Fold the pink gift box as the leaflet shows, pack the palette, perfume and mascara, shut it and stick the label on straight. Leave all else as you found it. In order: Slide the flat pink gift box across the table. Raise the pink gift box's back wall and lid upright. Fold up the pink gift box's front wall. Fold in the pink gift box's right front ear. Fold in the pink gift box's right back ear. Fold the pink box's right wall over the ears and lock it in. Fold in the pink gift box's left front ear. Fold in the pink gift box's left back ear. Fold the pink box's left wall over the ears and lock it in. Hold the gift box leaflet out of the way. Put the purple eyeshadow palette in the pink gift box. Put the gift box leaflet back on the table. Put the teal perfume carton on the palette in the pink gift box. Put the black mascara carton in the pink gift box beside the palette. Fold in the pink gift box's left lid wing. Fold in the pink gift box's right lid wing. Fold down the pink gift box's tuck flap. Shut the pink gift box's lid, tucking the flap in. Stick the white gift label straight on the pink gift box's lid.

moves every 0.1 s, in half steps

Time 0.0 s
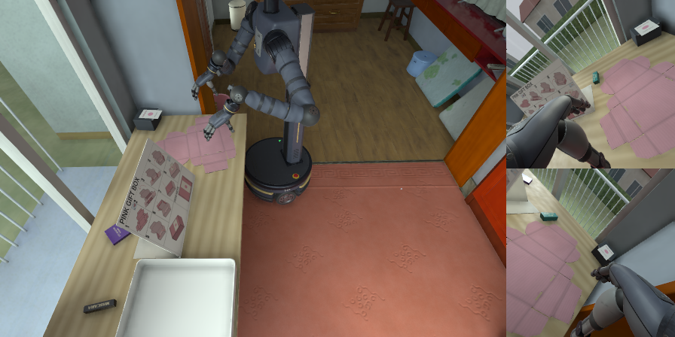C549 R425721578500600500403500476096t515488623i521606624m504606625r487607622l472604602e451720649 L452715494500600500597500524096t515512623i521394624m504394625r487393622l472396602e551693491

R500502500 L500502500
B500500502
B500500506
B500500512
B500500519
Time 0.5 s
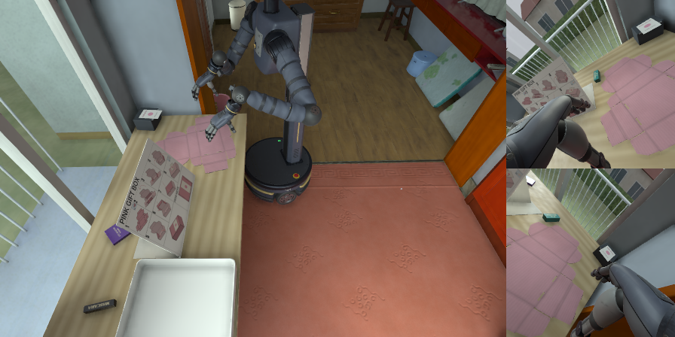C549 R426721575500600500404500474096t515488623i521606624m504606625r487607622l472604602e451720648 L455715492500600500596500526096t515512623i521394624m504394625r487393622l472396602e553693492

B500500525
L503502500 B500500531
R501502499 B500500536
B500500541
B500500546
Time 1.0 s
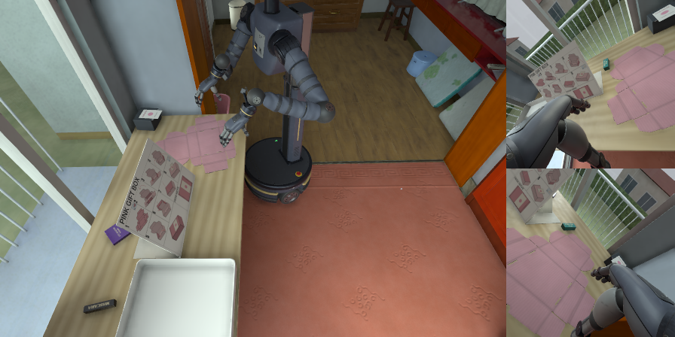C549 R433721562500600500408500461096t515488623i521606624m504606625r487607622l472604602e448720639 L472715484500600500592500539096t515512623i521394624m504394625r487393622l472396602e568693496

L501502499 B500500552
B500500557
B500500561
B500500565
B500500569
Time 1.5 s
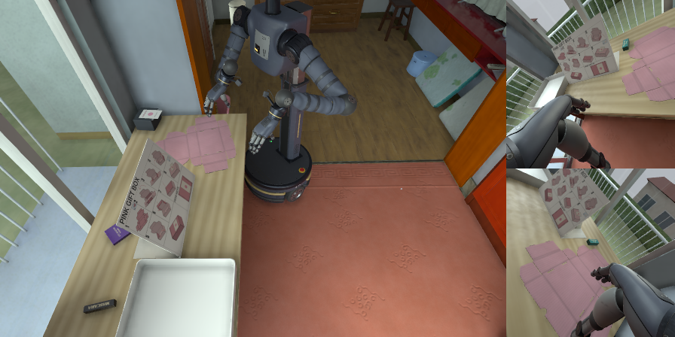C549 R448721543500600500419500442096t515488623i521606624m504606625r487607622l472604602e445720621 L503715474500600500581500558096t515512623i521394624m504394625r487393622l472396602e594694507

R501502499 B500500573
B500500576
L501502501 B500500578
B500500581
B500500583
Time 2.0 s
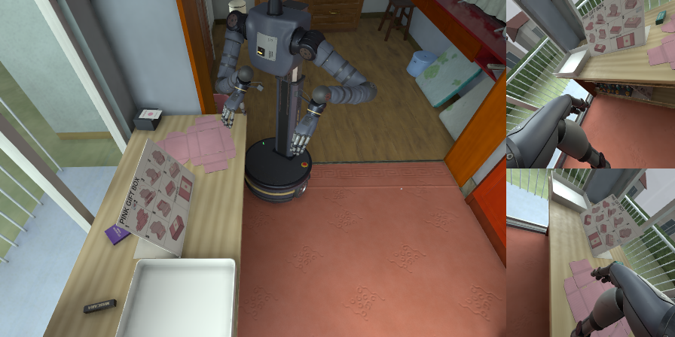C549 R473721522500600500439500421096t515488623i521606624m504606625r487607622l472604602e448720597 L546715474500600500561500579096t515512623i521394624m504394625r487393622l472396602e622694531

B500500585
B500500586
B500500587
B500500587
B500500587
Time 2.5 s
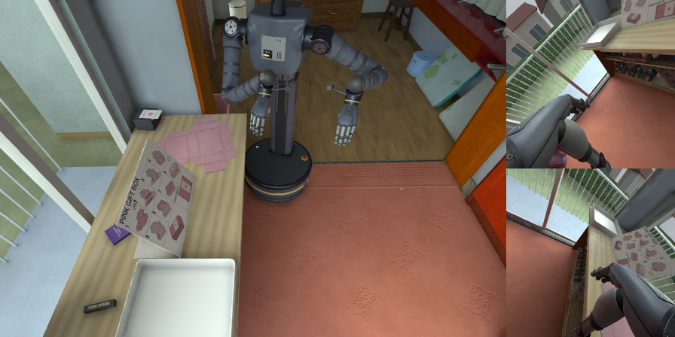C549 R506721510500600500467500406096t515488623i521606624m504606625r487607622l472604602e459720573 L591715487500600500533500594096t515512623i521394624m504394625r487393622l472396602e645694565

B500500586
B500500585
B500500584
B500500582
B500500580
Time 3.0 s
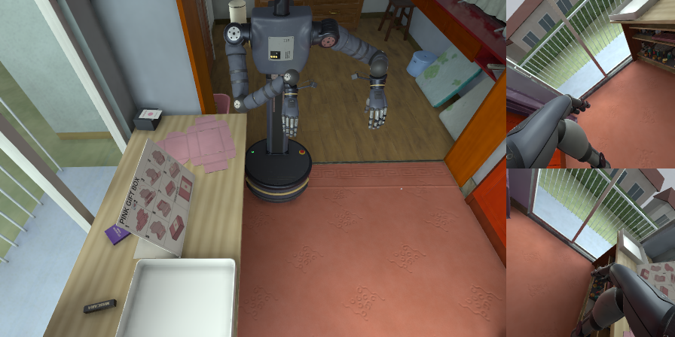C549 R541721508500600500498500400096t515488623i521606624m504606625r487607622l472604602e476720554 L628715512500600500502500600096t515512623i521394624m504394625r487393622l472396602e656694604

B500500577
B500500574
B500500570
B500500566
B500500562
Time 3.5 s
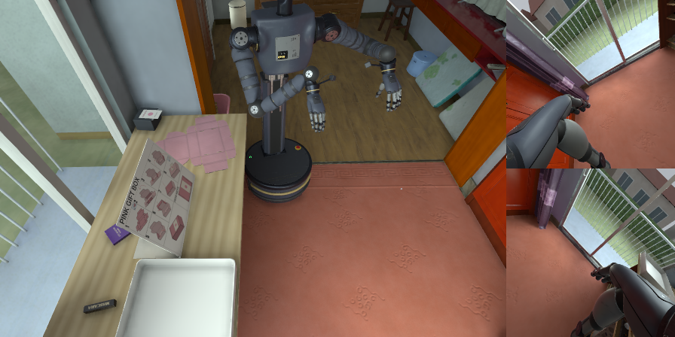C549 R569721516500600500524500403096t515488623i521606624m504606625r487607622l472604602e495720542 L653715543500600500476500597096t515512623i521394624m504394625r487393622l472396602e655694639

B500500558
B500500554
R499502501 L500502500 B500500548
B500500543
B500500537
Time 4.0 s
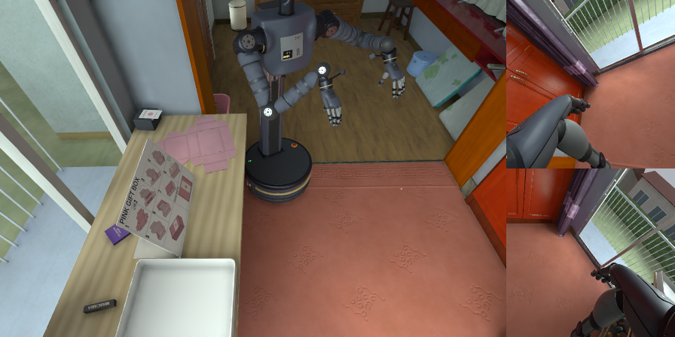C549 R587721525500600500542500409096t515488623i521606624m504606625r487607622l472604602e510720537 L664715567500600500458500591096t515512623i521394624m504394625r487393622l472396602e648694663

B500500532
R499502499 L499502499 B500500526
B500500520
B500500514
R497502497 L499502496 B500500508
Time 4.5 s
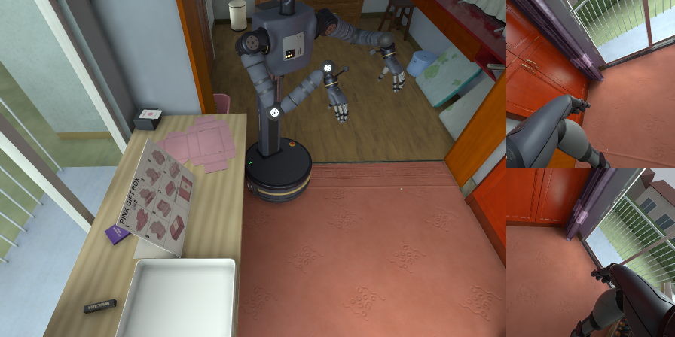C549 R594721530500600500549500413096t515488623i521606624m504606625r487607622l472604602e518720536 L668715578500600500451500587096t515512623i521394624m504394625r487393622l472396602e644694673

B501500503
B506500500
B514500500
B522500500
B530500500
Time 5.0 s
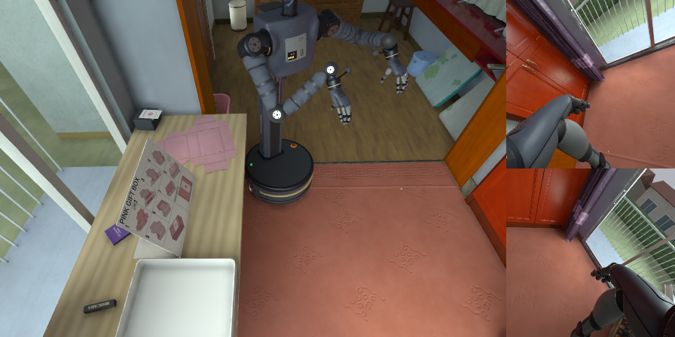C549 R597720526500600500549500413096t515488623i521606624m504606625r487607622l472604602e521720531 L670715574500600500451500587096t515512623i521394624m504394625r487393622l472396602e646693669

B537500500
B544500500
L500502497 B550500500
B556500500
B561500500
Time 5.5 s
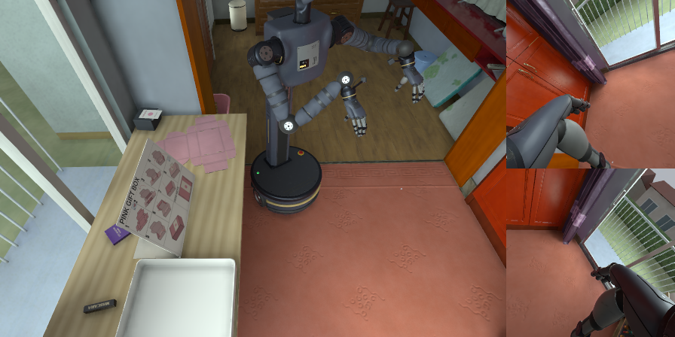C549 R610721501500600500549500413096t515488623i521606624m504606625r487607622l472604602e533720510 L684715549500600500451500587096t515512623i521394624m504394625r487393622l472396602e658693648

B565500500
B568500500
B570500501
B571500501
B572500501
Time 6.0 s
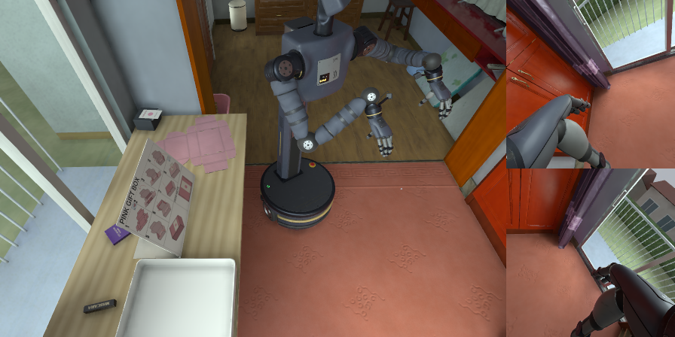C549 R629721469500600500549500413096t515488623i521606624m504606625r487607622l472604602e551720478 L703715517500600500451500587096t515512623i521394624m504394625r487393622l472396602e676693616

B572500500
B570500500
B568500501
B565500501
B560500501
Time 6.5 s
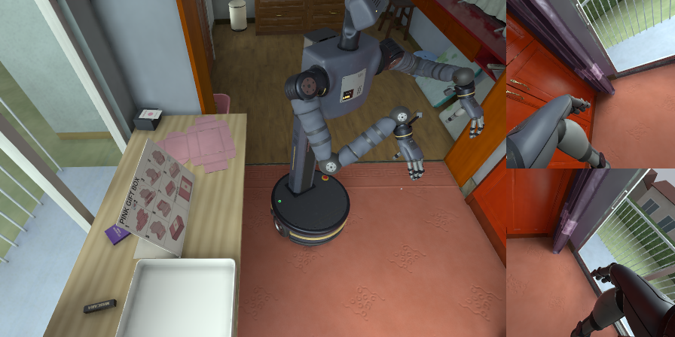C549 R647721437500600500549500413096t515488623i521606624m504606625r487607622l472604602e570720446 L721715485500600500450500587096t515512623i521394624m504394625r487393622l472396602e695693584

B555500500
B550500500
B544500500
B536500500
B529500500
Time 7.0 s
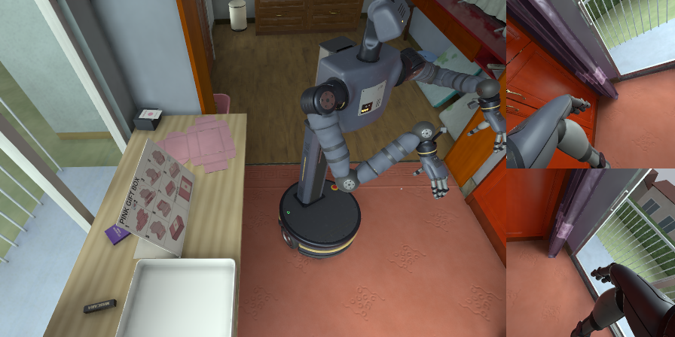C549 R659721416500600500550500413096t515488623i521606624m504606625r487607622l472604602e582720423 L733715464500600500450500587096t515512623i521394624m504394625r487393622l472396602e707693562

B521500500
B513500500
hold
B501500498
B500500493
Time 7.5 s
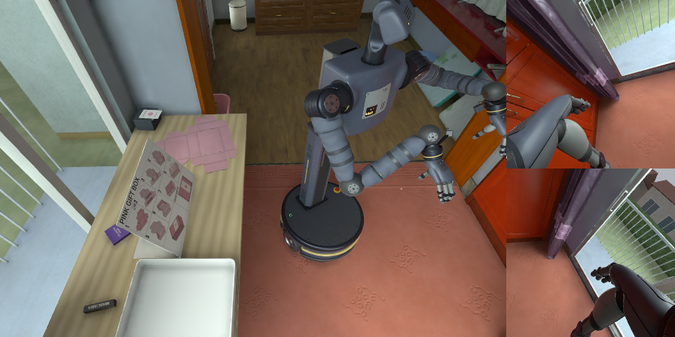C549 R661721412500600500549500413096t515488623i521606624m504606625r487607622l472604602e585720418 L735715460500600500451500587096t515512623i521394624m504394625r487393622l472396602e710693557

B500500487
B500500481
B500500476
R499502499 L499502499 B500500471
B500500467
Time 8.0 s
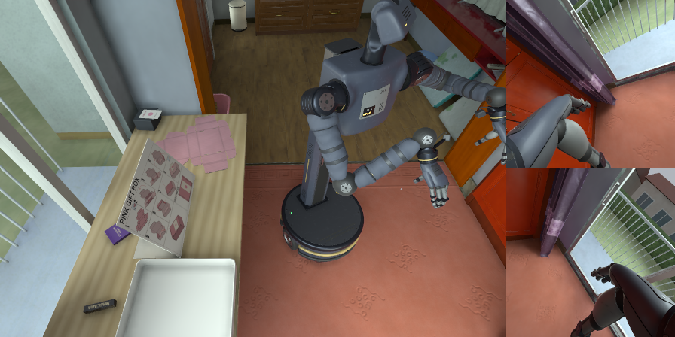C549 R653721407500600500542500409096t515488623i521606624m504606625r487607622l472604602e579720419 L731715448500600500458500591096t515512623i521394624m504394625r487393622l472396602e714693548

B500500462
L499502499 B500500457
R499502499 B500500452
B500500448
B500500444
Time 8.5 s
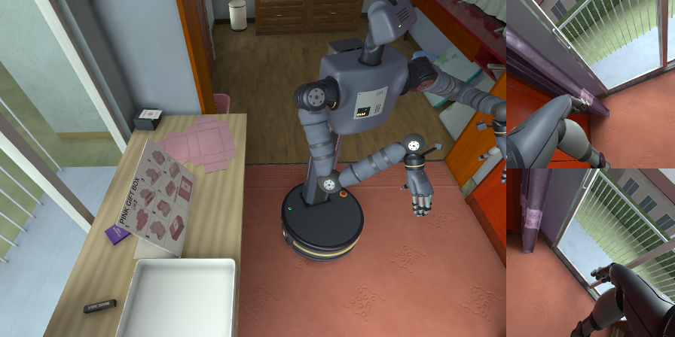C549 R636721398500600500525500403096t515488623i521606624m504606625r487607622l472604602e566720423 L720715425500600500475500597096t515512623i521394624m504394625r487393622l472396602e721693527

L499502499 B500500440
B500500437
B500500433
B500500430
R497502500 B500500426
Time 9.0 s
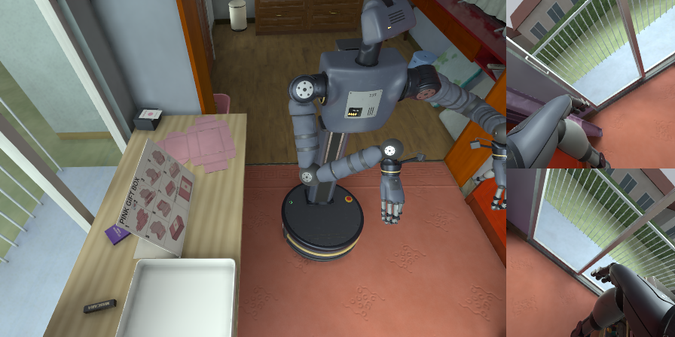C549 R610721391500600500501500400096t515488623i521606624m504606625r487607622l472604602e548720432 L698715397500600500499500600096t515512623i521394624m504394625r487393622l472396602e724693496

B500500424
B500500421
B500500419
B500500417
B500500415
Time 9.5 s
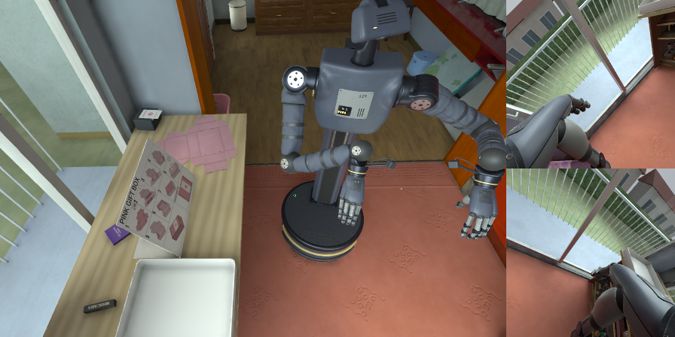C549 R576721391500600500471500404096t515488623i521606624m504606625r487607622l472604602e530720448 L662715371500600500529500596096t515512623i521394624m504394625r487393622l472396602e717693459

L497500500 B500500414
B500500413
B500500412
B500500412
B500500412
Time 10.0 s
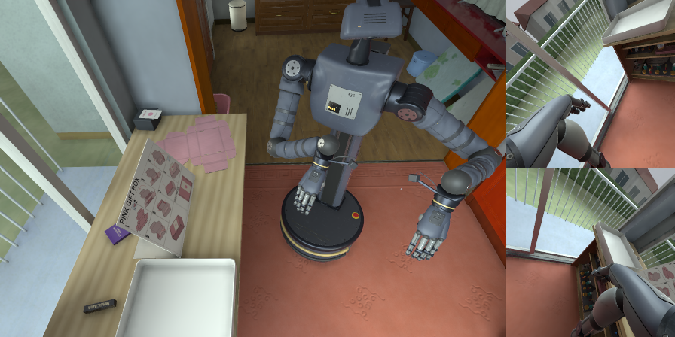C549 R542721403500600500442500419096t515488623i521606624m504606625r487607622l472604602e517720472 L617715356500600500558500581096t515512623i521394624m504394625r487393622l472396602e697693421

B500500412
B500500413
B500500414
B500500415
B500500417
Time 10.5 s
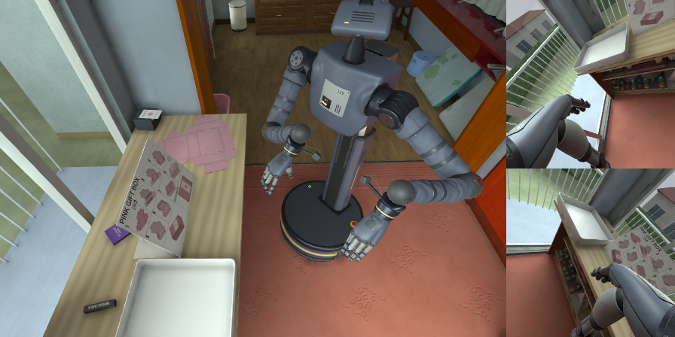C549 R517721422500600500421500439096t515488623i521606624m504606625r487607622l472604602e512720498 L574715356500600500579500561096t515512623i521394624m504394625r487393622l472396602e667693393

B500500419
B500500421
B500500424
B500500427
L503502500 B500500430
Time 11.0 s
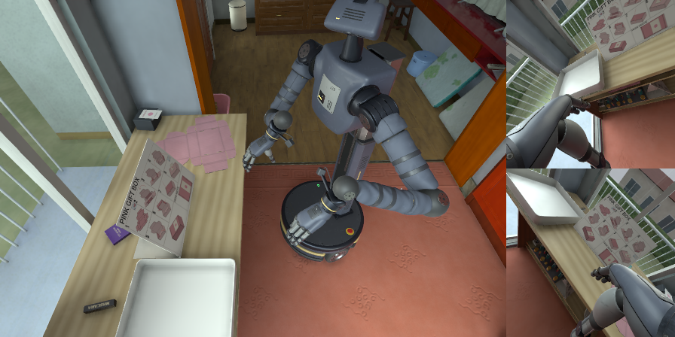C549 R498721448500600500407500464096t515488623i521606624m504606625r487607622l472604602e515720522 L534715368500600500593500536096t515512623i521394624m504394625r487393622l472396602e633693377

B500500433
B500500436
B500500440
B500500444
R501502499 B500500449
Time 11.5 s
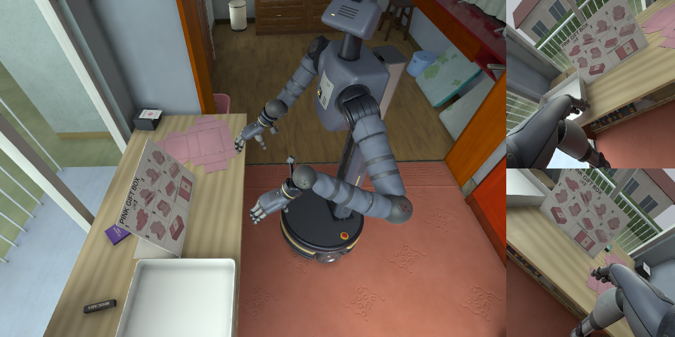C549 R488721474500600500401500489096t515488623i521606624m504606625r487607622l472604602e522720540 L503715387500600500599500511096t515512623i521394624m504394625r487393622l472396602e603693372

B500500453
B500500458
B500500462
L501502499 B500500467
B500500472
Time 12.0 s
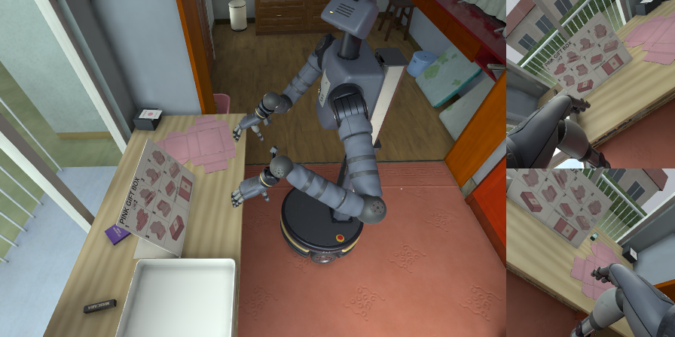C549 R485721490500600500400500503096t515488623i521606624m504606625r487607622l472604602e529720551 L487715402500600500600500497096t515512623i521394624m504394625r487393622l472396602e583693372

B500500478
B500500483
R500502497 L501502499 B500500488
B500500493
hold
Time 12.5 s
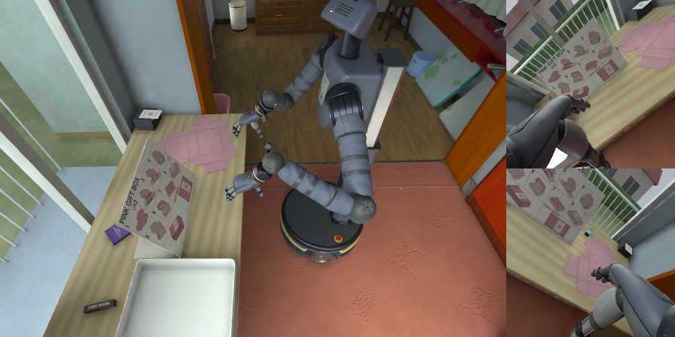C549 R485721495500600500400500508096t515488623i521606624m504606625r487607622l472604602e532720554 L483715407500600500600500492096t515512623i521394624m504394625r487393622l472396602e576693373

hold
hold
R500504500 L500504500
R500514500e497510497 L500514500e499510499
R500530500e497526497 L500530500e499526499
R500544500e499538499 L500544500e499538499
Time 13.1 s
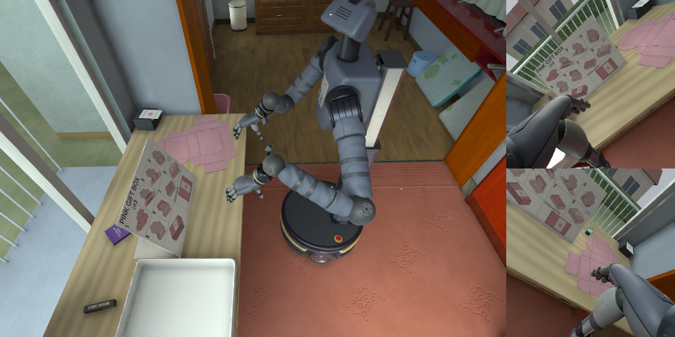C549 R485724495500600500400500508096t515488623i521606624m504606625r487607622l472604602e532723554 L483718407500600500600500492096t515512623i521394624m504394625r487393622l472396602e576696373

R500554500e501544501 L500552500e500542500
R501552501e501544501 L500552500e500544500
R501548501e500542500 L500548500e499542499
R500544500e499540499 L499544501e497540500
R500542500e497538497 L500542500e496538499
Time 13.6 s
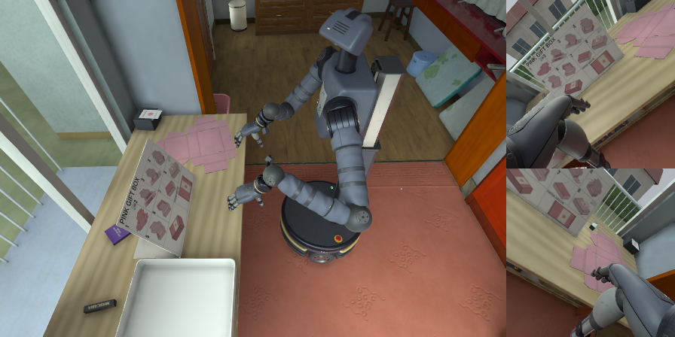C549 R485738495500600500400500508096t515488623i521606624m504606625r487607622l472604602e533735555 L483732407500600500600500492096t515512623i521394624m504394625r487393622l472396602e577708373

R500542500e497538497 L500542500e499538499
R499540501e496538499 L500540503e497536497
R499536501e494536497 L500536503e494536497
R500528500e490532493 L500528500e493532496
L500514500
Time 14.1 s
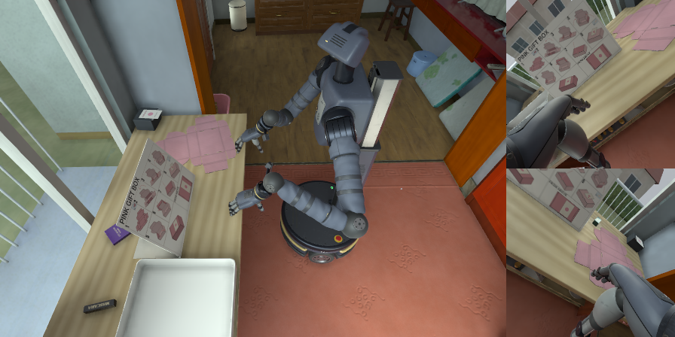C549 R485747495500600500400500508096t515488623i521606624m504606625r487607622l472604602e532745554 L483741407500600500600500492096t515512623i521394624m504394625r487393622l472396602e576719373

R500504500
hold
hold
hold
hold
B497500510
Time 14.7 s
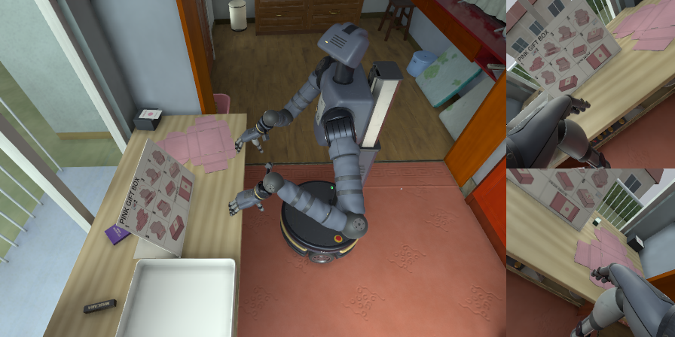C549 R484746495500600500400500508096t515488623i521606624m504606625r487607622l472604602e532746554 L483740407500600500600500492096t515512623i521394624m504394625r487393622l472396602e576719373

B493500523
L504502499 B491500532
R504500496 B493500526
R501502499 L501502499
L494502503
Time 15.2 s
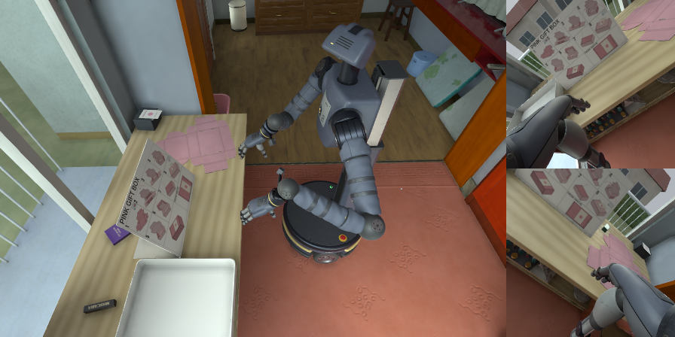C549 R489746485500600500400500500096t515488623i521606624m504606625r487607622l472604602e531746549 L495740398500600500600500500096t515512623i521394624m504394625r487393622l472396602e590719372

hold
hold
hold
hold
hold
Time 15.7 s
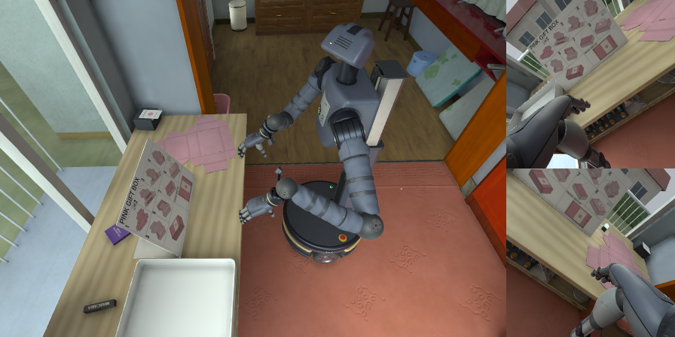C549 R489746486500600500400500501096t515488623i521606624m504606625r487607622l472604602e531746549 L493740398500600500600500499096t515512623i521394624m504394625r487393622l472396602e589719372

hold
Re480486511
Re459470527
Re449458534
Re449452534
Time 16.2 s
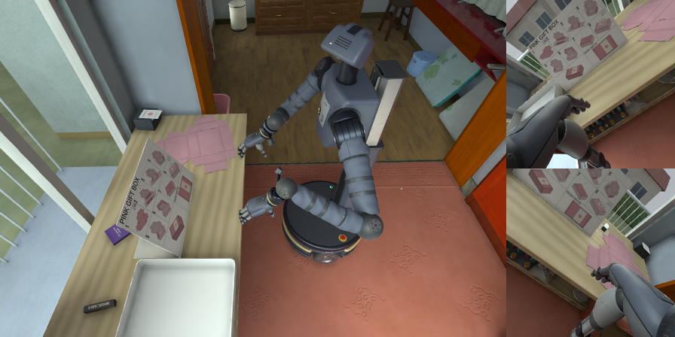C549 R488746486500600500400500501096t515488623i521606624m504606625r487607622l472604602e525741554 L493740399500600500600500499096t515512623i521394624m504394625r487393622l472396602e589719372

Re451450533
Re463460523
hold
hold
R486500517501498499500e487484521 L487500518500498500500
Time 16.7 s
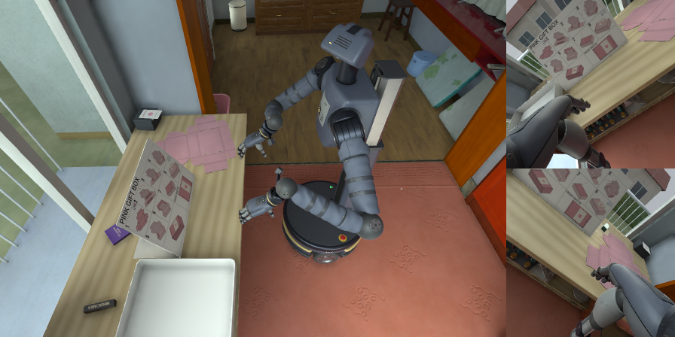C549 R488747486500600500400500501096t515488623i521606624m504606625r487607622l472604602e518733559 L493740399500600500600500499096t515512623i521394624m504394625r487393622l472396602e589719372

R470498535e475466545 L475500540500498497500
R455496551501496496500e470450564 L462498558500496497500
R448494561501494496500e479454569 L455500565501494496500e417470487
R445494567503494497500e492466565 L454498569501494496500e402512513
R442494569504494496500e500474562 L449498574501494496500e393550540
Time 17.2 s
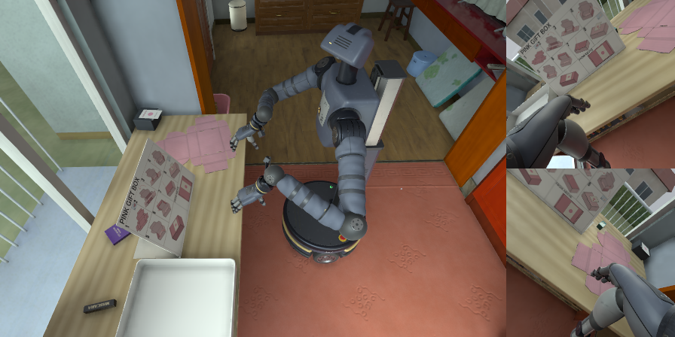C549 R477745500503600502400503497096t515488623i521606624m504606625r487607622l472604602e513724575 L484740413503600500600497504096t515512623i521394624m504394625r487393622l472396602e570715370

R437492572503494494500 L445498581501494496500
R434492578503494494500 L442498586500494494500
R432494582503494497500 L441496591500492494500
R431492581503494497500 L439494592501492496500
R431492581504494496500 L441496591501494496500
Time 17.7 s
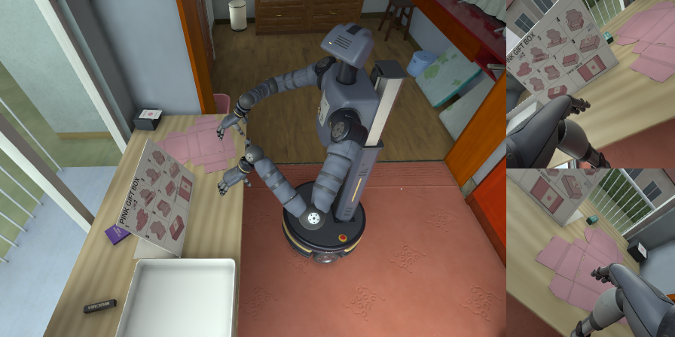C549 R460742521507600506401507491096t515488623i521606624m504606625r487607622l472604602e515718590 L469738436509600502599491511096t515512623i521394624m504394625r487393622l472396602e541726388

R431492581504492496500 L442498589501494496500
R431492581504492496500 L441498588501492496500
R432492582504494496500 L441496588499492496500
R432492582503494497500 L442498589499494496500
R432492579503494497500 L441498591501494496500
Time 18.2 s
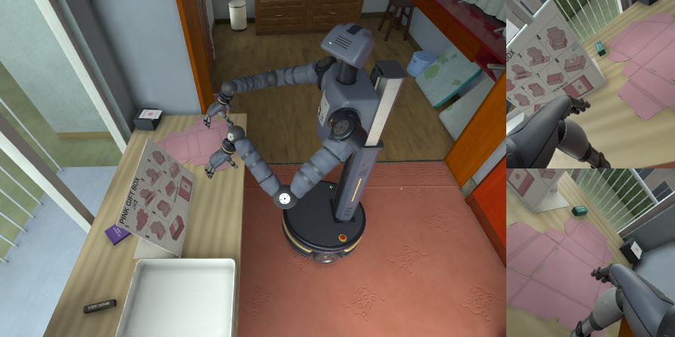C549 R443740541511599510402512485096t515488623i521606624m504606625r487607622l472604602e516711597 L455737458513599502598487516096t515512623i521394624m504394625r487393622l472396602e519726412

R431492581504494496500 L441498588501492496500
R432492579506494497500 L441498588501492496500
R432492579506492497500 L444498585501494496500e452450574
R432492579504492496500 L454498572500494497500e458440551
R435492577503494497500 L465498550501494499500e469446531
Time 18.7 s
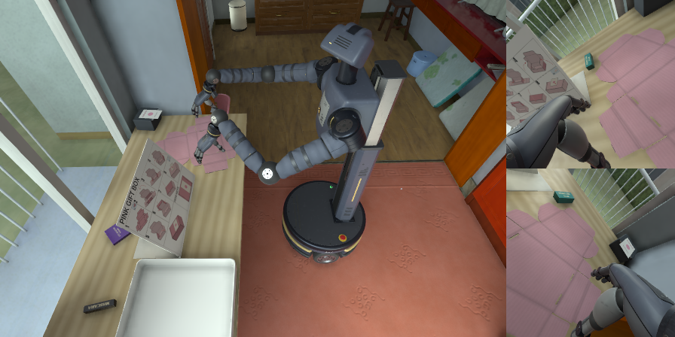C549 R423737565515598514404518479096t515488623i521606624m504606625r487607622l472604602e511702594 L438736483518598503596481523096t515512623i521394624m504394625r487393622l472396602e506715433

R444494565504496499500 L483500523e486472514
R456494550504496499500 L496500504e496490501
R477498526
R493500507
hold
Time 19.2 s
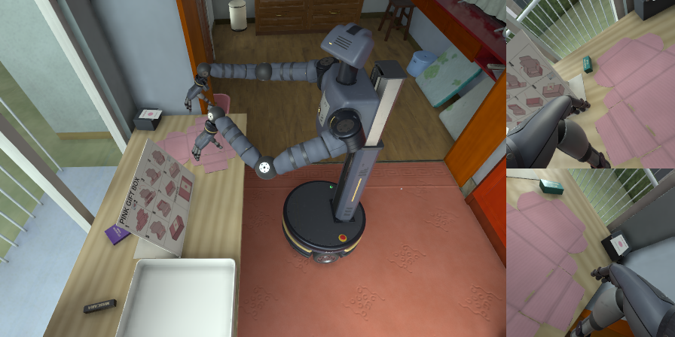C549 R414736576516597516405520476096t515488623i521606624m504606625r487607622l472604602e506696588 L436736486518598505595481524096t515512623i521394624m504394625r487393622l472396602e504711435

hold
hold
hold
R501504499 L500504500
L500504500
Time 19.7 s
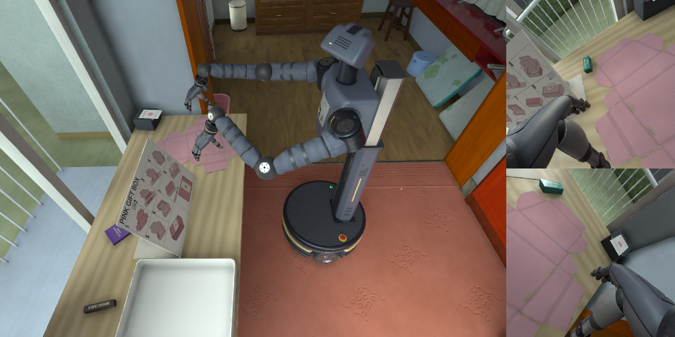C549 R414736576516597517405519476096t515488623i521606624m504606625r487607622l472604602e506696588 L436736486518598505595481524096t515512623i521394624m504394625r487393622l472396602e504711435

R500504500 L500504500
hold
hold
hold
Le497490494
Le494482489
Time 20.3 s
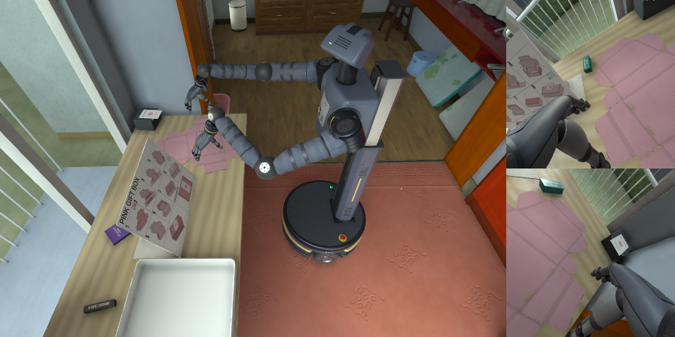C549 R414736576516597517405519477096t515488623i521606624m504606625r487607622l472604602e506696588 L436736486519598505595481524096t515512623i521394624m504394625r487393622l472396602e504711434

hold
hold
hold
R500524500 L497524500
R496550499 L496550501
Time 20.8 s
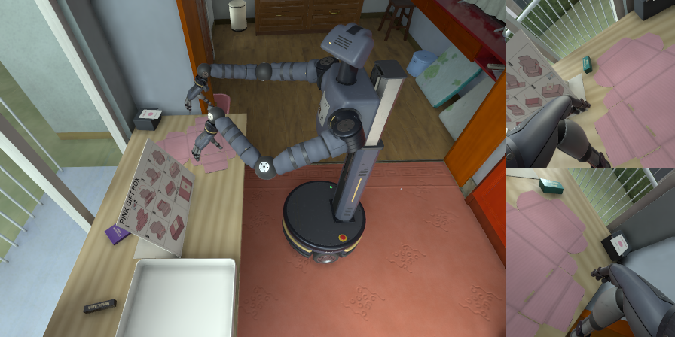C549 R414737576516597517405519476096t515488623i521606624m504606625r487607622l472604602e506697588 L436738486518598505595481524096t515512623i521394624m504394625r487393622l472396602e504710433

R493576499 L493576501
R492586497 L492586503
R497576497 L497576503
R504554496499498501500 L503554506
R504534499 L503536503
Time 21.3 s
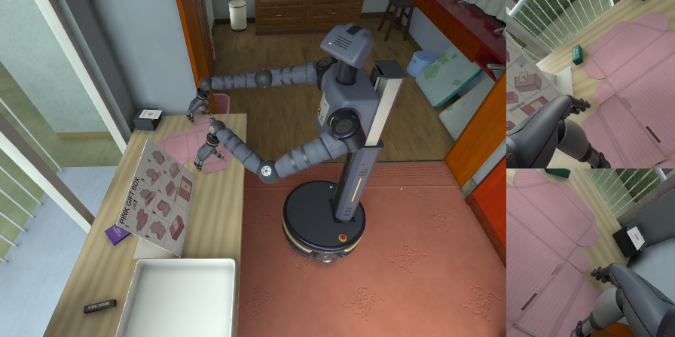C549 R413756575516597516405519476096t515488623i521606624m504606625r487607622l472604602e507704584 L435756487519598505595481524096t515512623i521394624m504394625r487393622l472396602e507718435

R503526500 L501524501
R500514500 L501514501
L503514500
hold
hold
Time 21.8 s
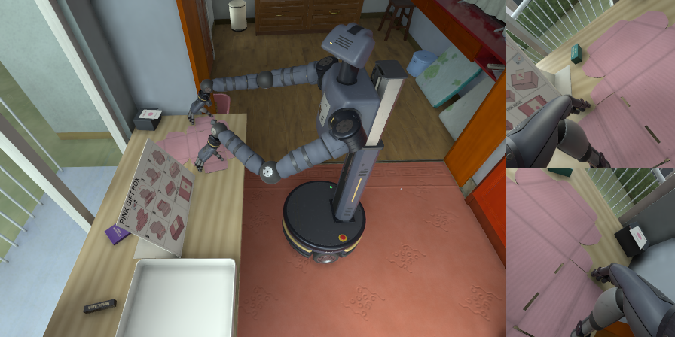C549 R413758575514598516405518476096t515488623i521606624m504606625r487607622l472604602e507705584 L435758487517599504596483524096t515512623i521394624m504394625r487393622l472396602e508719435

R504508499 L503512503
R508508497 L506510506
R514506494 L511508511m501500501
R521504490m502499501 L517508511
R535504487500502497500 L527508501501504496500m502503502e504502482
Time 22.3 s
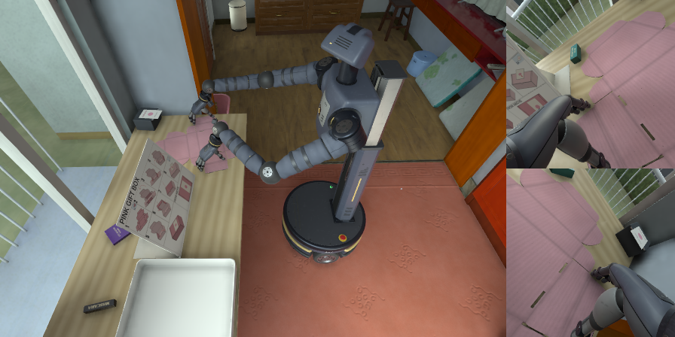C549 R416758573514598516405518476096t515488623i521606624m503608625r487607622l472604602e509708588 L437758489517599504595483524096t515512623i521394624m503390624r487393622l472396602e508720435

R549504484500506497500 L532508487501506496500m502505502
R558506479500508497500 L535508476501508496500m501506502
R559506477500508497500m501497501 L537508474500508494500m500507502
R558506479500508497500e528512537 L535508473500508494500
R558506479500508497500e526508534 L535508473501508496500m498507501
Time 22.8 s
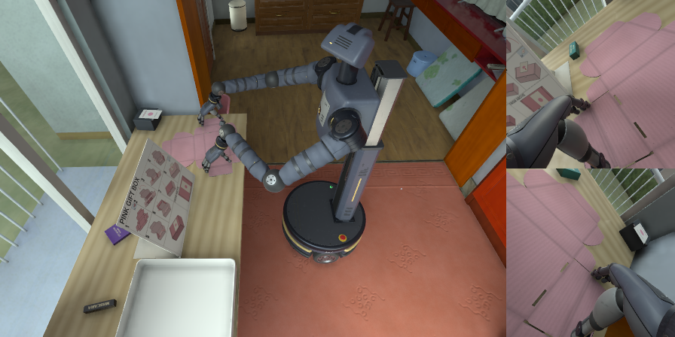C549 R430758568515598515403518482096t515488623i521606624m505607626r487607622l472604602e518713599 L445758484517599503597483517096t515512623i521394624m506392626r487393622l472396602e512722425

R559506477500508497500 L535510473501508496500
R559506477501508496500m500497500 L535508473500508494500
R558506479501508496500 L535508473500506494500m498504501
R558506479500508497500 L535508473501506496500
R558506479500508497500 L535508473500508497500
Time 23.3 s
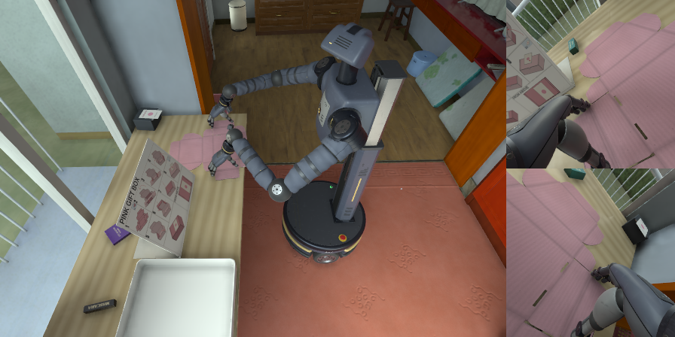C549 R445758562516598514402518489096t515488623i521606624m504605625r487607622l472604602e525717605 L454758477517598502598482510096t515512623i521394624m504395626r487393622l472396602e517725415

R558504479499508496500m500499500 L535508473499508496500
R557504477500508497500 L535508473499508496500
R557506477500508497500 L535508473500508494500m499502500
R557504477500508497500 L535508473501508496500
R558504479500508497500m500500501 L535508473500506497500
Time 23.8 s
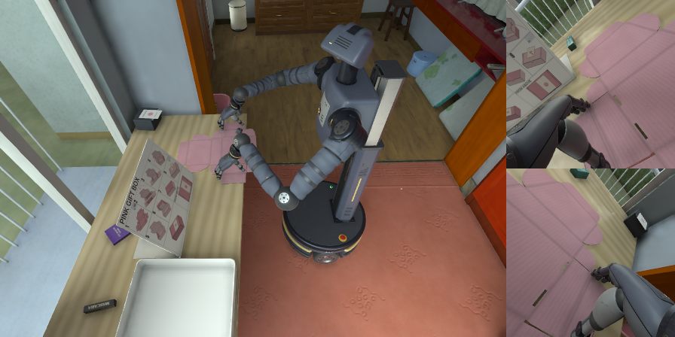C549 R460758556518598513402518497096t515488623i521606624m504606625r487607622l472604602e531720609 L462758471518598501598482503096t515512623i521394624m504395625r487393622l472396602e523726406

R555504479500506497500i501499500 L535508473499506496500m499502501
R551504480500506497500e510502507 L532508476499506496500
R535506487e506498506 L525508483m499502501
R520506494500502497500i500501500m500498500 L517508491501502496500
R508502500 L507504496
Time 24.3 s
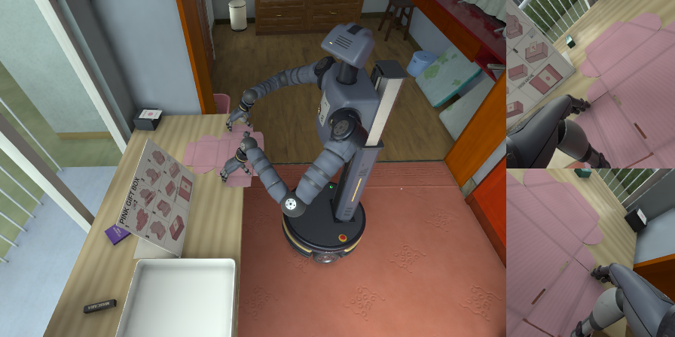C549 R471758552518598512402518501096t515488623i522606624m504608625r487607622l472604602e534721611 L469758466517598500598483498096t515512623i521394624m503393625r487393622l472396602e528726400

R500498503i499500500 L503500497
R493482504m501498500 L497484497m500503501
R489468503i499499500m501500500 L493470496
R493474501m500501500 L493474496m501499500
L499492499m501498499
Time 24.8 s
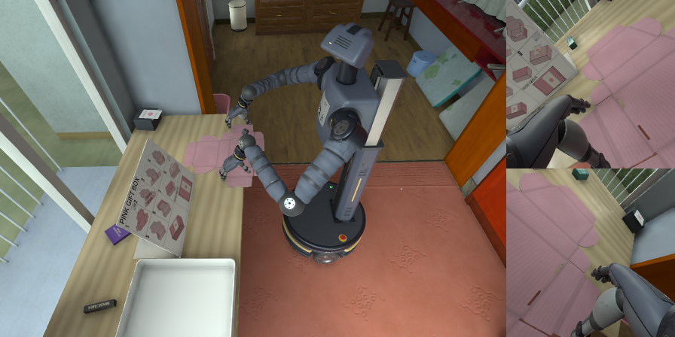C549 R469753553519597512402519501096t515488623i521606624m504606625r487607622l472604602e532719610 L468753465519598500598481498096t515512623i521394624m503396626r487393622l472396602e526724400

hold
hold
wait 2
Lt505497501i500498499m500499500
Lt533476502i501491496m500492499r500497499
Lt557446489i503474485m500475493r499488496l498496497
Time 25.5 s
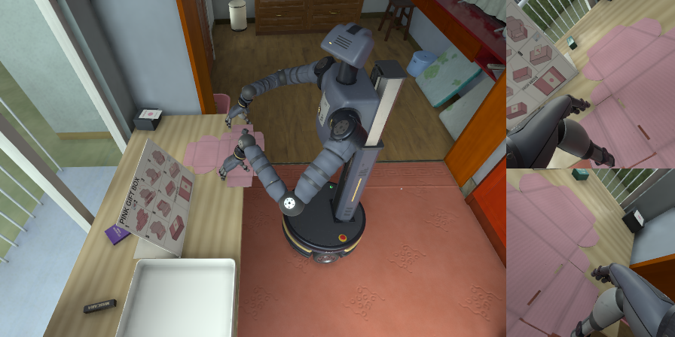C549 R470753553519597512402519501096t515488623i521606624m504606625r487607622l472604602e532719610 L468753465519598500598481498096t535501625i521391623m504389625r487391621l472396602e526724400

Lt553420469i505465476m500465486r497476488l494493495
Lt517411453i505471477m500465481r496472484l491487489
Lt487434461i503484484m500481487r497480487l490484486
Lt478464479i501495494m500491492r498490492l494489489
Lt487489494i500497496m500495495r499495494
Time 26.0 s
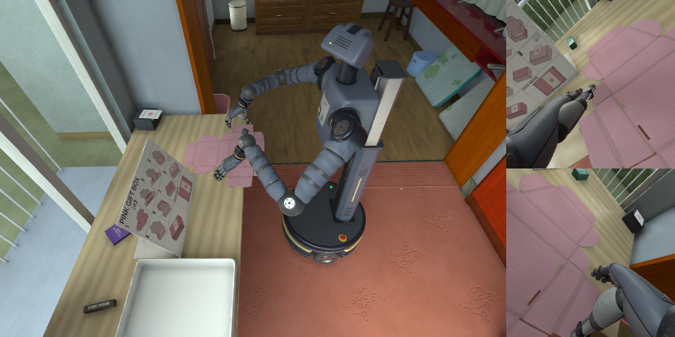C549 R470753553519597512402519501096t515488623i521606624m504606625r487607622l472604602e532719610 L468753465519598500598481498030t561400576i526359600m504350605r483361604l462382591e526724400

Lt492495499r499496495l499497496
R500498500t500508502i500487502m500492500r500492500l500494503 L506504506500504503500r499495494l499498498
R500488500t500511502i500483502m500488500r500488500l500491505 L518506516500512506500l498495494
R499476499t500512501m500488500r500488500 L533512530503520511500t499499499l499496495
R496466499t500511500i500490500m500488500r500488500l501494503 L545516542506528514500e520510486
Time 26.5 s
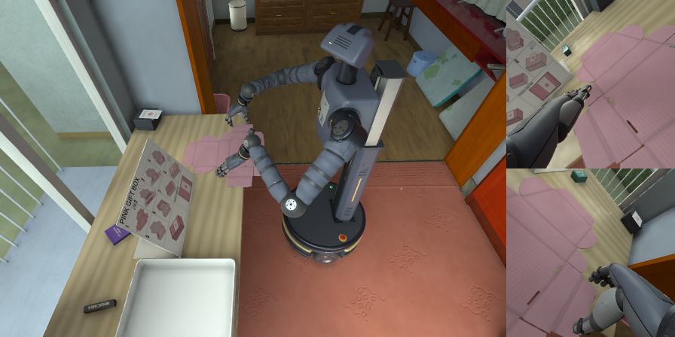C549 R469749553519597512402519501077t515500625i521589626m504594625r488594622l472596607e531718610 L473754470513599500598487487029t555397575i526359600m504347602r482355597l461379588e528726399

R473468490494502500500t500509500i500497500m500489500r500489500l501491503 L550518549507534518500
R441482478486504500500t500508500i500497500m500495500r500495500l501492502 L550520552507538518500
R414492468479504499500t500503500i500498500m500496500r500496500l500496501 L545520554507538518500
R402498465476504499500t500502500l500498500 L543520554507536518500
R400500465476506501500i500500499m500499500 L540520554507534518500
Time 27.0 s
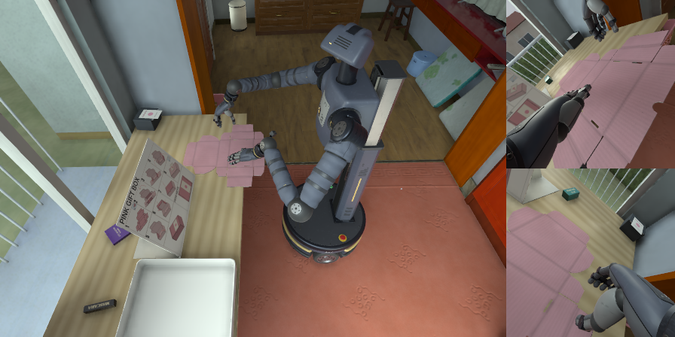C549 R450745545521598495402521501061t515508625i521585626m504585625r488585622l473587609e522717602 L485759484496600504589505455029t556396575i526359600m504347602r482355597l461380588e534730396

R402500465476506501500t500511499i500496499m500497499 L537520554506534517500
R404502466479504501500t500501500i500499500m500499500 L528524545506526514500
R405508471482504501500t500510499i500494500m500497500e457478441 L516528532504514507500
R411516479487504501500t500496500i500502500m500501500e462474442 L507532521
R421524489t500496500m500501500 L503534517
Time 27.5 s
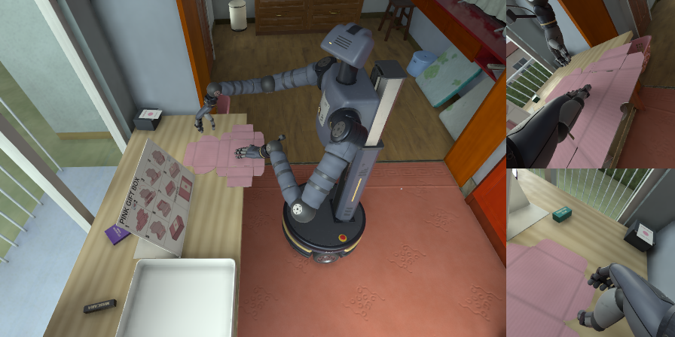C549 R425747537521596479402522502053t515514624i521582625m504583625r488585622l473587609e511713585 L490766494489599508580513442029t556396575i526359600m504347602r482355597l461380588e538734399

R442524496 L501534516500500500500
R472514500 L500532514500500503500
R492506503 L500532511500500508500
R499502501499500501500 L497532506501500521500i501498497m501500500
L496534501499500530500e531518497
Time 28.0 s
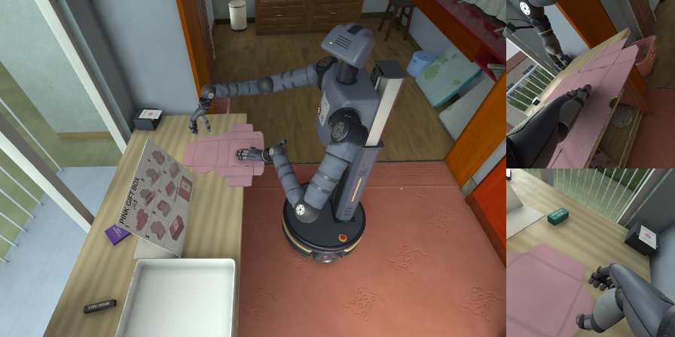C549 R420749537520596478402521501059t515509625i521584625m504584625r488585622l473587609e507710579 L489773497477597510578524442030t556396575i525357597m503345601r482355597l461380588e542739401

L493534499497500531500i502499498
L492532500499500530500
L490528499499500530500i502500499
L490524499496500530500i503500499m501501501
L487522499494500528500i503500499m500501501
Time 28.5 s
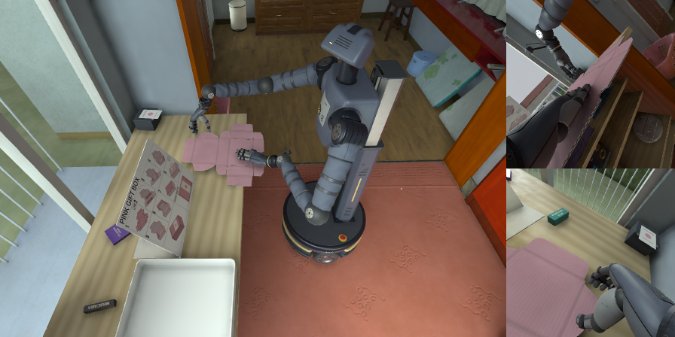C549 R420749537520596478402521502059t515509625i521584625m504584625r488585622l473587609e507710579 L485777497450586510567546442029t555395573i526356596m505346602r482355597l461380588e552745401

L486522500496500527500i503501499
L484522499497498528500i503503502
R501504501 L487518499496498521500i504500497
R507506501 Li504499496
R514508500 Lt501502502i504500497
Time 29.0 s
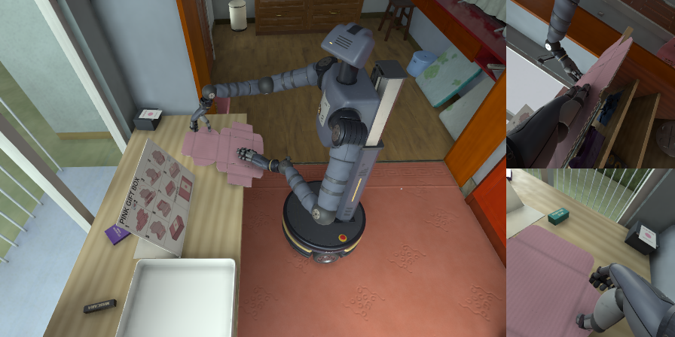C549 R421749537520596478402521502059t515510625i521584625m504584625r488585622l473587609e508711580 L483778497435575511558558443029t555395573i527355594m505346602r482355597l461380588e560749404

R523510500 L496510499t501502503i503500498
R524510501 Li500499499
R517510500 Lt500502504i498499501
R507506501 Lt502503504i498499501
Li498501503
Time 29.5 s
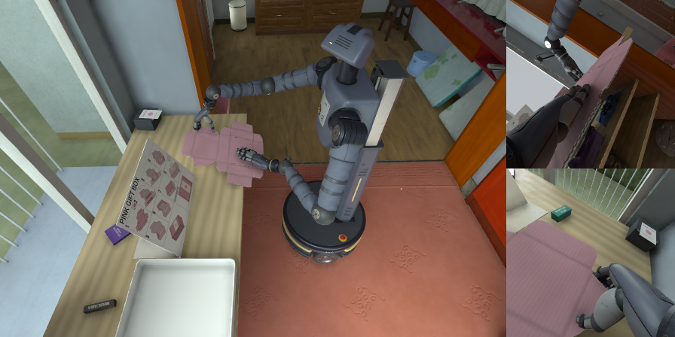C549 R425750537520596478402521502059t516510625i521585625m504584625r488585622l473587609e510714583 L483778497435575511558558442030t554395573i528354593m504346601r482355597l461379588e560749404

Rt499498499 Li499503504
hold
Ri501498501 L496510499496498499500t503503504m501502502
Rt499498500 Li499502503
hold
R503502500501500501500 L497510497494498494500t504504503i500502503
R506496500501500504500i500497500 L501508496496498487500i500503503
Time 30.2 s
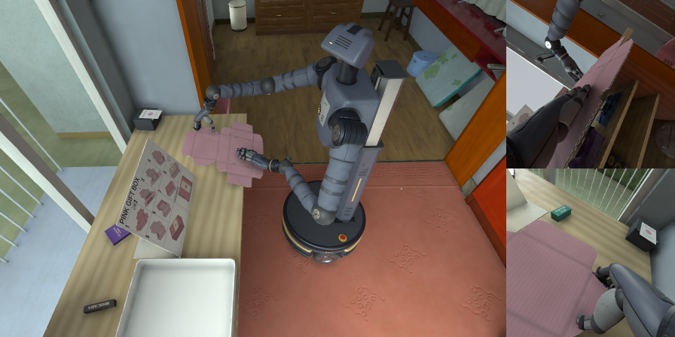C549 R425750537519596479402520502060t515509624i522586626m504584625r488585622l473587609e511714583 L483778497436576511558558442030t555396575i527355595m504346601r482355597l461379588e560749404

R510490501500500508500 L506506497496498476500e465482490
R516484501499500513500 L508502497494498466500t502502502
R521476501500500511500t500500501i499496500 L510500496494498460500t502502501m501502503
R530468501500498508500t500501500 L510502496494498458500t503501501
R538460501500498506500i500494500 L508504497494498460500i499504504m501503504
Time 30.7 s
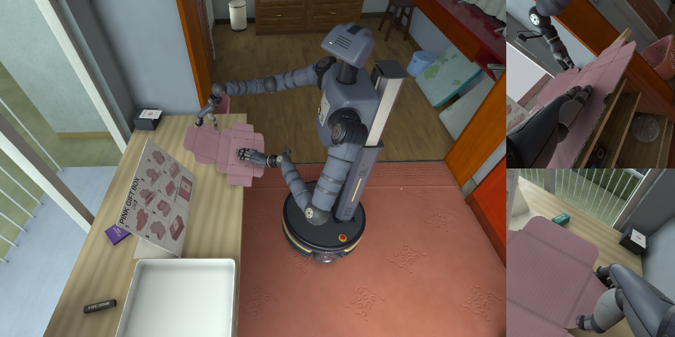C549 R430744538511597479401511502062t515508624i521587625m504584625r488585622l473587609e515716590 L487776497457590511571541442033t556398576i527355594m504344599r482355597l461379588e551744401

R545454503500498503500i500494500 L508508497494500466500t500499500i499504505
R555452504500492500500i500494500 L506512497494500472500t501500500m501505506
R565450505500484500500e517484542 L503514497493498476500t501500499
R571456508501468501500 L500516497493498482500t501501500i499506507m502506507r501501502
R568466514503448503500 L500518497t503501500m502507507
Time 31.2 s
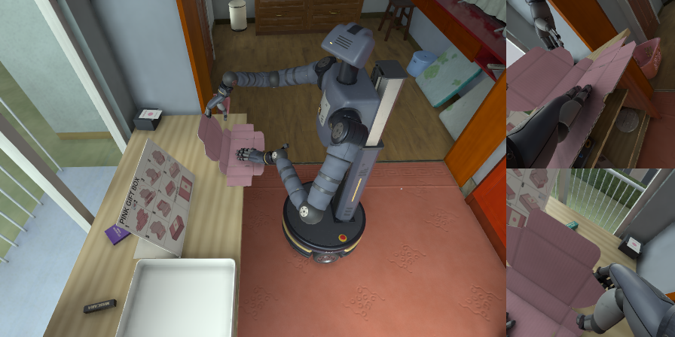C549 R445730539511598481401509490059t515509624i521583625m504584625r488585622l473587609e520714600 L489775497473595512576529442033t557397576i527354594m504344599r482354596l461379588e546741401

R565476517504436504500 Lt500499499i499507508m502507508
R561486515506428506500 Lt498498499i499508508m502507508r501501501
R555494513507426507500i500497500 Li499508509r501500500
R550504510508426506500 Li499508509m502508509r501500500
R544514501511426506500 Lt501500500m502509509r501501501
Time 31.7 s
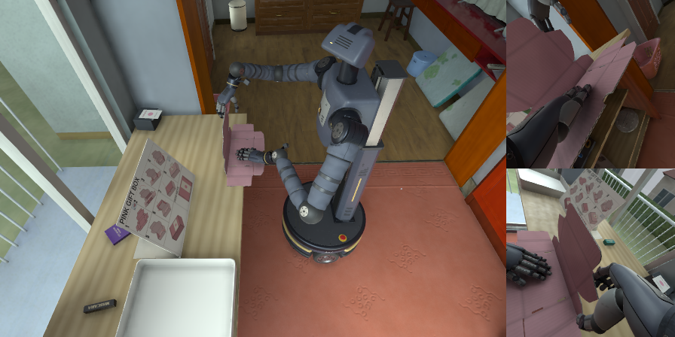C549 R462726543512599495427506432059t515509624i521583625m504584625r488585622l473587609e526712609 L489775497473595512576529442032t556396575i527355594m504344599r482354596l461379588e546741401

R535524490513426504500 Lt501500500i499509510m502509510
R525536477511428500500i500499500 Lm502509510
R515544465511434494500 Lt501500500i499509510m502509510r501502502
R500552452507444487500i501503500 Lt499500500m502510510l500501500
R487562442504460476500i501503500 Lm502510510
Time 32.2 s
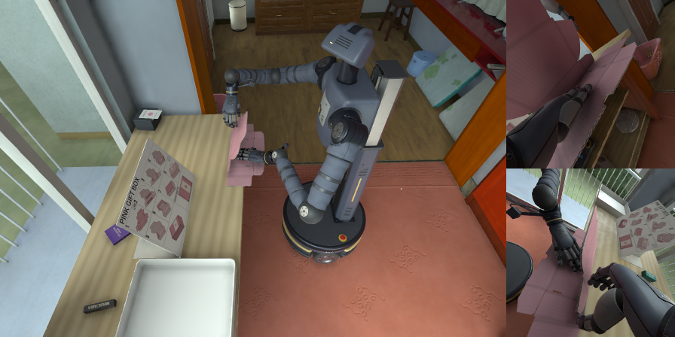C549 R468734536512599511480514403058t515509624i521581625m504584625r488585622l473587609e520713602 L488774497472595512576529442031t558397574i527356596m504346601r483356598l461379588e546741401

R479566439503474472500i501504500 Lt497499500i499508508r500501501
R477558443501484473500 Lt498499500l499496495
R476550451500490475500i501504500 Lm502510510
R477544458499492476500 Lt502501500i499509509l499496495
R486540469499496482500 Lt501500500
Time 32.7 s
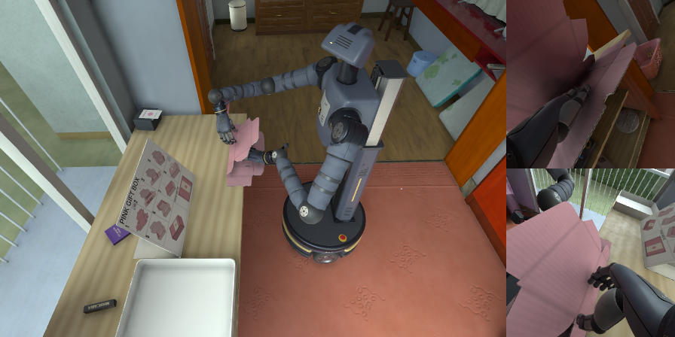C549 R464748522534593515500516401059t515510624i521583625m504584625r488585622l473587609e509713580 L488774497472595512576529442030t555396575i527356596m504346601r482356598l461379588e546741401

R499536482500500492500i500503501 Lr501500500
R507532493500500497500i500504501 Lm502510511
R510528499
R508528500i500508501 Lm503510511
Ri500510500 Li500509509r500499500
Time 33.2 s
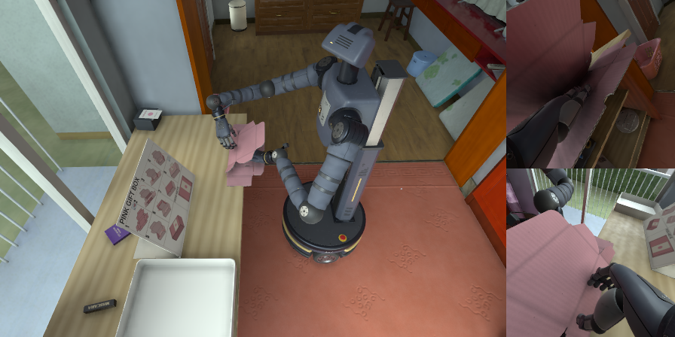C549 R464751519538592513501513401056t515510624i521578625m504584625r488585622l473587609e509715577 L488774497472595512576529442030t556396574i526356596m504346601r483356598l461380588e546741401

Ri500512500
Ri500513500
R504524504i500514501
R500518506507500501500i500515501 Lm503511510
R492506506511502506500i500516500
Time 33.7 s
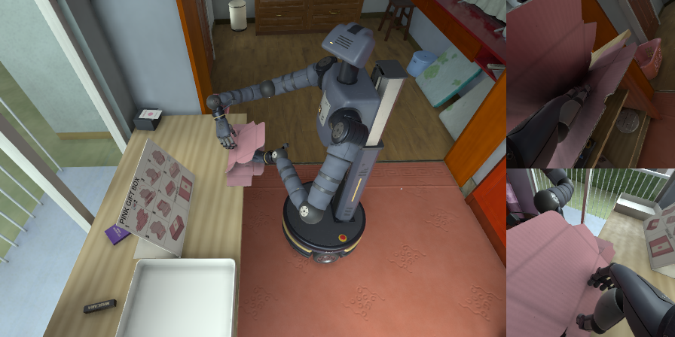C549 R464751519537592513501514401057t515510624i521580625m504584625r488585622l473587609e509715577 L488774497472595512576530442030t556396574i527356597m504346602r483355598l461380588e546741401

R479496513513504516500i500516500
R465490524510504524500
R459486538507502530500
R459490550504502530500i500499500 Lm502511511
R463498559503502525500i500496500 Li499509509
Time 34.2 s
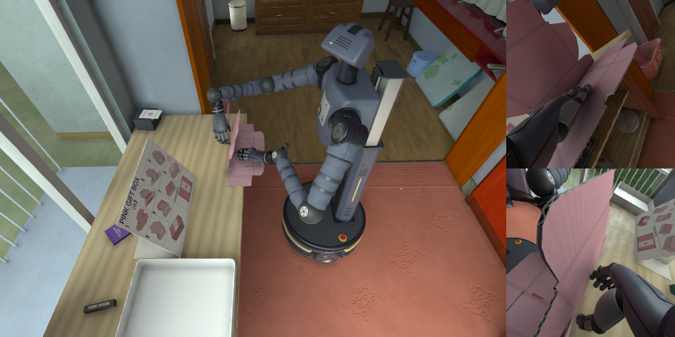C549 R456748527519597518495520402065t515510624i521596625m504584625r488585622l473587609e509712583 L488774497472595512576530442030t556396574i527357597m505346601r483355598l461380588e546741401

R465504567501504521500i500494500
R465502575499508518500i500492500 L500520494
R463496585497516517500i500492500e521488555 L500512494
R471496589497522511500 L500494494m502511511
R487502586496522507500 L499474493493496490500i498508508
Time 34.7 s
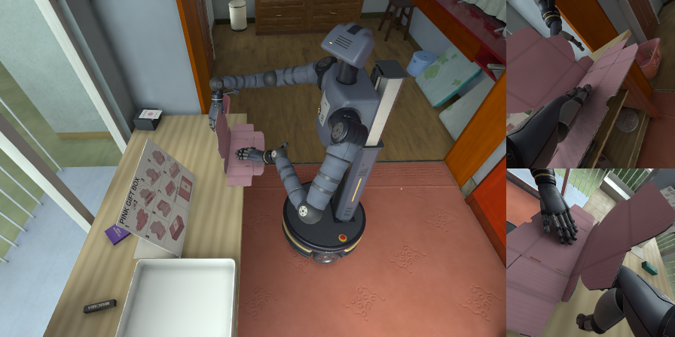C549 R446747548505598517481517403060t515509624i521586625m504584625r488585622l473587609e515710596 L488773497474596511577528442027t556396574i528359600m505349605r483355598l461380588e545741401

R504508578496522504500 L508460489501486496500e487492499
R516510572497522503500 L527452482513470501500i499500500m500505505
R533508555497522500500 L541448476521458507500i501493493m499494494
R558508530499520499500 L545448474525454511500i501492492m498491492
R579506508500516500500 L537454477524456510500m498491491
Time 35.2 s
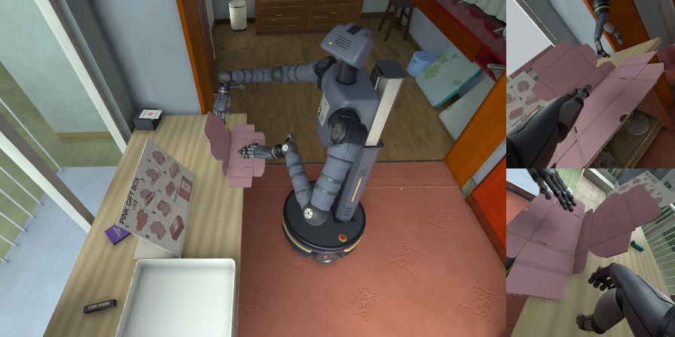C549 R451748564506599513463514408060t515509624i521585625m504584625r488585622l473587609e528713610 L494761493469594515587534465024t556396574i526361601m506354609r483355598l461379588e553745401

R589508498500516500500 L527462482520464508500m499495495
R588508494500514500500 L514476489511476506500i500499499
R582508488500510500500 L506490494506488503500
R562508466501498499500
R532512433501480499500
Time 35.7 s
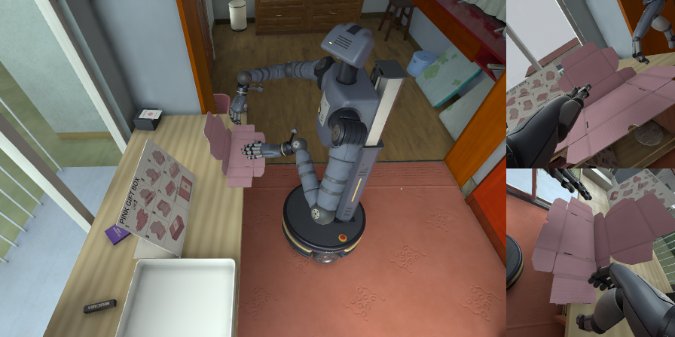C549 R475750561506599513453514413060t515509624i521585625m504584625r488585622l473587609e543714622 L499753490460590519590542491030t556396574i527356597m504347602r483355598l461379588e560749404

R508516407501466499500
R494516395503460497500
R491514393503458497500e425514425 L500504500
R491514393503458500500
R493518417503466500500
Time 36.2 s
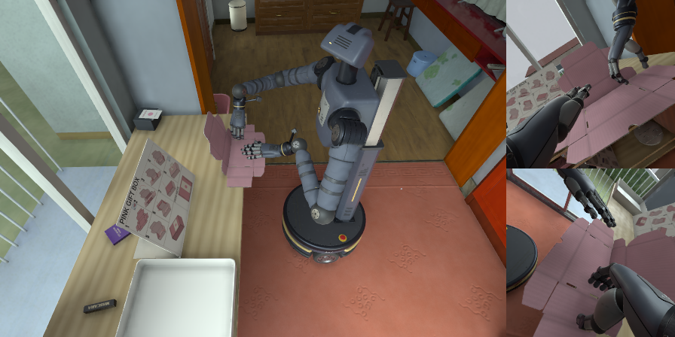C549 R474753534502599517487517402060t515509624i521585625m504584625r488585622l473587609e527719605 L499753490460590519590542491030t556396574i527356597m504347602r483355598l461379588e560749404

R496526456501482499500
R499532487
R501534501
R500526503499500501500
R500520503
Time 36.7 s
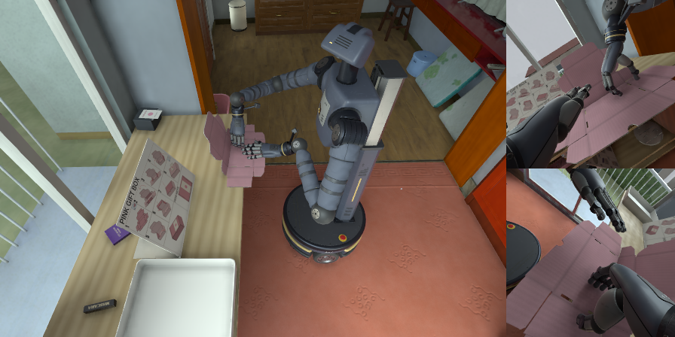C549 R474758528501599517495517402059t515509624i521584625m504584625r488585622l473587609e524722599 L499753490460590519590542490030t556396574i527356597m504347602r483355598l461379588e560749404

hold
hold
Ri500502501m500502501
hold
Ri500503501m500503501
L496504501
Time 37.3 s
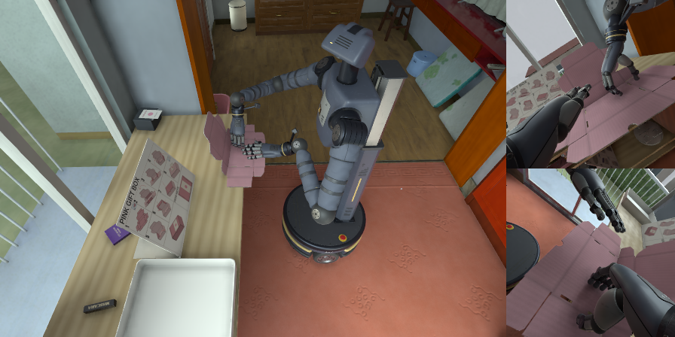C549 R474758527501599515495515401058t515509624i521583625m504583625r488585622l473587609e525722600 L499753490460590519590542490030t556396574i527356597m504347602r483355598l461379588e560749404

Rm499503500
Ri500504500m499504500
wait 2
Lt503502501i500502502l500501500
Ri500504501 Lt518519511i498510510m500506505r500502501
Lt521547530i497518517m500517514r501510509l501500500
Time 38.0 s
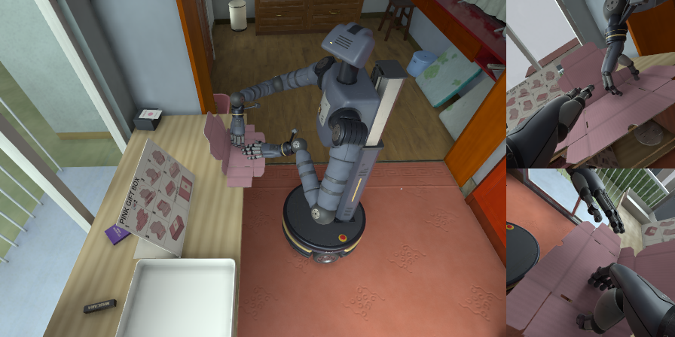C549 R474758528501599515495515401059t515510624i521583625m504585625r488585622l473587609e525722600 L499754490460590519590542490034t566405581i526362603m504350606r483357599l461382591e560749404

Ri500505501 Lt501575543i495526520m499530518r503524518l504504504
Ri500505500 Lt458590540i496527517m499537516r504526518l508509508
Rm501501501 Lt446572522i498518510m500526509r504525514l509512509
Ri500506500 Lt454542505i499511505m500516504r502515507l506508506
Rm501500501 Lt475520497m500507501r501510503l503505503
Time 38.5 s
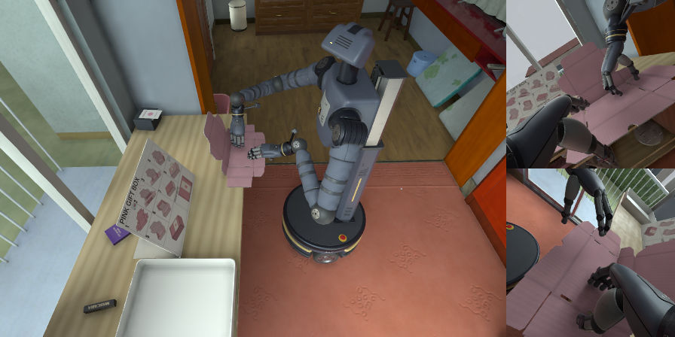C549 R473758528500599515495515401060t515510624i521583626m504586625r488585622l473587609e525722600 L499754490460590519590542490096t522506625i521393623m504391625r487390621l471394601e560749404

Lt490509498
Lt495504499l501501501
Ri499507500m500499501 Ll501502501
Lt499500500l501501501
L499502504499500501500t500494501i500512501m500508500r500507500l500504503
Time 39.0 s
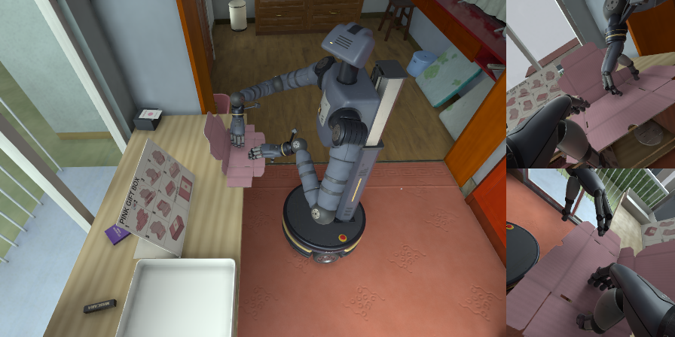C549 R473758528500599515495515401059t515510624i521583626m504586625r488585622l473587609e525722600 L499754490460590519590542490096t515512623i521394624m504394625r488394621l472397603e560749404

L500500514500496508500t500489501i500517501m500513500r500513500l500507504
Ri499508499m501499500 L506498525500494517500t500487501i500515501m500513500r500512500
L510498535501492524500t500487500i500506500m500513500r500512500l501507503e511524540
Rm501498500 L510506535501492527500t500489500i500506500m500506500r500505500l501510503
Ri499508500 L506524523501494521500i500506500m500502500r500508500l500509502
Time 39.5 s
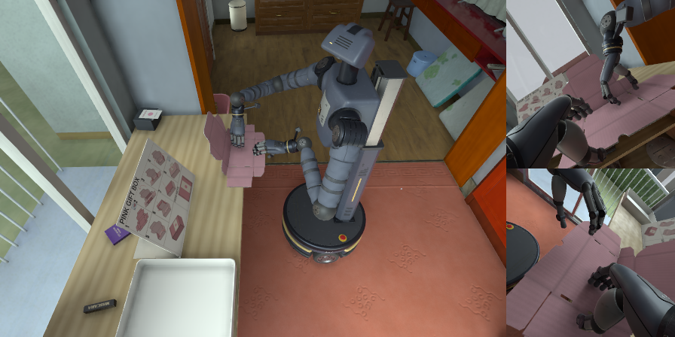C549 R473758528500599515495515401060t515510624i521584625m504586625r488585622l473587609e525722600 L500753497443580516581558496066t515493624i521413625m504412625r488410621l473410608e563754412

L501540510500498514500t500498500i500502500m500502500r500502500
Rm500498501 L500548503501500510500t500493500i500503500m500503500r500504500
Ri500508500m500498501 L493544501501500507500t501482499i500508500m500506500
R500518503 L476528501t500499500i500501500m500500501
L466512500t500505500i500498500m500501500e477496500
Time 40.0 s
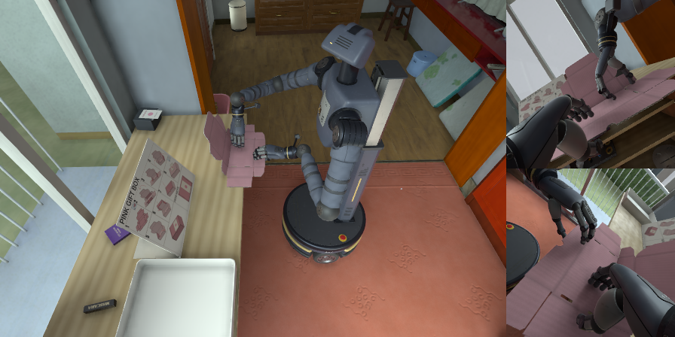C549 R474758528500599515495515401059t515510624i521584625m504584625r488585622l473587609e525722600 L499761498437576516577564497048t516481624i521420625m504415625r488415621l472413609e566755411

L476502499500500500500
Ri500509500 L490498499
L496486501
L493476501
L489466500
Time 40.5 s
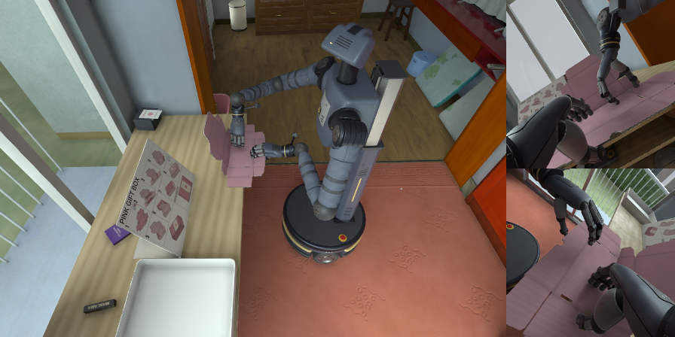C549 R474758528500599515495515401059t515510624i521584625m504584625r488585622l473587609e525722600 L495758498437576516577564497062t515493624i521416625m504415625r488415621l472413609e563754412

Rm499499501 L480462500500500497500
L472460500500500492500
L462462502500500480500t501494500e448494524
L449472503498498465500t502492500e428490538
Ri501508500 L439482504500500452500t502490500e417484550
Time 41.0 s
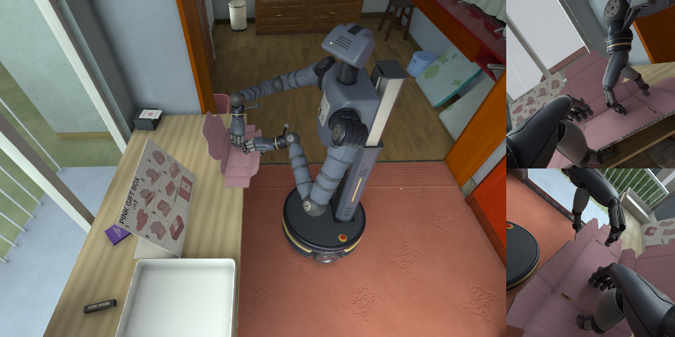C549 R473758527500599515495515401060t515510624i520586625m503585626r488585622l473587609e525722600 L486749498453587515587548497066t513497624i521416625m504415625r488415621l472413609e553753417

L434496504498500445500t503489501e415480554
Ri502506500 L432510503498500445500t504488501e421476551
Rm501499500 L435522503498500451500t504487501
L446528503500500460500t504496501i500491500m500492500r500492500l500493499
Ri503505500 L469522503500500475500t504500501m500491500r500491500l500492499
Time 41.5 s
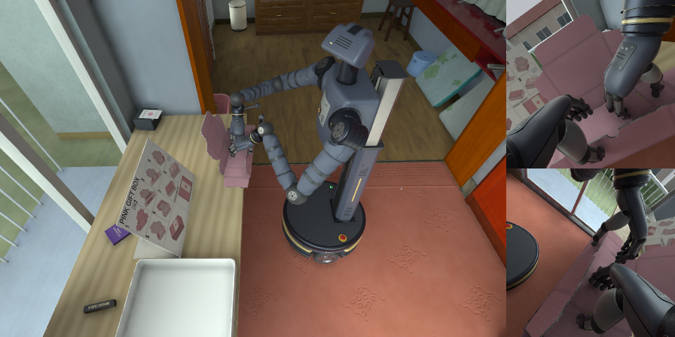C549 R473758528500599515494515401060t515510624i520587625m504584626r488585622l473587609e525722600 L474752499493599515600507496067t514493625i521411625m504411625r488411622l472409608e535748428

Ri503504501m501499500 L489512503500498483500t504503501
L500510503501498476500t504502501e472480506
Ri502503501 L506510503507498470500t504502500i500499500e472478497
Rm500501499 L514514497518494473500l500498499e499498493
Ri502503500m499501500 L523516494528490474500t505499500e527518490
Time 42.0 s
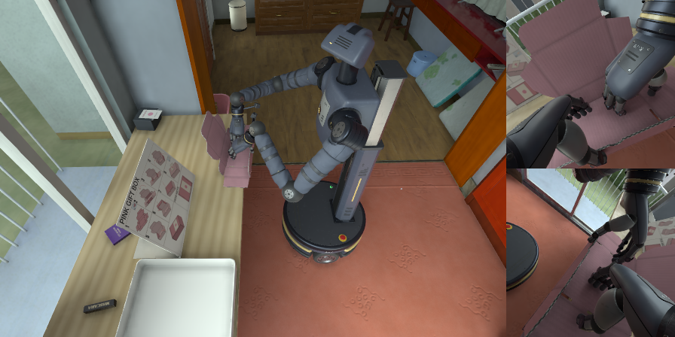C549 R473758527500599515494515401060t515510624i521586626m505584625r488585622l473587609e525722600 L476753499514596523599486498078t515500624i521407625m504407625r488406621l473407608e531745429

Ri502503500 L527516493532490476500
R504518504i503502499 L523522491528490477500
R504514504i503502500 L511532494517492475500
R504504504t500493501i503509500m500507500r500508500l500506499 L503534497507496473500
R506486506504500499500t500491501i502511500m500511500r500509500l500508498 Lt499498500
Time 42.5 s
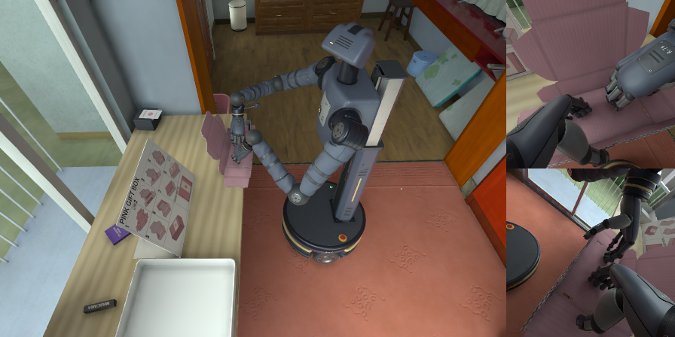C549 R474758528501599516495516401069t515506625i523592626m504588626r488589622l473591609e525722600 L480755498529587541595468500078t519500625i521407625m504407625r491407620l473408608e537749428

R507466518499512496500t500492500i501511499m500508500 L506530503r498500502
R519454547490532493500i498501500 Lt497498500r497500502
R531456573483550489500i498497500
R538458586479560487500i498495500l499502499 Lt496498501r495498503
R534462573480554489500 Lt496498501m500499501r494498503
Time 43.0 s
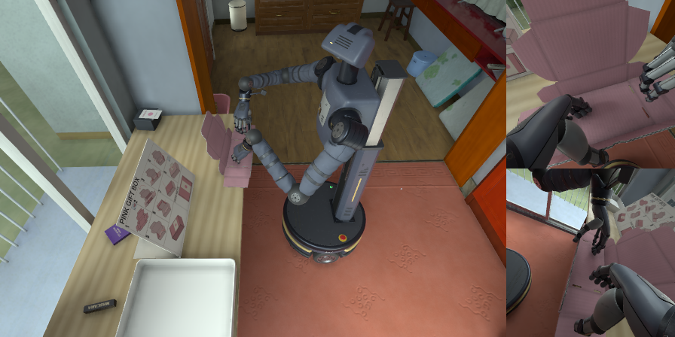C549 R481747541511599503463507407078t515500624i522594625m504594626r488593622l473593608e537719615 L480755498528587540595469501078t518500624i521407625m504407625r490408620l473408608e537749428

R520478542487532493500 Lt496498500r496499503
R504494516496512496500 L507532501t497500500r495499503
R497502503 Lt499496500i500503500m500502499r497505501l500502501
R496504501 Lt499491501i500506501m500503500r498505501
Lt500487501i500507501m500504500
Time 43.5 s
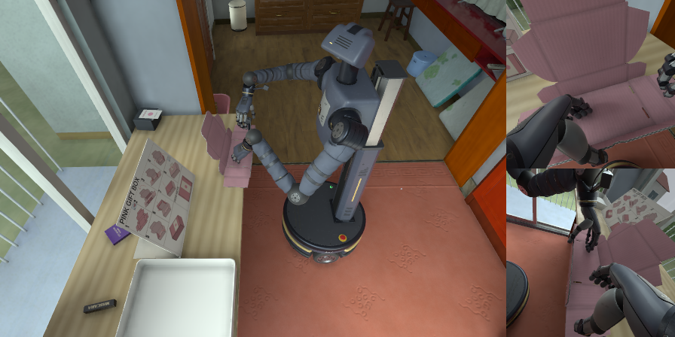C549 R484743547514599496450503413078t515500624i521593625m504594626r488593622l473591608e544716621 L479755498528587540595469500074t516498625i521411626m504408625r490409620l473410609e537749428

Lt499492500i500503500m500502500
Lt499496500r497505502l500502500
Lt498500500i500498500
R494504500 Lt498501500i500498500
R494504500 Lt498502500i500498500m500499500
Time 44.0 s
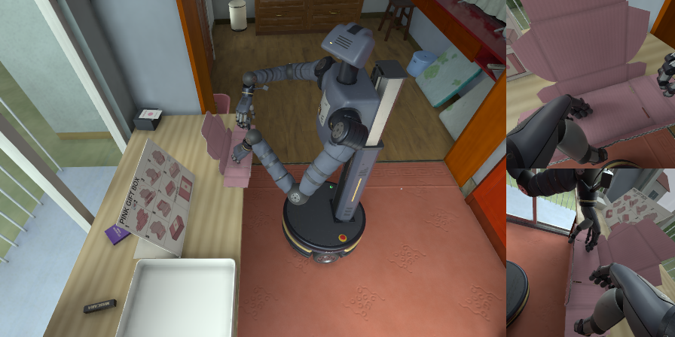C549 R484743547514599496450503413078t515500624i521593625m504594626r488593622l473591608e544716621 L479755498528587540595469500072t517497625i521411626m504410625r490409620l473412609e537748428

hold
Lt498501500i500499500
R497504500 Li500499500
hold
Lt499499500i500499500
R497504500500504500500 Lt499499500
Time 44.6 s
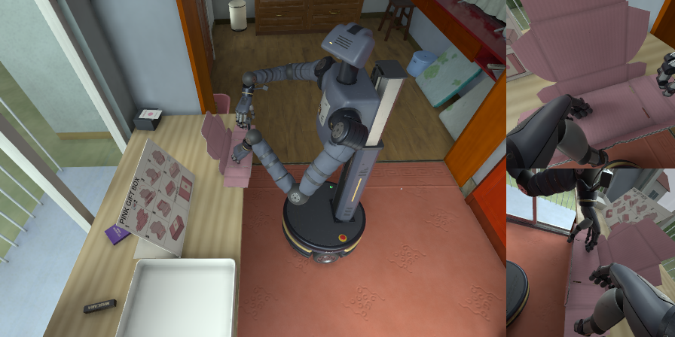C549 R483743547514599496450504413078t515500624i521593625m504594626r488593622l473591608e544716621 L479755498528587540595469500076t516500625i521410626m504409625r490409620l473412609e537748428

R497502497497514500500
R497502494493528501500 Lt499499500
R496502493487546501500
R496504490484560501500
R497504492483566503500
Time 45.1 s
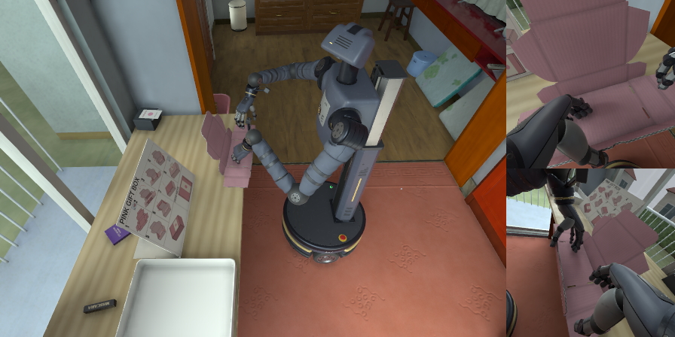C549 R483743545510598485425497434078t515500624i521593625m504594626r488593622l473591608e550717624 L479755498528587540595469500077t516501624i521409626m504409625r490409620l473412609e537748428

R501502493483568503500
R506504494484568501500
R508506494484566501500
R510510496483564503500
R510518496486560503500
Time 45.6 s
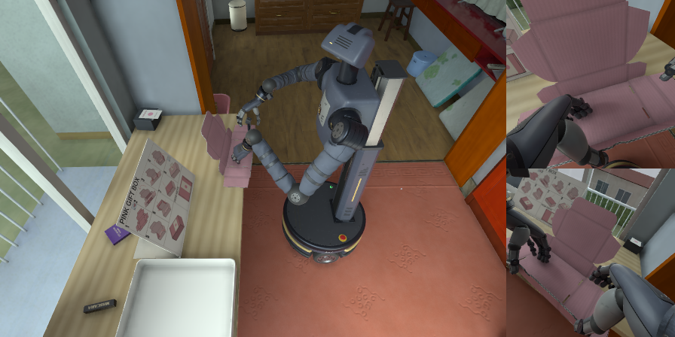C549 R484744543492595469401488490078t515500624i521593625m504594626r488593622l473591608e559723623 L479755498528587540595469500077t516501624i521409626m504409625r490409620l473412609e537749428

R503546497490540501500
R487568499497518500500
R462558499
R442528490500500500500
R450510470
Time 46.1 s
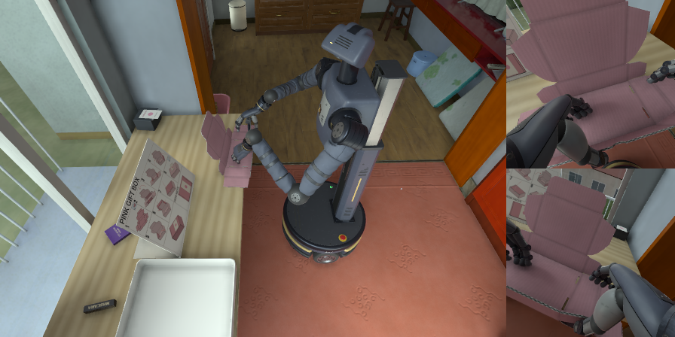C549 R478754541485593467401488509079t514499624i521593625m504594626r488593622l473591608e560733616 L479755498528587540595469500077t516501624i521409626m504409625r490409620l473412609e537748428

R472506452e456524459
R486506441t502502501
R493506448t504500501
R499506507t505499500
R500504576t505499500
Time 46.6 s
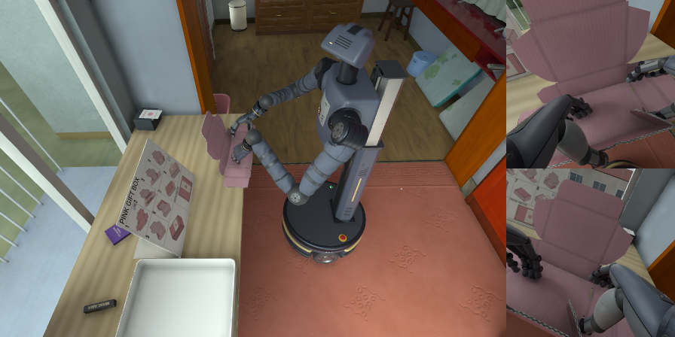C549 R474755533486593467401488508076t514502625i521593625m504594626r488593622l473591608e553737609 L479755498528587540595469500077t516501624i521409626m504409625r491409620l473412609e537749428

R502504612
R495504607t499499500
R468504572
R442506535
R429508511
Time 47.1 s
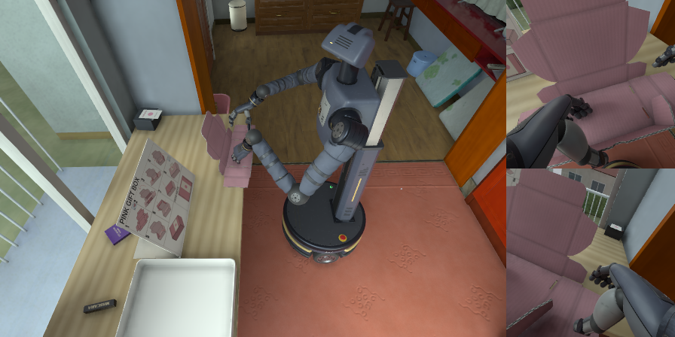C549 R470755554485593467401487509078t516500625i521593625m504594626r488593622l473591608e560726621 L479755498528587540595469500077t516501624i521409626m504409625r490409620l473412609e537749428

R434508499e452508477
R460506472
R493504448
R530504450
R554502469
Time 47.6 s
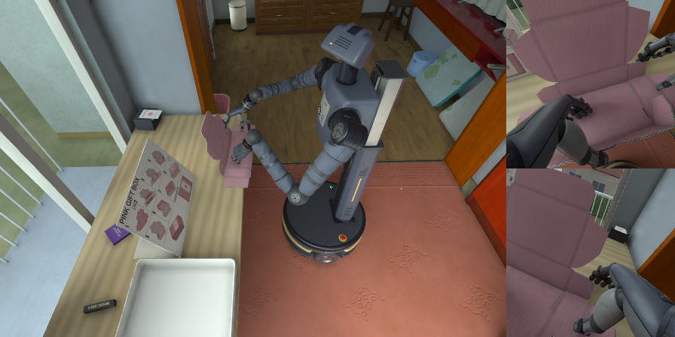C549 R462756547485593467401488508078t515500625i521593625m504594626r488593622l473591608e552731615 L479755498528587540595469500077t516502624i521409626m504409625r490409620l473412609e537749428

R566502481
R562504480
R540506463i500497501
R515506445
R500506435i501497501
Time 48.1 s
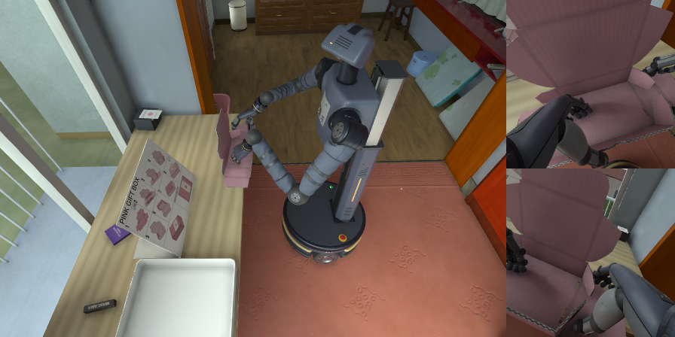C549 R475755539485593467401487509078t515500625i520593625m504594626r488593622l473591608e557735613 L479755498528587540595469500077t516502624i521409626m504409625r490409620l473412609e537749428

R494506432t500497500i501502501m500503500r500503500l499506498
R493506431t501495500i501503501
R494504443t503495500i501504500r500503500e467516456
R500502503e496490507
R506500568t502501499i501500499m500496499r500496500l500496502e531466559
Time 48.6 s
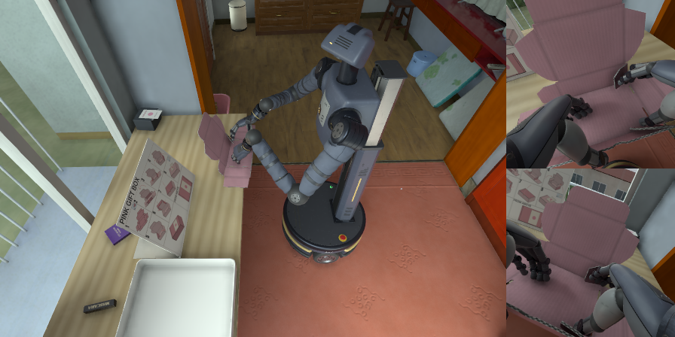C549 R474755527485593467401487509084t515497625i521596626m504596626r488597622l472596607e550740604 L479755498528587540595469500078t516502624i521409626m504409625r491410620l473412609e537749428

R513498600501504504500t500510500i500491500m500489500r500489500e557452582
R520496602503508511500t499511500i500490500m500489500r500489500l500496502
R533498586506518528500t499505500i500491500m500495500r500495500l500497501
R545498571510528544500t500503500i500498500m500497500r500497500l500495501
R551498559513532549500t500502500
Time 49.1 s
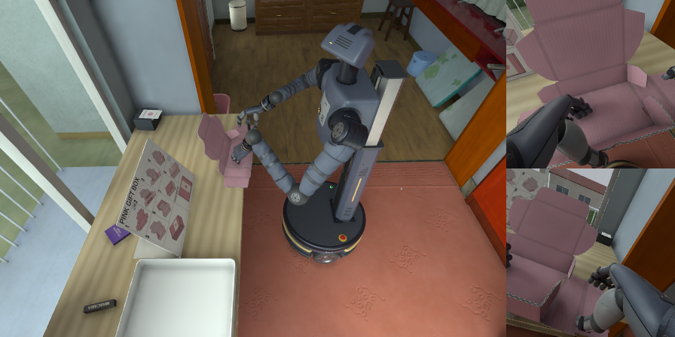C549 R481753551464590474407468520064t515506625i521585626m504586625r488586622l473588610e573731621 L479755498528587540595469500077t516502624i521409626m504409625r490409620l473412609e537749428

R550500552513530549500t501516499i499494499m500495499
R541510541511526545500t500501500i500500499m500499500e620536459
R526528523510518533500t500512499i500493500m500496500e599544440
R510544510509512520500t499494500i500502500m500502500
R501548501506508514500
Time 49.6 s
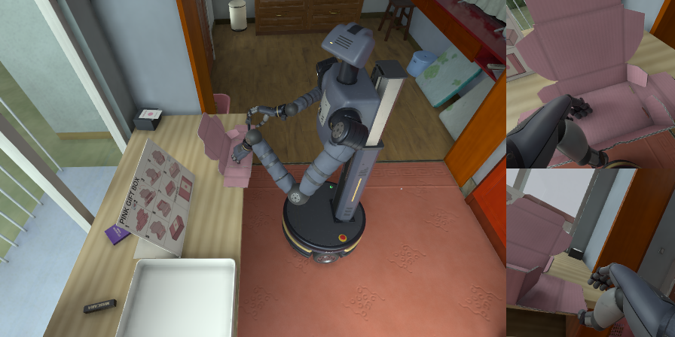C549 R489756561432573493429437531049t515517624i521581625m504582625r488585622l473584611e600739611 L479755498528587540595469500077t516502624i521409626m504409625r490409620l473412609e537748428

R492542500504504510500
R477526500503502506500
R470512501
R479506501
R490504501
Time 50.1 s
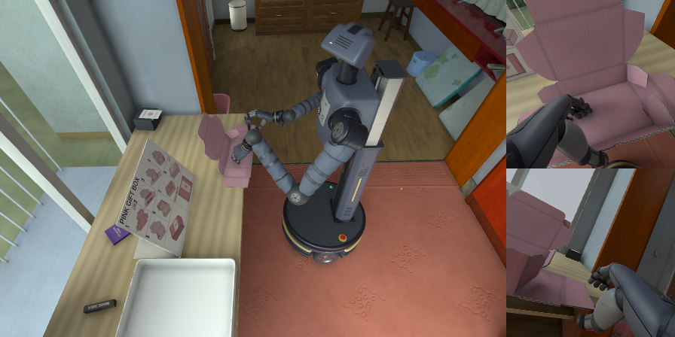C549 R485762561428570496433433531059t514510624i521584625m504585625r488585622l473584611e600743605 L479755498528587540595469500078t516502624i521409626m504409625r490409620l473412609e537748428

hold
hold
hold
R499488499 L508530506501492487500e504504501
R497470497 L507530507501486487500e503504500
R496452496499500499500 L508530506503490489500e504504501
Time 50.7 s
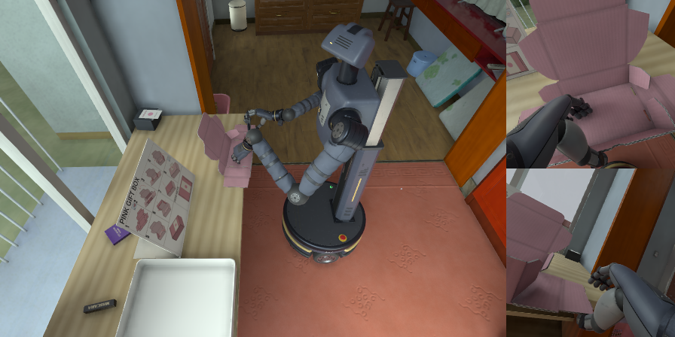C549 R484758561428570496433433531060t514510624i521584625m504585625r488585622l473584611e598743606 L479755498526587541595469505078t514502624i521409626m504409625r491410620l473412609e537748428

R493440493499500496500
R490434484496500493500t501500500e453500513
R486438477490500487500e438504506
R479452470479494476500
R472468466467490468500t501503500
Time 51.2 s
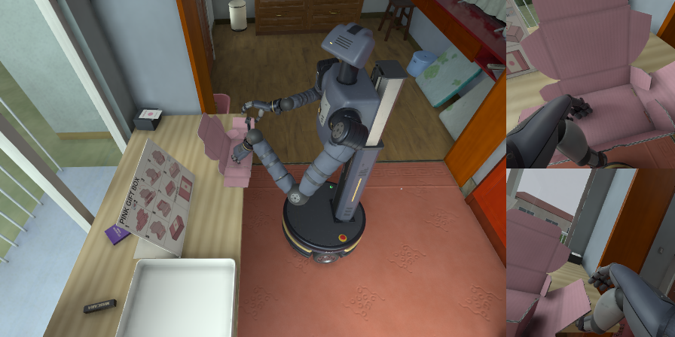C549 R482743557434575491428440535063t515506624i521584625m504585625r488585622l473584611e585743609 L479755498526587542595469506078t514502624i521409626m504409625r491410620l473412609e537748428

R469486469462486465500t501504500
R470500473457484463500t501505500
R472512480457484466500t502506500
R472518486459486468500
R470522487460486469500
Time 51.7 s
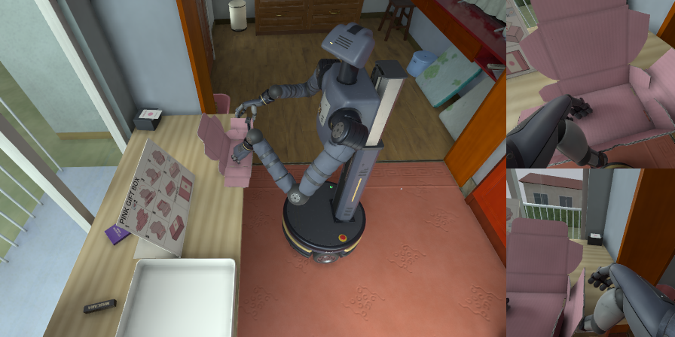C549 R476742548466581452409484538060t514509624i521584625m504585625r488585622l473584611e571740612 L479755499525587542595469506078t514502624i521409626m504409625r491409620l473412609e537748428

R465522485462486470500t503504500
R448520487469488477500t503503501
R431518490476488485500
R421518492480488489500t502501501
R422518490482488490500t502500500
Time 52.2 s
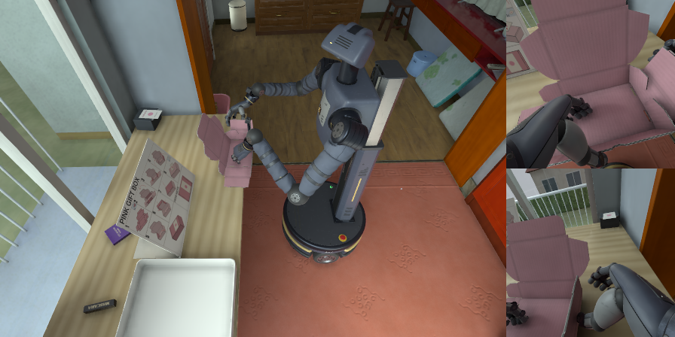C549 R462746544488569429404510526057t515512625i521584625m504585625r488585622l473584611e558738610 L479755499525587542595469506078t514502624i521409626m504409625r491410620l473412609e537748428

R442514487487474493500t502499500
R466510486490460496500t502499500
R482506484492456497500t502499500
R490502482492458497500
R511494483496478496500t502499500
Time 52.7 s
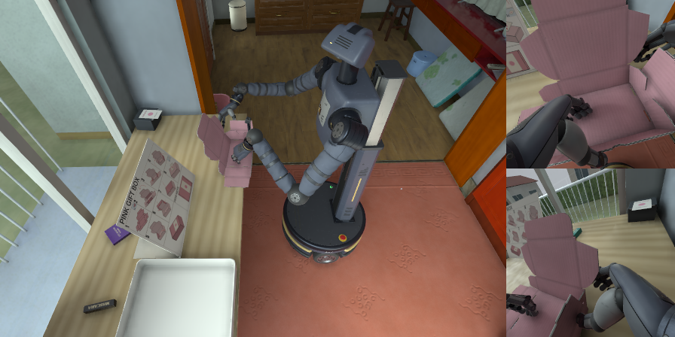C549 R454747540516562423402516492059t515510625i521584625m504585625r488585622l473584611e544735606 L479755499525587542595469506078t514502624i521409626m504409625r491410620l473412609e537748428

R535486487500500492500
R549482487504510490500t501499500 L511528503
R549484487506512489500t501499500
R535490490504510490500
R520494494503506494500t501499500i501499501
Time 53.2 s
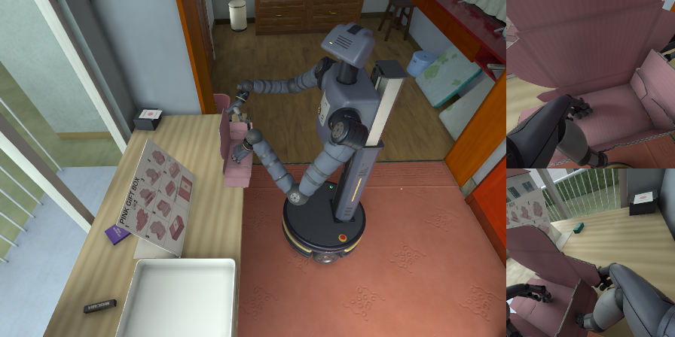C549 R464742538517562423403524498060t516510625i520586625m504585625r488585622l473584611e548733611 L479755499526587542595469506078t515502624i521409626m504409625r491410620l473412609e537748428

R508500497i501498501
Rt501498500
Ri501496500m501499501
Rt500499500
R500504497500502500500
R500504494501514501500i501496500
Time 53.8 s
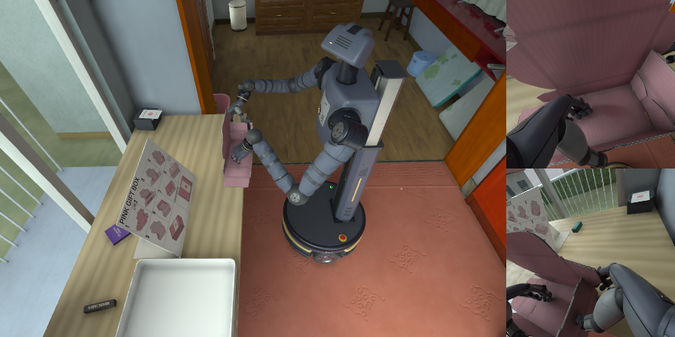C549 R465742538515562423403525501061t516508625i521585626m504585626r488585622l473584611e549733611 L479755499526587542595469506078t514502624i521409626m504409625r491410620l473412609e537748428

R501506490504528504500m500499500
R503510486507542510500
R506512480509550517500t500501499i500497499
R507518479510548524500
R507524482511540528500t500502500i500501500m500502500r500502500l500502499
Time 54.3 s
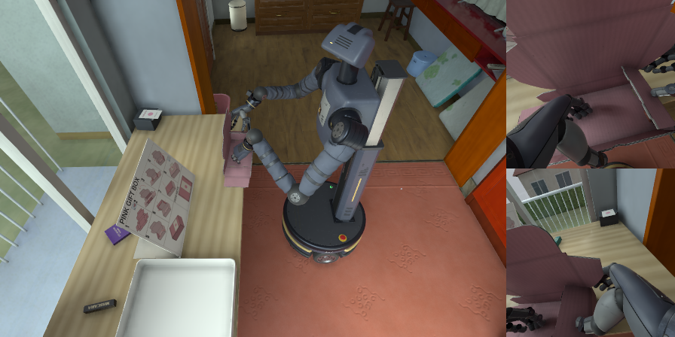C549 R465744535478567429408510538063t515506624i522583625m504584626r488585622l473584611e556740607 L479755499526587542595469506078t514502624i521409626m504409625r491410620l473412609e537748428

R506528486510526527500
R501528490510520521500i499502500
R499528499503534506500t500503500i499501500
R499526504494548492500t499503500
R513518504499540493500t498503500
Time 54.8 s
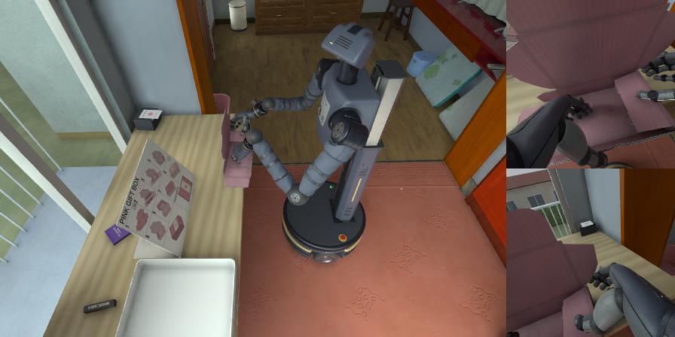C549 R466748535453566442424502564064t518507624i521586625m504586626r488586622l474583611e564752593 L479755498526587542595469506078t514502624i521409626m504409625r491410620l473412609e537748428

R530508501510522501500t496503500
R542504497517508506500e520508494
R544500496521500507500t493499500e517500508
R531496491535482510500t492498500
R516494484548464511500t491497500i500501500
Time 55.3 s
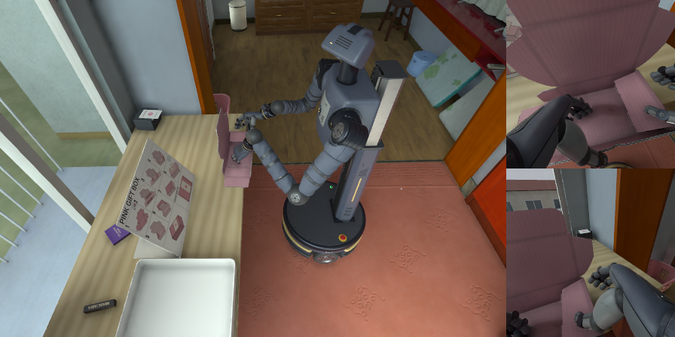C549 R475746533449574456422483561060t519511624i521586625m504586626r488586622l474583611e568753592 L479755498526587542595469506078t515502624i521409626m504409625r491410620l473412609e537748428

R507494482552454510500t491496500
R504496479550450507500t490495500
R500502480540448497500e446446557
R493510482530446484500t491494499
R490514484525444474500t492493499
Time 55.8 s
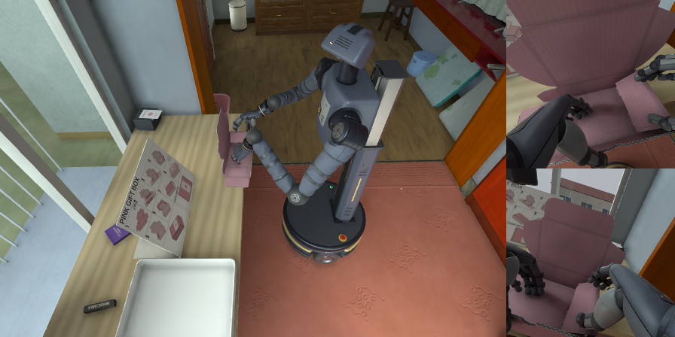C549 R476746527470589465405472511060t515511625i521587625m504586626r488586622l474583611e556742605 L479755499526587542595469506078t515502624i521409626m504409625r491410620l473412609e537748428

R491516483523444469500t492492499
R493514484523446469500t493492499
R493512487524446470500t494491498
R496508496532444470500
R497504503540444472500t495492499
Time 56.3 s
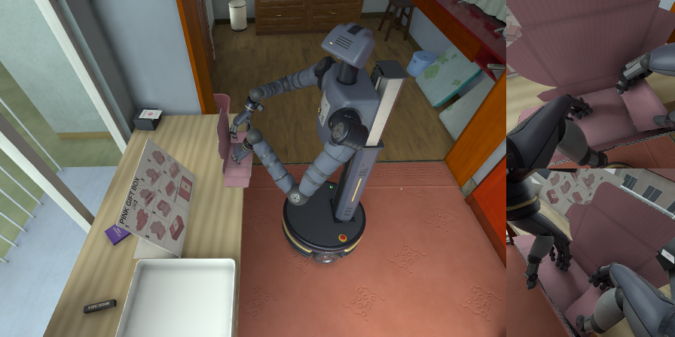C549 R476747524511598484409504460064t515507624i521587625m504586626r488586622l474583611e536728607 L479755499526587542595469506078t515502624i521409626m504409625r491410620l473412609e537748428

R499500507544442476500
R500504511540440480500
R499508513528436491500t500499500i500499500l499506498
R496514513511432503500t504508501i500497500m500499499
R494518514499430510500t505516501i500493500m500497499
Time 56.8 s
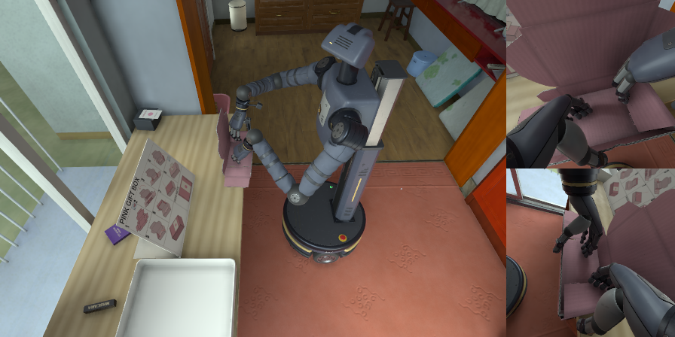C549 R476748528516597518446524420064t512506624i521585625m504585625r488586622l474585610e523718601 L479755499526587542595469506078t515502624i521409626m504409625r491410620l473412609e537748428

R492520517486432514500t504519500i500492500m500496499
R490522516469438514500t502499500i500503500m500502500
R487524516459448513500t501492500
R489520511470468510500m500504501l499504499
R492512506486488506500m500502501
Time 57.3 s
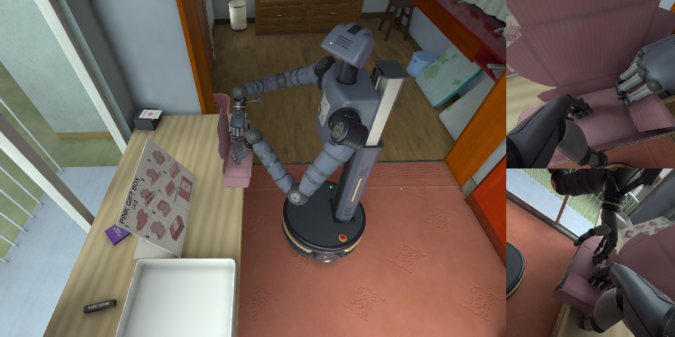C549 R474752530499600498485498401063t515508625i521586625m504587625r488587622l473587610e531722607 L479755499526587542595469506078t515502624i521409626m504409625r491410620l473412609e537748428

Rl499504499
hold
R497504500501500499500
hold
Rm499499500
Rt500503500i500497500m500496500r500498500l500497500
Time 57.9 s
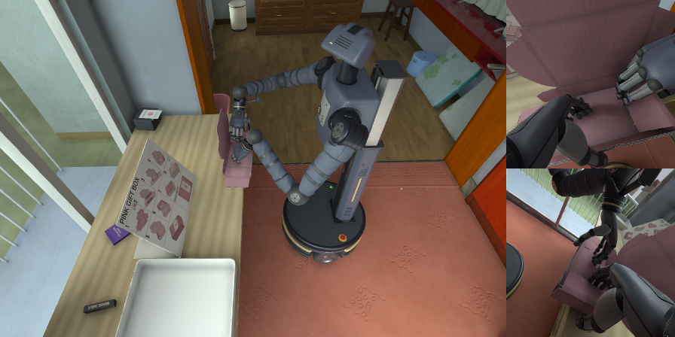C549 R473752530499600497485497401065t515507625i521586625m504588626r488587622l472590609e531722607 L479755499526587542595469506078t515502624i521409626m504409625r491410620l473412609e537748428

R497504503499498499500t500507500i500496500m500498500l500496500
R497506503t501516499i500491500m500496499r500495500l500495500
R497506503497496500500t501524497i500487500m500493499l500497500
R496506501497494500500t501523496i500486499m500492499
R496506504497494500500t501513497i500489499
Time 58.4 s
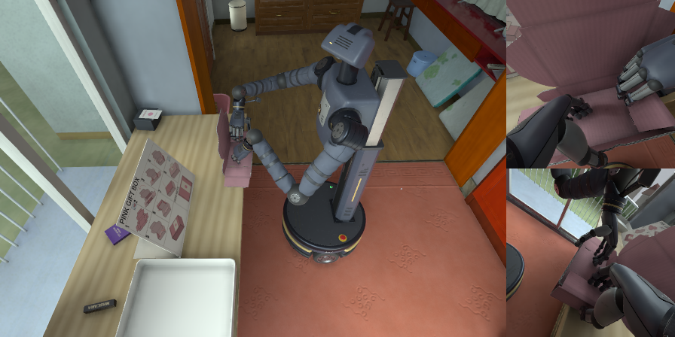C549 R473753530500600495488495401046t516523624i521582626m504586625r488582622l473584609e531722607 L479755499526587542595469506078t515502624i521409626m504409625r491410620l473412609e537748428

R496504504499494501500t500510498i500486499m500488499r500492500l500492500
R494504503499494501500t499506499i500488499m500491499r500491500l500491500
R494506500500496500500t499507499i499489499m500494500r500492500l500492500
R494506500503498500500t499516495i499488497m500496499
R496508501506498500500t499515496i499490498m500497500
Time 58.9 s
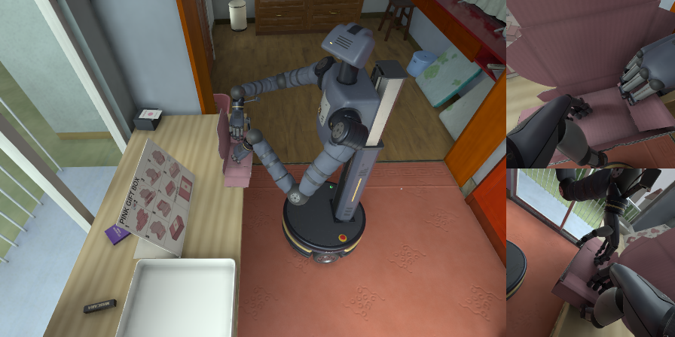C549 R473753531500600495492495400034t517526623i521574625m504576625r488573622l472574609e531722607 L479755499526587542595469506077t515502624i521409626m504409625r491410620l473412609e537748428

R494508500506498500500t498512497i500489498m500495500r500496500l500496500
R496508499506498500500t498513497i500489498
R496510499t499522493i500484497m500493499
R497510500503500500500t499523492i500484496
R497512500t499525491i499483496m500493498r500496500l500497500
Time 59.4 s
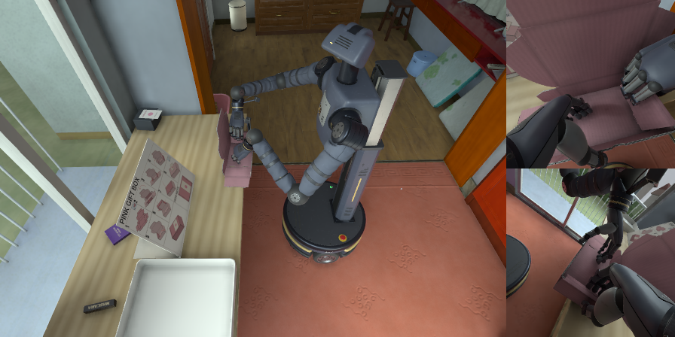C549 R473754532500600500493500400021t518533622i521569625m504570625r488569622l472571609e530721606 L479755499526587542595469506077t515502624i521409626m504409625r491410620l473412609e537748428

R496512499i499483495m500494498r500496500l500496500
R496510496497500500500t499519493m500492498r500496500l500496500
R496512496t498518494l500497500
R496514496496500499500m500495499r500495498
R496514499494500500500r500495498
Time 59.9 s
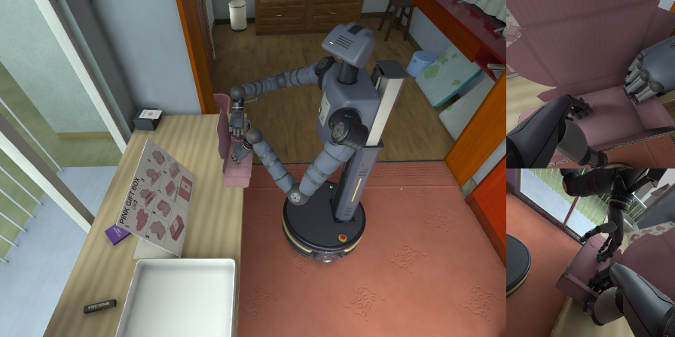C549 R473755533500600499493499400013t517537621i521565625m504565624r488565622l472566609e531722607 L479755499526587542595469506077t515501624i521409626m504409625r491410620l473412609e537748428

R496516499494500500500
R496516496494500500500
R496516496493500499500t498516494
R496518496493500499500
R496518496493500499500
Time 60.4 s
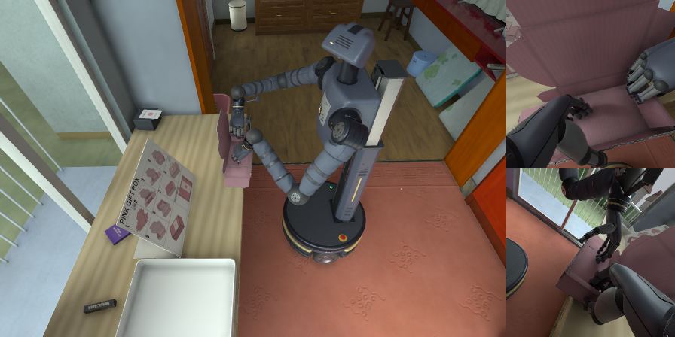C549 R473755534499600494494494400009t517539620i521563624m504564623r487563621l472565609e532723608 L479755499525587542595469506077t515501624i521409626m504409625r491410620l473412609e537748428

R496518496492500500500t497514495
R494518497489500500500m501497499
R496516499487500499500t501516494
R496516499486502500500t501515494i500488496m500497499
R496514499486502500500
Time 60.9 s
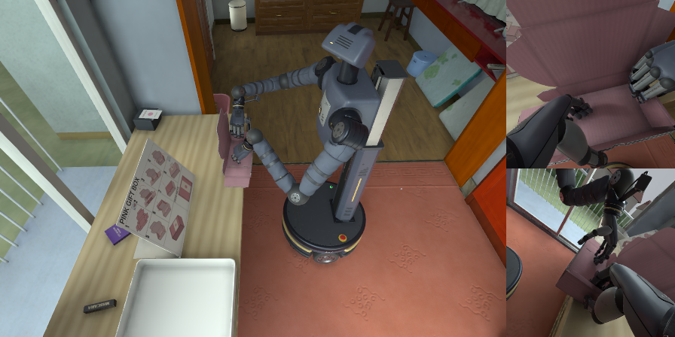C549 R473755534499599484493484402005t518542619i521562624m505563623r487563621l472565609e536724609 L479755499526587542595469506077t515501624i521409626m504409625r491410620l473412609e537748428

R496512496486500500500t500512495r500497499
R496510496484500499500t500511496
R497510494489500500500
R497510494r501496499l500499500
hold
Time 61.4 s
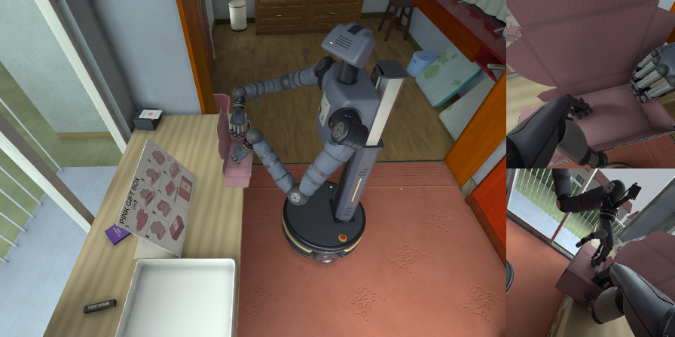C549 R473755535498597474494474404003t518543618i521561624m504563623r488562621l472566610e538726610 L479755499526587542595469506077t515501624i521409626m504409625r491410620l473412609e537748428

hold
R497514492510500499500t499510497
R496520490524500499500l501499499
R496528487538500496500
R497536486547502496500
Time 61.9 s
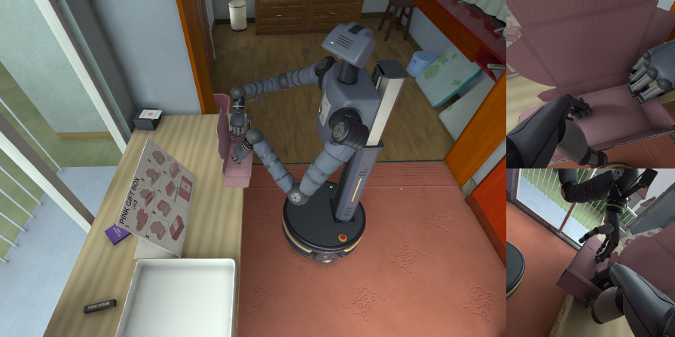C549 R473756534499600493494493400004t518543619i521561624m504562623r488562621l473564609e534724609 L479755499525587542595469506077t515501624i521409626m504409625r491409620l473412609e537748428

R497544489544502496500t500512496r500498500l500499500
R497548492535500496500l499500500
R496554496525500494500t500513495i499491497 Li500498500m500498500r497498501l500493498
R496558499520500494500
Li500498500r498498501l500497499
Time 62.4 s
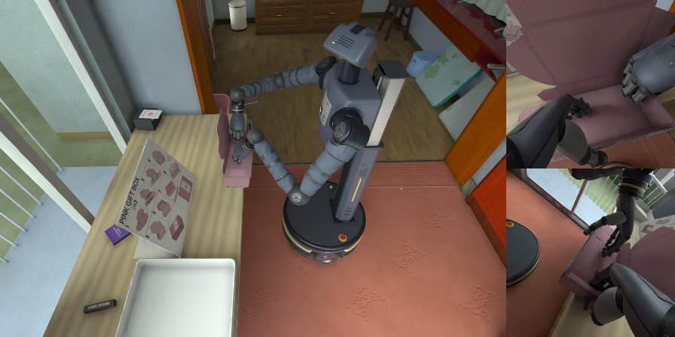C549 R473756534499599517494517402005t518540619i521559622m504560622r488560620l472564609e526720604 L480755499525587542595469506078t515500625i521408626m505407625r491407620l473406607e537748428

R497556503m500501501r500501501 Ll500499500
R497556503506502494500 Lr496499502
Lm499500500r495499502
R497554503504500496500 Lr494499503
Rt500511497i500494499r500501500 Lr494499503
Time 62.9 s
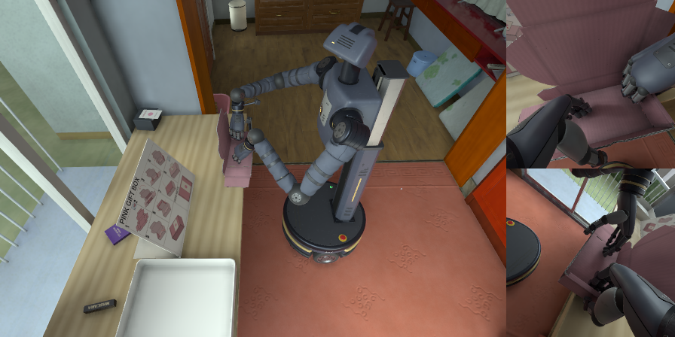C549 R473756534499598518493518402005t518540618i521559622m504561622r488561621l472564609e526720603 L480755499525587542595469506078t515500625i521407626m504407625r490407620l473405607e537748428

R497552503t500504499i500498500 L500530503501500487500r495498503
R496550501501500496500t500499500i500501500l500501500 L500532503r494498502
R496542501500500494500t500498501i500502501m500502500r500502500l500502500 Lr494497502
R497528503499500496500t500499500i500505501m500504499r500503500l500504500
R497504500497500500500t500497500i500505501m500505500r500505500l500505500 Lr493494502
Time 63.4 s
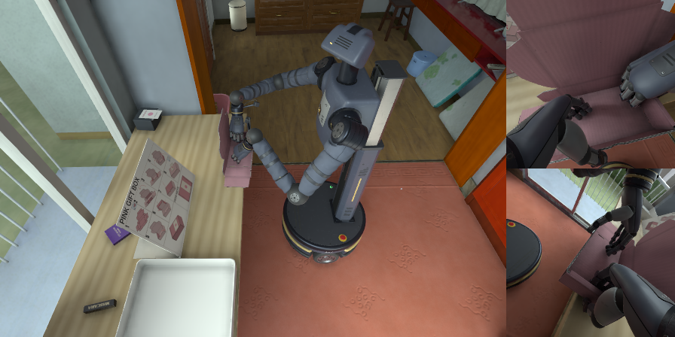C549 R472760534501599516494517402011t518536619i521560622m504564622r488564621l472567609e526721603 L479755499526587542595469507078t515500625i521407626m504407625r490411622l473405607e536748428

R497498500497500500500t498482504i500519503m500515502r500513501l499516501 Lr492492501
R497494500497500500500t498474505i500529503m500518503r500521501l499520501 Lr492491501
R496494499497500500500i500522502m500518502l500516500 Lr491491501
R497498497t499485502i500517500m500512501r500513500l502507499 Lr491490501
Rt499492500i500505499m500507500r500507499l501504499 Lr491490500
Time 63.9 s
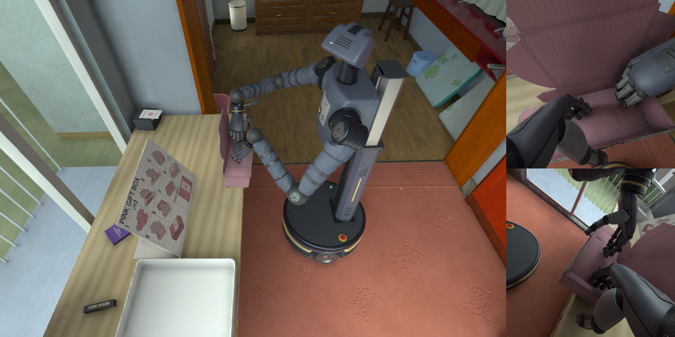C549 R473758534501599514493514401064t515509624i521590625m504586625r488586622l473588609e527721604 L479754499526587542595469506078t515500625i521407626m504407625r488410622l473405607e536748428

R499502496499500499500i500501500l500502499 Lr492489500
R497504494t500498500i500497500l500502500 Lr492489500
R499504493497500500500 L508532500r492488500
R499504493 L510528499
R497504494500502500500 L513522496501500490500r492488500
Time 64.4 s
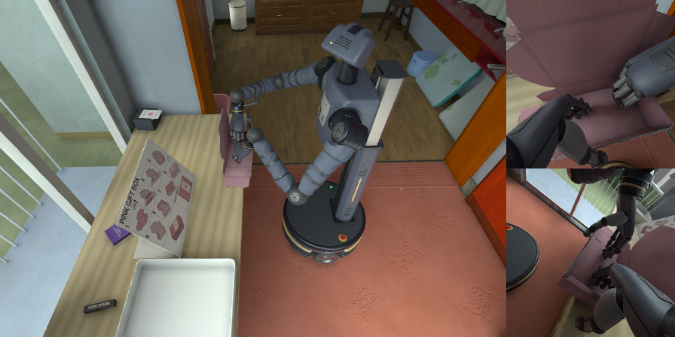C549 R473757532501599513493513401067t515506624i521588625m504588625r488589621l473591608e527721603 L480754499526587542595469506078t515500625i521407626m504407625r487406622l473405607e536748428

R497504492500502500500 L511518491501500493500r492489499
R499504493499502499500 L508516480500502500500
R500502492497502500500 L504514467497506508500
R500502492 L500510460496506516500r493494499
R500502492 L498504459496506518500r495496500
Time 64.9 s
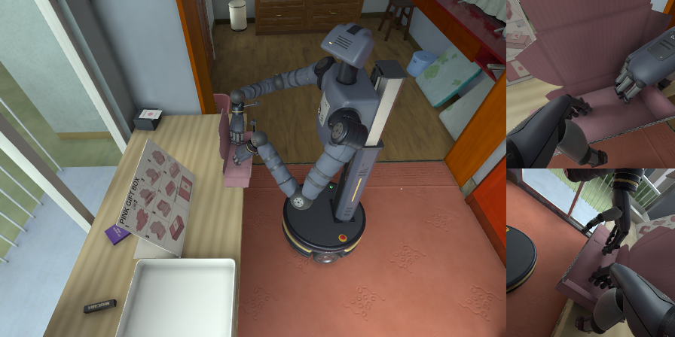C549 R473757530501599511492512401067t515506624i521588625m504588625r488589621l473591608e527721603 L481754493519590539598479502078t515500625i521407626m504407625r481398621l472405607e540749422

R501502493500502500500 L497500460496508521500r497500500
R501502496 L498496462496508524500r503505501
R501504496 L500496463496508524500r505507501
R501506493497500500500 L500496463496508524500r505507500
R501514496 L500500460497508523500r505505500
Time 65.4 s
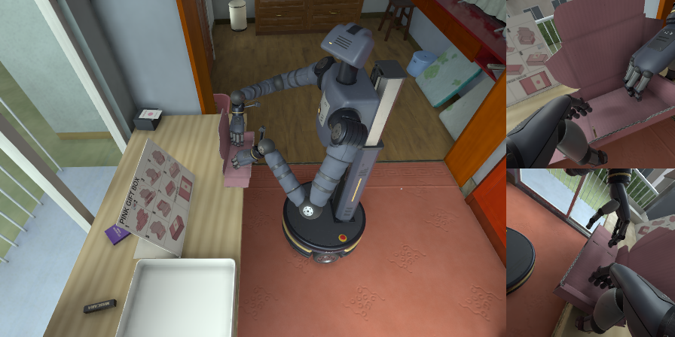C549 R473757528501599510491510401067t515506624i521588625m504588625r488589621l473591608e526722602 L480753482501594535600501495078t515500625i521407626m504407625r485404622l472406607e548748410

R501520499 L498504456497506520500
R500526500 L494508452499502516500r502501500
R500528500 L486512455501500513500
R501528501 L462514476501500507500
R500528503i500503501m500502501 L442512504
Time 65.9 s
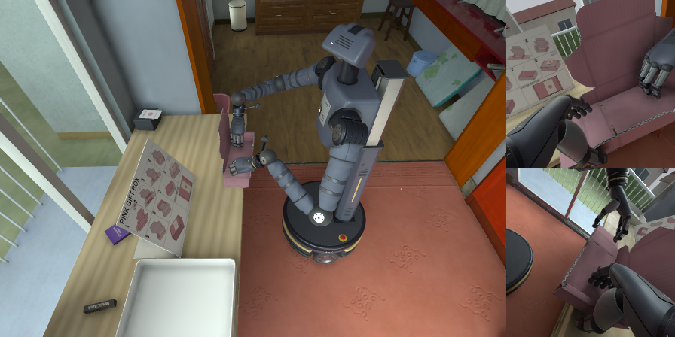C549 R473759528500600508491508401065t515506624i521585625m504586625r488589621l473591608e527723602 L474754473491593535599512493078t515500624i521407626m504407625r488406622l473406607e555745400

Rm500503501 L452508534
Ri500505501 L479506552
Rm500504501 L496506561
Ri499506500 L500506554
L496506493t505503500
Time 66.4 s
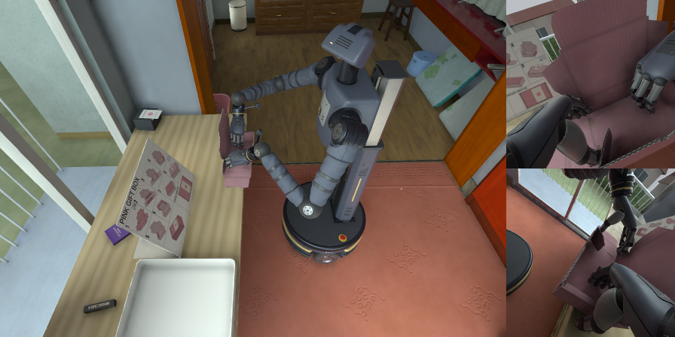C549 R473759528500600507491507401065t515506624i521586625m504587625r488589621l473591608e528723602 L470754485491593535599512493076t512498625i521407626m504407625r488406622l473406607e547748411

Ri499507500m500504501 L489506426t506503500e520476441
L483504390
Ri499507500 L474504393t500501500
Rm500504501 L446508435t498500500
L424512480
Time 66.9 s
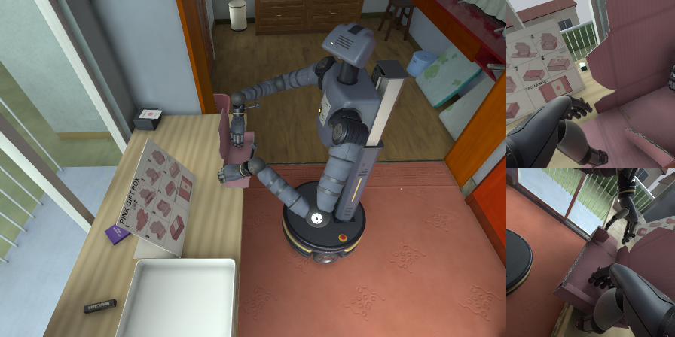C549 R473759528500600507491507401066t515506624i521586626m504588625r488589621l473591608e528723602 L462755463491593535599512493078t516500625i521407626m504407625r488406622l473406607e551741397

Ri499509500 L445510527
Rm500504501 L487506552
Ri499509499 L526504545
Ri499509499 L542504523
Ri499509499m500504501 L547506510
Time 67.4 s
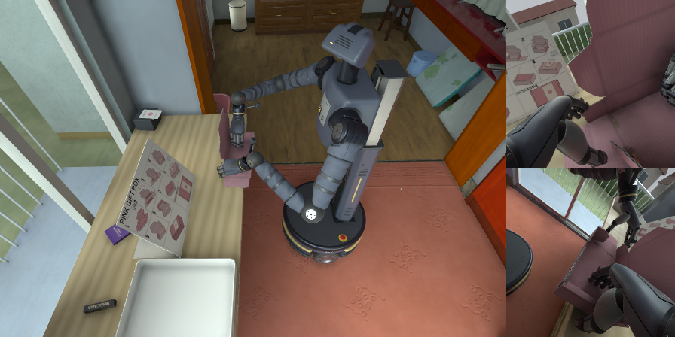C549 R473759528500600507491507401067t515506624i521587626m504588625r488589621l473591608e528723603 L464755471491593535599512493078t515500625i521406626m504407625r488406622l473406607e548744403

L544504513
Ri499510499 L531504531i500501500
L516506549
L506506562
Ri499511499 L500504568t500503500i502495499m500497500r500497500l500497499
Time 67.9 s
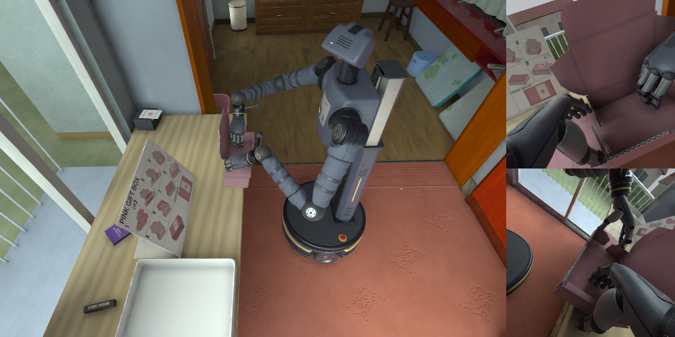C549 R473759528500600507491507401067t515506624i521589625m504588625r488589621l473591608e528723603 L470755482491593535599512494076t512499625i520409626m504407625r488406622l473406607e549747408

L499504569i502493499
L502504558t505504500i502494499
Ri500507499 L500504500t506505500i501495500
Ri500505499m499505501 L496500434t504500499i500506500m501504500r500504500l500504502e517482443
Ri500503500 L497498395500496506500t501492499i499513500m500511500r500511500l500509503e535474416
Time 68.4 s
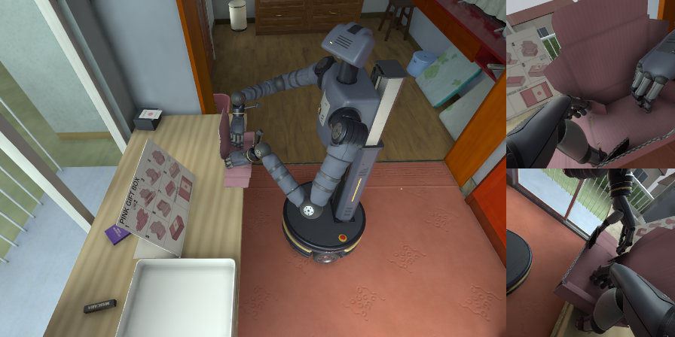C549 R473759528500600507491507401070t515506624i520593625m504588625r488589621l473591608e528723603 L471754481490593535599513494079t516500625i522406625m504407625r488405622l473406607e548748410

Ri500501500 L504498394499492513500r500511500l500505502
Ri501501500m499505502 L520498407497480531500t499495500m500505500r500504500l500504501
Ri501500500 L537496418496470550500t499499500r500503500l500503500
Ri501499500m499506502 L548498426496464558500t500488500i500507501m500503500l500503500
L545504435494466557500t500497500i500501500m500501500
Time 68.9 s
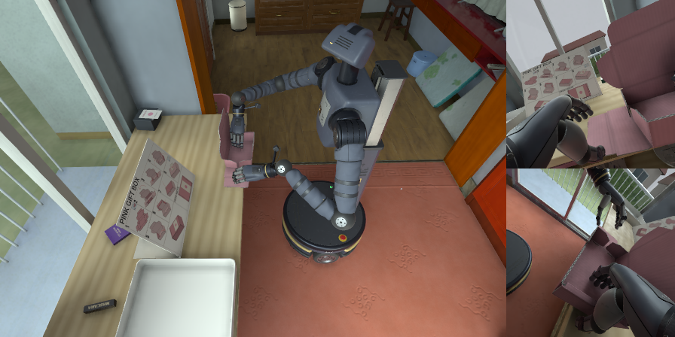C549 R473759528500600507491507401069t515506624i520592625m504587625r488589621l473591608e528724603 L478752457450583525586548515056t515488624i521418625m504416625r488415622l473413609e577748397

Ri501498501 L531522457493474544500t500492500i500504500m500503500
Ri501498501m498507502 L516540482494484528500t500504500i500497500m500499500
Ri501497501m498508502 L501548496494492517500
Ri501496501 L494548500496496513500
Ri502495501 L482534501499496507500
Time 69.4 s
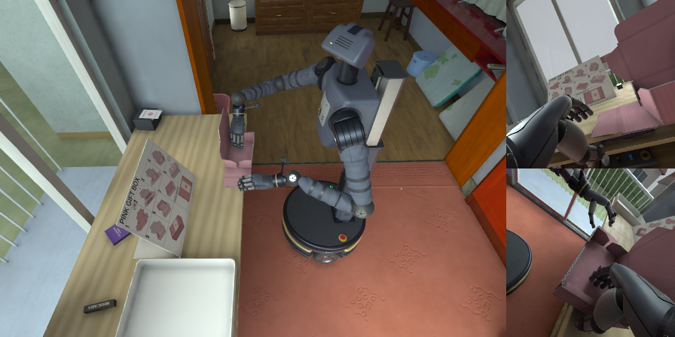C549 R473759528500600507491507401068t515506624i520592625m504587625r488589621l473591608e528724602 L480761453431570516572566520059t515490624i521416625m504416625r488415622l473413609e602753412

Ri502495501 L469518503
Ri502494500m498509502 L472506503
Ri502493500 L486506500
Rm498509502
L497504500
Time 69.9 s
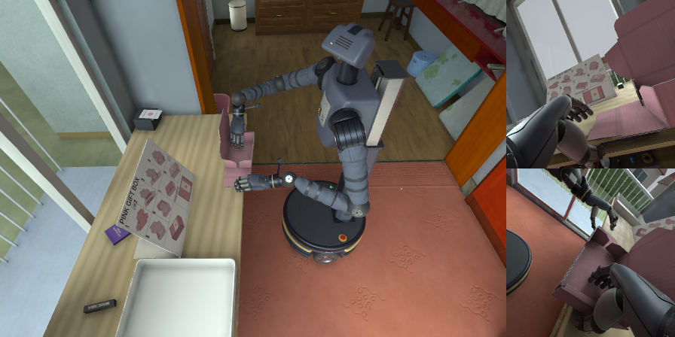C549 R473759527499600507491506401068t515506624i522587625m503591625r488589621l473591608e528724602 L476761453430570515571567521060t515490624i521416625m504416625r488415622l473413609e599755415

hold
Rm500505502
Rm500504502
Ri499499500
Rm501503502
L497506500
Ri499500500m501502502
hold
Ri499501501m501501503
hold
Ri499502500m501500502 L496502501
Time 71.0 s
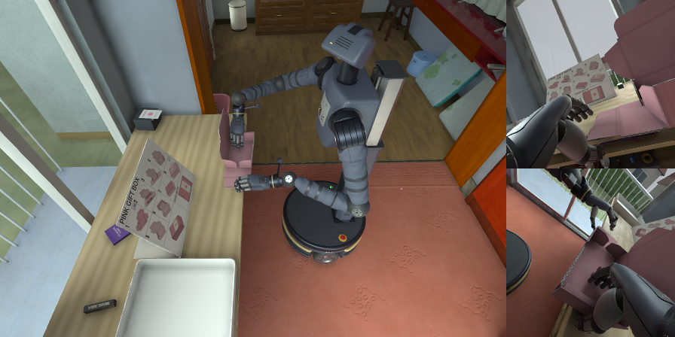C549 R473759528499600506490506401067t515506624i521586626m503591626r488589621l473591608e528724602 L476762453430570515571567521060t515490624i521416625m504416625r488415622l473413609e599755415

Rm501500502 L492496500500502500500
Ri499503500m501499502 L492480500
L494456503
Rm501499502 L493438510500500497500e457492463
Rm501498502 L492434517501500493500
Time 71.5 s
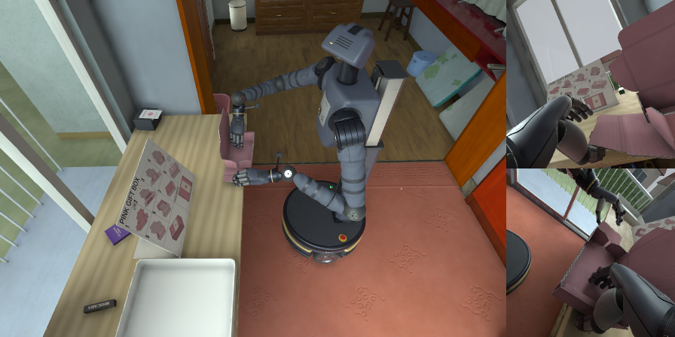C549 R473759527499600506490506401068t515506624i520588626m504591626r488589621l473591608e528724602 L475751454431571516572566521061t515492624i521416625m504416625r488415622l473413609e593754410

Ri500502499 L489438525506500486500
L487442533508502477500t500498500
Ri500503499m501497501 L486450540511504469500t500497500
Ri501500500 L485462544514506460500t500496500
L485474547514512452500t501495500
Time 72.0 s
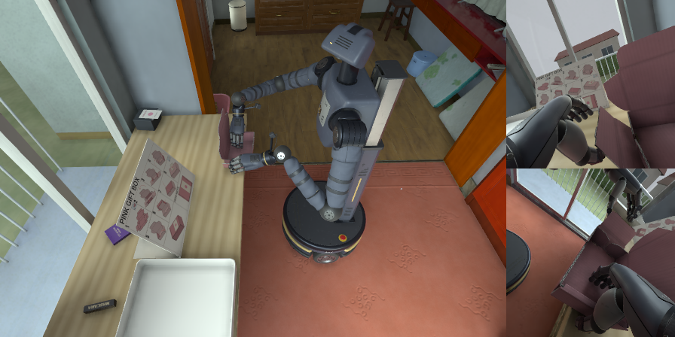C549 R473759527499600506490506401069t515506624i521590625m504590625r488589621l473591608e528724602 L473738464453584525588542523063t514493624i521416625m504416625r488415622l473413609e569755411

Ri500498500m501497502 L485488550514520446500t501495500
L490496544507530450500t502495500
Ri500498500 L500504534500544463500
Rm501496502 L510508521496554479500
L514508508491560492500
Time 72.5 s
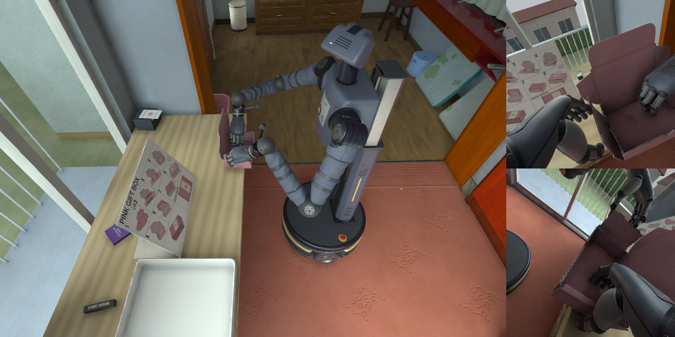C549 R473759527499600506490506401068t515506624i521589625m504590625r488589621l473591608e528724602 L475737473494594534599511488058t516488624i521414625m504416625r488415622l473413609e547749413

Ri501498501m500496502 L514508500489562503500t500502500
L513508493489562511500t499503500i501502500
Rm500496502 L510504490490562516500i501503500
L508502489489562517500
R504528510510500496500 L503502494489562517500
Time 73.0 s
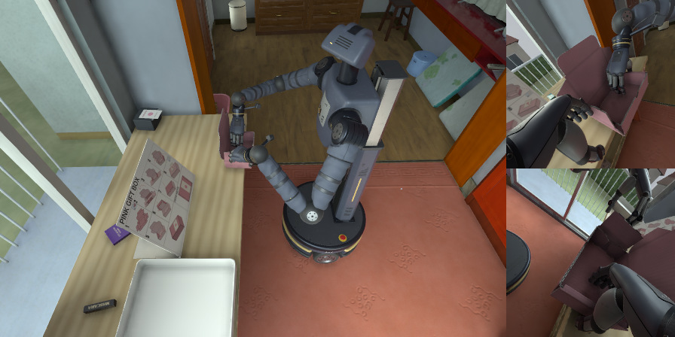C549 R473759527499600506490506401068t515506624i521588626m504589625r488589621l473591608e528724602 L479738470500597524574517435059t515490624i521417625m504416625r488415622l473413609e546742401

L493502504492564517500
Ri501499500m500496501 L482502513494564517500
Rm500495501 L472502523496564516500i500499500
L468504530500564514500e441482537
L468508535504564513500i500498500e439486547
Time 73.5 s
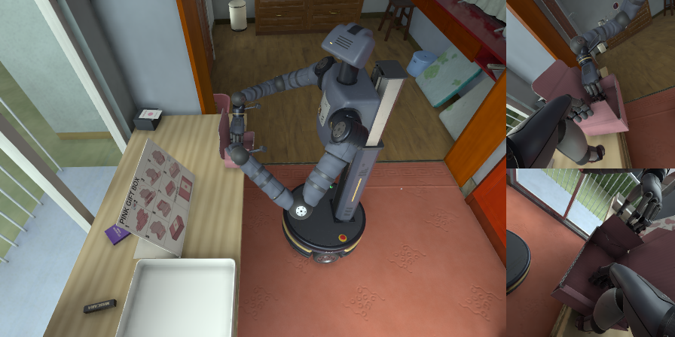C549 R473759527499600507490507401068t515506624i521588626m504589625r488589621l473591608e528723602 L473738475499597522522522405058t515490624i521417625m504416625r488415622l473413609e535736403

L473514541507558510500t500497500i500501500m500501500r500503500l500503500
L477520542506546506500t501491500i500504500m500502500
L483526542503530503500t501485499i500506500m500504500
L489534540t500501500i500497500m500501500
L493540530493502501500t499501500i500499500m500501500r500503500l500503500
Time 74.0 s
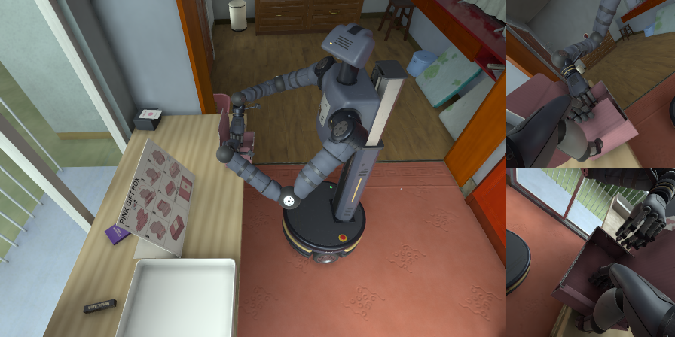C549 R473759527499600507490506401068t515506624i521588626m504589625r488589621l473591608e528724602 L469743485502597525492525404046t515482624i521423625m504420625r488418622l473416609e525734414

L494544520487500501500t499505500i500497500m500501500
Ri501500500m501494501 L496542510482498501500t500499500i500501500m500500501r500505500l500504500
L499538504476498501500t501490499i500506500m500502500l500503500
L500530500475500503500t501482498i499510499m500504500r500505500l500505500
L500524497479500501500t502472493i499515497m500508498
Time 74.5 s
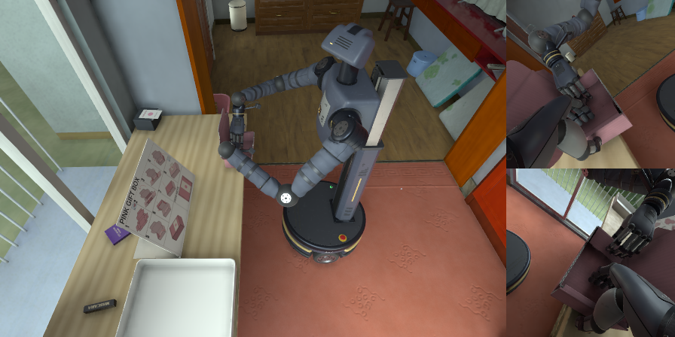C549 R473759527499600507490506401068t515506624i521588625m504589625r488589621l473591608e528724602 L469751486500600509492509401037t516476623i521425625m504423625r488424622l473422609e523733416

L499520496486500500500t501483496i500511498m500506499r500505500l500504500
L497518497490500499500i500512498m500506499r500506500l500506500
L499518499494500500500t502489498i500513498m500505500
Rm500493501 L499518499497500500500t502489497i500514497m500506499r500504500l500504500
L499518499t502487497i499514497m500506499r500503500l500503500
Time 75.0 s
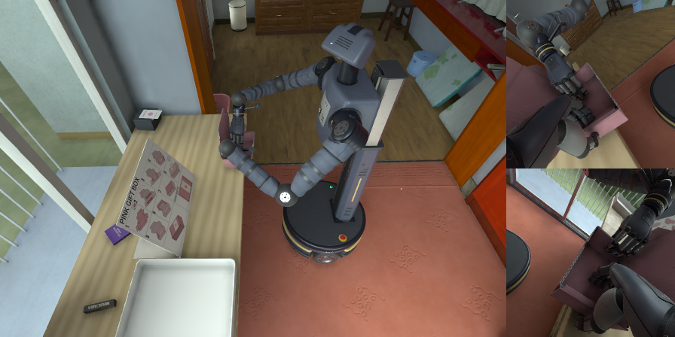C549 R473759527499600507490507401068t515506624i521588625m504589625r488589621l473591608e528724602 L469753484499600500493500400021t516466621i521431625m504430624r488431622l472430609e523732416

L499520499t502487497i499515496m500506499r500503500l500503500
Lt502487497i499515496r500503500
L499518501504500499500t502487497i500515496m500505499l500502500
L499520501506500497500t502487496i500515495m500505498r500503499l500502500
L499520501506500497500t502485496i500516495r500505498
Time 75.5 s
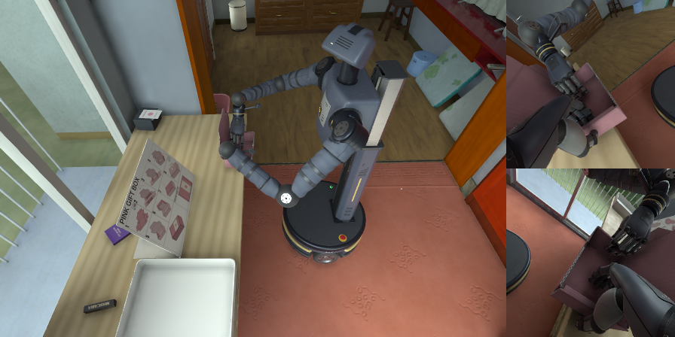C549 R473759527499600507490507401068t515506624i521588625m504589625r488589621l473591608e528724602 L469754483499600502493502400015t515463620i521434625m504433624r488434622l472433609e523733415

L499522501506500497500m501506498
L500522500506500497500t502484495i499517494
Rm501492501 L500524500506500497500t503481493i499515495m500505498
L499524501506500497500
L499524501508500497500
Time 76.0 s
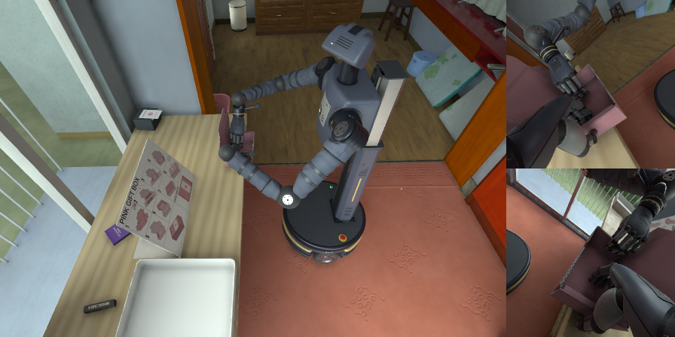C549 R473759527499600507490507401068t515506624i521588625m504589625r488589621l473591608e528724602 L469754483499600508493508401012t515461620i521434625m504434624r487434621l472434609e525734415

L499524501508500497500
L499524501508500497500
Ri500501500m502492501 L499522501511500497500
L500522500511500497500
L499520499513500496500
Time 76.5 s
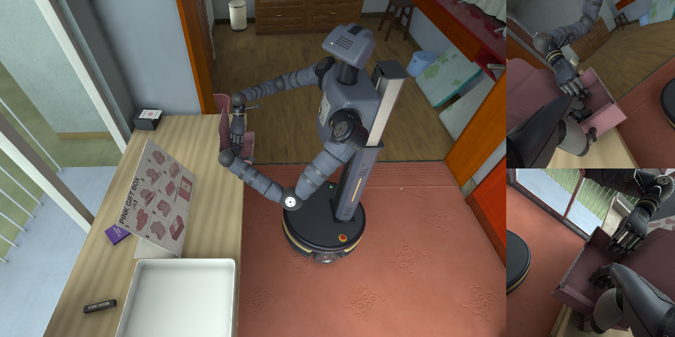C549 R473759527499600507490507401067t515506624i521588625m504587625r488589621l473591608e528724602 L469754482500599517492517402009t515458618i521434625m504434624r487434621l472434609e527736413

L499520501513500496500t502487496
L499518501514500497500l500502500
L499516501511500497500
Rm500495501
Rm500496501 Lt502491497i499511496r500504499l501503500
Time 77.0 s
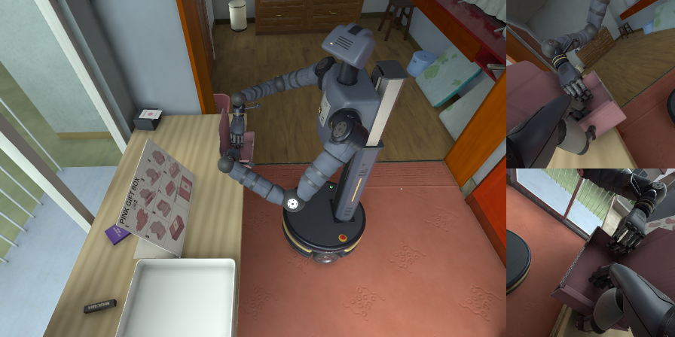C549 R473759527499600507490507401066t515506624i521588625m505586625r488589621l473591608e528724602 L469755482501597526492526404003t516455618i521437624m504436623r487436621l472433609e529737413

hold
Rm500497501
L499518507494498500500
Ri501500500 L500522508483498500500
Rm500498501 L500528511469500500500m500502500r501504499
L500538514456500499500t502490497r501503499l500501500
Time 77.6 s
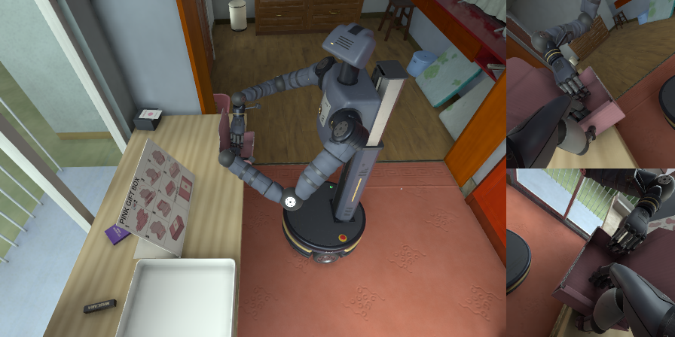C549 R473759527499600507490507401067t515506624i521589625m504587625r488589621l473591608e528724602 L469755482499599511492511401004t515455618i520437624m504436623r487436621l473435609e527735413

Rm500498501 L499546513453498499500
Rm500499501 L499552510460498500500l500499500
L500558506470500499500
R499528507i501499501 L500562503476500496500r500501500
L497564500482500493500l500501500
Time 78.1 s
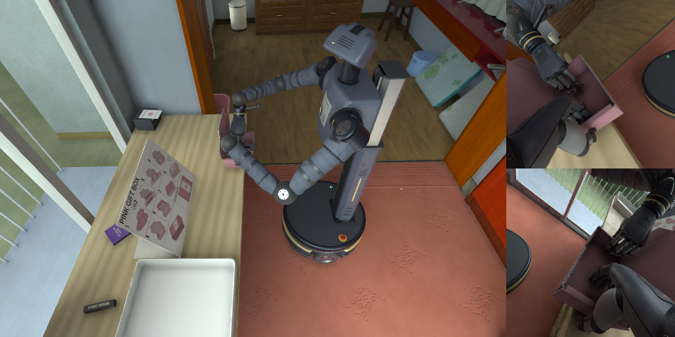C549 R473759527499600508490507401068t515506624i521589625m503588625r488589621l473591608e528724602 L469755482496599484493484402005t515459619i520440623m504438622r488439620l473434609e520730417

L499564499489500494500
Rm502499501
Ri501498500
Lt503485495l500499500
R497522506i501497500 L497558497499500493500t502491499i500505500m500498501
R497510506 L497554497501500493500t501496500i500502500m500497501r500499501
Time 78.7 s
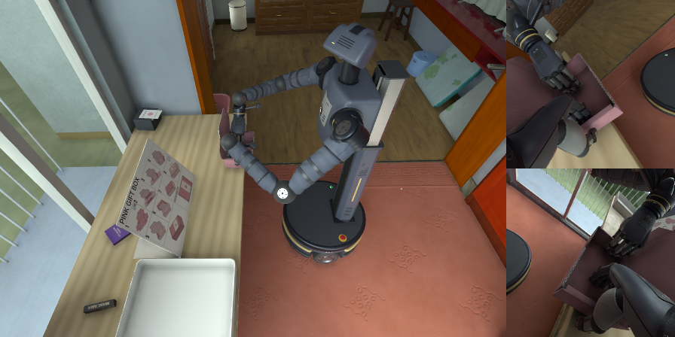C549 R474759528499600507489507401068t515506624i521590625m504588625r488589621l473591608e528724602 L469756483495598483493483402005t515459618i520440622m504438623r488439620l473435609e520730418

R497488506 L499546496507500493500t501499502i500501501m500496502
R497464506i500499500m501499500 L499528493513500493500t501499501i500498502m500497501r500499501
R507436504t500508500i499492500m499492499r500491500l500490501e487464513 L499516493517500494500t500500501i500496502
R530418510501502499500t500512500i499488500m499488499r500488500l500486501e494458525 L499494496520500497500t500498501i500501501m500502500l500501500
R537424491497506500500t500512500i500488500m499488500r500488500l500488500 L497490492517498500500t499500501
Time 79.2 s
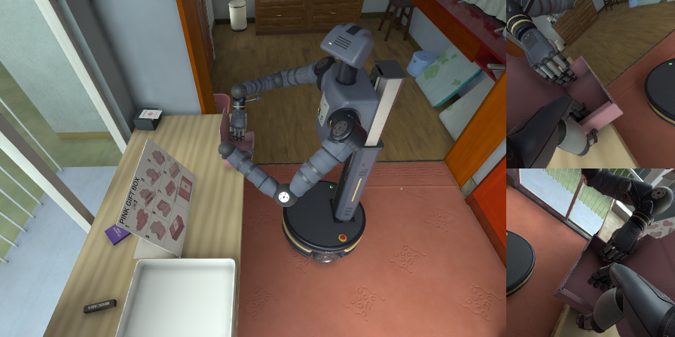C549 R476746530501599510490510401053t515512624i521580626m504581625r488582621l473582610e526718605 L469758483500600496492496400011t516462621i520439624m504434624r488437621l473434609e523733416

R523448452493514501500t500510500i500489500m500489500r500488500l500490500 L489492483508496500500i500502500
R505470415490520504500t500509500i500494500m500495500r500496500l500496500 L476498470503494500500t500498500i500503500l500501500
R498480400490522504500t500502500i500496500m500496500r500496500l500496500 L463504455500492500500m500501500
R498482397487524504500t500503500m500498500r500497500 L457504446500490500500
R498480397487524504500t500502499i500497499 L459502445500488500500t501497499m500502500l500501500
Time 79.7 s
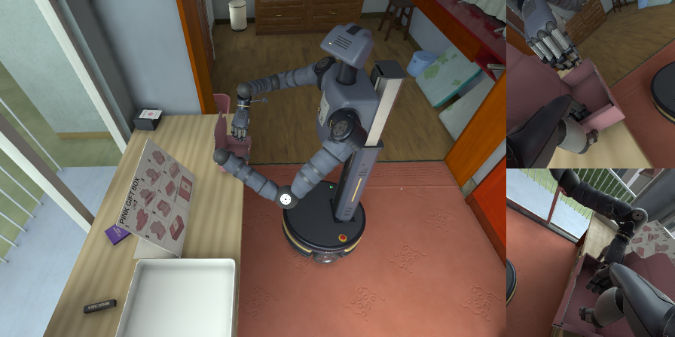C549 R478736509499600502472501404033t515522625i521570626m504570626r488572621l473572609e519718596 L461756474500600500498500400009t515462622i520440625m504437624r488437621l473436609e523730412

R500482398489524506500t500507498i500496499m500497499 L460504446500488500500
R498482397489524506500t500501500i500501500m500499500 L459504448501490501500
R498482397486524506500i500502501m500501500 L457502446501490501500i500503499l500501500
R497482398486524506500m500501500 L457502446499490501500
R498482400489524506500 L457502446499490501500
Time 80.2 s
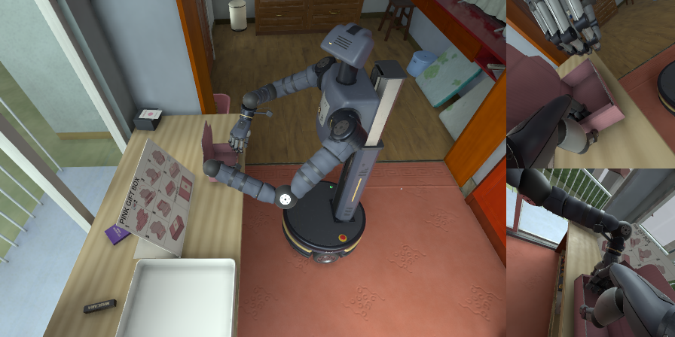C549 R478730481494599491452489413030t515524624i521569626m504569625r488570621l473572609e511721575 L450756459500600500508500400008t516462622i521441625m504438624r488437621l473437610e521726410

R500480398489524506500 L459502448500490500500l500501500
R498478408487528507500 L460504446500490500500
R494474429489534509500 L459504448499490501500
R489466458490542510500 L467502459499492501500t500498500i500501500
R482456490490552513500 L484500482t499500500i500500501l500499500
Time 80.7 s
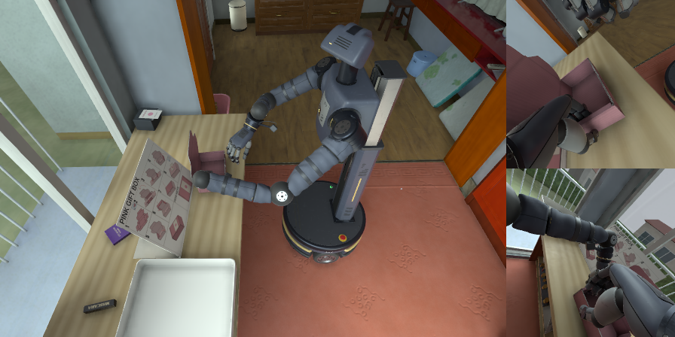C549 R475722459484598485430478432030t515524624i521569626m504569625r488570621l473572609e508720554 L440757446500600500517500401008t516462622i521441625m504438624r488437621l472437610e517720409

R477450511492558514500e484466470 L497502497500498500500t500502500i500498500m500498500r500498500l500498500
R476448521492562514500e472434480 Lt500503500i500497500m500497500r500497500l500497500
R477450523493560513500e466414483 L500500500t500504500i500496499m500495500r500495500l500496500
R477454520494556511500e470412479 L500494500t500508501i500492500m500494501r500494500l500491500
R482468516496540510500e482434479 L500480500t500509501i500493500l500493500
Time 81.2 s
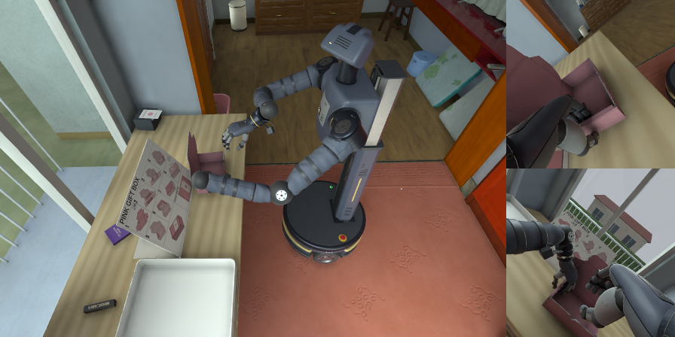C549 R469708464465593492409465479030t515524624i521569626m504569625r488570621l473572609e502704548 L439756445500600500518500402018t515467623i521436625m504433625r488432621l473432610e516720409

R492486509499520504500e491466492 L500458500t500508501
L503442500t500506501i500498500m500498500
L506436497500498500500i500499500
L525448486500490500500
L554468466500480500500
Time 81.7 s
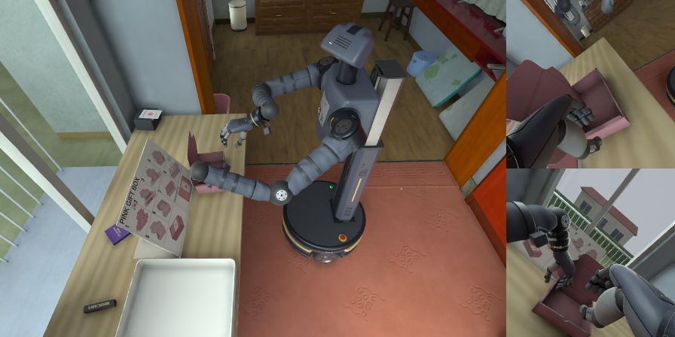C549 R467706466463593495408463488030t515524624i521569626m504569625r488570621l473572609e501700547 L441741444500600500521500402031t515476624i521430625m504430625r488430621l473427610e517716406

L579488452500470500500
L590494446500466500500
L595496445500466497500
L592496445501466499500
L590496446501464499500
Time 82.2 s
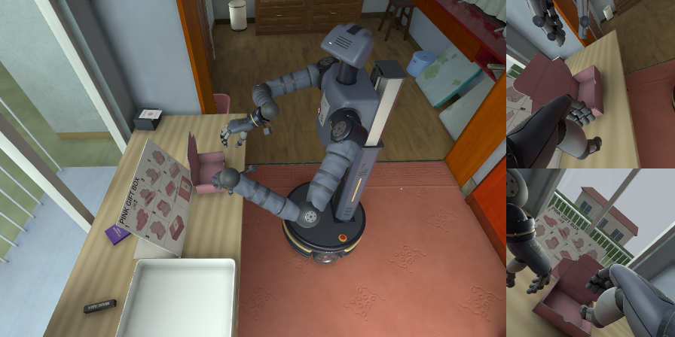C549 R467706465463593495408463487030t515524624i521569626m504569625r488570621l473572609e501700547 L464739430499600500549500413031t515476624i521430625m504430625r488430621l473427610e542723385

L592496445501464499500
L583496450499470499500
L568498460499476499500
L544500476500484497500
L521502490500492497500
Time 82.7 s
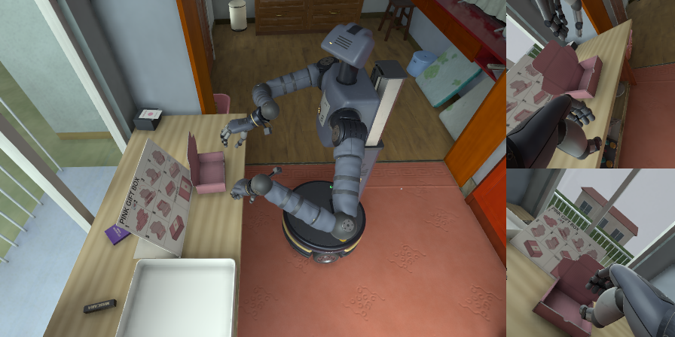C549 R468706465463593495408463487030t515524624i521569626m504569625r488570621l473572609e501700547 L484737418500600500570500428031t515476624i521430625m504430625r488430621l473427610e567718372

hold
L500502500500500500500
hold
L500502500
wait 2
R501500501 L501502499
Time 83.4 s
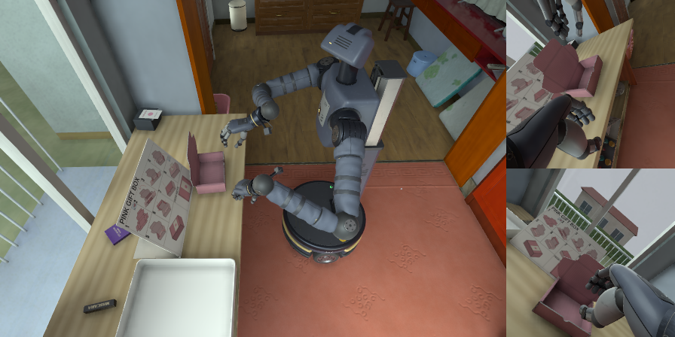C549 R467706465463593495408463487030t515524624i521569626m504569625r488570621l473572609e501700547 L484737418500600500570500429031t515476624i521430625m504430625r488430621l473427610e568717371

R503500500
hold
R500502500
hold
hold
R500494500e500490500 L501494501e499490499
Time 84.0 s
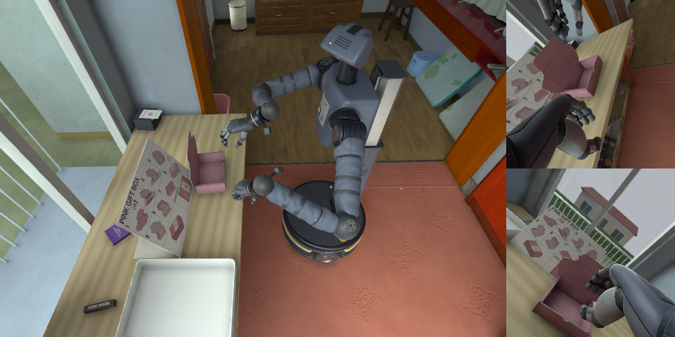C549 R468706465463593495408463487030t515524624i521569626m504569625r488570621l473572609e501700547 L484737417500600500570500429031t515476624i521430625m504430625r488430621l473427610e568717371

R500482500e500478500 L501482501e499476499
R501466501e500462500 L500466500e499462499
R501456501e499452499 L500456500e499454499
R501446501e497446497 L500446500e494448497
R500452500e500452497 L501452501e497452497
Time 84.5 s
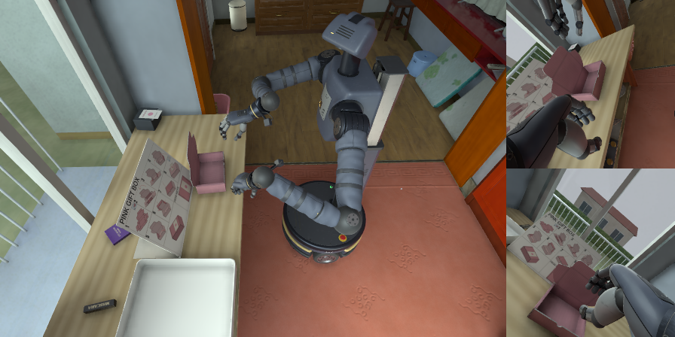C549 R468694465463593495408463487030t515524624i521569626m504569625r488570621l473572609e501690547 L484725417500600500570500429031t515476624i521430625m504430625r488430621l473427610e568708371

R500460500e499456499 L501460501e499456499
R500464500e500458500 L500464500e499458499
R500462500e500456500 L500462500e499458499
R500460500e500456500 L500460500e499458499
R501464501e500458500 L500464500e500458500
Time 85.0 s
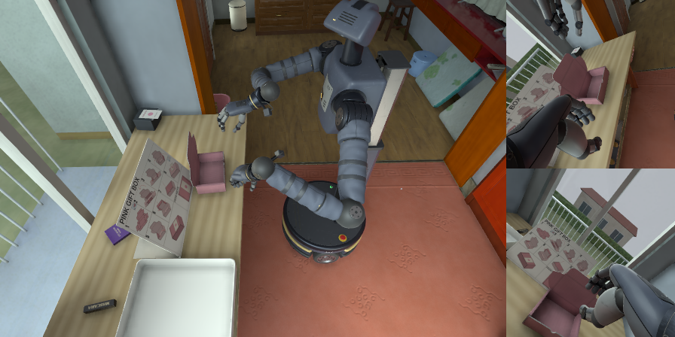C549 R468683465463593495408463487030t515524624i521569626m504569625r488570621l473572609e501679546 L484714417500600500570500429031t515476624i521430625m504430625r488430621l473427610e568696371

R501462501e500456500 L500460500e500456500
R500460500e500454500 L501460501e500454500
R500466500e499456501 L501466501e501456501
R500480500e500468503 L500480500e503468500
hold
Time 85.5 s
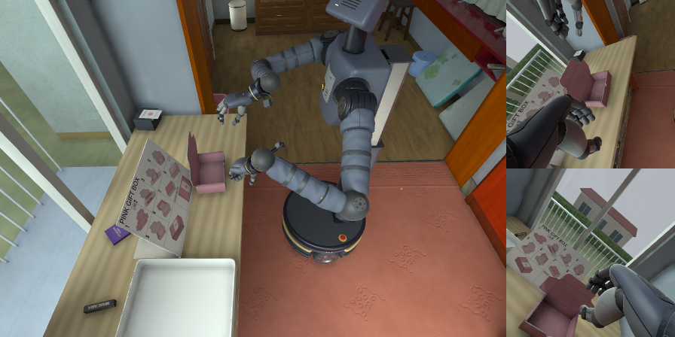C549 R468675465463593495408463487030t515524624i521569626m504569625r488570621l473572609e501669547 L485706417500600500570500429031t515476624i521430625m504430625r488430621l473427610e568686371

hold
hold
hold
hold
B500500501
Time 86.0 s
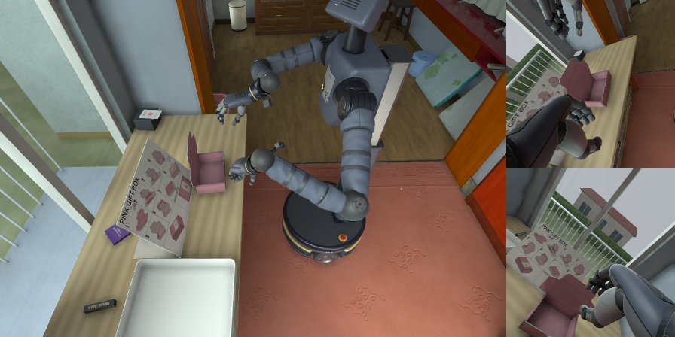C549 R468675465463593495408463487030t515524624i521569626m504569625r488570621l473572609e501669547 L484706417500600500570500429031t515476624i521430625m504430625r488430621l473427610e568686371

B500500507
B500500517
B500500529
L503502497 B500500539
R503500497 B500500548
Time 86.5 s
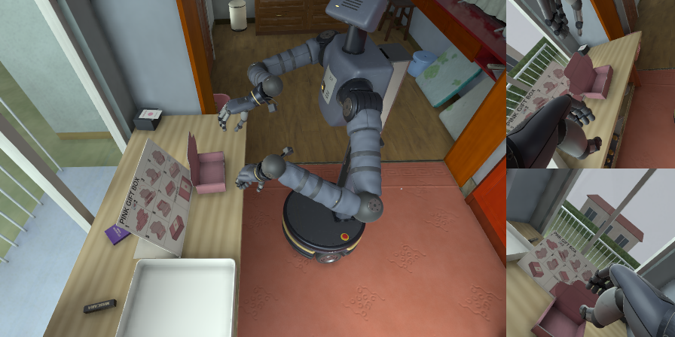C549 R471675453464593491410463479030t515524624i521569626m504569625r488570621l473572609e498668539 L493706407500600500577500436031t515476624i521430625m504430625r488430621l473427610e578686369

B500500556
R501502499 L501502499 B500500564
R501502499 B500500570
B500500575
L503500500 B500500578
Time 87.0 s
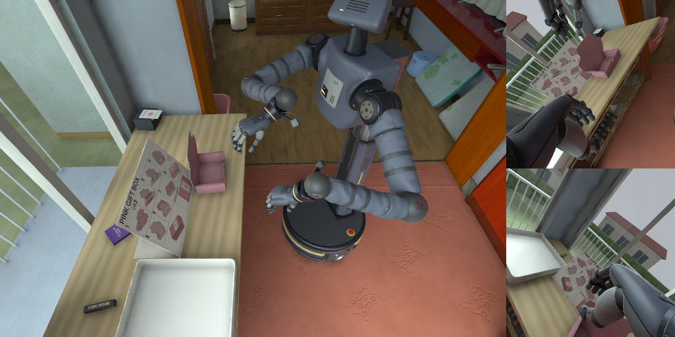C549 R487675422467593483418463457030t515524624i521569626m504569625r488570621l473572609e491668514 L520706383500600500590500457031t515476624i521430625m504430625r488430621l473427610e610686368

L503500500 B499500580
B499500580
B500500580
B500500577
B500500573
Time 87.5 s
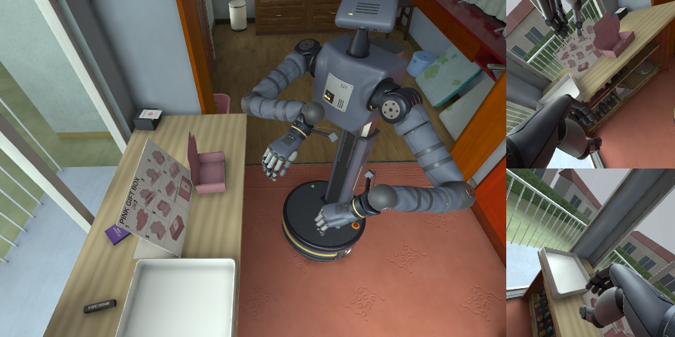C549 R515675394473593474434463435030t515524624i521569626m504569625r488570621l473572609e492668482 L557706366500600500599500485031t515476624i521430625m504430625r488430621l473427610e649686378

B500500567
B500500561
B499500553
L497502503 B499500544
B500500535
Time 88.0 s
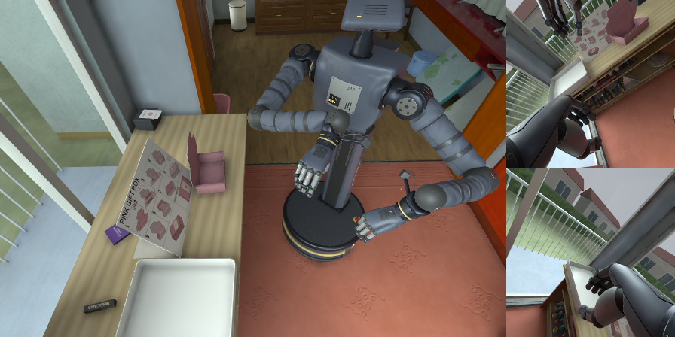C549 R538675379479593469449463423030t515524624i521569626m504569625r488570621l473572609e498668460 L585706360500600500600500505031t515476624i521430625m504430625r488430621l473427610e674686392

R496502501 B500500524
L497502500 B500500513
R496502501 L494502500 B502500505
B508500504
B518500506
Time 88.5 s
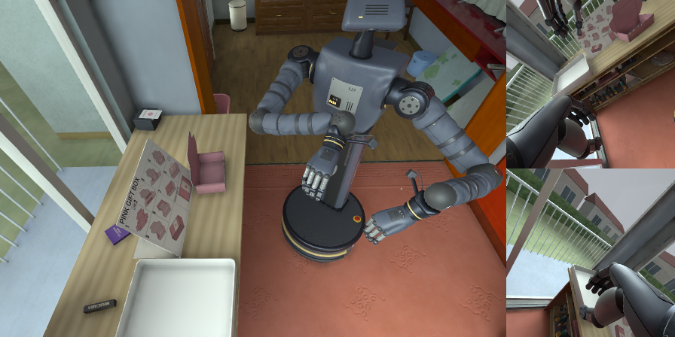C549 R542674376481593468452462421030t515524624i521569626m504569625r488570621l473572609e500668453 L589705359500600500600500510031t515476624i521430625m504430625r488430621l473427610e678686394

L500504497 B529500510
B539501514
B548501518
B555501520
B561501522
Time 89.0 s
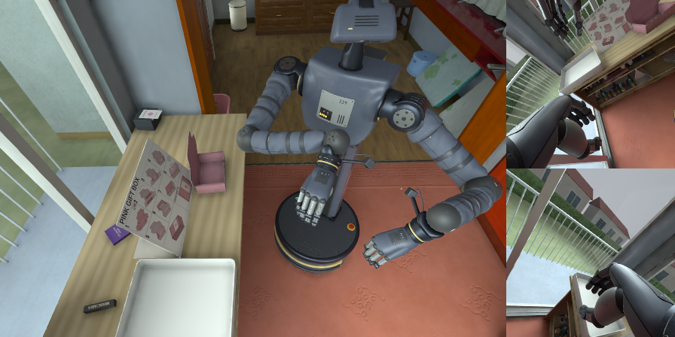C549 R535675353483593467457463418030t515524624i521569626m504569625r488570621l473572609e489668431 L584706339500600500599500516031t515476624i521430625m504430625r488430621l473427610e671686382

B565501525
B568502527
B569502528
B568502527
B566501524
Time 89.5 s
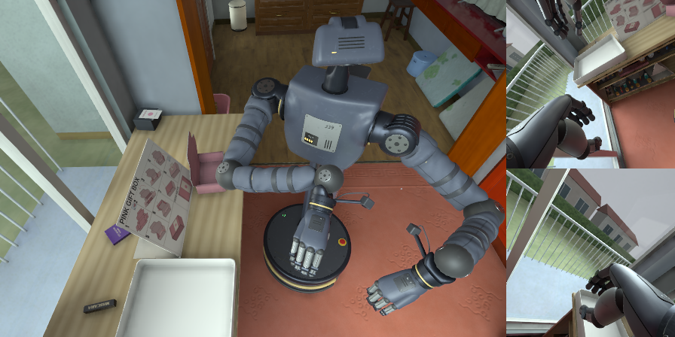C549 R528675318486593466466463414030t515524624i521569626m504569625r488570621l473572609e475668391 L578706309500600500597500526031t515476624i521430625m504430625r488430621l473427610e661686361

B562501524
B556501523
B549501521
B542501516
B533501513
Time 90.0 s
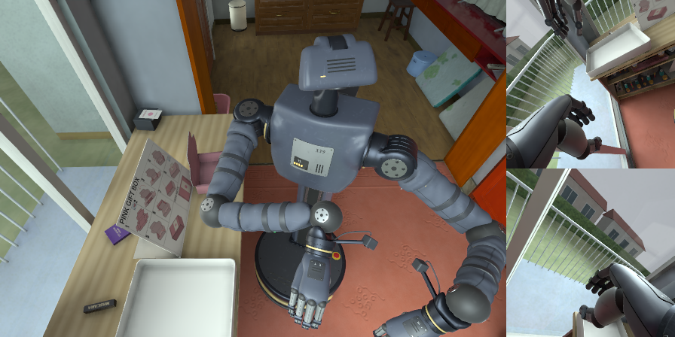C549 R525675291489593465472463411030t515524624i521569626m504569625r488570621l473572609e466668359 L576706286500600500594500533031t515476624i521430625m504430625r488430621l473427610e654686344

B522500509
B512500504
B504500499
B501500494
L500500503 B502500486
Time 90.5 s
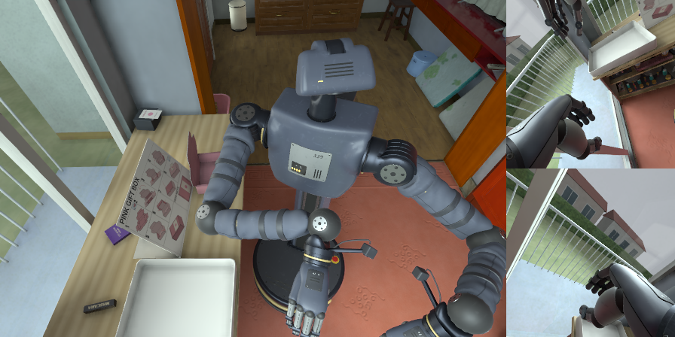C549 R523675288489593464472463412030t515524624i521569626m504569625r488570621l473572609e464668352 L574706283500600500594500533031t515476624i521430625m504430625r488430621l473427610e652686339

B504500477
R494504497 B506500467
R493504499 L494504497 B508500459
B510500452
B510500445
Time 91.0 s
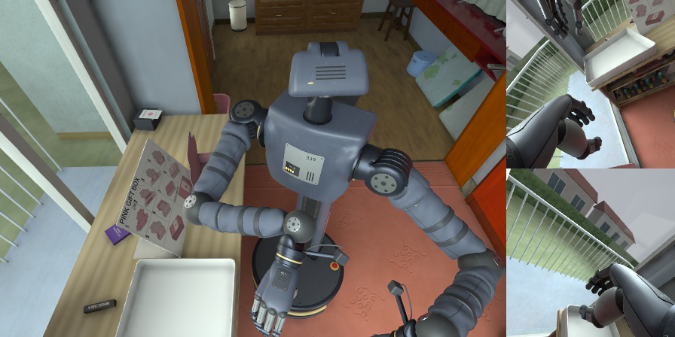C549 R502675289484593466460463416030t515524624i521569626m504569625r488570621l473572609e454668361 L551706277500600500598500519031t515476624i521430625m504430625r488430621l473427610e638686323

B511500439
R497502500 B513500433
B514499428
L496502501 B514499422
B515499420
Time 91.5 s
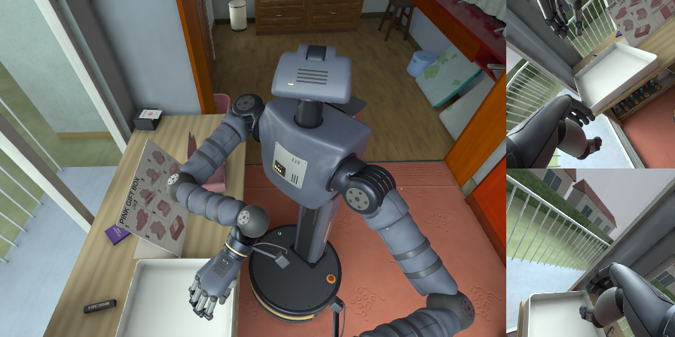C549 R466675299476593472440463430030t515524624i521569626m504569625r488570621l473572609e438669380 L510706274500600500600500493031t515476624i521430625m504430625r488430621l473427610e608686298

B516499418
R500502503 B516499415
B516499413
B516499414
L499500501 B516499415
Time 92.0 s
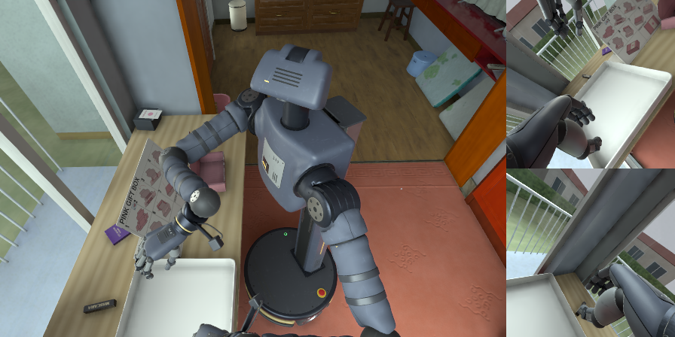C549 R428675323468593481421463451030t515524624i521569626m504569625r488570621l473572609e427669408 L462706286500600500593500463031t515476624i521430625m504430625r488430621l473427610e563686278

B516499416
B515499419
B514499423
B514499427
L503502500 B513499432
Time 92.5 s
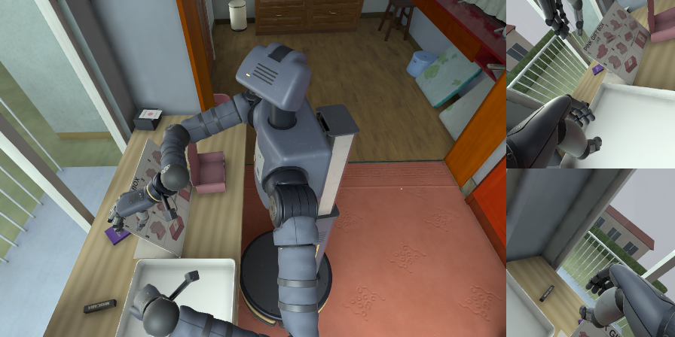C549 R401675354464593490410463476030t515524624i521569626m504569625r488570621l473572609e424669437 L424706309500600500579500438031t515476624i521430625m504430625r488430621l473427610e516686273

B512499438
B510499445
L503500500 B509499452
R503500497 B508499460
B507499468
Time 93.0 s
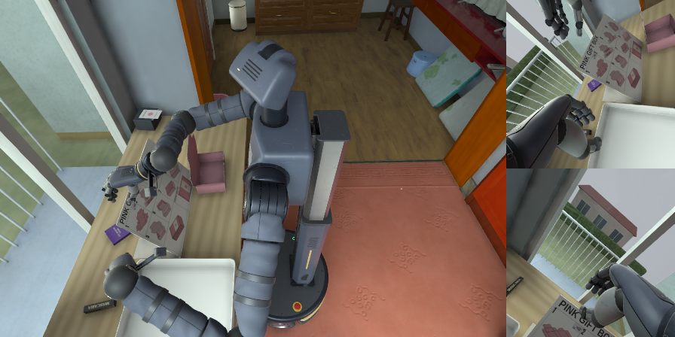C549 R389675378463593497407463493030t515524624i521569626m504569625r488570621l473572609e427669456 L403706329500600500566500425031t515476624i521430625m504430625r488430621l473427610e485686277

L501502499 B505500476
R501502499 B503500484
R503502497 L503502497 B501500492
hold
L503502497
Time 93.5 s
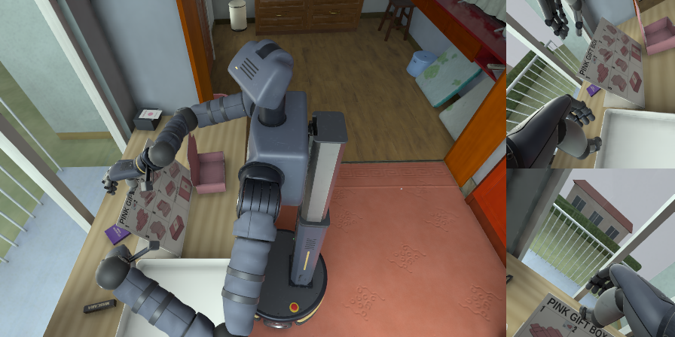C549 R387675383463593499407463497030t515524624i521569626m504569625r488570621l473572609e428669461 L399706334500600500563500422031t515476624i521430625m504430625r488430621l473427610e477686279

hold
hold
hold
hold
R496508518500500494500e497488520 Lt500502500i500498500m500498500r500498500l500498500
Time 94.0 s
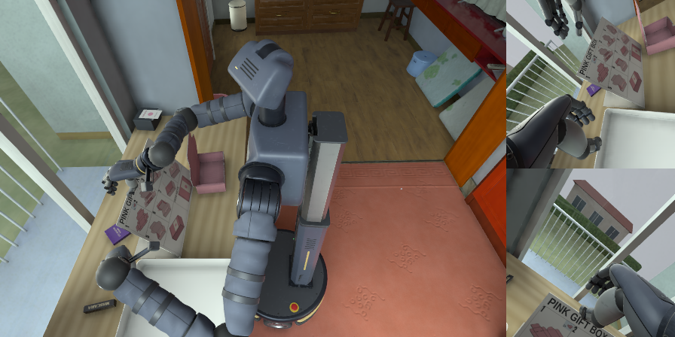C549 R387675383463593499407463496030t515524624i521569626m504569625r488570621l473572609e428669461 L399706334500600500563500422031t515476624i521430625m504430625r488430621l473427610e478686279

R489514542500502489500e496480544 Lt500511500i500489500m500490500r500489500l500490500
R482522569500502483500e500490562 Lt500519500i500481500m500484500r500483500l500485500
R476530586500502477500e507508569 Lt500525500i500476500m500476500r500478500l500482497
R473532595500502475500e510498578 Lt500525499i500475499m500475500r500476500l500483495
R475532593501504473500e512486579 Lt500519499i500482499m500481500l500485493
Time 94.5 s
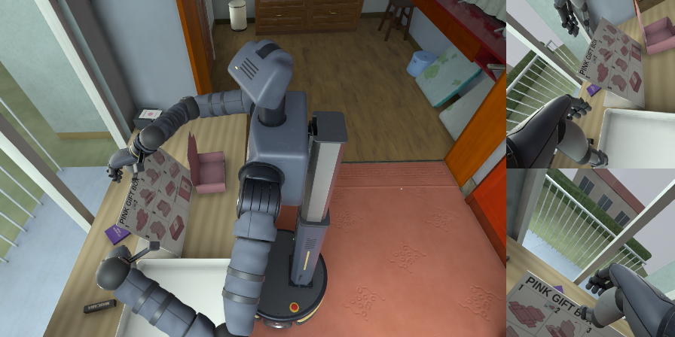C549 R383681401479598499402479498030t515524624i521569626m504569625r488570621l473572609e429668477 L399706334500600500563500422083t515502625i521403625m504404626r488405622l473408608e478686279

R475532591501504473500e514488571 Lm500489500
R476536581501502473500 Lr500495500
R483548551500502469500
R492558523501502467500
R501556504501500476500 Ll499498499
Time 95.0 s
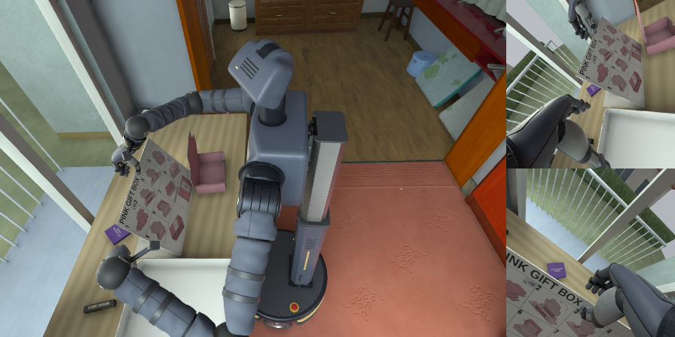C549 R379694418508600500400508500030t515524624i521569626m504569625r488570621l473572609e433669488 L399706334500600500563500422096t515512623i521396625m504394626r488393622l473397603e478686279

R508546500500500486500t500504500i500494499m500496500r500497500l500496500
R514538500t500505500r500496500l500495500
R514534503500500497500t500505500i500494500m500496500r500496500
R508524503500500497500t500504500i500496500m500495500r500496500l500495500
Rt500504500i500496500r499496500l500495500
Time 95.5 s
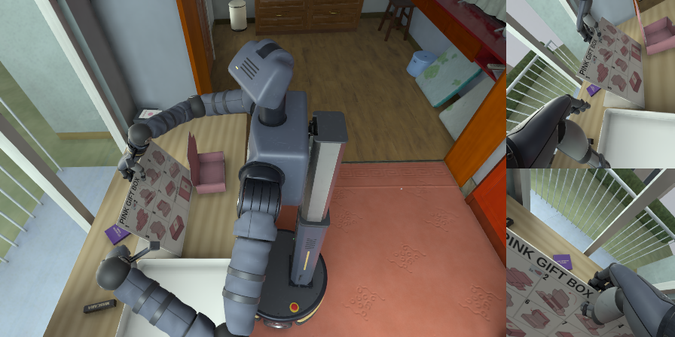C549 R382702418514599500401514500017t515530624i521562625m504563625r488564621l473566609e434674488 L399706334500600500563500422096t515512623i521396625m504394626r488393622l472396602e478686279

Rt500504500i500495500m500495500r499496500l500495500
Rt500504500i500495500m500495500r500496500l500495500
Rt500504500i500495500m500495500r500496500l500495500
Rt500504500i500495500m500495500r500496500l500495500
Rt500504500i500495500m500495500r500496500l500500499
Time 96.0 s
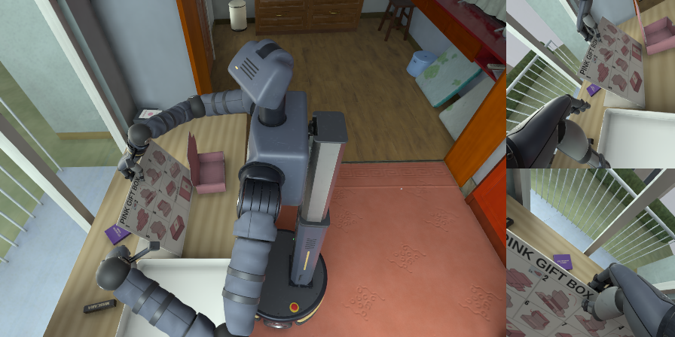C549 R382702418514599500401514500004t516536624i521555626m504556625r487558621l473558610e434674488 L399706334500600500563500422096t515512623i521396625m504394626r488393622l472396602e478686279

R501502499t499504500i500495500m500495500r500496500l500501500
R504500499t499500500i500497500m500498500r500495500l499500500
R506500500t501508497i500496498m500499499r500493500l499500500
R511496500500500503500t502516494i499492496m500498498r500494500l500499500
R520492500500500506500t503522491i499490495m500496497r501497499l501498500
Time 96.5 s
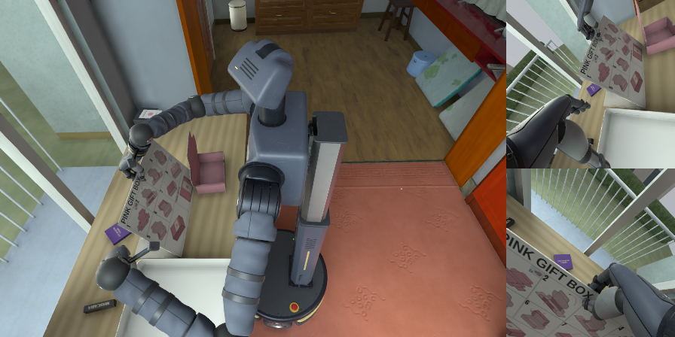C549 R383701418513599500401513500000t515538624i521552625m504553625r487553622l472559609e434674489 L399706334500600500563500422096t515512623i521396625m504394626r488393622l472396602e478686279

R530488501500500508500r501495498l501499500
R538484501500500508500t502520492i499489496m500496498l500499500e503492517
R542482500500500508500r501496498l500499500
R544482501501500510500
R547486501500500511500
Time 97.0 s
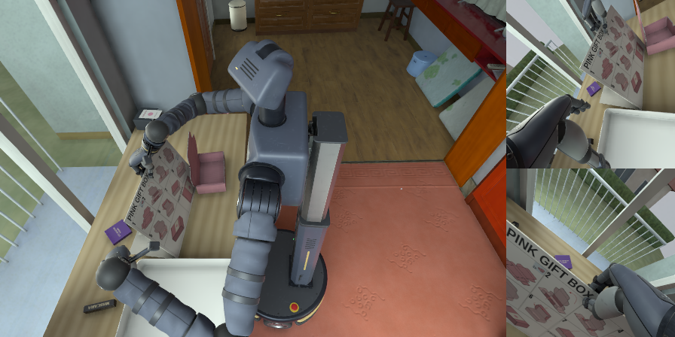C549 R394697418504600500400504500000t516539624i521552626m504552624r488552621l473557609e436674492 L399706334500600500563500422096t515512623i521396625m504394626r488393622l472396602e478686279

R550488501499500510500
R548488500500500508500
R542486500500502508500e496478507
R525476500500502506500e490456510
R503466500e487444507
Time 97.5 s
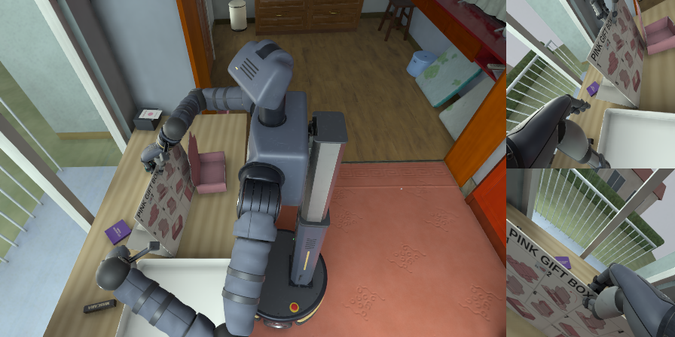C549 R403693418497600500400497501000t516539624i521552626m504552624r488551621l473557609e436671495 L399706334500600500563500422096t515512623i521396625m504394626r488393622l472396602e478686279

R483462500i499487495m501496499r500498499l500499500e487440504
R475464500e489452497
R480476500e493472496
R490490499
hold
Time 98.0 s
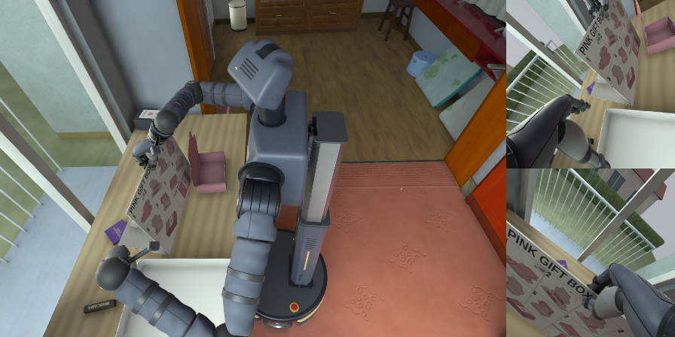C549 R399685418497600500400497501000t516539624i522552626m505552625r488551621l473556609e434661496 L399706334500600500563500422096t515512623i521396625m504394626r488393622l472396602e478686279

hold
hold
hold
hold
L501500501
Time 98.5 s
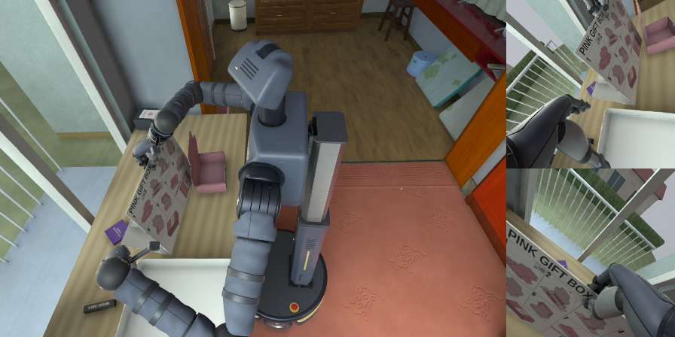C549 R399685418497600500400497500000t516539624i522552626m505552625r488551621l473556609e434662496 L399706334500600500563500422096t515512623i521396625m504394626r488393622l472396602e478686279

hold
hold
hold
hold
hold
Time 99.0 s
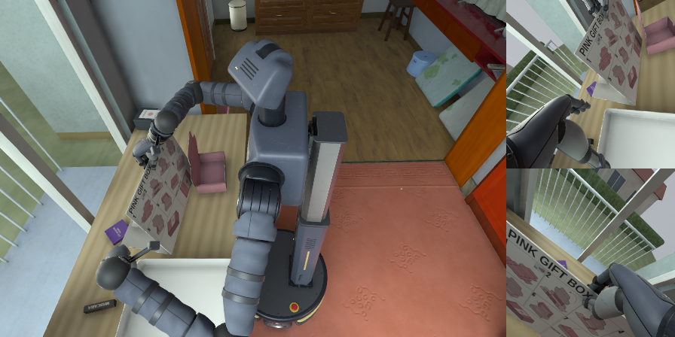C549 R399685418497600500400497500000t516539624i522552626m505552625r488551621l473556609e434662496 L399706334500600500563500422096t515512623i521396625m504394626r488393622l472396602e478686279

hold
hold
hold
hold
hold
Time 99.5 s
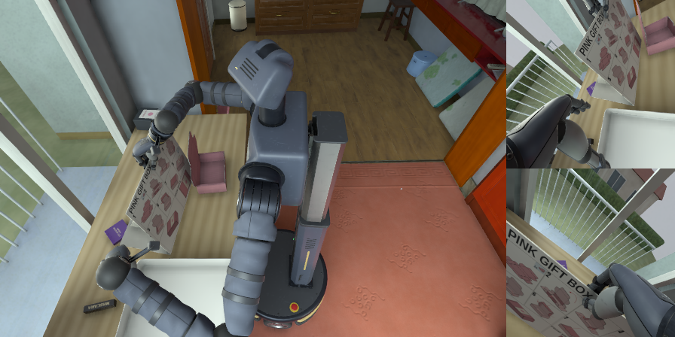C549 R399685418497600500400497500000t516539624i522552626m505552625r488551621l473556609e434662496 L399706334500600500563500422096t515512623i521396625m504394626r488393622l472396602e478686279

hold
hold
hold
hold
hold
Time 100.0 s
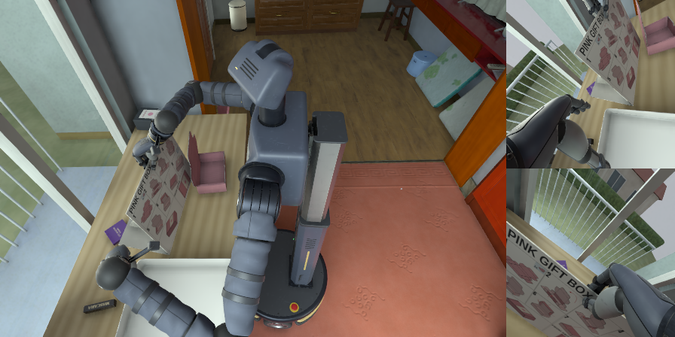C549 R399685418497600500400497500000t516539624i522552626m505552625r488551621l473556609e434662496 L399706334500600500563500422096t515512623i521396625m504394626r488393622l472396602e478686279

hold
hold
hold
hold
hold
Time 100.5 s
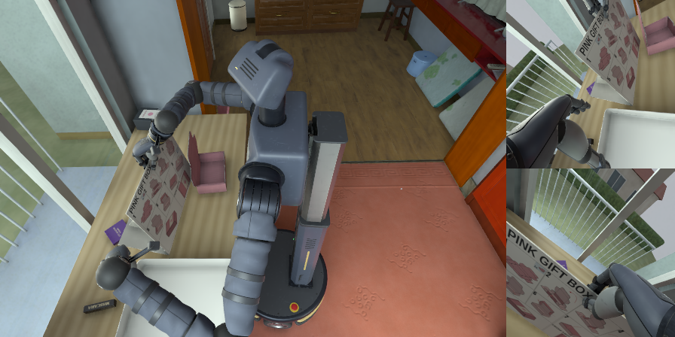C549 R399685418497600500400497500000t516539624i522552626m505552625r488551621l473556609e434662496 L399706334500600500563500422096t515512623i521396625m504394626r488393622l472396602e478686279

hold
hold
Rt501519493i498487494l500499500
hold
hold
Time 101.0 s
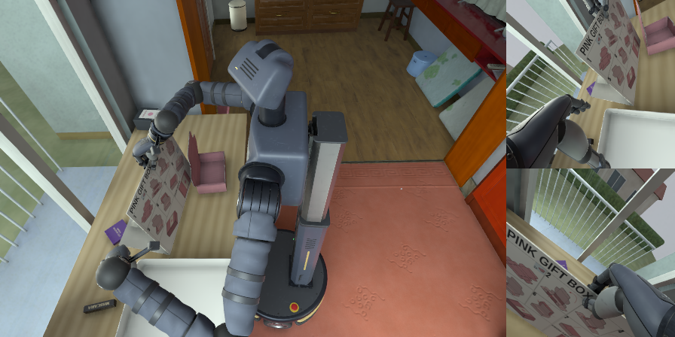C549 R399685418497600500400497500000t516538624i521551625m505551625r488551621l473555609e434662496 L399706334500600500563500422096t515512623i521396625m504394626r488393622l472396602e478686279

hold
hold
hold
hold
hold
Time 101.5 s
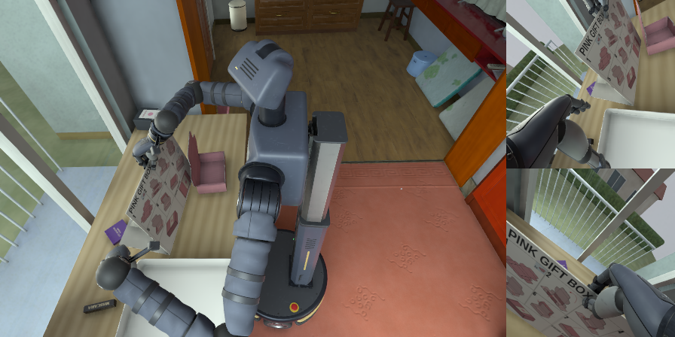C549 R399685418497600500400497500000t516539624i521552625m505551625r488551621l473555609e434662496 L399706334500600500563500422096t515512623i521396625m504394626r488393622l472396602e478686279

hold
hold
hold
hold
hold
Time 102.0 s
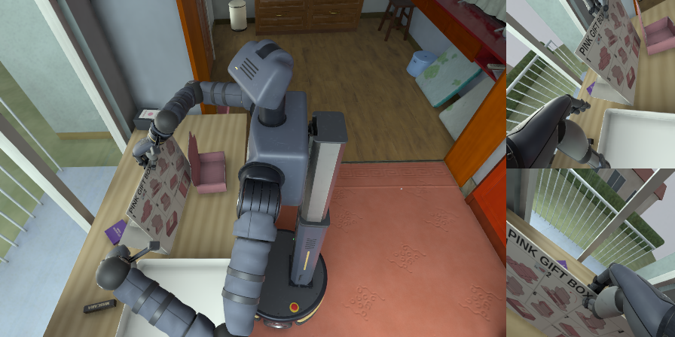C549 R399685418497600500400497500000t516539624i521552625m505551625r488551621l473555609e434662496 L399706334500600500563500422096t515512623i521396625m504394626r488393622l472396602e478686279

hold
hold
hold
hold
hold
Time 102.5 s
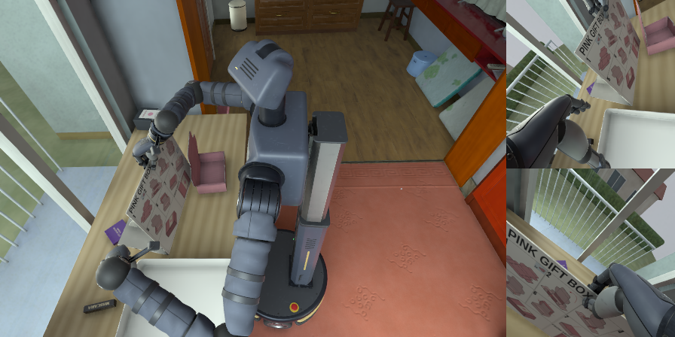C549 R399685418497600500400497500000t516539624i521552625m505551625r488551621l473555609e434662496 L399706334500600500563500422096t515512623i521396625m504394626r488393622l472396602e478686279

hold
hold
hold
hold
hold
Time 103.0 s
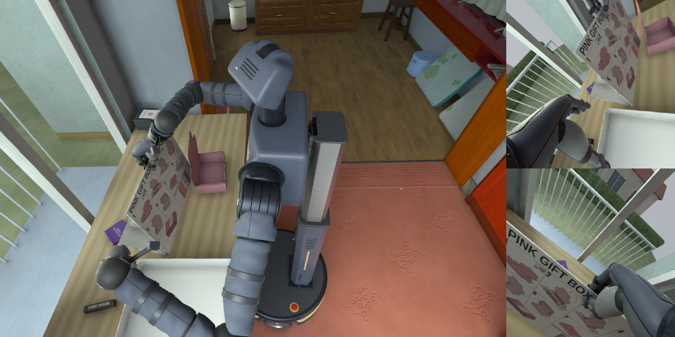C549 R399685418497600500400497500000t516539624i521552625m505551625r488551621l473555609e434662496 L399706334500600500563500422096t515512623i521396625m504394626r488393622l472396602e478686279

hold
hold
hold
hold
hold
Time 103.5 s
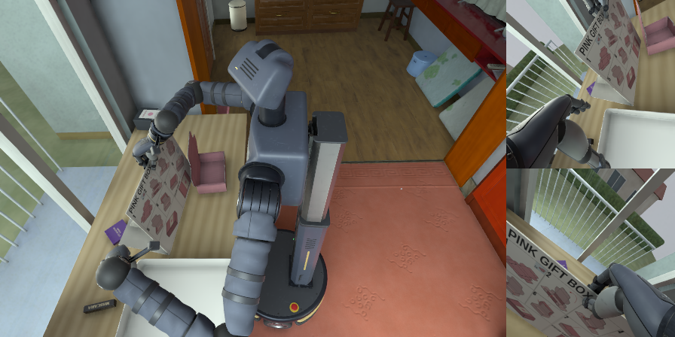C549 R399685418497600500400497500000t516539624i521552625m505551625r488551621l473555609e434662496 L399706334500600500563500422096t515512623i521396625m504394626r488393622l472396602e478686279

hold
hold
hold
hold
R494498506501494501500
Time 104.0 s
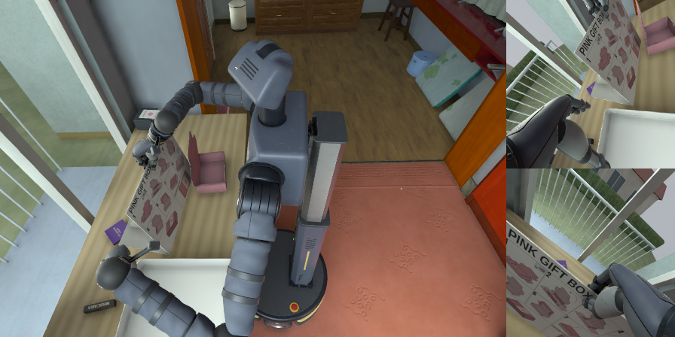C549 R399685418497600500400497500000t516539624i521552625m505551625r488551621l473555609e434662496 L399706334500600500563500422096t515512623i521396625m504394626r488393622l472396602e478686279

R486498511501490501500
R477496520500486500500m500497498r500499500l500499500
R472496526500484500500
R473496535500484500500 L494506506
R479498544499486501500 L486510511
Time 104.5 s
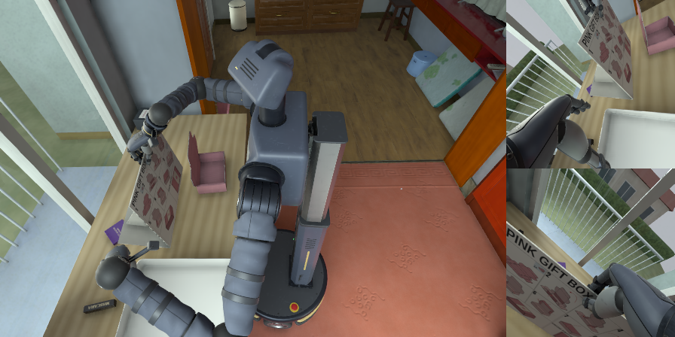C549 R392684425497600500401497486000t516539624i521552625m504552625r487551622l473554609e437661502 L398706335500600500563500422096t515512623i521396625m504394626r488393622l472396602e477686280

R487500558 L466520526500498500500
R496500569500498500500 L449530540500496500500
R499500575 L439534550500494500500
R499500575 L434536552
R499500575e547494555 L434538552500496503500
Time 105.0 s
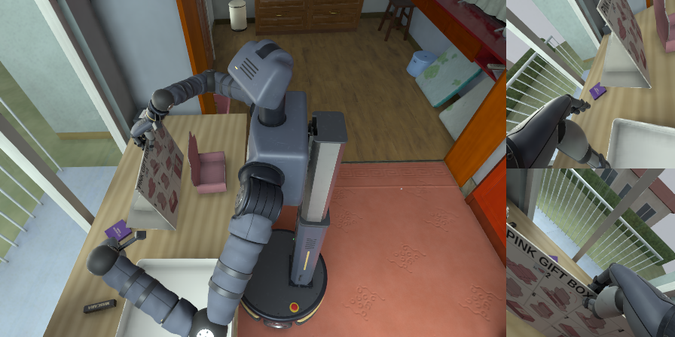C549 R391684444496600500401496484000t516539624i521552625m504552625r487551622l473554609e448662517 L383714346501600500565499424096t515512623i521396625m504394626r488393622l472396602e464693289

R500500574e547490549 L434538552500494503500
R500500574e550488549 L434538552
R500500574 L434538552500496500500
R499500569 L435538557500494500500
R499500564m500497499r500497499l500499500 L435538565
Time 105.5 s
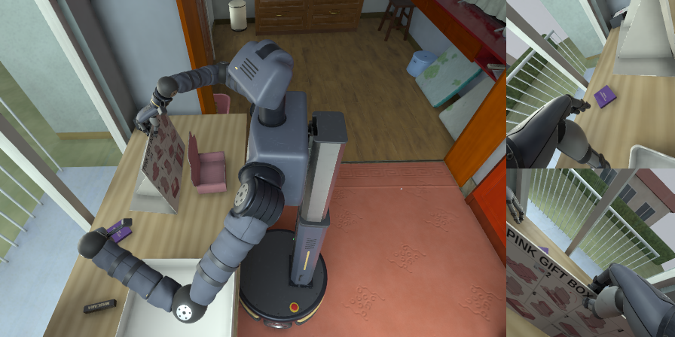C549 R391684463496600499401496484000t516539624i521552625m504552625r487551622l473554609e461661529 L366724361501600500569499428096t515512623i521396625m504394626r488393622l472396602e449699306

R500500554 L439538578500498503500
R500500545 L444536591500498503500
R501500530 L445536601
R501500518 L445534606
R500500508 L448534601
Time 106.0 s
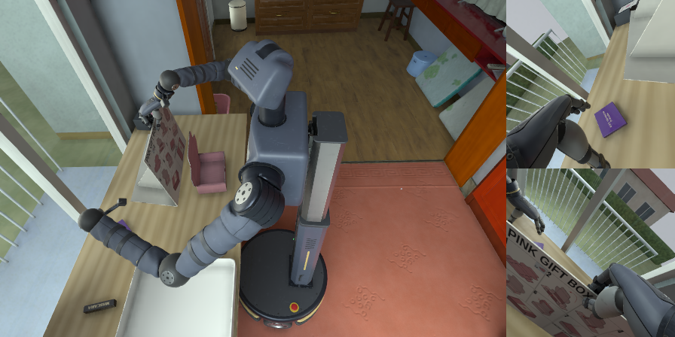C549 R391684472496600500401496484000t516539624i521552625m504552625r487550622l473553609e468660534 L350733387501600500570499428096t515512623i521396625m504394626r488393622l472396602e435699329

L455530588
L475520554
hold
hold
hold
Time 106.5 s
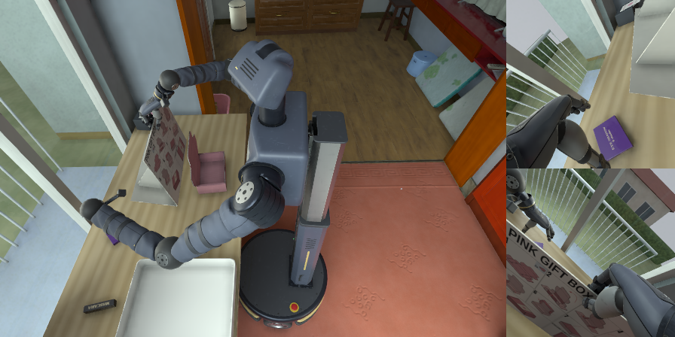C549 R391684472497600500401497485000t516539624i521552625m504552625r487550622l473553609e469660534 L346736396500600500570500428096t515512623i521396625m504394626r488393622l472396602e430697341

hold
L500502500
hold
hold
hold
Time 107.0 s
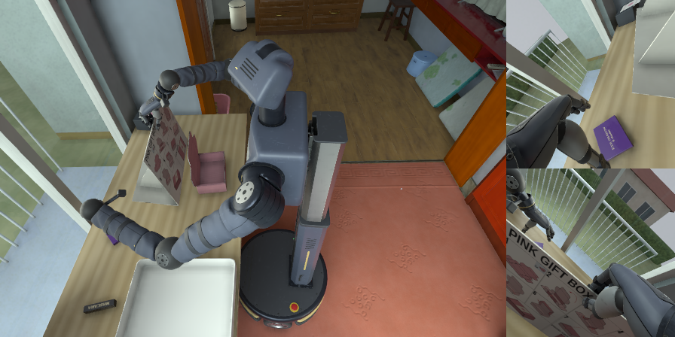C549 R391684472497600500401497485000t516539624i521552625m504552625r487550622l473553609e468660534 L346736396500600500570500428096t515512623i521396625m504394626r488393622l472396602e430697340

hold
hold
hold
hold
hold
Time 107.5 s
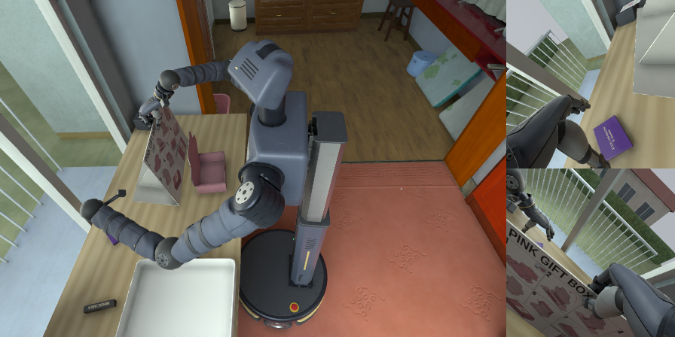C549 R391684472497600500401497485000t516539624i521552625m504552625r487550622l473553609e468660534 L346736396500600500570500428096t515512623i521396625m504394626r488393622l472396602e430697340

hold
hold
Rt500519492m500498499r501497499l500499500
hold
hold
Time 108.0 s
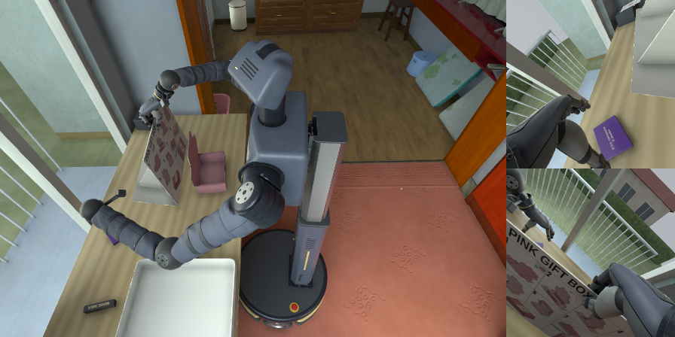C549 R391684472497600500401497485000t515539624i521552625m504552625r487550622l473552609e468660534 L346736396500600500570500428096t515512623i521396625m504394626r488393622l472396602e430697340

hold
hold
hold
hold
hold
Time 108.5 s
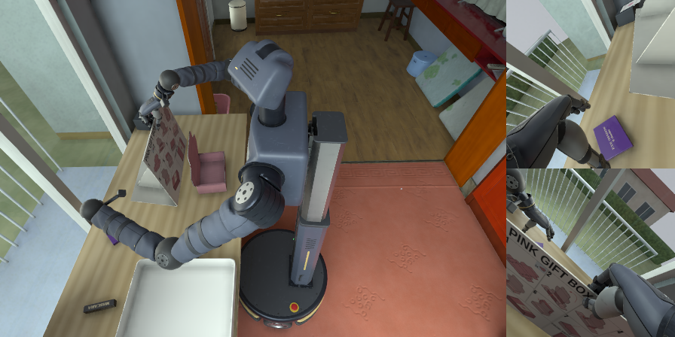C549 R391684472497600500401497485000t515539624i521552625m504552625r487550622l473552609e468660534 L346736396500600500570500428096t515512623i521396625m504394626r488393622l472396602e430697340

hold
hold
hold
hold
hold
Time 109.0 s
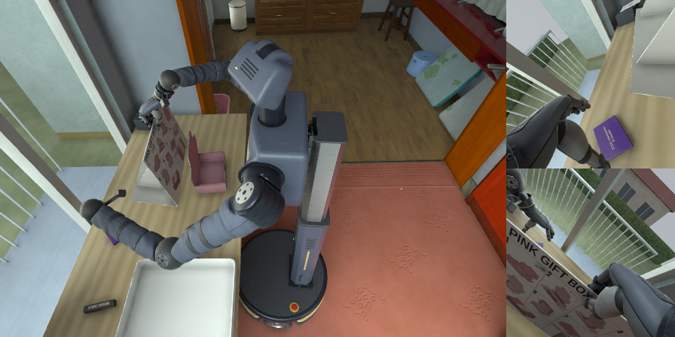C549 R391684472497600500401497485000t515539624i521552625m504552625r487550622l473552609e468660534 L346736396500600500570500428096t515512623i521396625m504394626r488393622l472396602e430697340

hold
hold
hold
hold
hold
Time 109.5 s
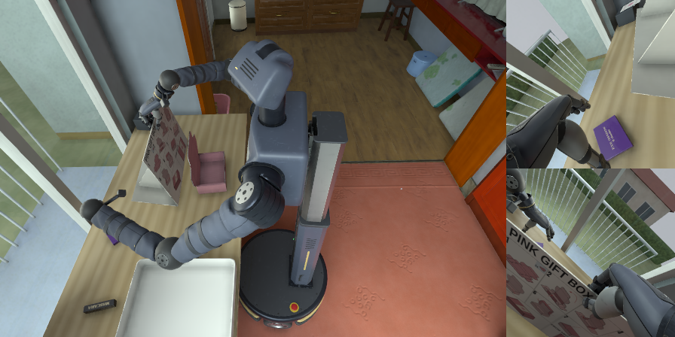C549 R391684472497600500401497485000t515539624i521552625m504552625r487550622l473552609e468660534 L346736396500600500570500428096t515512623i521396625m504394626r488393622l472396602e430697340

L501522501
L501544501
L503568503
Rr501496498 L503578503
L503572503
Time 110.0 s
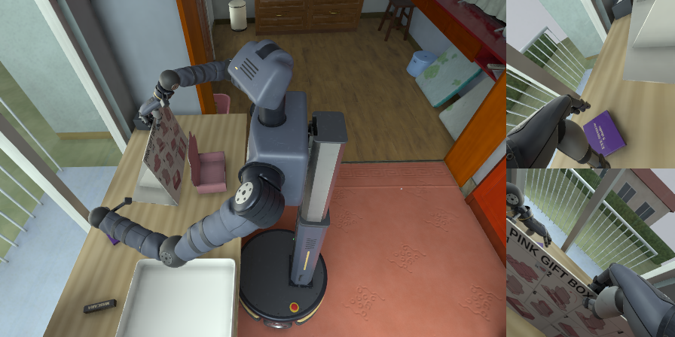C549 R391684472497600500401497485000t515539624i521552625m504552625r488550622l473552609e468660534 L346751397501600500570500428096t515512623i521396625m504394626r488393622l472396602e432700343

L501556501t500491502i500504501m500504500r500504500l500503502
L500544500t500484502i500512501m500512500r500512500l500509505
L500540500
L500526500t500496500i500507499m500511500r500511500l501509504
Li500496499m500498499r500502500l500502501
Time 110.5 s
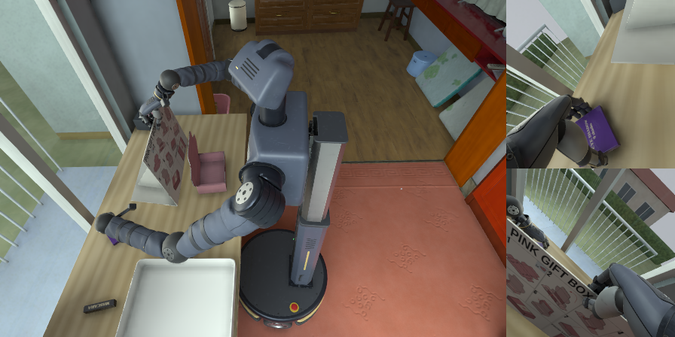C549 R391684472496600500401496485000t515539624i521552625m504552625r488550621l473552609e468660534 L346759397500600500570500428082t515503624i521406625m504405626r488406622l472406607e433701347

Lt500492501i500498501m500498500
Lt501485502i500502502m500499500r499500500
Lt501485501i500505501m500502500r500502500
Lt500486501i500507501m500504500l500501500
hold
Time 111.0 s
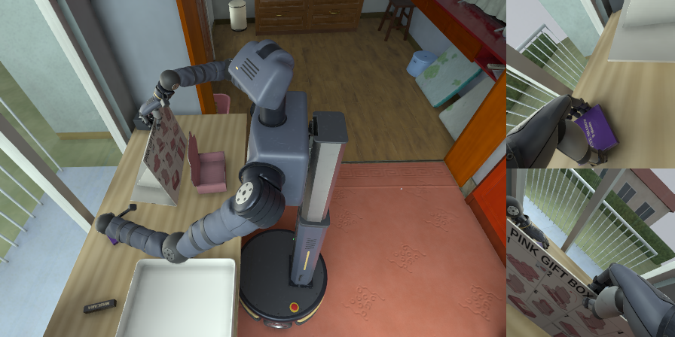C549 R391684472496600500401496485000t515539624i521552625m504552625r488550621l473552609e468660534 L346759397500600500570500428081t515499625i521403626m504403625r487404621l472405607e433701347

L500502500
L501498499r500504501
L501490499
L500480500
L500466500
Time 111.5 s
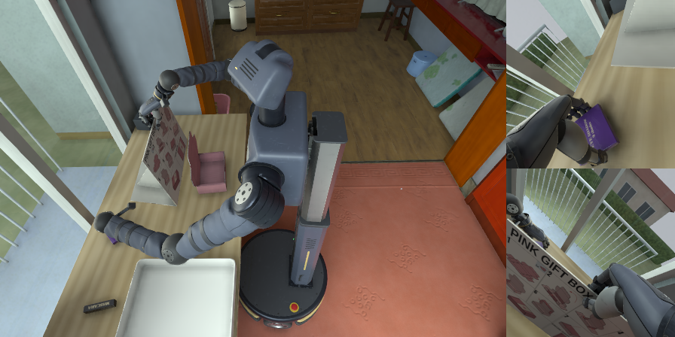C549 R391684472497600500401497485000t515539624i521552625m504552625r488550621l473552609e468660534 L346756397500600500570500428081t515499625i521403626m504403625r487404622l472406607e433701346

L500438500r501502500
L500412500
L500410500
L501428499
L500462500
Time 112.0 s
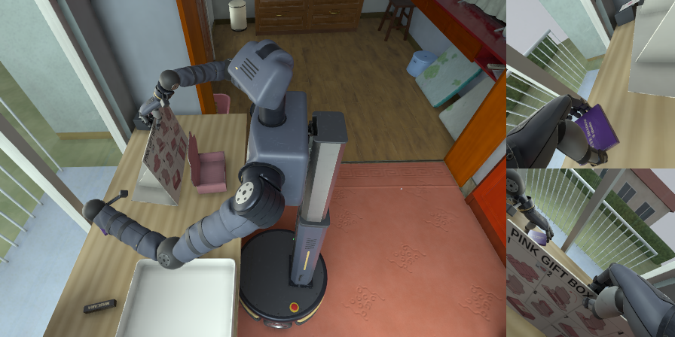C549 R391684472497600500401497485000t515539624i521552625m504552625r488550621l473552609e468660534 L346736397500600500570500428081t515499625i521403626m504403625r488404622l472406607e431698341

L500488500
hold
hold
L523500494500510500500
L548500491500518500500
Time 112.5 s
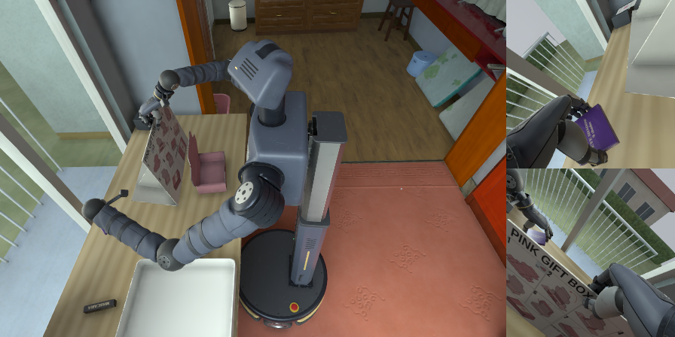C549 R391684472497600499401497485000t515539624i521552625m504552625r488550621l473552609e468660534 L349736397500600500566500425081t515499625i521403626m504403625r488404622l472406607e431698340

L575500484500528500500
L595500481500536500500
L606500479500540500500
L607500480501540499500t498487500m501504500r500503500
L606498481501538499500
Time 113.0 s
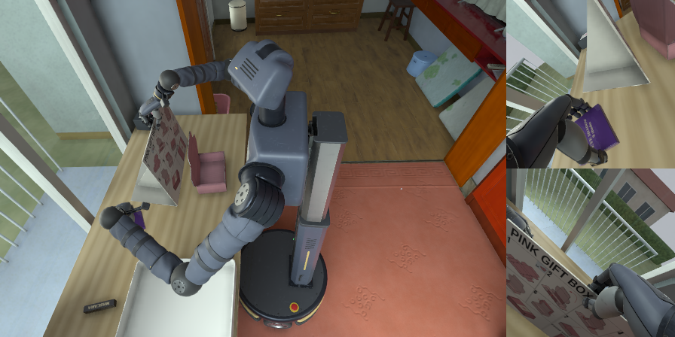C549 R391684472497600500401497484000t515539624i521552625m504552625r488550621l473552609e468660534 L375735392499600500539500408081t515499625i521404626m504403625r488404621l472406607e443705324

L606498484500538497500
L606500493500534497500
L605502503500530497500
L605502514500526500500t500487501m500504500
L602502525500520500500
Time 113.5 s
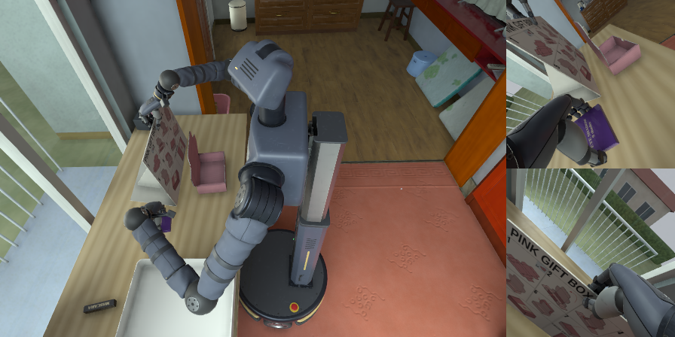C549 R391684472497600500401497485000t515539624i521552625m504552625r488550621l473552609e468660534 L400735391499600500513500401081t514499625i521404626m504403625r488404621l472406607e454709313

L602504534500516497500
L602504537500514497500
R500500497 L601504541500512500500
R501500493 L599504548500510500500
R501500487 L598504558t501487500r500504501
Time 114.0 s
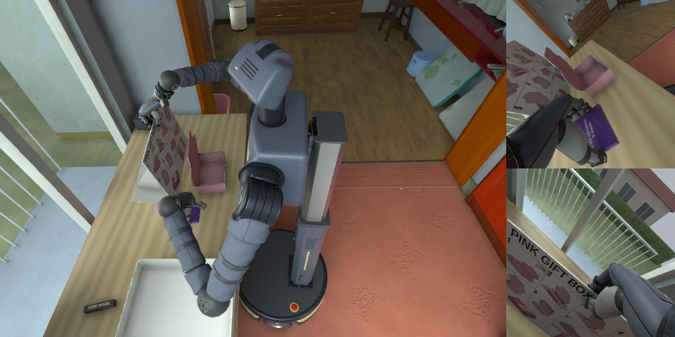C549 R391684471497600500401497485000t515539624i521552625m504552625r488550621l473552609e468660534 L430736403500600500501500400081t514499625i521404626m504403625r488404621l472406607e462713313

R500500480 L592502569
R500500472 L579504585501498499500
R503500463t501519492r500497498 L562504599501496499500t500487501r500502500
R504502456 L537504613500494500500
R503502449 L512504624500494500500
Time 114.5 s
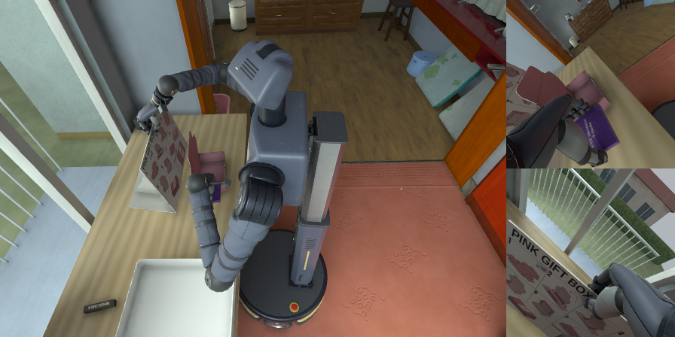C549 R391684462497600500401497485000t515539624i521552625m504551625r487550621l473552609e462661530 L446736429500600500504500400081t516499625i521404626m504403625r488404622l472406607e463722332

R503502446 L497504630500494500500e482508629
R503500443t501519493r501498499 L493504632500494500500e486500627
R506500443 L495504630503494500500e479486615
R506500443 L495512619503496500500e454466586
R506500443 L490538575501498501500e445464535
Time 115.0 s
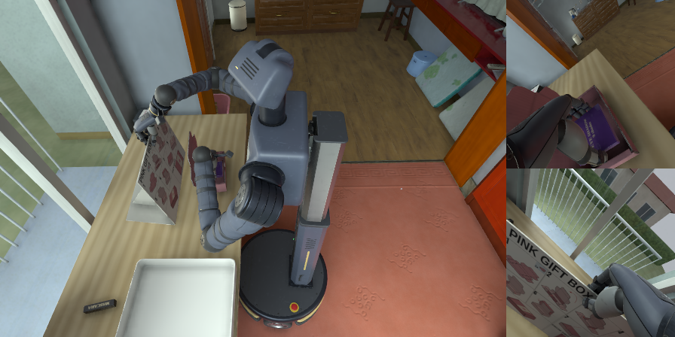C549 R392684447496600500401496485000t515539624i521552625m504552625r488550621l473552609e452662522 L445738462500600500508500400081t516499625i521404626m504403625r488404622l472406607e457720363

R504502442 L486568528501498501500e459476493
R503502441 L486584500e486496477
R504498442 L487582493t500490500i500504500m500503500l500501501
R506498443 L493568496t500497500i500501500m500501500r500501500l500500501
R506500446 L496548499t500501500i500499500m500499500r500499500l500499500
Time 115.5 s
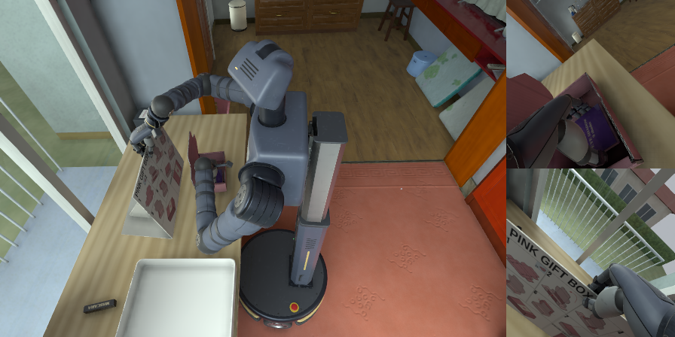C549 R393685432497600500401497484000t515539624i521552625m504552625r488550621l473552609e443662511 L442757464500600500509500400082t516500624i521403626m504403625r488404621l472406608e453718361

R507504450e473492462 L499526499t500502500i500498500m500498500r500497500l500498499
R507504456e477492466 Lt500503501i500500501m500496500r500496500l500496498
R511504463e483496475 Lt500504501i500496500m500495500r500495500l500495498
R514506469500502500500e484498473 Lt500506500i500495499r500495500l500491496
R514508475 L500500500t500505499i500495498l499491495
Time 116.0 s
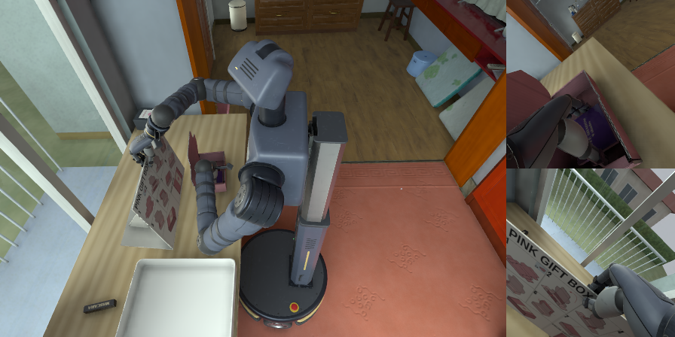C549 R395686421497600500401497485000t515539624i521552625m504552625r488550621l473552609e437662502 L442759463500600500509500400093t516506625i521398626m504398625r487397622l473401605e454719361

R516508479 L500494500l499495497
R513508484 L500480500i500499500
R508506489500502500500 L500462500i500499500
L501434501
R503500497 L503414500l499497499
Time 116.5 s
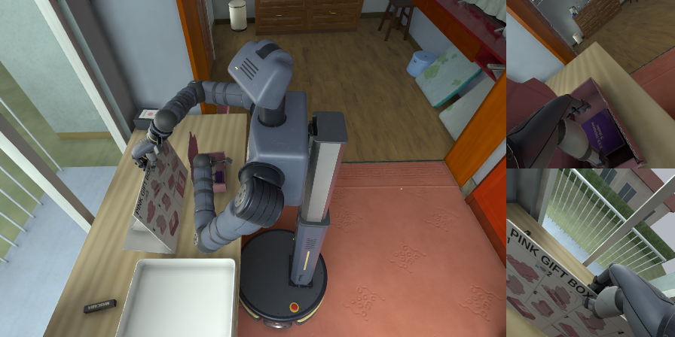C549 R397687418497600500401497486000t515539624i521552625m504552625r488550621l473552609e436663499 L442748463500600501509501400096t515509624i521398625m504397625r487397622l473400605e452717361

L503420500e462470510
L503440500e455466506
L501470501e469476503
L501492501
hold
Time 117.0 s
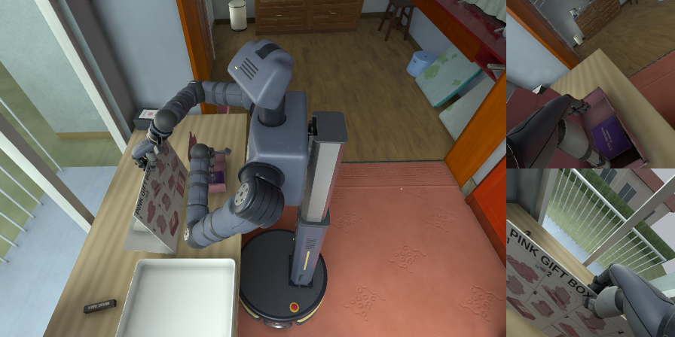C549 R397687418497600500401497486000t515539624i521552625m504552625r488550621l473552609e436663499 L442737463500600500509500400096t515509624i521398625m504397625r487397622l472398603e445712363

L501502499
hold
hold
R504504499 Lt500491500i500506500m500508500r500508500l501504502
R510506499 Lt500488500i500510500m500512500r500512500l501507503
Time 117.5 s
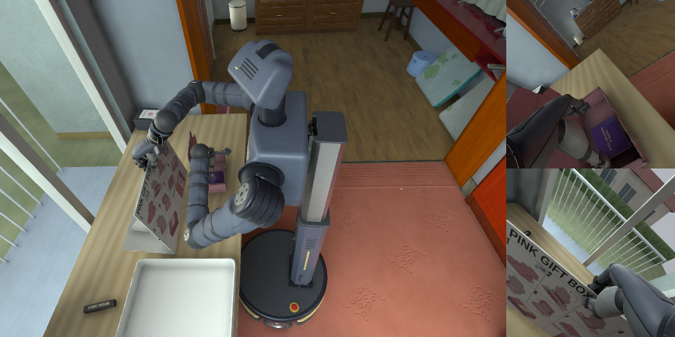C549 R398688418497600500401497486000t515539624i521552625m504552625r488550621l473552609e436663499 L443737463500600500509500400087t516504625i521402626m504401625r488401622l472400604e445712363

R517510500500502500500 Lt499489500i500510500m500512500r500512500
R520512500 Lt499489500i500509500m500512500r500512500l500506503
R520516500500502500500 Lt500487500i500510500m500512500r500512500l500509503
R520516500500504500500 L500502500t500488500i500510500m500512500r500512500l500512503
R513518499 Lt500497500i500510500m500505500r500505500l500509501
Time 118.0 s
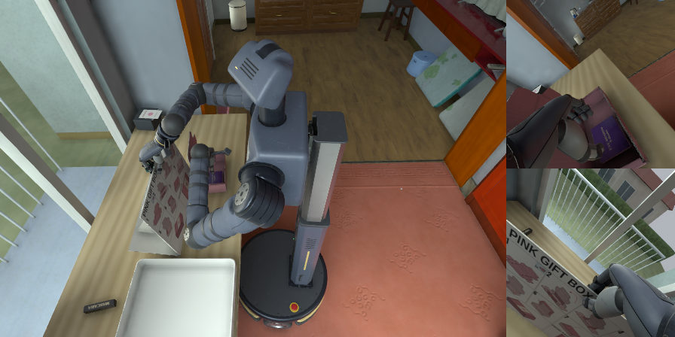C549 R403691418497600499401496489000t515539624i521552625m504552625r488550621l473552609e436666499 L443737463500600500509500400051t515486625i521418626m504421625r488420622l473414609e445712363

R501520499t502519492r500498499 L500502497t500498500i500504500m500504500r500504500l500505500
R483520500501500496500 L504500479t500501500i500500499m500501500l500505500
R466516500501500493500 L508498455500502500500t500495499i500501499m500503499
R456512499501500490500 L513498425500506500500t500498500i500502500m500501500
R455514497501500490500 L514498404500508500500t500497500i500503500m500501500
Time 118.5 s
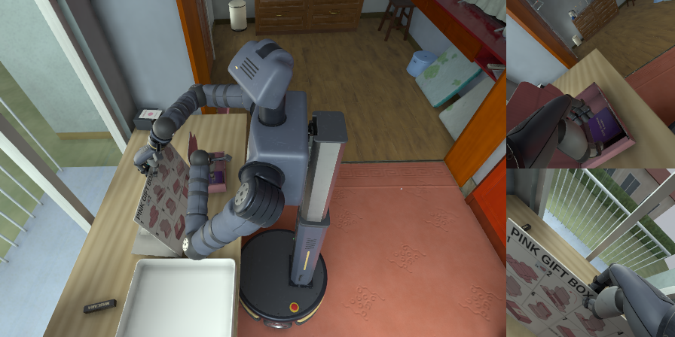C549 R396696418503600500401503489000t516539624i521552626m504552625r487551621l473553609e436667498 L444736452500600500506500400046t515483624i521422625m504423625r488422622l473420609e445713354

R455516497500502492500 L515496394500508500500t500492499i500506500m500502500
R456516499501502493500e491492486 L515496394500508500500t500499500i500501500m500499500
R460516500501500493500e491490486 L505498395499506499500t500502500m500499500
R463516500501500493500t501514495i500490496m500499499r500499499 L494498398499506499500m500499500
R463518500501500493500t500505499i500497499m500499500r500499500 L479498400499506499500
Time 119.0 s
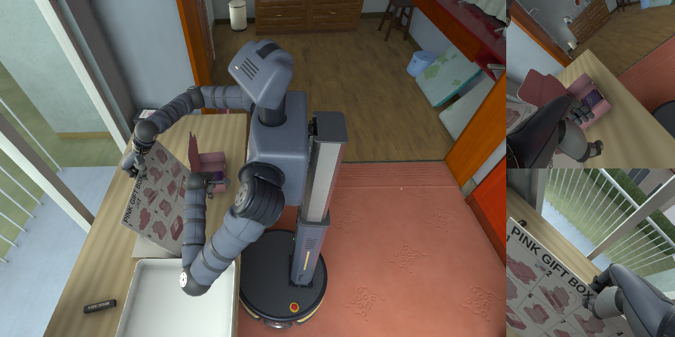C549 R386699418510599501401510490000t516539624i521552626m504552625r487551621l473553610e434667494 L446735426500600501501501400044t515482624i521424625m504423625r488422622l473421609e448710326

R466518500501500493500t500499500i500501500m500501500r500501500l500501500 L467500400
R480512500501500496500t500498500i499502500m500502500r500502500l500502500 L460500401500504500500
Rt500497500i499503500m500504500r500504500l500502500 L460502401
R500500500t500496500i499504500m500504500r500504500l500503500 L462500403500504500500
Rt499488500i500513500m500512500r500512500l500515500 L462500403
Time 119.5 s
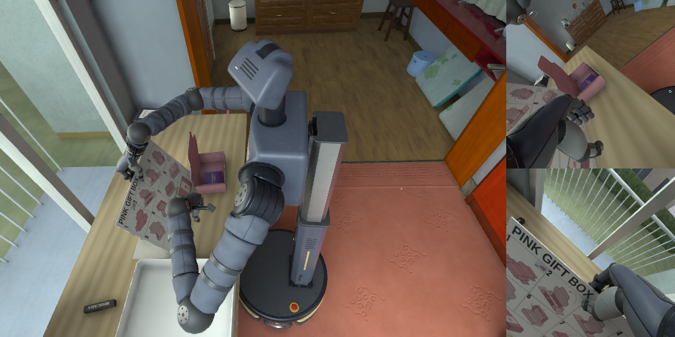C549 R381701418514599502402514490007t516534624i520557626m504556625r487556622l473557610e433667492 L435734397500600501497501400045t515483624i521424625m504423625r488422622l473421609e454697300

R497496500t499481500i500516500m500520500r500521500l501524499 L460502401
R496492499t499477500i500519500m500522500r500525500l500522500 L460502401500498500500
R493486499499502501500t500485499i500517499m500517500l501513499 L462502400501494501500
R490480501499502504500t500492499r500510500l499507500 L464500400503492503500
R489474503500502506500t500498500m500504500l499505499 L467500400504490504500
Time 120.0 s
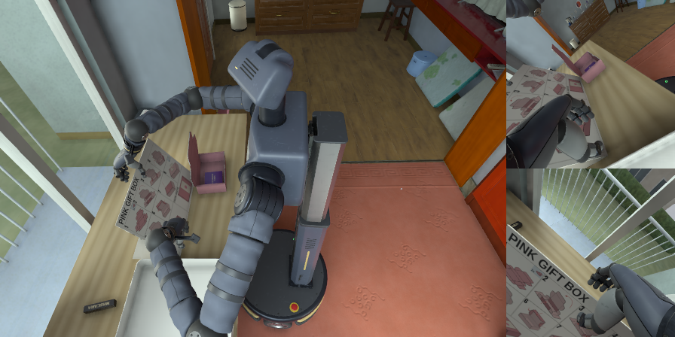C549 R379697418512599501401512490055t515511624i521582625m504582625r487583622l473583609e433665491 L424734370498600503501503400045t515483624i521424625m504423625r488422622l473421609e466681281

R489468503500502506500 L467500400506488506500
R493458510499500513500 L466502398506486506500
R499452524499496521500 L464502400503484506500
R497466557500486517500e526484565 L456502408503486506500
R495488588501474510500e541490586 L445502420504488507500
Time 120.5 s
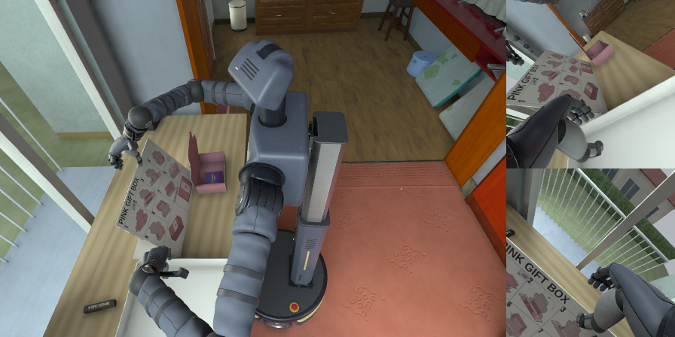C549 R377687426499600501401499484056t515511624i521583625m504582625r487583622l472586609e435661498 L413734344492599507513508401045t515483624i521424625m504423625r488423622l473421609e477665272

R490504606504468507500 L425504434504490510500
R488508609503466506500 L408506445504492510500
R488506606503466506500 L392508455503494511500
R489506605504466504500 L385508462503494514500
R490506606506466506500 L383508465503494514500e441548537
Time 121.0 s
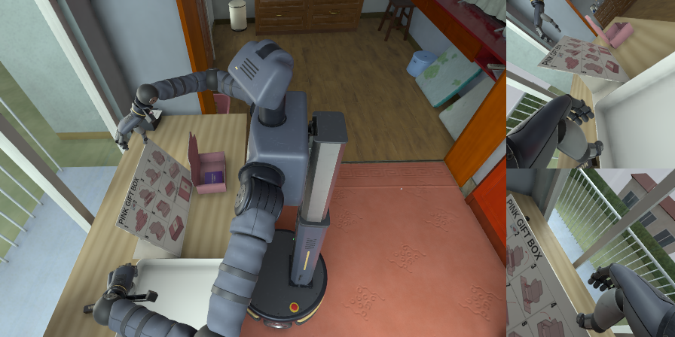C549 R374688452493600503410495457056t515511624i521583625m504582625r487583622l472586609e450662520 L389735332483598510519513403045t515483624i521424625m504423625r488423622l473421609e471674277

R489506608504466507500 L383508465503494514500
R489506608503466506500 L381508466501494513500
R489508605504466504500 L385508468501494513500
R490518595506464506500 L404508472501496513500
R490530581507462507500e518502513 L431506479500496508500
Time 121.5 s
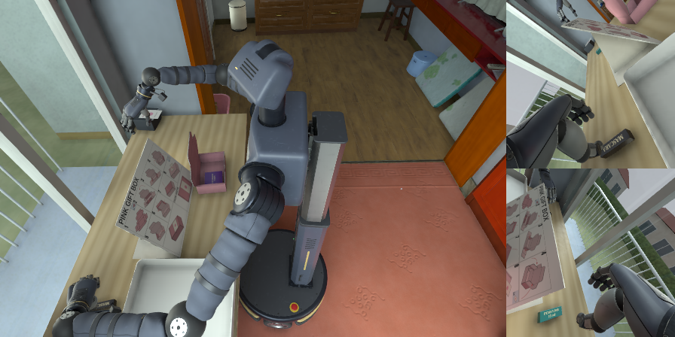C549 R371691482486599504431493428056t515511624i521583625m504582625r487583622l472586609e463663530 L357736323471595513521519404045t515483624i521424625m504423625r488423622l473421609e452684291

R490560552507460507500e507514501 L463504489
R487588524509458508500
R486612500510456507500
R486622489510454507500
R487626484511454508500 L499502499501500501500
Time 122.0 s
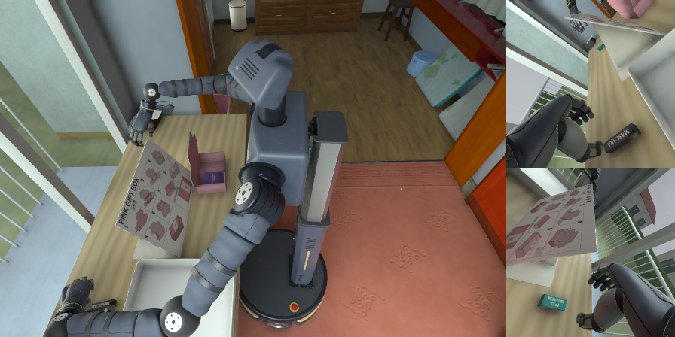C549 R367717485478598504465496407056t515511624i521583625m504582625r487583622l472586609e461672526 L354736322470595512522519404045t515483624i521424625m504423625r488423622l473421609e448684294

R487622487510456510500
R490600490507464507500
R493574493506474506500e477518469
R496538496504486504500
R499514499
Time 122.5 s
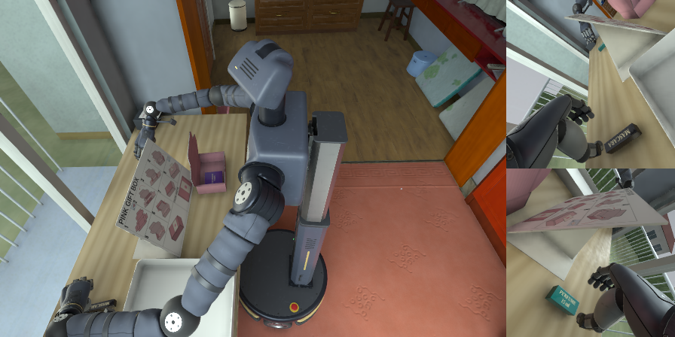C549 R365736483472596503489500401056t515511624i521583625m504582625r487583622l472586609e455681516 L354736322469594512522520404045t515483624i521424625m504423625r488423622l473421609e448684294

hold
hold
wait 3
L499502499
hold
hold
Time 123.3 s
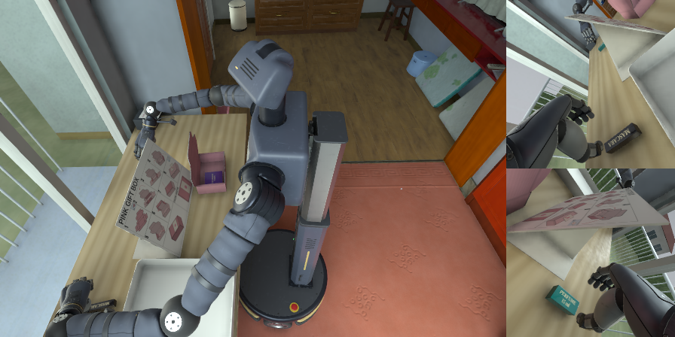C549 R365736483472596503488500401056t515511624i521583625m504582625r487583622l472586609e455681516 L354736322469594512522520404045t515483624i521424625m504423625r488423622l473421609e448684295

hold
R501518501 L500520500
R503540500500498500500 L501542499
R504564499 L500566500
R504574499 L499578501500502500500
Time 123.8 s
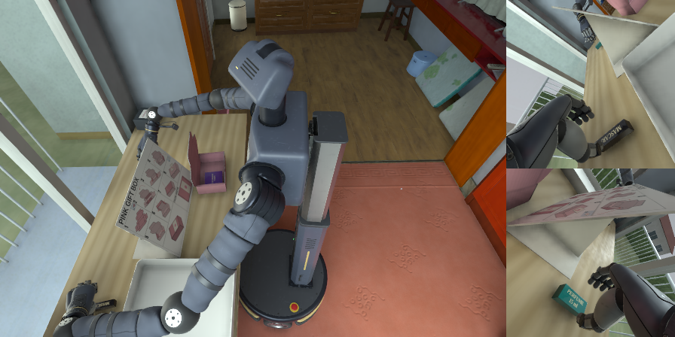C549 R366746483473596503489500401056t515511624i521583625m504582625r487583622l472586609e454684514 L354746322469594512522520404045t515483624i521424625m504423625r488423622l473421609e447687298

R504568501 L500572500
R501554501t500505500i500496500m500496500r500496500l500494500 L500554500t500496500i500504500m500504500r500504500l500503500
R501544501t500513500i500488500m500488500r500488500l500486500 L500544500t500488500i500512500m500512500r500512500l500511500
R501540499t500513500i500488500m500488500r500488500l500486500 L500540500t500488500i500512500m500512500r500512500l500511500
R500526500t500511500i500488500m500488500r500487500l500488500 L500526500t500489500i500512500m500512500r500512500l500511500
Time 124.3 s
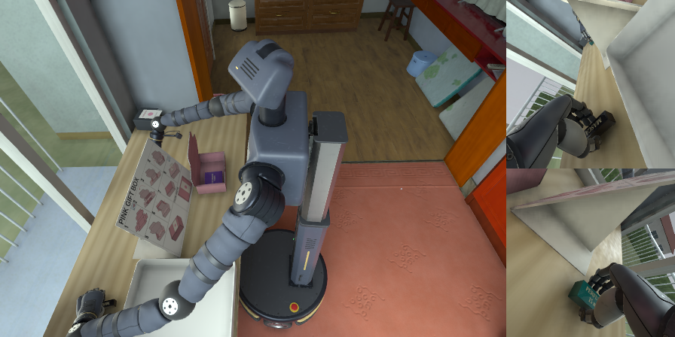C549 R366759483473596503489500401034t515522625i521571625m504571625r487572622l472572609e454690509 L354759322469594513521520404023t515473624i521435625m504434625r488434622l473431609e442692306

Rt500500499i501500500m500499500r500494500l500497500 Lt500491500i500506500m500505500r500505500l500505500
Rt501504499i500499500m500500499r500496500l500498500 Lt500502500i500505500m500501500r500505500l500505500
Rt501511497i500497499m500499499 L500506497t501496499i500502499m500501499r500505500l500506500
Rt501514497i500494499m500497499r501497499 Lt501491497i500505498m500503499
Rt500511498r501496499 Lt502486495i500506497m500503498r500502499
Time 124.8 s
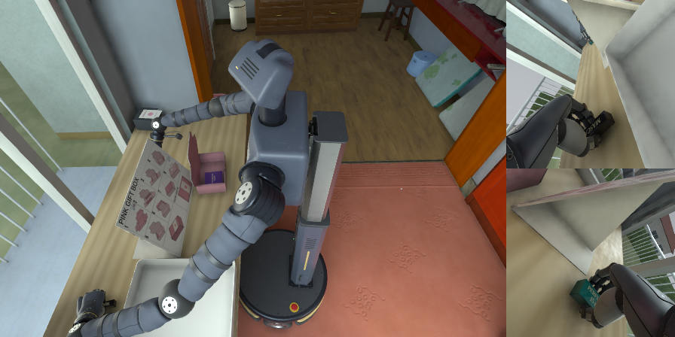C549 R366759483472596503489500401030t516525624i521570625m504570625r487568622l472569609e453690508 L354759322469594512521520404019t515471624i521438625m504437625r487439622l473440609e442692307

Rt500512498i500492499m500496500l500498500 Lt501486496m500503499r500503499
Rm500496499r500497499 Lt501486496i500508498m500504499l500502500
R500500500r500497499 L500500500m500505499r501503499
R500494500t500513497 L500496500
R500480500 L500482500
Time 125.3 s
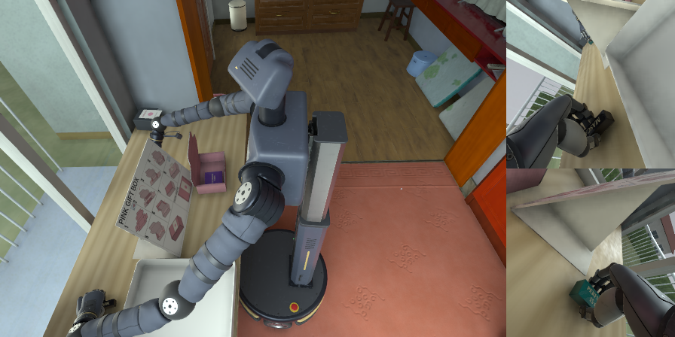C549 R366758483472596503489500401029t516525624i521570625m504569625r487567622l472567609e454690509 L354759322469594512521519404018t516470624i521438625m504438625r488440622l473442609e442692306

R499462499 L500462500e515482467
R499432499 L500432500t500490498i499506498m500502499r500501500e520472455
R501412501e506458540 L499410499e521466450
R501418501 L500414500
R500438500 L500434500
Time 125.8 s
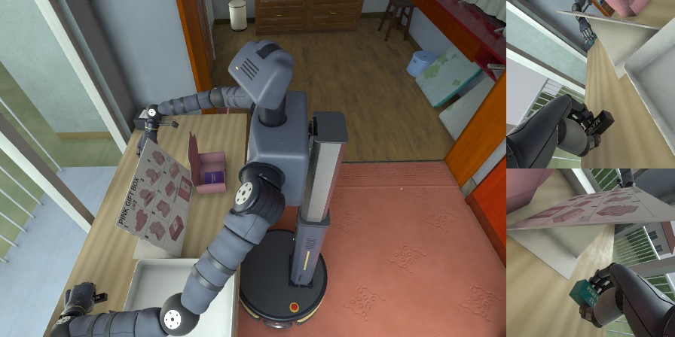C549 R366739483472596503489500401029t516525624i521570625m504569625r487567622l472567609e455682516 L354739322469594512521519404018t515471624i520438625m504437625r488439622l473442609e447686296

R500468500 L500464500
hold
hold
R499502499
R504502501
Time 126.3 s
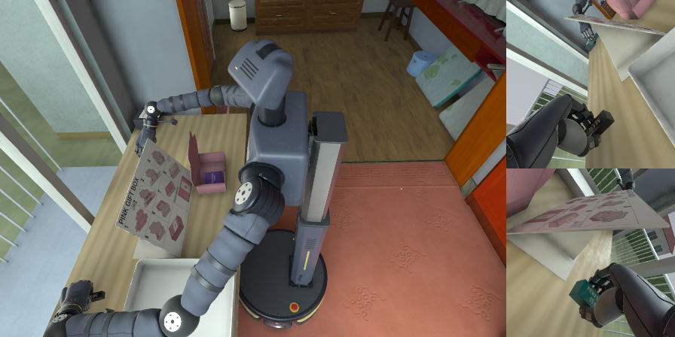C549 R366736483472596503489500401029t516525624i521570625m504569625r487567622l472567609e456681517 L354736322469594512521519404018t515471624i520438625m504437625r488439622l473442609e448684294

R518500518
R538502538
R564502563
R582502582 Lt499490497
R589500592e588476565
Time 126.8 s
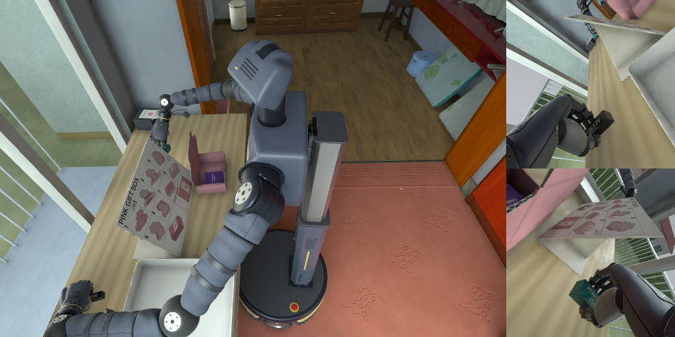C549 R381736498472596503489500401029t516525624i521570625m504569625r487567622l472567609e468680528 L354736322469594512521520404018t515471624i520438625m504437625r488439622l473442609e448684295

R589502589
R588502587
R588502587499498499500
R589502586
R592502578
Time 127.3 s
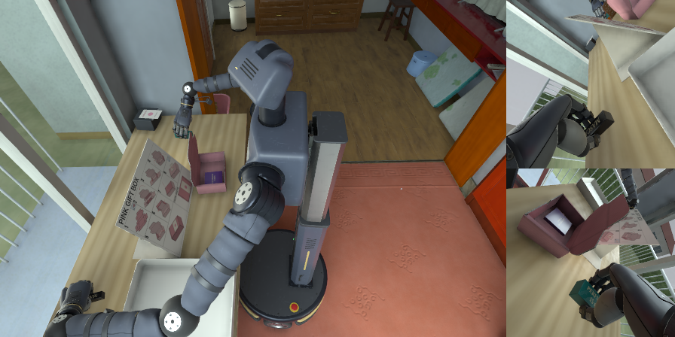C549 R405736521472596502490500401029t516525624i521570625m504569625r487567622l472567609e491672540 L354736322469594513521520404018t515471624i520438625m504437625r488439622l473442609e448684295

R598502552
R605502522
R610502491
R610502466t499513496r500498500
R589502439
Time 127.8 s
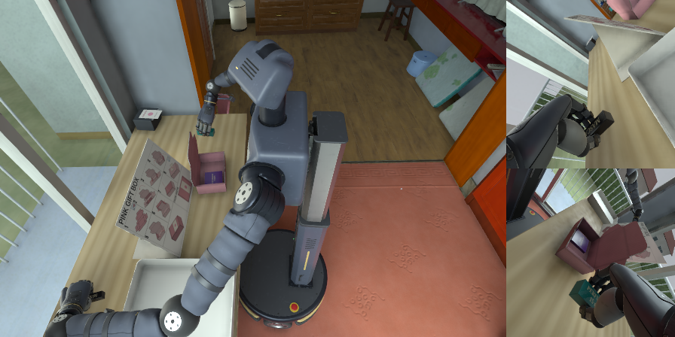C549 R433736521472596503490500401029t516525624i521570625m504569625r487568622l472567609e512653545 L354736322469594512521520404018t515471624i520438625m504437625r488439622l473442609e448684295

R562502418
R535504400500498500500
R520506387
R511504381
R512504380 L507500501
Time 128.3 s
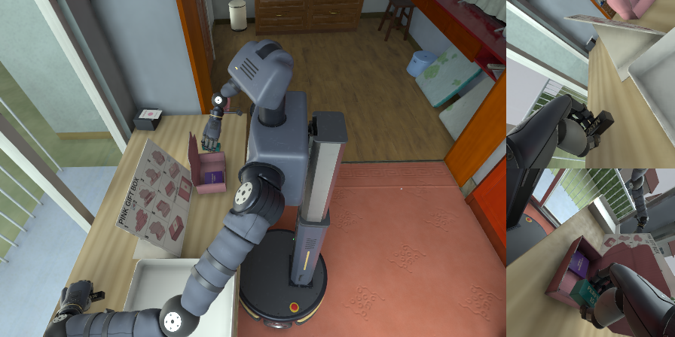C549 R441737493472596503491500400029t515525624i521570625m504569625r487568622l472567609e514648545 L354736322469594512521519404018t515471624i520438625m504437625r488439622l473442609e448684295

R511504381 L531500508500502497500
R510504380499500499500 L559498517499504493500
R510504383e463572492 L588496525499506493500
R510510394500500500500 L605496531500506492500t499490497i500505499m501503499r500502499
R503528432 L612496532500506489500t499488497e569460445
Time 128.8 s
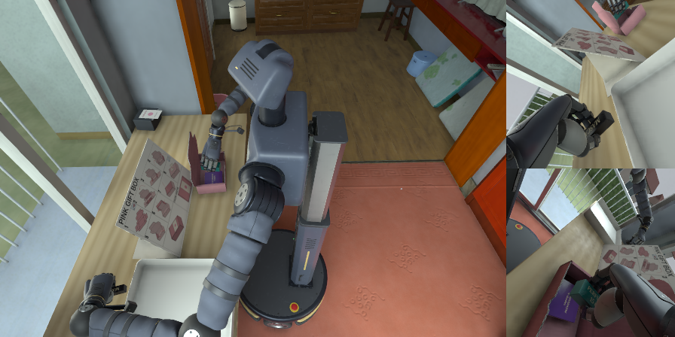C549 R443738462473596502491500400029t515525624i521570625m504569625r487568622l472567609e506667543 L374735328475596512518517403018t515471624i521438626m504437625r488440622l473442609e461682284

R494550472 L610496534500508489500t499487496i500507498e562452452
R490560496 L610494534500508489500t499486496m500504499e555448459
R492562500t499509498i500494498m500497499 L609496535500506489500e552444465
R494552500t500503500i500498500m500499500r500499500 L605496537500506489500
R500542500t500499500i500501500m500501500r500501500l500501500 L596498542500508489500
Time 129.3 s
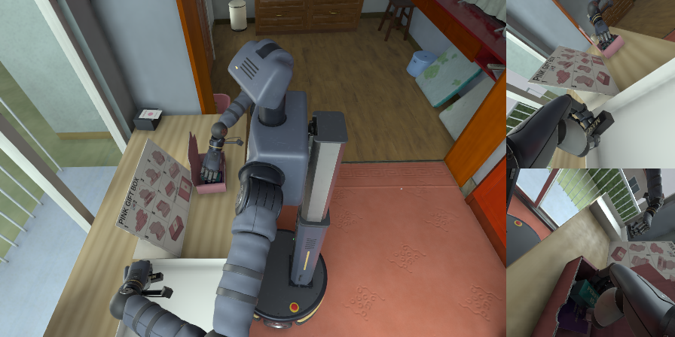C549 R441753461473596502491500400031t515523624i521570625m504569625r487568622l472567609e502678540 L404733337486598512514514402018t515470624i521438625m504437626r487439622l473442609e476668273

R500524500t500498500i500503500m500503500r500503500l500503500 L584500555500508492500
R499510501t500497500i500504500m500504500r500504500l500504500 L569500566499510493500t499488497i500506498
Rt500497500i500504500m500504500r500504500l500504500 L553502580500510494500t499491498i500505499m500503499
Ri500503500m500503500r500507500l500507500 L540504590499510496500
R500498500t500498500m500502500r500505499l500507500 L533504595500510497500
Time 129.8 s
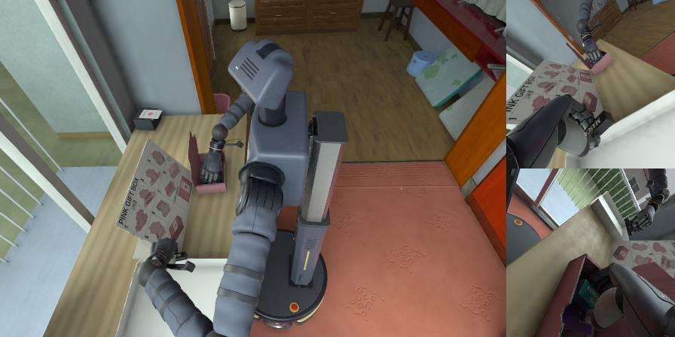C549 R441755461473596502491500400039t515520624i521575625m504574625r487575622l473574609e502680539 L420734357492599512506512401018t514471624i521438626m504438626r487439622l473442609e477668273

R500494500 L531502596499510499500t499490497r500501500
R500480500 L533504597499510499500
R501464501t500503500i500496500m500496500r501495500l500496500 L533504597499510499500
R503436506t500504500i500498500m500499500 L531504596499510499500
R504418516t500508499i500496499m500499500 L529502590499510499500e452554551
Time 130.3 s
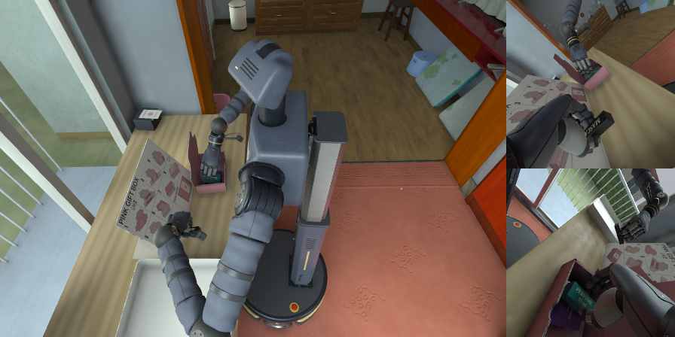C549 R441746461473596503491500400036t515521624i521573625m504572625r488573622l473574609e503675541 L428734381494599511498511401018t514471624i521438626m504437626r487439622l473442609e467685283

R509432545500502494500t500501500i500499500 L520502559500506497500
R510462572499506490500t500505500i500496500m500498500 L509502525t500489497i500505498r500502499
R507484566499506490500t500499500i500501500m501500500
R507494544499504493500t500505500i500497500m500498500
R503500520t500497500i500501500 L501502499
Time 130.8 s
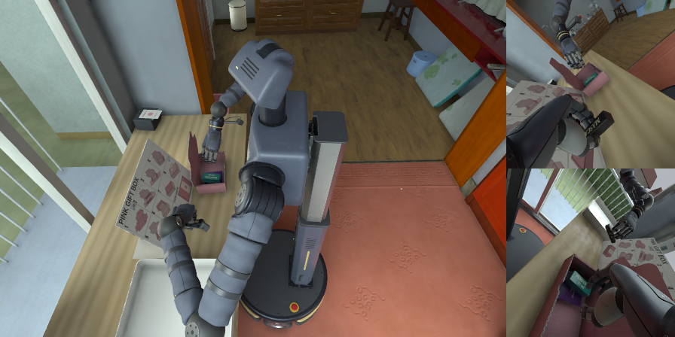C549 R444735475479598502487500401029t515527624i521570625m504572625r488571622l473573609e510658545 L430734389496599511495511401018t514471624i521438625m504437626r487439622l473442609e462690288

R499502507 L500502500
hold
hold
R499498521500504497500 L510502524500500503500
R496492547499508496500 L523504551501498504500t500490498
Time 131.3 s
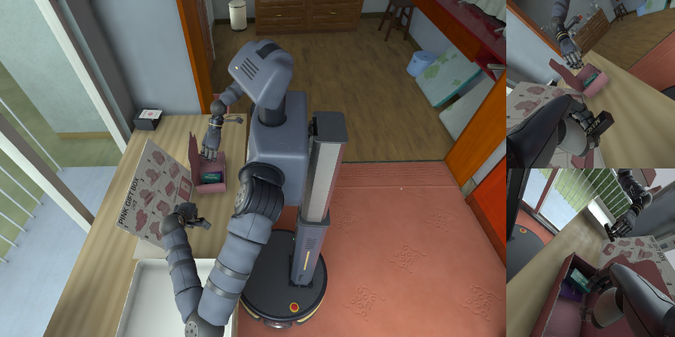C549 R444734479480598503486500401033t515523624i521571625m504571625r488571622l473573609e511656545 L432734392494599511495511401018t514471624i521438625m504437626r487439622l473442609e462691289

R493486575499512496500 L536506583501496507500
R493482595499516493500 L544508606501494507500
R492480605497518492500 L548508616503492508500
R489480605497520492500 L546506616503492508500t501488496i499506498m500504498
R489478599497520492500 L533506614504494510500t501486496i499507498
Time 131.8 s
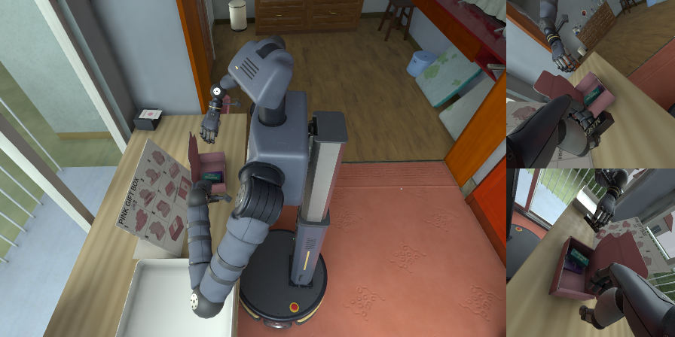C549 R442729504487599503470499405033t515523624i521571625m504571625r488571622l473573609e517643545 L443736420487598513500513401018t515471624i521438625m504438625r487440622l473442609e458710311

R485476592497522492500 L519506615504494510500
R475470571494526492500 L505506615503494508500
R465460550489530492500 L493504615503494508500
R453450521484536493500 L488504615503494508500
R443442500482540493500 L488504615504494507500
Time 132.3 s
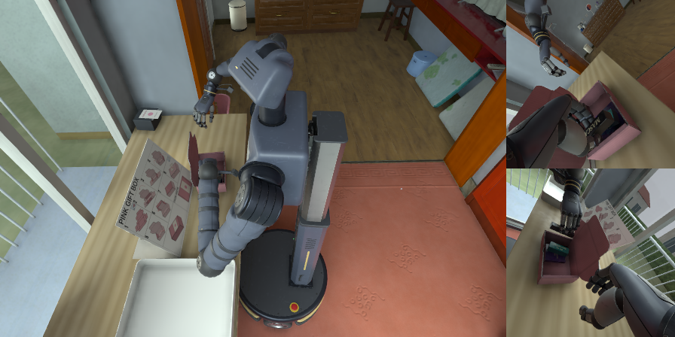C549 R433718518494600495445493417033t515523624i521571625m504571625r488571622l473573609e518640544 L443737452479597514505515401018t515470624i520438625m504438625r487440622l473442609e456720343

R439440487480542494500 L489504613506496508500
R438438486480544494500 L489504613504496510500e486488602
R436438485479546493500 L486506610503494508500e462466595
R436438485479546493500 L486514602504494507500e451450581
R436438482477544494500 L487540564503496506500e456458544
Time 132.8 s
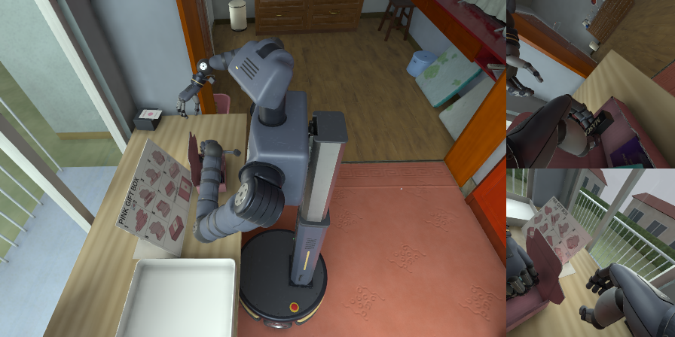C549 R416700514495597478416484448033t515523624i521571625m504571625r488571622l473573609e515645545 L440739481472595516508519402018t515470624i520438625m504438625r487440622l473442609e450714369

R436436482477544494500 L490566524e470474510
R439436482477546494500 L492580500e492496494
R442440482480544494500 L493580496t500490497i500506498e508510491
R459458487484530496500 L497568497t500496499i500502499m500501499r500501500
R477478494492516497500 L499548499t500501500i500499500m500499500r500499500l500499500
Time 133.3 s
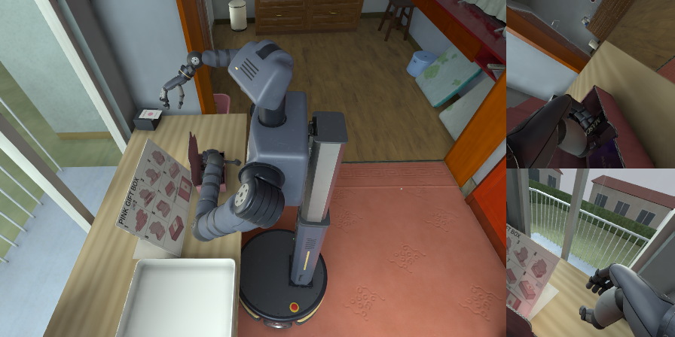C549 R402686509490593464403483482033t515523624i521571625m504571625r488571622l473573609e508653545 L438757482471594516509519402019t515471624i520438625m504437625r487440622l473442609e449713370

L500524500t500502500i500497500m500497500r500497500l500497500
R500500497500502500500 L500510500t500503500i500497500m500496500r500496500l500496500
Lt500504500i500496500m500496500r500495500l500495500
Lt500505500m500497500
L499502499
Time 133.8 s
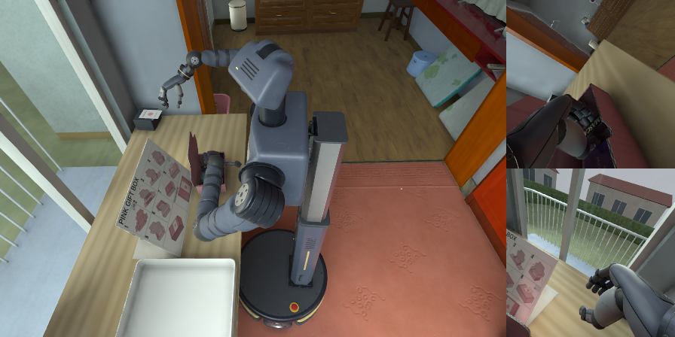C549 R401685509489593464403483484033t515523624i521571625m504571625r488571622l473573609e508654545 L438759482471594516508519402026t514474624i520433625m504432625r487434622l473436609e450714370

L499496499t501505500
L500482497t501505501
L501464499t501506501i500497500m500497500r500495500l500494500
L500446500t500501500l500491500
L500434500t500499500e463468503
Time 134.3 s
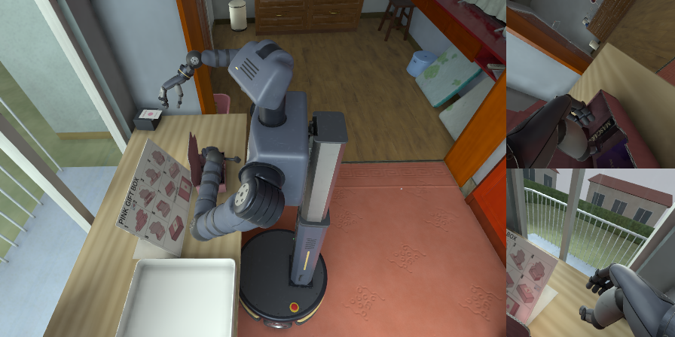C549 R401685509489593464403483484033t515523624i521571625m504571625r488571622l473573609e508654545 L438749482471594516509519402035t515479624i520430625m504430625r487429622l473429610e448713370

L501428496e451456502
L506430486t500498500e459464493
R500502500 L510444456501498496500e483494466
L514456426501498493500l499500500e494510438
L517464407501498493500e494510421
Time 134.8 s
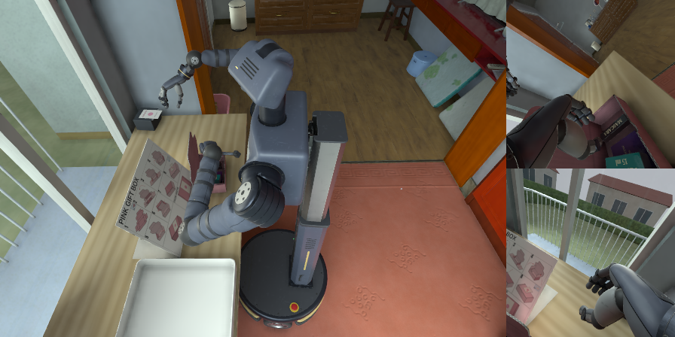C549 R401685509489593464403483484033t515523624i521571625m504571625r488571622l473573609e508654545 L441733471474595517510520403033t516477624i520430625m504429625r487429622l473427609e441708363

L520468401501496493500e494504415
L518470400501496493500
L518468400500498492500
L518468400500496492500
L515468400501496493500
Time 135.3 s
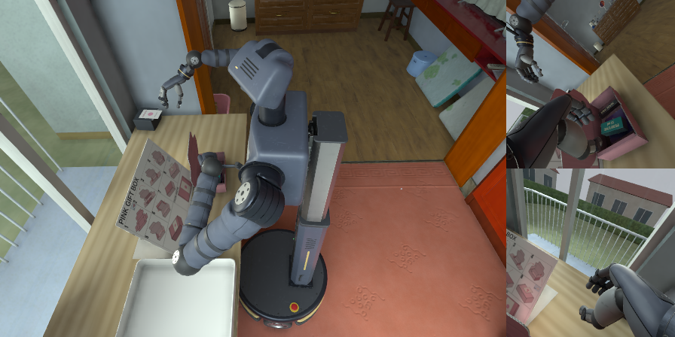C549 R401685509489593464403483484033t515523624i521571625m504571625r488571622l473573609e508654545 L445725447479596518514521403033t516477624i520430625m504429625r487429622l472427609e440708340

L505470404503496492500
L490470408501494490500
L467470417501492490500
L449470424503492489500
L435470427504492487500
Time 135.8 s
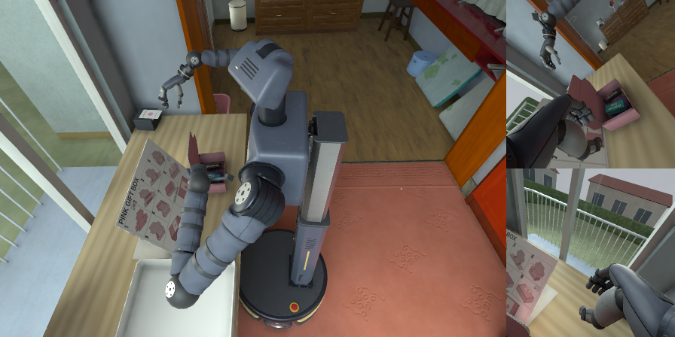C549 R401685509489593464403483484033t515523624i521571625m504571625r488571622l473573609e508654545 L438715421487597519522522405033t516477624i520430625m504429625r487429622l472427609e443699315

L426470429504490487500
L423472429503490489500
L423472429503490489500
L423470429504490487500
L423470429504490487500
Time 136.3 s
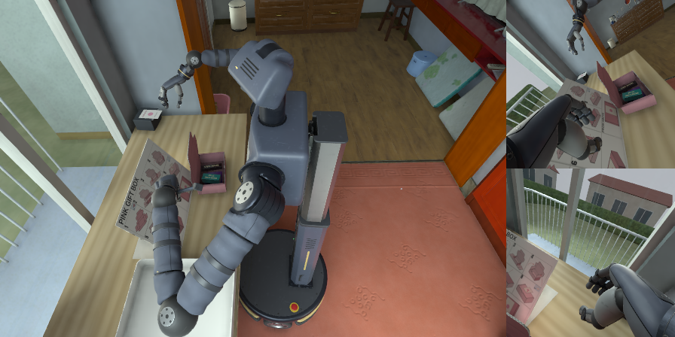C549 R401685509489593464403483484033t515523624i521571625m504571625r488571622l473573609e508654545 L420707404495597522532522408033t516477624i520430625m504429625r487429622l472427609e447683295

L423470429504490487500
L426472432503490489500
L436476442503490489500
L449480455503492492500
L470490473
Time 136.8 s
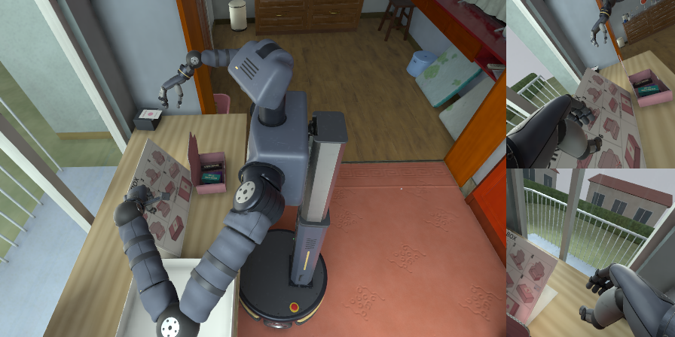C549 R401685509489593464403483484033t515523624i521571625m504571625r488571622l473573609e508654545 L402700388503597525542521412033t516477624i520430625m504429625r487429622l472427609e450674288

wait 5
L501504501
hold
hold
hold
B500500501
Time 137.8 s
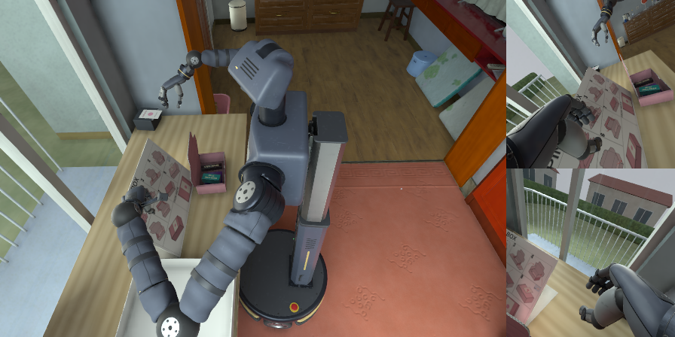C549 R401685509489593464403483484033t515523624i521571625m504571625r488571622l473573609e508654545 L401699387503597525543521412033t515477624i520430625m504429625r487429622l472427609e450674287

B500500506
B499500514
B498500523
R500502497 B498500530
L501502496 B498500536
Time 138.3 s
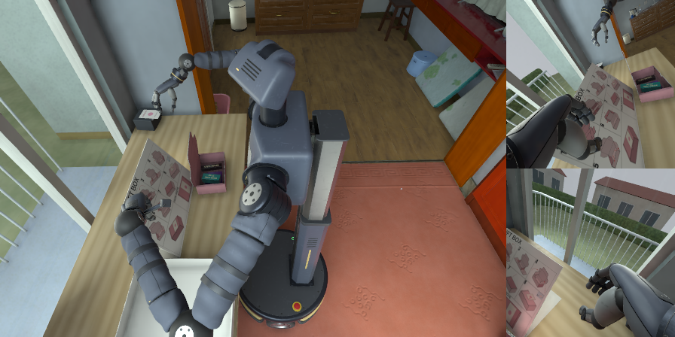C549 R395685500492593463404483477033t515523624i521571625m504571625r488571622l473573609e500654544 L404699378501597525549521415033t515477624i520430625m504429625r487429622l472427609e458674283

R500502497 B498500543
R499502499 B497500549
B496500555
B496500561
R503500497 B496500566
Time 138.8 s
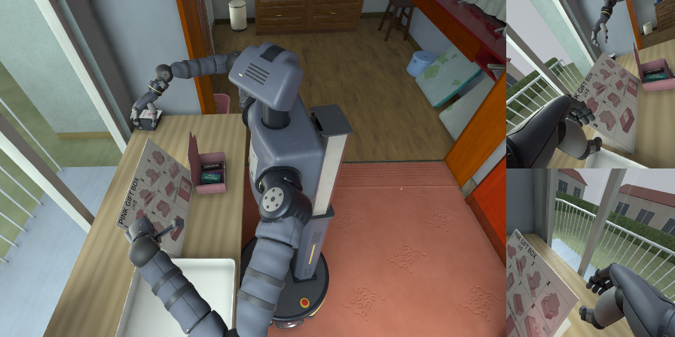C549 R380685473500593462411483458033t515523624i521571625m504571625r488571622l473573609e475654538 L413699355496597525565521427033t515477624i520430625m504429625r487429622l472427609e484674274

L501502499 B496500570
B495500574
R500502500 L501502499 B495500578
B495500581
L501502499500498500500 B495500583
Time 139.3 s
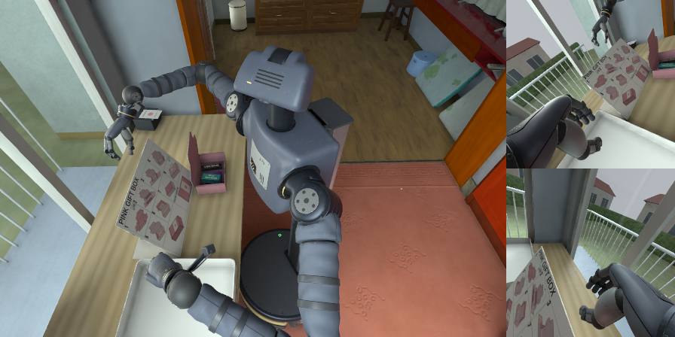C549 R369685430510593464426483435033t515523624i521571625m504571625r488571622l473573609e443654520 L434699327489597523583521449033t515477624i520430625m504429625r487429622l472427609e524674269

B495500585
R500502500 B495500586
B495500586
L501500501 B494500585
B494500584
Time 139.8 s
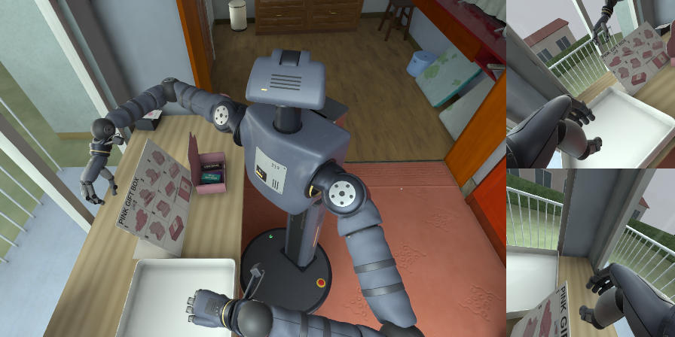C549 R371685382521593469450483415033t515523624i521571625m504571625r488571622l473573609e413654490 L465699304483597518595521478033t515477624i520430625m504429625r487429622l472427609e569674277

B495500583
B495500581
B495500577
B495500573
B496500569
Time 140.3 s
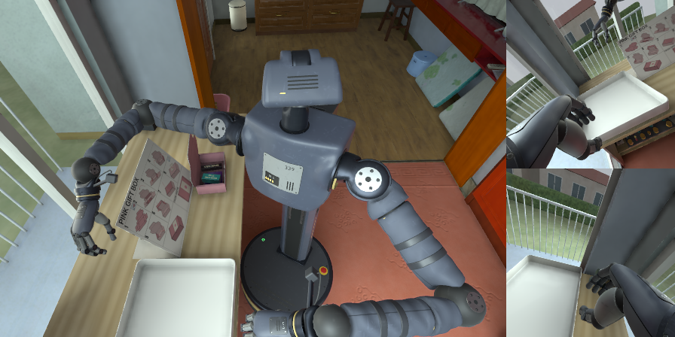C549 R386685340529593476476483404033t515523624i521571625m504571625r488571622l473573609e396654456 L499699293478597512598521506033t515477624i520430625m504429625r487429622l472427609e607674297

B496500565
B496500559
B496500553
L499502501 B497500546
B497500540
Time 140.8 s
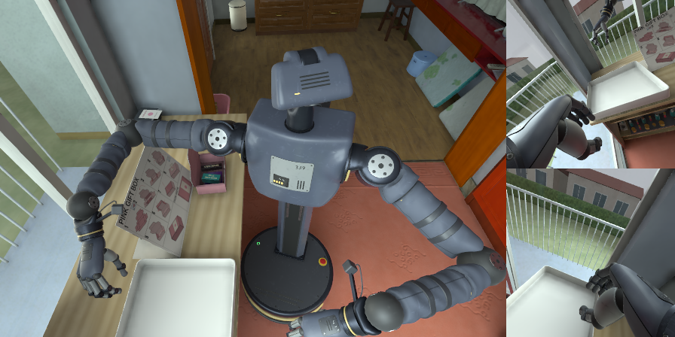C549 R404685315533593483496483402033t515523624i521571625m504571625r488571622l473573609e390654428 L524699291476597508594521525033t515477624i520430625m504429625r487429622l472427609e630674318

R499502501 B498500533
R497502503 B498500526
L497502500 B499500519
L497502500500502500500 B499500511
R499502501 B499500504
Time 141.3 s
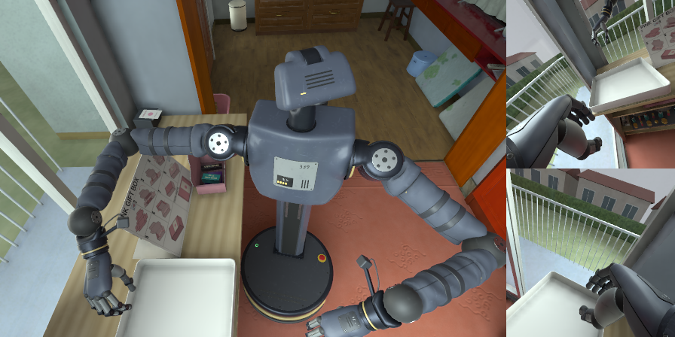C549 R412685306534593485504483402033t515523624i521571625m504571625r488571622l473573609e389654417 L533699292476597506592521532033t515477624i520430625m504429625r487429622l472427609e638674328

B493500496
B482500490
B469500484
B459501480
R501496513 L501498510 B450501474
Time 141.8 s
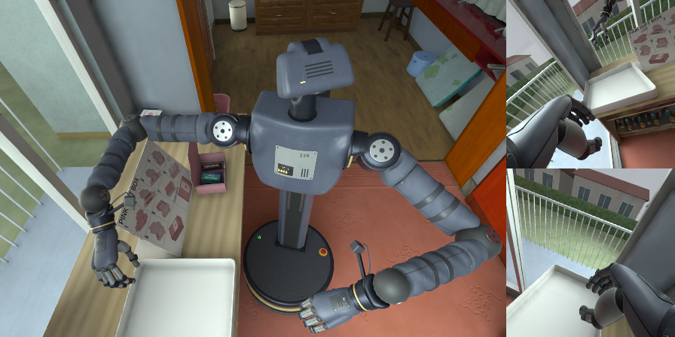C549 R409685327534593483498483401033t515523624i521571625m504571625r488571622l473573609e392654434 L529699305476597508594521526033t515477624i520430625m504429625r487429622l472427609e637674335

L500500506500500500500 B442501471
B437501469
B435502466
B435502465
R500502503 B437502467
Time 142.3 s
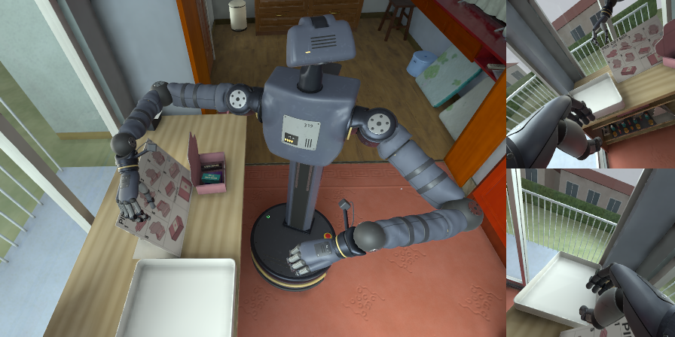C549 R410685376531593479486483402033t515523624i521571625m504571625r488571622l473573609e405654483 L526699339477597511597521515033t515477624i520430625m504429625r487429622l472427609e636674354

B441502470
B448501473
B457501479
R500504494 B467501483
R500504492 B479500488
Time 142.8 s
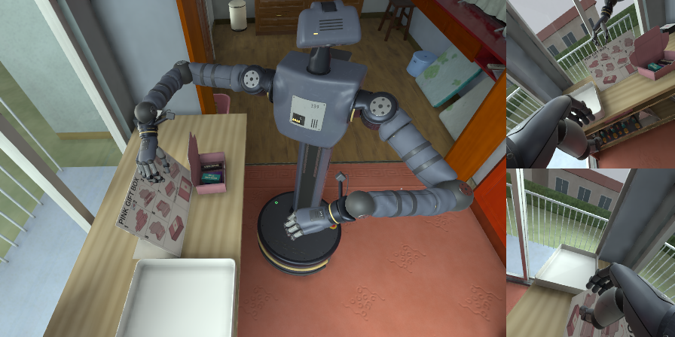C549 R414685410529593476478482404033t515523624i521571625m504571625r488571622l473573609e420653519 L527699363478597512598521506033t515477624i520430625m504429625r487429622l472427609e637674369

B491500495
L499506493 B498500494
B499500485
R499504499 B498500474
R499502507 B496500463
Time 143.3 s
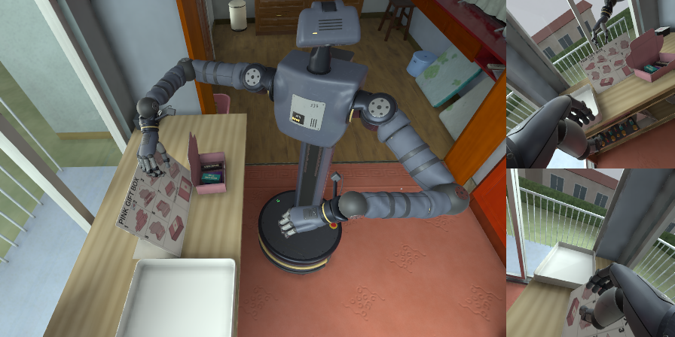C549 R411685417528593475473483405033t515523624i521571625m504571625r488571622l473573609e423654527 L521700365479597514598521501033t515477624i520430625m504429625r487429622l472427609e634674368

R499500510 L499498507 B495500453
B493501445
R499502501 L497502500 B493501438
B492501432
B492501427
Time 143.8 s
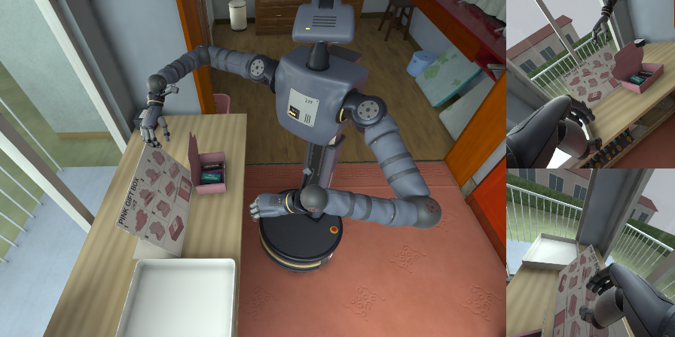C549 R403685455522593470452483414033t515523624i521571625m504571625r488571622l473573609e438653557 L498699379483597518596521479033t515477624i520430625m504429625r487429622l472427609e610674357

B491501423
R501502504 B491501421
R501502501500502500500 B491501420
B491501421
B492501423
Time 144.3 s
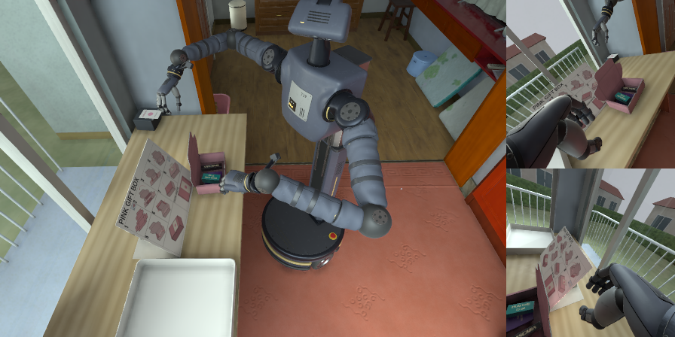C549 R404685501513593465430483430033t515523624i521571625m504571625r488571622l473573609e469653592 L476699402488597522587521455033t515477624i520430625m504429625r487429622l472427609e575674351

B492501427
B492501432
B493501438
B494501446
R500502497 B495501455
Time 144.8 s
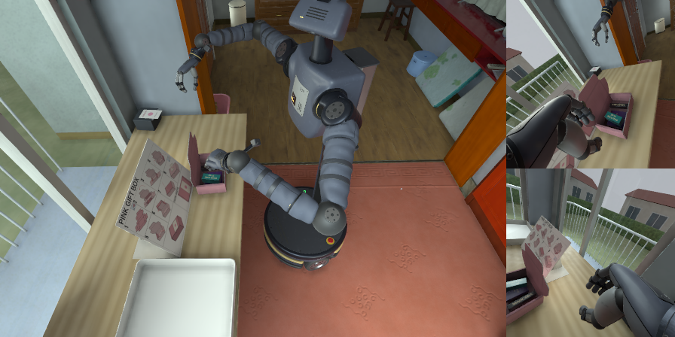C549 R417685543503593462415483451033t515523624i521571625m504571625r488571622l473573609e502653614 L461699429494597524572521434033t515477624i520430625m504429625r487429622l472427609e545674353

L500504497 B496501464
R500502497 B498501474
R500502497500498500500 L500502497 B499501485
R499502496 L501502496
hold
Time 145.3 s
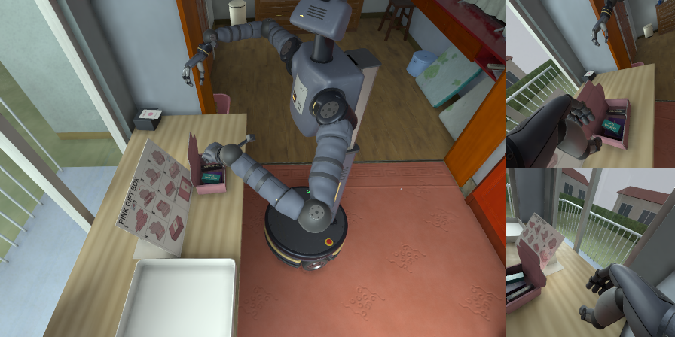C549 R422685552501593462412483456033t515523624i521571625m504571625r488571622l473573609e513654618 L459699436496597525567521429033t515477624i520430625m504429625r487429622l472427609e535674355

hold
L500502500
hold
hold
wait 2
R500504500 L500504500 B500500500
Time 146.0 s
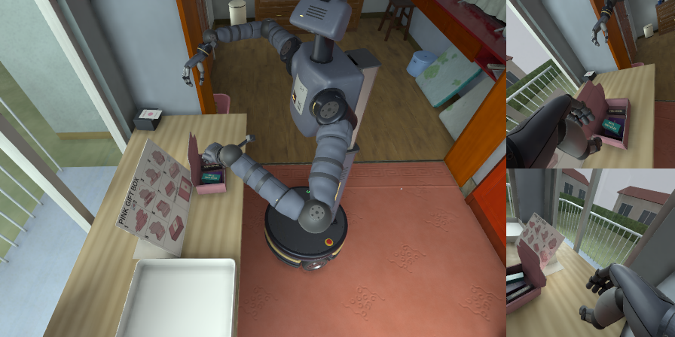C549 R422685552501593462412483456033t515523624i521571625m504571625r488571622l473573609e513654618 L459699436496597525567521429033t515477624i520430625m504429625r487429622l472427609e535674355

R500514500e500512500 L500514500e500510500
R500530500e500526500 L500530500e500526500
R500544500e500536500 L500544500e500538500
R500552500e501540501 L500552500e500540500
R500546500e501540501 L500548500e500540500
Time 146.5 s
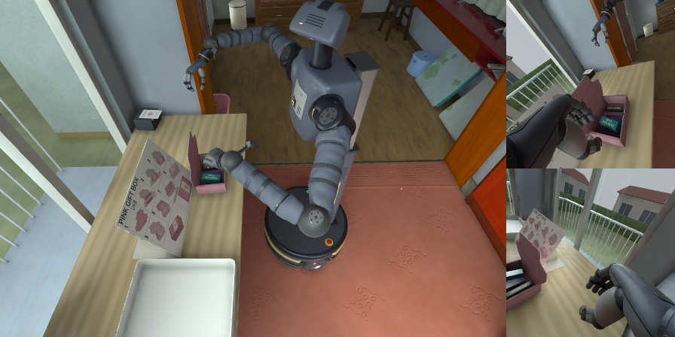C549 R422694552501593462412483456033t515523624i521571625m504571625r488571622l473573609e513661618 L459708436496597525567521429033t515477624i520430625m504429625r487429622l472427609e536682356

R500540500e500538500 L501542499e499538499
R501544501e500540500 L501544499e499540499
R501546501e500544500 L500546500e499542499
R501548499e500546500 L500548500e499544501
R500542500e500542500 L500542500e499540501
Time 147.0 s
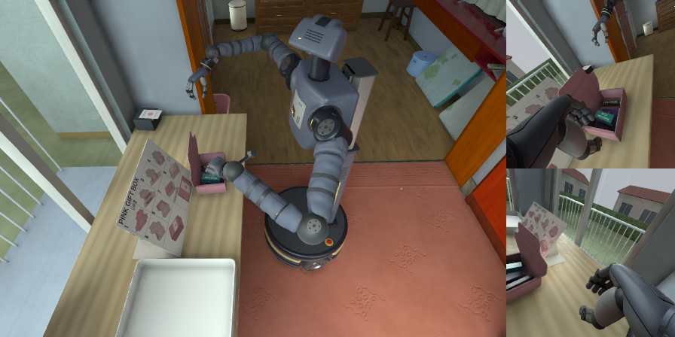C549 R422705552501593462412483456033t515523624i521571625m504571625r488571622l473573609e513672618 L459720436496597525567521429033t515477624i520430625m504429625r487429622l472427609e536693355

R500538500e500538500 L500536500e497536500
R500526500e499536499 L500524500e496530499
hold
hold
hold
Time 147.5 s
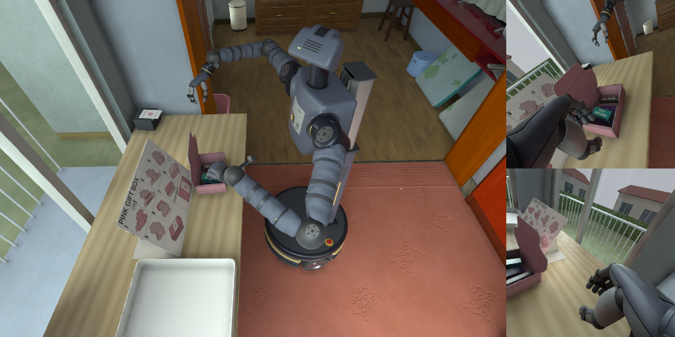C549 R422710552501593462412483456033t515523624i521571625m504571625r488571622l473573609e513679618 L459724436496597525567521429033t515477624i520430625m504429625r487429622l472427609e535700355

hold
L500504500
R501502493t500503500i500496500m500497500r500496500l500497500 L497506497501498499500
R501496473504504499500t500504500i500498500m500499500 L489510489503488494500
R501488448508508497500t500499500i499500500r500499500l500499500 L477516480506478489500
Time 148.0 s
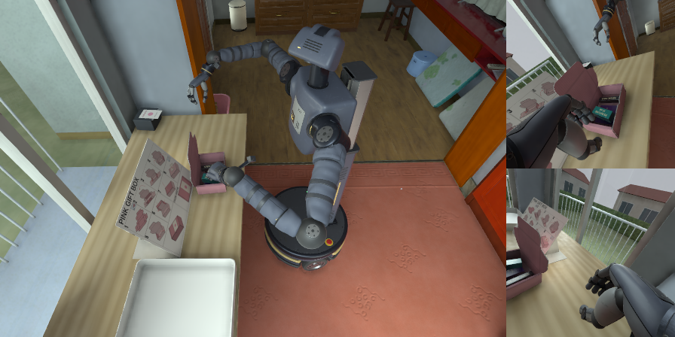C549 R422710550501593463411484456028t515525624i521568625m504569625r488569622l473571609e512680618 L458725435497597526570520432033t515477624i520430625m504429625r487429622l472427609e536700355

R501480419511512497500t500502500i500499500m500499500r500499500l500499500 L465522468510466482500
R501476402514516497500t501511498i500493499m500497500 L455528461513458476500
R501472394514516497500t500499500i501500500m500501500 L450530456511454475500
R501472394514518497500t500507498i500496499m500498499 L450528459511456475500
R501472394516518496500t499495501i500502500m500499500 L449524463513456476500
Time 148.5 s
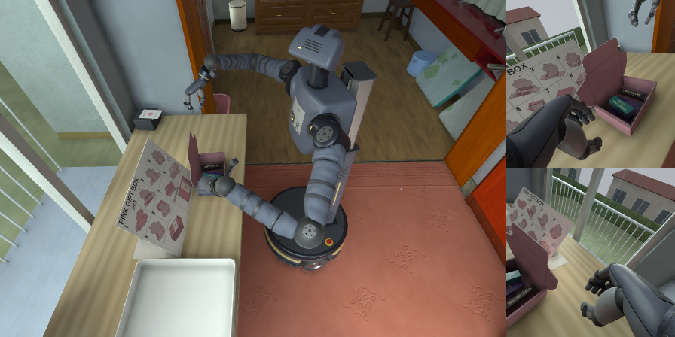C549 R422703525500597475406491467023t515529623i521566625m504569625r488568622l473570609e490692605 L446731425506593536593508464033t515477624i520430625m504429625r487429622l472427609e533701357

R501472394517516497500 L448522470514458480500
R501476397516514499500i500502501m500500501 L442514485518466487500
R501482400514514497500e418478396 L438506500520472494500
R498492405513512499500 L438500511520476497500
R497500409513510499500 L448500524518482499500
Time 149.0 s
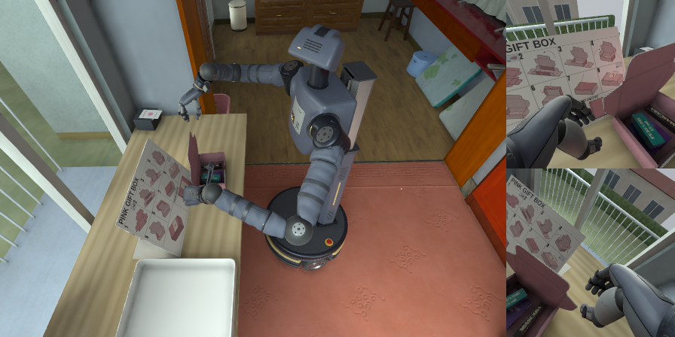C549 R422697501500599487402497479026t515526624i521567625m504567625r488568622l473570609e467690578 L432734423504586551600500492033t515477624i520430625m504429625r487429622l472427609e525706362

R497504412513508499500 L469504545511488500500
R496504414511508500500 L487508555e476504516
R497504415511508500500 L499506538e486500509
R500512426510506499500
R500532455506504500500
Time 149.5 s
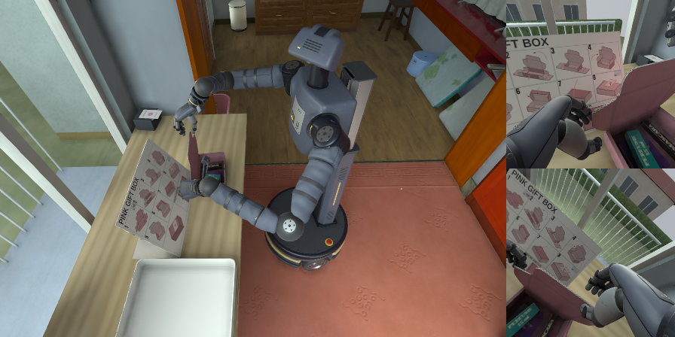C549 R421698476501600499401500487026t515526624i521567625m504567625r488568622l473570609e457686552 L426734433501582557600500499033t515477624i520430625m504429625r487429622l472427609e520708366

R500554486t500504500i500495500m500495500r500495500l500495500
R500568503 L500502503
R501572504i500494500m500495500r500495500l500495500
R503574500t500503501i500494500m500495500r500495500l500495500e509528514
R504566499t500503501i500494500m500495500r500495500
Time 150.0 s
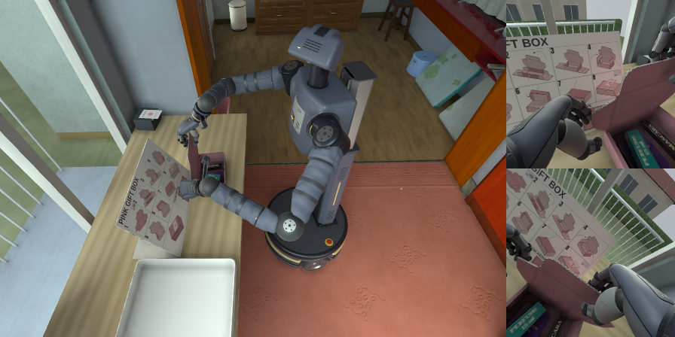C549 R421713475500600500401500488017t515530624i521561626m504562625r488562622l473565609e459694553 L426734433501582557600500499033t515477624i520430625m504429625r487429622l472427609e520708366

R503540500t500504500i500494500m500495500r500495500l500496500
R501516501t500506500i500494500m500494500r500495500l500495500
Rt500506500i500494500m500494500r500495500
Rt500505500m500494500r500495500l500495500
R500502500t500506499i500499499r500496500l500495500
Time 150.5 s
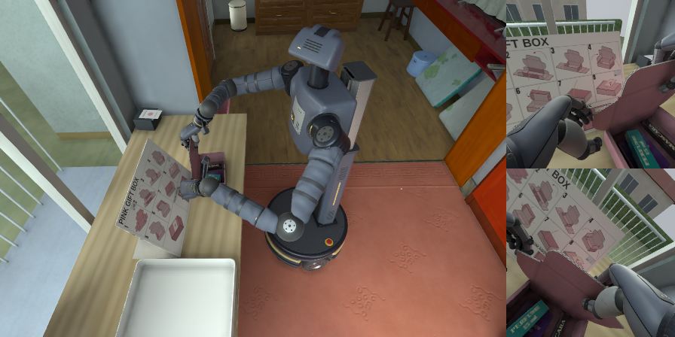C549 R422720475500600500401500488001t515537625i521553626m504553626r488554622l473557609e460696554 L426734433500582557600500499033t515477624i520430625m504429625r487429622l472427609e520708366

Rt500504498i499496498m500499499r500493500l500492500
R499504501t501514495i499491497m501497498l500493500
Rt503522491i499486495m501495497r500497498
R500506500t503527489i499485494m501494497r501495498
R500510500
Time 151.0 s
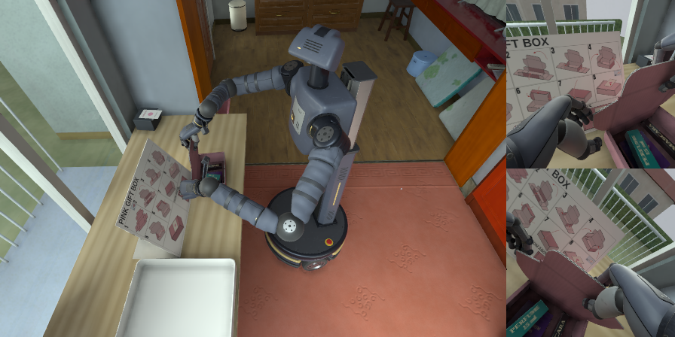C549 R421720475500600500401500487000t515538624i522551626m504551625r487550622l472549609e460696554 L426734433500582557600500499033t515477624i520430625m504429625r487429622l472427609e520708366

R500512500r501497498
R501514499r500496498l500499500
hold
Rr500497499
hold
Rt502527488r501496498l501499499
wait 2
Ri494486493m500496498
L497502497
hold
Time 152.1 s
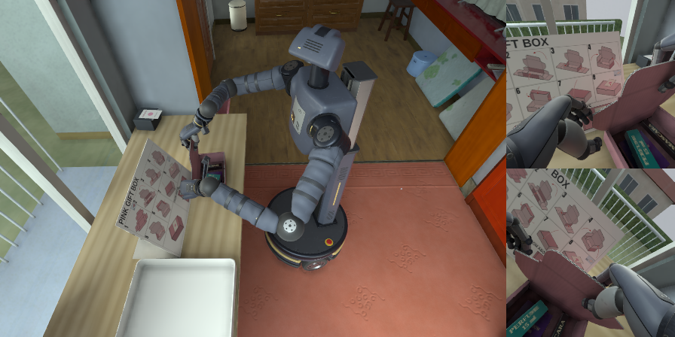C549 R421720475500600500401500488000t516537625i526549625m505550624r487549621l473548609e460697554 L426734433500582557600500499033t515477624i520430625m504429625r487429622l472427609e520708366

hold
Ri493485493m500498499l500501500 L508504500501500501500
L523506503500500506500
L535508507497498511500
Rt504526488i500487494m500496498r502495498l502500500 L544510515496496516500
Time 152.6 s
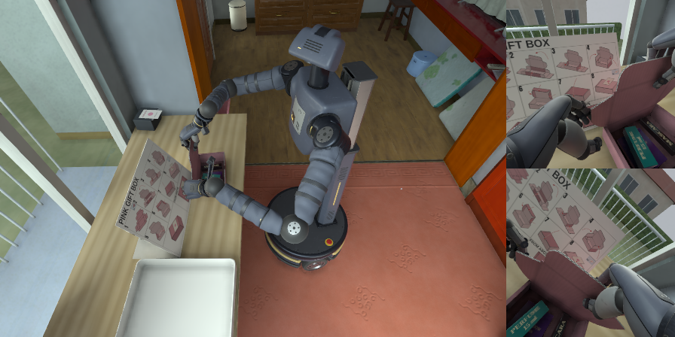C549 R422720474500600500401500487000t514538624i519550625m505551625r487549622l473549609e460697554 L431734433496583556600505500033t515477624i520429626m504429625r487429622l472427609e525709364

L545514528490492524500i501501500
Rl500501500 L540516542483488528500
Rt503526489i496485493 L528518554476484533500e518570535
L516520558472476534500e506596565
Ri494484493r500496498 L502522561469466531500e490600589
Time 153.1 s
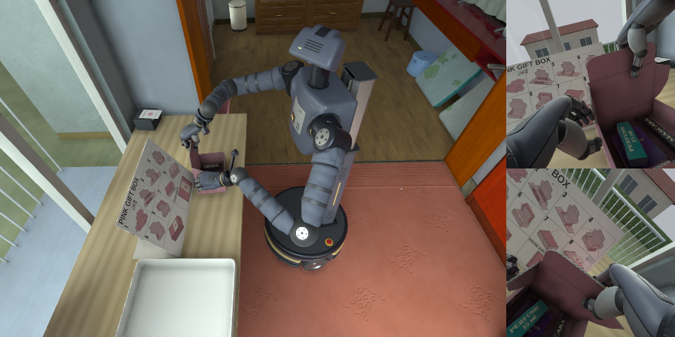C549 R422720475500600500401500488000t516537624i527549625m505550624r488549622l473550609e460697555 L439737443467586539594532510033t515477624i521429625m504429625r487429622l472427609e533722369

Ri492484492m500497499 L489518559469460531500e475592608
L480516554470458530500
Ri496485493r501495497 L472516545470458527500
L468512535475464523500
L469512526479474518500
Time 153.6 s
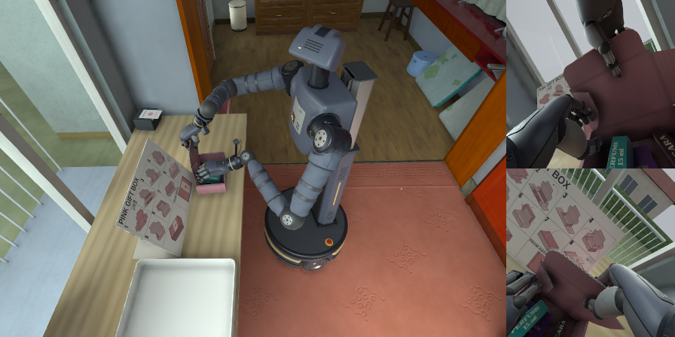C549 R422720474500600500401499487000t515538624i519551625m504551625r488549621l473550609e460697554 L433740453438578500575559529032t515477624i521431625m504429625r487429622l472427609e526741397

Rt505526488i500487494 L479508513i501498500
R500510500t504523491i501488496r501496498 L493504504499500501500i500497500
R500506500501500499500t502509497i501495498m500499499r500499499 L513500493510516490500
R500504500t500499500i501500500m500501500r500501500 L531496483518530479500i500496500e518474428
R500502500t500498500i499502500m500502500r500502500l500502500 L544492476518536473500e522460409
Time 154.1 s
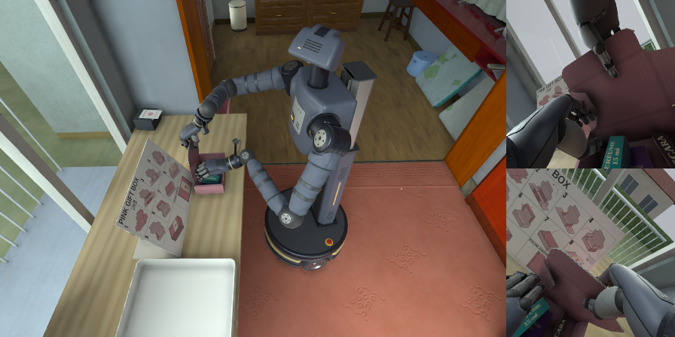C549 R421720475500600500401500487000t515538624i519552626m504551625r487550621l473550609e460697554 L433740454438579501576559527032t515477624i521430625m504429625r487429622l472427609e527740394

Rt500497500i499503500m500503500r500503500l500504500 L549490476515534473500i500497501e522452412
R501498501t500496500i499505500m500504500r500504500l500505500 L549490476511530472500e520450424
R501490501t500490500i500512499m500511500r500510500l500512500 L548488477507526473500t500498500i500500501m500502500r500503500l500502500e515452433
R500472500t500486500i501515500m500515500r500514500l499515501 L534490483503518480500i500502500m501500500l500503500e506462455
R500456500t501490500i502513500r500511500l500512501 L517490491500508489500t500491499i500506499m500502500e494474477
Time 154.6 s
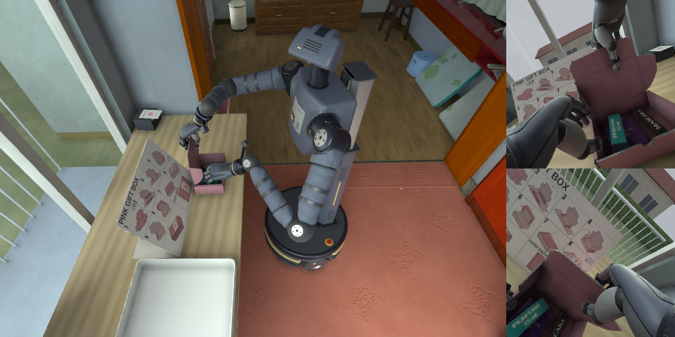C549 R421717475500600500401500487020t514528624i518564625m504563625r487560621l473562609e460695554 L447737448464590524593535508032t516476624i521428626m504430625r487431622l472429609e532729375

R500444500i502507500m500508500r500510500l500510500 L500464494497506486500t500499500i500503499m500501500
R500436500i502502500r500507500l500506500 L489428494493508479500t500491498i500507499m500503500
R500434503 L483400494490512473500t499500500i500501500m500501500
R500438506l500502500 L483388494487514470500t500493498i500504499m500502499
R499464538490496499500 L482386496486514469500t500505501i500499500m500501500
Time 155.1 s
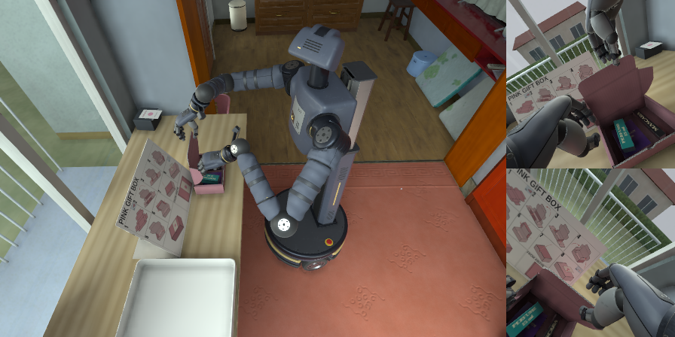C549 R421700475500600500401500487033t515522624i521570626m504570625r487571621l472573610e457686551 L445717446484597520599517498021t515469623i521434625m504432625r487432622l472430609e514714375

R499496578482494496500 L477394503486512469500
R497516607477492494500 L460422526486504477500i500498501m500500501
R496522612476492496500e554532630 L438454551486494489500
R497526605475492497500 L422480561484488496500
R497530596475494494500 L418488562484486501500
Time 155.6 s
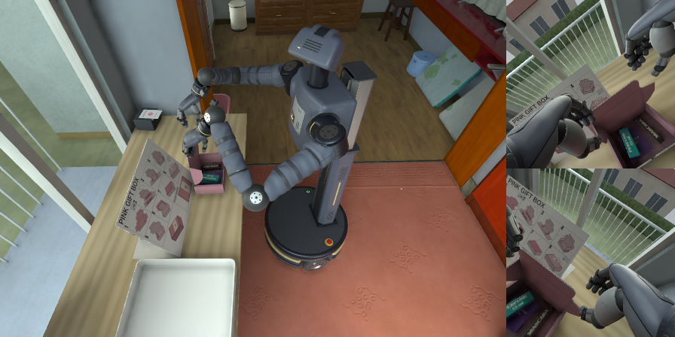C549 R421702499504598480402500481033t515522624i521570626m504570625r487571621l472573609e469694580 L433699454502600507600499497026t515474624i521433625m504433626r487432622l472430609e491695391

R496550572475498494500 L432494551489488503500e455454568
R494572548472500494500 L452498537492492503500e473458541
R494586528472502494500 L473502518e486470520
R493590518472504494500 L490502504499498501500e496490507
R496592513472506494500 Le500498500
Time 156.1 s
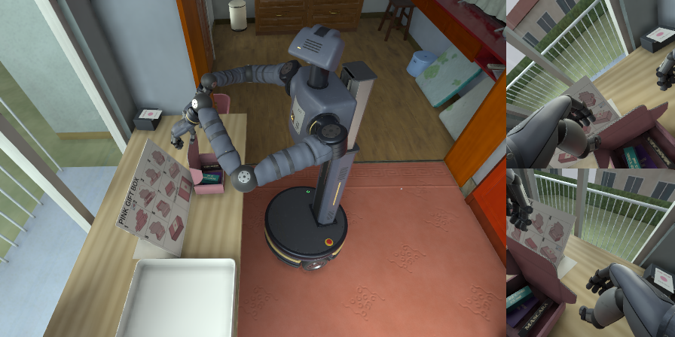C549 R420720511509589456402500481033t515522624i521570626m504570625r487571621l472573609e487703598 L422698462500600500600500503026t515474624i521433625m504433626r487432622l472430609e484687402

R497588508475506494500
R501566484482504496500
R507536453490502499500
R508516455
R504506476
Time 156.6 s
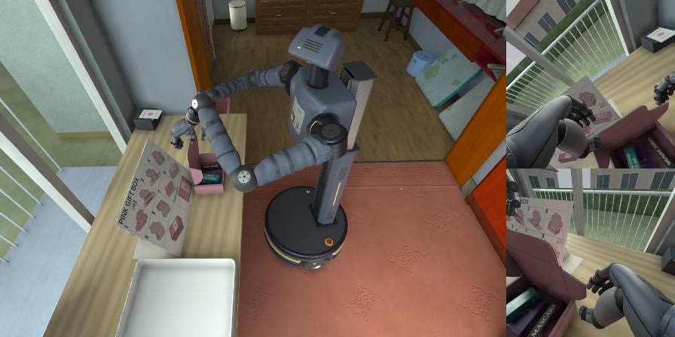C549 R420734505510582443401500483033t515522624i521570626m504570625r487571621l472573609e492711597 L422698462500600500600500503026t515474624i521433625m504433626r487432622l472430609e484687401

hold
hold
R501502501
hold
hold
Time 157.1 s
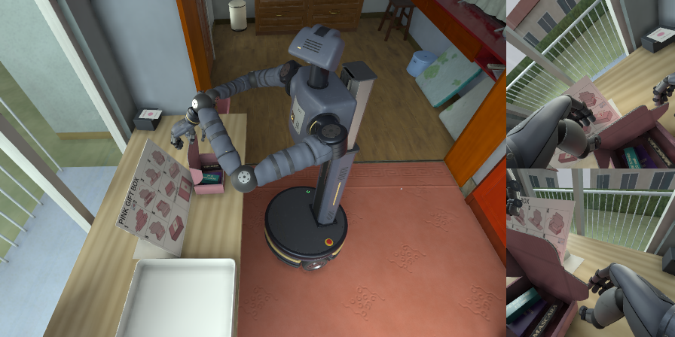C549 R421734505509582444401500484033t515522624i521570626m504570625r487571621l472573609e492712597 L422698462500600500600500503026t515474624i521433625m504433626r487432622l472430609e484687401

hold
hold
L501502501
hold
hold
R504502501500504500500 L503512500
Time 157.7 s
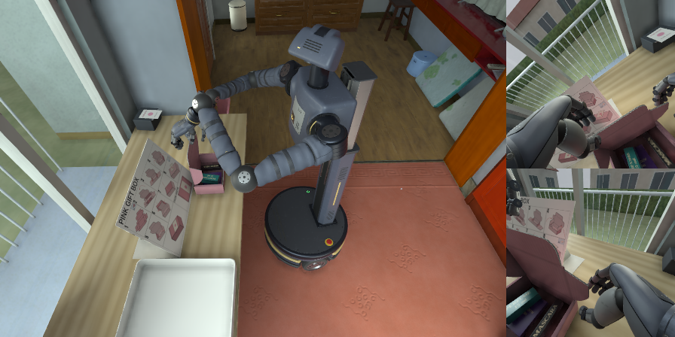C549 R421734505509582444401500484033t515522624i521570626m504570625r487571621l472573609e492712597 L422698462500600500600500503026t515474624i521433625m504433626r487432622l472430609e484687401

R507502501500510500500 L506526503t500496500i500504500m500505500r500504500l500505500e504502490
L503546503i500505500r500505500e507510487
L500558500t500496500i500505500m500506500r500505500l500506500
R500502500 L497564500t500496500i500506500m500506500r500505500l500506500
L496564499i500505500m500506500r500505500l500506500
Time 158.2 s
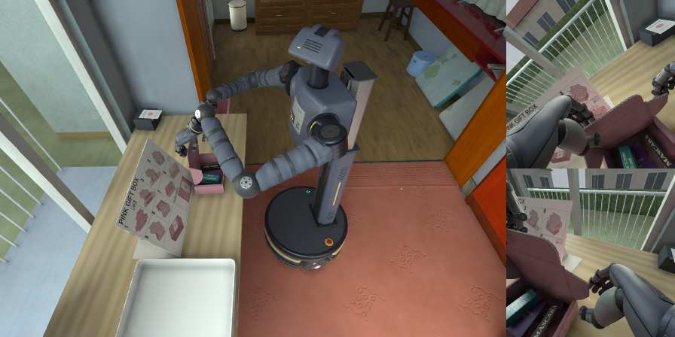C549 R421734505507582443401500488033t515522624i521570626m504570625r487571621l472573609e492712597 L422711463500600500600500503013t515468624i521439626m504441626r487438622l472438610e486692399

L497560500t500497500i500506500m500506500r500505500l500506500
L497554500t499496500i500506499m500506499r500505500l500506500
L497534500i500506499m500506499r500505500l500506500
L497514500t500496500i500505500r501506500l500505500
Lt500496500i500504500r501505500
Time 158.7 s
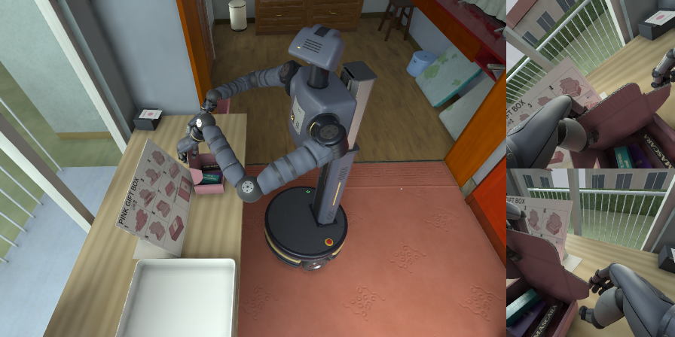C549 R421734505507582443401500488033t515522624i521570626m504570625r487571621l472573609e493712597 L421720462500600500600500503002t515465624i521447625m504448625r487445622l472446610e488698399

Lt501496499i500500499m500501500r500506500l500504500
Lt502487495i499504497m500503498
Lt503478491i499509495m501506497r500503498
Lt503476490i499510496r501505498
L500504500i499510496m501507497l501502499
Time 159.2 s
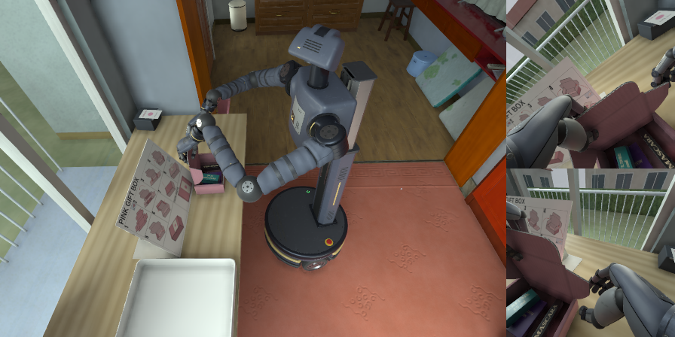C549 R421734505507582443401500488033t515522624i521570626m504570625r487571621l472573609e493712597 L421720463500600500600500503000t515462624i520449624m505449625r487449622l472450610e488698399

L500506500m500507497r501504498
L500508500r501505498
L500512500
L500514500r501504498
hold
L499514499
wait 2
R508504500500500503500
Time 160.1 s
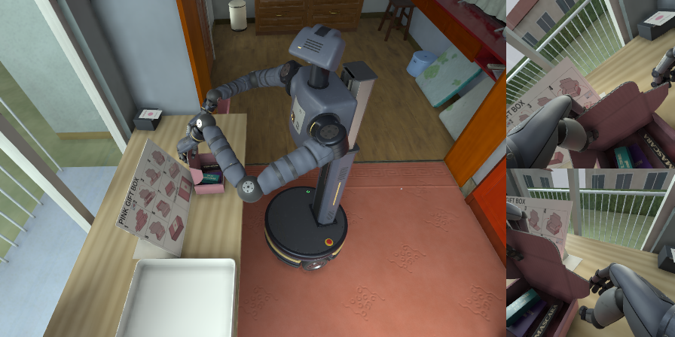C549 R422734505507582443401500488033t515522624i521570626m504570625r487571621l472573609e493712597 L421720463500600500600500503000t515462624i520449624m504449625r488450622l472450609e488698399

R521504499500502506500
R537508497501502510500
R545510491503504517500
R548514477507506524500 Lt502477490i501508497l500501500
R545516463514510531500
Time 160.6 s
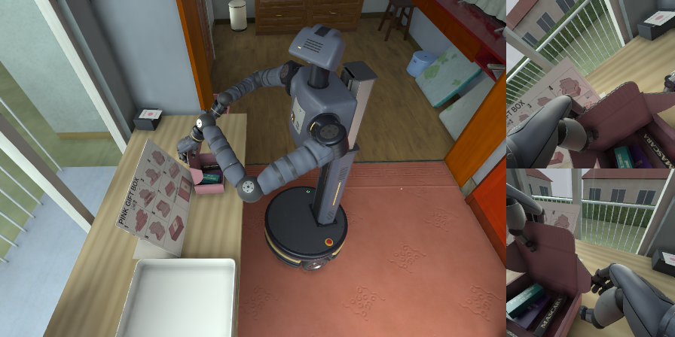C549 R431735503494584446401487491034t515522624i521574626m504570625r487571621l472573609e499714600 L421720463500600500600500503000t515462624i520450624m504450625r488450622l472450609e488698399

R535520450520518537500i501496499
R522522443524528538500
R508522438528536537500i501496499e484594380
R498518436530542535500e477582361
R487514442528544534500i500498500e478562363
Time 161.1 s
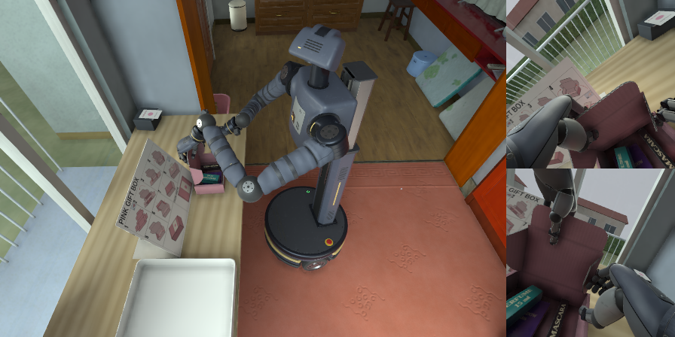C549 R434739491454584473411455510032t515522624i521569625m504570625r487571621l472573609e498736576 L421720463500600500600500503000t515462624i522449624m504449625r488450622l472450610e488698399

R479512451526540531500e480540376 L500514500
R473512462523532525500i500501500e481520402
R473510473516522518500i501502501
R483508486509510508500i501503501
R496504499500498500500i501504501
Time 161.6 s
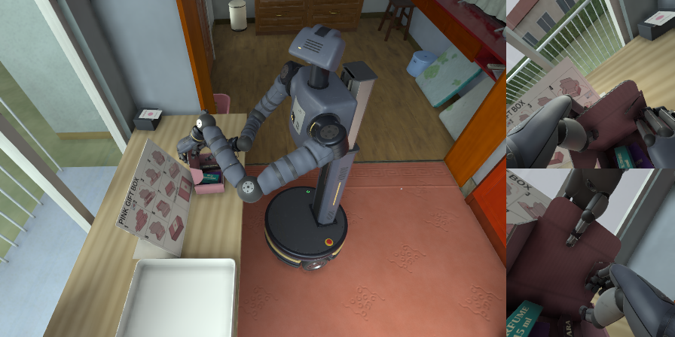C549 R428741483434575501426436522031t515522624i521567625m504570625r487571621l472573609e495742555 L421720462500600500600500503000t515462624i522449625m504449625r488450622l472451609e488698399

R514498511490482487500
R530494521483468475500i500505501
R541492530484464470500
R547490532489466469500e506468585
R547492532491470469500e502464575 L500512500
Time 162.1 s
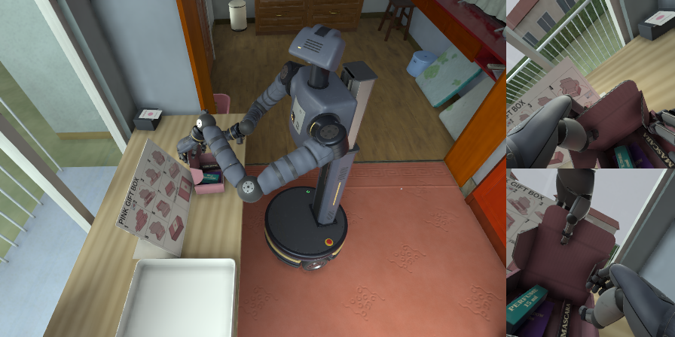C549 R438739488454586477411454508034t515522624i521572626m504570625r487571621l472573609e498738572 L421720462500600500600500503000t515462624i522449625m504449625r488450621l472451609e488698399

R540494531490476470500e504464566 L500510500t501483493i499506497m500505497
R524506530479484465500i500499499 L500506500t500494498i499502499m500502499r500501500
R507514530465492459500i500498499 L500504500t500501500i500499500m500499500r500499500l500499500
R497522528456498456500 Lt500502500i500498500m500498500r500498500l499498500
R493524527455500458500 L500502500t500503500i501497500m500496500r500496500l500496500
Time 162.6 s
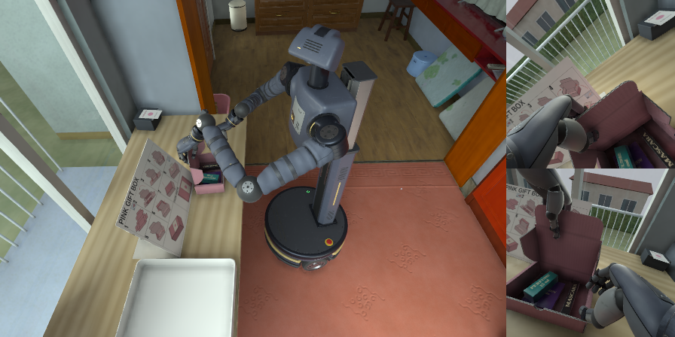C549 R444740495487586451401487503033t515522624i521571625m504570625r487571621l472573609e503730589 L421720462500600500600500503001t515464624i522448624m504448625r488449622l472450609e488698399

R494526520462502465500 L500498500t500503500i501496500m500495500r500495500l499495500
R497530511472502475500 L500488500t500512500i500486501m500488500r500485500l500481500
R499534501484500487500 L501470499t500512501i499484501m500484501r500487500l500483500
R500534497 L501452499r500492499
R503524494499500499500 L500440500t500504500r500492500l501492500
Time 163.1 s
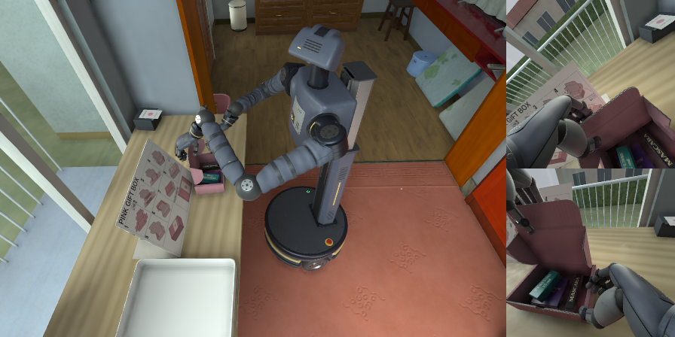C549 R443745497502574433400506504032t515522624i521571625m505569624r487571621l472573609e510728596 L421715462500600500600500503027t515475624i522433625m504434625r488435622l472432610e487695399

R506520494m499503502 L499436499e487456504
Rm499502502 L499436499501502499500e487452504
R503516494i499500501m500502502e493498499 L499442499504506499500
Rt499500500m500502501 L503462497513524496500
Ri498500501 L507484493523544494500
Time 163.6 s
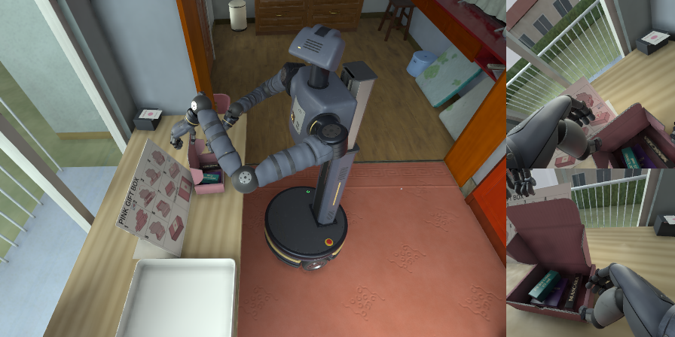C549 R444746497501573432400506504032t516523624i522571625m504570626r487571621l472573609e510728596 L422698463502600504600499495033t515477624i521430625m504429626r487428622l472426610e485687399

L507500490528554491500
L506504492531558491500
Rm501502501 L504506496531558491500
L503506497528554491500
L500506497518534493500
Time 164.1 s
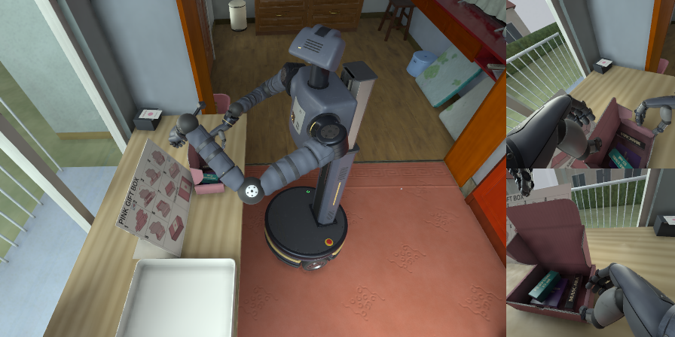C549 R443746497501573432400505504033t515523624i521570626m503571625r487571621l472573609e510728596 L424697462517595525584499446033t515477624i521430625m504429626r487428622l472426610e489694394

L497504497508514497500
Ri498501500 L499504499
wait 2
Rm502502500
hold
Ri497501500
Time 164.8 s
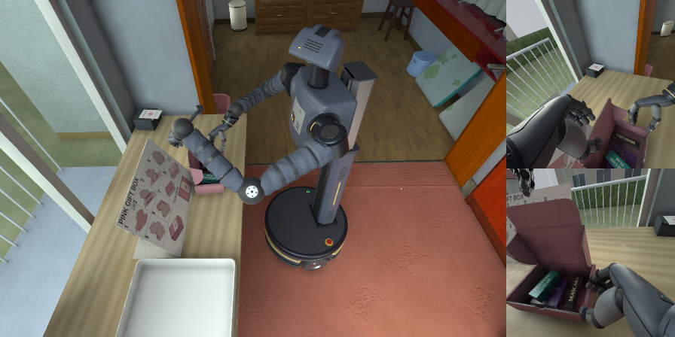C549 R443746497501573432400505504033t515523624i521571625m504572625r487571621l472573609e510728596 L425697462520594527581500441033t515477624i521430625m504429626r487428622l472426610e489695395

L497504497
Rm501501501 L496506496
hold
Rt500501501m501500502
hold
hold
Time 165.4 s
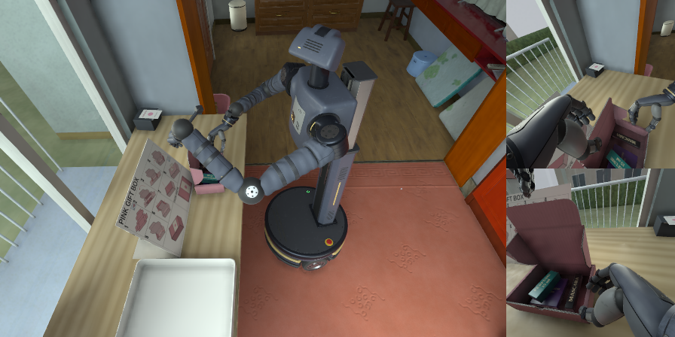C549 R443746497501573432400505504033t515523625i520570625m504571625r487571621l472573609e510728596 L424698462520594527581500441033t515477624i521430625m504429626r487428622l472426610e489695394

Ri498501501 L497504497500496500500
Rt499501499m501500501 L496508496500494500500
L497518497500494500500
L499528499
Rt500500499i499502500 L507524499
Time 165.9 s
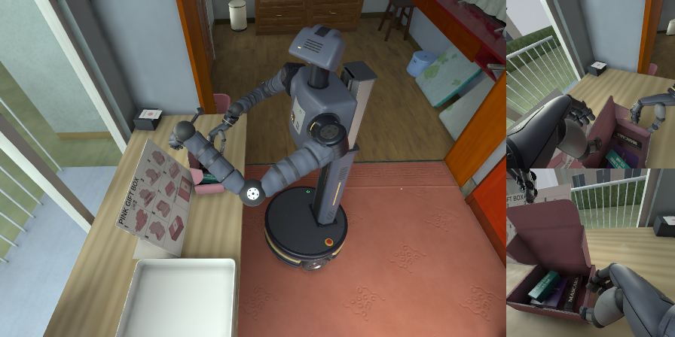C549 R443746497501573432400505505032t515523624i520570626m504571626r487571621l472573609e510727596 L424701462519594528583500444033t515477624i521430625m504429626r487428622l472426610e490697394

Rm501500500 L518514499499500501500
L535508501493500504500
L550508504487500507500
Rt500500501i499503501 L550510504484500510500
L542514506484500510500
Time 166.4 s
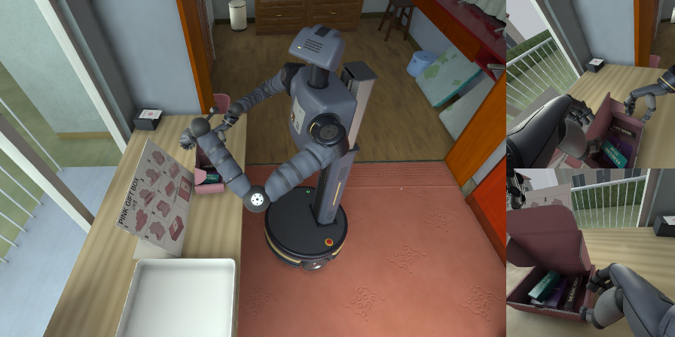C549 R443746497501573432400505505032t515523624i521570625m505571626r487571621l472573609e510728596 L434703463513597521583501444033t515477624i521429625m504429626r487428622l472426610e493700389

L538516504484500510500
Rm499500500 L535518504483500511500
Ri500503501m499500500 L530524504477500523500
L523534503473498533500
L511550500480498540500i499500500
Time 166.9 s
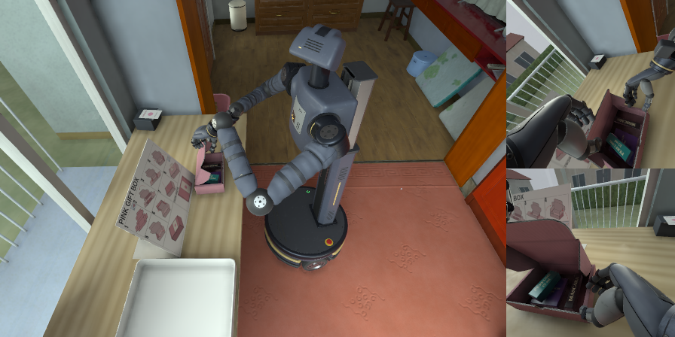C549 R444746497501573432400505504032t515524625i521572626m504571626r487571621l472573609e510727596 L443706465489599502582510444031t515477624i522433624m504429626r487428622l472426610e496700386

L497566494489498542500i499498501
Rt500498499 L483584489493498544500i499494502
Ri499499500 L472592486492496545500i499491503
L470578490494498548500
Ri499501500 L473562496496500547500i499497501e554554491
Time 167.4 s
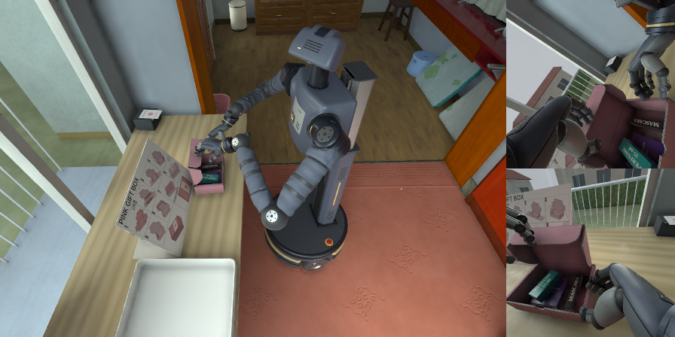C549 R443746497501573432400505504033t515522624i521571626m503571625r487571621l472573609e510728596 L438722463448585497571542444034t515477624i520428626m504429626r487428622l472426610e509715381

Rt500500501m501500500 L477546497494500537500e540540497
L479530496496500521500e521522501
L487504496500498494500i501499500e489488500
Rt500501500i499500500 L497476497503498469500
L504458499504500453500i501500500
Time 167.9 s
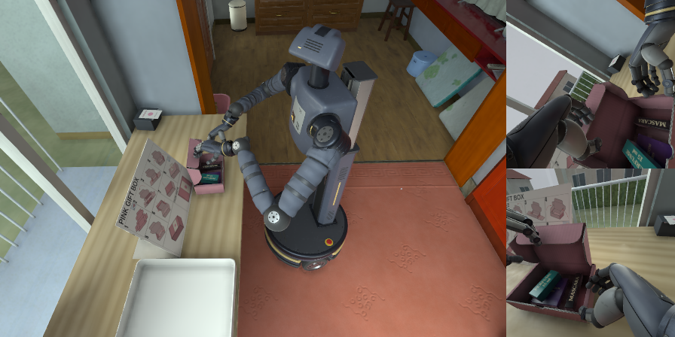C549 R444746497501573432400506504034t515522625i522571625m504571625r487571621l472573609e510727596 L436722463449586496572541444034t515477624i521428626m504429626r487428622l472426610e511717380

L503450500503500446500
Rt499501500 L490432499500498441500i500501500
Rm501499500 L479418499498498439500
L480428500498500451500
Ri498500501m501498500 L487454501499500467500
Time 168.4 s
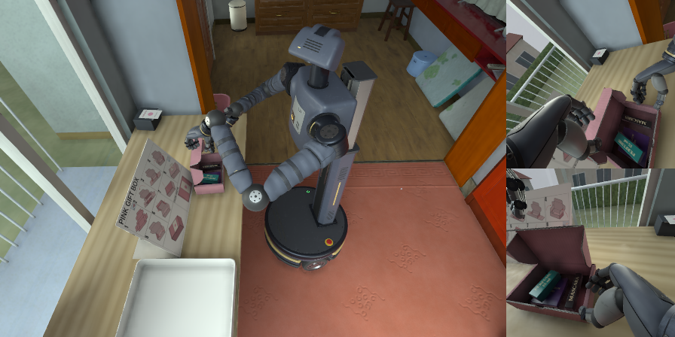C549 R443746497501573432400506504034t516522625i522571625m504571625r487571621l472573609e510727596 L436705463495600495583502445034t515477624i521428626m504429626r487428622l472426610e493696388

L494480500500500483500
L497496497
Ri498500500m500499499
hold
L497504500500498500500
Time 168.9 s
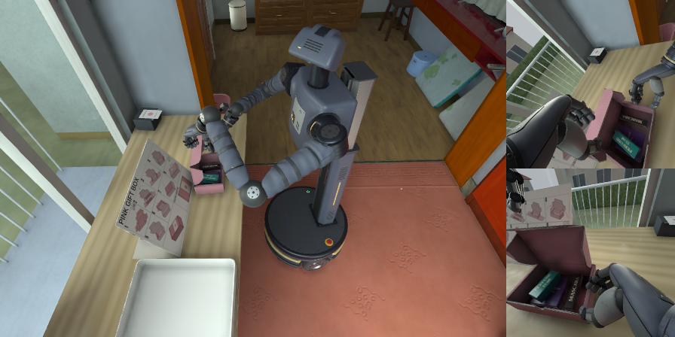C549 R443746497501573432400505504032t515523625i521571626m504570625r487571621l472573609e510727596 L435703463499600495583498445034t515477624i521428626m504429626r487428622l472426610e491693390

L487506501499488493500
Ri498500500 L476508504496476484500
Rt500500499i498500500 L462510507494464475500
Rm501499500 L452512509493454467500e463450559
L448516510493448465500e466424557
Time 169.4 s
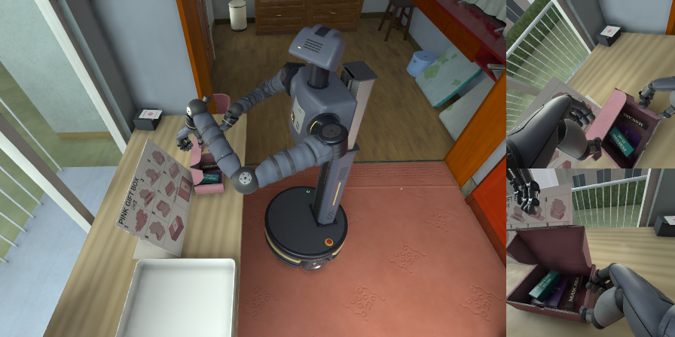C549 R443746497501573432400505504032t515523624i521571625m504570625r487571621l472573609e510727596 L428705465522597494593477472034t515477624i521429626m504429626r487428622l472426610e485687400

Rm501500501 L451518507493450467500e470430561
Ri499500500 L462524504494456475500e480462557
Rt501504500i500497500 L477532503499464482500t500504500i500497499m500496499r500496500l500496500e487488541
Rt500500501i499500500m500500501 L500538500499478490500t500505500i500495499m500494499r500495500l500495499
Ri499501500 L520540500500488497500m500495500
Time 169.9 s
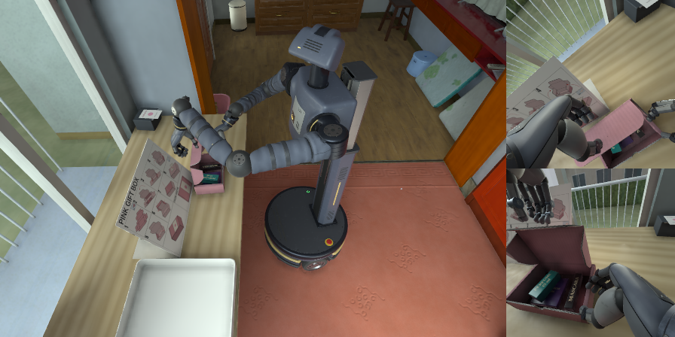C549 R443746497501573432400505504032t515523624i522570625m505570625r487571621l472573609e510728596 L423711467541591501591459502039t515480624i521426625m504426625r487425622l472423610e480679411

Rm499501500 L534538503500494500500e510520473
L542534506500494503500l500499500e510508467
L550534510e511508466
Rt500499500 L554534511500500506500
L554534508500500511500
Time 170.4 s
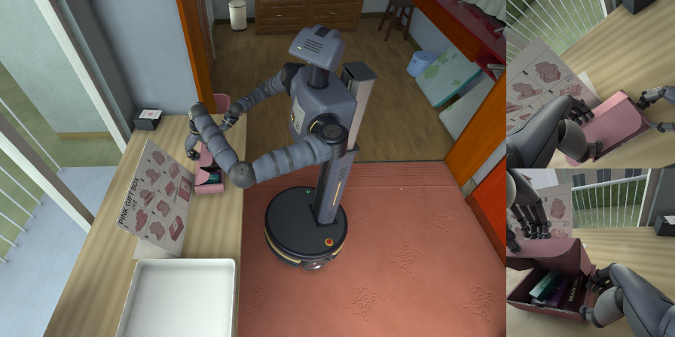C549 R443746497501573432400506504032t515524624i521571625m504571625r487571621l472573609e510728596 L436720469536593502593464506044t515483624i521424625m504423625r487423622l472421609e483684403

Ri499500501 L554536506499500518500
Rt500498500 L551544503496500535500
L545548503496500552500
L535548501496500561500
L525542500496500561500t500497500i500503500r500503500l500503500
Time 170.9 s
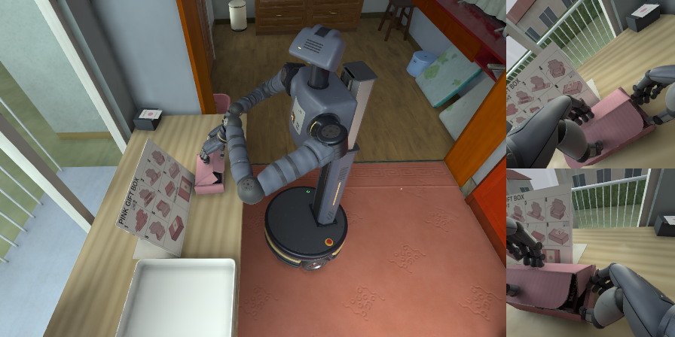C549 R443746497501573432400505504033t515522624i521571626m504571625r487571621l472573609e510728596 L446730470495600499600505507044t515482624i521424625m504423625r487423622l472421609e489692393

Rt501500500 L513536501496502558500t500494500i500502500m500501500r500505500l500505500
Rt500501500i498500500 L503534500496502555500t500493499i500502500m500501500e513528493
L497530500497500551500t501493499i500502500m500502500r500503500l500504500e510526499
L493528499496500547500i500502500m500503499r500502500e507526504
Ri499500500 L493528499497500540500i500502500r500502500l500502500e507526507
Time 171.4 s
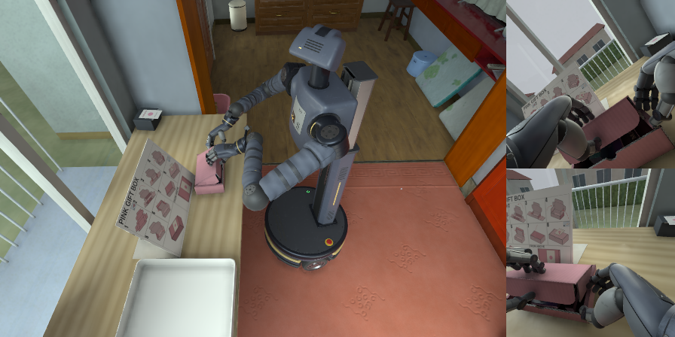C549 R444746497501573432400505504033t515523624i521571625m503571625r487571621l472573609e510728596 L446736470450587497587550506034t515476623i521428625m504426625r487429622l473427609e492700391

Rm501499500 L496530499497500531500t501496500m500502500r500502500l500502500e506524508
L499530499497498523500i500501500
L500528500
L497522497500500489500t501496500i500501501m500502500r500501500l500501500
Ri499499500 L494516497501500467500i500501500m500501500l500501500
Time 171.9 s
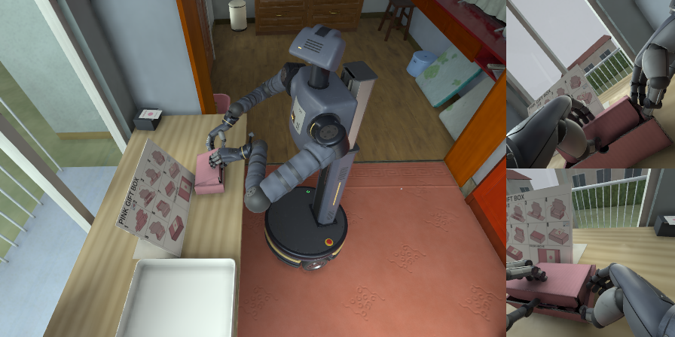C549 R444746497501573432400505504033t515523624i521571625m504571625r487571621l472573609e510728596 L448741470445583497583555506033t515477624i521430625m504428625r487431621l473429609e494705393

L494514497501500462500t500498500r500501500e496482493
L496516499501500465500t500498499i500499500m500499500r500499500l500499500e494482497
L494512497503498458500t500500499i500497500m500498500r500497500l500497500e493478496
L497510497503498446500t500503499i500495500m500496500r500495500l500495500
L496512499503500449500t500504500m500496500r500495500l500495500
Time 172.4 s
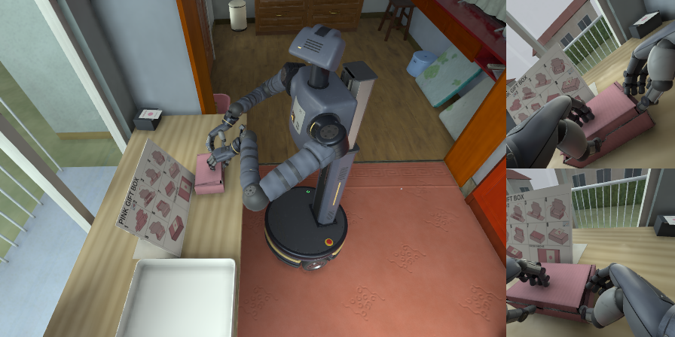C549 R443746497501573432400505504032t515523624i521571625m504571625r487571621l472573609e510728596 L449743470481598499598519507038t515478624i521426624m504424625r487428622l473426609e493701391

Rt500499500i498499501 L496518499503502458500i500497500m500497500r500497500l500497500
L496520499503500472500
Rm500499501 L496516499501500484500m500499501
Ri498500500 L496512499500500492500m500499501
hold
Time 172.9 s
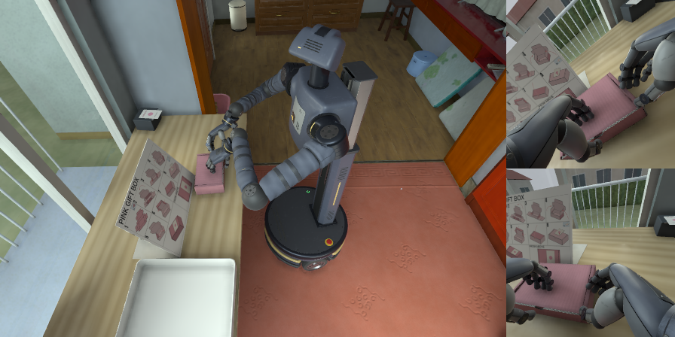C549 R443746497501573432400505504033t515522624i521570626m504570626r487571621l472573609e510728596 L449746470500600500600500507042t515481624i521424624m504422625r487426622l473424609e492700392

Rt500501500m501500500
Ri498501500
R504514496
R503496503 L499498496i500501500
R500474511t500504500i499496500m500495500r500497500l500496500 L497486492
R490444530503500500500t500504499i501496499m500499499r500496500 L499468484t500501500m500501500r500498500l500498500e499472484
R477430548506502503500t501512497i501492498m500497499l500496500 L500458475t500502501i500499501r500497500l500496500
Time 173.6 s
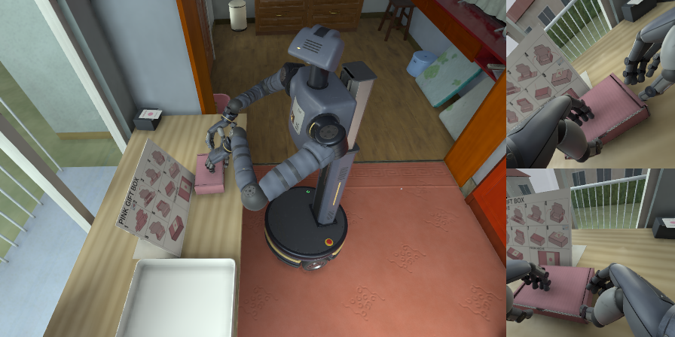C549 R443740500502574433400506504027t515526624i520568626m504568625r487569621l472570609e508723599 L449743468500600500600500507042t515481624i521425624m504422625r487425622l473423609e492698391

R452448562516506513500t500502500i501498500m500498500 L496464448i500498501r500497500
R428474569524512521500t500504500i500497500m500498500 L491476418t500502500
R414490572530516527500t500510497i500494498m500496499 L488480398
R410494574534516528500t499497501i500501500m499500500 L488482395500502500500e561470419
R410496577534518528500m500500501 L488484407500508500500i500499500
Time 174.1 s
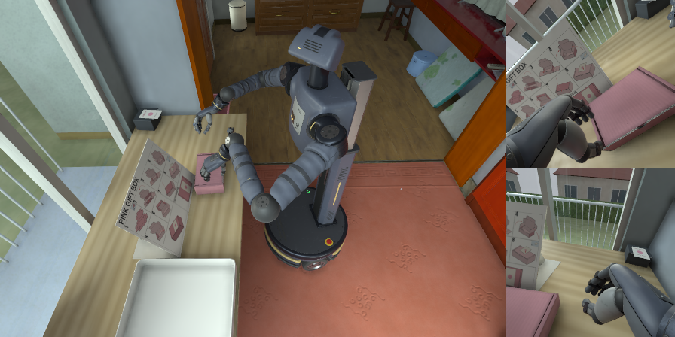C549 R424732519481585452402486514012t516536622i521561624m504565624r487567621l472569609e504715603 L447735447500600500600500506045t515483624i521424625m504423625r487423622l473420609e503692373

R410498577533518530500 L490488422500516500500
R408500575533518530500 L489492449500536500500
R408500572534516531500e482502487 L487498473500554500500
R408502572534516531500e482504484 L487502487500562500500
R407502574534518531500e480512477 L489504492500564500500
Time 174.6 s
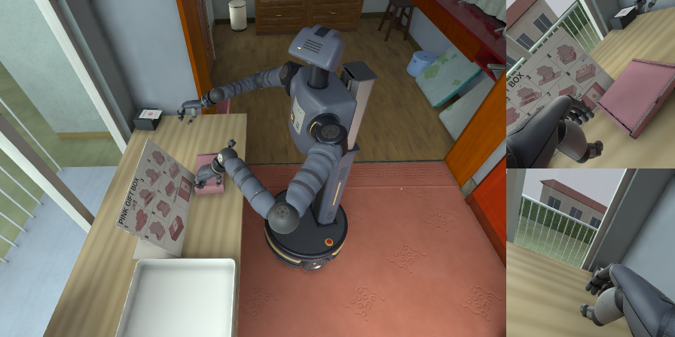C549 R398731541452586484413455519023t515527624i521566625m504566626r487567621l472569609e500715600 L444733435500600500595500470046t515483624i521423625m504423625r487422622l473420609e515687362

R408510572534518531500 L489502492500566500500
R410520571535520532500 L487502490500566500500
R410532571538520535500 L486502492501566501500
R414540567538520535500e476544439 L489502494501564501500
R432538551533516530500e477534443 L492504494500550500500
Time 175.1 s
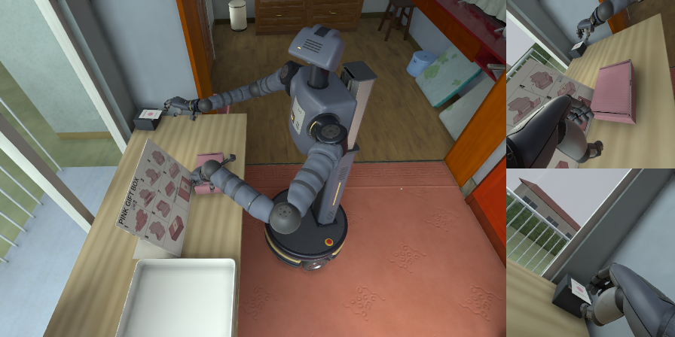C549 R373735562430568521433427513023t515527624i521566625m504566626r487567621l472569609e494724589 L441733433500600500562500421046t515483624i521423625m504423625r487422622l473420609e515686362

R453528533523510523500 L496502496500534500500
R476516516511506511500 L499502499500518500500
hold
R501502499501500501500 L503502500500502500500
hold
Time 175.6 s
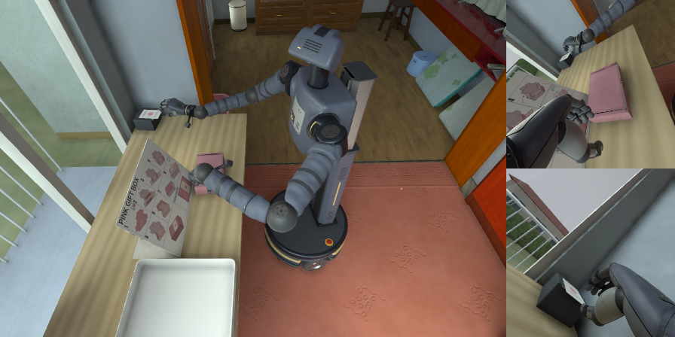C549 R366738567425558532441419508023t515527624i521566625m504566626r487567621l472569609e492727582 L440732432500600500548500412046t515483624i521423625m504423625r487422622l473420609e513687364

hold
hold
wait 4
R490512504
R479522507
R466530511
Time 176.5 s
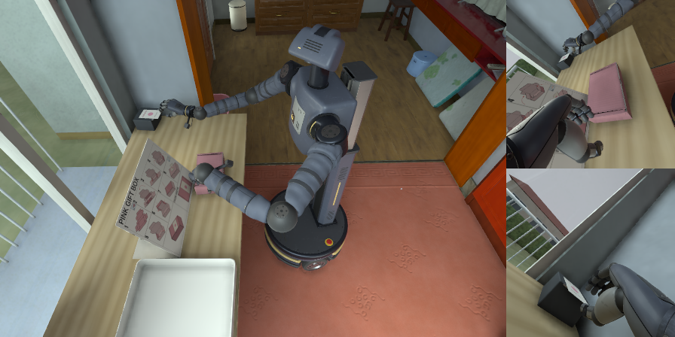C549 R364740568425558531441419508023t515527624i521566625m504566626r487567621l472569609e490727580 L440732432500600500548500412046t515483624i521423625m504423625r487422622l473420609e513687363

R456530516t500505500i500497500m500495500r500497500l500495500 L500502500
R453522516t500506500i500496500m500494500r500496500
R458512514i500496500m500494500l500494500
R473504510t500505500i500496500m500494499r500496500l500494500
R490502504t500505500i500496500m500494500r500496500l500494500
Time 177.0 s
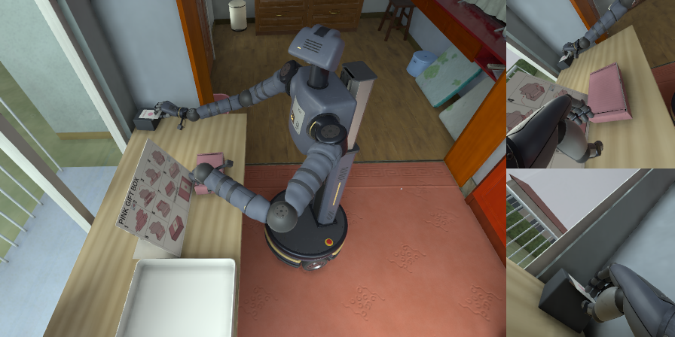C549 R354745572425558531441419508012t515533625i521562625m504559626r487563621l472562609e482725572 L440733432500600500548500412046t515483624i521423625m504423625r487422622l473420609e513687363

Rt500505500i500496500m500495500r500496500l500494500
Rt500505500i500495500m500495500r500496500l500494500
Rt500505500i500495500m500497500r500496500l500495500
Rt500500499i500495500m500499499r500496500
Rt501503499i500499500m500497499r500494500l501496500
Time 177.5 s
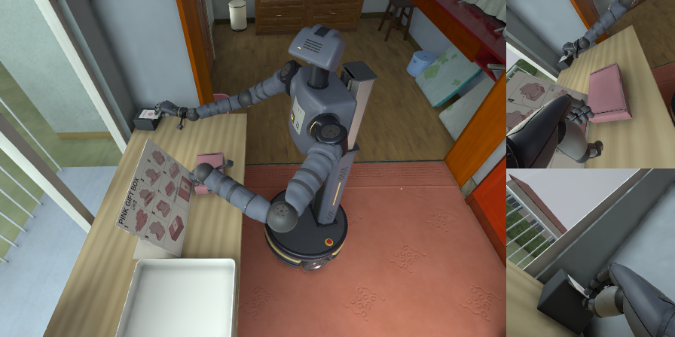C549 R354744572425558531442419508003t515538625i521556626m504555626r487557621l472553610e482725572 L440732432500600500548500412046t515483624i521423625m504423625r487422622l473420609e513687363

Rt501511497i500496498m500495498r500492500
R503500500t502518494i500492497m500494498
R506494500t502522491i499490495m500493496
R508490500t502517492i499488495m501491495r501497499
R516476499t502516493i499488495m501490495r501495498
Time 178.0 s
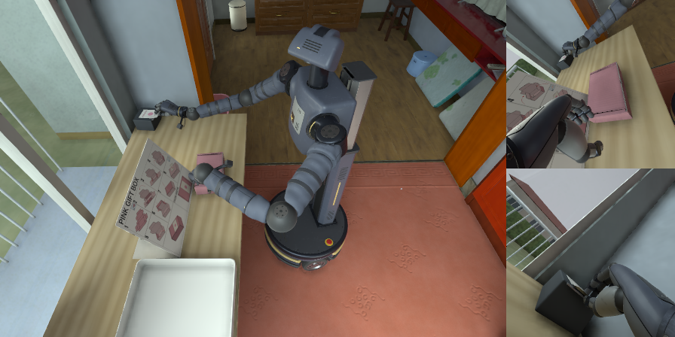C549 R354743572425558532441419508000t515543623i521556625m504554626r487551622l473551610e483725574 L440733432500600500548500412046t515483624i521423625m504423625r487422622l473420609e513687363

R524444496t502515494
R527422496t502514495m500492496e514480548
R520440497i499488495r500499500
R510472499t502513495
R501494499
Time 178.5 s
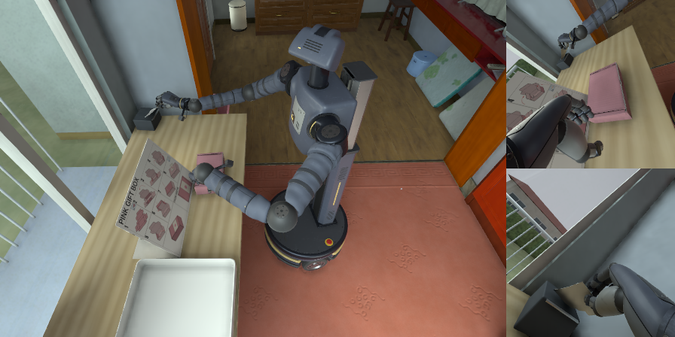C549 R360729571425558531441419508000t515545623i520555625m504553626r488547621l473550610e487722582 L440732432500600500548500412046t515483624i521423625m504423625r487422622l473420609e513687363

hold
hold
hold
R517500486499500501500
R537500469500498503500
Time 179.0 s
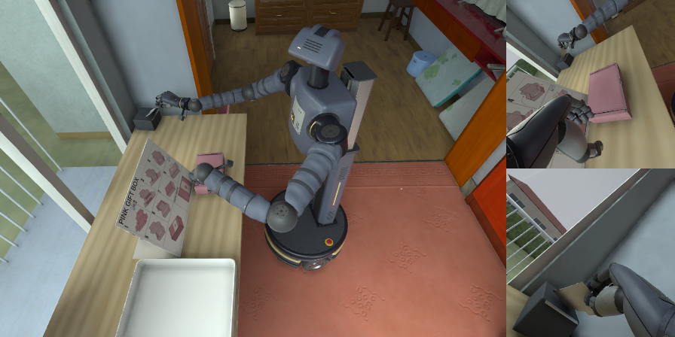C549 R361728570424558531442419508000t515545623i520555625m504553626r488547621l473550610e487723582 L440732432500600500548500412046t515483624i521423625m504423625r487422622l473420609e513687363

R559502452501496504500
R575500439500496506500
R583500433500494506500e541520518
R583500433500494506500e538518515
R582502432500494506500e537520508
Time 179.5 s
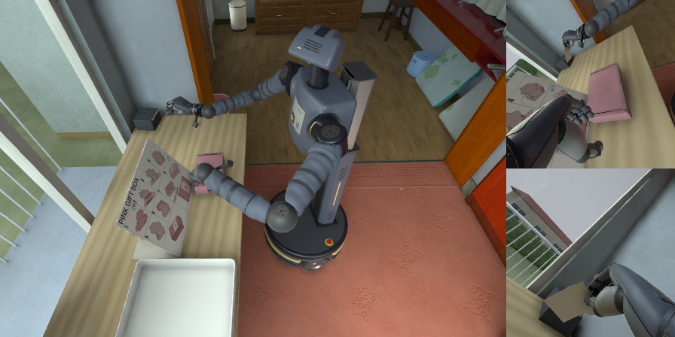C549 R380728554421554528445417505000t515545623i520555625m504553626r488547621l473550610e498729587 L440732432500600500548500412046t515483624i521423625m504423625r487422622l473420609e513687363

R583502430500496506500t502512495i500487495m501491495e533522501
R583502430501496507500e531522497
R583502430501494507500
R582500432500494506500
R582500432500494506500
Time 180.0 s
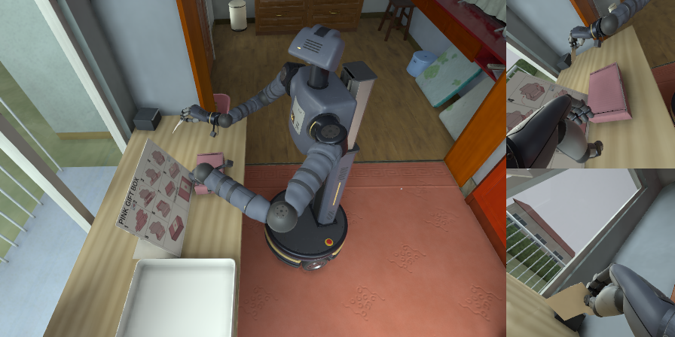C549 R402727536416549524450414502000t515544623i521554625m505553626r488547621l473550610e507735585 L440732432500600500548500412046t515483624i521423625m504423625r487422622l473420609e513687363

R582502432499494507500e525526480
R582502432499494507500e524526476
R582500432500496506500e525528472
R582500432501496507500e525528466
R582502432500494506500e527528465
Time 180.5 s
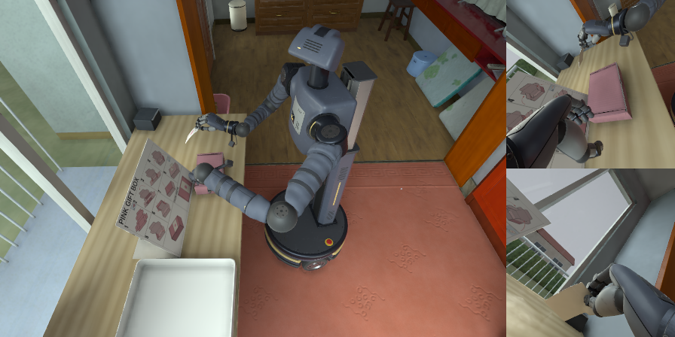C549 R424726517412544520455411500000t515544623i521554625m505553626r488547621l473550610e515743578 L440732432500600500548500412046t515483624i521423625m504423625r487422622l473420609e513687363

R582502432500494506500e527528462
R579502432500494506500
R573502432500494506500
R558504428501496504500
R537506424501498504500
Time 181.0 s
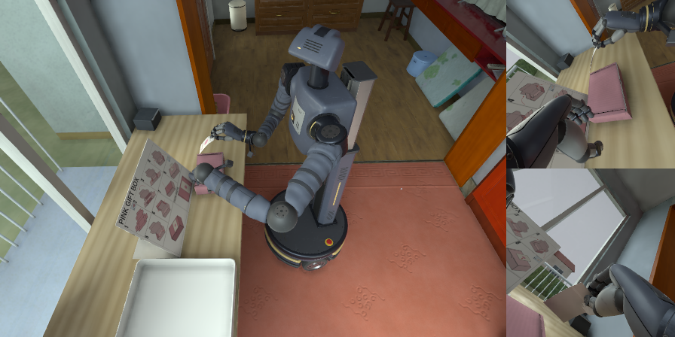C549 R444726498410540516460409498000t515544623i521554625m505553626r488547621l473550610e522750566 L440732432500600500548500412046t515483624i521423625m504423625r487422622l473420609e513687363

R514510421e491518426
R496514419
R487514419
R490518425499498501500
R501532453500498506500t502512496
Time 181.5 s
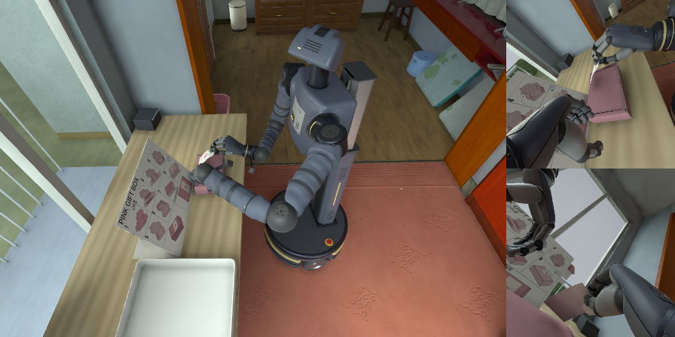C549 R444729477409538516461408498000t515544623i521554625m505553626r488547621l473550610e519754546 L440732432500600500548500412046t515483624i521423625m504423625r487422622l473420609e513687363

R514544483499498510500
R520550500499498513500
R520548503499500516500
R516544501499500513500
R511536500499500510500
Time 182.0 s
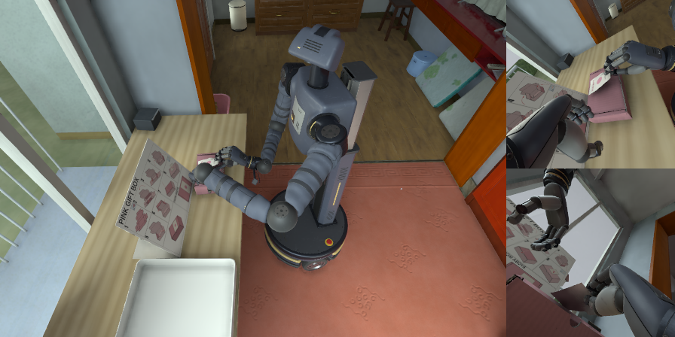C549 R448740475405527515472404498000t515544623i521554625m505553626r488547621l473550610e521754547 L440732432500600500548500412046t515483624i521423625m504423625r487422622l473420609e513687363

R506524500499500507500
R501514501
hold
hold
hold
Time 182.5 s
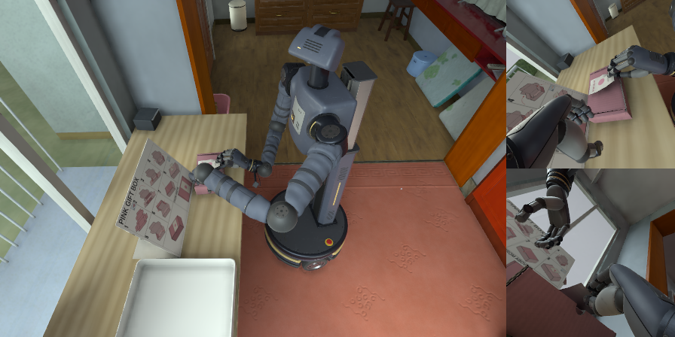C549 R449743475404524515475403499000t515544623i521554625m505553626r488547621l473550610e521754547 L440732432500600500548500412046t515483624i521423625m504423625r487422622l473420609e513687363

R497502503 L494506523500506500500
R494502506m500490495r500498499 L487512550500514500500
R493504507 L478518582500524500500e442506550
L471520600499530501500e429508568
R499502504 L469520610499534501500e421508585
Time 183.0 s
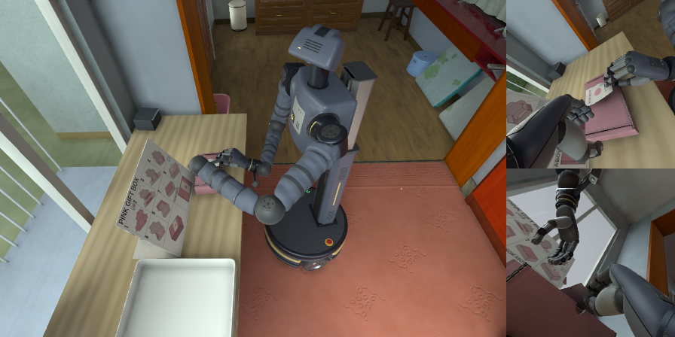C549 R448743476404524515475403499000t515544624i521554625m505553626r488546621l473550610e521754548 L436735448500600500534500406046t515483624i521423625m504423625r487422622l473420609e502689374

L469522610500534500500e428512592
R500502500 L471522609500532500500e435512599
L472522599501530501500e445510598
L482526564501520501500
Rt501509497i499490496m500493496r501500500 L493534524
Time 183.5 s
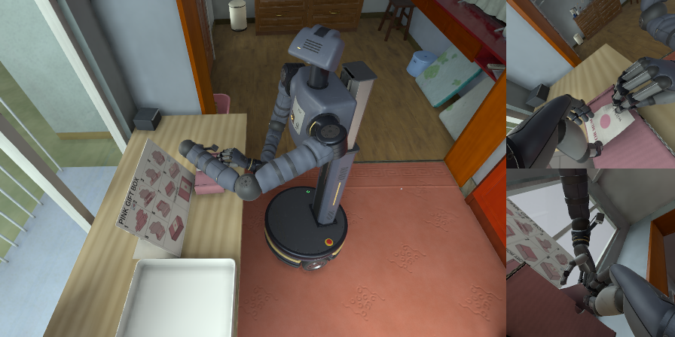C549 R448743476404524515475403499000t515544624i521554625m505553626r488546620l473550610e521754548 L429741473500600500507500400046t515483624i521423625m504423625r487422622l473420609e487693398

Rt500503499i500497499m500498499r501500500 L500536503
R501500499t500499500i500501500m500501500r500501500l500501500 L501534499
R500498500t500498500i500502500m500502500r499502500l500503500 L500522500
Rt500497500i500503500m500503500r499504500l500504500
R499498501t500496500i500505500m500505500r499505500l500505500 L500518497t500500501
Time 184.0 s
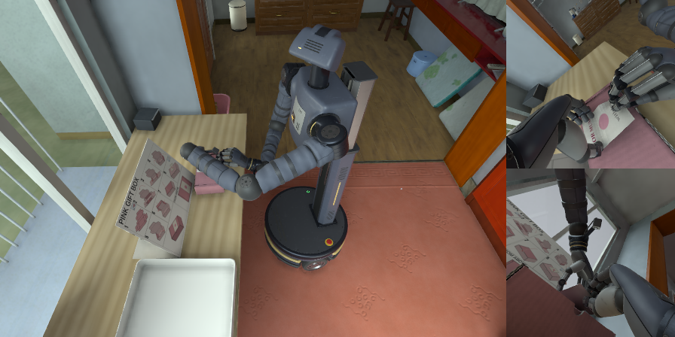C549 R448742476404524515475403499000t516541624i521556625m505555626r487548621l473553610e521754548 L429745474499600500507500400046t515484624i521423625m504424625r487422622l473420609e487696399

R499498499t499486500i500512500m500511500r500514500l500517500 Li501499500m500498501
R499498499t499484499i500509500m500511499r500513501
R499498501t499484499r501509500l499510500
R499498501t499489499m499504500r500508501l500504499
R500500500t498491500m499501500
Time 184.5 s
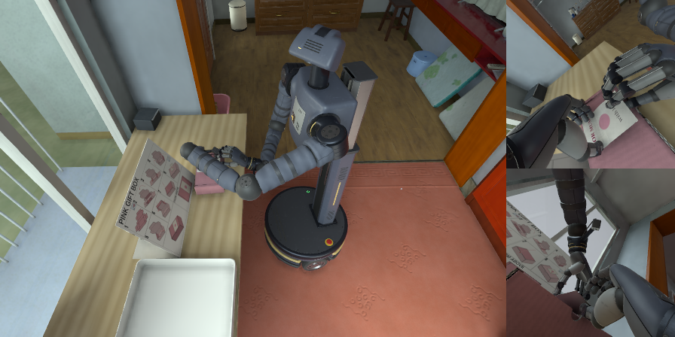C549 R448741476404524515476403499026t517526623i522567625m505567625r488563621l472569610e521754548 L429745474499600500507500400045t515483625i521423625m504423625r487422622l473420609e487695399

R500500500
R500502500t497494501r500502500
R500504500t497496501 Lm499498501
Rt497498501e494496503 Li499500500
Lt500501500
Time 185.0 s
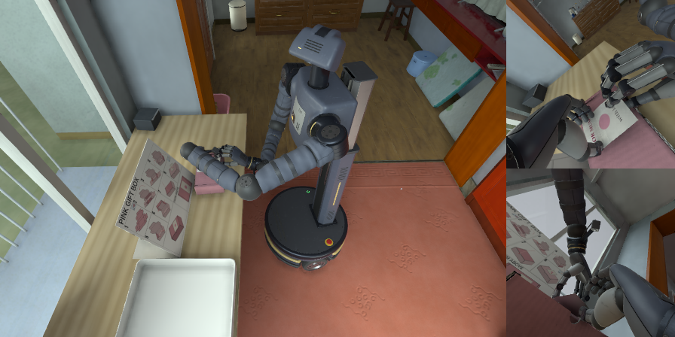C549 R448740476404524515475403499030t515521624i522567625m504567625r487568622l473570609e520754548 L429745474499600500507500400045t515483625i521423625m504423625r487422622l473420609e487695399

Rt498500500 Lm500497501
Rt498501500
Rt498502500
R501504501t498502500
R504504501t498503500
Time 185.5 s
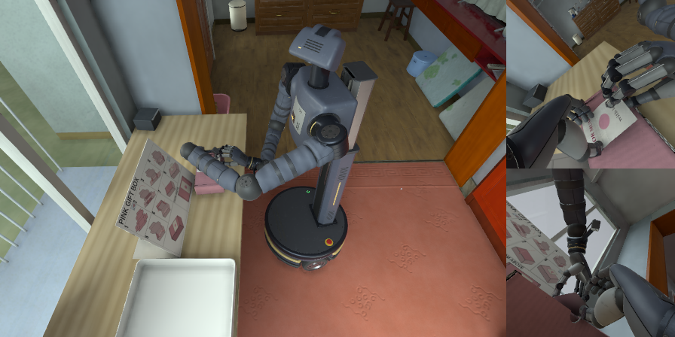C549 R448740476404524515475403499029t515523624i522567625m504567625r487568622l473570609e520754548 L429745474499600500507500400045t515483624i520423625m504423625r487422622l473420609e487695399

R510502501
R514502500t501502500
R516502501 Lm500497502
R516502510 L500516497
R516496544 L500512497
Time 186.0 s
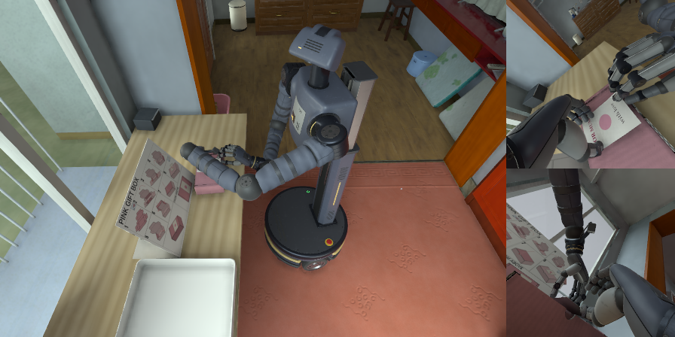C549 R452740477404524515475403499026t514526624i522567625m504567625r487568622l473570609e523754550 L429745474499600500507500400046t515484624i520423625m504423625r487422622l473420609e487695399

R513486581 L500506497
R502480600 L501496499499500499500m500497501
R490476603 L508488500
R486474602e495462599 L534488503m500499500
R488474600e493454598 L557498503m500502499
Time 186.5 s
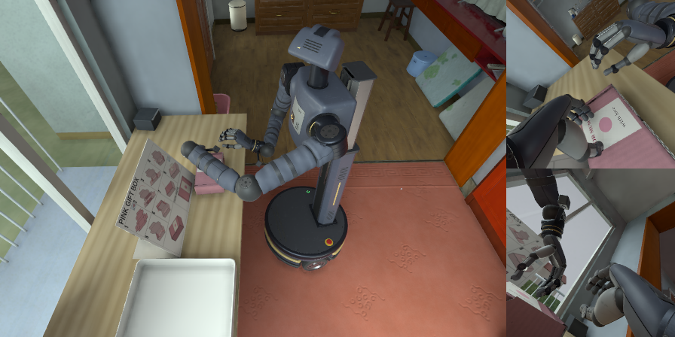C549 R452734502404525514475403499026t515526624i522567625m504567625r487568622l473570609e525748574 L432743474500600500506500400048t515484625i520423625m504420626r487422622l473420609e488695396

R488476595e497448591 L545518500
R487480583 L520532500
R492490551 L504526501
Lt500499500
L500510497
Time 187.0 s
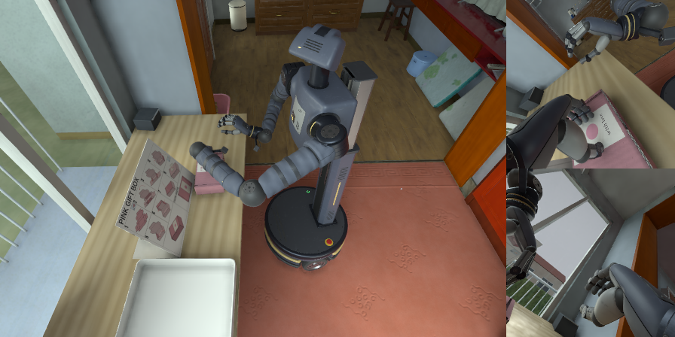C549 R450729519404524514475403499026t515526624i522567625m504567625r487568622l473570609e525738590 L438746475499600500507500400047t515486624i520423625m504424625r487422622l473420609e490696393

L499504496i501500500
L500496497t500498500
L507486499t500498500
L537484503t500499500e508486477
L561494504e515488467
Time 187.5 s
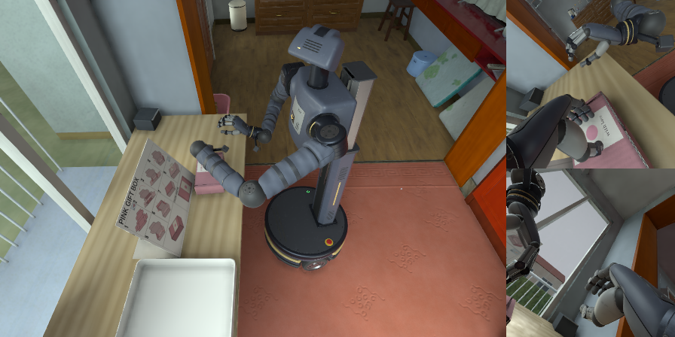C549 R450729519404524515475403499026t515526624i522567625m504567625r487568622l473570609e525738590 L441743475500600500507500400046t515483624i521423625m504422625r487422622l473420609e491695390

L548516503t500501500
R500502500 L520532500
L503528500
L499512501
L499502499
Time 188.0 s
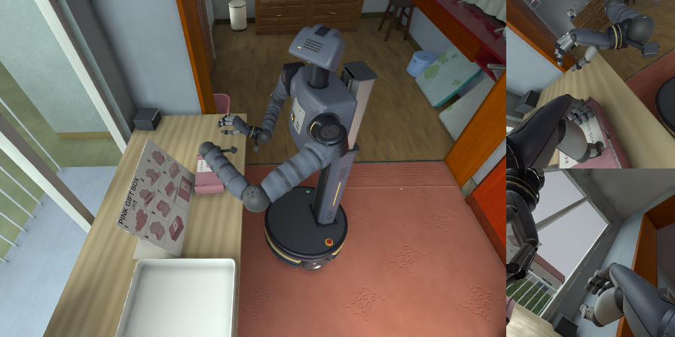C549 R450729519404524515475403499026t515526624i522567625m504567625r487568622l473570609e525738590 L447746475499600500507500400046t515484624i521423625m504423625r487422622l473420609e493696387

L499488499t500499500
L499470496
L501458487501496499500
L503462455503486497500
L501472419506476497500e544480433
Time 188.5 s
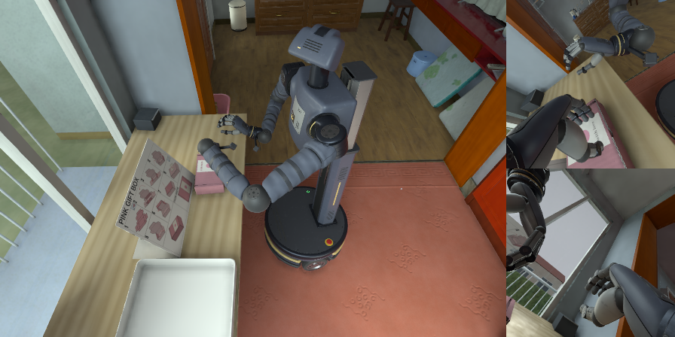C549 R450729519404524515475403499026t515526624i522567625m504567625r487568622l473570609e525738590 L448738471501600501511501401046t515484624i521423625m504422625r487422622l473420609e495693383

L500478398506470497500e561484422
L501482394507468496500e566482425
L504482394507468496500
L503482395507468496500
L503482395507468496500
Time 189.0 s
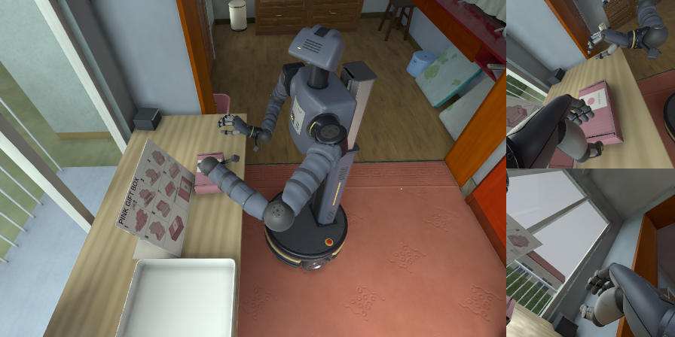C549 R450729519404524515475403499026t515526624i522567625m504567625r487568622l473570609e525738590 L448732443502600508539506408046t515484624i521423625m504422625r487422622l473420609e513689364

L503484398506470497500
L501488425504476499500
L500494458501486499500
L500498483
hold
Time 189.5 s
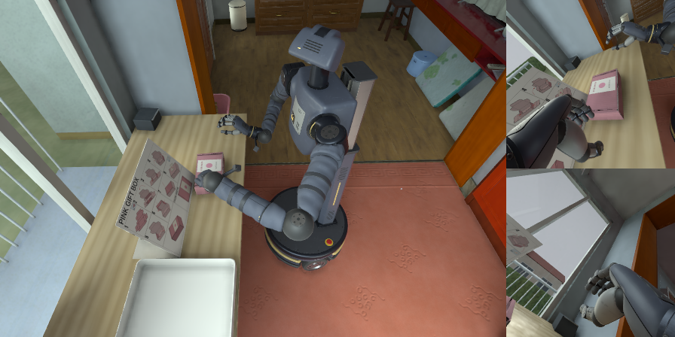C549 R450729519404524515475403499026t515526624i522567625m504567625r487568622l473570609e525738590 L448729426502599512555509417046t515484624i521423625m504422625r487422622l473420609e525688357

L499502499500500500500
hold
hold
hold
hold
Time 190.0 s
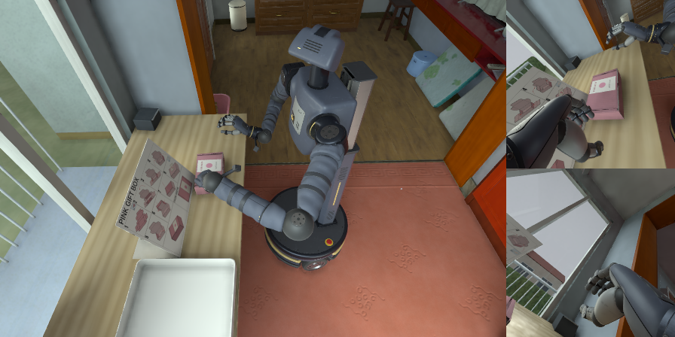C549 R450729519404524515475403499026t515526624i522567625m504567625r487568622l473570609e525738590 L448729426502599512555509417046t515484624i521423625m504422625r487422622l473420609e525688357

hold
hold
hold
hold
hold
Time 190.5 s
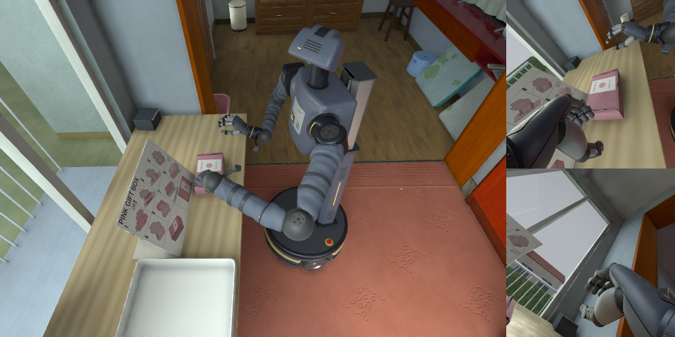C549 R450729519404524515475403499026t515526624i522567625m504567625r487568622l473570609e525738590 L448729426502599512555509417046t515484624i521423625m504422625r487422622l473420609e525688357

done
